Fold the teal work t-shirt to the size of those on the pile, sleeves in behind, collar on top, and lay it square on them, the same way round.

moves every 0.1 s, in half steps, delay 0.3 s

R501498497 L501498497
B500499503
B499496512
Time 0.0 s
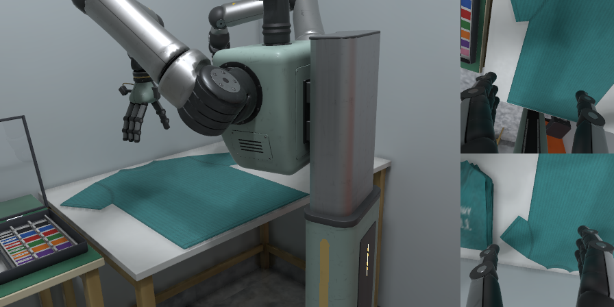C518 R489581647501600500444500417126t500425645i523574647m500574647r477574647e560492629 L434582566499600499555501583126t500576645i523426647m500426647r477426647e430488493

B499493523
B499490534
B499486544
B498483553
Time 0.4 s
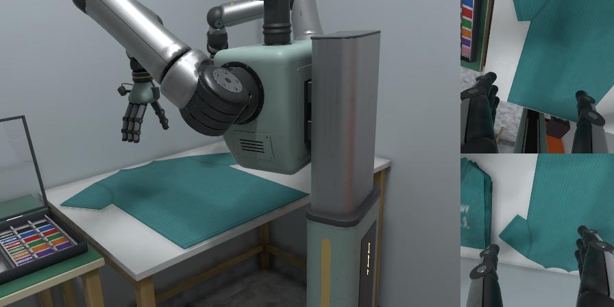C518 R486581646501600500446500416126t500425645i523574647m500574647r477574647e559492629 L434582565499600499553501585126t500576645i523426647m500426647r477426647e430488492

B498481562
B498480567
B498478572
B498477576
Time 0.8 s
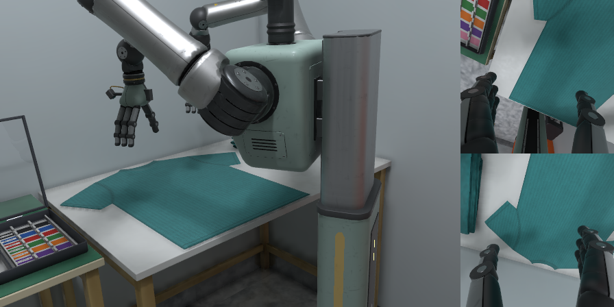C518 R470581643501600500459500409126t500425645i523574647m500574647r477574647e545492636 L429582554499600499541501591126t500576645i523426647m500426647r477426647e436488483

B498476578
B498476578
B498477574
B498478572
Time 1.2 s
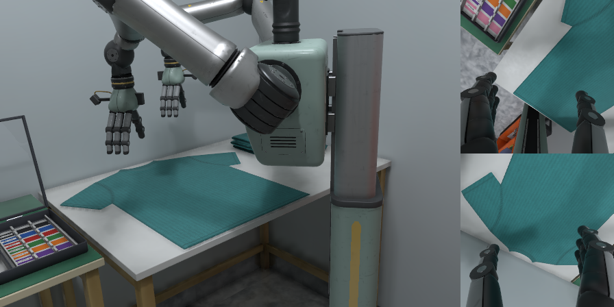C518 R445581632501600500480500402126t500425645i523574647m500574647r477574647e521492642 L425582537500600499519501598126t500576645i523426647m500426647r477426647e447488469

B498480565
B498483557
B498485549
B499488539
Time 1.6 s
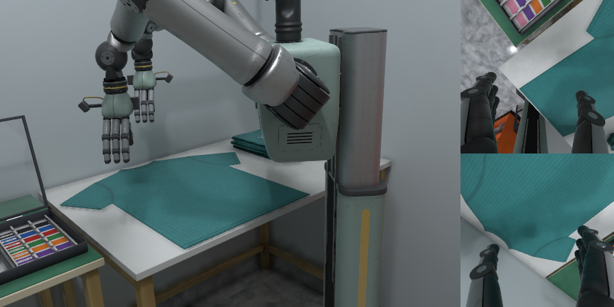C518 R426581619501600500500500400126t500425645i523574647m500574647r477574647e495492643 L425582521500600499499501600126t500576645i523426647m500426647r477426647e462488458

B499492528
B499496516
hold
hold
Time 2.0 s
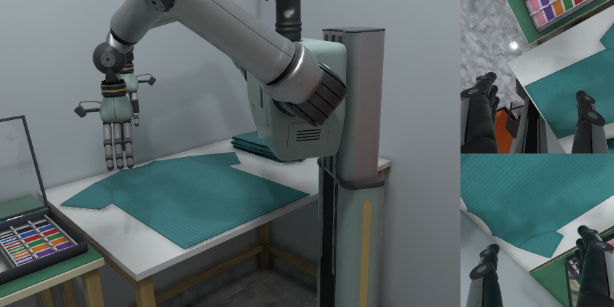C518 R412581605501600500516500401126t500425645i523574647m500574647r477574647e477492640 L428582509500600499483501599126t500576645i523426647m500426647r477426647e474488452

hold
hold
hold
R503498501
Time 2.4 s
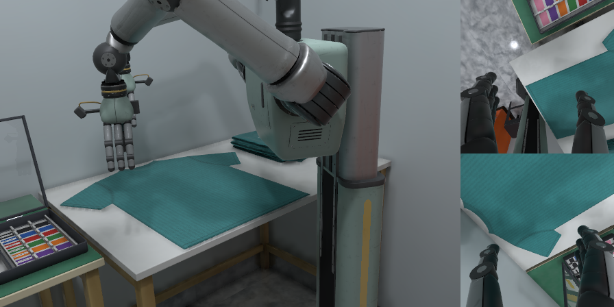C518 R411581603501600500518500402126t500425645i523574647m500574647r477574647e474492639 L428582507500600499481501598126t500576645i523426647m500426647r477426647e476488451

R503496503500502500500
R505494509500506500500
R505492515499510503500
R504492520499512503500e513498508
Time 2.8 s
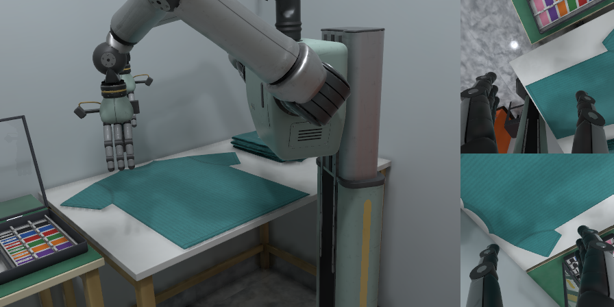C518 R411581604501600500518500402126t500425645i523574647m500574647r477574647e475492639 L428582507500600499481501598126t500576645i523426647m500426647r477426647e476488451

R506492523498512501500e515496508
R509490527496516501500e519498513
R511490532497518503500e523502518
R512490536497520503500e525504519
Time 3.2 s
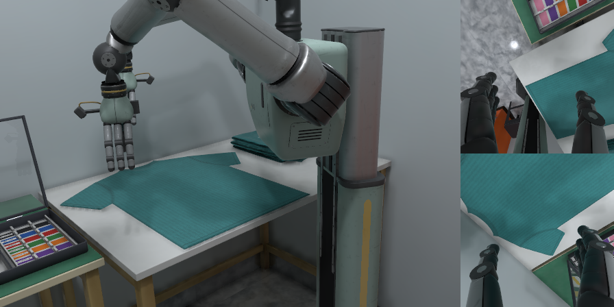C518 R412580607500600499510499401126t500425645i523574647m500574647r477574647e477492642 L428582507500600499482501598126t500576645i523426647m500426647r477426647e476488451

R513490538494522502500e526506521
R513492540492524501500e529508522
R516494541492526501500e531510523
R520498540492528501500e532512525
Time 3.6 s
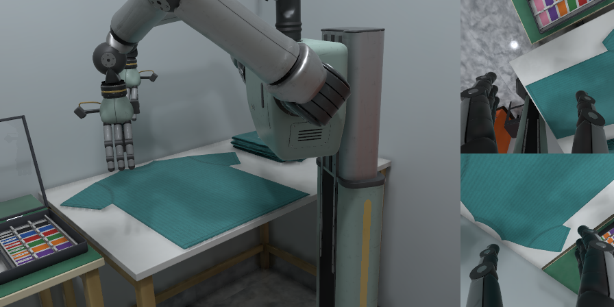C518 R413578615498600496496496400126t500425645i523574647m500574647r477574647e483493646 L428582507500600499481501598126t500576645i523426647m500426647r477426647e476488451

R522500539489530499500e534516526
R524504539487530500500e532522527
R523508537487530498500e535526528
R523510530485530499500e530528528
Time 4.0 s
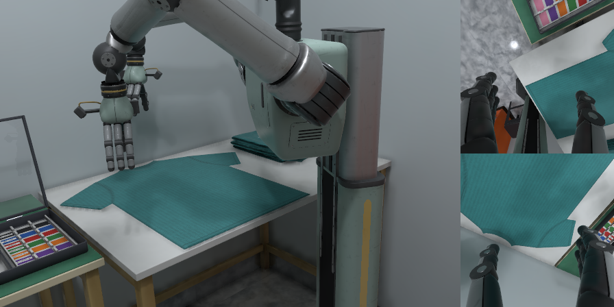C518 R416577624496599489476489404126t500425645i523574647m500574647r477574647e490495652 L428582507500600499481501598126t500576645i523426647m500426647r477426647e476488451

R523516526484530497500e530532528
R523520520482530496500e528538526
R523524511479530494500e525542525
R521526506478528492500
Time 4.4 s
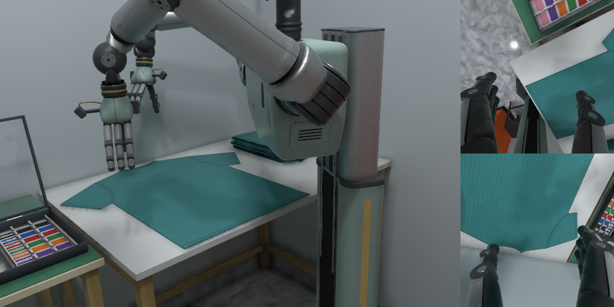C518 R420579630494598481457480412126t500425645i523574647m500574647r477574647e499501659 L428582507500600499481501598126t500576645i523426647m500426647r477426647e476488451

R520530497478526491500
R517534488478524491500
R512534479477524489500e508554518
R509534470477522487500e497562516
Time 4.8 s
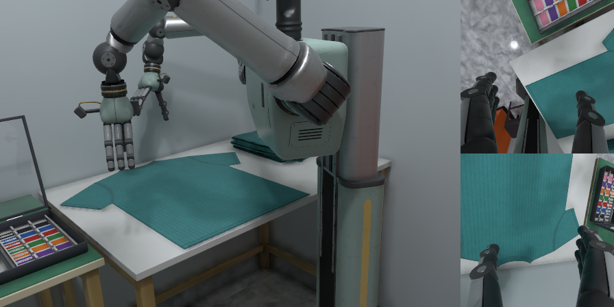C518 R425585633492594467438470428126t500425645i523574647m500574647r477574647e505511665 L428582507500600499481501598126t500576645i523426647m500426647r477426647e476488451

R506532460477516487500e492560513
R503532453477514487500e484560508
R501528447478514486500e480562504
R499524439478510484500e473556503
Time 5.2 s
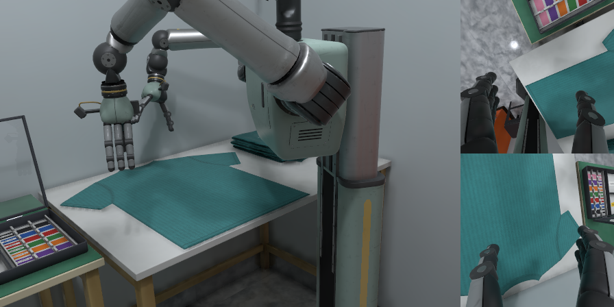C518 R427593628493587451422464448126t500425645i523574647m500574647r477574647e507523669 L428582507500600499481501598126t500576645i523426647m500426647r477426647e476488451

R497520435480506484500e466546499
R495516430484506482500e460544493
R493510429486504484500
R495508428488500483500
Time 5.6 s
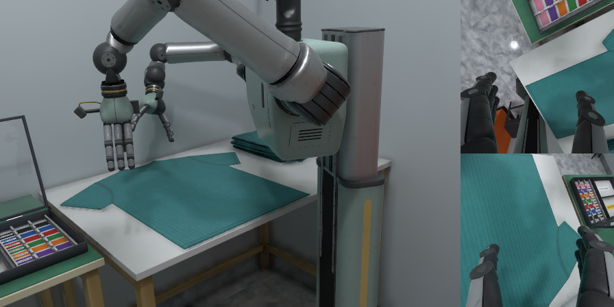C518 R426600615498578437414467461126t500425645i523574647m500574647r477574647e504535670 L428582507500600499481501598126t500576645i523426647m500426647r477426647e476488451

R497504429490498482500e451532485
R496500432494498483500e450510483
R495494430497498484500e449502479
R497494427499496484500e440500478
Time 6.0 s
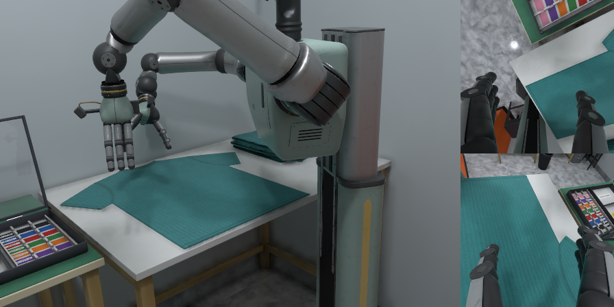C518 R425602602506571430410474466126t500425645i523574647m500574647r477574647e495544668 L428582507500600499481501598126t500576645i523426647m500426647r477426647e476488451

R496494438504494486500e440496474
R494494449508494491500e447488474
R492496456511492496500e446484472
R490498465515490499500e447474469
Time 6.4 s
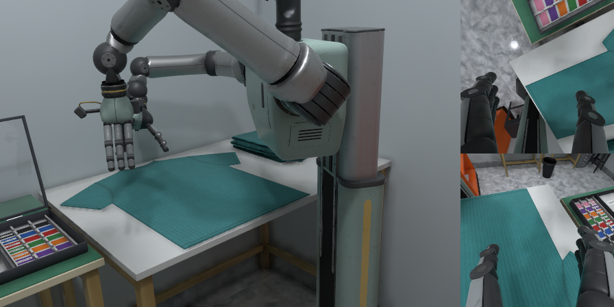C518 R424602586518568429408486464126t500425645i523574647m500574647r477574647e484545664 L428582507500600499482501598126t500576645i523426647m500426647r477426647e476488451

R489502474516490503500e454468471
R484502484520490508500e458466470
R480502492522488509500e457460466
R477502501523488511500e463456466
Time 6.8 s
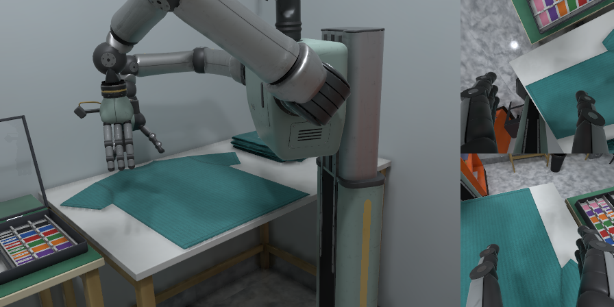C518 R422602578524573436410492458126t500425645i523574647m500574647r477574647e473541658 L428582507500600499481501598126t500576645i523426647m500426647r477426647e476488451

R473498509524488515500e470454468
R473492515524488515500e471454465
R473490520526490514500e477452468
R472488524526492514500e481452468
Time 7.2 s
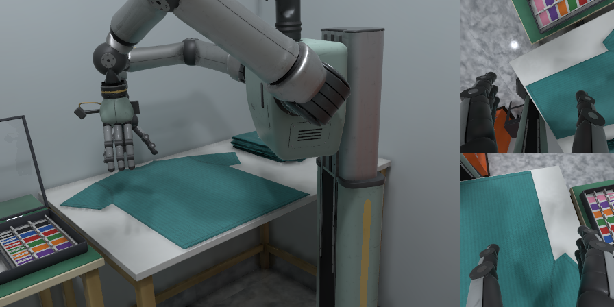C518 R417603577523583450414493449126t500425645i523574647m500574647r477574647e465533652 L428582507500600499482501598126t500576645i523426647m500426647r477426647e476488451

R474484528523492513500e486452471
R474482530523494513500e491454473
R475478532523494513500e493456473
R479478530521496512500e494462475
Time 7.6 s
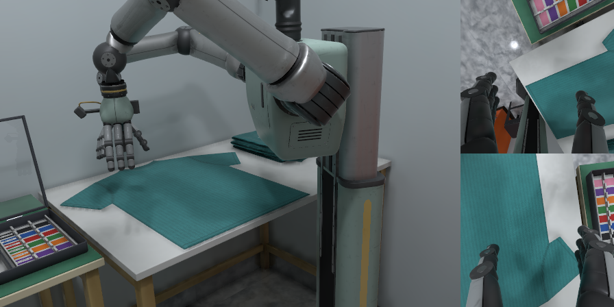C518 R410601583516594470420495441126t500425645i523574647m500574647r477574647e461522646 L428582507500600499481501598126t500576645i523426647m500426647r477426647e476488451

R480476530518496511500e497464478
R482476529516498509500e497468480
R486478526515498508500e498472482
R487480523513498508500e499476484
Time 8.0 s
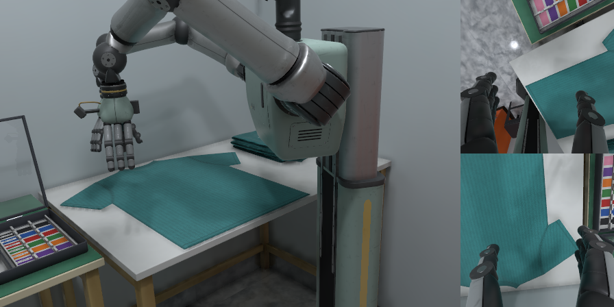C518 R404597590508599486423497437126t500425645i523574647m500574647r477574647e460513641 L428582507500600499482501598126t500576645i523426647m500426647r477426647e476488451

R489482518511498507500e499480485
R494484515508500506500e500484487
R497488509508500504500
R500492506
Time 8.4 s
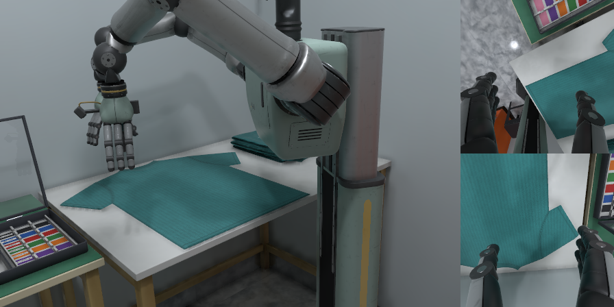C518 R400593597502600496424499435126t500425645i523574647m500574647r477574647e461507638 L428582507500600499482501598126t500576645i523426647m500426647r477426647e476488451

R501494502
hold
hold
hold
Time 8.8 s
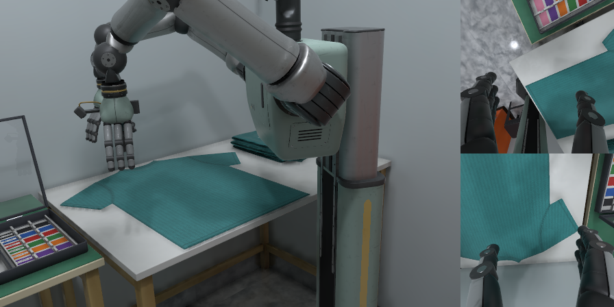C518 R398591599500600500424500435126t500425645i523574647m500574647r477574647e461504637 L428582507500600499481501598126t500576645i523426647m500426647r477426647e476488451

hold
R503498497
R505496496
R505496496
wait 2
R494504496t500502500i500498500m500498500r500498500 L513506500500504500500t500498500i500502500m500502500r500502500
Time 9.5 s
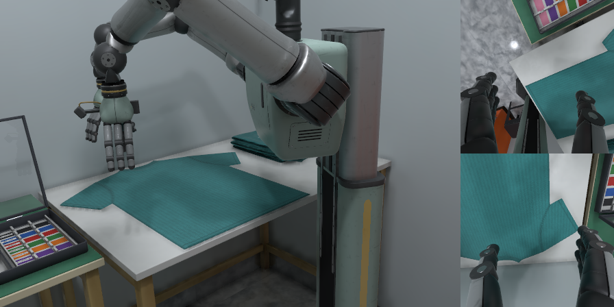C518 R399591599500600500424500435126t500425645i523574647m500574647r477574647e461504636 L428582507500600499481501598126t500576645i523426647m500426647r477426647e476488451

R485508492t500505500i500495500m500495500r500495500 L522512501500508500500t500494500i500506500m500506500r500506500
R480510490t500508500i500492500m500492500r500492500 L525516500500510500500t500491500i500509500m500509500r500509500
R477512489t500510500i500490500m500490500r500490500 L527518499500512500500t500490500i500510500m500510500r500510500
R477514489t500510500i500490500m500490500r500490500 L530520501500512500500t500490500i500510500m500510500r500510500
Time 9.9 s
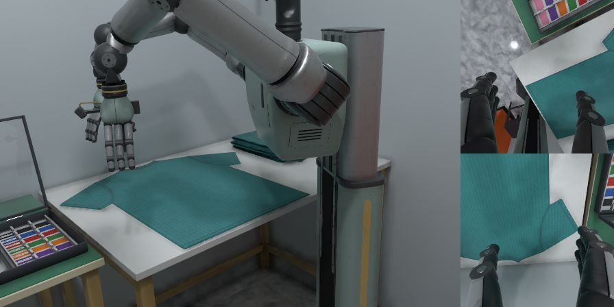C518 R398591599500600500424500435126t500425645i523574647m500574647r477574647e461504636 L428582507500600499482501598126t500576645i523426647m500426647r477426647e476488451

R475516489t500508499i500490499m500490499r500490499 L532520502502514499500t500492500i500510500m500510500r500510500
R475518489t500506499i500490499m500490499r500490499 L533522504502514499500t500494500i500510500m500510500r500510500
R473518488t500506500i500489500m500489500r500489500 L534526501500516500500t500494500i500511500m500511500r500511500
R471520489t500507500i500489500m500489500r500489500 L534528501500516500500t500493500i500511500m500511500r500511500
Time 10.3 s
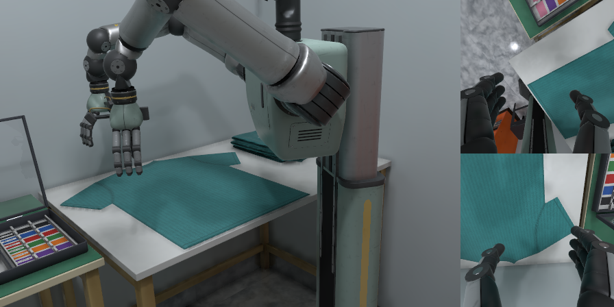C518 R393594597500600500424500435111t500434646i523563647m500563647r477563647e457505632 L433586508500600499490501599110t500565645i523437647m500437647r477437647e476489449

R471522489t500508500i500489500m500489500r500489500 L535528503500516500500t500492499i500511500m500511500r500511500
R471522489t500509500i500489500m500489500r500489500 L535528503501518502500t500492499i500511500m500511500r500511500
R471522489t500509500i500489500m500489500r500489500 L536530501502520499500t500491500i500512500m500512500r500512500
R473524488t500510499i500488500m500488500r500488500 L534530501502520499500t500491500i500512500m500512500r500512500
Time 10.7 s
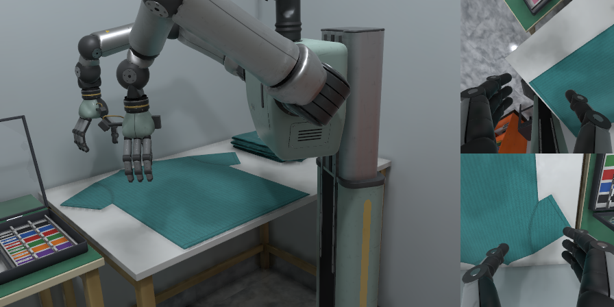C518 R386599594500600500424500435088t500443645i523548647m500548647r477548647e452508626 L441593509500600499503501600087t500557646i523452647m500452647r477452647e475490448

R475524487t500510500i500490500m500490500r500490500 L532532502500518500500t500490500i500510500m500510500r500510500
R475524489t500510500i500495500m500495500r500495500 L532532502500520500500t500490500i500505500m500505500r500505500
R476526491t500510500i500496500m500496500r500496500 L530532502500520500500t500490500i500504500m500504500r500504500
R478528491t500511500 L528532501500520500500t500489500e490510508
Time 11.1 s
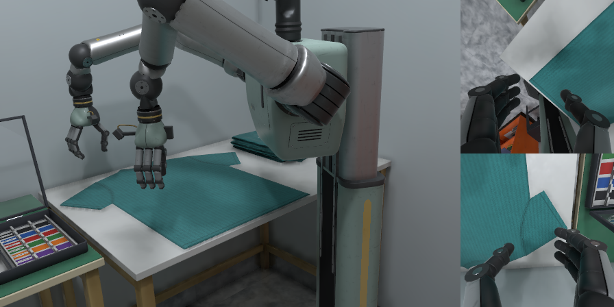C518 R379604592500600500424500435065t500453645i523535647m500535647r477535647e446512620 L448599509500600500517500598064t500548645i523465647m500465647r477465647e474493447

R480526490t500503500 L527532499502520499500t500497499i500503499m500503499r500503499e490510508
R480526490t500512497i500492498m500492498r500492498e480532471 L527534499502520499500t500488497i500507498m500507498r500507498e487514506
R482526491t500502500i500499500m500499500r500499500e480540473 L523534501501520502500t500498500i500499500m500499500r500499500e486518509
R485526494t500502500e483538476 L520532502500520500500t500497500i500499500m500499500r500499500
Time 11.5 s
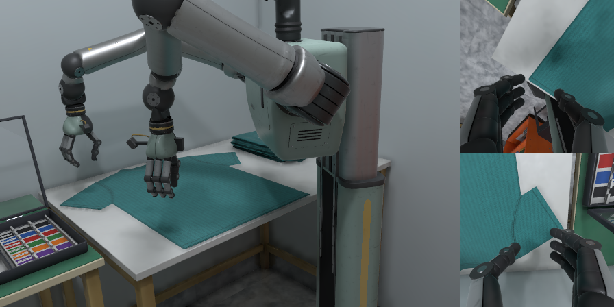C518 R373611590500600500424500435047t500464645i523529647m500529647r477529647e442516614 L454607510500600499532501595047t500536645i523472647m500472647r477472647e471495448

R487526494t500500501i500504501m500504501r500504501e485534475 L518530502500520500500i500497501m500497501r500497501
R487526494 L519532500500520500500
R490524495i500501500m500501500r500501500 L516530499502518499500
R494522494 L513528500502518499500
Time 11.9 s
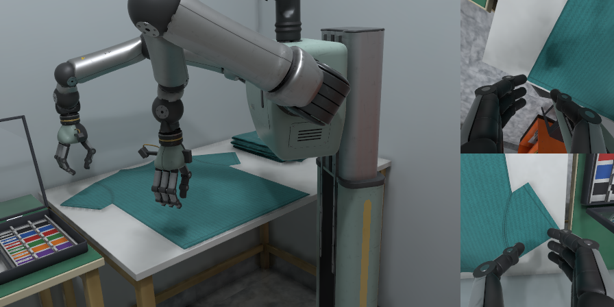C518 R369617588500600500424500435039t500469645i523526646m500526646r477526646e439523609 L459615511500600499546500589040t500531644i523473646m500473646r477473646e469498451

R494522496 L511528501501518502500
R497522497 L510526499501516502500
R497520497 L510524499500514500500
R499520496 L506522500500514500500
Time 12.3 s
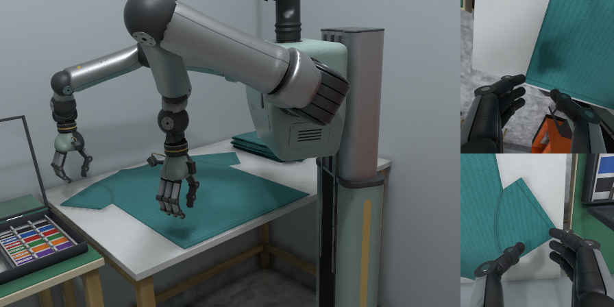C518 R366623587500600500424500435040t500470645i523528647m500528647r477528647e436528605 L462622511501600500559500581040t500530644i523472647m500472647r477472647e466502453

R499518498e494526487 L504520499500514500500
R501516497e494524489 L506520498502512499500
R502514499e496518487 L506518498502512499500
R504512499e496516489 L504516499501510502500
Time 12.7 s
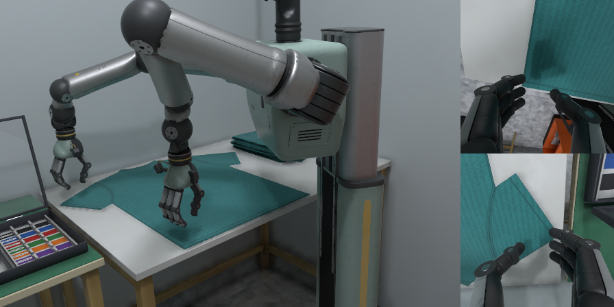C518 R365628587500600500424500435040t500470645i523528647m500528647r477528647e435532602 L463627511500600500568500573040t500530644i523472647m500472647r477472647e464506455

R504510499 L502514499501508502500
R504504499 L502506499500506500500
hold
R504498499
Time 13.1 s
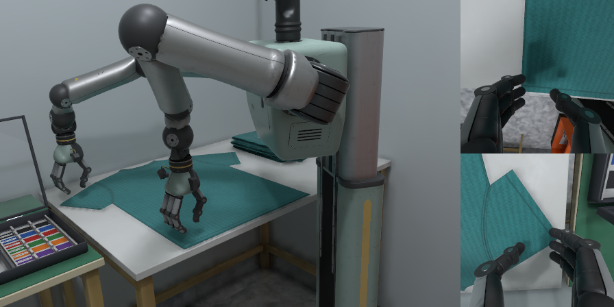C518 R364632587500600500424500435040t500470645i523528647m500528647r477528647e435536601 L464632511500600500574500567040t500530644i523472647m500472647r477472647e462509456

hold
hold
L502500499
hold
L503500497
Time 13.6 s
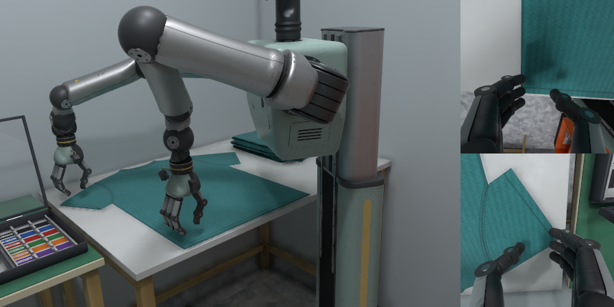C518 R364633587500600500424500435040t500470645i523528647m500528647r477528647e435536601 L463633511500600500576500565040t500530644i523472647m500472647r477472647e462509456

L503498497
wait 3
R504506499 L502508499
R506516498 L502518499
R506520498 L502522499
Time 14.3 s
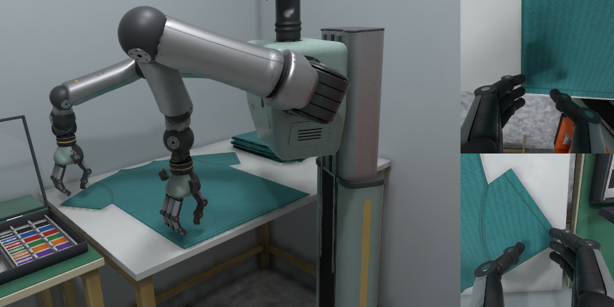C518 R364633587500600500424500435040t500470645i523528647m500528647r477528647e435536601 L464633511500600500576500565040t500530644i523472647m500472647r477472647e462509456

R506518498 L502520499
R506516498 L504518499
R506516498 L504516499
R506514498 L504514499
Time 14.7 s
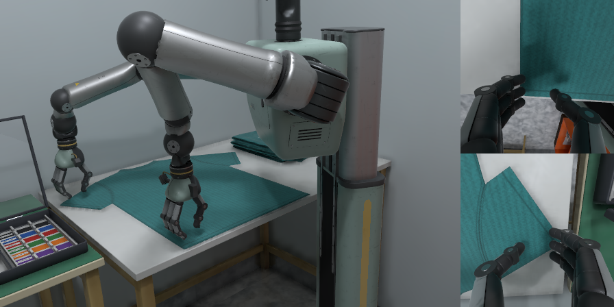C518 R364636587500600500424500435040t500470645i523528647m500528647r477528647e435538601 L464635511500600500576500565040t500530644i523472647m500472647r477472647e461512457

R504510499e499522490 L502512499
R504508499 L501510497
R506508500 L501508497
R504502499 L502504499
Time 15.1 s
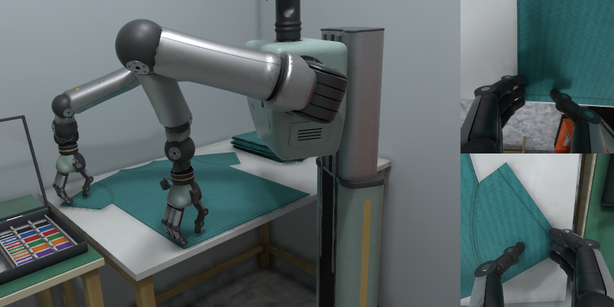C518 R365640586500600500424500435040t500470645i523528647m500528647r477528647e434541601 L464640511500600500576500565040t500530644i523472647m500472647r477472647e459515458

R504502499 L502504499
Lr500499500
Li500499500m500499500
hold
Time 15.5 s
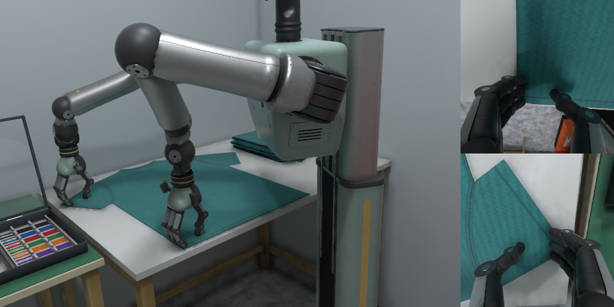C518 R365642586500600500424500435040t500470645i523528646m500528646r477528646e434543601 L464642511500600500576500565040t500530644i523473647m500473647r477473646e459516458

hold
Rt500501500
Rm500501500 Lt500499501r500498501
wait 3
Li500499500m500499500
R506502498t500503500i500498500m500498500r500498500 L504504499t500496499i500502500m500502500r500502500
R507502502499500503500t500505500i500495500m500495500r500495500 L504504501499500503500t500494499i500504500m500504500r500504500
R508502504 L507504502
R508502504499500503500t500505500i500495500m500495500r500495500 L508504504499500503500t500495500i500504500m500504500r500504500
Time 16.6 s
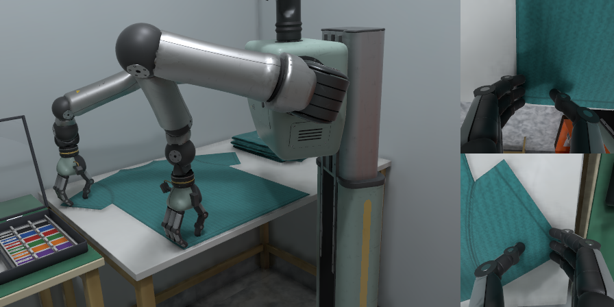C518 R365642586500600500424500435040t500470645i523528646m500528646r477528646e434543600 L464642511500600500576500565040t500530645i523472646m500472646r477472646e459516459

R507502502t500505500i500495500m500496500r500495500 L507504502t500496500i500504500m500504500r500504500
R507502502m500496500r500495500 L507504502t500496500i500504500m500504500
R507502502t500504500i500495500m500496500r500495500 L507504502t500496500i500504500m500504500r500504500
R507502502t500504500i500496500m500496500r500495500 L507504502i500504500m500504500
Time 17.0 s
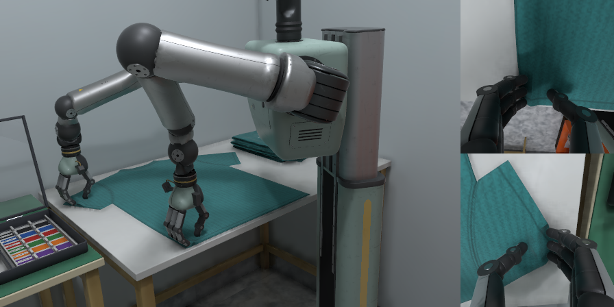C518 R366642587499600499424499435031t500475645i523523646m500523646r477523646e435542604 L464642512498600499576502565032t500525644i523476646m500476646r477476646e459516460

R508502504t500504500i500495500m500496500r500495500 L507504502t500497500i500504500m500504500r500504500
R508502504t500504500i500495500m500496500r500495500 L508504504t500497500i500504500m500504500
R508502504t500504500m500496500r500495500 L508504504t500497501i500504501m500504501r500503501
R508502504t500504500i500495500m500496500r500495500 L508504504t500497501i500504500m500504500r500503501e499500509
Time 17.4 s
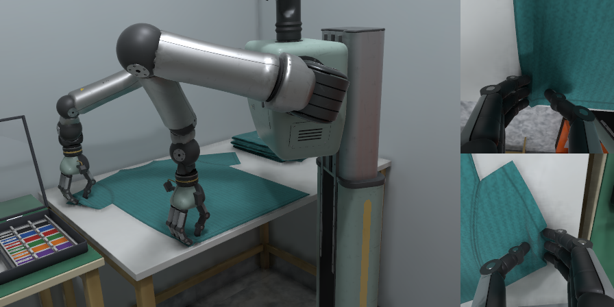C518 R367642588499600499424498435022t500479645i523518646m500519646r477517647e436542606 L465642512498600499576502565023t500521644i523480646m500480646r477480646e459517461

R508502504i500496500m500496500r500495500 L509504503t500497501i500505500m500505500r500504501
R509502503t500503501i500495500m500496500r500495500 L509504503t500496501i500505500m500505500r500505500
Rt500503501i500495500m500496500r500495500 L507504502t500496501i500505500m500505500r500505500
Rt500504500i500495500m500496500r500495500 Lt500496501i500505500m500505500r500505500
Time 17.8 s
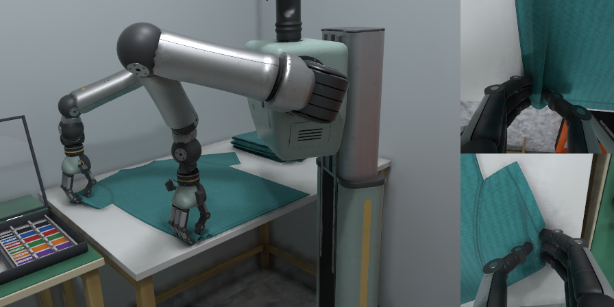C518 R368642589498600499424498435012t500484644i523513646m500514646r477511647e436541608 L466642513498600498576503565014t500516644i523485647m500485647r477484646e459516463

Rt500504500i500495500m500495500r500495500 Lt500496500i500505500m500505500r500505500
Rt500504500i500495500m500495500r500495500 Lt500495500i500505500m500505500r500505500
Rt500504500i500495500m500495500r500495500 Lt500500499i500506500m500506500r500505500
Rt500505500i500495500m500494500 Lt500501500i500506500m500502499r500505500
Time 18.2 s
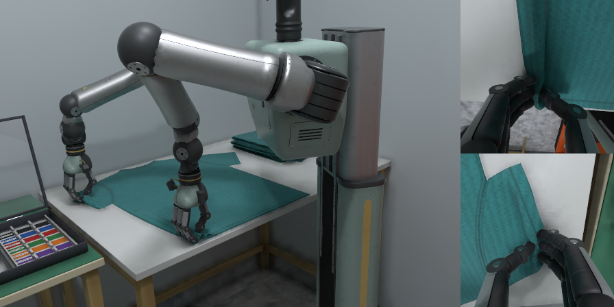C518 R368642589498600499424498435004t500487645i523507646m500509647r477506647e436541609 L467642514498600499576502565004t500512645i523490647m500490647r477489647e459516464

Rt500501500 L504506499i500507499r500505500
Rt500504498i500498499m500496498r500498499 Lr500505500
Rt500517492i500492496m500489495r500492496 Lt500497499i500503499m500503499r500501500
R504504501t500528485i500487493m500484492r500486493 Lt500485493i500508495m500510496r500506496
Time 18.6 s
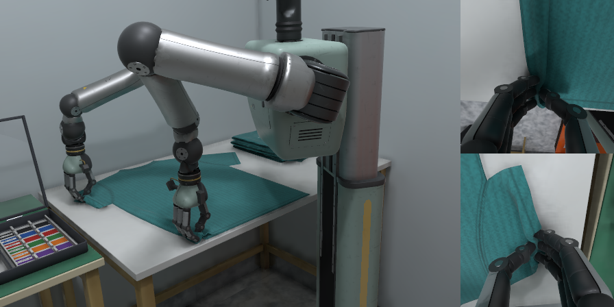C518 R368642589498600499424498435001t500488646i523502647m500507648r477501647e436541609 L467642514498600499576502565003t500512645i523496647m500492647r477495647e459516463

Rt500532480i500485492m500480490r500485491 Lt500475486i500514492m500516493r500512493
Ri500489494r500490494 Lt500470481i500516491m500519491r500514492
Ri500493496 Lt500472482
Li500509495r500505497
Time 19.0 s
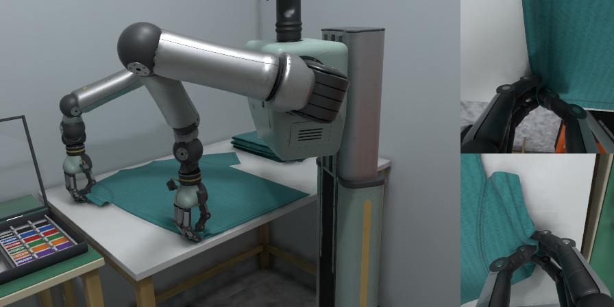C518 R369642589498600499424498435000t500491645i523494643m500508648r477492643e436541609 L467642514498600499576502565001t500510644i523500645m500492647r477500645e459516464

Rr500498499 Lr500502499
Lt500474483
hold
Rt500527482
R502500499
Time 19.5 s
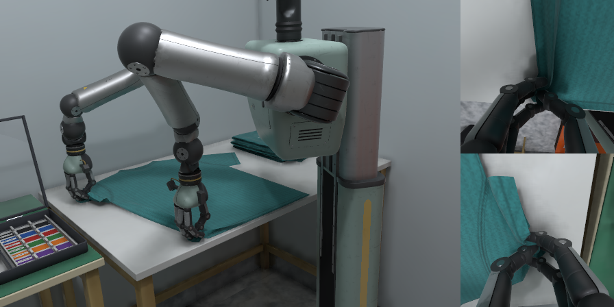C518 R369642589498600499424498435000t500493644i523489640m500510648r477486639e437541610 L467642514498600499576502565000t500508643i523507642m500490647r477510639e459516464

R504488501501500497500 L504498499501500497500
R508472504503500497500 L504490499503500495500
R513460506 L506486500503500497500
R518454509t500520486 L509482501
R522450516m500472487 L512480504
R525450519t500517488 L513482506
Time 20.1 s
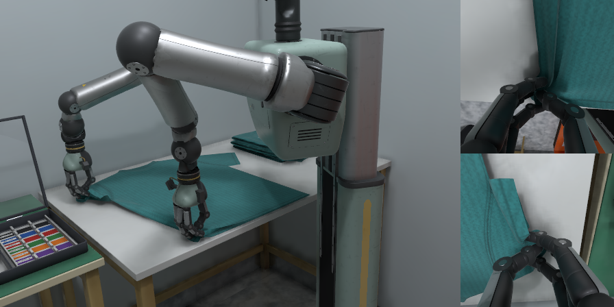C518 R369638590500600500424500435000t500501640i523488640m500514650r477485639e437539610 L467641514500600500576500565000t500506643i523507642m500489648r477510639e459516462

R528450520 L511482507
R530452521 L513482506
R533452523t500517488 L515482508
R536452526 L515482508
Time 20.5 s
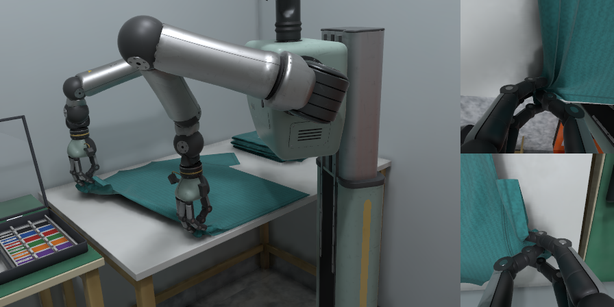C518 R373629593499600500424500435000t500502639i523488640m500514650r477485638e440533618 L469637515500600500576500565000t500506642i523507642m500488648r477510639e460513462

R537454528t500518488m500471487 L515482508
R537456528i500497498e528468533 L516484509t500477485
R539460529e529462528 L516486511
R539462529i500496498e532472532 L516486509
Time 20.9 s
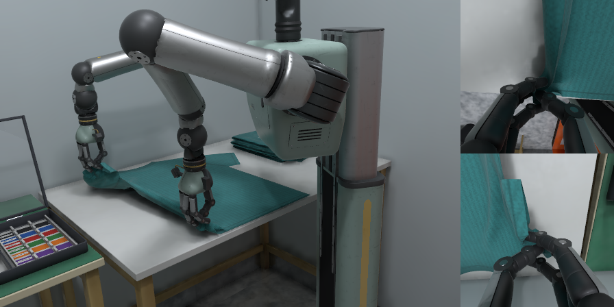C518 R381618600500600500424500435000t500502640i523488640m500514650r477485638e445527627 L472633518500600500576500565000t500505642i523507642m500488648r477510639e461511463

R540466531 L516486509
R540468531t500518487 L516488509
R537474530e529488528 L516490509
R536478526e529482524 L516490509
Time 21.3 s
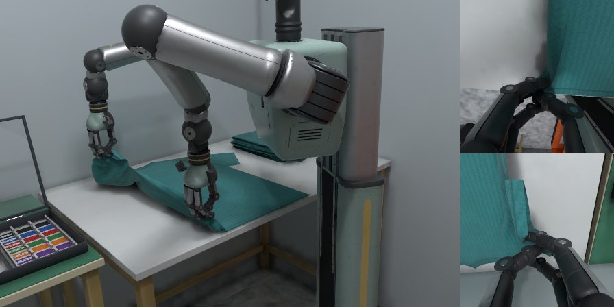C518 R389610606499600500424500435000t500502640i523488640m500515650r477485638e453521636 L475630520500600500576500565000t500505642i523508642m500488648r477510639e461508465

R533482523e526488521 L513492508
R528488520t500519487m500469486e521498518 L513496506
R517494513t500520487m500468486
hold
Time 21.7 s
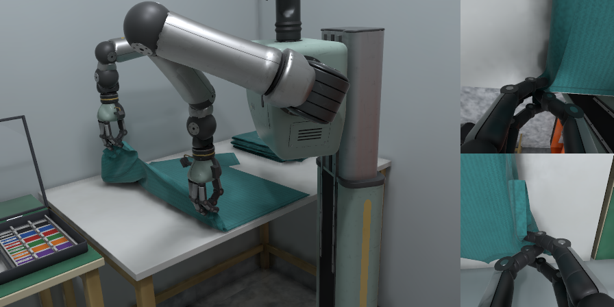C518 R396605613500600500424500435000t500502640i523487640m500515650r477485638e461518644 L478628523500600500576500565000t500504642i523508642m500488648r477510639e462507468

hold
Rm500466485
R504496499
hold
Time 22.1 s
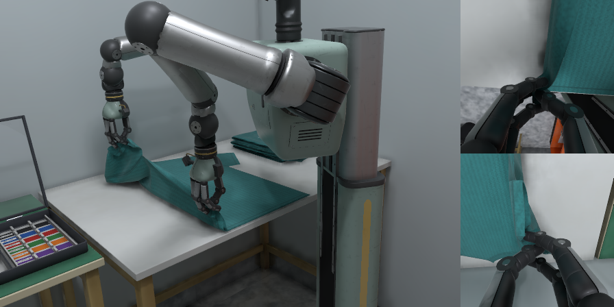C518 R399604615500600500424500435000t500504641i523487640m500516651r477485638e464518647 L479627524500600500576500565000t500504642i523508642m500488648r477510639e462507469

L504498499
L504498499
hold
hold
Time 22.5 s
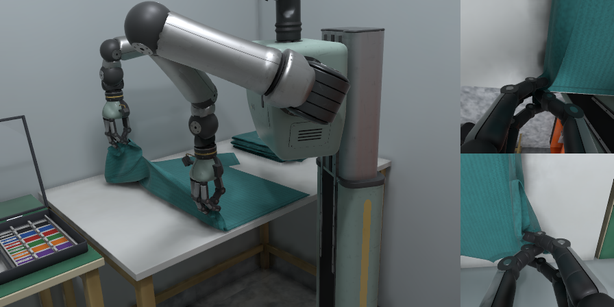C518 R399604615500600500424500435000t500503641i523487640m500516651r477485638e464518647 L478628524500600500576500565000t500504642i523508642m500488648r477510639e462507469

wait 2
Ri500498499
Lr500501500
hold
Lt500479486i500504498m500525489
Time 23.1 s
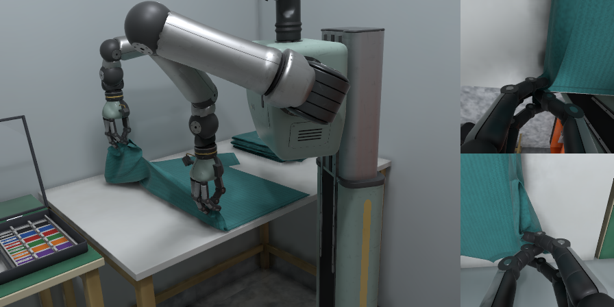C518 R399604615500600500424500435000t500503641i523487640m500516651r477485638e464518647 L479627524500600500576500565000t500504642i523508641m500488648r477510639e462507469

hold
hold
Li500504498r500501500
hold
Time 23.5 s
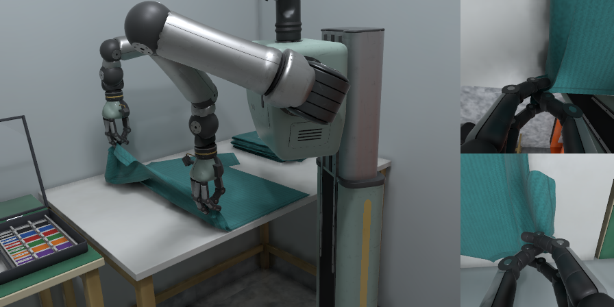C518 R399604615500600500424500435000t500504641i523485639m500516651r477485638e464518647 L479627524500600500576500565000t500502641i523511640m500486649r477511639e462507469

hold
hold
hold
hold
hold
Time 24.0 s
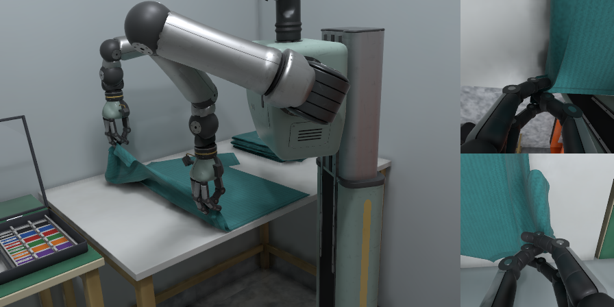C518 R399604615500600500424500435000t500504641i523485639m500517652r477485638e464518647 L479627524500600500576500565000t500501641i523511640m500486649r477512639e462507469

hold
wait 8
R510498505 L506498500
R519500513 L509498503
R525502517 L510498505
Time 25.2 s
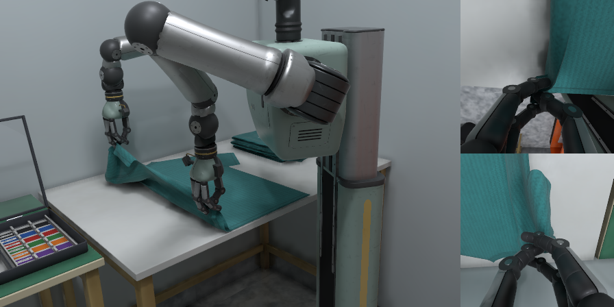C518 R399604615500600500424500435000t500504641i523485639m500517652r477485638e464518647 L479627524500600500576500565000t500501641i523511640m500486649r477512639e462507469

R527502518 L511500507
R528506520 L513500506
R530510521 L513502506
R531514523 L513504506
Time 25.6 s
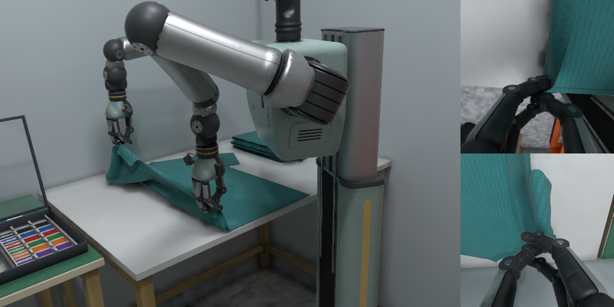C518 R402604618500600500424500435000t500504641i523485639m500517652r477485638e467519650 L480627525500600500576500565000t500501641i523511640m500486649r477512639e462507470

R531516523 L513504506
R533518523 L513504506
R534522525 L513506508
R534526525 L513508508
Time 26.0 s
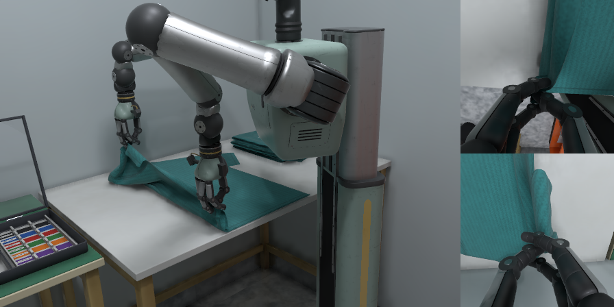C518 R408607623500600500424500435000t500505641i523485639m500517652r477485638e472523655 L482628526500600500576500565000t500501641i523512640m500486649r477512639e462508473

R533528523 L513510506
R530528521 L511510507
R529530522 L511510507500500500500
R528532520 L510512505
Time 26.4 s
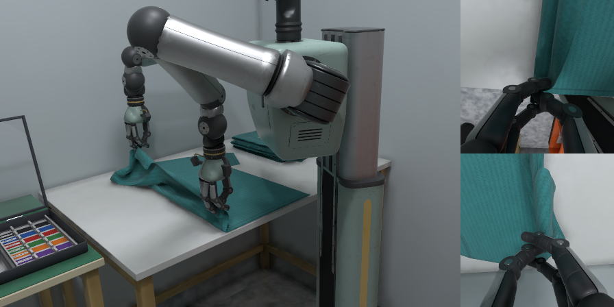C518 R415612629500600500424500435000t500504641i523485639m500517652r477485638e479528660 L484630528500600500576500565000t500501641i523512640m500486649r477512639e461509476

R527534518 L510512505
R525534517 L510512505
R523536518 L509514503
R520536514 L509514503
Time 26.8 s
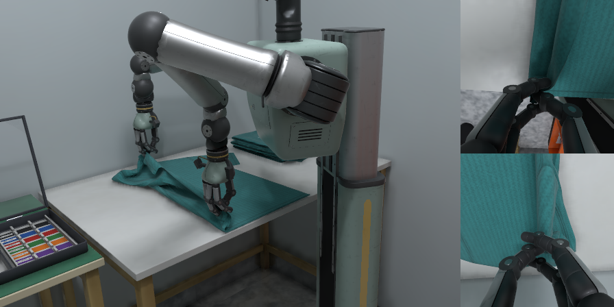C518 R421619634500600500424500435000t500505641i523485639m500517652r477485638e485534664 L486632530500600500576500565000t500501641i523512640m500486649r477512639e461512479

R519534513 L507512502
R516534509 L507512502
R513532508 L504512501e494520502
R510530505 L504510501e490526495
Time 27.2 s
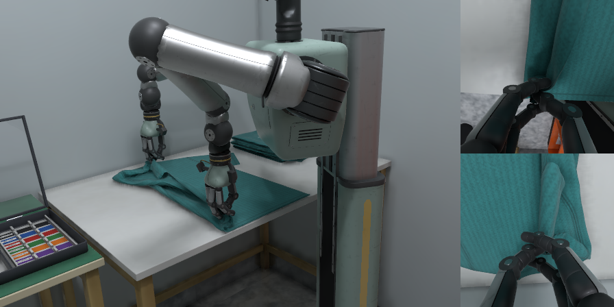C518 R425628638500600500424500435000t500504641i523485639m500517652r477485638e489538666 L488635531500600500576500565000t500501641i523512640m500486649r477512639e460515482

R508528504e503512501 L504510499e489526493
R506526504 L502508499e496518499
R508522504 L502508499
R502510499
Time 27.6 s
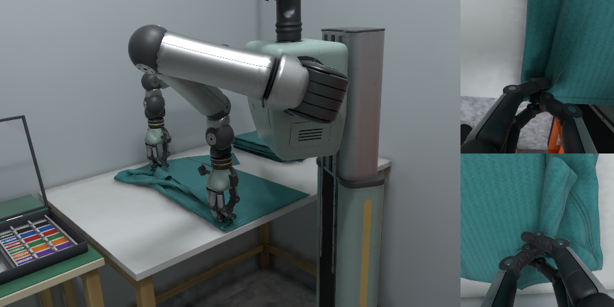C518 R428635640500600500424500435000t500504641i523485639m500517652r477485638e491541667 L488638532500600500576500565000t500501641i523512640m500486649r477512639e459519482

hold
hold
hold
R499488496 L502496499
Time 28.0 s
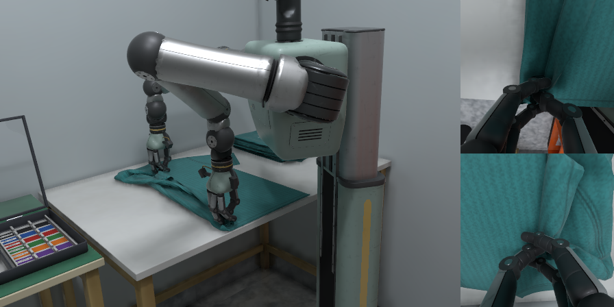C518 R428640640500600500424500435000t500505641i523485639m500517652r477485638e491543667 L489640532500600500576500565000t500501641i523512640m500486649r477512639e458521482

R498474494 L504490499
R495464491 L504486499
R492458490 L504484499
R492454490 L504482499
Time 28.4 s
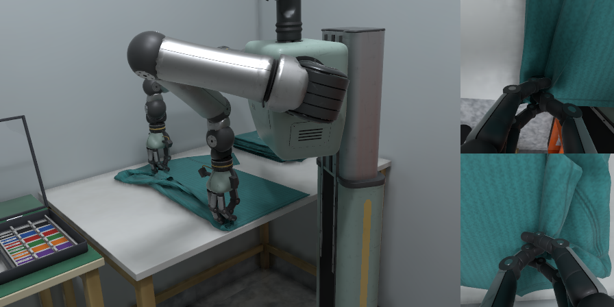C518 R428638640500600500424500435000t500504641i523485639m500517652r477485638e491542667 L489639532500600500576500565000t500501641i523512640m500486649r477512639e458521482

R492452490 L504480499t500481487
R492456490 L504480499m500527488
R489458487e485476494 L501482497e503494497
R489456485e482462491 L501482497e503488495
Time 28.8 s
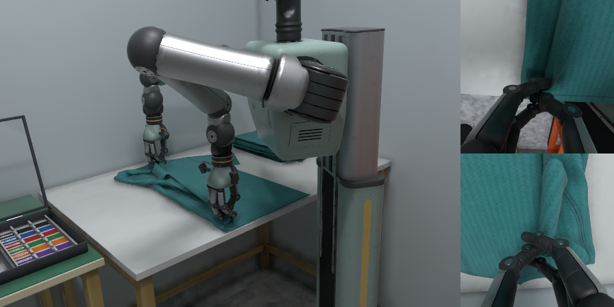C518 R426630638500600500424500435000t500505641i523485639m500517652r477485638e491541667 L489636532500600500576500565000t500500640i523512640m500486649r477512639e459519482

R486448484e482454489 L501480497
R484444482e478452486 L501476496
R478442480e475446481 L500474494
R475444477e471450478 L497476492
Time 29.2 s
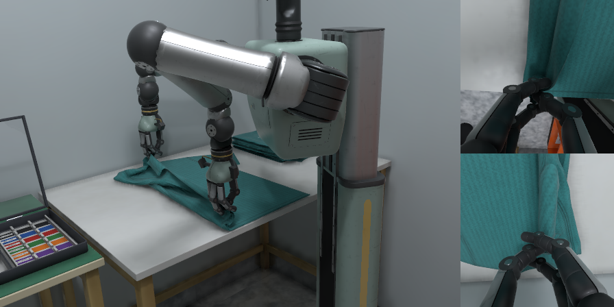C518 R423620636500600500424500435000t500505641i523485639m500517652r477485638e488536666 L489632532500600500576500565000t500500640i523512640m500486649r477512639e459516480

R472444474e468454475 L495476491
R468444468e464452470 L493474492
R465450465 L492476490
R461456465 L491480486
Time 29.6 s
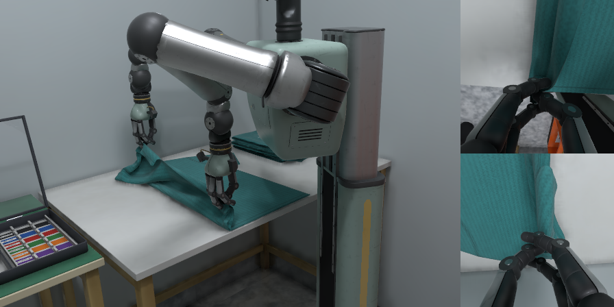C518 R418608631500600500424500435000t500504641i523485639m500517652r477485638e484526662 L488627531500600500576500565000t500500640i523512640m500486649r477512639e460512477

R458460462 L489482487
R457468460 L487484485
R457478460 L486488484
R459488461 L485492482
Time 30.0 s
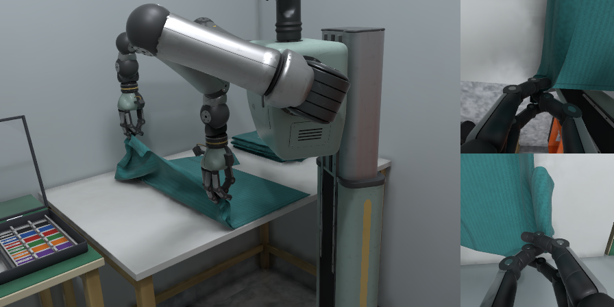C518 R409598624500600500424500435000t500505641i523485639m500517652r477485638e476516655 L486622529500600500576500565000t500500640i523512640m500486649r477512639e461508473

R458496462 L484496482
R458506463e459488455 L484502482
R459514465 L484506482
R463518466 L484508482
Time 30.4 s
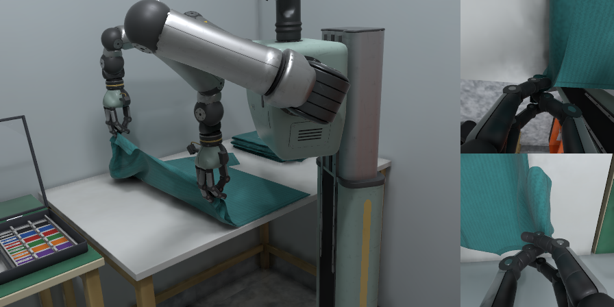C518 R399594615500600500424500435000t500505640i523485639m500517652r477485638e467511646 L482620526500600500576500565000t500500640i523512640m500486649r477512639e462506467

R463522466 L484508482
R467526471 L484510482
R469526470 L486510484
R471526472 L486510484
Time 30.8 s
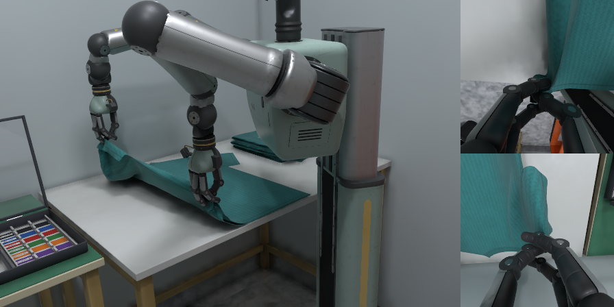C518 R390598608500600500424501435000t500505640i523485639m500517652r477485638e458509636 L478621522500600500576500565000t500500640i523512640m500486649r477512639e462507463

R473524477 L487510485
R476524479 L489510487
R478520480 L490510489
R484514484 L492506490
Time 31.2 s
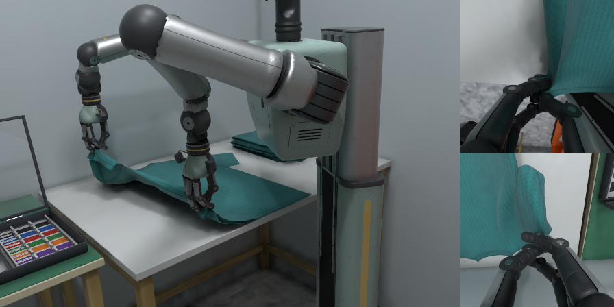C518 R383605602500600500424500435000t500506640i523485639m500517652r477485638e451512629 L474624519500600500576500565000t500500640i523512640m500486649r477512639e462508459

L498502494
R501500497
hold
hold
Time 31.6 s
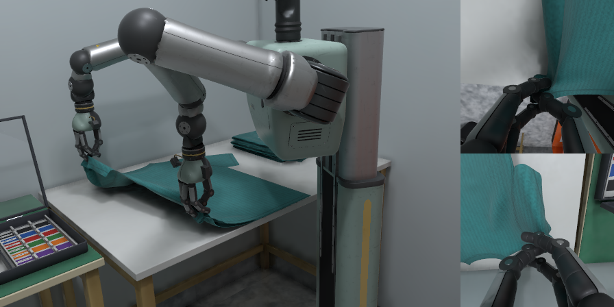C518 R379609599500600500424500435000t500505640i523485639m500517652r477485638e447515623 L472626517500600500576500565000t500500640i523512640m500486649r477512639e462510457

hold
hold
hold
hold
hold
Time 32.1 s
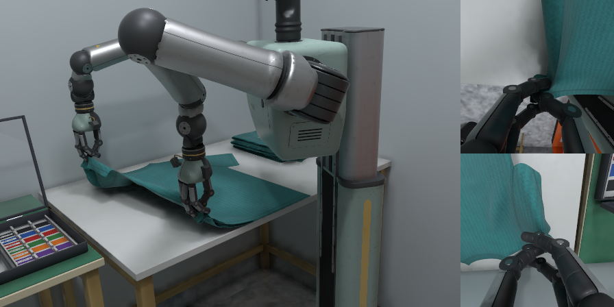C518 R378609598500600500424500435000t500506640i523485639m500517652r477485638e446516623 L471626517500600500576500565000t500500640i523512640m500486649r477512639e461510457

hold
Rt500516488
hold
hold
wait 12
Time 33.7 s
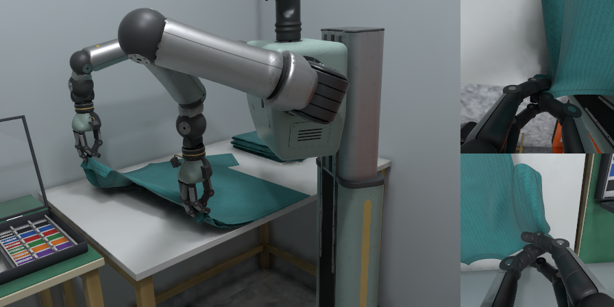C518 R378609598500600500424500435000t500507640i523485639m500517652r477485638e446516623 L471626517500600500576500565000t500500640i523512640m500486649r477512639e462510457

hold
hold
hold
hold
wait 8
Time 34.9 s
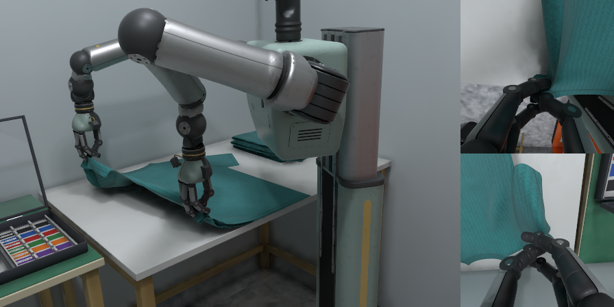C518 R378609598500600500424500435000t500507640i523485639m500517652r477485638e446516623 L471626517500600500576500565000t500500640i523512640m500486649r477512639e462510457

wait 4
R507494502 L504498499
R510492505 L506498500
R513492508 L507498502
R514492510 L507498502
R515492512 L505500503
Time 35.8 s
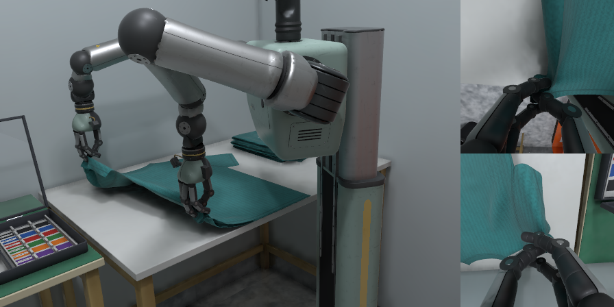C518 R379609599500600500424500435000t500507640i523485639m500517652r477485638e447515623 L472626517500600500576500565000t500500640i523512640m500486649r477512639e461510457

R514490510 L508500504
R516490511e510490509 L508498504
R519490513 L508498504
R520488514 L508498504
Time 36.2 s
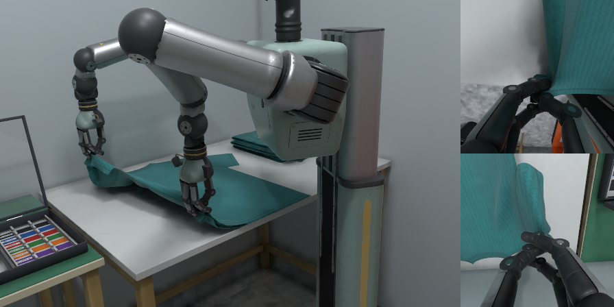C518 R381608601500600500424500435000t500506640i523485639m500517652r477485638e449515627 L472626517500600500576500565000t500500640i523512640m500486649r477512639e461510458

R520490514 L509498503
R518490515 L509500503
R520490514 L508500506
R520492516 L508500506
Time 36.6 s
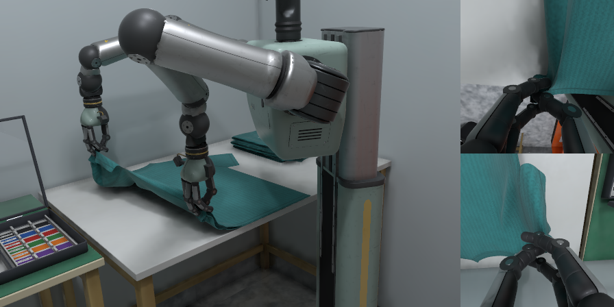C518 R384606604500600500424500435000t500506640i523485639m500517652r477485638e452513630 L473626519500600500576500565000t500500640i523512640m500486649r477512639e461510459

R523492518 L510500505
R521492518 L509500503
R520494516 L508498504
R520496516 L508500506
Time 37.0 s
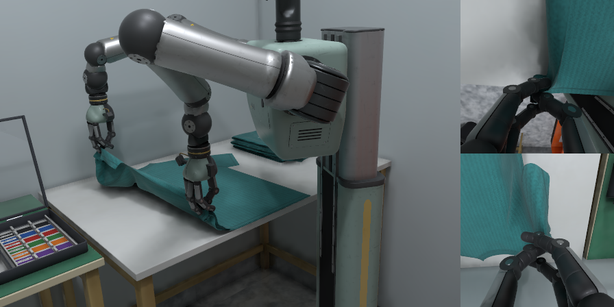C518 R388605607500600500424500435000t500507640i523485639m500517652r477485638e455512635 L475626520500600500576500565000t500500640i523512640m500486649r477512639e461510461

R522496516 L508500506
R522498516 L508500504
R522498516 L509500503
R518498515 L510502505
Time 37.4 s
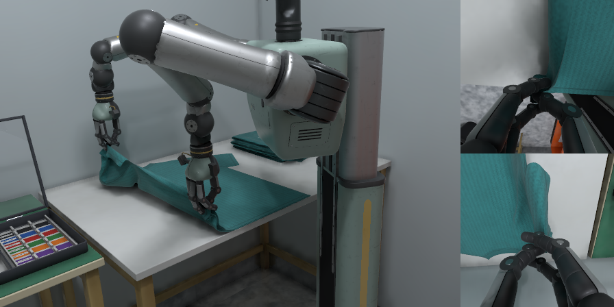C518 R392604611500600500424500435000t500506640i523485639m500517652r477485638e459513640 L476626521500600500576500565000t500500640i523512640m500486649r477512639e460511463

R517498513 L508502504
R517498513 L506500504
R517498513 L507500502
R516498511 L507500502
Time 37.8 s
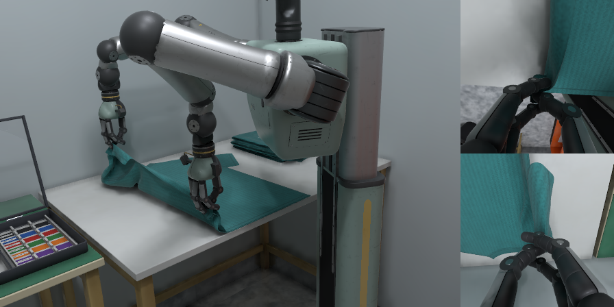C518 R396604616500600500424500435000t500506640i523485639m500517652r477485638e463514644 L478626523500600500576500565000t500500640i523512640m500486649r477512639e460511465

R514498510 L507500502
R513498508e508498506 L505500503
R511498507e505496503 L504500501
L504500501
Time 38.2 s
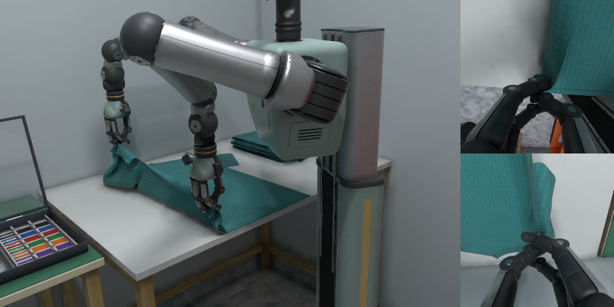C518 R400604619500600500424500435000t500507640i523485639m500517652r477485638e466515647 L479627524500600500576500565000t500500640i523512640m500486649r477512639e460512466

R504498499 L504500499
hold
hold
hold
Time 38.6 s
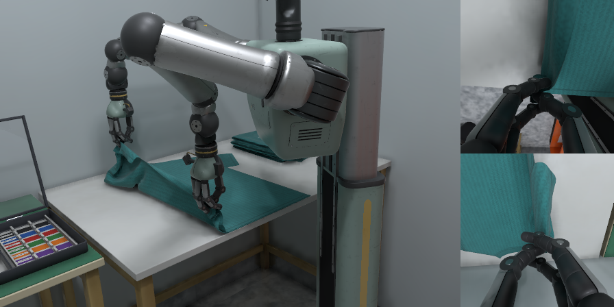C518 R401604621500600500424500435000t500506640i523485639m500517652r477485638e467514649 L479627525500600500576500565000t500500640i523512640m500486649r477512639e460512467

hold
hold
hold
hold
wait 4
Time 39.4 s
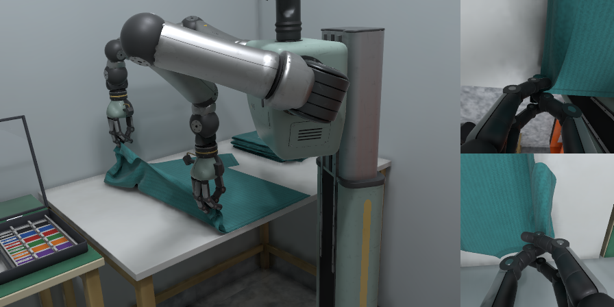C518 R401604620500600500424500435000t500506640i523485639m500517652r477485638e467515649 L479627524500600500576500565000t500500640i523512640m500486649r477512639e460512467

hold
hold
hold
hold
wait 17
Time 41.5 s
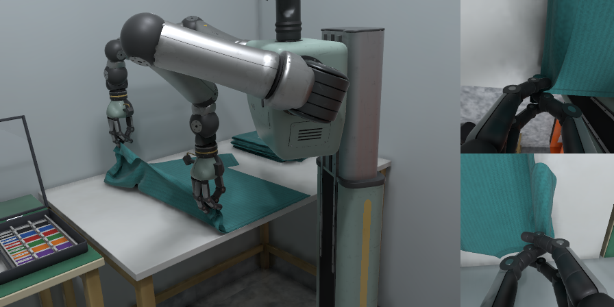C518 R401604620500600500424500435000t500507639i523485639m500518652r477485638e467515649 L479627524500600500576500565000t500500640i523512640m500486649r477512639e460512467

hold
hold
hold
hold
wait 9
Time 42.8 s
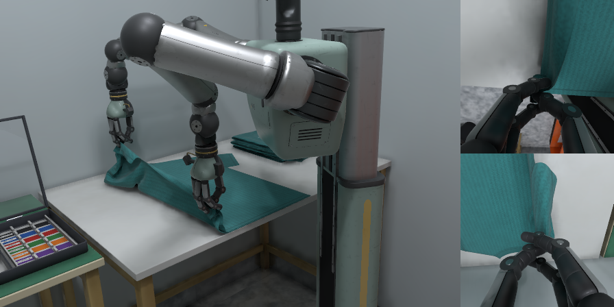C518 R401604620500600500424500435000t500507639i523485639m500518652r477485638e467515649 L479627524500600500576500565000t500500640i523512640m500486649r477512639e460512467

hold
hold
hold
hold
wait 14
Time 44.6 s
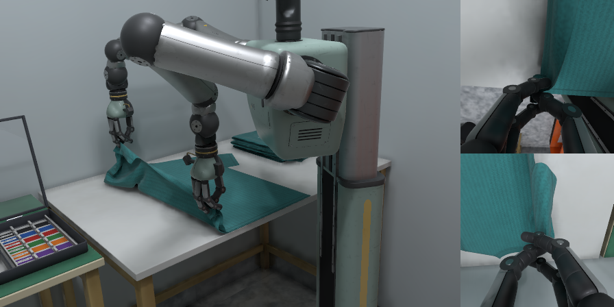C518 R401604620500600500424500435000t500508639i523485639m500518652r477485638e467515649 L479627524500600500576500565000t500500640i523512640m500486649r477512639e460512467

hold
hold
hold
hold
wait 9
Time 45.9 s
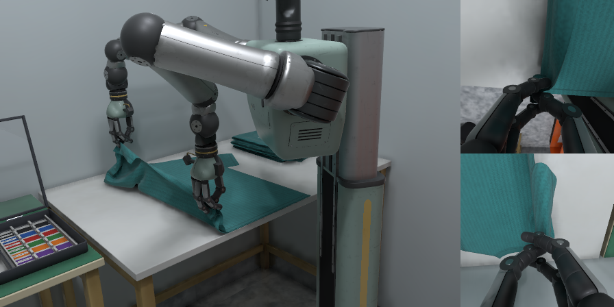C518 R401604620500600500424500435000t500507639i523485639m500518652r477485638e467515649 L479627524500600500576500565000t500500640i523512640m500486649r477512639e460512467

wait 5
R507502502499500503500 L504500499
R510506505497500503500 L504502501
R513510506497500503500 L505504503
R513512506497500503500 L505506503
R513514508496500506500 L506506500
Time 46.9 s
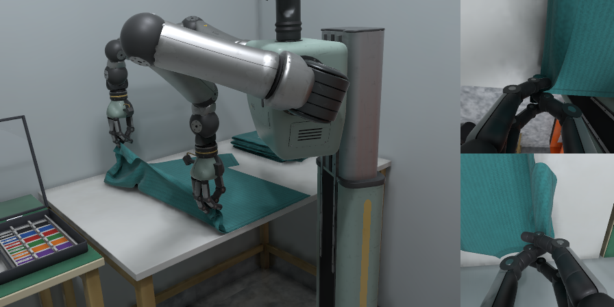C518 R402605621499600500424500435000t500508639i523485639m500518652r477485638e468515649 L479627524500600500576500565000t500500640i523512640m500486649r477512639e460512467

R514514510496500506500 L506506500
R516516511496500506500e523532524 L507506502
R518518511496500506500e525538525 L505506503e499502511
R518520511496500506500 L505508503
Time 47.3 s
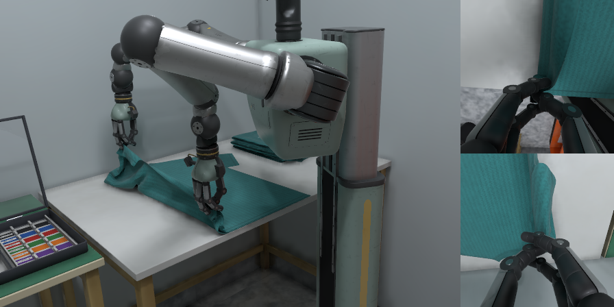C518 R404608622497600497424495435000t500507639i523485639m500517652r477485638e472519654 L480628525500600500576500565000t500500640i523512640m500486649r477512639e459513468

R518520511496500508500 L507508502
R521522512494502508500e536542526 L507508502
R522522514494502506500e533548523 L507508502
R522526514494500506500e534544520 L508510504
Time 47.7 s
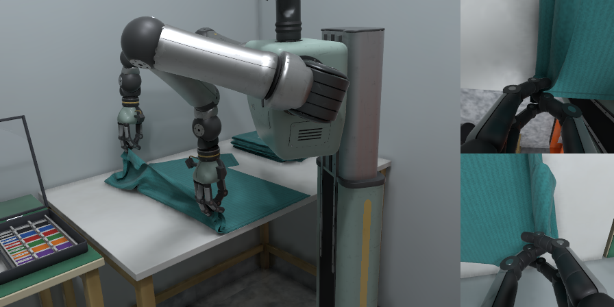C518 R407612625493600494424491435000t500507639i523485639m500518652r477485638e478526659 L480630526500600500576500565000t500500640i523512640m500486649r477512639e459514470

R522526514494500508500 L508510504
R522526514494500508500 L509510503
R523526513494500508500 L510508505
R522526514494500506500 L508508506
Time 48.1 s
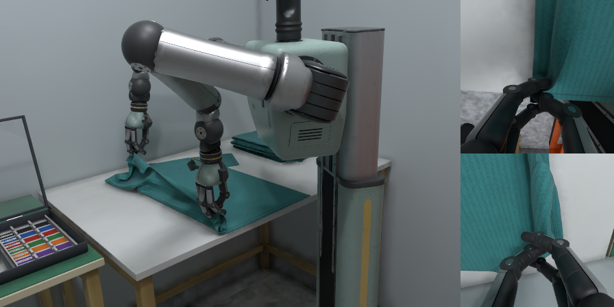C518 R411618628487599489425483436000t500508639i523485639m500518652r477485638e486535665 L482632527500600500576500565000t500500640i523512640m500486649r477512639e459516472

R524528515494500506500 L508510506
R522528516496500508500 L508510506
R522526514496500508500e537518511 L509508503
R521524512496500506500e534510507 L509508503
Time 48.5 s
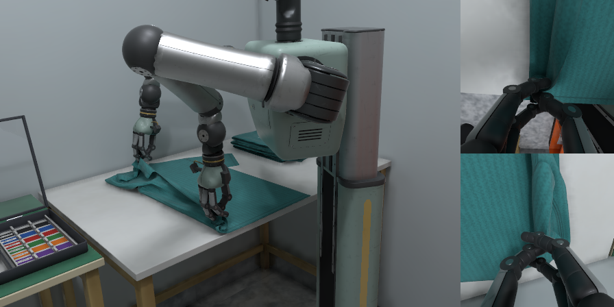C518 R415624631482597484426476437000t500507639i523485639m500517652r477485638e496543669 L483635528500600500576500565000t500500640i523512640m500486649r477512639e458518474

R521524512496500506500 L509508503
R518522511496500506500 L508508504
R518522511496500506500 L508506504
R516520509496500506500 L508506504
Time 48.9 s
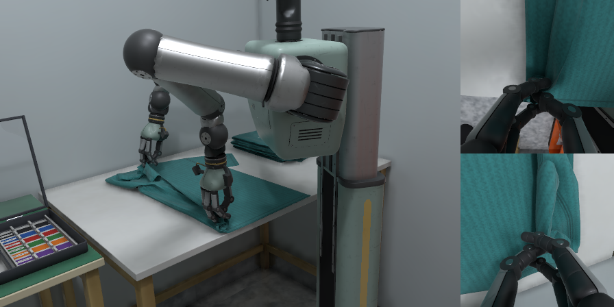C518 R420631635478596481427471438000t500507639i523485639m500518652r477485638e505547671 L485637530500600500576500565000t500500640i523512640m500486649r477512639e458520477

R515518508496500506500 L507506502
R515516508497500505500 L507504502
R513512506497500503500 L505504503
R508506504 L504502501
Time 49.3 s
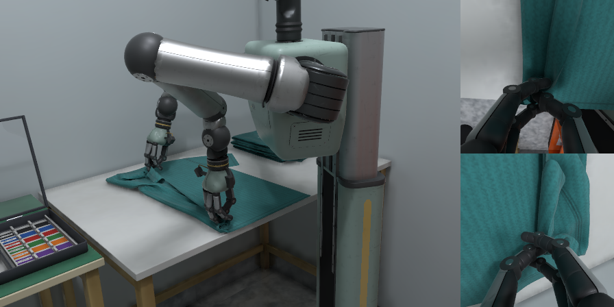C518 R423636637474594478429465439000t500507639i523485639m500518652r477485638e511550671 L486639531500600500576500565000t500500640i523512640m500486649r477512639e457522479

hold
hold
hold
hold
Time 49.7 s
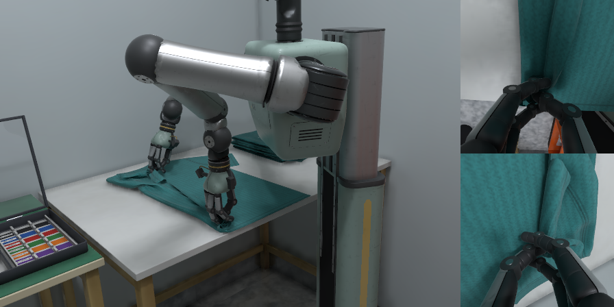C518 R425639638472593475429462440000t500507639i523485639m500518652r477485638e515551671 L487640531500600500576500565000t500500640i523512640m500486649r477512639e457523480

hold
R500496500
hold
hold
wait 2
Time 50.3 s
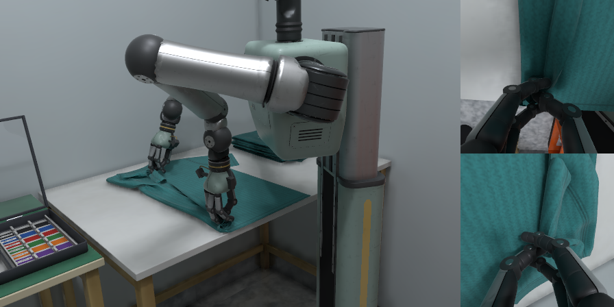C518 R425639639472593475429462440000t500507639i523485639m500518652r477485638e515551671 L487640531500600500576500565000t500500640i523512640m500486649r477512639e457523480

R504498499502500499500t500512490i500504501m500468486r500503501 Lt500485490i500499500m500524490r500497501
R504498499503500497500t500498499i500517506m500484493r500517506 L504500501t500500498i500486504m500511494r500485505
R504496499503500497500t500477505i500532508m500503496r500532508 L505500503t500518504i500475506m500497497r500474507
R502496499503500497500t500472507i500533507m500509497r500533507 L505500503t500524505i500471506m500492498r500471506
R504496499503500497500t500471505i500523503m500508495r500523503 L504498501t500526505i500473504m500490499r500477504
R506496500503500497500t500459506i500491499m500484496r500491499 L504498501t500515502i500477501m500491499r500483501
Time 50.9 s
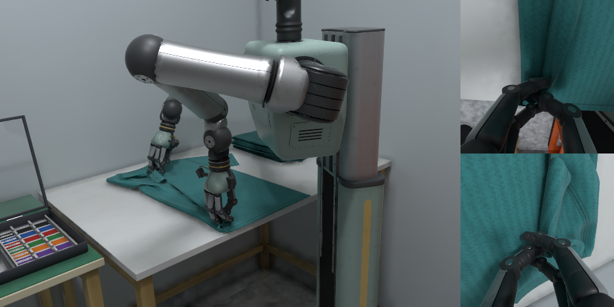C518 R425639639473593476429464439000t500506639i523490640m500517652r477489640e514551671 L487640532500600500576500565000t500501640i523509641m500486649r477508641e457523480

R508496504503500497500t500472503i500478495m500474493r500478495 L504498501t500506501i500483500m500494499r500488501
R508498506503500497500t500468497i500506500m500504500r500506500 L507496502t500501500i500492500r500491500
R511500507503500497500t500480496m500514501 L508496504i500503500
R514502510503500495500t500489497 L508494504i500507500m500501500
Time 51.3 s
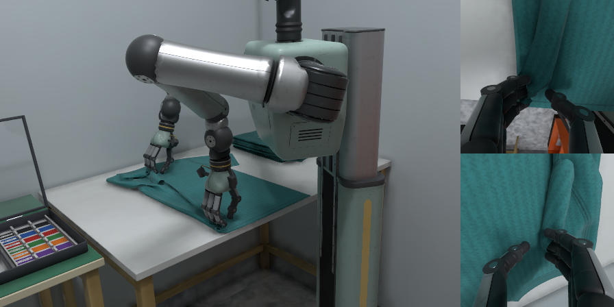C518 R425639639475594479428467439029t500473648i523517647m500519647r477517647e513550671 L488639532500600500576500565030t500524645i523477647m500476647r477480646e458523481

R516502511503500495500t500499498 L508494506m500502500r500499500
R519500513503500497500t500504499 L510492505i500504500m500503500r500504500
R520496514503500497500t500507499 L510490505m500503500r500505500
R520494514503500497500t500509500 L510488505
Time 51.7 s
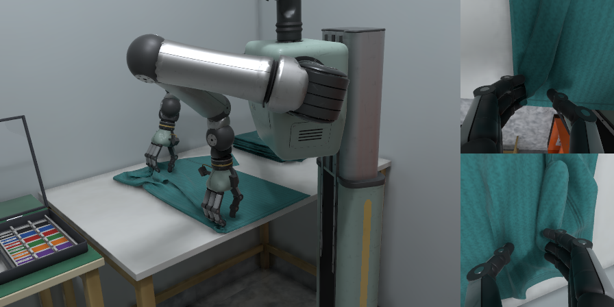C518 R427638640477595481428470438050t500451646i523518646m500519646r477518646e513550671 L489639533500600500576500565035t500525645i523472646m500473646r477472646e458522482

R519492513503500497500t500511500e508510499 L508486506
R521488512503500497500t500512500e515512499 L508484506
R520484510503500497500t500512500e513504500 L506482506r500501500
R520482508503500497500t500512500e509490501 L504478505m500500501
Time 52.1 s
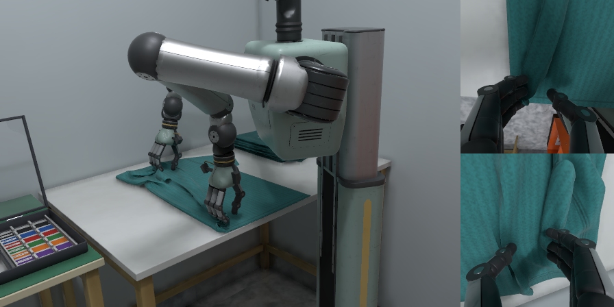C518 R430638644480596482427473437049t500456645i523522647m500523647r477523647e515550672 L490637534500600500576500565032t500525645i523477646m500476646r477475646e458521483

R518476504503500497500t500512497i500491498m500491498r500491498e503488501 L501474504
R519472500503500497500t500522492i500484496m500484496r500484496e501484502 L499472504
R518466496503500497500t500502500i500502500m500502500r500502500e501484502 L499470503
R517464494503500497500e501484502 L497466503
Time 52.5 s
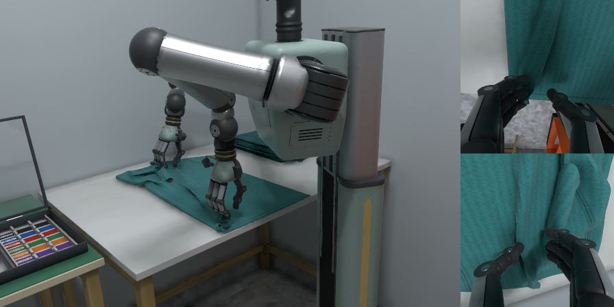C518 R434636647482597485426476437037t500468645i523523647m500523647r477523647e518551672 L491634536500600500576500565031t500525645i523477646m500477646r477477646e459519484

R514458491505500496500e496484501 L494464502
R513456489504500494500e492484501 L492464501
R513456487e492482503 L490462501
R514454485503500497500e496478501 L490458501
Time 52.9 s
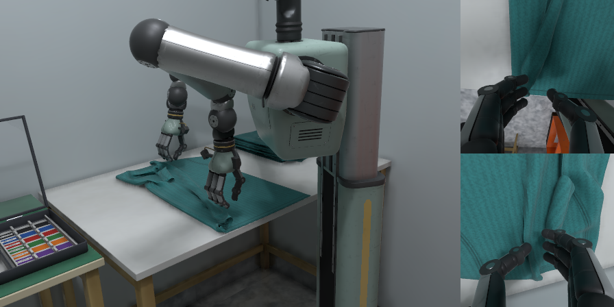C518 R438628647485598487426480436021t500480643i523519646m500519646r477519646e520548672 L491626537500600500576500565031t500525645i523477646m500476647r477477646e460514482

R514452485503500497500 L492458501
R511452484503500495500e491454499 L492460501e506486492
R507470489e491458499 L494476500e508484493
Le508488499
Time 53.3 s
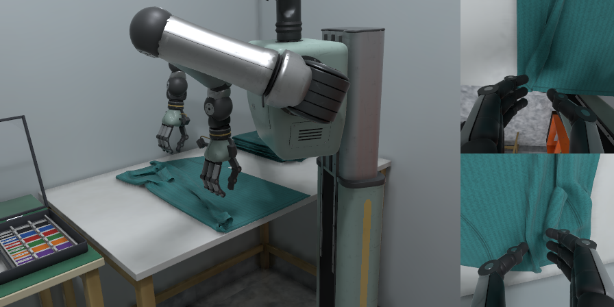C518 R440620645487599489425483436029t500476645i523523646m500523646r477523646e519544672 L488619538500600500576500565031t500525645i523477646m500476647r477477646e462509479

R501496497
hold
L501498497
L492494490500494500500
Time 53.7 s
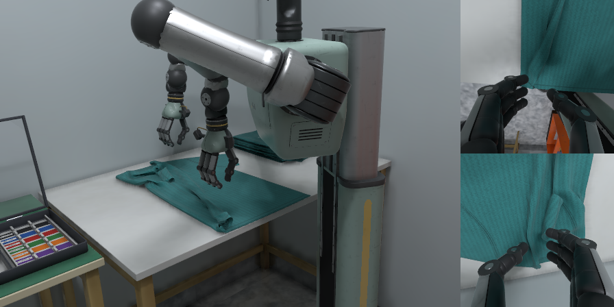C518 R442613642490599491425486436029t500476645i523523646m500523646r477523646e518538672 L486613538500600500576500565031t500525645i523477646m500476647r477477646e463505477

L482490479500488500500
L474488473500484500500
L470488468500482500500
L467486465500480500500
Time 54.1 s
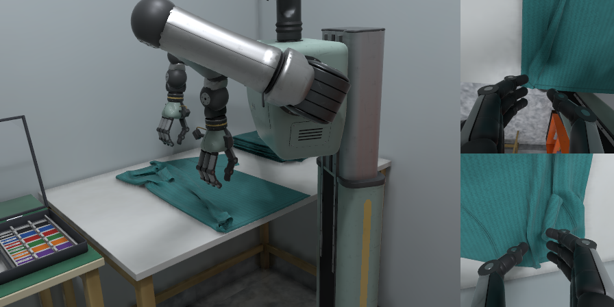C518 R442613642490599491425486436029t500476645i523523646m500523646r477523646e518538672 L486612538500600500575500567031t500525645i523477646m500477647r477477646e463504475

L464484462500478500500
L464484457500476500500
L463484453498474501500
L459484448499472503500
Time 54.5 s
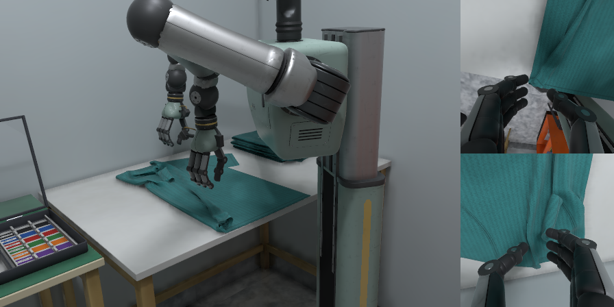C518 R442613642490599491425486436029t500476645i523523646m500523646r477523646e518538672 L480610532501600500567499575031t500525645i523477646m500477647r477477646e464504466

L458484444501472502500
L459484440500470500500
L459484436500468500500
L458484432500468500500
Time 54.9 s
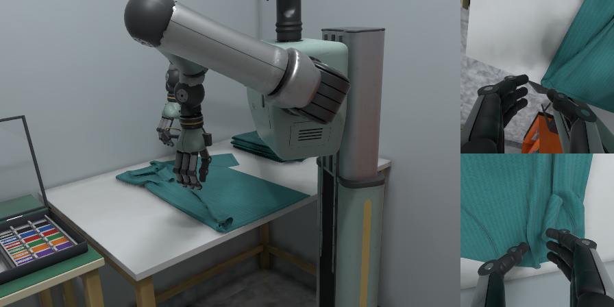C518 R442613642490599491425486436029t500476645i523523646m500523646r477523646e518538672 L470606521500600500549500587031t500525645i523477646m500477647r477477646e466502453

L459486429500468500500
L463488428498468501500
L463488422498466501500e532498445
L465488421500468500500e536498444
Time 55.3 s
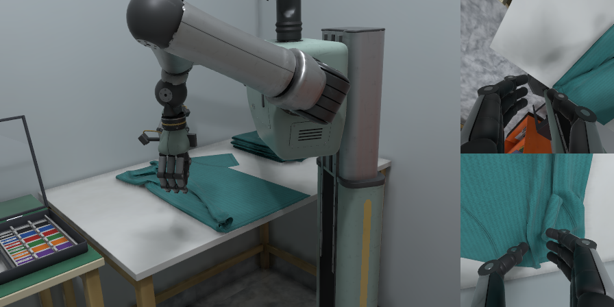C518 R442613642490599491425486436029t500476645i523523646m500523646r477523646e518538672 L462603509500600501530499595031t500525645i523477646m500477647r477477646e470503438

L466488419500468500500
L469490420498468501500
L471492419498468501500
L474492418500470500500e537502458
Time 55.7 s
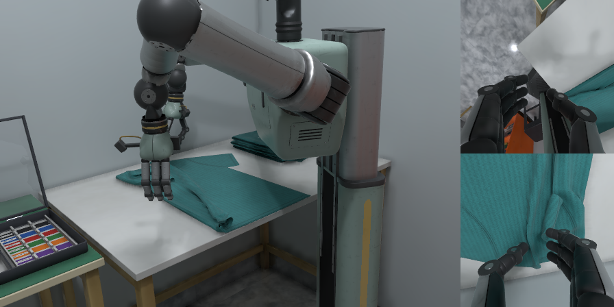C518 R442613642490599491425486436029t500476645i523523646m500523646r477523646e518538672 L453601492500600500505500600031t500525645i523477646m500477647r477477646e478503424

L478494421500472500500e540488468
L478494423499472503500e535490473
L480494422498472501500e529502473
L484496427500476500500e525508475
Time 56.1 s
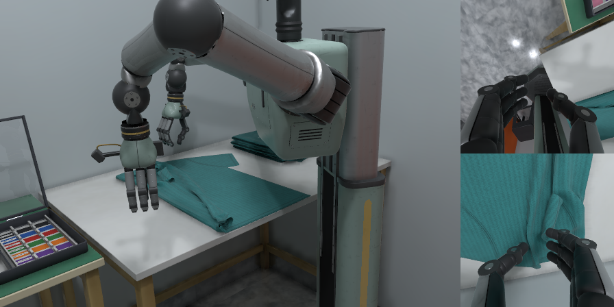C518 R442613642490599491425486436029t500476645i523523646m500523646r477523646e518538672 L445599472501600500478500598031t500525645i523477646m500477647r477477646e486504414

L485498429500476500500
L487498437500478500500
L490498440498480501500
L492498446498484501500
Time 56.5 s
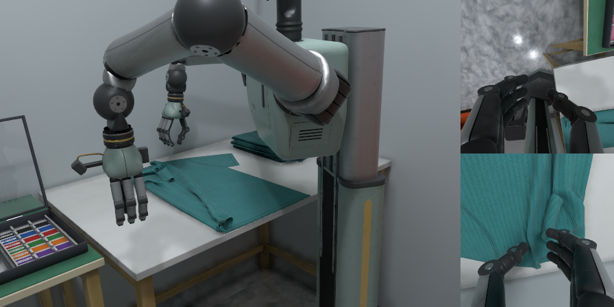C518 R442613642490599491425486436029t500476645i523523646m500523646r477523646e518538672 L441598458500600500461500592031t500525645i523477646m500477647r477477646e494504407

L493498454500486500500
L497498472500490500500
L500500487
hold
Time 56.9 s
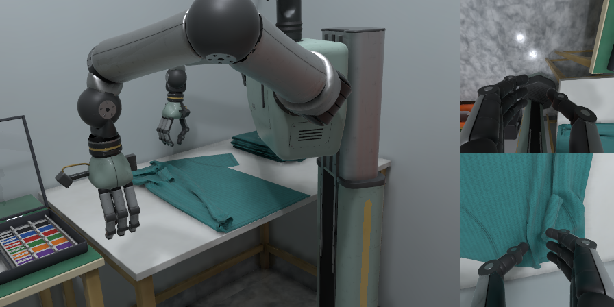C518 R442613642490599491425486436029t500476645i523523646m500523646r477523646e518538672 L438598442500600500445500584031t500525645i523477646m500477647r477477646e498506403

hold
hold
R501498496
R495498485499496503500
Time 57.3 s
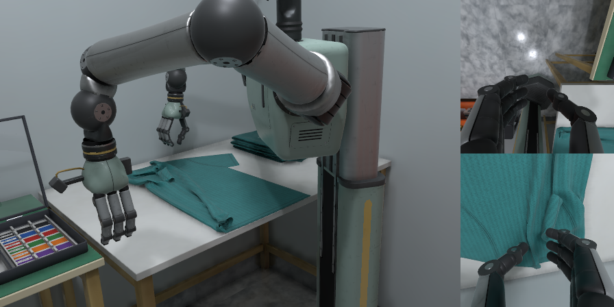C518 R442613642490599491425486436029t500476645i523523646m500523646r477523646e518538672 L437598439500600500442500581031t500525645i523477646m500477647r477477646e499507402

R488498470497492503500
R480498454494488502500
R472498436492484503500
R467498420491480503500
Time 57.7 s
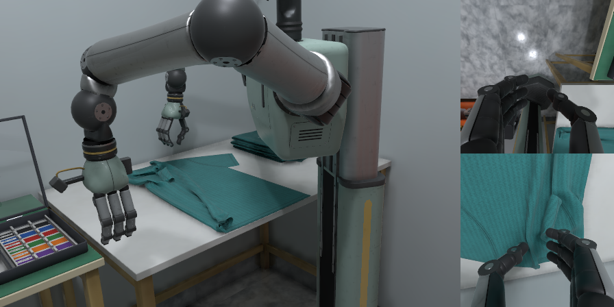C518 R441613641489599490425485435029t500476645i523523646m500523646r477523646e518538672 L437598439500600500442500581031t500525645i523477646m500477647r477477646e499507402

R467494408491476503500
R467488395489472506500
R469484382489468506500 L504498499
R474480374489464506500e414506476 Le498502501
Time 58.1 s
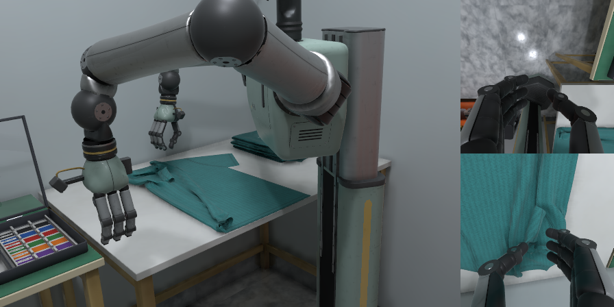C518 R435613628489598484434481428029t500476645i523523646m500523646r477523646e509539671 L437598439500600500442500581031t500525645i523477646m500477647r477477646e499507402

R483474367492462507500e411494469
R490468364492460507500e409486461
R501470365496458506500e404480454
R512470372497456505500e408472447
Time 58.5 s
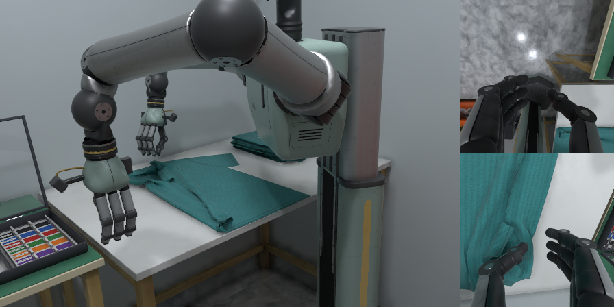C518 R429610603491596474453473416029t500476645i523523646m500523646r477523646e492542667 L438598439500600500442500581031t500525645i523477646m500477647r477477646e499507402

R522468377500456506500e414458440
R532472388502458506500e423454435
R540474398506458504500e428446429
R545478413508460506500e438446428
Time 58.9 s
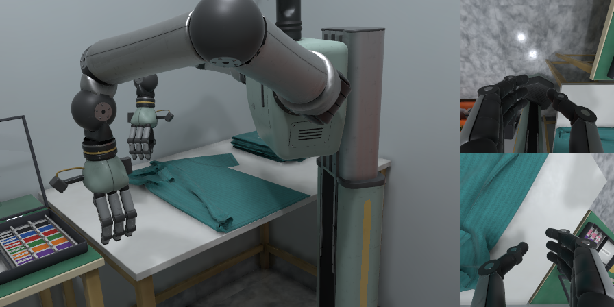C518 R428604574496595469483468407029t500476645i523523646m500523646r477523646e472537657 L438598439500600500442500581031t500525645i523477646m500477647r477477646e499507401

R547482427510462505500e449440422
R549486439512462504500e457438422
R547490452515466506500e466440423
R545496464515470506500e475444426
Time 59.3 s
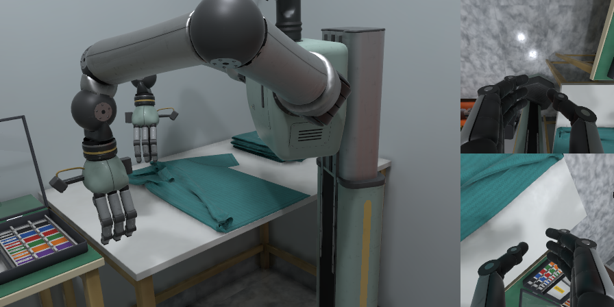C518 R436599552501596473514473405029t500476645i523523646m500523646r477523646e457526642 L438598439500600500442500581031t500525645i523477646m500477647r477477646e499507401

R540498474515474506500e485446431
R536500482515476506500e491450436
R530500490514480504500e495456442
R524500496513484502500e499464452
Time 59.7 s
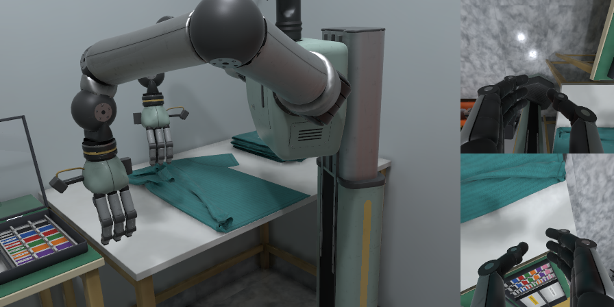C518 R445597542503598482537482409029t500476645i523523646m500523646r477523646e449512626 L438598439500600500442500581031t500525645i523477646m500477647r477477646e499507401

R519502500511486502500e499470460
R515502501509490503500e500478468
R511500501505494503500e501486478
R507500502
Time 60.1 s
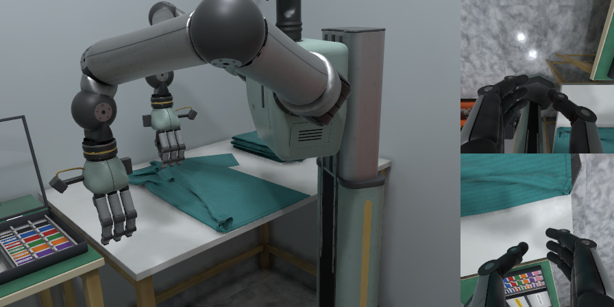C518 R452597538502600495553495416029t500476645i523523646m500523646r477523646e448502613 L438598438500600500442500581031t500525645i523477646m500477647r477477646e499507401

hold
R501500504500500500500
hold
R503498501
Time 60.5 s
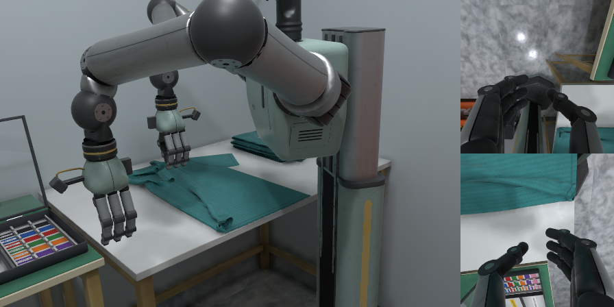C518 R454598538500600500558500418029t500476645i523523646m500523646r477523646e449498608 L438598438500600500442500581031t500525645i523477646m500477647r477477646e499507401

hold
hold
R503500503
hold
hold
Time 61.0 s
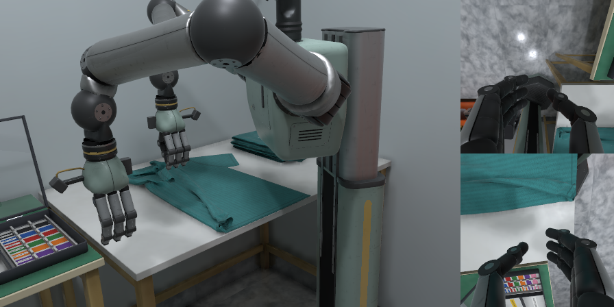C518 R454598539500600500558500418029t500476645i523523646m500523646r477523646e449498608 L438598438500600500442500581031t500525645i523477646m500477647r477477646e499507401

hold
B500500499
B500501495
B500501489
B500502483
B499502478
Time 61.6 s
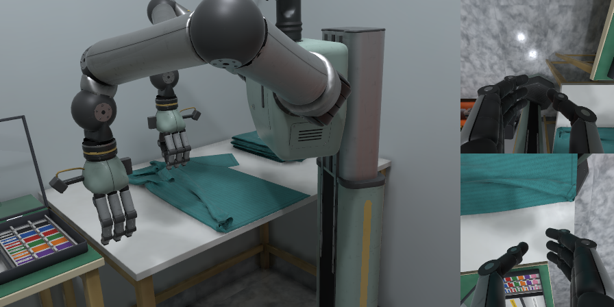C518 R454598539500600500558500418029t500476645i523523646m500523646r477523646e449498608 L438598439500600500442500581031t500525645i523477646m500477647r477477646e499507401

B499503472
B499503467
B500504463
B500505457
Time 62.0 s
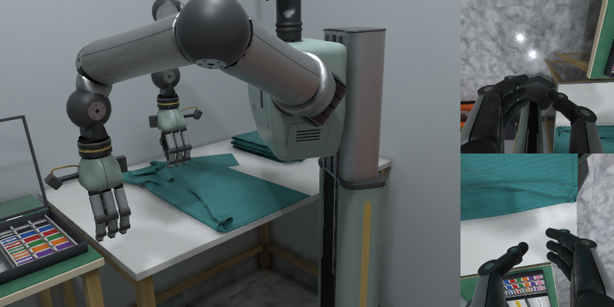C518 R455598543500600500554500416029t500476645i523523646m500523646r477523646e453498612 L433598443500600500446500584031t500525645i523477646m500477647r477477646e493507403

B499505452
B499505446
B499506444
B499507438
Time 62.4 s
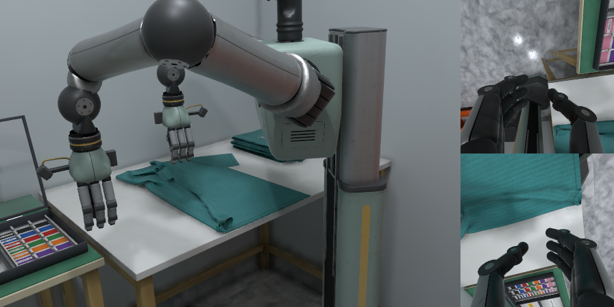C518 R458598551500600500544500410029t500476645i523523646m500523646r477523646e463498621 L425598455500600500456500590031t500525645i523477646m500477647r477477646e480507409

B499507435
B499507433
B499507428
B499508426
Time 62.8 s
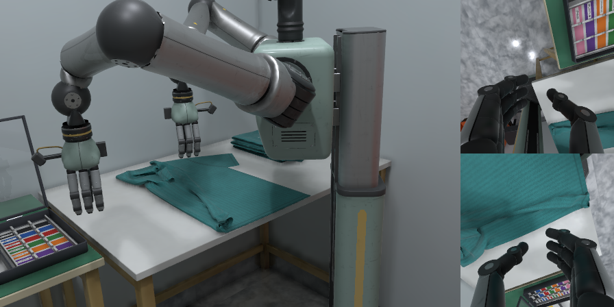C518 R464598564500600500528500404029t500476645i523523646m500523646r477523646e481498632 L415598475500600500472500596031t500525645i523477646m500477647r477477646e460507420

B499508424
B499508421
B499508420
B499509417
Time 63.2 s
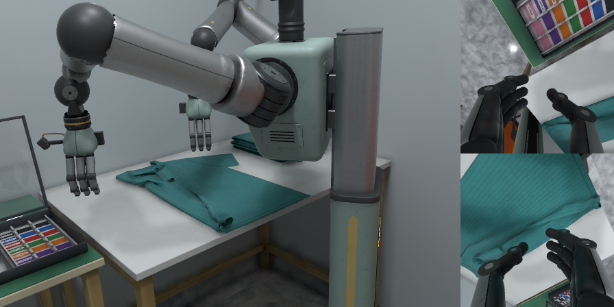C518 R474598578500600500506500400029t500476645i523523646m500523646r477523646e505498641 L407598502501600500493500600031t500525645i523477646m500477647r477477646e440507438

B499509414
B499509414
B499509416
B498509415
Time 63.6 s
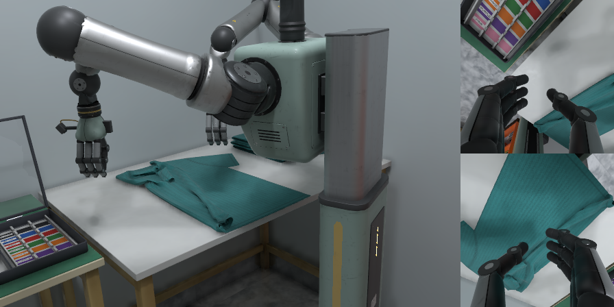C518 R487598590500600500485500401029t500476645i523523646m500523646r477523646e534498644 L405598529501600500515500599031t500525645i523477646m500477647r477477646e422507464

B498509415
B499509416
B499508418
B499508417
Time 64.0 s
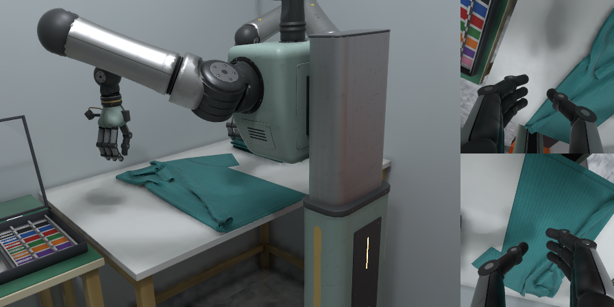C518 R508598601500600500457500410029t500476645i523523646m500523646r477523646e566498640 L412598567501600500543500590031t500525645i523477646m500477647r477477646e410507495

B499508420
B499508423
B499508426
B499508425
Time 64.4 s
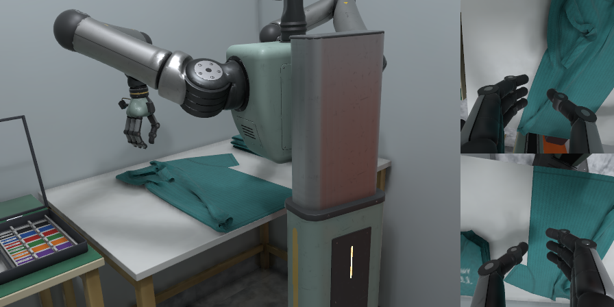C518 R528598605500600500435500424029t500476645i523523646m500523646r477523646e594498628 L427598597500600500564500576031t500525645i523477646m500477647r477477646e406507528

B499508430
B499507434
B499507436
B499506441
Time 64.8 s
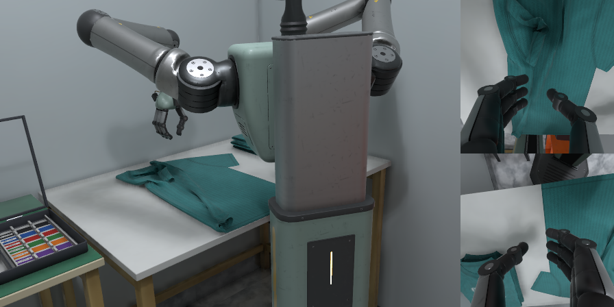C518 R547598604500600500419500441029t500476645i523523646m500523646r477523646e616498611 L447598619500600500580500559031t500525645i523477646m500477647r477477646e411507557

B499506444
B499505450
B499505453
B500504459
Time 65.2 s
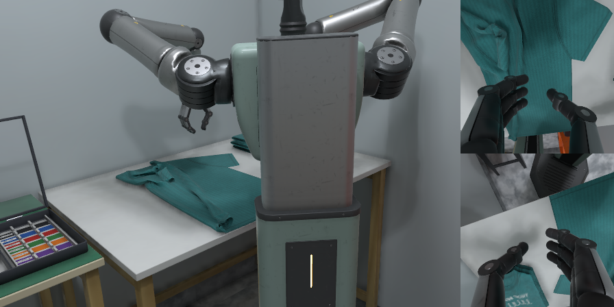C518 R562598600500600500409500458029t500476645i523523646m500523646r477523646e632498593 L467598635500600499590500543031t500525645i523477646m500477647r477477646e419507581

B500504465
B499503468
B499503474
B500502480
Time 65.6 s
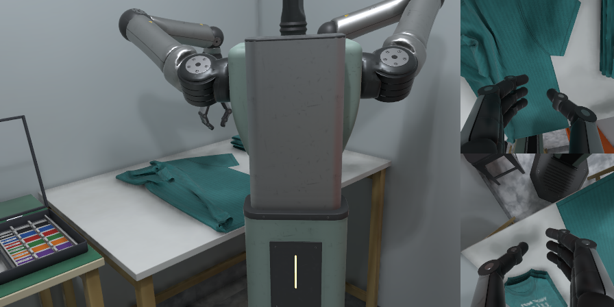C518 R573598595500600500404500471029t500476645i523523646m500523646r477523646e640498579 L483598643500600500596500530031t500525645i523477646m500477647r477477646e428507596

B500501486
B500501491
hold
hold
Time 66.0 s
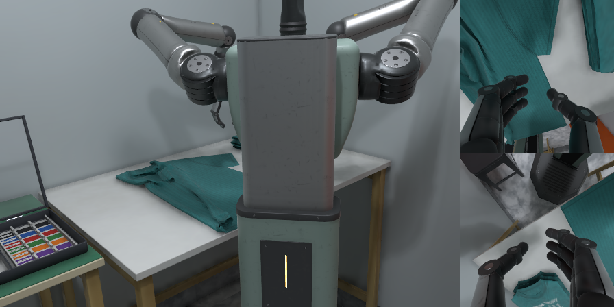C518 R578598592500600500402500479029t500476645i523523646m500523646r477523646e644498570 L493598647500600500598500522031t500525645i523477646m500477647r477477646e434507605

hold
hold
hold
R489504493500498500500t500501500i500499500m500499500r500499500 L498504513500498500500
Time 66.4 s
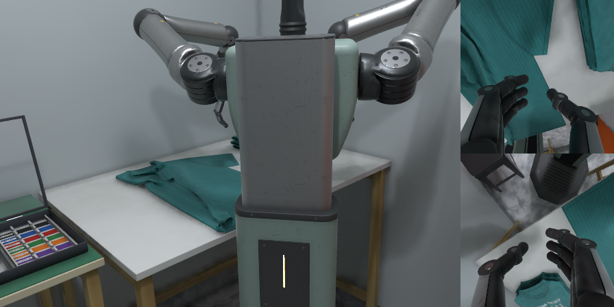C518 R579598591500600500402500480029t500476645i523523646m500523646r477523646e645498569 L495598648500600499598500520031t500525645i523477646m500477647r477477646e436507606

R477510489500494500500t500502500 L495510529500494500500
R471514489500492500500t500509497i500496499m500496499r500496499 L494514538500492500500
R468516487500492500500t500500501i500501500m500501500r500501500 L493516540500492500500
R467518484500492500500t500506498i500497499m500497499r500497499 L492516545502492499500
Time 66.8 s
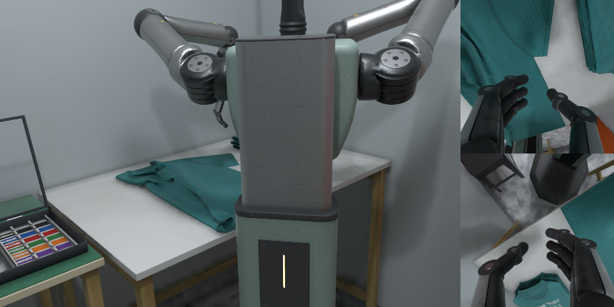C518 R579598591500600500402500480029t500476645i523523646m500523646r477523646e644498569 L494598649500600500598500521031t500525645i523477646m500477647r477477646e436508607

R465520482500490500500t500497502i500500501m500500501r500500501 L493518547502492499500
R463522483501490502500t500498501 L493520549501490502500
R463524483501490502500 L491524549501488502500
R465524484500488500500t500498500 L493524547502488499500
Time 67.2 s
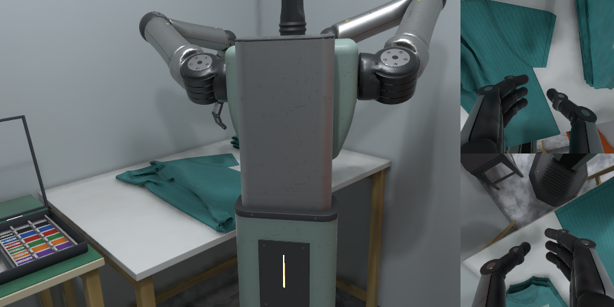C518 R571602588500600500404500473022t500481644i523520646m500521646r477521646e638499575 L492602659501600499596500527031t500525645i523477646m500477647r477477646e439510610

R465526484500488500500 L493526547502488499500
R465528484500488500500e458512527 L493528547502488499500
R468530486500488500500 L494528544501488502500
R471532484501488502500 L493530540501488502500
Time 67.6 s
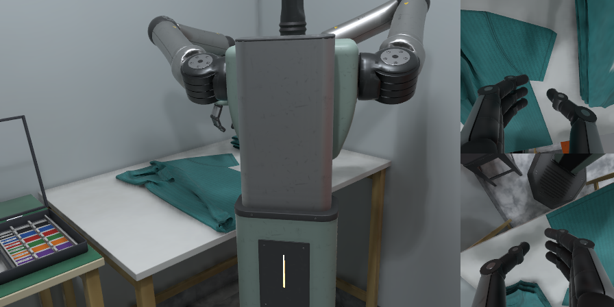C518 R564607585500600500406500466025t500478645i523521647m500521647r477521647e630502582 L491607669500600499594500534031t500525645i523477646m500477647r477477646e445513614

R474532486501486502500 L495530535502488499500
R477532487500486500500 L496530531502486499500
R477532489502488499500 L495530529502486499500
R480532492503488501500 L496530527503488501500
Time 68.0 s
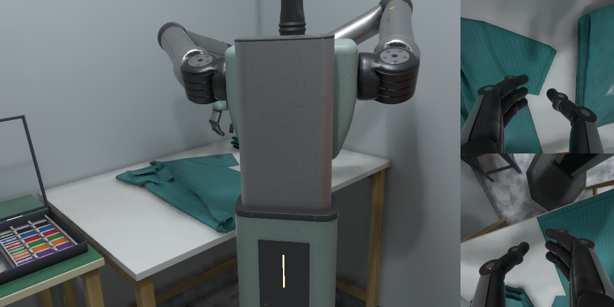C518 R555615582500600500410500456026t500477645i523521647m500521647r477521647e621506587 L488615680500600499590501544031t500525645i523477646m500477647r477477646e452518619

R484532491501488502500 L497530522501488502500
R489530491500488500500 L499530515500488500500e523536513
R491530492500488500500 L500530513502488499500e518534511
R492528494500490500500 L497528509502490499500e518530509
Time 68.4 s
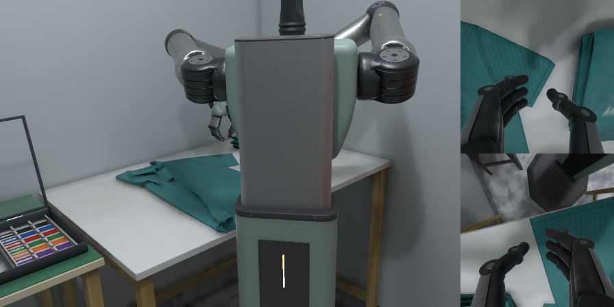C518 R550622580500600500415500447026t500477645i523521647m500521647r477521647e613511592 L487622687500600500585500553031t500525645i523477646m500477647r477477646e457524622

R494526496500490500500 L499524504500490500500
R496524495500492500500 L501524502501490502500
R499522496501492502500 L503520501503492501500
R501520497501492502500 L500518500502494499500
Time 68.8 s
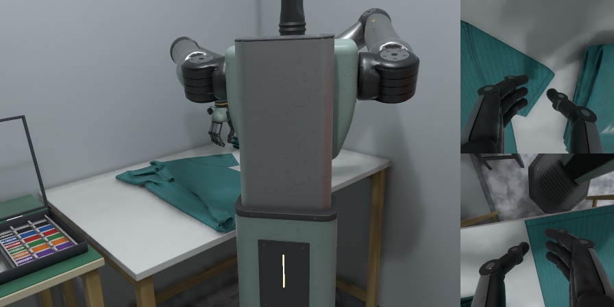C518 R548629579500600500420500440026t500477645i523521647m500521647r477521647e608516595 L487629690500600500580500559031t500525645i523477646m500477647r477477646e460530624

R501518497502494499500 L499514498500494500500
L501508497
hold
hold
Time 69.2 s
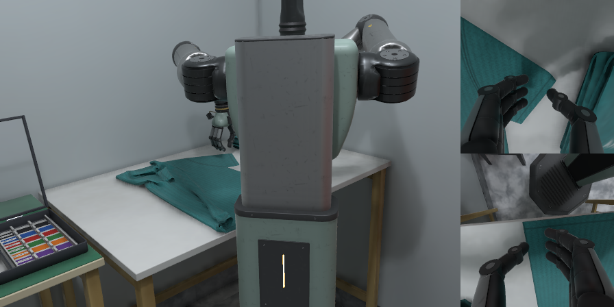C518 R548634579500600500423500436026t500477645i523521647m500521647r477521647e607520596 L487634691500600500577500564031t500525645i523477646m500477647r477477646e461534625

hold
hold
hold
L503496497
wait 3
R501508497499500503500e502504499 L501506497
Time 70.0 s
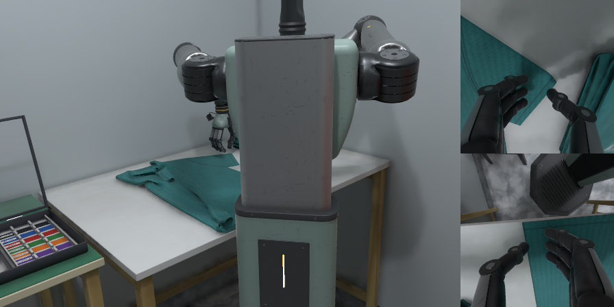C518 R548635579500600500424500435026t500477645i523521647m500521647r477521647e606521596 L487635691500600500576500565031t500525645i523477646m500477647r477477646e462535625

R501518497 L502514499
R501522497499500503500 L504520499499500503500
R501520497497500503500 L504518501
R503518497 L502516499
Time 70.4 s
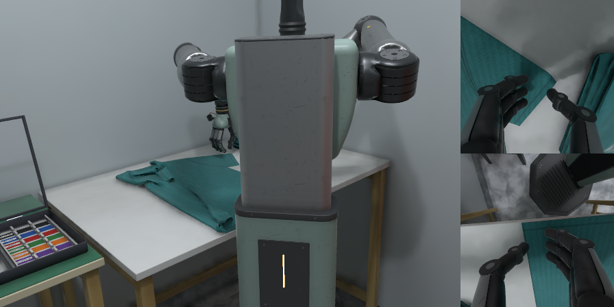C518 R548636579500600500424500435026t500477645i523521647m500521647r477521647e606521596 L487635691500600500576500565031t500525645i523477646m500477647r477477646e463535625

R501514496 L502512499
R501512496501500502500 L501510497498500501500
R501508497499500503500 L501508497
R503506497 L502506499501500502500e515520501
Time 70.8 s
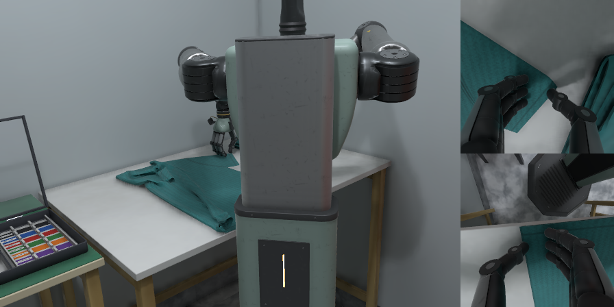C518 R548640579498600498424497435026t500477645i523521647m500521647r477521647e607525597 L488640692499600499576502565031t500525645i523477646m500477647r477477646e466539626

Le509522501
R501506497
Ri500501500 Lm500501499
Rt500499501
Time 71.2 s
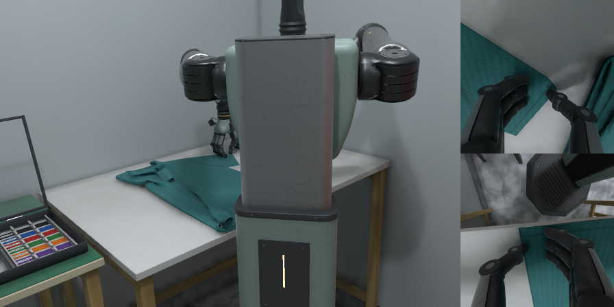C518 R548642579497600498424496435025t500478644i523521647m500521647r477521647e607526597 L488641692498600499576502565030t500524645i523477646m500476647r477477646e468541626

hold
Rt500500501i500499500m500498500r500498500 Lt500500501i500501500m500501500r500501500
R499506496t500504501i500495500m500495500r500495500 L501504497t500496500i500505500m500504500r500504500
R498506494m500495500r500495500 L502504499
R497506492t500504500i500495500m500495500r500494500 L504506501t500496500m500504500r500504500
R497508492t500505500i500495500m500494500r500494500 L504504501t500496500i500505500m500504500r500504500
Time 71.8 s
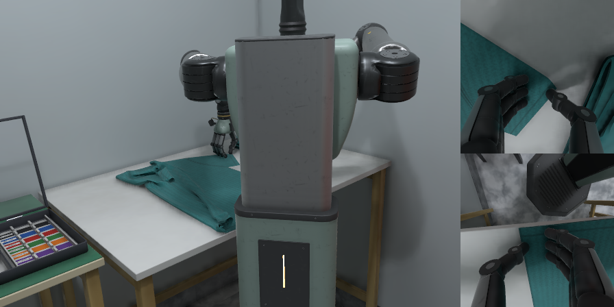C518 R548642579497600498424496435025t500478645i523521646m500520647r477520647e607526597 L488641692498600499576502565028t500523645i523477646m500478646r477477646e468542626

R496508493i500495500m500495500r500494500 L504504501r500504500
R496506493t500504500i500496500m500495500r500494500 L504504501t500497500i500504500m500504500r500504500
R498506494t500504501i500496501m500495500r500494500 L504504501t500497501i500504500m500504500r500504500
R498506494t500504501i500496501m500495500r500494500 L504504501i500504500r500504500
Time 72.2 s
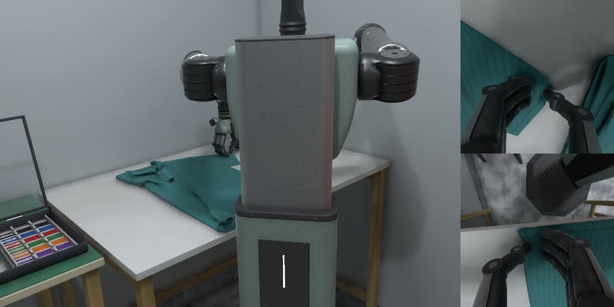C518 R547642578497600498424497435014t500483644i523514646m500514647r477514647e606527598 L489641693498600499576502565019t500518644i523483646m500482646r477482646e470542627

R498506494t500504500i500495500m500495500r500494500 L504504501t500497501i500504500m500504500r500504500
R498508494t500505500i500495500m500494500r500494500 L504504501t500497501i500504500m500504500r500504500
R498508494t500505500i500495500m500494500r500494500 Lt500497501i500504500m500504500r500504500
Rt500499500i500495500m500494499 Lt500497501i500505500m500504500r500505500
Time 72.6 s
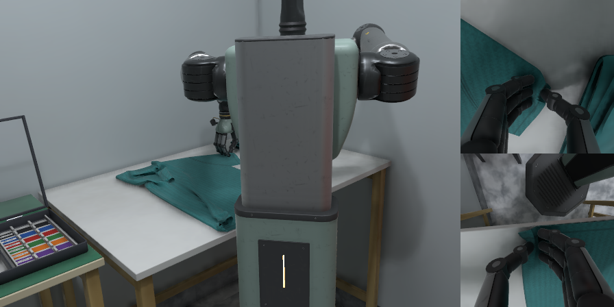C518 R546642577497600498424496435006t500486645i523510647m500509647r477508647e606527598 L490641694498600499576502565012t500515644i523486646m500485646r477486646e472543627

Rt500499500i500495500m500499499 Lt500496500i500505500m500504500r500505500
Rt500507497i500497499m500495498r500496498 L501506496t500496500i500505500m500504500r500505500
Rt500520491i500493496m500489495r500490495 Lt500496500i500505500m500505500r500505500
Rt500529484i500488493m500483492r500485492 Lt500501500i500505500m500505500r500505500
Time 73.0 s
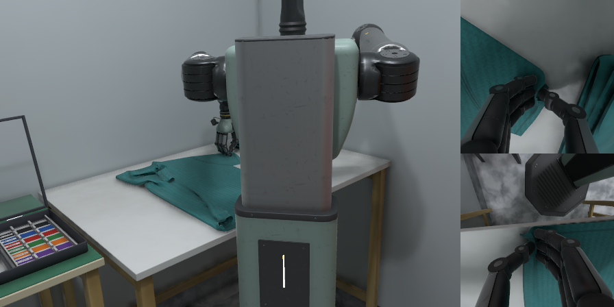C518 R545642577497600498424496435001t500487645i523504647m500506648r477502647e605527598 L491641695498600499576502565003t500510645i523491647m500490646r477490647e473543627

Rt500531481i500487493m500481491r500486492 Lt500501500i500506500m500501500r500506500
Ri500490494 Lt500498499i500501499m500502499r500501499
Rr500494496 Lt500487495i500506497m500508497r500506497
Ri500498499 Lt500476487i500511494m500514494r500511494
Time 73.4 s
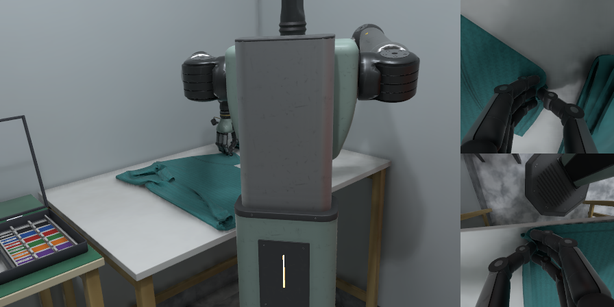C518 R546642577497600498424496435000t500490644i523496643m500507647r477493643e605527598 L491641695498600499576502565000t500509645i523496647m500491647r477495647e473543627

Lt500470480i500515492m500519491r500515492
Li500511494
Lt500472481i500506496r500506496
Lt500476484i500501499r500501499
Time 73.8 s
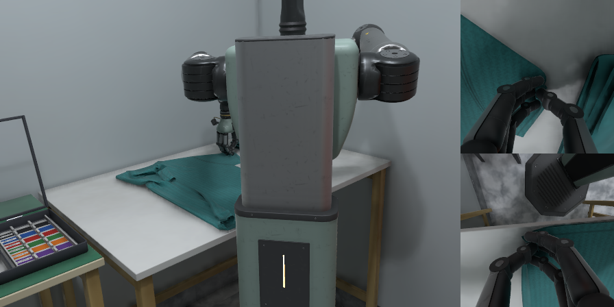C518 R546642577497600498424496435000t500492644i523490639m500508647r477490641e605527598 L491641695498600499576502565000t500507644i523504643m500490647r477503644e473543627

hold
hold
R501500497503500495500 L496494495501500497500
R501494497504500494500 L497480497503500497500
R499492496503500495500m500477490 L495468497m500525490
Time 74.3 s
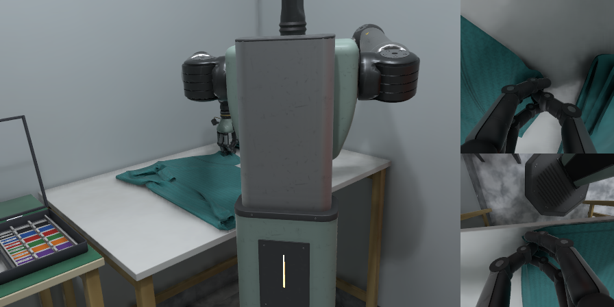C518 R546642577497600498424496435000t500492644i523490640m500508647r477490641e605527598 L491641695498600499576502565000t500501641i523511639m500487647r477511639e474543627

R501488496 L498462494i500501500m500526489r500501500
R503486495502500499500t500525483m500476489 L497458491t500483487
R503486495 L497454491t500483488m500527488
R499484496 L492452488
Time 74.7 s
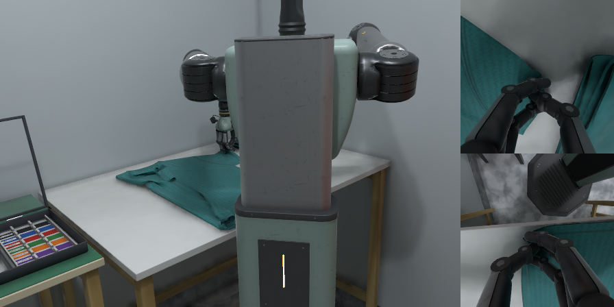C518 R545641577500600500424499435000t500495643i523490640m500510648r477490641e602526598 L490638695500600500576500565000t500497640i523511639m500484649r477511639e469540627

R497484497 L489452487
R498484494 L487452485m500528488
R498482494 L486450484i500501500r500501500
R498484494 L485454480t500482487
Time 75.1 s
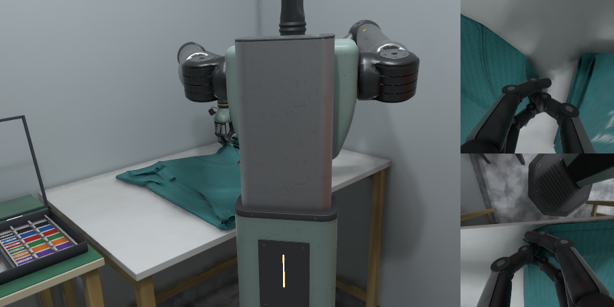C518 R546638577500600500424500435000t500495643i523490639m500510648r477490641e602523597 L489630694499600500576500565000t500496639i523512639m500484649r477511639e465534626

R497486492 L483456480
R496486493 L481460481i500501500m500529488r500501500
R496486495 L481462481
R496488495 L480466479t500482487r500501500e478474486
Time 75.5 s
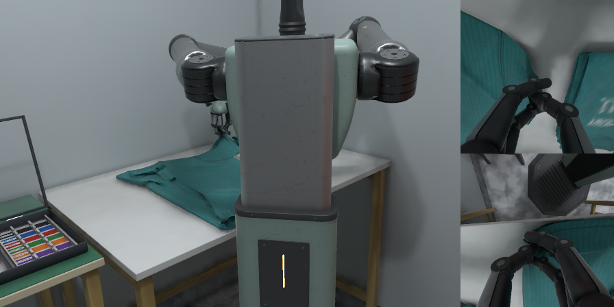C518 R545635576500600500424500435000t500495643i523490639m500510648r477489641e602521597 L486620691500600500576500565000t500496640i523512639m500484649r477512639e458528623

R496490493 L482472479t500482487i500501500m500530487r500501500e483472487
R497492492r500500501 L485476482t500482487i500502499m500532487r500502499e488480489
R498494494 L489480485t500482488i500502500e489488491
L494490489i500501500
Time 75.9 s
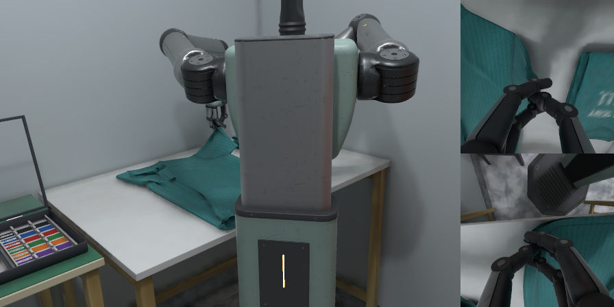C518 R544632575500600500424500435000t500495643i523490639m500510648r477486638e601519596 L481611687500600500576500565000t500494639i523513639m500483650r477513639e452522620

L499496496r500501500
L501498497
hold
Lt500482486
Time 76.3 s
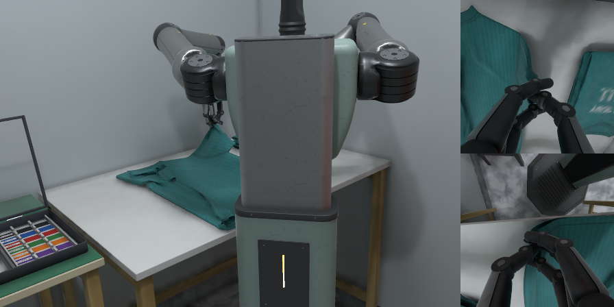C518 R543630574500600500424500435000t500495643i523490639m500510648r477486639e601518596 L478607684500600500576500565000t500493640i523515639m500482651r477514638e448519618

hold
hold
Lm500534486
hold
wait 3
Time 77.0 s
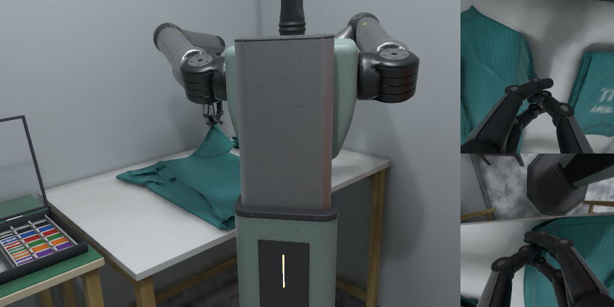C518 R543630574500600500424500435000t500495643i523490639m500510648r477486639e601518596 L478607684499600500576500565000t500493640i523515639m500481651r477515638e449519618

hold
R501496497 L496498495
R499494496 L492496490
R498494494 L487490485
R498494494 L484484482
R496492495 L482480479
R496492493 L480480477
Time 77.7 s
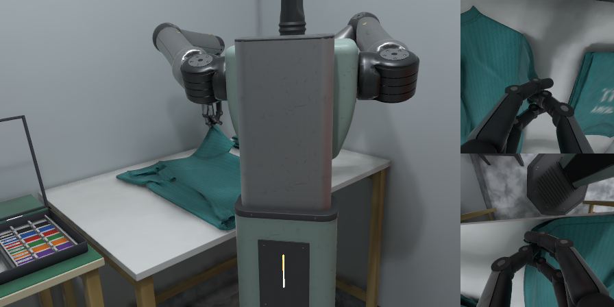C518 R543630574500600500424500435000t500495643i523490639m500510648r477486639e601518596 L478607684499600500576500565000t500493640i523515639m500482651r477515638e447518617

R495494491 L475480477
R495494491e493492498 L475482475
R495494491 L474482473e474486479
R495494491 L471484470e475480477
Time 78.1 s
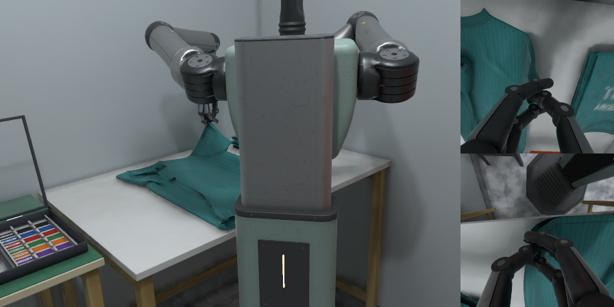C518 R542629574500600500424500435000t500495643i523490639m500510648r477486639e600517596 L474604680500600500576500565000t500493640i523515639m500482651r477515638e442517614

R493494492 L471484470e473486475
R493494492 L468486468e469496477
R493496492 L467490471e469500477
R493498492 L469494470
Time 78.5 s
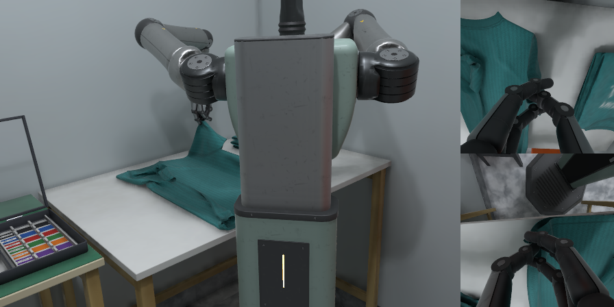C518 R540628572500600500424500435000t500495643i523490639m500510648r477486639e598516596 L467600675500600500576500565000t500492640i523515639m500481651r477515638e435514609

R495498491 L471496470
R495498491 L471496472
R495500491 L475500475
R493500492 L478504478
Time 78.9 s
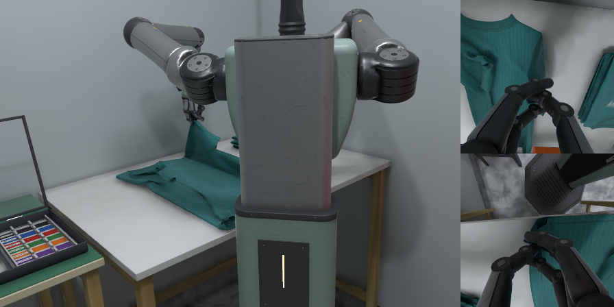C518 R538627571500600500424500435000t500496643i523490639m500510648r477486639e596516596 L459598668500600500576500565000t500493640i523515639m500482651r477515638e427513603

R496500493 L480506479
R496500493 L481506481500500500500
R497502492 L484506482
R498502494 L487506485
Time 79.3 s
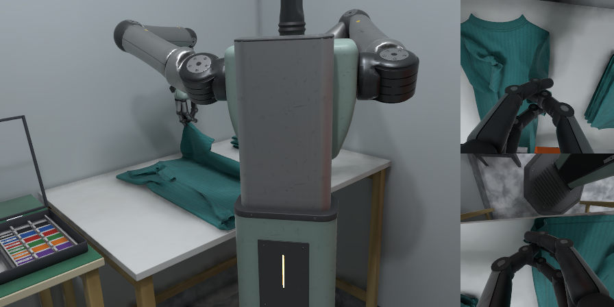C518 R537627569500600500424500435000t500496643i523490639m500511648r477486639e594516596 L453599663500600500576500565000t500493640i523515639m500482651r477515638e421515598

R499500496 L495502491
hold
hold
hold
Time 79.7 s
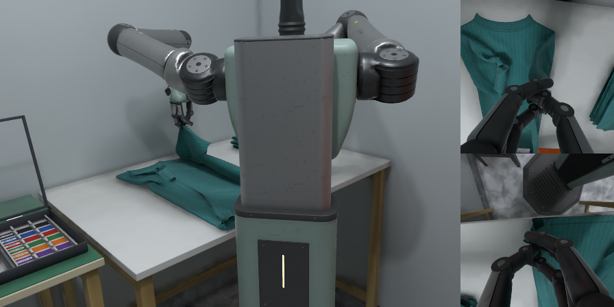C518 R536627568500600500424500435000t500496643i523490639m500511648r477486639e592517596 L449601660500600500576500565000t500493640i523515639m500482651r477515638e417517595

hold
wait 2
R504500499
hold
hold
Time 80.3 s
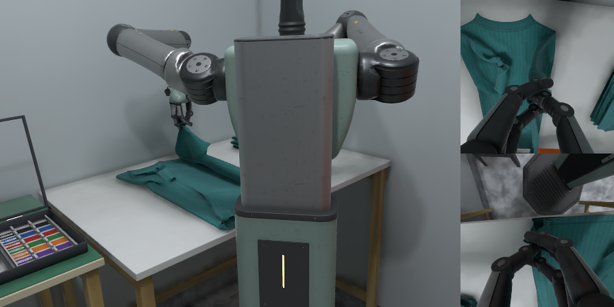C518 R536627568500600500424500435000t500496643i523490639m500511648r477486639e592517596 L449601660500600500576500565000t500493640i523515639m500482651r477515638e417517595

hold
hold
hold
R501500496 L496502493
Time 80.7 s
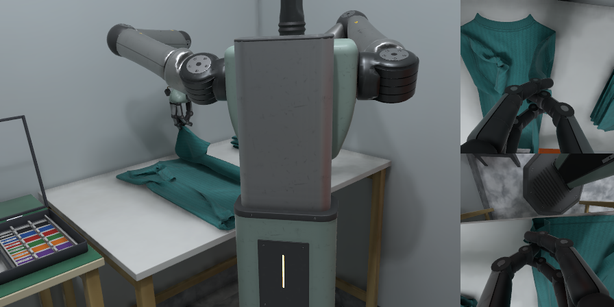C518 R536628568500600500424500435000t500496643i523490639m500511648r477486639e592517596 L449601660500600500576500565000t500492640i523515639m500481652r477515638e417517595

R499502496 L492506490
R499504496 L492510488
R499504496 L492510488
R499504496 L490512489
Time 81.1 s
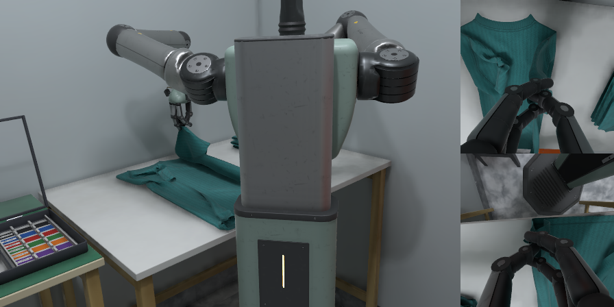C518 R536628568500600500424500435000t500496643i523490639m500511648r477486639e592517596 L449602659500600500576500565000t500493640i523515639m500482651r477515638e417518595

R499504496 L487514487
R498506494 L487516485
R498506494 L486516484
R498506494 L484518484
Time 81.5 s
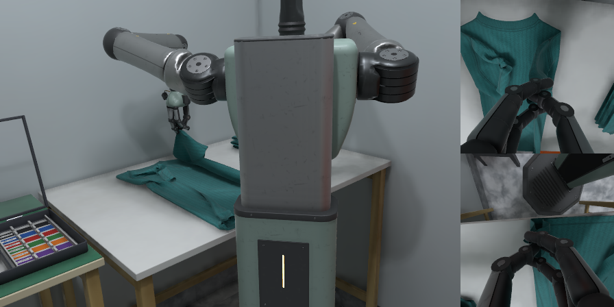C518 R535629568500600500424500435000t500496643i523490639m500511648r477486639e591518596 L446605657500600500576500565000t500493640i523515639m500482652r477515638e415520593

R498506494 L484520484
R497508497 L484520482
R497508497 L484522482
R498508494 L484526482
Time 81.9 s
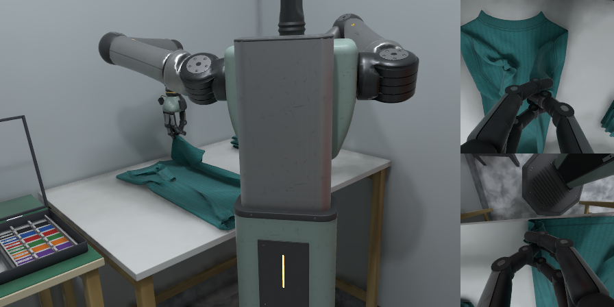C518 R535630567500600500424500435000t500496643i523490639m500511648r477486639e590519596 L443609654500600500576500565000t500493640i523515639m500482652r477515638e412523590

R498508494 L484526482
R499508496 L484526482
R498508494 L484528482
R498508494 L484528482
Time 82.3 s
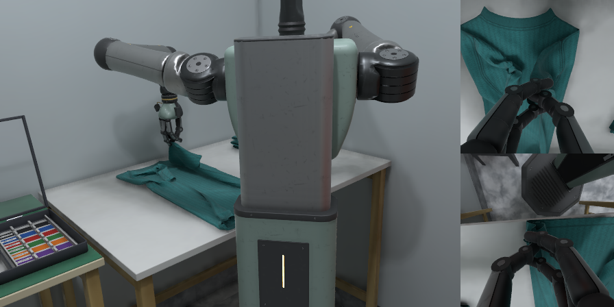C518 R534632567500600500424500435000t500496643i523489639m500511648r477486639e588520597 L439614651500600500576500565000t500493640i523515639m500482652r477515638e409527587

R497508497 L484528484
R497508497 L484530484
R499508496 L484528484
R499508496 L485528486
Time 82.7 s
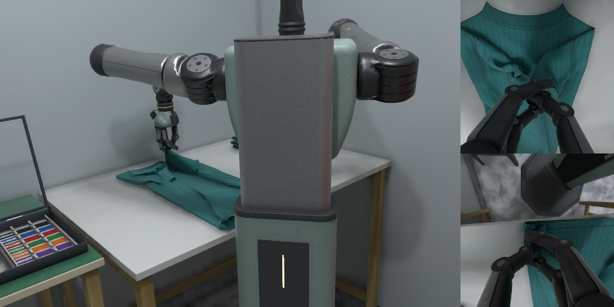C518 R533634566500600500424500435000t500496643i523489639m500511648r477486639e587522597 L435621648500600500576501565000t500492640i523515639m500482652r477515638e406531584

R499508496 L487526485502500499500e492526490
R499508496 L487524485
R499506496 L487524485
R501506496 L490522491
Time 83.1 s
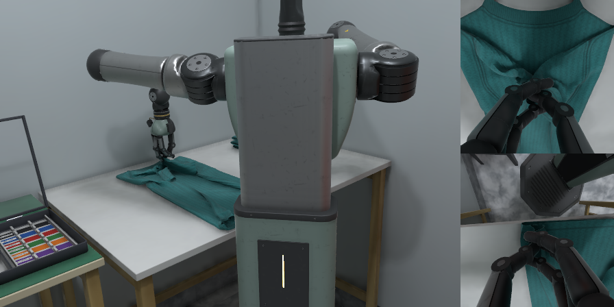C518 R532636566500600500424500435000t500496643i523489639m500511648r477486639e585524597 L431628645500600500576500565000t500493640i523515639m500482652r477515638e404534581

R501506496 L492520490m500534485
R499504498 L492518490
R499504498 L492514490
hold
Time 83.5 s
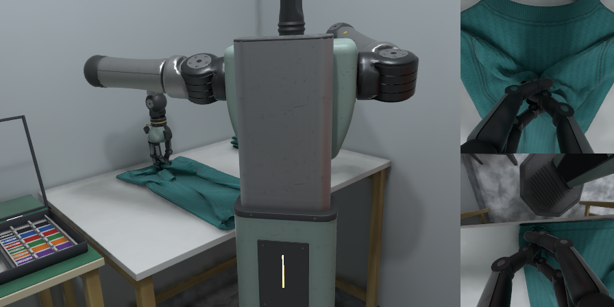C518 R532638565500600500424500435000t500496643i523489639m500511648r477486639e584525598 L428634642500600500576500565000t500493640i523515639m500482652r477515638e402538578

hold
hold
hold
hold
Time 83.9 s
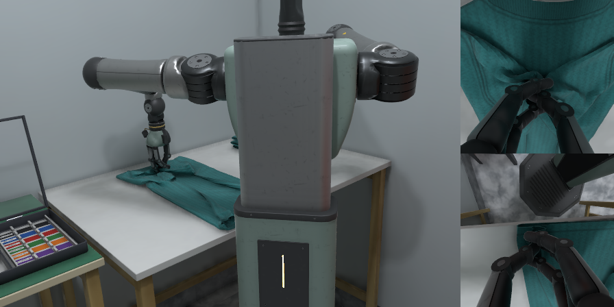C518 R532639565500600500424500435000t500496643i523489639m500511648r477486639e584526598 L427637641500600500576500565000t500492640i523515639m500482652r477515638e401539577

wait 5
L499494498
L499490496
L499486496
L499482496
L496482495
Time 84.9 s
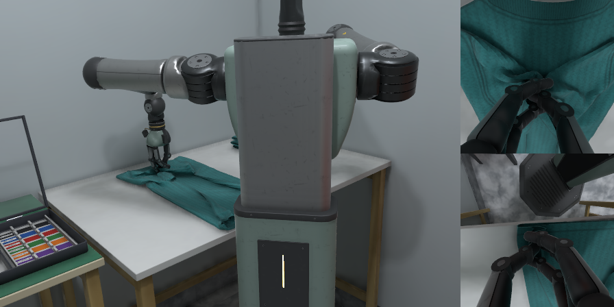C518 R532639565500600500424500435000t500496643i523489639m500511648r477486639e584526598 L427637641500600500576500565000t500492640i523515639m500482652r477515638e401539577

L496484493
L493488492
L493492492
L491494492
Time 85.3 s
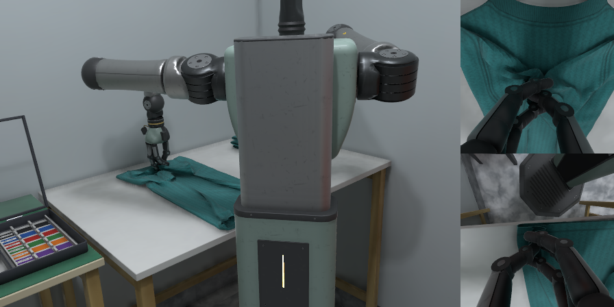C518 R532639565500600500424500435000t500496643i523489639m500511648r477486639e584526598 L426633641500600500576500565000t500493640i523515639m500482651r477515638e401540576

L490498491
L490500491
L492502490
L492502490
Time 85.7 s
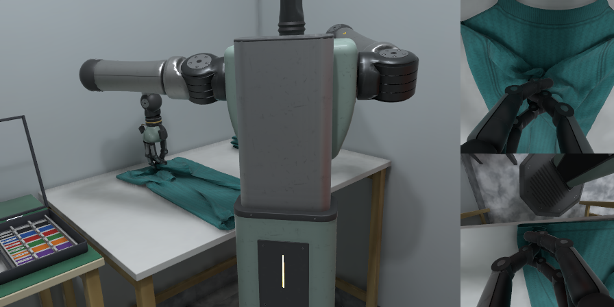C518 R532639565500600500424500435000t500496643i523489639m500511648r477486639e584526598 L425632640500600500576500565000t500493640i523515639m500482652r477515638e400540574

L495502491
hold
L499498498
hold
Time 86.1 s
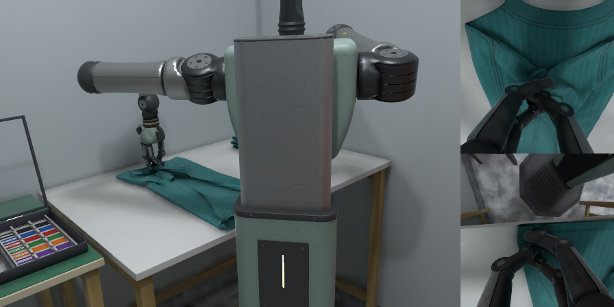C518 R532639565500600500424500435000t500496643i523489639m500511648r477486639e584526598 L422633638500600500576500565000t500492640i523515639m500482652r477515638e399542571

hold
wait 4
R501498496t500524484 Lt500483487m500532486r500499500
R498498494t500514491i500507503m500484493r500508503 Lt500494494i500490503m500524489r500490504
Rt500495499i500519506m500500497r500521506 L501496497t500514502i500475507m500507494r500474507
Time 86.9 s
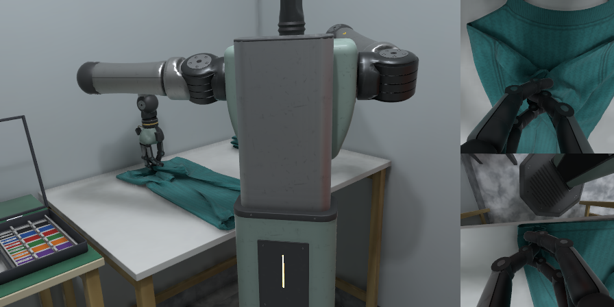C518 R532639565500600500424500435000t500496643i523489639m500511648r477486639e584526598 L422633637500600500576500565000t500493640i523515639m500482652r477515638e399542571

R498498494t500481502i500525506m500511498r500533507 Lt500534506i500463507m500495495r500463507
R498498494t500477503i500526504m500512498r500526504 L501494497t500533506m500492496
R498496494t500481503i500518502m500511499r500520502 Lt500528502i500481502m500489498r500481502
R496496495t500491502m500505500r500510501 L501494497t500512500m500494500
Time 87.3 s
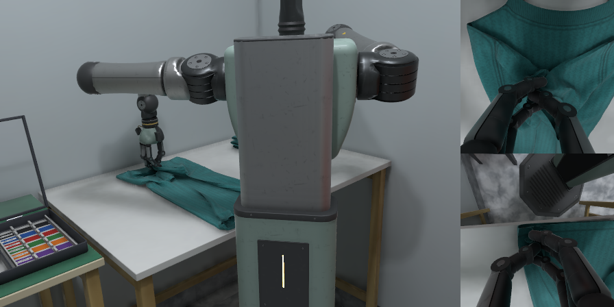C518 R531639565500600500424500435000t500495641i523500643m500512648r477498643e583526598 L422633637500600500576500565000t500497639i523500643m500483649r477500643e399542571

R499494496t500497501 L501494497t500503499m500498500
R499494498 L501492497503500497500t500499500i500498500
R501492497 L501490497504500494500t500499500
R501490497i500501500 L501488496506500494500
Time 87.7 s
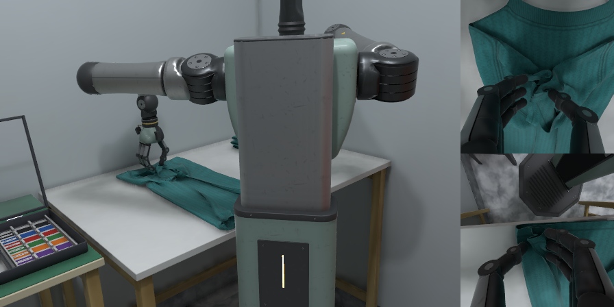C518 R530638564500600500424500435030t500475645i523522646m500523646r477522646e582526597 L422632637500600500576500565036t500528645i523476647m500474646r477475646e399542571

R501488497 L501486496506500494500
R501484497 L501484497506500494500
R501482497 L499480498506500494500
R501478497 L499476498506500494500
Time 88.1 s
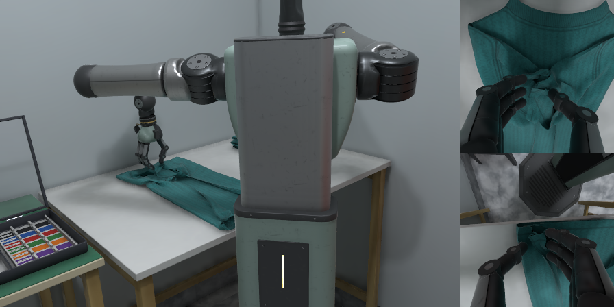C518 R530637564500600500424500435031t500475645i523523646m500523646r477523647e583525597 L422631637504600504576494565036t500527645i523475647m500474646r477475646e397544567

R501472497e504476494 L501472496506500494500
R502468499e508472493 L503466497506500492500e496500482
R503464501 L506462498506500492500
R505460503 L509460497504500494500
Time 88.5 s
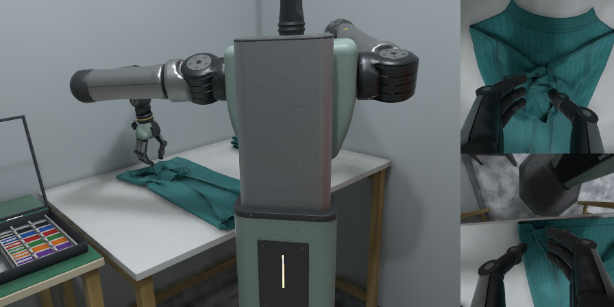C518 R530632564500600500424500435031t500475645i523523646m500523646r477523647e584522597 L422626637509599508576488564036t500527645i523474647m500474646r477475646e396546562

R504460505 L515456499506500494500e496492489
R506460511 L521458499506500494500e497486491
R508462512 L525462500506500494500
R509470514 L530468501506500494500
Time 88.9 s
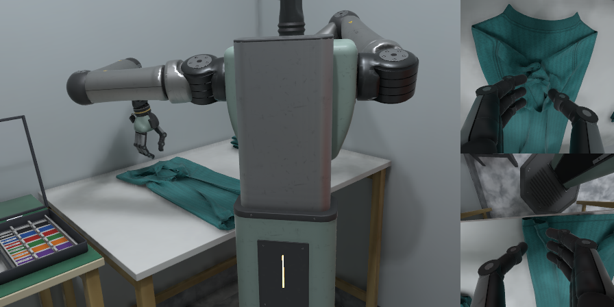C518 R530625565500600500424500435031t500475645i523523646m500523646r477523647e586516595 L423620637514598512575481564036t500527645i523474647m500474646r477475646e395547558

R510476516 L532474500504500492500e498492494
R506486511 L521484499503500495500e497488497
R503494501
hold
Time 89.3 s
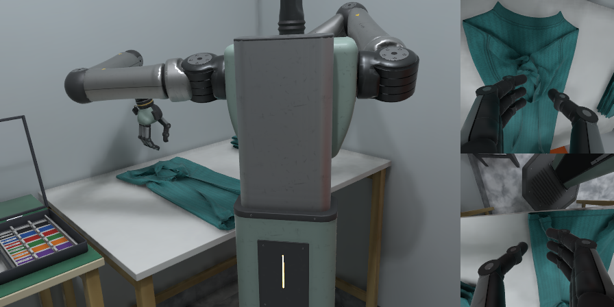C518 R532617568500600500424500435031t500475645i523523646m500523646r477523647e591511594 L429611638519597517574474563036t500527645i523474647m500474646r477475646e395545556

hold
hold
B496498507
B489493520
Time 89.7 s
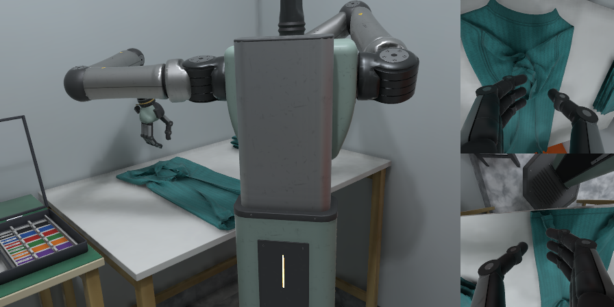C518 R532616569500600500424500435031t500475645i523523646m500523646r477523647e593510594 L431610638521596518573472562036t500527645i523474647m500474646r477475646e395544556

B481488534
B474483547
B468479557
B464475566
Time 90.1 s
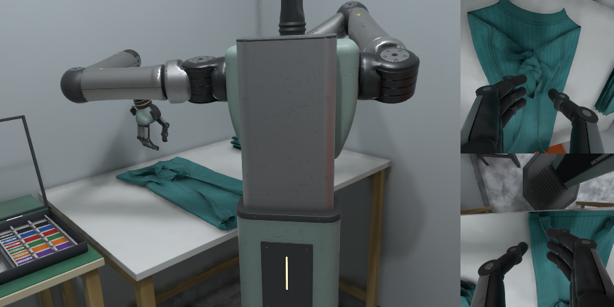C518 R531616567500600500426500432031t500475645i523523646m500523646r477523647e592510593 L427611632520596518571473565036t500527645i523474647m500474646r477475646e394544550

B462473570
B461472573
B461473573
B463475568
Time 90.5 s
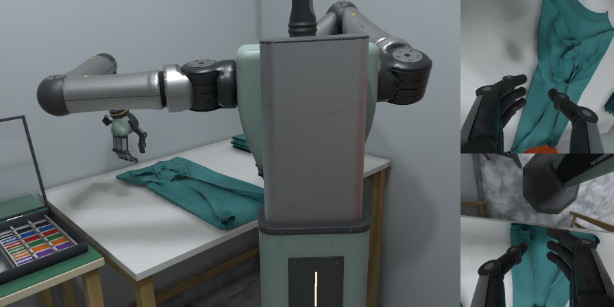C518 R528616551500600500438500422031t500475645i523523646m500523646r477523647e583510587 L415610599517596522560472575036t500527645i523474647m500474646r477475646e395544511

B465477564
B471480554
B477484544
B484489530
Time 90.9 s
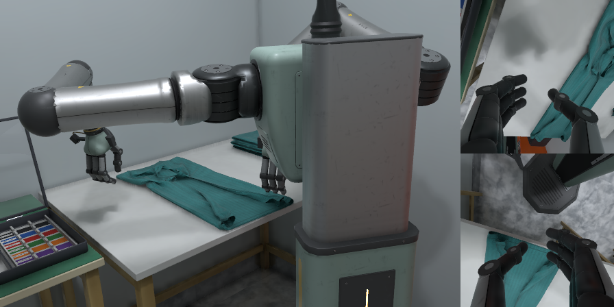C518 R528616527500600500458500409031t500475645i523523646m500523646r477523647e574510577 L406610547512596525540472587036t500527645i523474647m500474646r477475646e406544463

B491495516
R499500503
B500500501
B499499502
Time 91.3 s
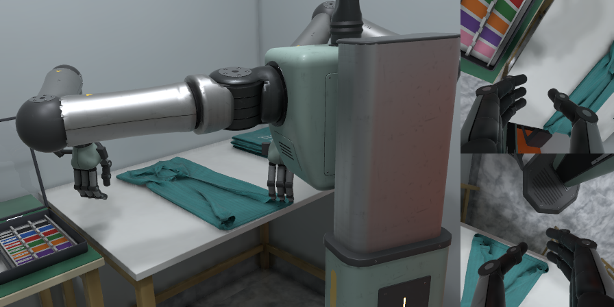C518 R530616516500600500469500405031t500475645i523523646m500523646r477523647e569510570 L407610522508596527529472591036t500527645i523474647m500474646r477475646e418544434

B498498504
B497498505
B496498507
L502498499 B495497508
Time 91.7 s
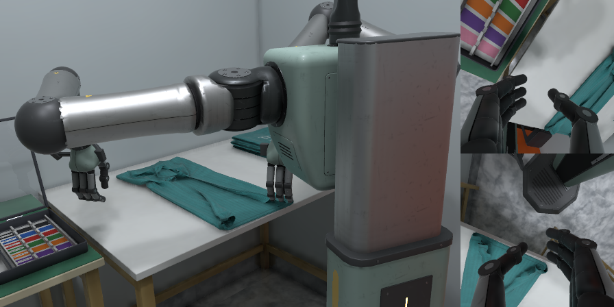C518 R529616516500600500470500405031t500475645i523523646m500523646r477523647e568510569 L406611521509596526529473592036t500527645i523474647m500474646r477475646e420544432

B494496509
B494496511
B494496512
B493496512
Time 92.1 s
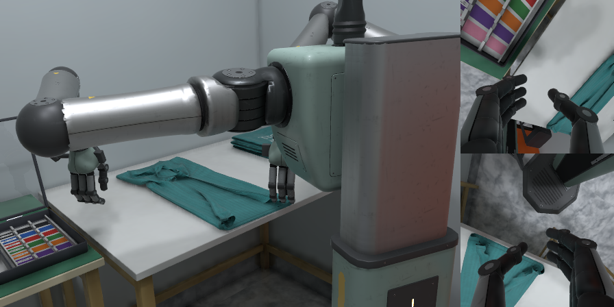C518 R530616514500600500472500404031t500475645i523523646m500523646r477523647e568510568 L407610516508596526527472592036t500527645i523474647m500474646r477475646e422544427

B492496513
B492495514
B492495515
B492495515
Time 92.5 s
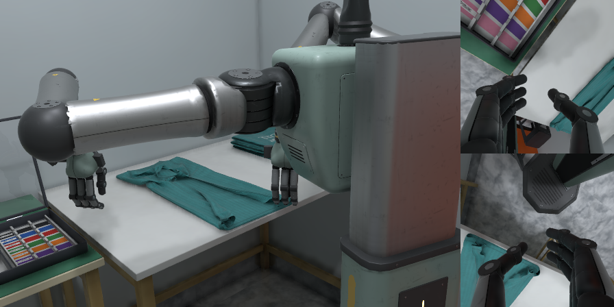C518 R531616511500600500476500403031t500475645i523523646m500523646r477523647e567510566 L408610508507596527523473593036t500527645i523474647m500474646r477475646e426544421

B491495516
B491494516
B491494516
B491494517
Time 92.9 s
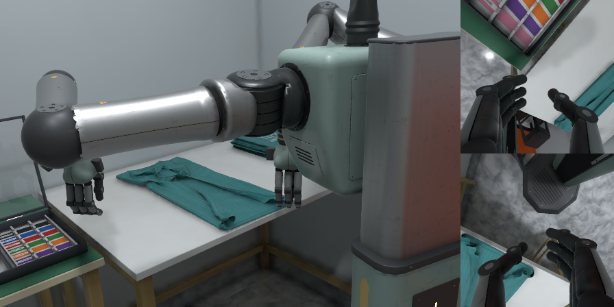C518 R532616507500600500479500402031t500475645i523523646m500523646r477523647e565510564 L409610499506596527520472594036t500527645i523474647m500474646r477475646e431544412

B491494516
B491494516
B491495516
B491495516
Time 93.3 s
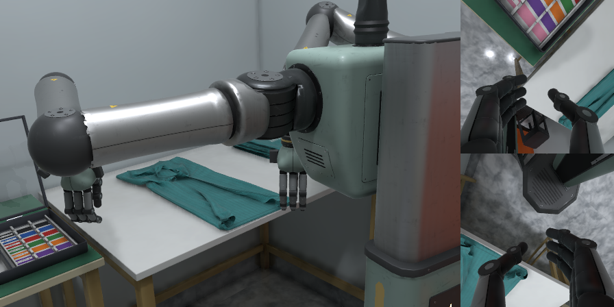C518 R534616502500600500485500401031t500475645i523523646m500523646r477523647e564510561 L412610487504596527514472595036t500527645i523474647m500474646r477475646e438544403

B492495515
B492495514
B493496513
B493496512
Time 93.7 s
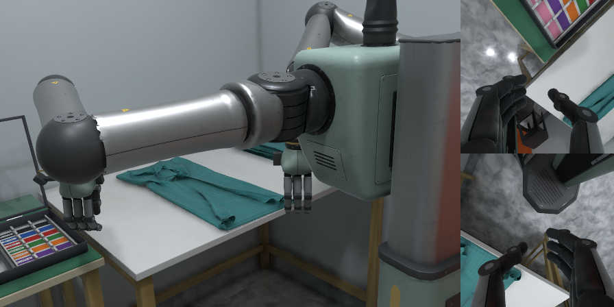C518 R536616498500600500490500401031t500475645i523523646m500523646r477523647e563510558 L414610477503596527510472596036t500527645i523474647m500474646r477475646e445544394

B494496511
B494496510
B495497509
B495497508
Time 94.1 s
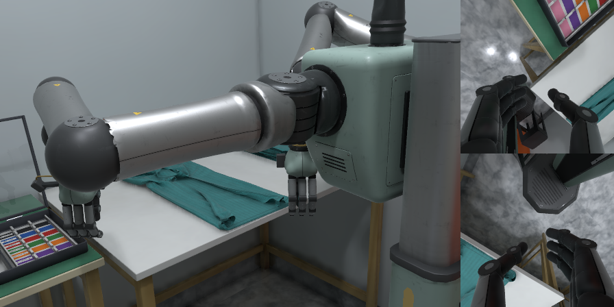C518 R537616495500600500493500400031t500475645i523523646m500523646r477523647e562510555 L417610470502596527506472596036t500527645i523474647m500474646r477475646e451544386

B496498507
B497498505
B498499504
hold
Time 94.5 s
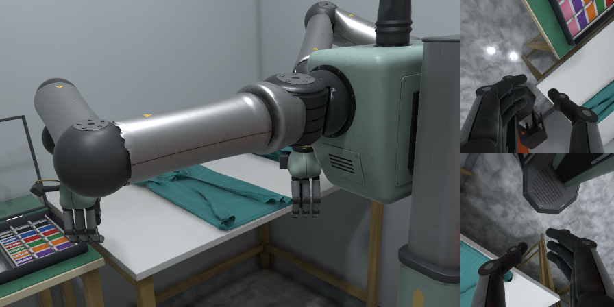C518 R539616492500600500496500400031t500475645i523523646m500523646r477523647e562510554 L419610463501596528503472596036t500527645i523474647m500474646r477475646e455544382

hold
hold
hold
hold
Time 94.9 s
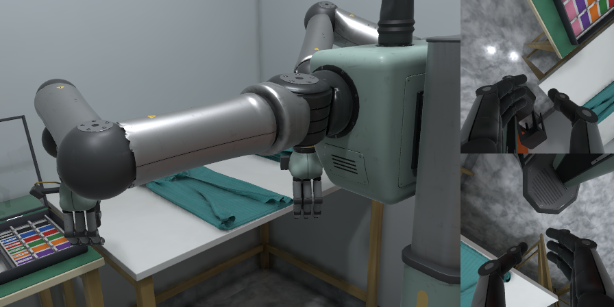C518 R539616491500600500497500400031t500475645i523523646m500523646r477523647e562510553 L420610461501596528502472596036t500527645i523474647m500474646r477475646e457544380

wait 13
R502496499 L502494499
R502486499e500488500 L502486499e499488503
R502474499e498474501 L504472499e499472503
R504460499e497462499 L504460501e499460503
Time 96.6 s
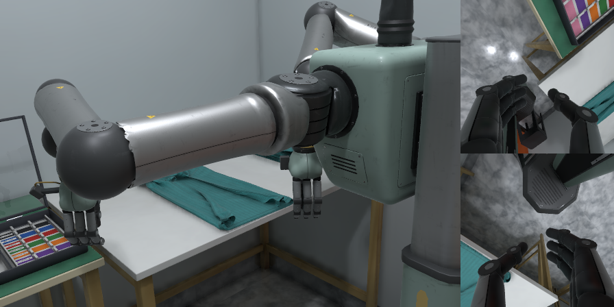C518 R539616491500600500497500400031t500475645i523523646m500523646r477523647e562510553 L420610462501596528502472596036t500527645i523474647m500474646r477475646e457544380

R504450499e500454500 L504448501e499456503
R504444501e504450501 L504442499e497454503
R503450501e502454499 L502448499e499456503
R502456499e499458498 L502456499e499458503
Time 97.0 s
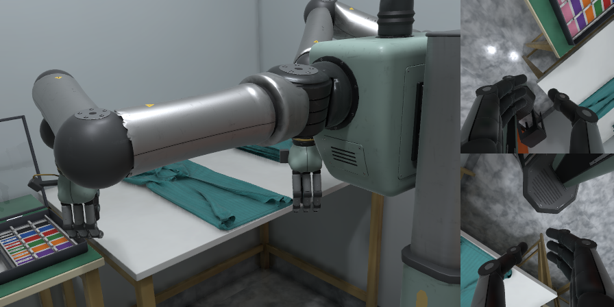C518 R539611491500600500497500400031t500475645i523523646m500523646r477523647e562505553 L420605462501596528502472596036t500527645i523474647m500474646r477475646e457539380

R502458499e497460499 L502458499e499458503
R502456499e497458499 L504456499e499456503
R504456499e497458499 L504454499e499456503
R504454499e499456498 L504452499e499454503
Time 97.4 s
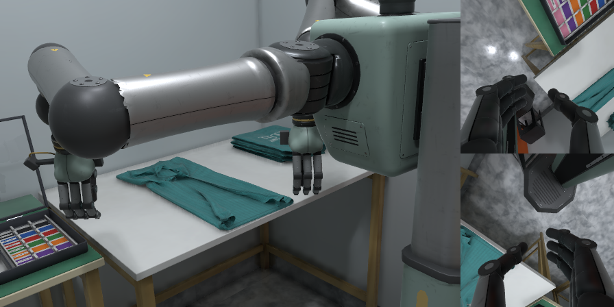C518 R539601491500600500497500400031t500475645i523523646m500523646r477523647e562494553 L420595462501596528502472596036t500527645i523474647m500474646r477475646e457529380

R504458499e499460498 L502456499e499456503
R502460499e500462500 L502460499e499460503
R502468499e496468499 L503468501e499464503
R502482499e493478498 L504480501e500470500
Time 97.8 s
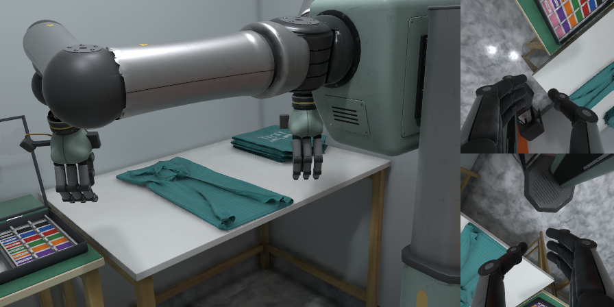C518 R539590491500600500497500400031t500475645i523523646m500523646r477523647e562485553 L420584461501596528502472596036t500527645i523474647m500474646r477475646e457519380

hold
hold
hold
R504496501
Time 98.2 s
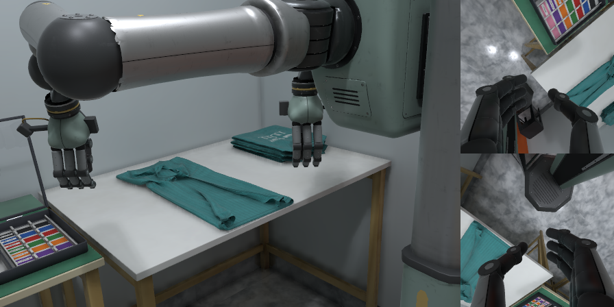C518 R539584491500600500497500400031t500475645i523523646m500523646r477523647e562477553 L420578462501596528502472596036t500527645i523474647m500474646r477475646e457511380

hold
R504500507t500497500i500503500m500503500r500504500
R505504521504496501500t500494500i500506500m500506500r500507500
R508506535507492502500t500490500i500509500m500509500r500510500
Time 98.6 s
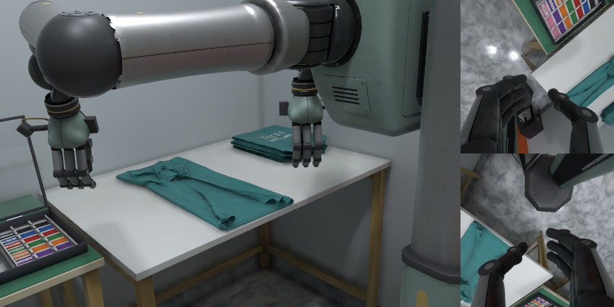C518 R539584491500600500497500400031t500475645i523523646m500523646r477523647e562477553 L420578462501596528502472596036t500527645i523474647m500474646r477475646e457511380

R508508542508490504500t500489500i500511500m500511500r500511500
R509510546508490504500t500490500i500510500m500509500r500509500
R509510552509490503500m500506500
R508512554512490504500i500503500
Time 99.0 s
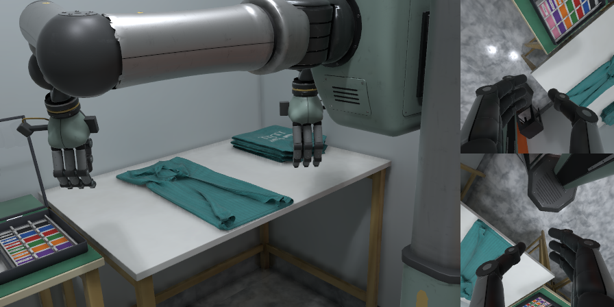C518 R539584494499600502499502400038t500472645i523527646m500527647r477527647e563477554 L420578462501596528502472596036t500527645i523474647m500474646r477475646e457511380

R508514554512488504500
R508516556512488504500
R507516559512488504500
R507518559515486506500e513498515
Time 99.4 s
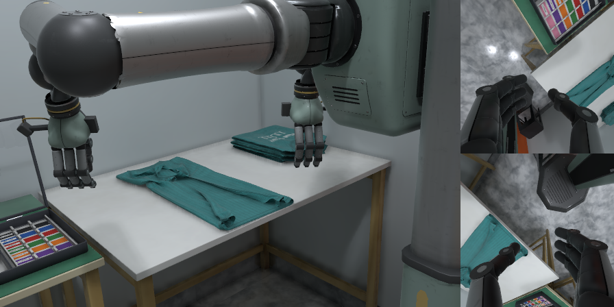C518 R541587507496599509508509401058t500461645i523538646m500537647r477537647e567477558 L420578462501596528502472596036t500527645i523474647m500474646r477475646e457511380

R505520559515486506500e510500511
R505520558515486506500
R504520556515484506500
R503522554515484506500
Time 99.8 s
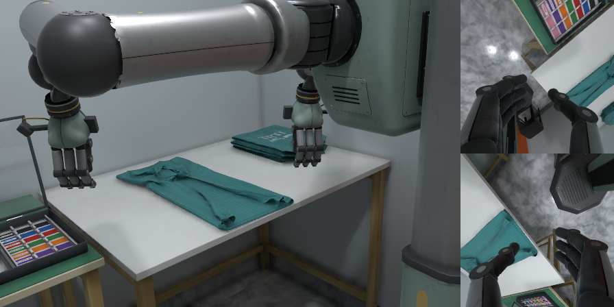C518 R541591520491598518517519403059t500461645i523538646m500538647r477537647e571477562 L420578462501596528502472596036t500527645i523474647m500474646r477475646e457511380

R503524552515486506500
R500524551515484506500
R500524549515484506500
R498524545515486506500
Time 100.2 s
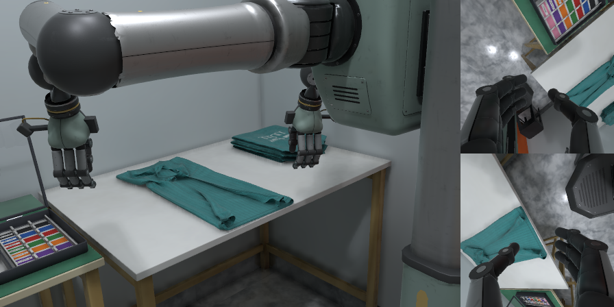C518 R541596533485595526527530409059t500461645i523538646m500538647r477537647e573479565 L420578462501596528502472596036t500527645i523474647m500474646r477475646e457511379

R496524539515486506500
R496524537515486506500e497520505
R497524535514486504500e501524508
R496524531514486504500e511540520
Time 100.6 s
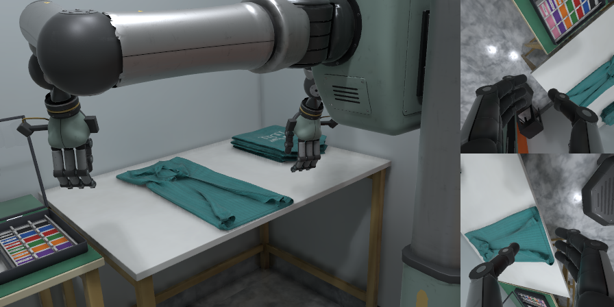C518 R540602544478591534536540416059t500461645i523538646m500538647r477537647e575484568 L420578462501596528502472596036t500527645i523474647m500474646r477475646e457511379

R494522527512486504500e519554525
R496522525512488504500e527558529
R496520520510490505500e528556526
R493520517510490505500e523548520
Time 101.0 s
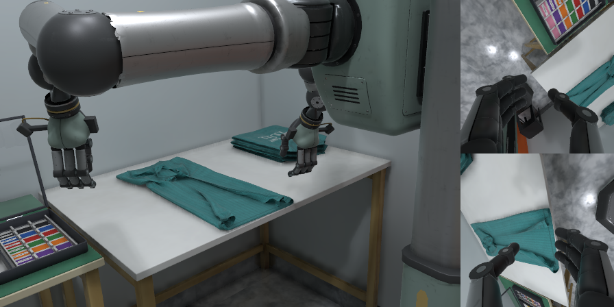C518 R539607551471587541544550425059t500461645i523538646m500538647r477537647e576490571 L420578461501596528502472596036t500527645i523474647m500474646r477475646e457511379

R494518513510490505500e522542514
R494516513508490504500e522532516
R495516510507492502500e520530510
R498510507505494503500e518522509
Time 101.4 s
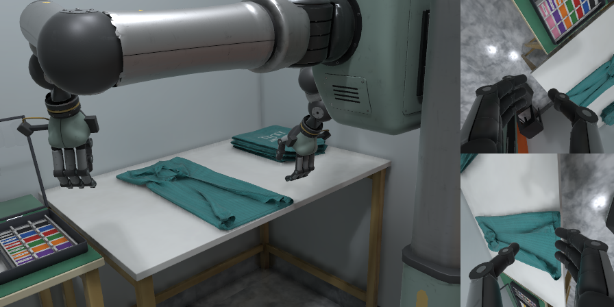C518 R537612556466583544548556432059t500461645i523538646m500538647r477537647e582502576 L420578462501596528502472596036t500527645i523474647m500474646r477475646e457511379

R501504502
hold
L502496499
hold
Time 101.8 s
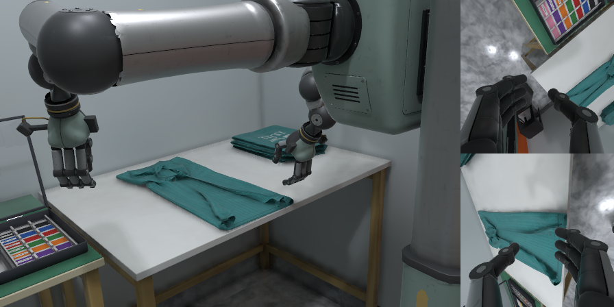C518 R535615559461579547551561439059t500461645i523538646m500538647r477537647e586508579 L420578462501596528502472596036t500527645i523474647m500474646r477475646e457511379

hold
L505500503
L507502508498498501500
L508506516494494500500
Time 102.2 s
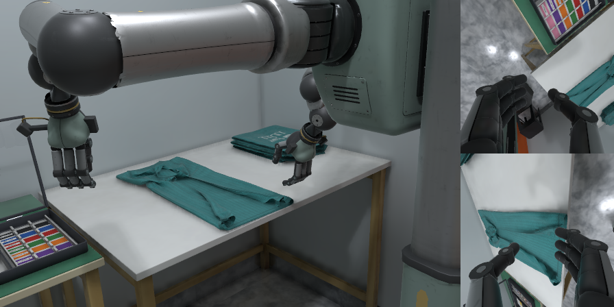C518 R535616559460579547551561440059t500461645i523538646m500538647r477537647e586509579 L420578462501596528502472596036t500527645i523474647m500474646r477475646e457511379

R502498499 L511512526492492501500
L513516533492492501500
L517518539490490501500
L521520544491488503500
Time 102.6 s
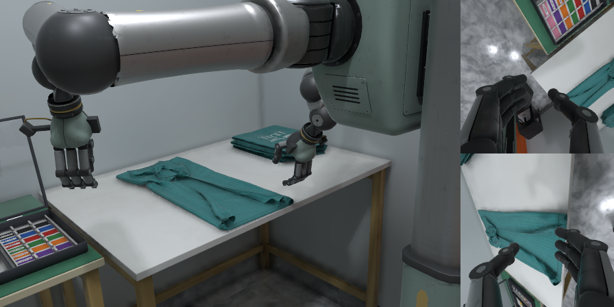C518 R535616559460579547551561440059t500461645i523538646m500538647r477537647e586509579 L420579463500597525500475597036t500527645i523474647m500474646r477475646e455510382

L525524549489486504500
L529526554487484506500
Re498500501 L532528557488484508500e467490579
L536530557491484510500e472484581
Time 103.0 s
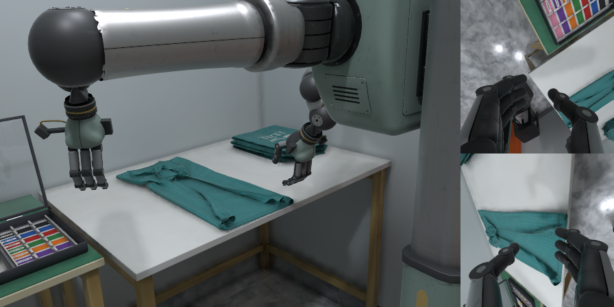C518 R535616559460579546551561440059t500461645i523538646m500538647r477537647e586509579 L423583472497598518493481598036t500527645i523474647m500474646r477475646e450509390

L541530560492482513500
L548532562494482515500
L552532561497482516500e483494601
L554532560499480517500e489490605
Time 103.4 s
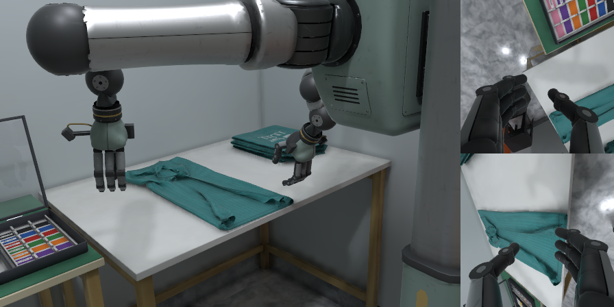C518 R535616559460579546551561440059t500461645i523538646m500538647r477537647e586509579 L429590484490599509482490598036t500527645i523474647m500474646r477475646e443507406

L558530559504482518500e496496613
L563530555506482519500e503496609
L568530553510484518500e511500614
L569528548514486516500e518502610
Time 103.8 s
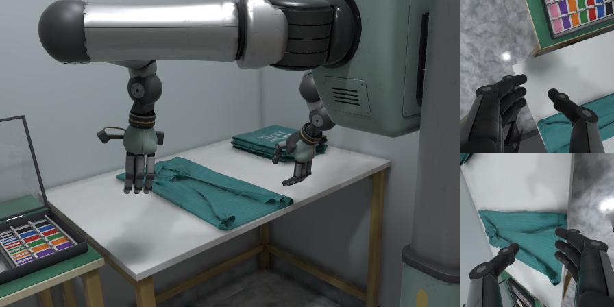C518 R535616559460579546551561440059t500461645i523538646m500538647r477537647e586509579 L439597498477597503470490595036t500527645i523474647m500474646r477475646e439506428

L570526546518486515500e526498603
L575526540521488512500e531500599
L573520536522490509500e536504595
L574520532525490506500e541502592
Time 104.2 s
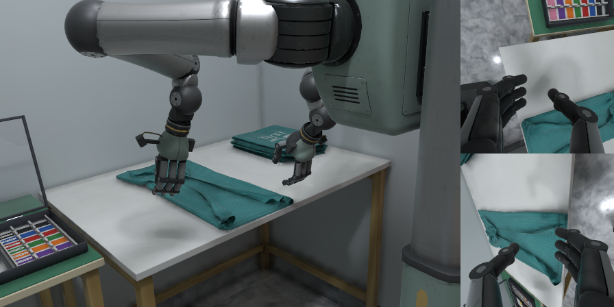C518 R535616559460579546551561440059t500461645i523538646m500538647r477537647e586508579 L450603509465593506462480590035t500527645i523474647m500474646r477475646e441505452

L572522526525492504500e546508588
L568516521523494501500e547502577
L569516517523496499500e549506570
L564512514522496497500e548506562
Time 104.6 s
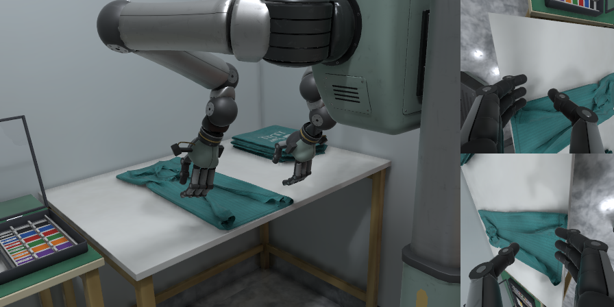C518 R535616559460579547551561440059t500461645i523538646m500538647r477537647e586509579 L467610519455587519457460581035t500527645i523474647m500474646r477475646e449506474

L558510510521496495500e545506552
L553508507519498494500e543502545
L548508505515500493500e535504535
L541506503513500494500e531504530
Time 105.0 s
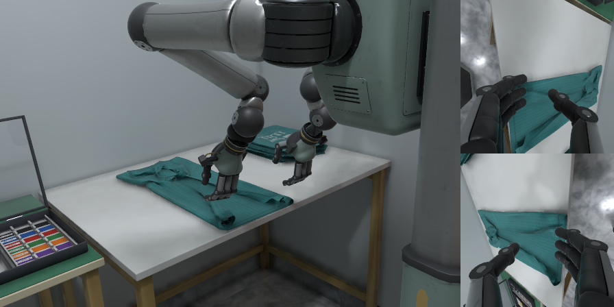C518 R535616559460579546551561440059t500461645i523538646m500538647r477537647e586509579 L480613524454583531455448572035t500527645i523474647m500474646r477475646e460507490

L534506499511498494500e529504524
L527504499509500495500e521502518
L521500499507500496500e513500513
L513498500
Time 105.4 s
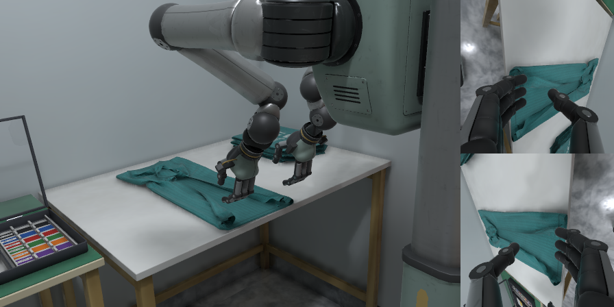C518 R535616559460579546551561440059t500461645i523538646m500538647r477537647e586509579 L491615526457580542451441564035t500527645i523474647m500474646r477475646e469507499

L506498498502500499500
hold
hold
hold
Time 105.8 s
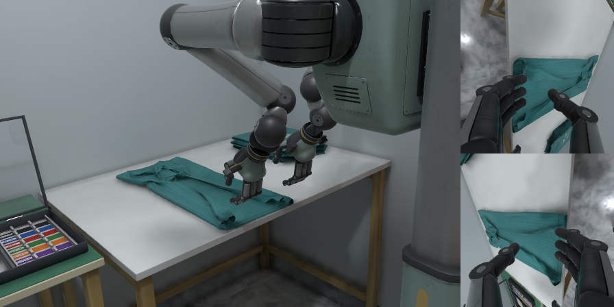C518 R535616559460579546551561440059t500461645i523538646m500538647r477537647e586509579 L496616527460579546449439560035t500527645i523474647m500474646r477475646e473508502

hold
hold
L499500498
hold
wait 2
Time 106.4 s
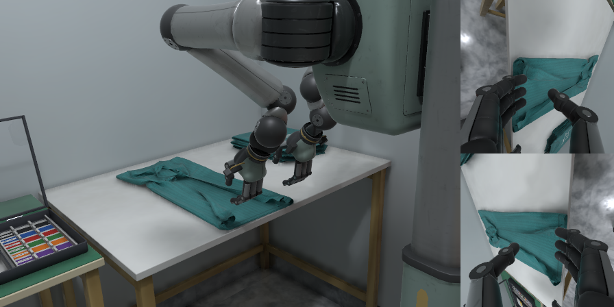C518 R535616559460579546551561440059t500461645i523538646m500538647r477537647e586509579 L497616527460579547449439560035t500527645i523474647m500474646r477475646e473508502

R501508497e506514504 L501508496t500503500i500497500m500498500r500497500
R501520497503500501500e513534506 L501520496t500506500i500494500m500494500r500493500
R502530499e522544509 L501530497501500502500t500510500i500491500m500491500r500491500
R502536499e528548509 L501536497t500510500i500490500m500490500r500490500
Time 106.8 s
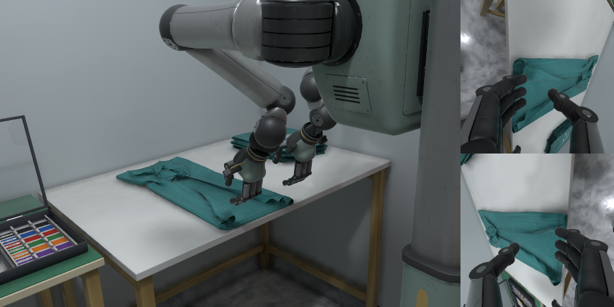C518 R535616559460579546551561440059t500461645i523538646m500538647r477537647e586509579 L496616527460579547449439560035t500527645i523474647m500474646r477475646e473508502

R504546499e533552510 L501546497503500501500t500508500
R502550499501500502500e531548504 L499548498
R502550499e523540501 L501548496e489544485
R501550497503500501500e514536497 L501550496e481554475
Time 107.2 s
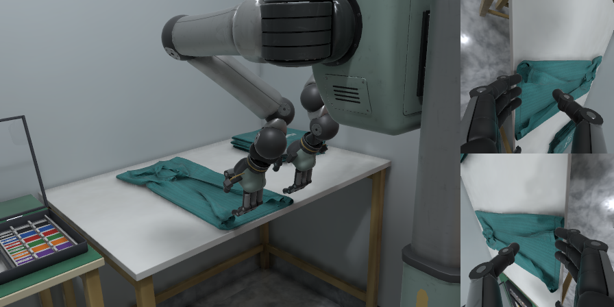C518 R535624559460578547551562440059t500461645i523538646m500538647r477537647e590518580 L496624527459578547449438560054t500536645i523465647m500465646r477465647e473514502

R501548497e509532495 L499548496503500501500e480556473
R501544497501500502500e505524496 L499542498e483544474
R502538499e501518496 L501536497e485532475
R502534499501498502500e492512494 L501534497e486526477
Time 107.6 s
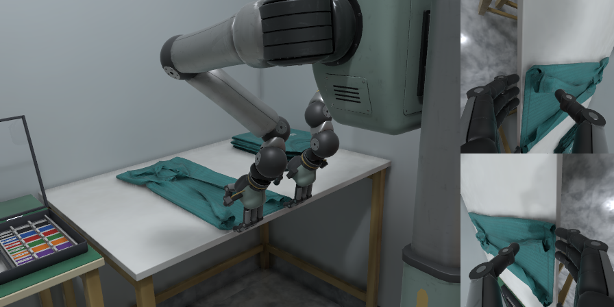C518 R535635560459578548550563441059t500461645i523538646m500538647r477537647e595528580 L496635526459578548450437559059t500539645i523462647m500462646r477462647e472524500

R501526497e489508493 L501528497502500499500e493520485
R501522497501500502500e494510494 L499522498e499512492
R501518497e498512494 L501516497e498508494
R502516499e501512496 L501514497e500506494
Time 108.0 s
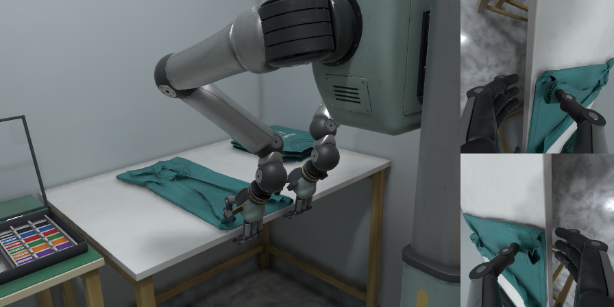C518 R535644560458577549550564442059t500461645i523538646m500538647r477537647e596533579 L495644526459577548450436559059t500539645i523462647m500462646r477462647e469533494

R501510497 L501510497e497506492
R501506497 L501506497500500500500e496506493
hold
L499502498500500500500t500498500
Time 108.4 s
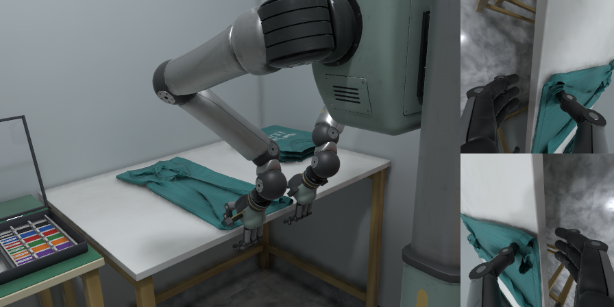C518 R536648560458577549549564442059t500461645i523538646m500538647r477537647e595536578 L495648526458577549450436558060t500541645i523462647m500462646r477462647e468537492

Lt500497500
Rt500501499
Lt500496500
hold
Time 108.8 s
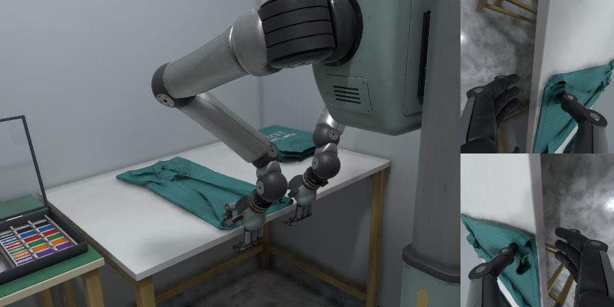C518 R536648560458576549549564442060t500460645i523538646m500538647r477537647e595536578 L495648526458576549451435558062t500542645i523462647m500462646r477462647e467538491

R501502497 L503502497t500496500e497500497
Rt500502500 L504504494e495506491
R504502492 L506504492t500495500e494508489
R509500489 L509502489e494510487
R511500488 L512502485t500493500e494512489
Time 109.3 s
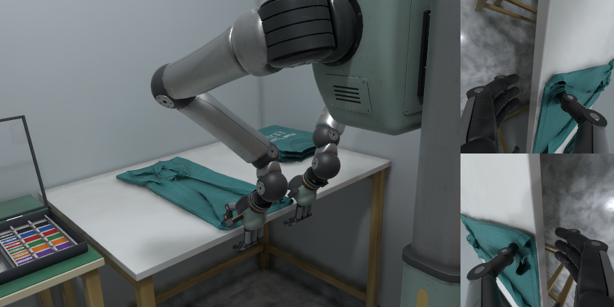C518 R536649560458576549549564442061t500459644i523538646m500538647r477537647e595536578 L495648526458576549451435558061t500541645i523462647m500462646r477462647e467538490

R513500487t500504500 L513502483
R514500485 L515502482t500492500
R515500482 L516502480
R514500485 L514502480t500491499
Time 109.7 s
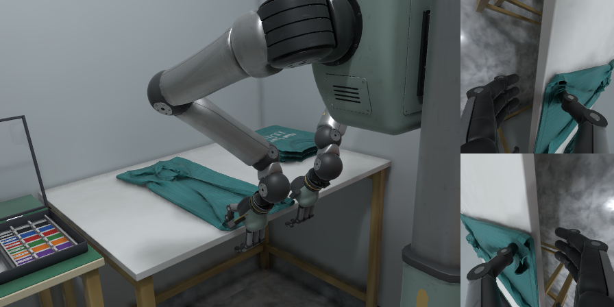C518 R537649558458576549549565442061t500458645i523538646m500538647r477537647e595537578 L497648524458576549451435558063t500543645i523462647m500462646r477462647e465541487

R512500485t500505501 L513502483
R511500488 L514502485t500490499
R507500489t500506500 L511502488
L508502491
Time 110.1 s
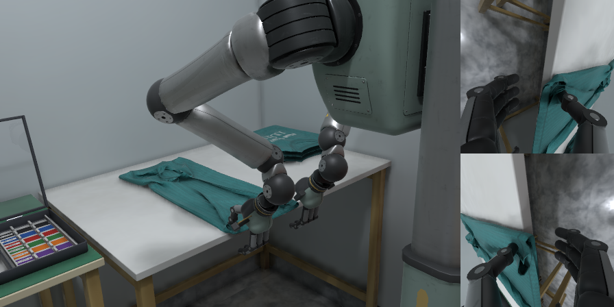C518 R539649555458576549549565442061t500459645i523538646m500538647r477537647e595538578 L499648521458576549451435558062t500542645i523462647m500462646r477462647e465545484

R503500497 Lt500490499
hold
Rt500506500
hold
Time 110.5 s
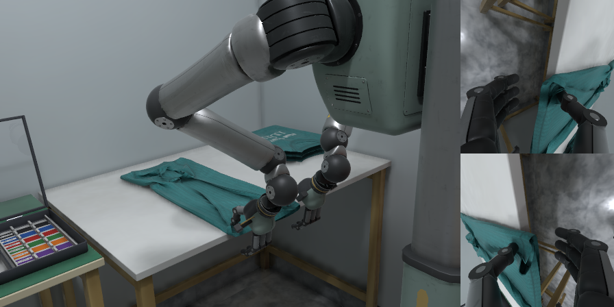C518 R541649553458576549549565442061t500459645i523538646m500538647r477537647e595538577 L501648520458576549451435558061t500541645i523462647m500462646r477462647e465548482

Rt500506499
Lt500490500
Rt500503499i500498500m500498500r500498500 Lt500495500i500502500m500502500r500502500
Rt500501500i500495500m500495500r500495500 Lt500499500i500505500m500505500r500505500
R500498500t500499500 L503500497t500499500
R498496501i500495500m500495500r500495500 L500496500t500499500i500505500m500505500r500505500
R497494503i500495500m500495500r500495500 L499496503t500499500i500505500m500505500r500505500
R497494503i500495500m500495500r500495500 L499494503i500505500m500505500r500505500
R497494503i500495500m500495500r500494500 L499494503i500505500m500505500r500505500
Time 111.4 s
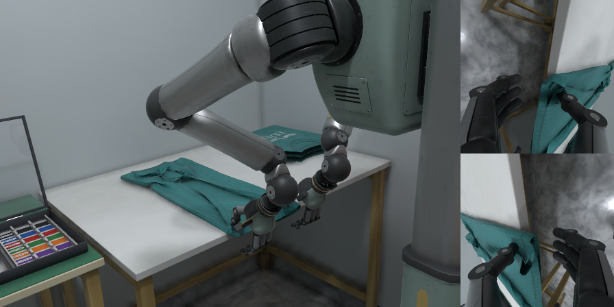C518 R541648553458576549549564442056t500459645i523534647m500534647r477533647e595538578 L501648519458576549450435558058t500542645i523466647m500466646r477466647e465548482

R497494503i500495500m500495500r500494500 L499494503i500505500m500505500r500505500
R499494503i500495500m500495500r500494500 L499494503i500505500m500505500r500505500
R499494503i500495500m500495500r500494500 L499494503i500505500m500505500r500505500
R497494503i500495500m500495500r500494500 L499494503i500505500m500505500r500505500
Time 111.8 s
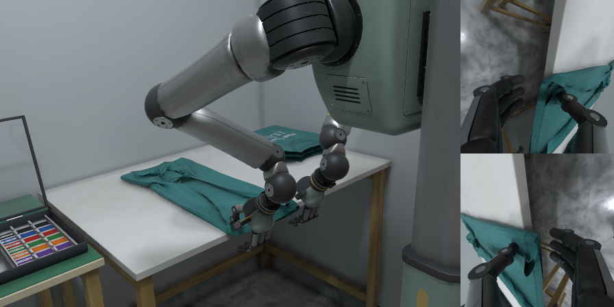C518 R540648554458577549550564442051t500459645i523528647m500528647r477527647e596538578 L500647520458577549450436558052t500541645i523472647m500472647r477472647e464548481

R497494503i500495500m500495500r500494500 L499494503i500505500m500505500r500505500
R499494503i500495500m500495500r500494500 L499492503i500505500m500505500r500505500
R499494503i500495500m500495500r500494500 L499492503i500505500m500505500r500505500
R499494503i500495500m500495500r500494500 L499494503i500505500m500505500r500505500
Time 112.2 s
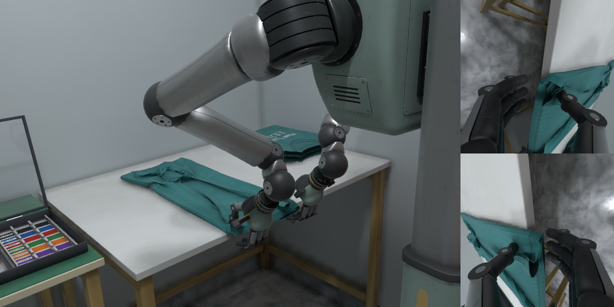C518 R539647555458577549550564442045t500459645i523522647m500522647r477520647e597537578 L499646521458577549450436558046t500541645i523478647m500478646r477478647e464547482

R498494501i500495500m500495500r500494500 L499494503i500505500m500505500r500505500
R498494501i500495500m500495500r500494500 L499494503i500505500m500505500r500505500
R496494501i500495500m500495500r500494500 L498494501i500505500m500505500r500505500
R497494503i500495500m500495500r500494500 L498494501i500505500m500505500r500505500
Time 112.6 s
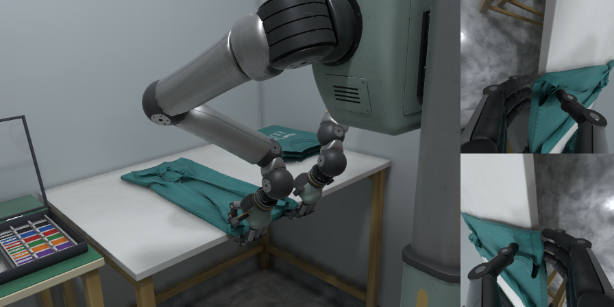C518 R539646556458577549550564442040t500459645i523517647m500517647r477514647e598537579 L499645522458577549450436558040t500541645i523483647m500483647r477483647e463546481

R499494503i500495500m500494500r500494500 L499494503i500505500m500505500r500505500
R499494503i500495500m500494500r500493499 L499494503i500506500m500505500r500505500
Ri500495500m500494500r500492499 Li500506500m500505500r500505500
Ri500495500m500494500r500496498 Li500506500m500505500r500505500
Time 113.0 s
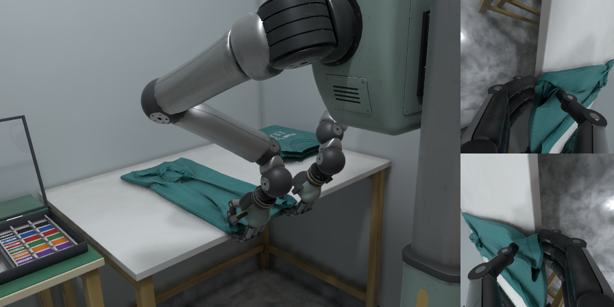C518 R538644557458577549550564442034t500459645i523511647m500511647r477508648e598536579 L498644523458577549450436558034t500541645i523489647m500489647r477489647e462545481

Ri500494500m500494499 Li500506500m500505500r500506500
Ri500494500m500494499 Lm500506500r500506500
Rt500507499i500497498m500495497r500492497 Lt500492499i500504498m500503498r500504498
Lt500479496i500509495m500509495r500510495
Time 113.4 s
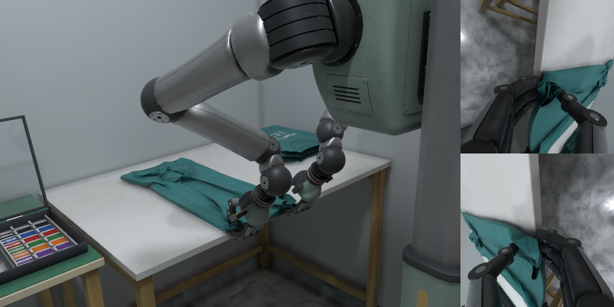C518 R538644556458577548550564442029t500460645i523505647m500506648r477507649e599536579 L498644523458577549450436558028t500541645i523496647m500495647r477495647e462544481

Rm500495497r500493498 L500498500t500467491i500515492m500514492r500515491
Rt500504500i500498500m500495499 Lt500469489i500515492m500515492r500515492
Ri500498500m500495499r500493498 Lt500475491i500510495m500514494r500511495
Rt500503500m500494499r500492498
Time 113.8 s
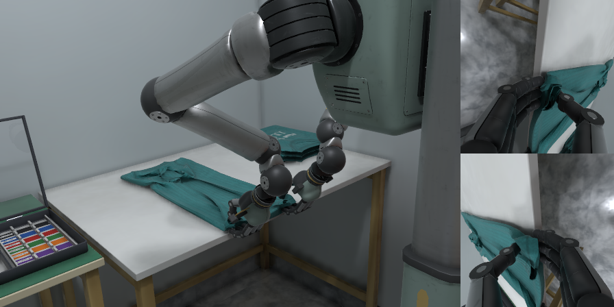C518 R538644556458577548550564441022t500464644i523502646m500504646r477504647e599536579 L498644523458577549450436558010t500529643i523504644m500502644r477502644e462544482

Ri500498499r500493498 Lt500476490
Rt500503500i500497499m500494498 Lt500476490
Rt500504500i500497500m500494498
R496496506t500502500m500495498 Lm500516491
R497494503t500502500
R500496500r500495498
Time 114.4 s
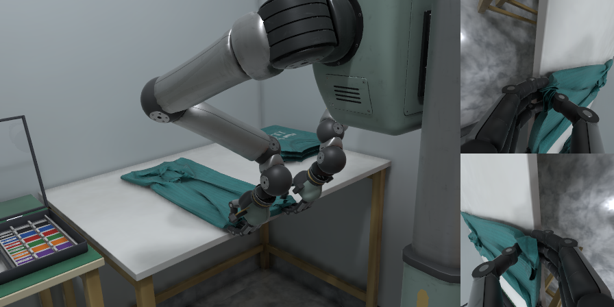C518 R539644556458577548550564442016t500468644i523500645m500502647r477503647e599536579 L498644523458577549450436558006t500524643i523509642m500501646r477509642e462544482

R502496499t500502500
hold
hold
Rt500503499i500499499m500499499
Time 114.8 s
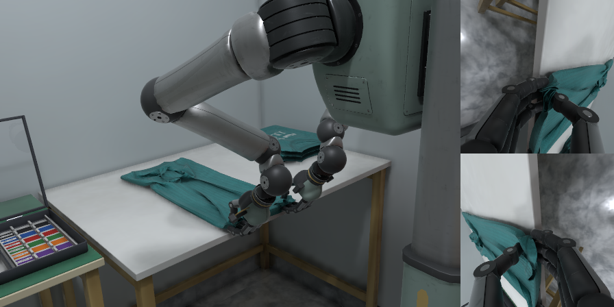C518 R539644556458577548550564442010t500470644i523499646m500498646r477500647e599536580 L498644523458577549450436558006t500524643i523509642m500501646r477509642e462544481

Rt500503499i500498499m500498499r500499499
Rt500504499r500498499
Rt500504499m500498499
Rt500505499i500498499r500498499
Rt500505499m500498499
Rt500506499m500497499r500498499
Rt500506498i500498499
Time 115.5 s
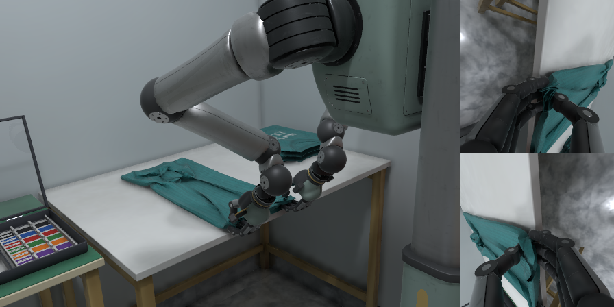C518 R539643556458577549550564442006t500473644i523496645m500497645r477496645e599536580 L498644523458577549450436558006t500524643i523509642m500501646r477509642e462544481

Rt500507498m500496498r500498499
Rt500507498i500498499r500498499
Rt500508498m500495498r500498499
Rt500509497i500498499r500498499
Rt500509497m500494497r500497499
R499498498t500510497i500498499
Rt500511496r500497498
Rt500512496i500498499m500493496
Rm500492496r500497498
Rt500513495i500498498
Rr500497498
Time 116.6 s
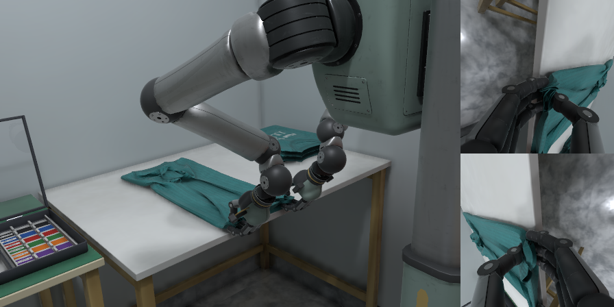C518 R539643556458577549550564442002t500477643i523492643m500497645r477493643e599536579 L498644523458577549450436558006t500524643i523509642m500501646r477509642e462544481

Rt500514494i500498499m500491495r500496498
Rt500515494m500490495
Rt500516494i500498499r500496498
Rr500496498
Rt500517493i500498499m500489494
Rt500517492i500498499m500488494r500495497
R501500497t500518492
Rt500519492i500498499r500495497
Rm500487493r500495497
Rt500520491i500498499m500486493r500494497
Rt500521490i500498498r500494496
Ri500498498m500485492
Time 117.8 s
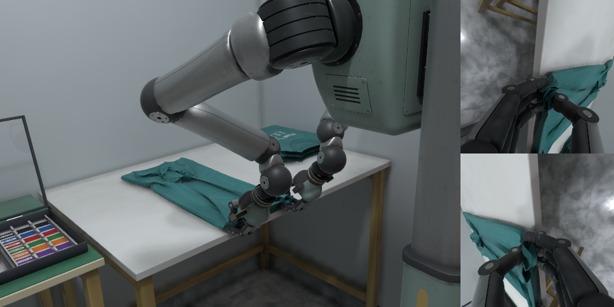C518 R539643556458577549550564442002t500479643i523487640m500499645r477491642e599537579 L498644523458577549450436558006t500524643i523509642m500501646r477509642e462544481

R500494500t500522489r500494496 L502494499
R500486500499500498500 L500488500
R500482500 L498484501499500498500
R500482500497500499500t500521490 L498480501497500499500
R498482501 L501478502497500499500
R498480501499500498500 L501480502t500476490
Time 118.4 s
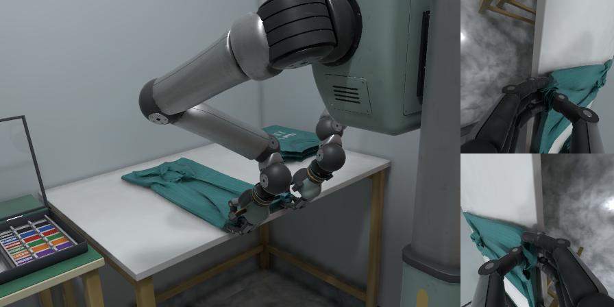C518 R538642556459577548550564441001t500480642i523486639m500499646r477490641e601537580 L498642523459577549450436559006t500524643i523509642m500501646r477510642e462545480

R500476500499500498500 L499476503499500498500
R500474500497500499500 L499474503
R499472503497500499500 L499470503497500499500e496492499
R497470503497500497500 L498468501497500499500e497488503
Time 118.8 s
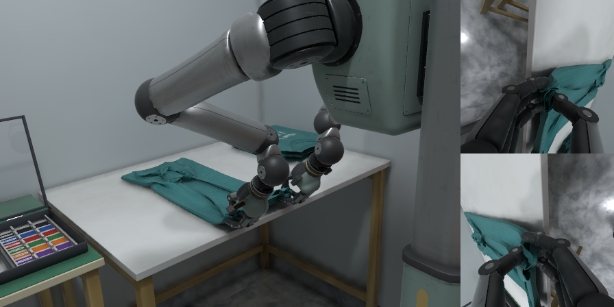C518 R538638557460578547551562441001t500480642i523486639m500499646r477490641e605537581 L497638524460578547449438560006t500524643i523509642m500500646r477510642e460544478

R497466503 L499466503497498499500e498478513
R499462503497502499500 L499464503497498499500e500466525
R499458503497502497500 L499458503497500497500e498448530
R499456503 L499456503495500497500e498442530
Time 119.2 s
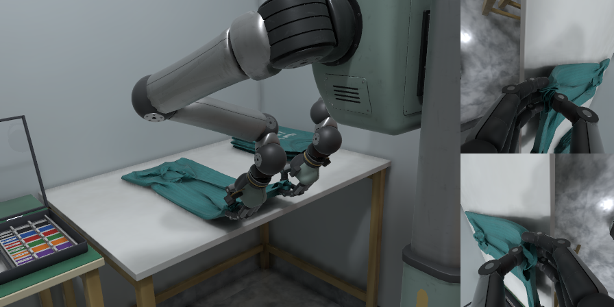C518 R537632557461580545552560439001t500480642i523486639m500499646r477490641e610539581 L496632524461580546448440561006t500523643i523509642m500500646r477510642e459542478

R495450504499500496500 L497450503e498440526
R493444504497500497500e477464508 L497446503497500497500e496432518
R495440504497500497500e467440513 L497442503497500497500e496420520
R495438504497500497500e461418515 L497438503495500497500e499408517
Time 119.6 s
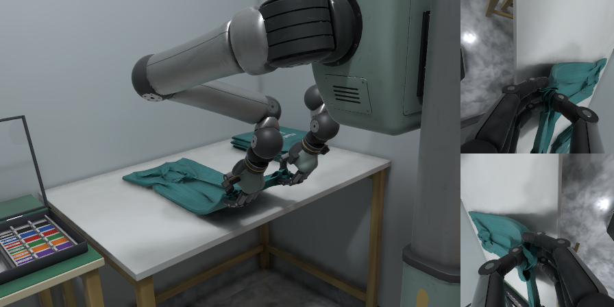C518 R537623558462582544553558438001t500480642i523486639m500499646r477490641e611540581 L496623526463582544447443562006t500523643i523509642m500500646r477509642e458533483

R493436504497500497500e466406511 L496436506495500497500e502400512
R494432506497500497500e473400507 L494434508495500497500e504394505
R491430510497500497500e480396503 L492430509497500497500e504390492
R491430510496500495500e489396498 L493430511497500497500e499404479
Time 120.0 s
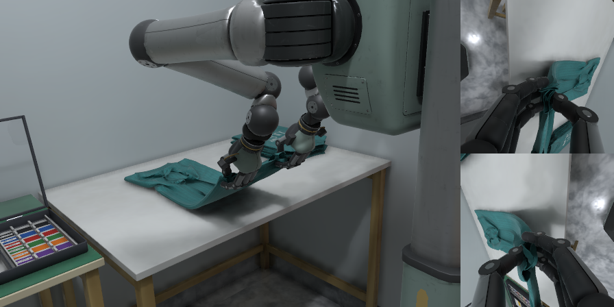C518 R535610560464584541554555436001t500480642i523486639m500499646r477490641e605527583 L495610527465584542446445564006t500523643i523509642m500500646r477509642e458515488

R489434510496500495500e495400491 L489434512495500497500e492432469
R485434513497500497500e502400487 L486436515495500497500e485448461
R484436516497500497500e509412484 L485438518497500497500e482458460
R483440518495500497500e516438490 L484442520497500497500e487466460
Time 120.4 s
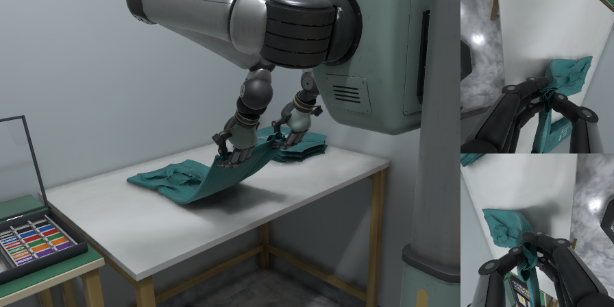C518 R534597562466585540556552435001t500480642i523486639m500499646r477490641e600505584 L493597529466585540445448565006t500523643i523509642m500500646r477509642e460493487

R482444523495500497500 L482444523497500497500
R482450523497500497500 L482450523497500497500
R480456523497500497500 L481456525497500497500
R477460525497500497500 L477460527
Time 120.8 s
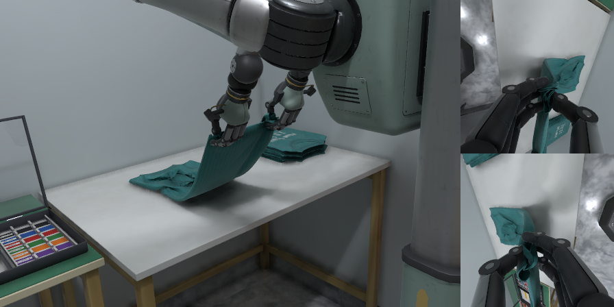C518 R529582566468587537557549434001t500481642i523486639m500500646r477490641e602486581 L489582534469588537443452567006t500523642i523509642m500500646r477509642e457482479

R477464527497500497500 L477464527497500499500
R477468527497500499500 L477470527497500497500
R477476527497500499500 L475476527
R476480529497500499500 L476480529497500499500
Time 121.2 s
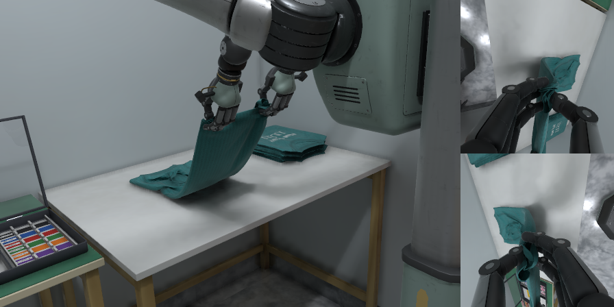C518 R525574571471589535558546432001t500481642i523486639m500500646r477490641e605481580 L485574539470589535442454568006t500523642i523509642m500500646r477509642e455478472

R476484529497500499500 L476484529497500499500
R477488527497500499500 L478488529497500499500e503496503
R479492526497500499500 L477490527499500498500
R481492525497500499500e484498495 L479492524499500498500
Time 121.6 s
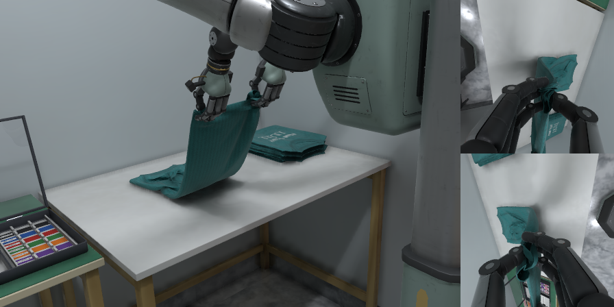C518 R519568579472590532559543431001t500481642i523486639m500500646r477490641e604480579 L478569546472591532441458569006t500523642i523509642m500499646r477509642e454477470

R480494523499500498500 L480494522497500499500
R480494523499500498500 L480496523497500499500
R482496521 L482498523
R484496520497500499500 L484496520499500498500
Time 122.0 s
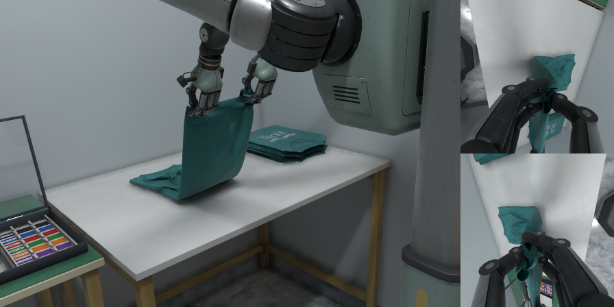C518 R514567585474592530559540430001t500481642i523486639m500500646r477490641e602479579 L473567552474592531440460570006t500523642i523509642m500499647r477509642e455477471

R485496518 L485496518
R487496517 L487496517499500498500
R493498511500500500500 L492498509
R499498503
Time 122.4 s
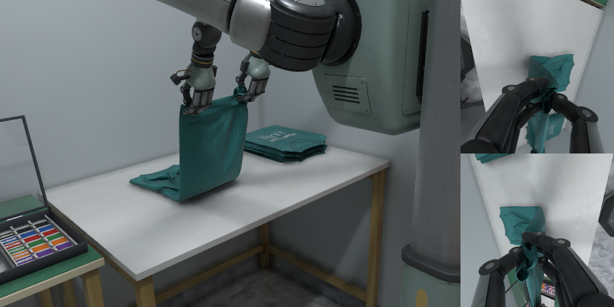C518 R510566590475592529560538430001t500481642i523486639m500500646r477490641e599480578 L469567557475592529440462570006t500523642i523509642m500499647r477509642e455478473

L501498497
hold
hold
hold
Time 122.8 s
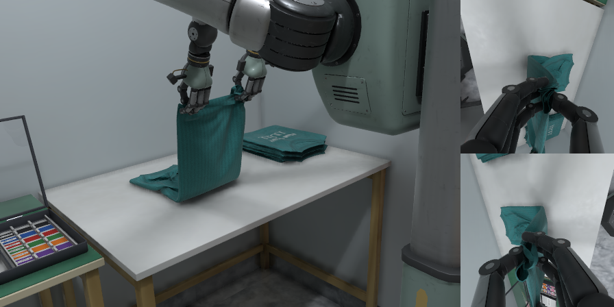C518 R508566592476593529560538430001t500481642i523486639m500500646r477490641e597480578 L467567559476593529440463570006t500523642i523509642m500499647r477509642e456478474

hold
hold
hold
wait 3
R502498499 L502498499
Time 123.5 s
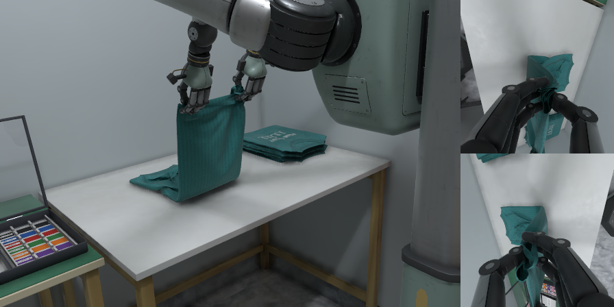C518 R508566592475593529560538430001t500481642i523486639m500500646r477490641e597480578 L467567559476593529440462570006t500523642i523509642m500499647r477509642e456478474

R494500508 L496500506
R487502517 L488502515
R479504524 L480504523
R474506530 L477504527
R473510532 L476508529
R474512534 L476512529
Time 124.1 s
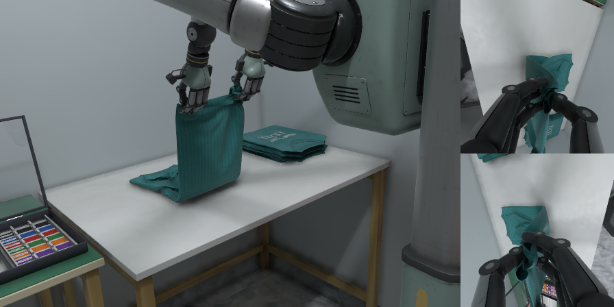C518 R506567594475593529560538430001t500481642i523486639m500500646r477490641e595481577 L466567561476593529440462570006t500523642i523509642m500499647r477509642e456479474

R474518534 L474518530
R475524532 L475524532501500502500
R476526529 L476528529e515518531
R479526526 L479526526
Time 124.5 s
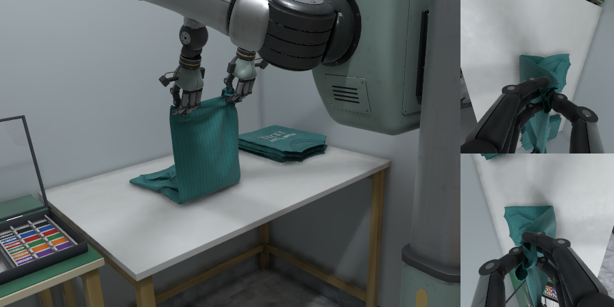C518 R500569601476593529560537429001t500481642i523486639m500500646r477490641e589484576 L460570567476593529440463570006t500523642i523509642m500499647r477509642e457481478

R484524520 L484522520
R488520515 L486520515
R494508506 L492508507
L500502500
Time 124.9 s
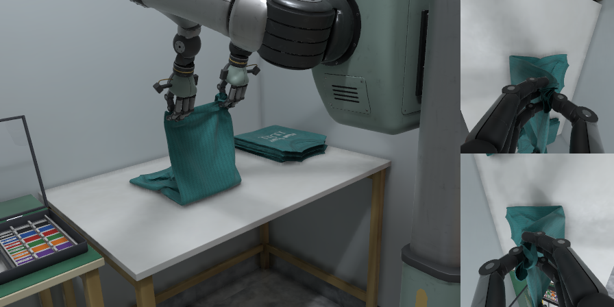C518 R494575608476593528560537429001t500481642i523486639m500500646r477490641e583489574 L454575574476593528440463571006t500523642i523509642m500499647r477509642e459485484

hold
hold
hold
hold
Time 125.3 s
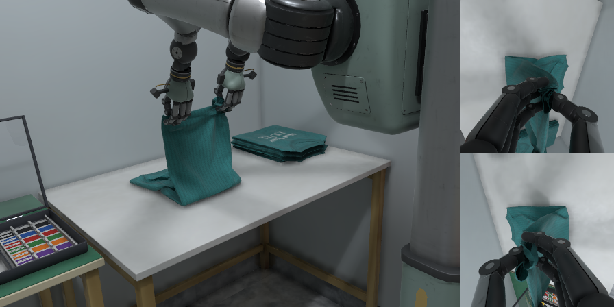C518 R492578610476593529560538430001t500481642i523486639m500500646r477490641e580491574 L452578577476593528440463571006t500523642i523509642m500499647r477509642e460487485

hold
hold
hold
hold
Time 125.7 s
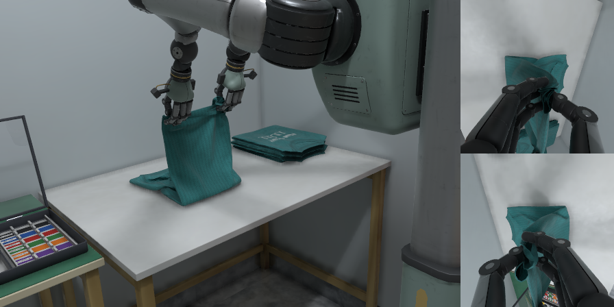C518 R492578610475593529560538430001t500481642i523486639m500500646r477489641e580491574 L452578577476593529440462570006t500523642i523509642m500499647r477509642e460487485

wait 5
L503498497
R505498496 L505498496 B502500500
R509498495 L506498494 B503501500
R509498495 L506498494 B503501500
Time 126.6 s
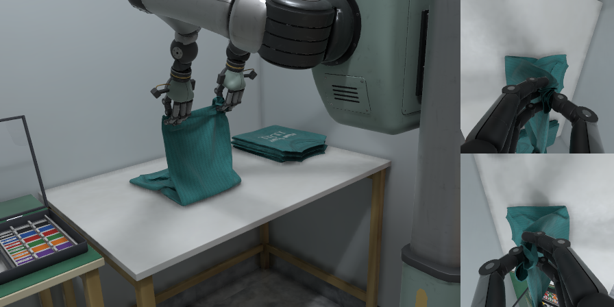C518 R492578610475593529560538430001t500481642i523486639m500500646r477489641e580491574 L452578577476593529440462570006t500522642i523509642m500499647r477509642e460487485

R508500493 L506498494 B504501500
R509498490 L509496490 B505501501
R511498490 L511498490 B506501501
R513498489 L513498489 B507501501
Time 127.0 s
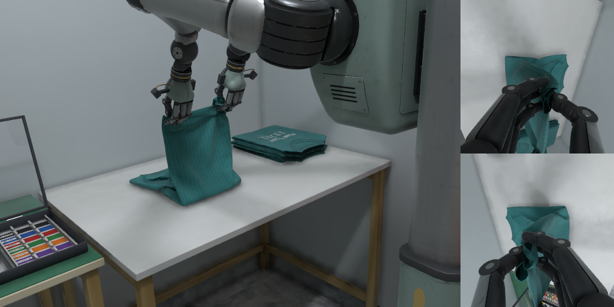C518 R492578610475593529560538430001t500481642i523486639m500500646r477490641e581491575 L452579576476593529440462571006t500522642i523509642m500499647r477509642e459487486

R515498489 L513498489 B508501500
R517498488 L515498489 B508501500
R517498488 L516498486 B509502501
R518498485 L518498485 B510502501
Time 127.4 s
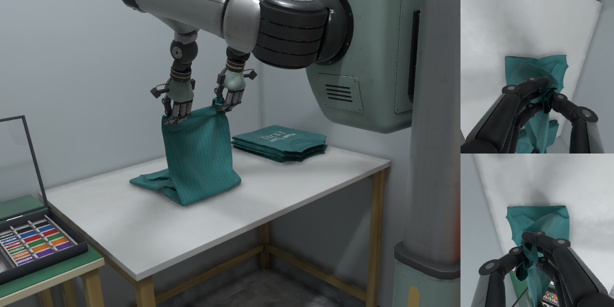C518 R492578610475593529560538430001t500481642i523486639m500500646r477489641e581490578 L452578576476593529440462570006t500522642i523509642m500499647r477509642e457487486

R518498484 L518498484 B510502501
R520498483499502498500e509494501 L518500484 B511502501
R521498482e509492501 L520498483500502500500 B512502501
R521498482 L521498482 B513502501
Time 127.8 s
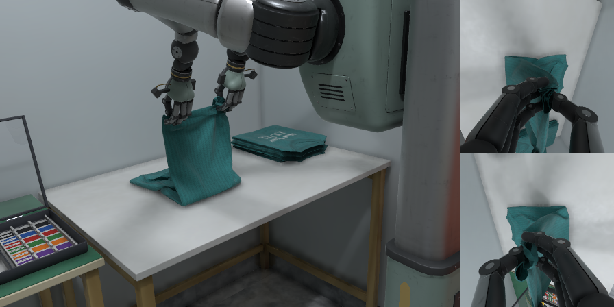C518 R492578610475593529560538430001t500481642i523486639m500500646r477489641e581490582 L452578577475593529440462570006t500522642i523509642m500499647r477509642e453486488

R523500482 L523498482 B513502501
R523498482 L523498482 B513503501
R525498479 L523496480 B514503501
R525498479 L525496479 B515503501
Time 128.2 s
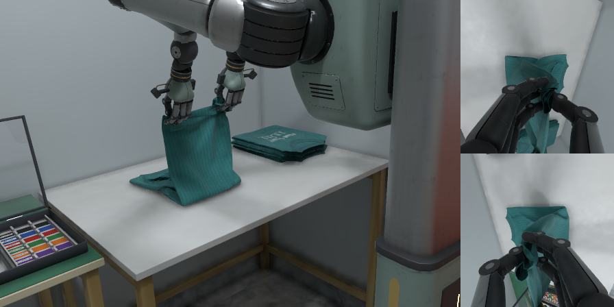C518 R492578610476593529560537430001t500481642i523486639m500500646r477489641e580488587 L452578577476593529440462571006t500522642i523509642m500499647r477509642e448486489

R525498479 L525500479 B515502501
R525498479 L525500479 B515502501
R528498478 L526498478 B516503502
R528498478500502500500 L526498478e504492501 B516503502
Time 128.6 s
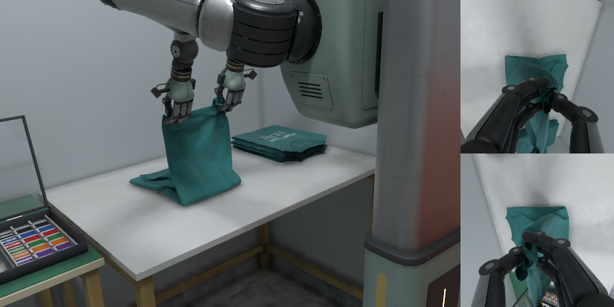C518 R492578611476593529560537430001t500481642i523486639m500500646r477489641e580487593 L452578577476593529440462570006t500522642i523509642m500499647r477509642e443485492

R526498477 L526500477499502498500 B516503501
R528498476 L528498476 B516503501
R528498476 L528496476 B517503501
R530500475e516494503 L528498476 B517503502
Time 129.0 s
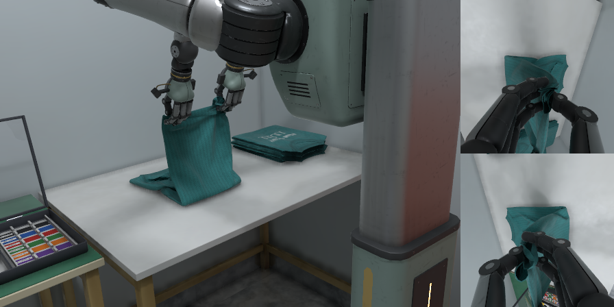C518 R492578611476593529560537430001t500481642i523486639m500500646r477489641e579487599 L452579577475593529440462570006t500522642i523509642m500499647r477509642e438484495

R530498477e518492502 L528498478 B517503502
R528498476500502500500 L528500478 B517503501
R529498473 L530498475 B517503501
R528498476 L528498476 B517503501
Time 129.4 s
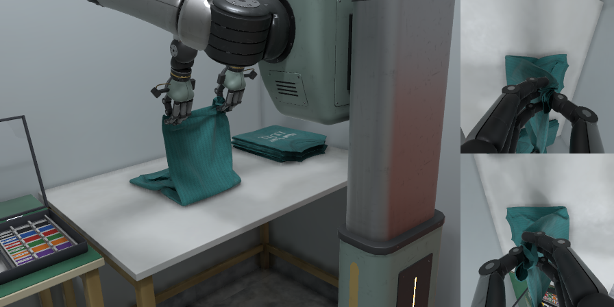C518 R492578611476593529560538430001t500481642i523486639m500500646r477489641e577486605 L452578577476593529440463570006t500522642i523509642m500499647r477509642e432483499

R528500476 L528498476498502501500 B517503501
R528498476 L528498476 B517504501
R528498478 L526500477 B517504502
R526498477 L526500477 B517503502
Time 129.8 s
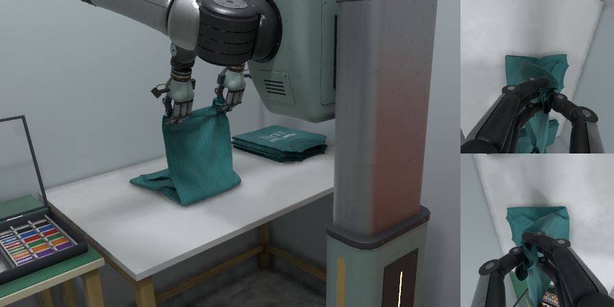C518 R492578611476593529560538430001t500481642i523486639m500500646r477489641e575485611 L452578577476593529440463570006t500522642i523509642m500499647r477509642e427482504

R526498477 L526498477 B516502501
R526498478500502500500 L526498478 B515503501
R526498478 L526498478 B515503501
R526498477 L524498477 B515503501
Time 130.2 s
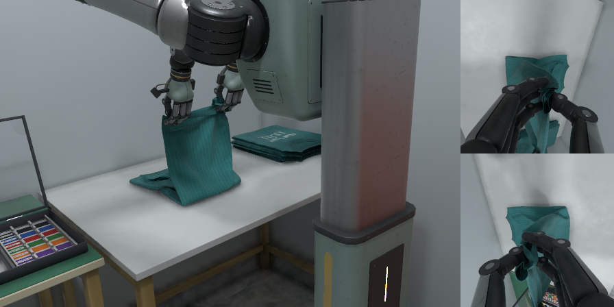C518 R492578611476593529561538430001t500481642i523486639m500500646r477489641e572484617 L452578577476593528440463571006t500522642i523509642m500499647r477509642e422481510

R524498477e510494499 L522498478e504492505 B515503501
R523500480e508494499 L521500480e506492506 B514503501
R521500480e506498500 L521500480500502500500 B513502501
R521500482e506500500 L521498482 B513502501
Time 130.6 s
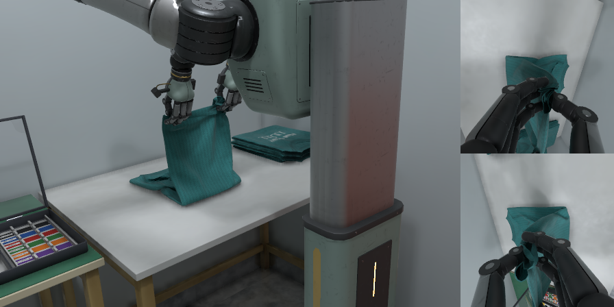C518 R492578611476593529560538430001t500481642i523486639m500500646r477489641e570484622 L452578577476593528440463571006t500522642i523509642m500499647r477509642e418481515

R521498482 L521496482 B512502501
R521498482 L520498483 B512502501
R520498483500502500500 L518500484 B511502501
R516498484 L518500484 B511502501
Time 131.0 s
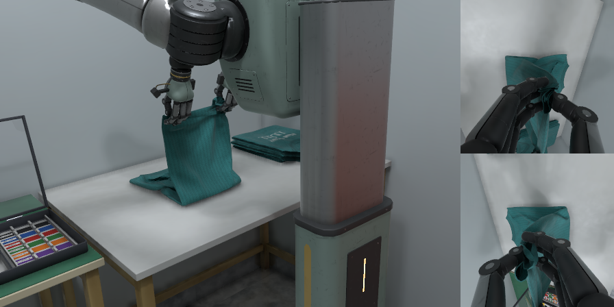C518 R492578611476593529560538430001t500481642i523486639m500500646r477489641e567483626 L452578577476593529440462571006t500522642i523509642m500499647r477509642e416479520

R514498485 L516498484 B510502501
R514498485 L515498487 B509502501
R515498487 L513498487 B508501501
R515498489 L513498487 B507501501
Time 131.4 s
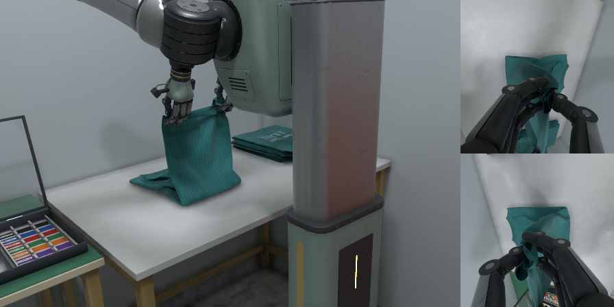C518 R492578611476593529560538429001t500481642i523486639m500500646r477489641e564482629 L452578577476593529440463571006t500522642i523509642m500499647r477509642e413479525

R513498489 L511498490 B506501500
R509500490 L509500490 B506501500
R508498491 L508500491 B505501500
R506498492 L506500494 B504501501
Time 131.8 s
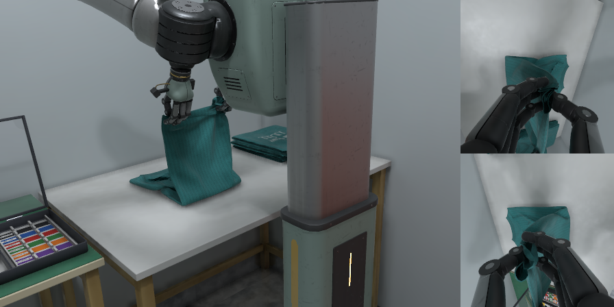C518 R492578611476593529560538430001t500481642i523486639m500500646r477489641e561482632 L452578578476593529440463570006t500522642i523509642m500499647r477509642e412478528

R506498492 L506498492 B503501501
B502500500
R503498497 L505498496
R503498497 B501500500
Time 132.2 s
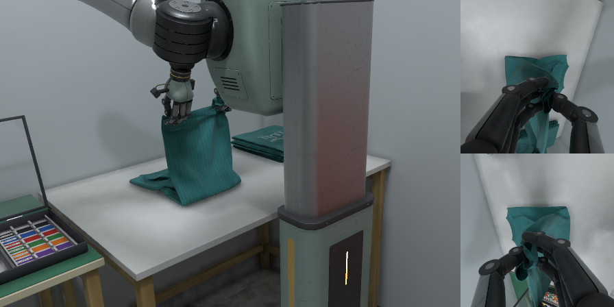C518 R492578611476593529560538430001t500481642i523486639m500500646r477489641e560482633 L452578578476593528440463570006t500522642i523509642m500499647r477509642e411478531

hold
hold
hold
hold
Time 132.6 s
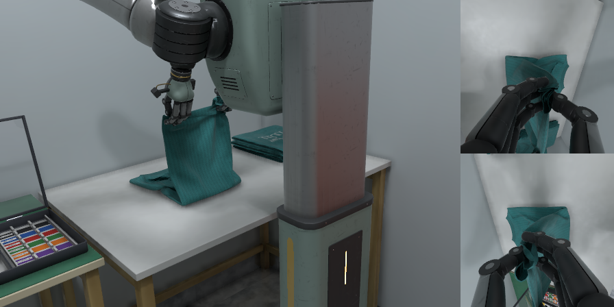C518 R492578611476593529560538430001t500481642i523486639m500500646r477489641e559482634 L452578578476593529440462570006t500522642i523509642m500499647r477509642e411478532

hold
hold
hold
hold
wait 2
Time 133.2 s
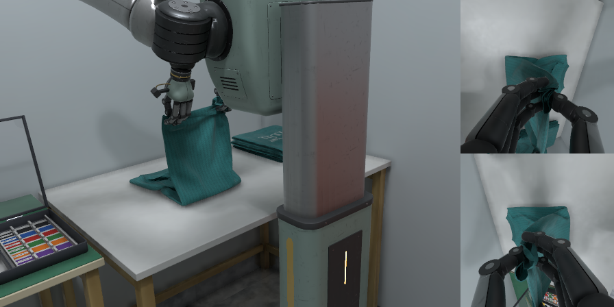C518 R492578611476593529560538430001t500481642i523486639m500500646r477489641e559482634 L452578578476593528440463570006t500522642i523509642m500499647r477509642e411478532

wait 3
R495502504 L497504503e500500500
R489508512e497498499 L491508510e499496498
R486510515499500498500 L486508515499500498500e498498494
R485510518 L486508515e498498494
R485512518497500499500 L484512516e497504499
R484512520 L485512518497500499500
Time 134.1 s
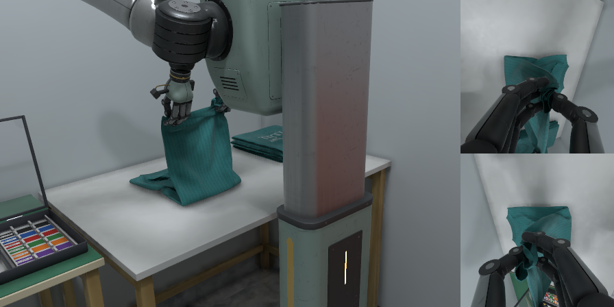C518 R491579613476593529560538430001t500481642i523486639m500500646r477489641e559482634 L451579579476593528440463570006t500522642i523509642m500499647r477509642e411477532

R482514523 L484514520
R480516523500500500500 L482516523
R477518525497500499500 L479518524499500498500
R475518527 L479518524
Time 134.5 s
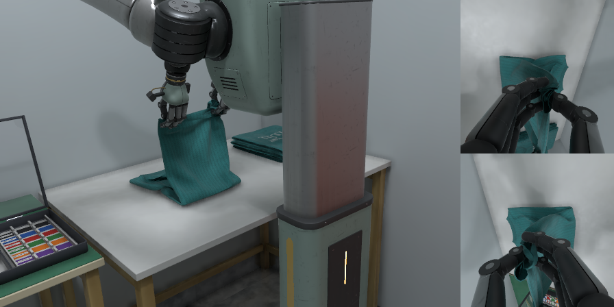C518 R487582617477593527561536429001t500481642i523486639m500500646r477489641e558484635 L448582583477593528439464571006t500522642i523509642m500499647r477509642e410478531

R475522527 L477520527499500498500
R474524530499500498500 L475524527e491532503
R473526532 L474526530499500498500e488536502
R473528532497500499500 L473528532
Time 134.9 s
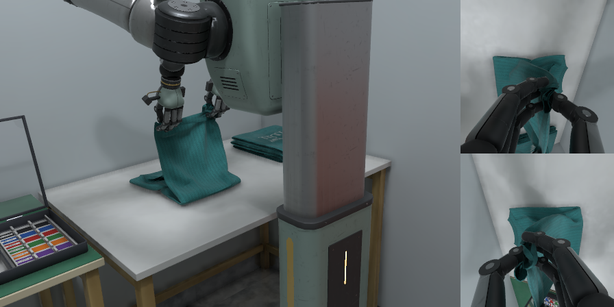C518 R483586623478594526561534429001t500481642i523486639m500500646r477489641e557487635 L444586588478594526439466571006t500522642i523509642m500499647r477509642e409482531

R471530533 L471530533497500499500
R471532533 L471532533
R470536536499500498500e470522498 L472536535499500498500
R468538538497500499500e467522496 L470538536499500498500
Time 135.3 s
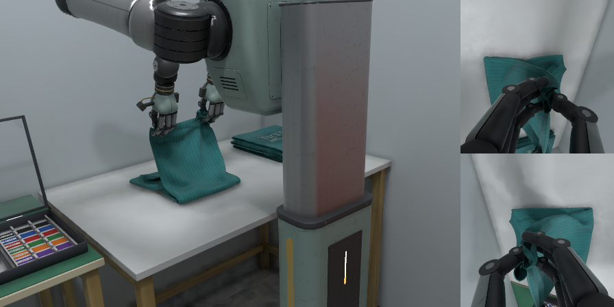C518 R476593631479595525561532428001t500481642i523486639m500500646r477489641e553492636 L437593596479595525438468572006t500522642i523509642m500499647r477509642e407488532

R469538534497500499500 L470540536
R469540534 L468542536499500498500
R472542535500500500500 L469542534
R473542532497500499500 L471540533499500498500
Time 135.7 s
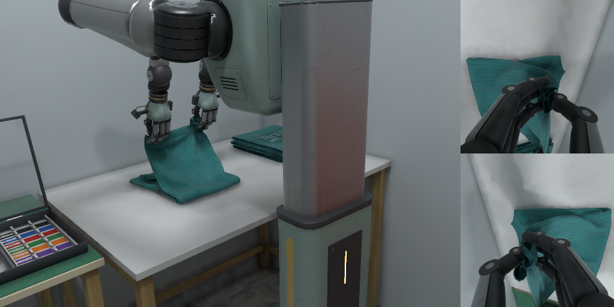C518 R469601639481595523562530427001t500481642i523486639m500500646r477489641e547497636 L430601604481595523438470573006t500522642i523509642m500499647r477509642e407495535

R476540529 L474540530497500499500
R475540527 L476540529
R477536527500500500500 L479538524500500500500
R479536524497500499500 L480538523499500498500
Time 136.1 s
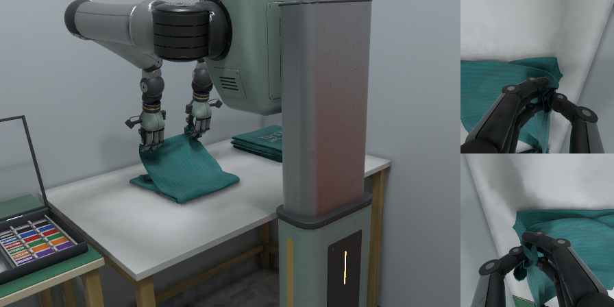C518 R462610646482596521562528427001t500481642i523486639m500500646r477489641e540504634 L424610612482596521437472573006t500522642i523509642m500499647r477509642e409502539

R482536521 L480536522
R484534520 L482536521
R486532520499500498500 L483532518500500500500
R487530517 L486530515497500499500
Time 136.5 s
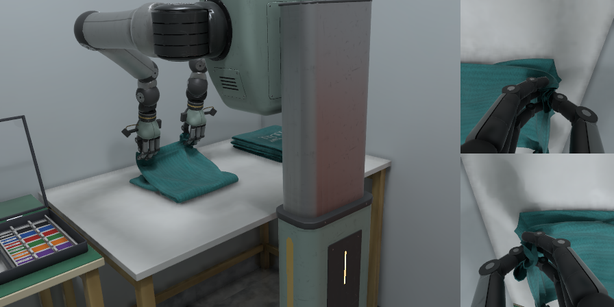C518 R457619653483597520563526426001t500481642i523486639m500500646r477489641e533511632 L418619618483597520437474573006t500522642i523509642m500499647r477509642e412509543

R486528515500500500500 L485528513
R488528515500500500500 L487526513
R489524512 L489524512500500500500
R492522509499500498500 L491522511
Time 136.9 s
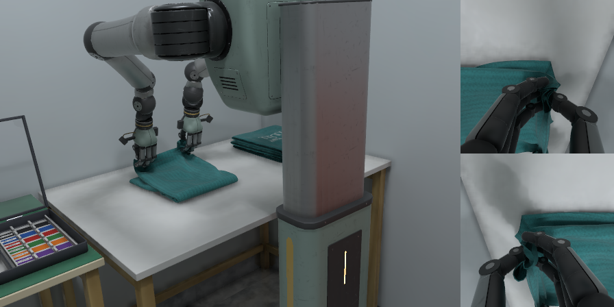C518 R453627657484597518563524426001t500481642i523486639m500500646r477489641e527517628 L414627622484597518437476574006t500522642i523509642m500499647r477509642e417516546

R492520509 L491522510
R492518509 L492518507500500500500
L496510501
L500500500500500500500
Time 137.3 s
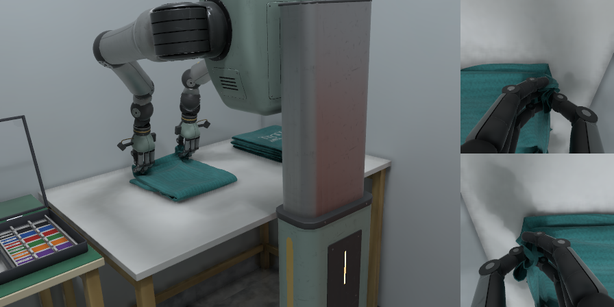C518 R450633660485597518563523426001t500481642i523486639m500500646r477489641e522523625 L412633625485597518437477574006t500522642i523509642m500499647r477509642e421521549

L501498497
hold
hold
hold
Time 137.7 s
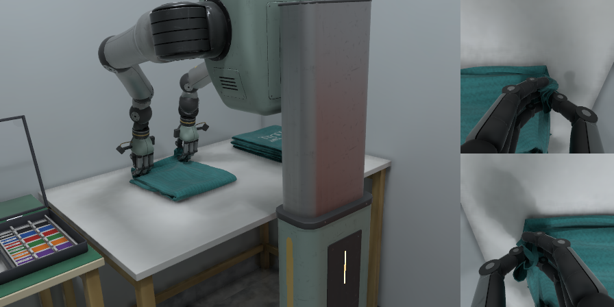C518 R449636662485597517563523426001t500481642i523486639m500500646r477489641e519526622 L411636627485597517437477574006t500522642i523509642m500499647r477509642e423524551

hold
R506490492 L506490492
R512482485 L510480486
R516476484 L513474483
R514474480 L515472482
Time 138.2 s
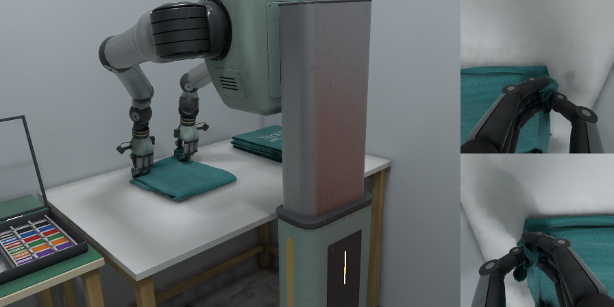C518 R449636662485597518563523426001t500481642i523486639m500500646r477489641e519526622 L411636627485597517437477574006t500522642i523509642m500499647r477509642e423524551

R514470480 L515472482
R518470479 L514470480
R520466478 L518468477
R521466476501500502500 L520464477
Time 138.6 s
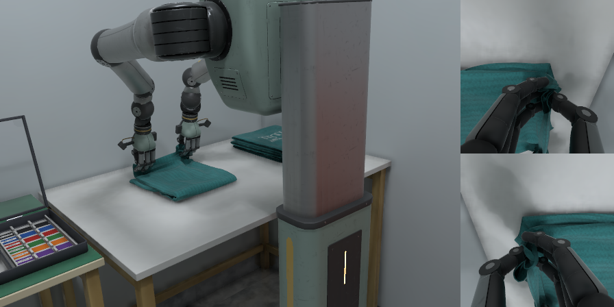C518 R452631658485597518563523426001t500481642i523486639m500500646r477489641e524521626 L413631624485597517437477574006t500522642i523509642m500499647r477509642e419520548

R521462474e523468513 L521462476
R522460471 L521460474501500502500
R524458471 L522458471
R526456470 L523456469
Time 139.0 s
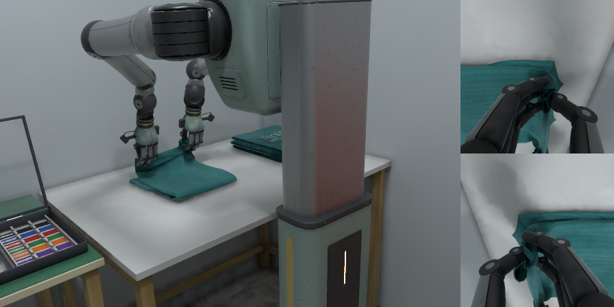C518 R456624654484597518563524426001t500481642i523486639m500500646r477489641e530515630 L417624619485597517437477574006t500522642i523509642m500499647r477509642e415514545

R527454468500500500500 L525454468502500499500
R526452466 L529452467
R528450465 L530448464
R532448462500500500500 L532448462
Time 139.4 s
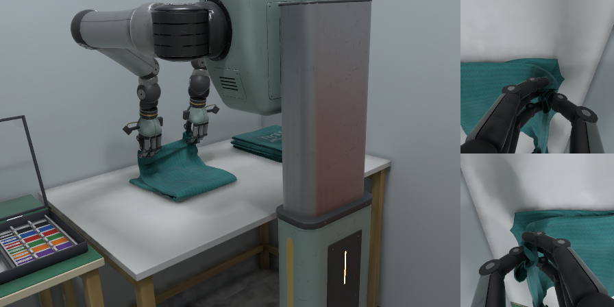C518 R461615648484597518563524426001t500481642i523486639m500500646r477489641e537508633 L422615613484597518437476574006t500522642i523509642m500499647r477509642e411507541

R531446460 L532446462e492462484
R533444461 L531444460e495460485
R535444459500500500500 L532444458501500502500e497462486
R534442457 L535444459
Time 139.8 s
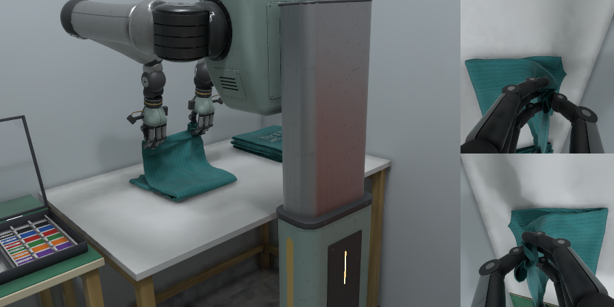C518 R466606641484597519563525426001t500481642i523486639m500500646r477489641e544501635 L427605607484597519437475574006t500522642i523509642m500499647r477509642e407500536

R535442459502500499500 L537442458
R535440459e521460495 L536440456
R534442457500500500500e523462494 L534442457
R534442457e525464494 L534442457e510448486
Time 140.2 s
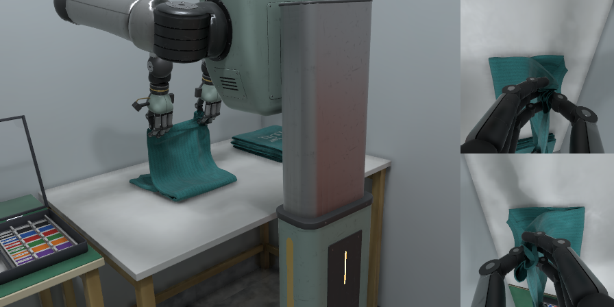C518 R475592632483597519563526427001t500481642i523486639m500500646r477489641e551493636 L435592598483597520437474573006t500522642i523509642m500499647r477509642e406491532

R535444459 L534446457e516438486
R533450461 L533450459501500502500e517446488
R530460464500500500500e515464489 L530460464e517454488
R525468466e511456484 L527468468e520454489
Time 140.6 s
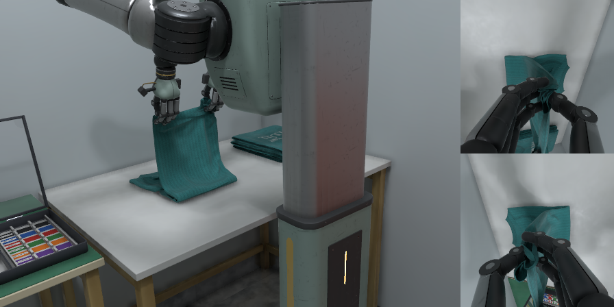C518 R482579623483596520563527427001t500481642i523486639m500500646r477489641e557485635 L443579589483596520437474573006t500522642i523509642m500499647r477509642e406482528

R521480470e508468487 L522480471e515468493
R519490475 L517490475
R514502480500500500500 L514502480
R512510485 L511510484
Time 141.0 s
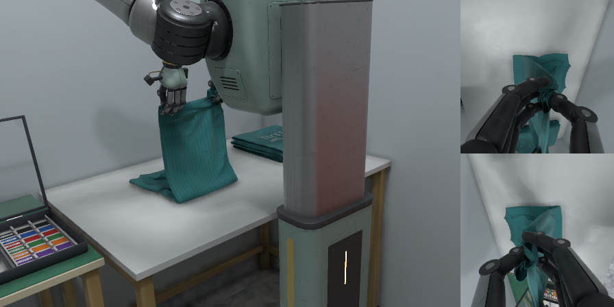C518 R488571616482596520563527427001t500481642i523486639m500500646r477489641e562476632 L449571582482596521438472573006t500522642i523509642m500499647r477509642e410470525

R511516488 L510516486
R509516489 L509518489
R507518489 L508518491
R506518492 L508518491
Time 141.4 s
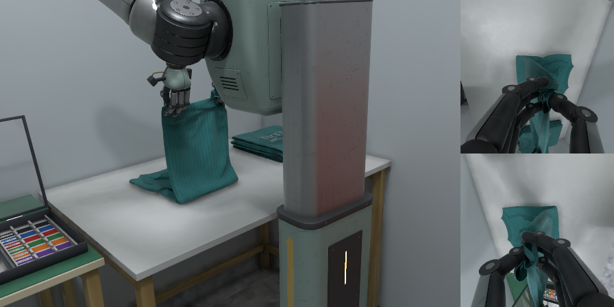C518 R491572612482596520563527427001t500481642i523486639m500500646r477489641e562475632 L452572578482596521437473573006t500522642i523509642m500499647r477509642e412469525

R503510495
R501502496 L501502496
R501498496503500501500
hold
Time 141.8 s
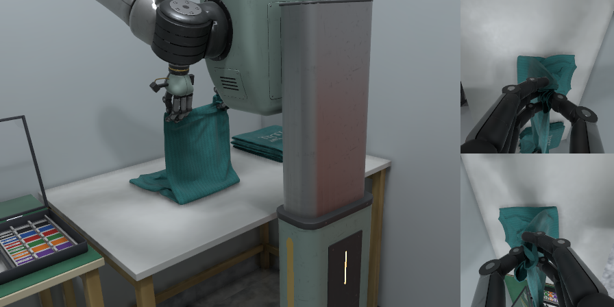C518 R493576611482596520563527427001t500481642i523486639m500500646r477489641e561477632 L454576577482596521437473573006t500522642i523509642m500499647r477509642e412471528

hold
hold
hold
hold
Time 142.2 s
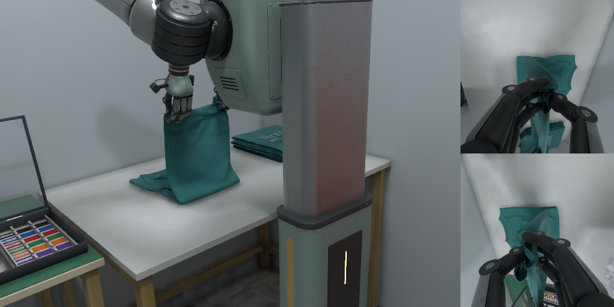C518 R493576610482596521563528427001t500481642i523486639m500500646r477489641e561477632 L453576576482596521438473573006t500522642i523509642m500499647r477509642e412471528

hold
hold
R497506505499500498500 L497506503
R491514511497500499500 L491514510
R488520515497500499500 L488520515497500499500
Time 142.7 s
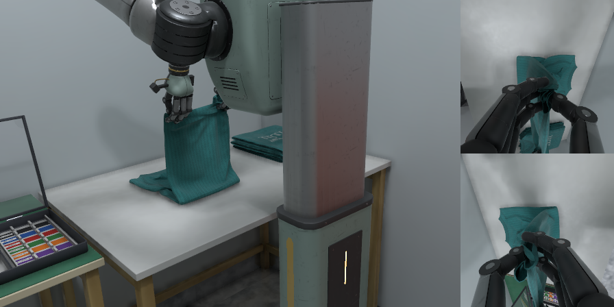C518 R493576611482596521563528427001t500481642i523486639m500500646r477489641e561477632 L453576576482596521438473573006t500522642i523509642m500499647r477509642e412471528

R487522517497500499500 L487522517
R485522518497500499500 L485524518497500499500
R485524518497502499500 L485524518497500497500
R484526520497500497500 L483526518
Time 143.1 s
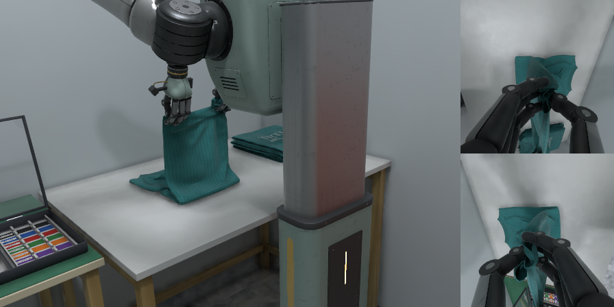C518 R491579613483597520563526427001t500481642i523486639m500500646r477489641e560480633 L452579579483597520437474574006t500522642i523509642m500499647r477509642e411474529

R482530521497500497500 L481530519499500496500e496520506
R480532523497500497500 L480532523497500497500e497522509
R479534526497500497500 L479534524497500497500
R477536527497500499500 L477536527497500497500
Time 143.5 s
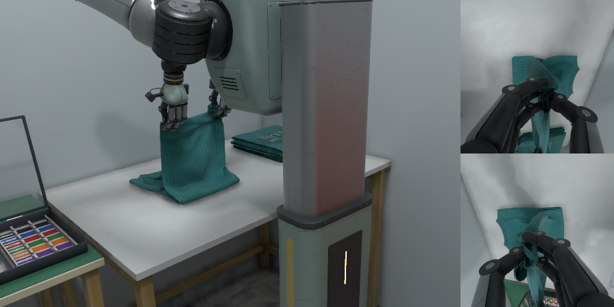C518 R487585617485597517563523426001t500481642i523486639m500500646r477489641e558484635 L448585583484597517437477574006t500522642i523509642m500499647r477509642e409479530

R477538527497500499500e477522501 L477536527497500497500
R478540529497500497500 L476538529497500497500
R476540529497500497500 L474540530497500497500
R474542530497500497500 L474544530497500497500
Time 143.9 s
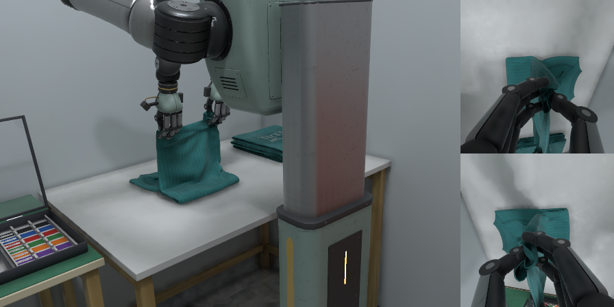C518 R482593623487598515564519425001t500482642i523486639m500500646r477489641e554489635 L443593589487598514436481575006t500522642i523509642m500498647r477509642e409484532

R474542530497500497500 L474544530497500497500
R474544530495500497500 L474544530497500497500
R474542530495500497500 L475542527497500497500
R476540529497500497500 L475542527497500497500
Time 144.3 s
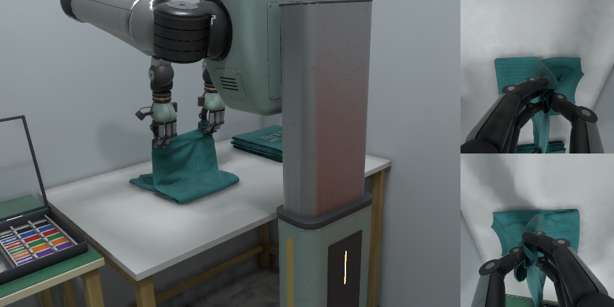C518 R477602630490599512564515425001t500482642i523486639m500501647r477489641e547495635 L438602595490599511436485575006t500522642i523509642m500498647r477509642e409491536

R475540527497500497500 L474540530497500497500e517534524
R477540525497500497500 L477538527497500497500e518528523
R479538524497500499500 L479538524497500497500
R480536523497500499500 L479536524497500497500
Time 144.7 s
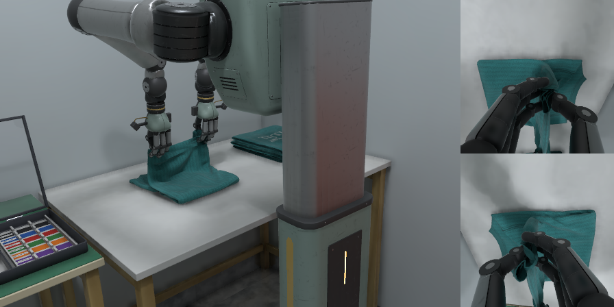C518 R471612637493599508565511425001t500482642i523486639m500501647r477489641e540502634 L432613602493599508436489576006t500521642i523509642m500498647r477509642e411499540

R482534523497500497500 L480534522497500497500
R482532521497500497500 L482532521
R484528520497500499500 L481530519499500498500e515548514
R485526518497500499500 L484528516497500497500
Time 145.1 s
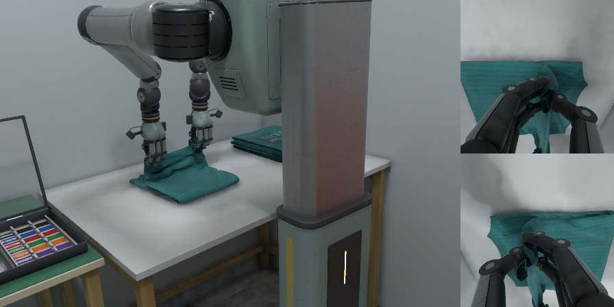C518 R466621643495600505565507424001t500482642i523486639m500501647r477489641e533509632 L427621608495600505435494576006t500521642i523509642m500498647r477509642e415506545

R487524517499502496500 L486526515
R488522515 L488522515497500499500e529536518
R489520512499500498500e468538475 L487520513e527544516
R491520511497500499500 L491520510497498499500
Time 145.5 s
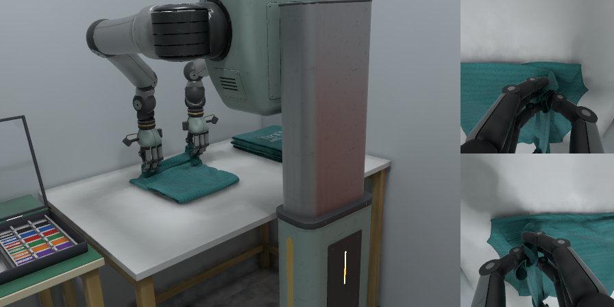C518 R462628647498600502565503424001t500482642i523486639m500501647r477489641e525515628 L423628613498600502435497576005t500521642i523509642m500498647r477509642e418514548

R494516508 L490516508
R496506506500500500500 L496508506500500500500
R500502500
R503498497 L501498496
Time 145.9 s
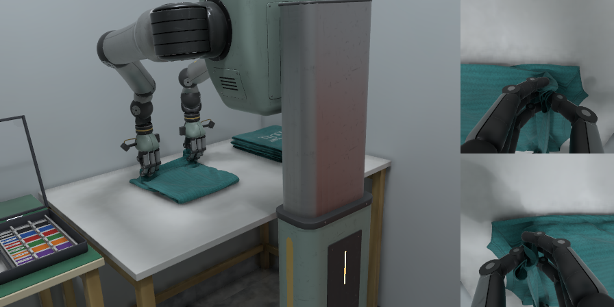C518 R459634651500600500565500424001t500482642i523486639m500501647r477489641e519522623 L420634616500600500435500576005t500521642i523509642m500498647r477509642e423522551

hold
hold
hold
hold
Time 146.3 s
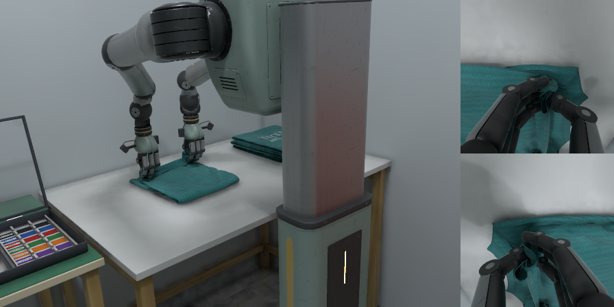C518 R458635652500600500565500424001t500482642i523486639m500501647r477489641e517524621 L419635617500600500435500576005t500521642i523509642m500498647r477509642e425523552

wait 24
R502498499 L499498498
R501498502t500514494i500507503m500490494r500503500 L498498501t500484494i500499499m500511493r500499499
R499498503t500501500i500519506m500509499r500521505 L497498503t500496499i500483503m500493498r500483503
R497496503t500490503i500539508m500522500r500535506 L495498504t500508503i500469504m500482499r500470504
R495496504t500486504i500532505m500520500r500530504 L495498504t500512503i500466503m500477499r500466503
R495496504t500487503m500521500r500521501 L495496504t500514504i500474502m500477500r500475502
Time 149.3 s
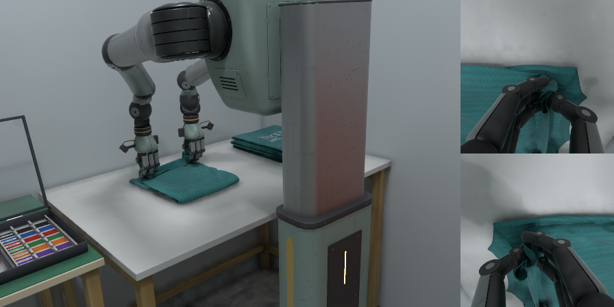C518 R458635652500600500565500424001t500482642i523487639m500501647r477490641e516524621 L419635617500600500435500576006t500520642i523509642m500497648r477508642e425523552

R497496503i500512500m500512500r500512500 L497496503t500507502i500487501m500487500r500487501
R499494503t500497500r500506500 L495494504t500502500m500495500
R499494503i500505500 L495494504i500499500r500499500
R497492505 L495492504m500501500e520518510
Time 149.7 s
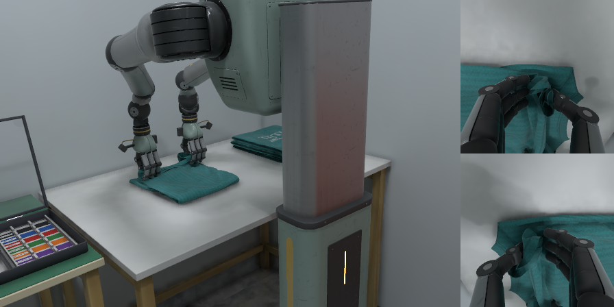C518 R457635654500600500565500424032t500472645i523522646m500522646r477523646e514525619 L417635619500600500435500576035t500528645i523475646m500475646r477475646e427524553

R497488503 L497488503e520516508
R497482503 L496482501
R499474503 L497474503
R500466500 L498468501
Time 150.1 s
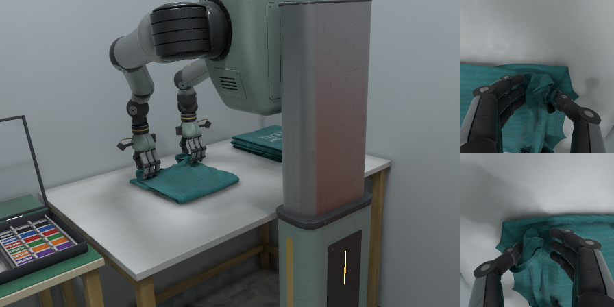C518 R456634655500600500565500424042t500470645i523528646m500529646r477529647e512526617 L416634621500600500435500576043t500531645i523471647m500470646r477471647e429526555

R502458499 L501460497
R505454496 L503452495
R508454491 L504452492
R511456490 L509454489
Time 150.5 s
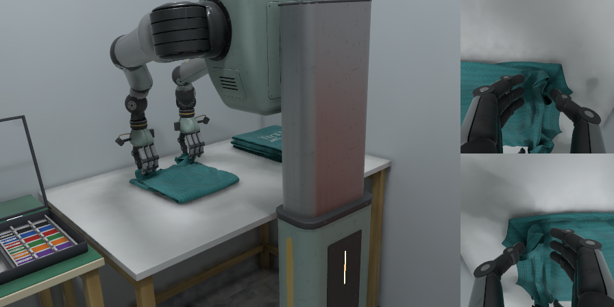C518 R454630656500600500565500424042t500470645i523529646m500529646r477529647e511523617 L415630622500600500435500576042t500530645i523471647m500471646r477471647e429523555

R509472490 L507472489
hold
R503498495
hold
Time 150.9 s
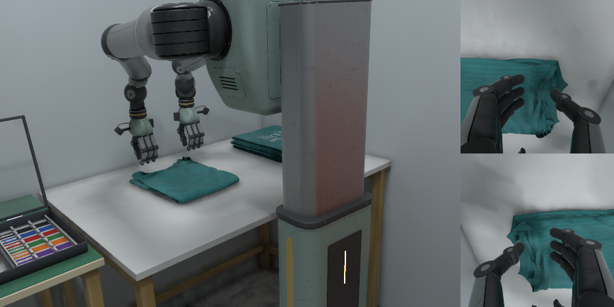C518 R455619656500600500565501424042t500470645i523529646m500529646r477529647e516515621 L416619621500600500435499576042t500530645i523471647m500471646r477471647e424516553

hold
hold
L503498495
L502498493
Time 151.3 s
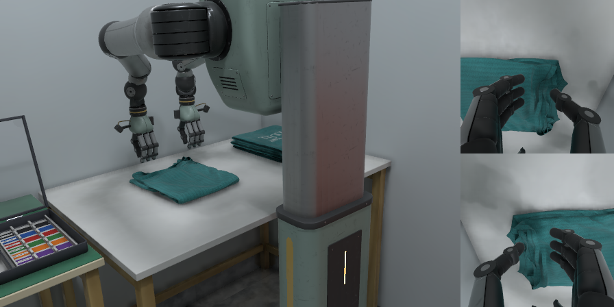C518 R455618655500600500565500424042t500470645i523529646m500529646r477529647e516514622 L416618621500600500435500576042t500530645i523471647m500471646r477471647e424515552

hold
R503498495
hold
hold
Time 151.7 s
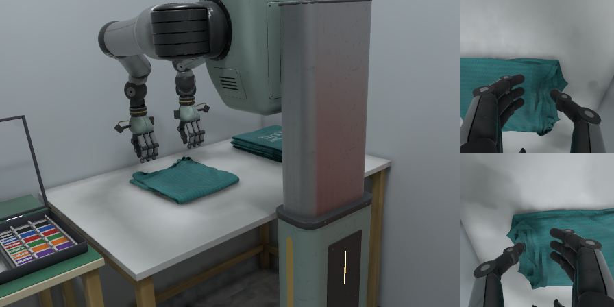C518 R455618655500600500565500424042t500470645i523529646m500529646r477529647e516514622 L416618621500600500435500576042t500530645i523471647m500471646r477471647e423515552

R511494488 L511492488
R518490477 L521488480
R522486471503500501500 L525486475503500501500
R523486469 L528486471
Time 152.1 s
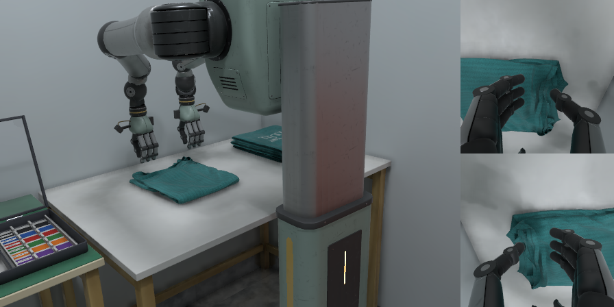C518 R455618655500600500565500424042t500470645i523529646m500529646r477529647e516514622 L416618621500600500435500576042t500530645i523471647m500471646r477471647e423515552

R526486464501500502500 L530486471503500501500
R527486461501500502500 L532488468
R529488461503500501500 L535488465503500501500
R530490456503500501500 L538490462
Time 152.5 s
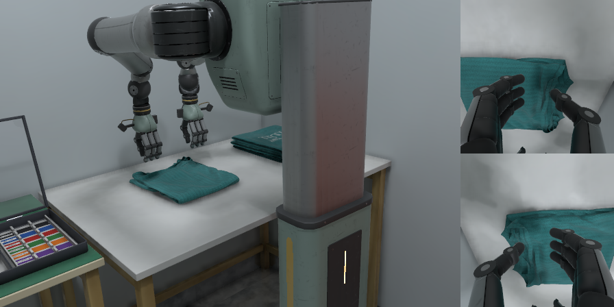C518 R459616650499600501565502424042t500470645i523529646m500529646r477529647e524510627 L421616616499600501435498576042t500530645i523471647m500471646r477471647e417512547

R531492456501500502500 L540492461501500502500
R531494454501500504500 L542494461503500501500
R533498453 L541498459503500501500
R533502453503500501500 L541502459503500501500
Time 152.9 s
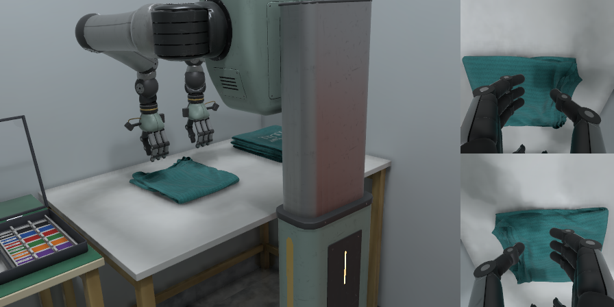C518 R465614642498600503565504424042t500470645i523529646m500529646r477529647e533507632 L428614609497600503435496576042t500530645i523471647m500471646r477471647e412510542

R533504453503500501500 L541504459e494498494
R535506452503500501500 L540506457501500502500
R533510453503500501500 L541510459503500503500
R531514456503500503500 L539514459
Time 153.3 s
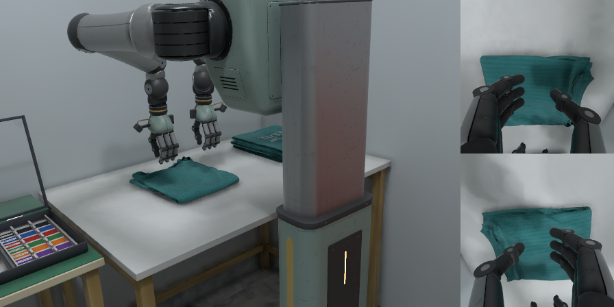C518 R472614632496600505565506424042t500470645i523529646m500529646r477529647e540506635 L437614601496600505435493576042t500530645i523471647m500471646r477471647e408510538

R530516456 L537516460503500501500
R530518456503500501500 L537518460
R528520459503500501500e503512501 L536518463501500502500
R527520461e503512503 L535520465501500504500
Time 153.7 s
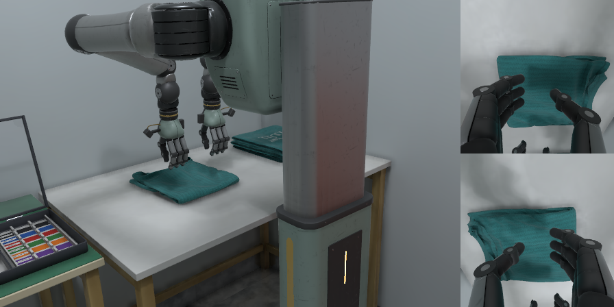C518 R478615623494600507565509424042t500470645i523529646m500529646r477529647e545508636 L444616594494600507435491576042t500530645i523471647m500471646r477471647e407510537

R526522466503500501500e500514500 L532522468
R525522468 L528522470503500501500
R521522470501500502500 L526520472
R518520471501500502500 L525520473503500501500
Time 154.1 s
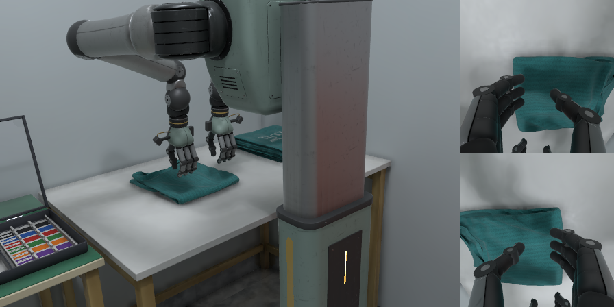C518 R485620614493599509564511424042t500470645i523529646m500529646r477529647e547510636 L453621585492599508436489576042t500530645i523471647m500471646r477471647e408514538

R517518475503500501500 L521520476
R514516480 L516518480
R508510487 L511508488
hold
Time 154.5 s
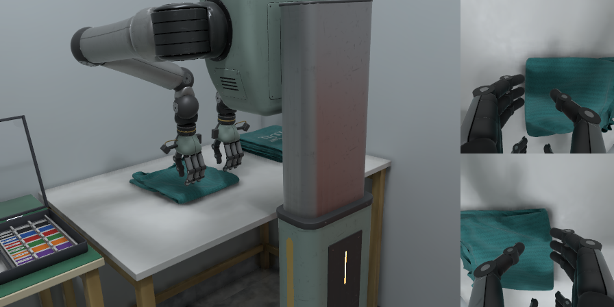C518 R490625607491599510564513424042t500470645i523529646m500529646r477529647e547514637 L459625579491599510436487576042t500530645i523471647m500471646r477471647e410518539

hold
hold
hold
hold
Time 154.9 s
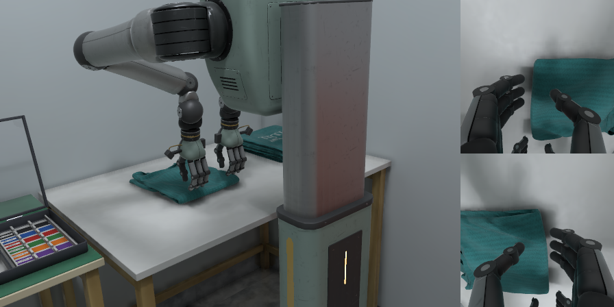C518 R492628605491599511564514425042t500470645i523529646m500529646r477529647e546516636 L461628577491599510436486576042t500530645i523471647m500471646r477471647e410521540

R500498500 L498500501
R498500501
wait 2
R501498497
R501500497 L502500499
R502508499 L500508500e503500503
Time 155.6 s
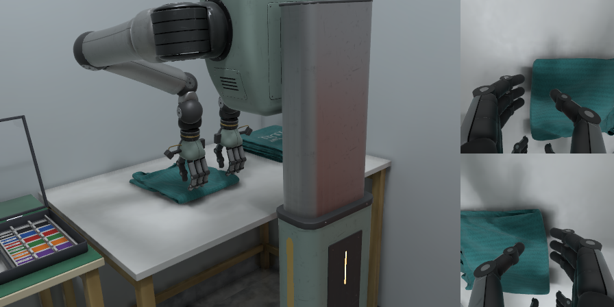C518 R491628605491599511564514425042t500470645i523529646m500529646r477529647e546516636 L461628577491599510436486576042t500530645i523471647m500471646r477471647e410521540

R500520500 L499520498
R500528500 L500528500
R498530501 L500530500
R500530500 L498530501
R499528498 L498530501
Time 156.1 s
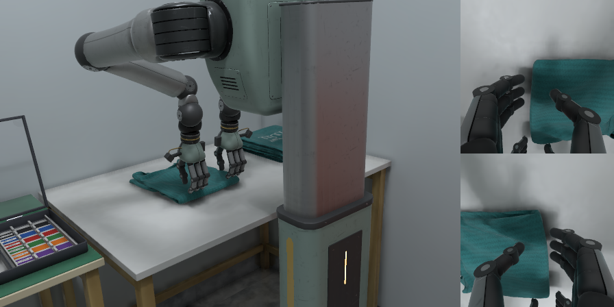C518 R491631605491599510564513425042t500470645i523529646m500529646r477529647e546518636 L461631577491599510436487576042t500530645i523471647m500471646r477471647e411521540

R499524498501500502500 L500524500
R500520500 L499520498
R500514500 L499514498
R501510497 L500510500
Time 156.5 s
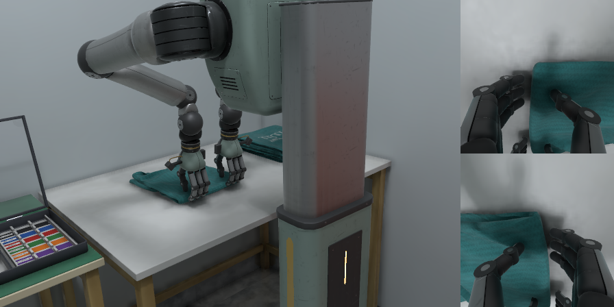C518 R491638605491599510564514425042t500470645i523529646m500529646r477529647e545522635 L460638578491599510436487576042t500530645i523471647m500471646r477471647e412526540

R501506497 L499506498
R499502498 L499504498
Lt500501501
hold
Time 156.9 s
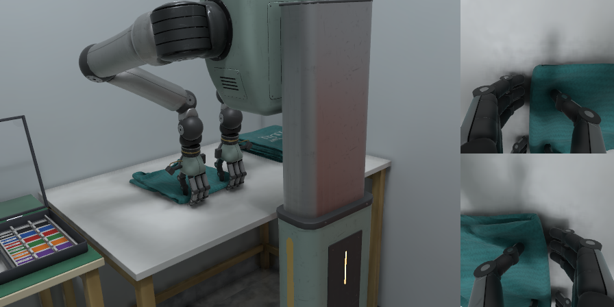C518 R491641606491599511564514425042t500470645i523529646m500529646r477529647e545525635 L460641578491599510436486576042t500530645i523471647m500471646r477471647e413529540

R500502500
hold
Rt500501500i500499500m500499500r500499500 Lt500499500i500501500m500501500r500502500
R498502501t500504500i500496500m500496500r500495500 L498502501503500501500t500495500i500504500m500505500r500505500
R497502503503500501500 L496502501
R495500504503500503500t500504500i500496500m500496500r500495500 L496502501503500503500t500495500i500504500m500505500r500505500
R497500503503500503500t500504500i500496500m500496500r500495500 L496502501t500495500i500504500m500504500r500505500
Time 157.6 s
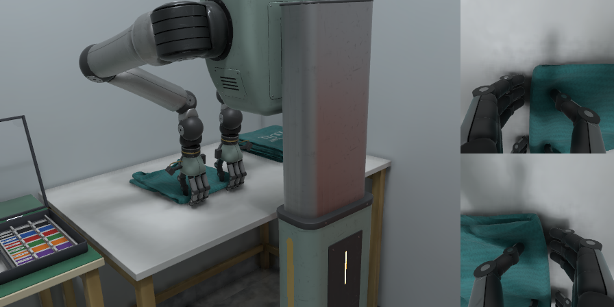C518 R491641606491599511564514425042t500470645i523529646m500529646r477529646e545525635 L460641578491599510436486576041t500530645i523471646m500471646r477471647e413529540

R497500503503500503500t500504500i500496500m500496500r500495500 L497502503503500503500t500495500i500504500m500504500r500505500
R497500503503500503500t500504500m500496500r500495500 L495502504t500495500m500504500r500505500
R497500503503500503500t500504500i500496500m500496500r500495500 L496502501503500501500t500496500i500504501m500504500r500505500
R495500504503500503500t500504500m500496500r500495500 L496502501503498501500t500496500m500505500r500505500
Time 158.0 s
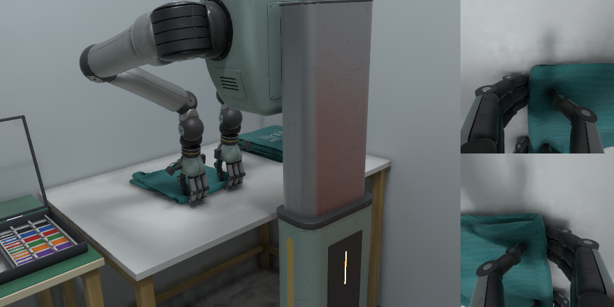C518 R490641607490599512564516425033t500474645i523525646m500525646r477523646e545525635 L460641579489599512436483575030t500525645i523475646m500477646r477477647e413529540

R495500504503500503500i500496500m500496500r500495500 L496502501503498503500t500496500i500504500m500505500r500505500
R497500503503500501500t500504501i500496501m500496501r500495500 L495502504503500503500t500496500i500505500m500505500r500505500
Rm500496501r500495500 Lt500495500i500505500m500505500r500505500
Rt500504500i500496500m500495500r500494500 Li500505500m500506500r500506500
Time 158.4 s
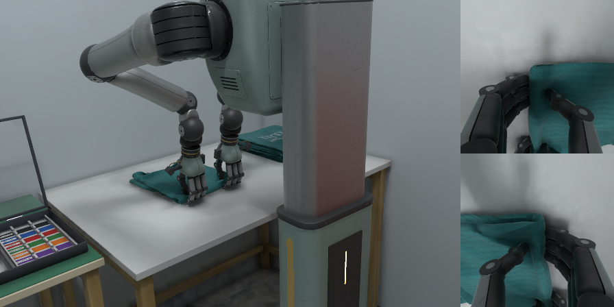C518 R489641608487598514564519425024t500479644i523520646m500520646r477517647e546526635 L459641580488598514436481575022t500520645i523479647m500480647r477483647e413529540

Rt500506500i500494500m500494500r500494500 Lt500495500i500505500m500506500r500506500
Rm500493499r500493499 Lt500499500i500505500m500507500r500506500
Rt500504500i500494500m500493499r500493499 Li500506500m500508499r500507499
Rt500501499i500494499m500493499r500493499 Li500506500m500509499r500507499
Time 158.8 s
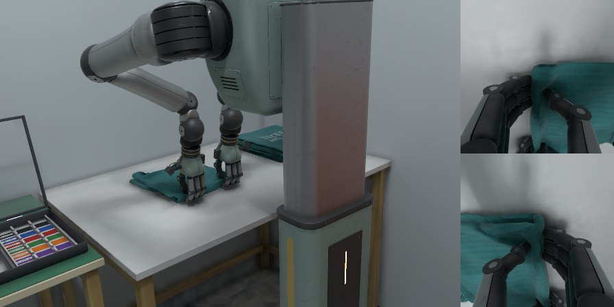C518 R489641608487598516564520426018t500481645i523517647m500517647r477513647e545526635 L458641581486598516437479574017t500518645i523484647m500483647r477488647e413529541

R500502500i500494499m500494499r500493499 Li500506499m500509498r500507499
Ri500494500m500494500r500493499 Lt500498499i500507499m500503499r500507499
Rm500494500r500494499
Ri500495500m500494500 Li500505500
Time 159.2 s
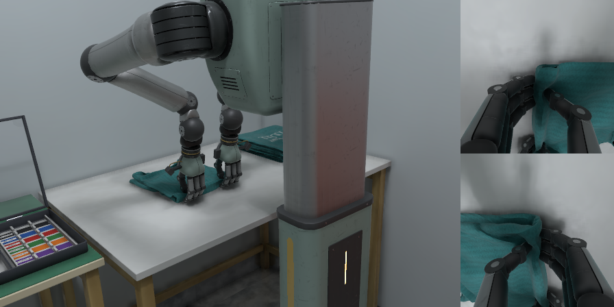C518 R489641608486598516564521426012t500482646i523512647m500512647r477509647e545526635 L458641581486598516437479574015t500520646i523488647m500487648r477492647e413529541

Ri500494499m500493499 Li500505500
Ri500499499m500498499r500499499 Li500505500
Rt500514495i500494497m500493497r500493497 Lt500490497i500503498m500505498r500506498
Rt500526488i500488494m500487493r500487494 Lt500478491i500508495m500512495r500512494
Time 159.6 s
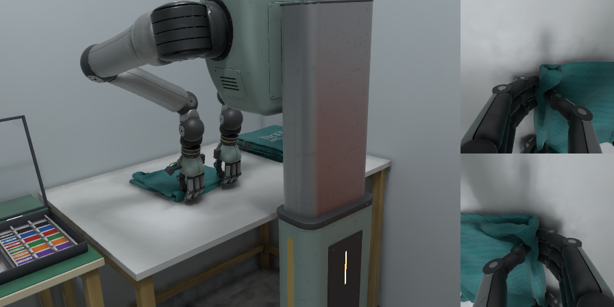C518 R489641608486598516564521426007t500481646i523506647m500506647r477503647e546526635 L458641581486598516437479574014t500521646i523494647m500490647r477497648e413529541

Rt500532482i500484492m500483491r500483492 Lt500468484i500513492m500517492r500517491
Rr500485492 Lt500469483i500514493m500517492r500517491
Rm500482490
hold
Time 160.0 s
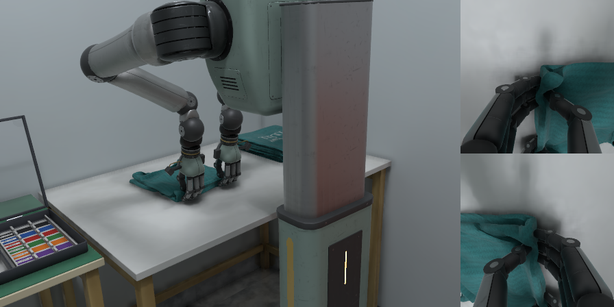C518 R489641608486598516564521426003t500484645i523502646m500505647r477500646e546526635 L458641581486598516437479574007t500517645i523499645m500493646r477499647e413529541

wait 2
R502494499 L499494496i500512493
R500486500 L497486499
R501480502t500528484e494482500 L497480499499500498500
R500476500e494478502 L497478499
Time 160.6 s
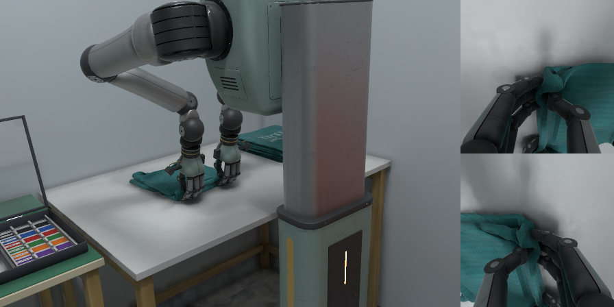C518 R489641608486598516564521426003t500485644i523498644m500506647r477498645e545526635 L458641581486598516437479574005t500515644i523500645m500493646r477502646e413529541

R500474500499500498500e498484501 L497476499
R500474500 L498474501
R500472500 L498470501499500498500
R499470503499500498500 L498470501
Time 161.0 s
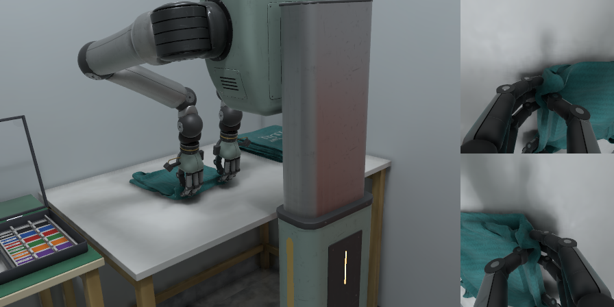C518 R488638609487598515564520426002t500486643i523497643m500506647r477498645e545522635 L458638581487598516436480574005t500515644i523501644m500492646r477503645e412527540

R499468503 L498468501497500499500
R498466501499502498500 L497466503e494470502
R497462503 L495464504499500498500
R497460503499500498500 L495462504
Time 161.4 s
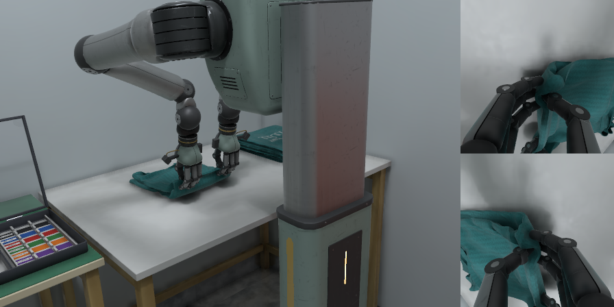C518 R488632609488598515564519426002t500486643i523497643m500506647r477498645e546518636 L457632582488598515436481574005t500515644i523501644m500492646r477503645e410523539

R497460503 L494458502499500498500
R495458504499500498500 L495456504
R494452506 L494452506499500498500
R494450506499500498500 L492450507
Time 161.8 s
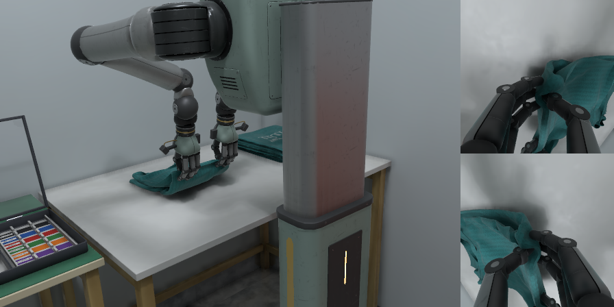C518 R487624610489598514564518425002t500486643i523496643m500506647r477498645e546513636 L456624583489598515436482575005t500515644i523501644m500492646r477503645e409517539

R492448509499500496500e499462498 L490448508497500499500
R491446510e494460496 L491446510
R491442510 L491444510499500498500
R491440511499500498500 L491440511
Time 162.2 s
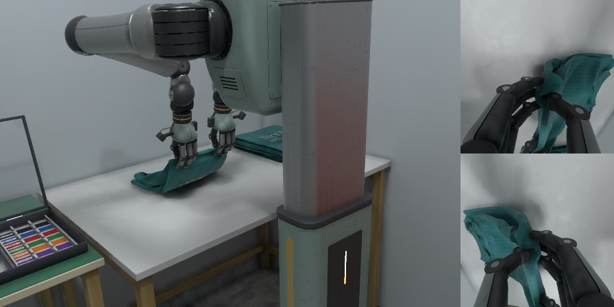C518 R486614612490599514564517425002t500486643i523496643m500506647r477498645e547507637 L455614584491599514436483575005t500515644i523501644m500492646r477503645e407510537

R491440511499500496500 L489440510499500498500
R489440512 L489440510e504448492
R491440510499502498500e501456491 L491440510499500498500e508436493
R494440508499502498500e497442484 L492442509499502496500e505448490
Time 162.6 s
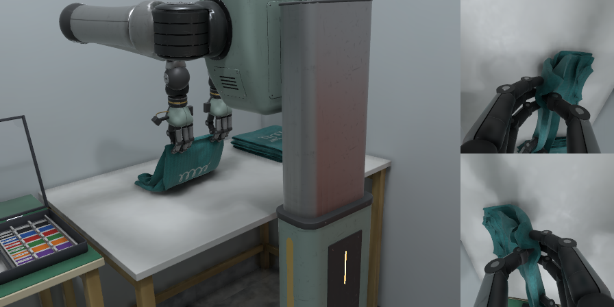C518 R484603614492599513565516425002t500486643i523496643m500507647r477498645e547498636 L453603587492599513435485575005t500515644i523501644m500492646r477503645e406502535

R494440506499500498500e497444484 L494442506e502460487
R493442504499500496500e499448484 L493442504499500498500e504458488
R495446504e498450482 L495446504e509450489
R497448503499500498500e501456483 L497448503497500499500e509456489
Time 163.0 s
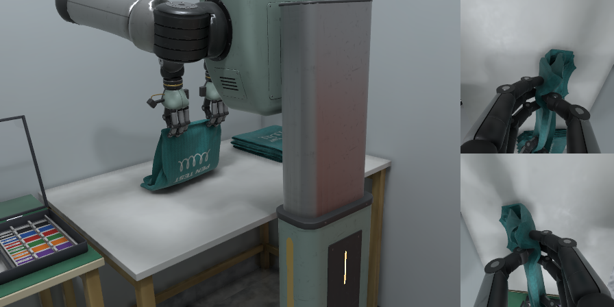C518 R482590617493599512564514425002t500486643i523496643m500507647r477498645e548488634 L450590589493599513435486575005t500515644i523501644m500492646r477503645e406490532

R501450502499500498500 L498448501e504470488
R500452500499500498500 L499452498499500498500e502478487
R499454498499500498500e501466485 L499454498499500498500e502476487
R503456497499500498500e501458478 L501458496499500498500e509468489
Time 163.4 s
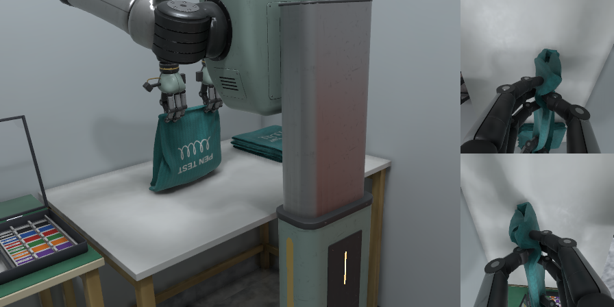C518 R480578618495599512565512425002t500487643i523496643m500507647r477498645e548477630 L449578591495599512436488575005t500515644i523501644m500492646r477503645e408480530

R504458494499500498500e502464482 L503460495499500498500e513460487
R504462494499500498500 L504462494499500498500e511468488
R505464496499500498500 L504462494499500498500
R506468494 L504468492499500498500
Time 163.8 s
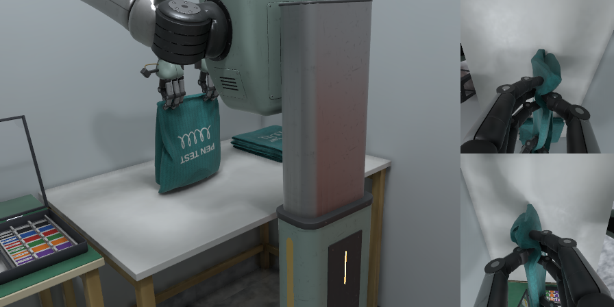C518 R480567618497599511565510425002t500487643i523496643m500507647r477498645e550469627 L449567591497599511435490576005t500515644i523501644m500492646r477503645e409474526

R506468492499502498500e502480487 L506470492497500499500
R506472492e501474483 L506470492497500499500
R508474491499500498500e501474483 L508472491499500498500
R509474490e501478485 L507476489
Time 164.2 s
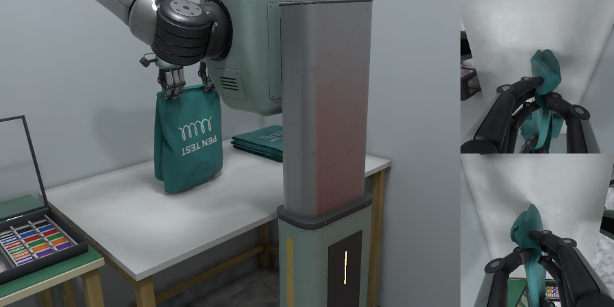C518 R481559618498599510565509425002t500487643i523496643m500507647r477498645e552464624 L450560590498599510435491576005t500514644i523501644m500492646r477503645e410468523

R508476491499500498500e502484489 L505478490499500498500e503486491
R506478492499500498500 L506478492e507480489
R506480492499500498500 L506480492499500498500e509480490
R508482493 L508482491e509482490
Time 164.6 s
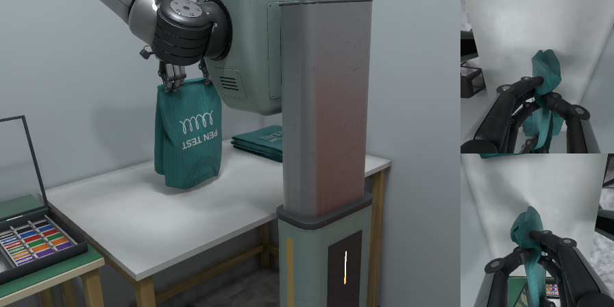C518 R482554616499600510565508424002t500487643i523496643m500507647r477498645e553459621 L451554589500600509435493576005t500514644i523501644m500492646r477503645e411466521

R508482493499500498500 L507482489e506486492
R508484491 L506482492
R506486492 L504486492499500498500
R504488494e502488489 L504488492
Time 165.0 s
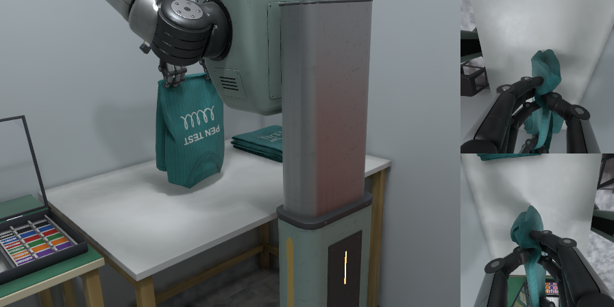C518 R483550615501600509565506424002t500487643i523496643m500507647r477498645e554456619 L452550587501600509435494576005t500514644i523501644m500492646r477503645e413461519

R503490497e500488487 L503490495
hold
hold
hold
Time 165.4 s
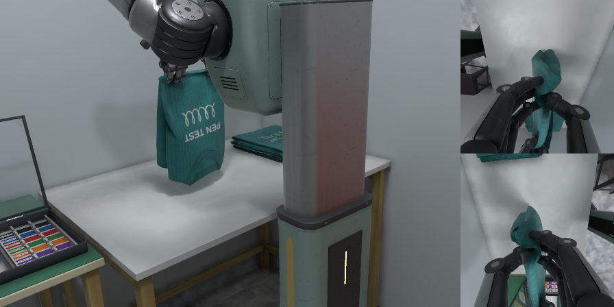C518 R484547613501600509565506424002t500487643i523496643m500507647r477498645e555454618 L453547586502600509435494576005t500514644i523501644m500492646r477503645e413460517

hold
hold
hold
hold
hold
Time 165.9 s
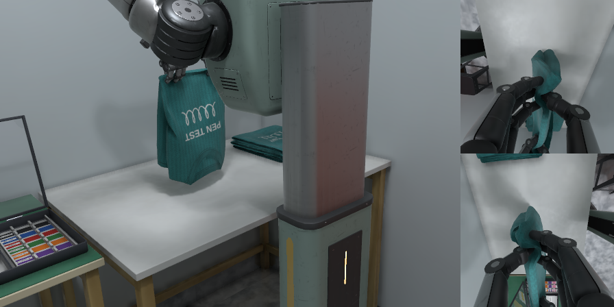C518 R484546613502600509565506424002t500487643i523496643m500507647r477498645e555453617 L453547586502600509435495576005t500514644i523501644m500492646r477503645e413459517

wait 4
R509498501500498500500 L510498499500498500500
R516498505501496497500 L522496501501494497500
R522496509501496497500 L528496503501494497500
R525496511501494497500 L530496502501494497500
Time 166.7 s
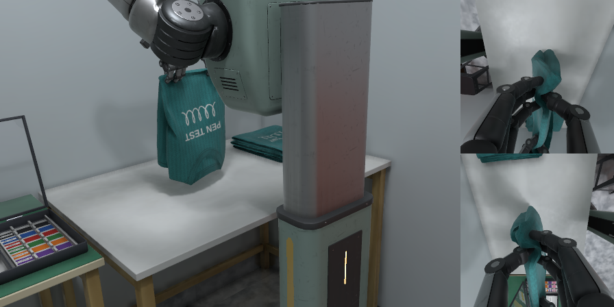C518 R484546613502600509565506424002t500487643i523496643m500507647r477498645e555453617 L453547586502600509435495576005t500514644i523501644m500492646r477503645e413459517

R527496510503492497500 L533496504503492497500
R527496512503492497500 L535496505503492497500
R528494514503492497500 L538494506503492497500
R530494515503492497500 L542494507503490497500
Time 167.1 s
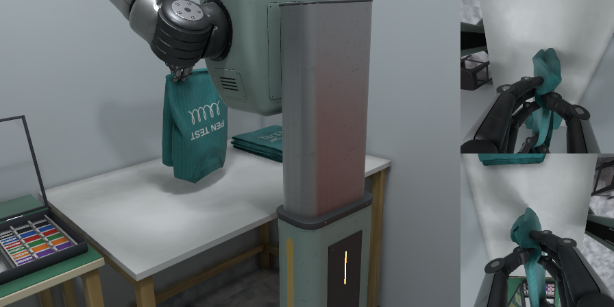C518 R489546616503599510569505428002t500487643i523496643m500507647r477498645e558453617 L459546587503599510431495573005t500514644i523501644m500492646r477503645e414460520

R532494514503490497500 L544494506503490497500
R535496516503490497500 L544494506503490497500e519496519
R537496517505490496500 L549494507503490497500e520494521
R537494517505490496500 L549494507503488497500e520498523
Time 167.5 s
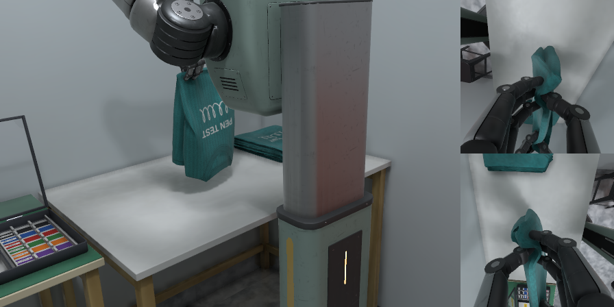C518 R495545619505599512574505432002t500487643i523496643m500507647r477498645e563453617 L468545589505599512426495568005t500514644i523501644m500492646r477503645e417460523

R535494518505488496500 L549494507503488495500e518502523
R535494518505488496500e525494494 L549494507504490494500e520502521
R535494518505490496500e525484485 L549494509505490496500
R537494517503490495500e523482482 L549494507505488496500
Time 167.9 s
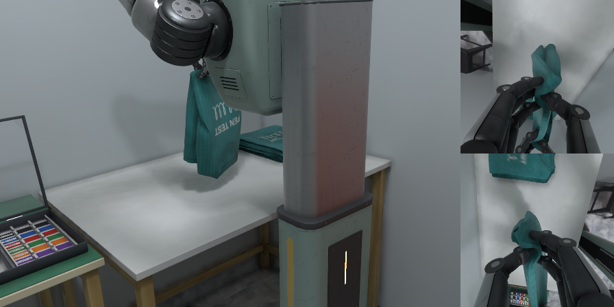C518 R503545624506599515579504439002t500487643i523496643m500507647r477497645e569452617 L478545592506599515421496561004t500514644i523501644m500492646r477504645e422459528

R537494515503488495500e523488486 L549494507504488494500
R535494516505490496500 L546494506503488495500
R535494518505490496500 L546494506503488497500
R533496516503490497500 L544494506503490497500
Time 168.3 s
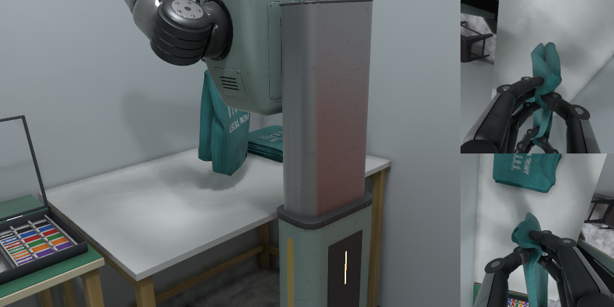C518 R511544628508598518584503446002t500487643i523496643m500507647r477497645e576450615 L489544594508598518416496554004t500514644i523501644m500492646r477504645e427458533

R530494515503490497500 L542494505503490497500
R530494513504490494500 L539494504505490496500
R529494511505492496500 L537496502505492496500
R525496511503492497500m500480490 L534496501503492497500
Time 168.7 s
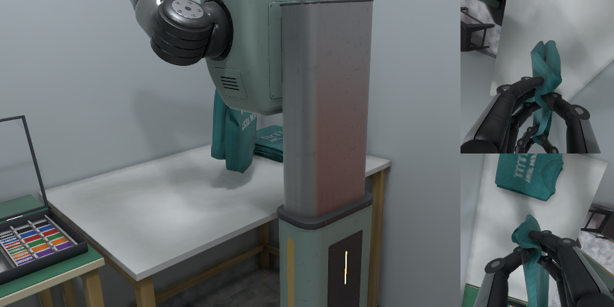C518 R518543633508597521588503453002t500487643i523496643m500507647r477497645e582450614 L499543597509597521412498547004t500514644i523501644m500492646r477504645e433458538

R523496511503492497500 L532494502501492497500
R522496509503494497500e515500495 L528494503501492497500
R520496508503496497500e513500496 L524496502503494497500
R515496506502496499500e509502497 L519496500503496497500
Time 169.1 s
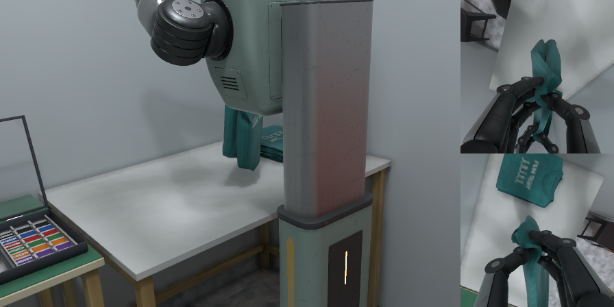C518 R524542636509597523591501459002t500487643i523496643m500507647r477497645e588451613 L508542599509597524409499541004t500514644i523501644m500492646r477504645e438458542

R509496501502498499500e506502500 L509496497
L503498495
hold
hold
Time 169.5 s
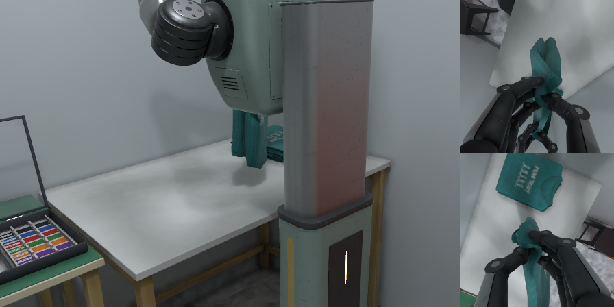C518 R528542638510596525593500463002t500487643i523495643m500507647r477497645e591451612 L513542600510596525407500538004t500514644i523502644m500492646r477504645e442459544

hold
R499498498
hold
hold
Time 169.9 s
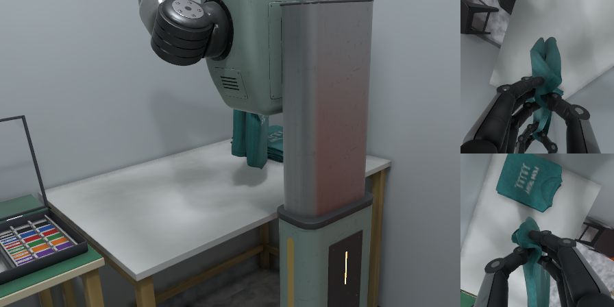C518 R529542638510596525593500463002t500487643i523495643m500507647r477497645e592452612 L513542600510596525407500537004t500514644i523502644m500492646r477504645e443459544

hold
hold
B505499494
B516498482
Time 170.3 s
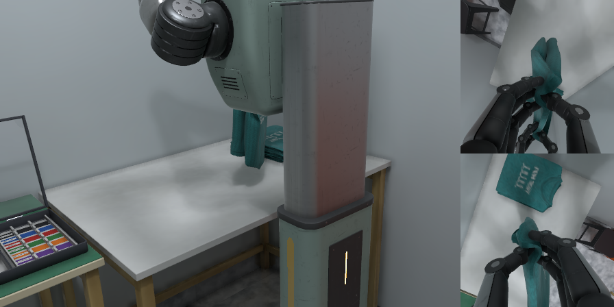C518 R529542638510596525593500463002t500487643i523495643m500507647r477497645e592452612 L514542600510596525407500537004t500514644i523502644m500492646r477504645e443459544

B529496467
B537494457
B540493454
R499502504500500500500 B537493458
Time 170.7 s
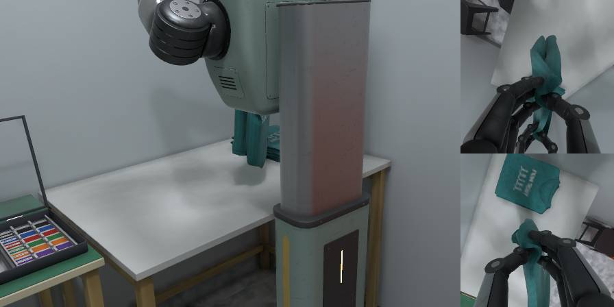C518 R532541641511596525591500459002t500487643i523495643m500507647r477497645e593452614 L515541603511596526409500541004t500514644i523502644m500492646r477504645e442459549

R502496493 B529495467
B516497481
B507497488
B507493481
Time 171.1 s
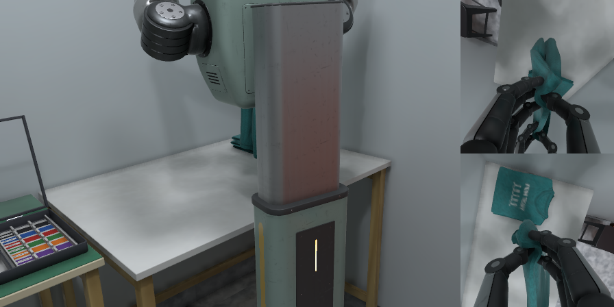C518 R542543658514596522585499448002t500487643i523495643m500507647r477497645e600452620 L521542623515596523415501552004t500514644i523502644m500492646r477504645e442459576

B515487465
B523480450
B528476440
B529475438
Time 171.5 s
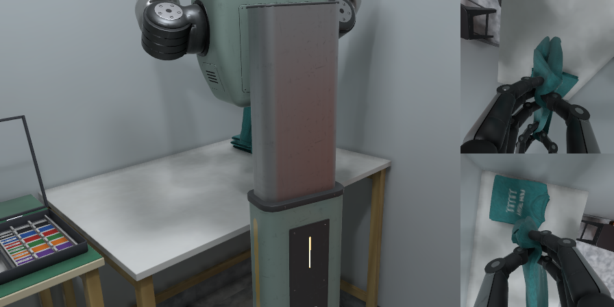C518 R548541658515596523583500444002t500487643i523495643m500507647r477497645e605451620 L525541624516596523417500556004t500514644i523502644m500492646r477504645e444458586

B527476441
B521481452
B514487466
B506495484
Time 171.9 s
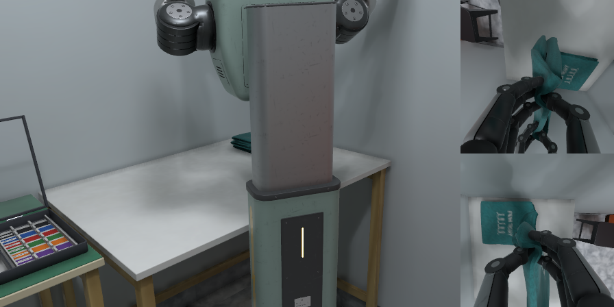C518 R575542669519596519572499431002t500487643i523495643m500507647r477497645e624452620 L546542639519596519428501569004t500514644i523501644m500492647r477504645e460459612

hold
hold
hold
hold
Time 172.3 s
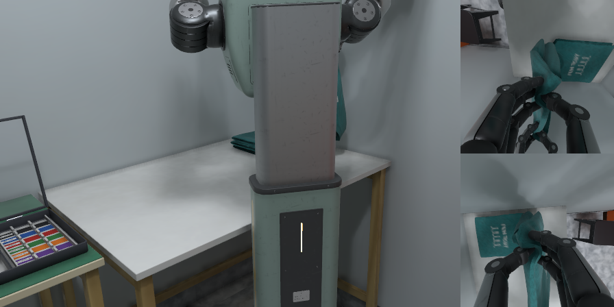C518 R593542669520596518565500424002t500487643i523495643m500507647r477497645e636451616 L562542642521596518436500577004t500514644i523501644m500492647r477504645e472458627

hold
hold
hold
hold
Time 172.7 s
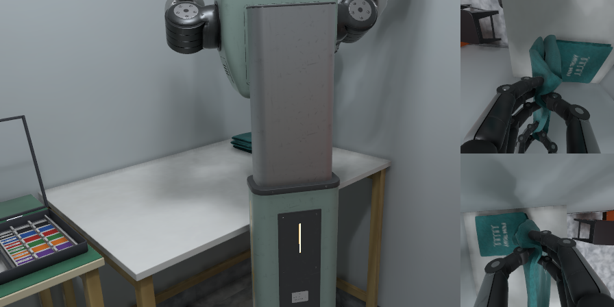C518 R591542669521596518565500424002t500487643i523495643m500507647r477497645e635452617 L560542643521596518435500576004t500514644i523501644m500492647r477504645e472459626

hold
R497498497500500500500 L497498497
hold
hold
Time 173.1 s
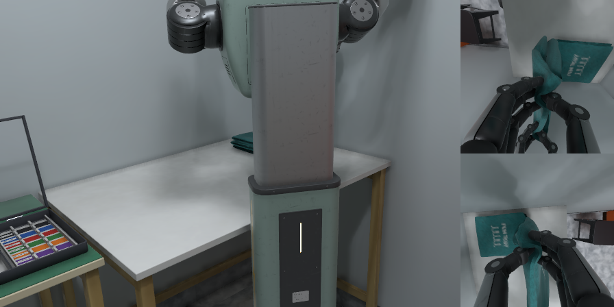C518 R592542669521596518565500424002t500487643i523495643m500507647r477497645e636452617 L560542642521596518436500576004t500514644i523501644m500492647r477504645e472459626

R499498498
hold
L494498496
hold
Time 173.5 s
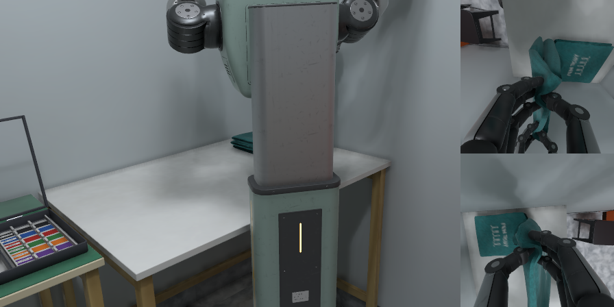C518 R592542669520596517565500424002t500487643i523495643m500507647r477497645e636452617 L561542643521596518435500576004t500514644i523501644m500492647r477504645e472459626

hold
hold
hold
hold
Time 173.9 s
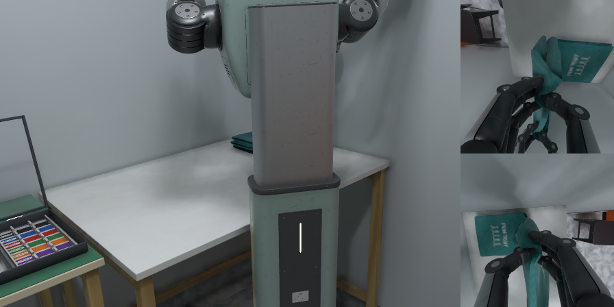C518 R592542669520596517565500424002t500487643i523495643m500507647r477497645e636452617 L561542643521596518435500576004t500514644i523501644m500492647r477504645e472459626

hold
hold
hold
hold
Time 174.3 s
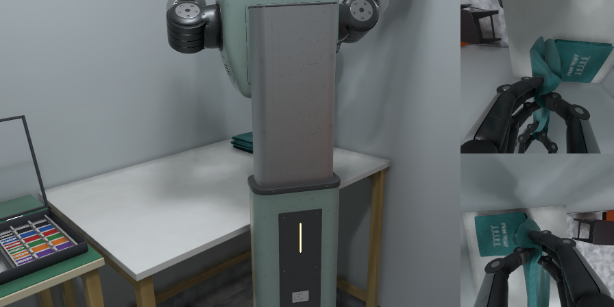C518 R592542669520596517565500424002t500487643i523495643m500507647r477497645e636452617 L561542643521596518435500576004t500514644i523501644m500492647r477504645e472459626

hold
hold
hold
hold
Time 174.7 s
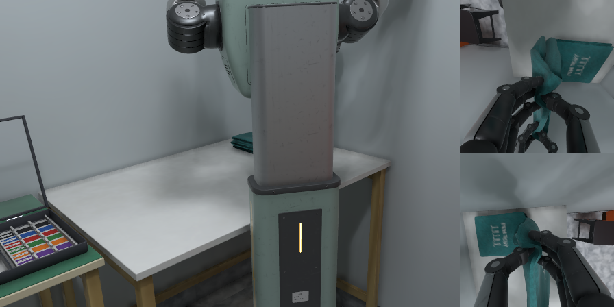C518 R592542669520596517565500424002t500487643i523495643m500507647r477497645e636452617 L561542643521596518435500576004t500514644i523501644m500492647r477504645e472459626

hold
hold
hold
hold
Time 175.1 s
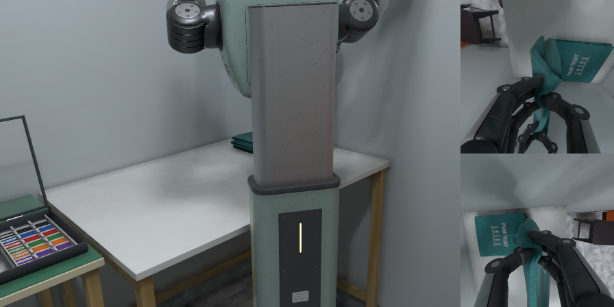C518 R592542669520596517565500424002t500487643i523495643m500507647r477497645e636452617 L561542643521596518435500576004t500514644i523501644m500492647r477504645e472459626

hold
hold
hold
hold
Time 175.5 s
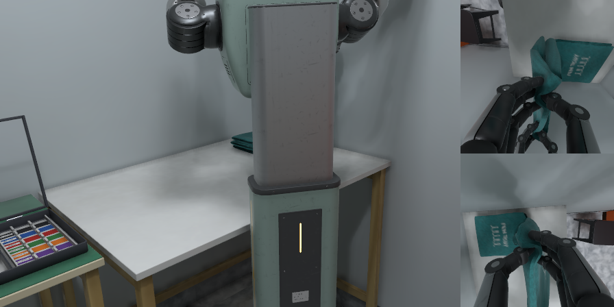C518 R592542669520596517565500424002t500487643i523495643m500507647r477497645e636452617 L561542643521596518435500576004t500514644i523501644m500492647r477504645e472459626

hold
hold
hold
hold
hold
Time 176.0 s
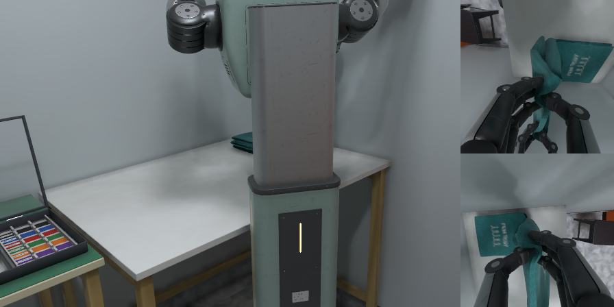C518 R592542669520596517565500424002t500487643i523495643m500507647r477497645e636452617 L561542643521596518435500576004t500514644i523501644m500492647r477504645e472459626

R502502499 L499502496
R506506498 L503508497
R508510499502500499500 L506510498
R510512499503500501500 L508510497503500501500
R510512499 L508512497
R510512499504502501500 L508512497
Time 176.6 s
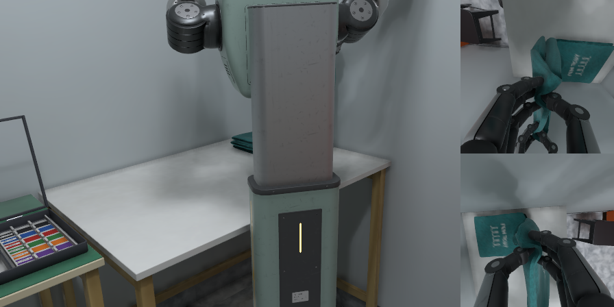C518 R593543669520596518565500424002t500487643i523495643m500507647r477497645e636452617 L562543643521596518436500576004t500514644i523501644m500492647r477504645e473459627

R511514501 L508514499502500499500
R511514501 L508514499504500501500
R511514501502500499500 L508516499
R511516502504500501500 L508516499
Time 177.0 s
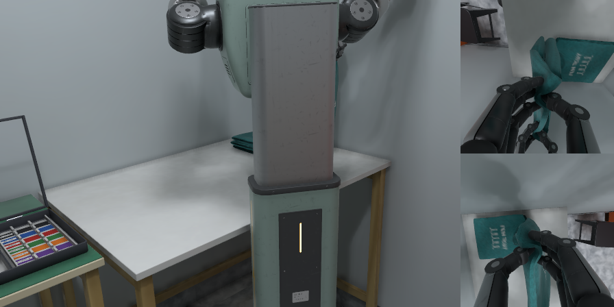C518 R596546670520596519565502424002t500487643i523495643m500507647r477497645e639455616 L565546643520596519435499576004t500514644i523501644m500492647r477504645e476460627

R511518502 L509516501503498501500
R509516503503500501500 L507516502
R508516504503500501500 L505516503504500501500
R504516505504500501500 L503516503
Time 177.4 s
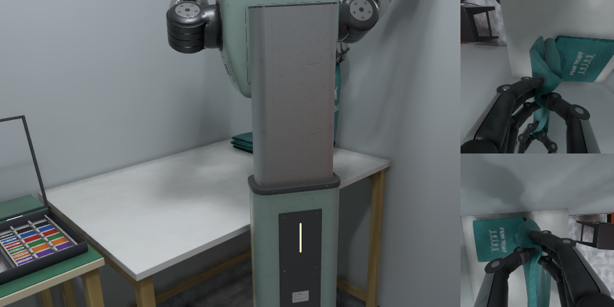C518 R599550670519596521565503424002t500487643i523495643m500507647r477497645e642458617 L567550644520596520435497576004t500514644i523501644m500492647r477504645e480462628

R502516506 L499516504
R501514508 L498514507503500501500
R498514511504502501500 L494514508504500501500
R496512512 L492514509504500501500
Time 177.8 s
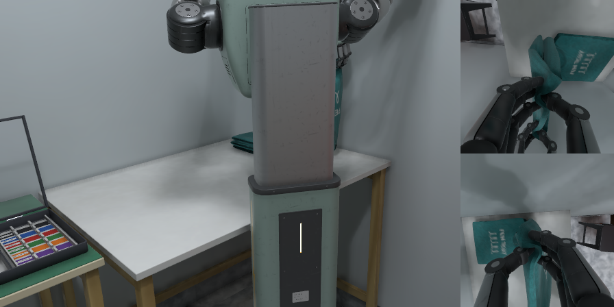C518 R600553672519596522566505425002t500487643i523495643m500507647r477497645e644461617 L569553645519596522435495576004t500514644i523501644m500492647r477504645e484464629

R492512513504500501500 L489512512
R490510514504500501500 L487510513503498501500
R486510515504500501500e496514520 L484510514
R483508518e496518525 L482508516504500501500
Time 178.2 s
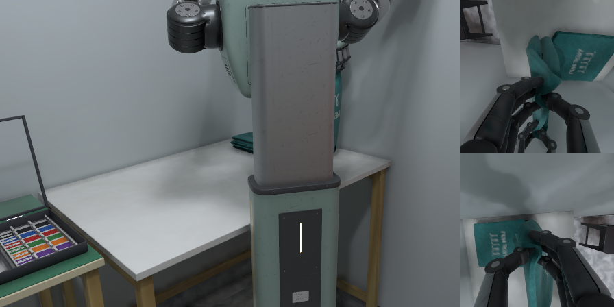C518 R600557675518595524565506425002t500487643i523495643m500507647r477497645e644462619 L569557648519595524435493576004t500514644i523501644m500492647r477504645e485466630

R484508520503500501500e489510523 L481506519
R482506521504500501500 L477506520503500501500
R480504522 L477506520503500501500
R478502522504502501500 L477504518504500501500
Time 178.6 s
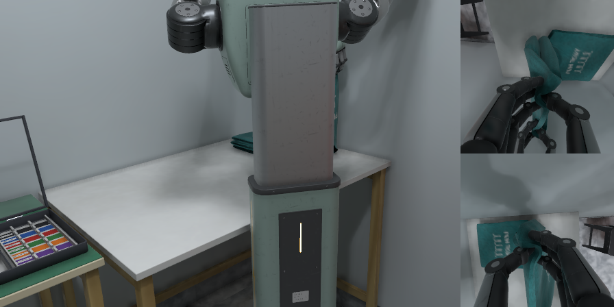C518 R598560678518595526566508425002t500487643i523495643m500507647r477497645e643465623 L567560652518595526434492575004t500514644i523502644m500492647r477504645e484467631

R478502522 L475504521
R478502522503500501500 L474502522503500501500e485498501
R476502523503500503500 L474502522503500501500
R478502522 L475502519503500501500
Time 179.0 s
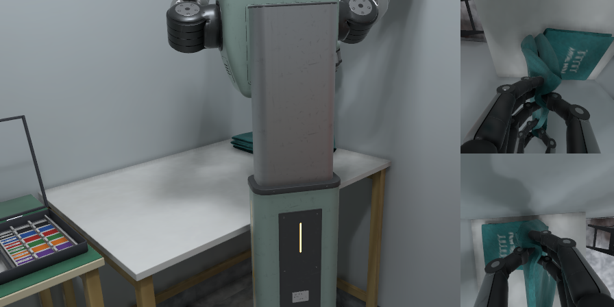C518 R594561683517594528566510425002t500487643i523495643m500507647r477497645e639464627 L563561657517594528434490575004t500514644i523502644m500492647r477504645e481468631

R480500522504500501500 L477502518503500501500
R480500522 L479500518
R479500520 L478500516503500501500
R480500517503500501500 L478500516
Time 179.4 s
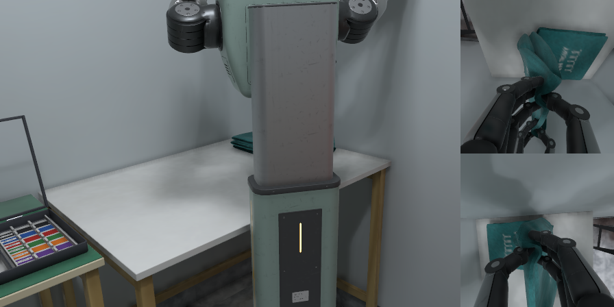C518 R590562689516594529566512426002t500487643i523495643m500507647r477497645e635464631 L558562662517594529434488574004t500514644i523502644m500492647r477504645e477468632

R484498514 L480500515
R485498513 L483498512502500499500
hold
L491498499
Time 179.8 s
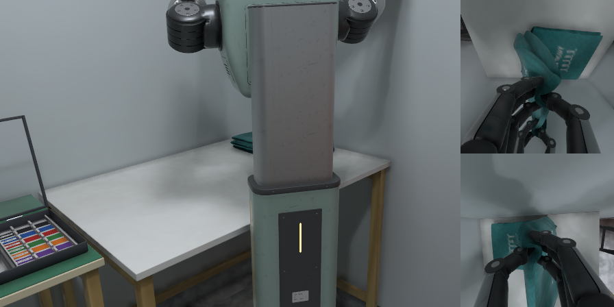C518 R586562693516594531566513426002t500487643i523495643m500507647r477497645e631464634 L555563666516594530434487574004t500514644i523502644m500492647r477504645e475468632

R497498499
hold
hold
L495498497
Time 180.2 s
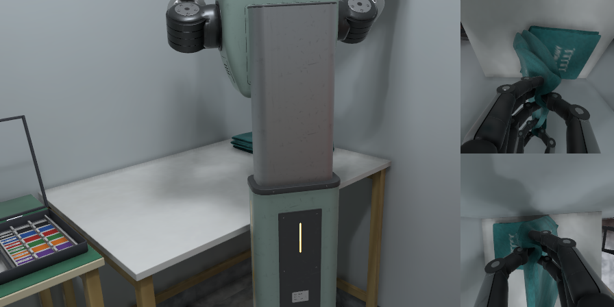C518 R584562694516594531566513426002t500487643i523495643m500507647r477497645e629464635 L553563668516594531434487574004t500514644i523502644m500492647r477504645e473468633

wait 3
R493500504 L491500503503500501500
R489504510503502501500 L486502509
R485506513e493518517 L483506512
R484506516503500501500e494522519 L482506515503498501500
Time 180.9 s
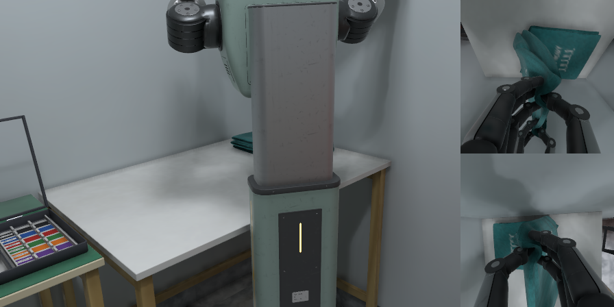C518 R584562695516594531566513426002t500487643i523495643m500507647r477497645e629464635 L553563668516594531434487574004t500514644i523502644m500492647r477504645e473468633

R485508518e487516519 L480508515
R483508518504500501500 L479508518503500501500
R481510519 L477510518
R478510522 L477512518503500501500
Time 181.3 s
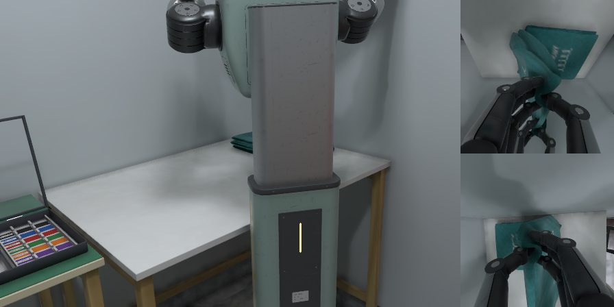C518 R582564697515594532566514426002t500487643i523495643m500507647r477497645e628467638 L552564670516594532434486574004t500514644i523502644m500492647r477504645e472469633

R476514523503500501500 L475514521
R477514525505500503500 L474514523503500501500e491506503
R477518527e480526523 L473518526503500503500
R477518527e484536527 L475518525504500501500
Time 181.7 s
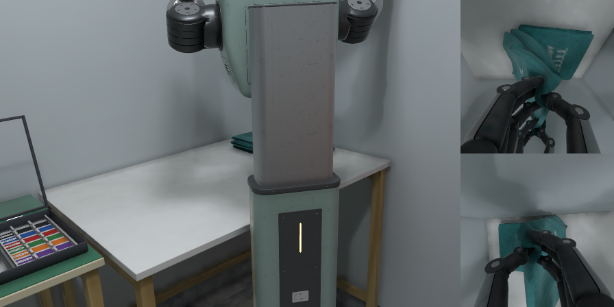C518 R579566701515593533566515427002t500487643i523495643m500507647r477497645e624469641 L548566675515593533434485573004t500514644i523502644m500492647r477504645e470471634

R475522527503500501500 L472522524504500501500
R474524528505502503500 L471524527
R474528528e477532525 L469528527503498501500
R475530527503500503500e481542525 L470528525503498503500
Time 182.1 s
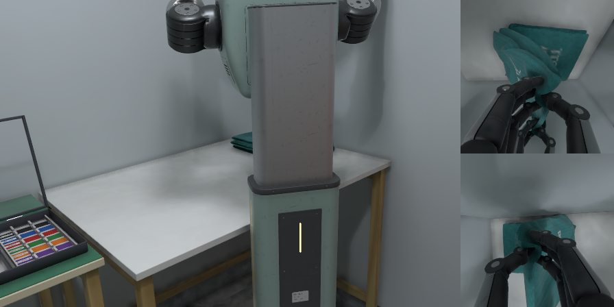C518 R574571708514593535567517427002t500487643i523495643m500507647r477497645e620473646 L543571681514593535434482573004t500514644i523502644m500492647r477504645e468473635

R475532527e479540524 L472532524503500503500
R475532527504500501500 L473532526
R475530525504500501500 L472532524503500501500
R476530523 L472530522504500501500
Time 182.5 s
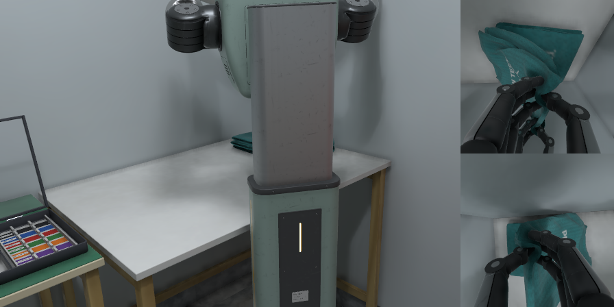C518 R569577714513592536566519428002t500487643i523495643m500507647r477497645e616480651 L538577688512592536434480572004t500514644i523502644m500492647r477504645e466477636

R478530522503500503500 L474530522
R480528522 L475528519503500501500
R481524519504502501500 L479526518
R482524516 L480524515503500501500
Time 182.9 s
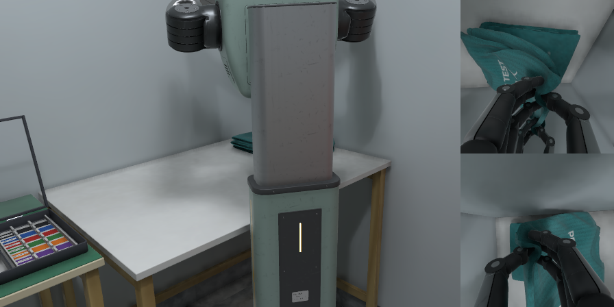C518 R564584720512592538567521428002t500487643i523495643m500507647r477497645e610485655 L533584694512592538434479572004t500514644i523502644m500492647r477504645e465482638

R484520516503500501500 L481520513
R487518513e488526508 L482518510503500501500
R492508507503500501500e494522506 L487510504
hold
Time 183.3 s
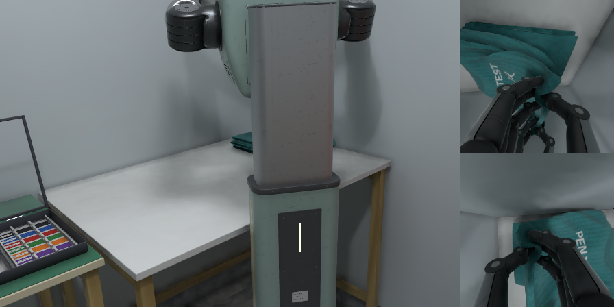C518 R560590725511591539566522429002t500487643i523495643m500507647r477497645e605489657 L529590698511591539434478572004t500514644i523502644m500492647r477504645e463486639

R497498499
hold
hold
hold
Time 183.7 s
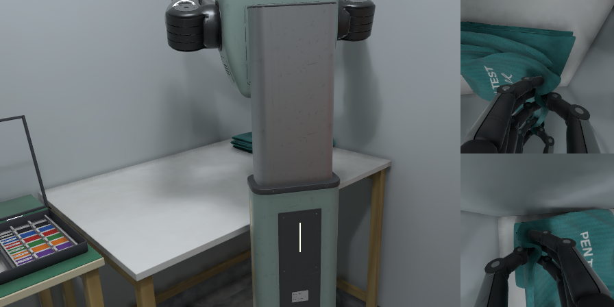C518 R559592727511591540567523429002t500487643i523495643m500507647r477497645e604493658 L528593700511591540434477572004t500514644i523502644m500492647r477504645e463488640

R493504504 L489504504
R488510508 L482510508
R483516512 L476516510e494510502
R480518515 L473520513
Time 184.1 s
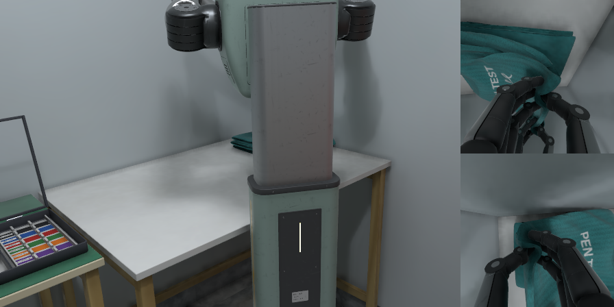C518 R559593727510591540567523429002t500487643i523495643m500507647r477497645e604493658 L528593700511591540434477572004t500514644i523502644m500492646r477504645e463488640

R478520516501502502500 L472522516
R480522515 L470522517501498502500
R479524518501500502500 L468524517e487530504
R477524520 L468524519e481542506
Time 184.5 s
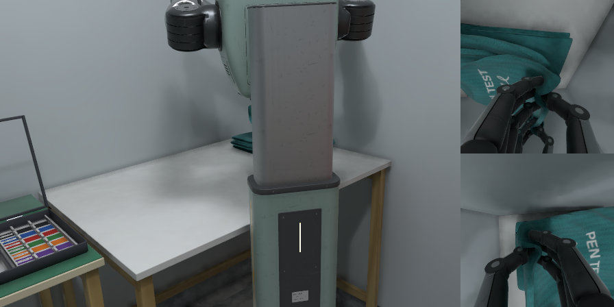C518 R556596730510591540567523429002t500487643i523495643m500507647r477497645e600496659 L524596703511591540434477572004t500514644i523502644m500492646r477504645e462490640

R477526518 L467526520498500501500
R477526520 L467528520
R479528520 L468528519
R481526519501502502500e465546503 L472528518501500502500e492536503
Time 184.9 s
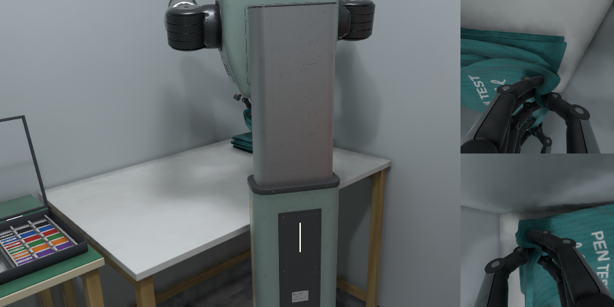C518 R551602734510591539567523429002t500487643i523495643m500507647r477497645e594500661 L518602708510591539434477571004t500514644i523502644m500492646r477504645e459496641

R485526518e468546500 L476526517e492540503
R489526516 L477526514e499534503
R488524515500500500500 L479526513501500502500e505528503
R490522514 L481524513e509528503
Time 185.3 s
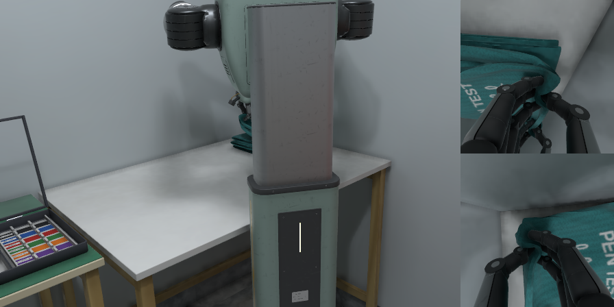C518 R546608739509592539566524429002t500487643i523495642m500507647r477497645e586507662 L513608713510592538434477572004t500514644i523502644m500492646r477504645e458502642

R492522513501500502500 L484522510
R495522510 L486520509501498502500
R497516509 L488516508
R495514510 L487516506e504526501
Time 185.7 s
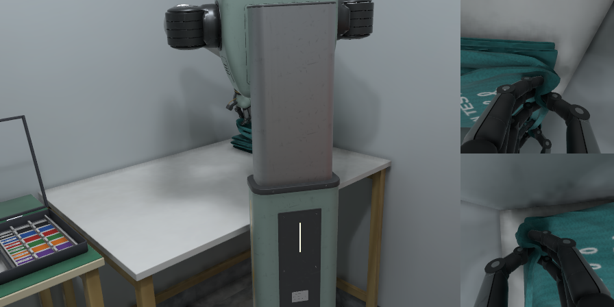C518 R543614742509592538566523429002t500487643i523495642m500507647r477497645e580513661 L511614716509592538434477572004t500514644i523502644m500492646r477504645e458507642

R496514508 L487514506e503530501
R497510505 L489512504499500503500e504530499
R499504503 L490506501e504518499
R502502499
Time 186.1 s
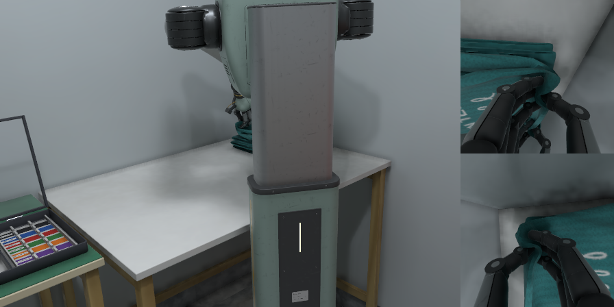C518 R542618745508592538566523429002t500487643i523495642m500507647r477497645e575518660 L509618719509592538434476571004t500514644i523502644m500492646r477504645e460511642

L494498496
hold
hold
R502502499 L493502498502500499500
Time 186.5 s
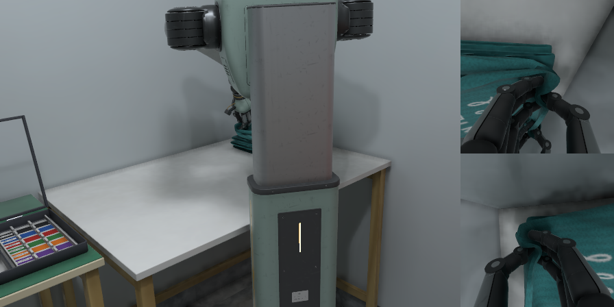C518 R542619745508592538566524429002t500487643i523495642m500507647r477497645e572521660 L509619720508592538434477572004t500514644i523502644m500492646r477504645e460515642

R503504501 L496504499
R501506504 L496506501
R501506504502502499500 L496508501502500499500
R501506502 L496508499
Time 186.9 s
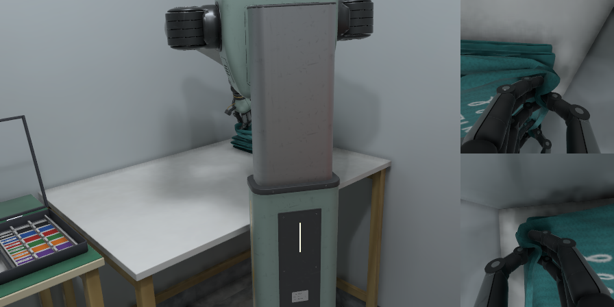C518 R542620746508592538566524429002t500487643i523495642m500507647r477497645e572521660 L509620720509592538434476571004t500514644i523502644m500492646r477504645e460515642

R501506502 L496506499
hold
R503500497502502499500
R503498497
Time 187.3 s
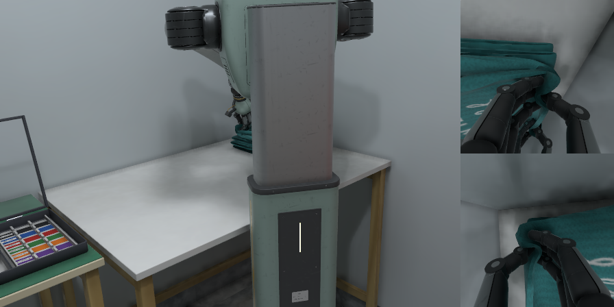C518 R541621747509592538566523429002t500487643i523495642m500507647r477497645e569523659 L509621721509592539434476571004t500514644i523502644m500492646r477504645e460516642

hold
hold
hold
R501498497t500526485i500494496r500488493 L491498499i500510495r500512493
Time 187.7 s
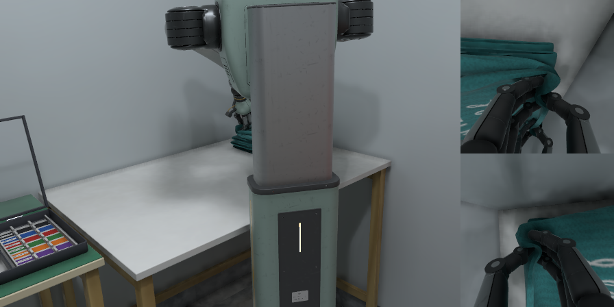C518 R541621747509592539566524429002t500487643i523495642m500507647r477497645e568524658 L510621721509592539434476571004t500514644i523502644m500492646r477504645e461517642

R498498501t500517491i500503499m500489494r500498497 L490498501t500482490i500501498m500509495r500502497
R499496503t500498499i500518503m500507498r500517501 L488498502t500500498i500484502m500493499r500484501
R496496501t500485502i500524504m500519499r500527502 L490498501t500514501i500479502m500482500r500471501
R496496501t500481503i500529504m500520500r500524502 L488498502t500518502i500474502m500481500r500473501
R493496498503500501500t500481502i500522502m500517500r500524501 L491496503503500501500t500517502i500480501m500485500r500479500
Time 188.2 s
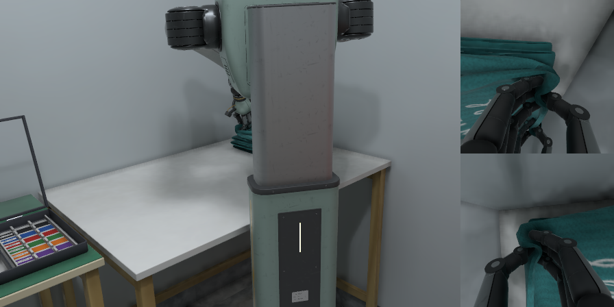C518 R541621748509592539566523429003t500488643i523497642m500508647r477499644e566525658 L509621721509592539434476571005t500514643i523499644m500491646r477501645e461517642

R496494499t500491501i500511500m500507500r500518500 L493494504t500508501i500489501m500494500r500491500
R497492499503500501500t500497500m500502500r500514500 L495494504503500501500i500496500r500497500
R495492497503498501500t500501500m500499500 L495492504
R497488499t500504499i500498500r500499500 L493490504503500501500r500501500
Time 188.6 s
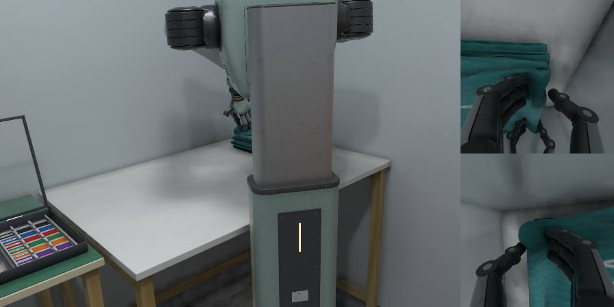C518 R540621750509591540566524429040t500471645i523527647m500528646r477527646e562527657 L507621723509591540434475571039t500529645i523474646m500472646r477472646e460517642

R497484497501500502500t500511497i500495499m500495499r500492500 L492484503t500499500
R496480495503500503500t500517495i500491498m500492498r500487499 L494480500503500501500
R497472492i500492498m500492498r500489498 L494474500
R499468492t500507499i500495500m500495500r500493500 L496470495
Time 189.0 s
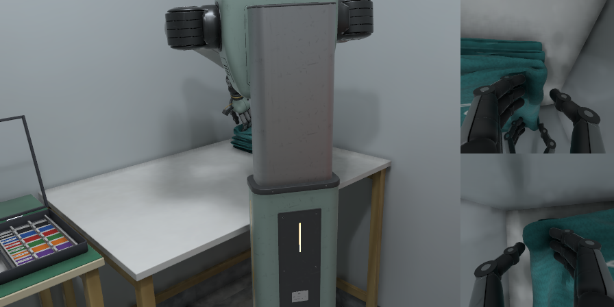C518 R538619751508591541566526430039t500471645i523527646m500528646r477534646e560528655 L506619724508591541434474571041t500530645i523472646m500472646r477472646e460516642

R499462485t500489504i500505502m500504502r500502502 L497462491
R497458480t500485504i500508502m500507502r500505502 L497458484
R502450474m500507501 L499452477
R501450466 L501450470
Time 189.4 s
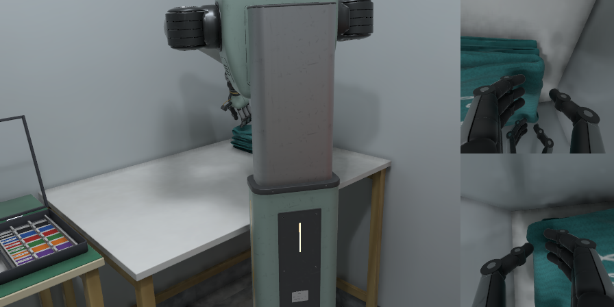C518 R537615752507591542566527430018t500485641i523520645m500521645r477523645e564522658 L505615724507591542434473570040t500530645i523472646m500472646r477472646e458512642

R504446461i500502500 L502448461e484458495
R505450458 L505450458e485458494
R505468471 L503470472e492478496
Le503500501
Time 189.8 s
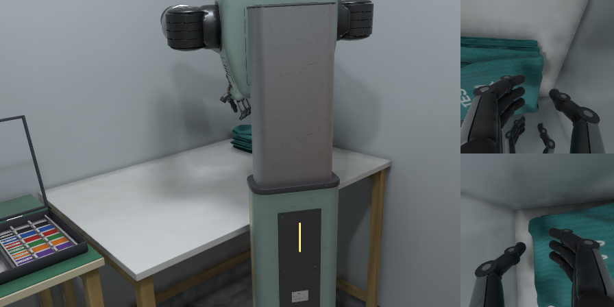C518 R537605747507590542566528430038t500472645i523527647m500527647r477527647e575512661 L505605720507591542434473570040t500529645i523472646m500472646r477472646e452505641

hold
hold
hold
hold
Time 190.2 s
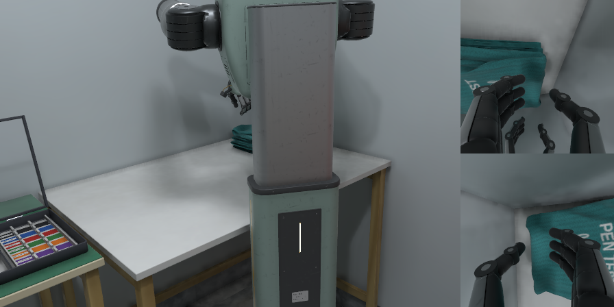C518 R538598741507590542566527430040t500470645i523528647m500528647r477527647e582505661 L505598715507591542434473570040t500529645i523472646m500472646r477472646e449499640

R503494495 L502494493
R503496495
hold
L499500498
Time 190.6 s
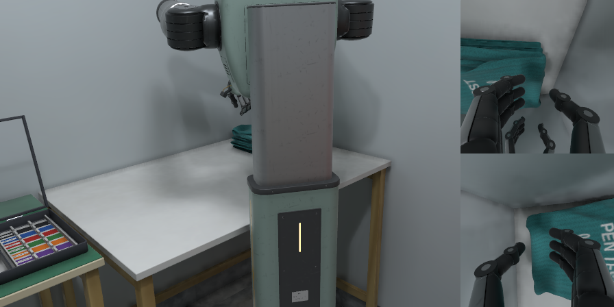C518 R538598741507591542566527430040t500470645i523528647m500528647r477527647e581505661 L505599715507591542434473570040t500529645i523472646m500472646r477472646e449499640

hold
hold
R499486485t500496500i500504500m500503500r500504500 L499486484498500501500t500504500i500497500m500497500r500496500
R500474475t500493500i500507500m500507500r500508500 L498474469497500503500t500507500i500493500m500493500r500493500
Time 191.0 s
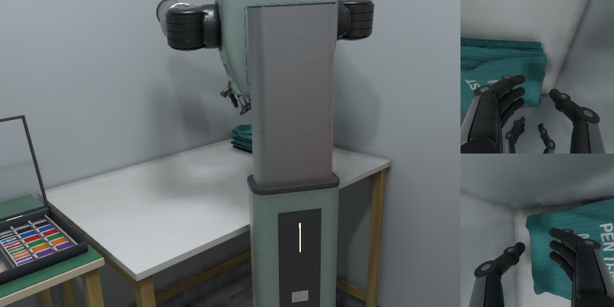C518 R538598741507591542566527430040t500470645i523528647m500528647r477527647e582505661 L505598715507591542434473570040t500529645i523472646m500472646r477472646e449499640

R500466468497500499500t500490500i500510500m500510500r500510500 L495466461497502503500t500510500i500490500m500490500r500490500
R501462464t500489500i500511500m500511500r500511500 L495464455497502503500t500512500i500489500m500489500r500489500
R499460458t500488500i500512500m500512500r500512500 L495460447497502503500t500513500i500488500m500488500r500488500
R499458454497502499500t500487500i500512500m500512500r500512500 L495458441495502504500t500513500i500488500m500488500r500488500
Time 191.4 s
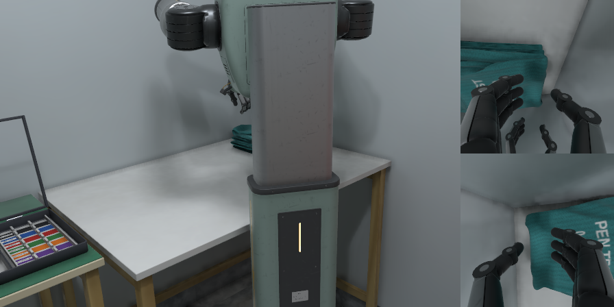C518 R538595738507591542566527430048t500466645i523532647m500532647r477532647e584503661 L505595711506591540435473571048t500533645i523468646m500468646r477468646e448497639

R497458448t500487500i500512500m500512500r500512500 L495456434492502503500t500513500i500488500m500488500r500488500
R497456442497500499500t500487500i500511500m500511500r500511500 L492456427492502503500t500512500i500489500m500488500r500488500
R497460434497500497500t500489500i500510500m500510500r500510500 L492460418495502504500t500511500i500490500m500490500r500490500
R497460427e507458489 L493462410493504504500e480462479
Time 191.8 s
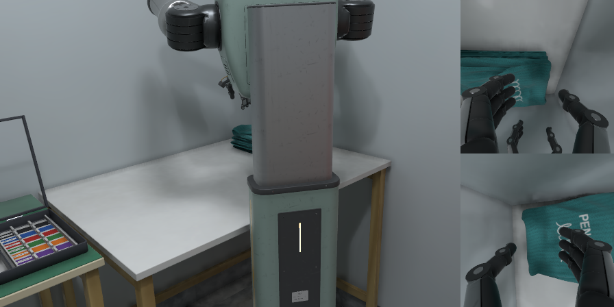C518 R538586729508591540566526429076t500453645i523547647m500546647r477546647e589497661 L504587699505593537437474573076t500547645i523453647m500454646r477454647e443490636

R498466425e504448486 L493468403493504504500i500497500
R497470421497500497500e501450485 L491470399493502504500
R497474421e494448483 L492474401493502504500
R497478421e489444480 L492478401493502504500
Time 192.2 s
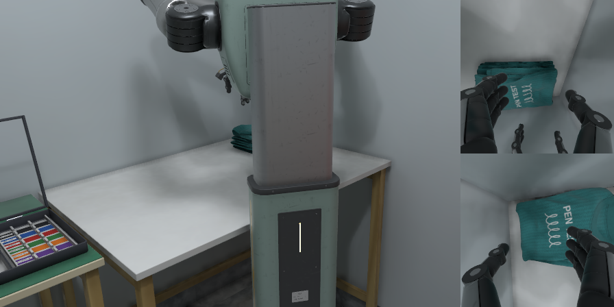C518 R537578715509591539566524429098t500442645i523557647m500557647r477557647e593489659 L502578681503594533439476575098t500558645i523443647m500443647r477443647e437482632

R498482425496502499500e492458484 L492482408495502504500
R498484431e490464484 L492484414495502504500
R497486440497500499500e488464483 L496486425494502502500
R499488452e489474487 L495490441
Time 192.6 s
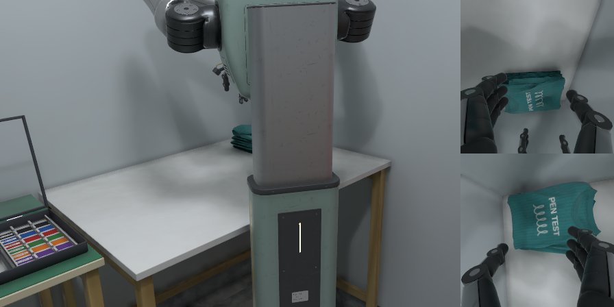C518 R537573698510592538566522429099t500441645i523558647m500558647r477558647e594476655 L501573660501595530441477577100t500559645i523442647m500442646r477442647e434475627

R501494470 L496494463497500503500
hold
L504500499498500501500
hold
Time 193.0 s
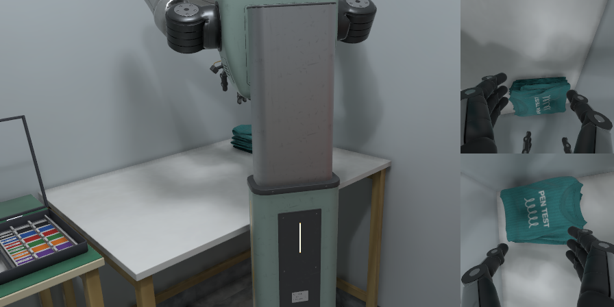C518 R537570686511592537566521428100t500441645i523558647m500558647r477558647e592469651 L499570645500596528442478578100t500560645i523442647m500442646r477442647e433471624

hold
hold
hold
R499498498
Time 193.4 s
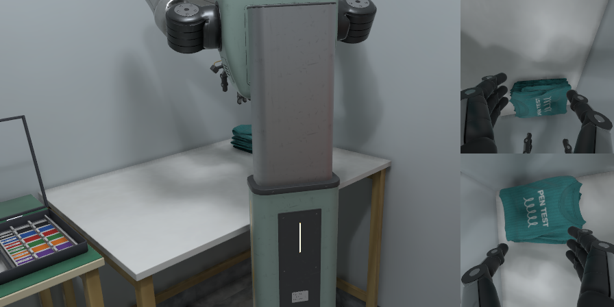C518 R537570687511592537566521428100t500441645i523558647m500558647r477558647e592468651 L500571645500596527442478578100t500560645i523442647m500442646r477442647e434471624

hold
hold
L499498498
hold
hold
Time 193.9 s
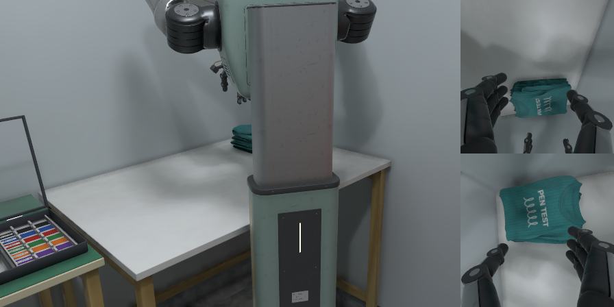C518 R536570686511592537566521428100t500441645i523558647m500558647r477558647e592468651 L500570645500596527442478578100t500560645i523442647m500442646r477442647e434471624

hold
hold
hold
hold
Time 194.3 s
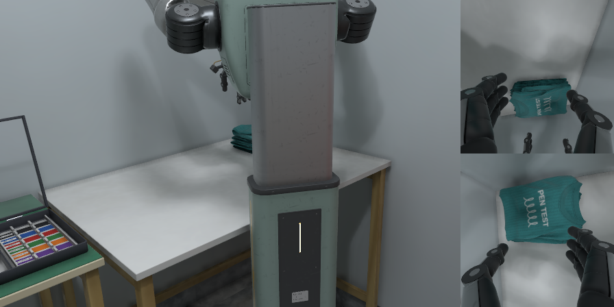C518 R536570686511592537566521428100t500441645i523558647m500558647r477558647e592468651 L499570645500596527442478578100t500560645i523442647m500442646r477442647e433471624

hold
hold
hold
hold
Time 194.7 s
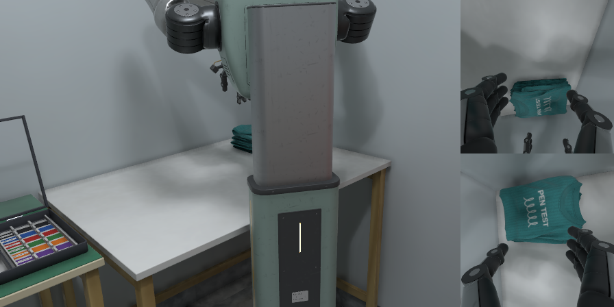C518 R536570686511592537566521428100t500441645i523558647m500558647r477558647e592468651 L499570645500596527442478578100t500560645i523442647m500442646r477442647e433471624

hold
hold
hold
hold
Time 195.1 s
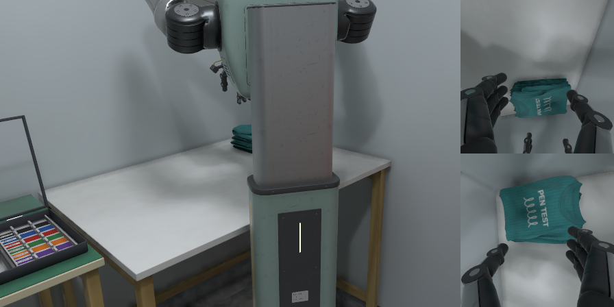C518 R536570686511592537566521428100t500441645i523558647m500558647r477558647e592468651 L499570645500596527442478578100t500560645i523442647m500442646r477442647e433471624

done
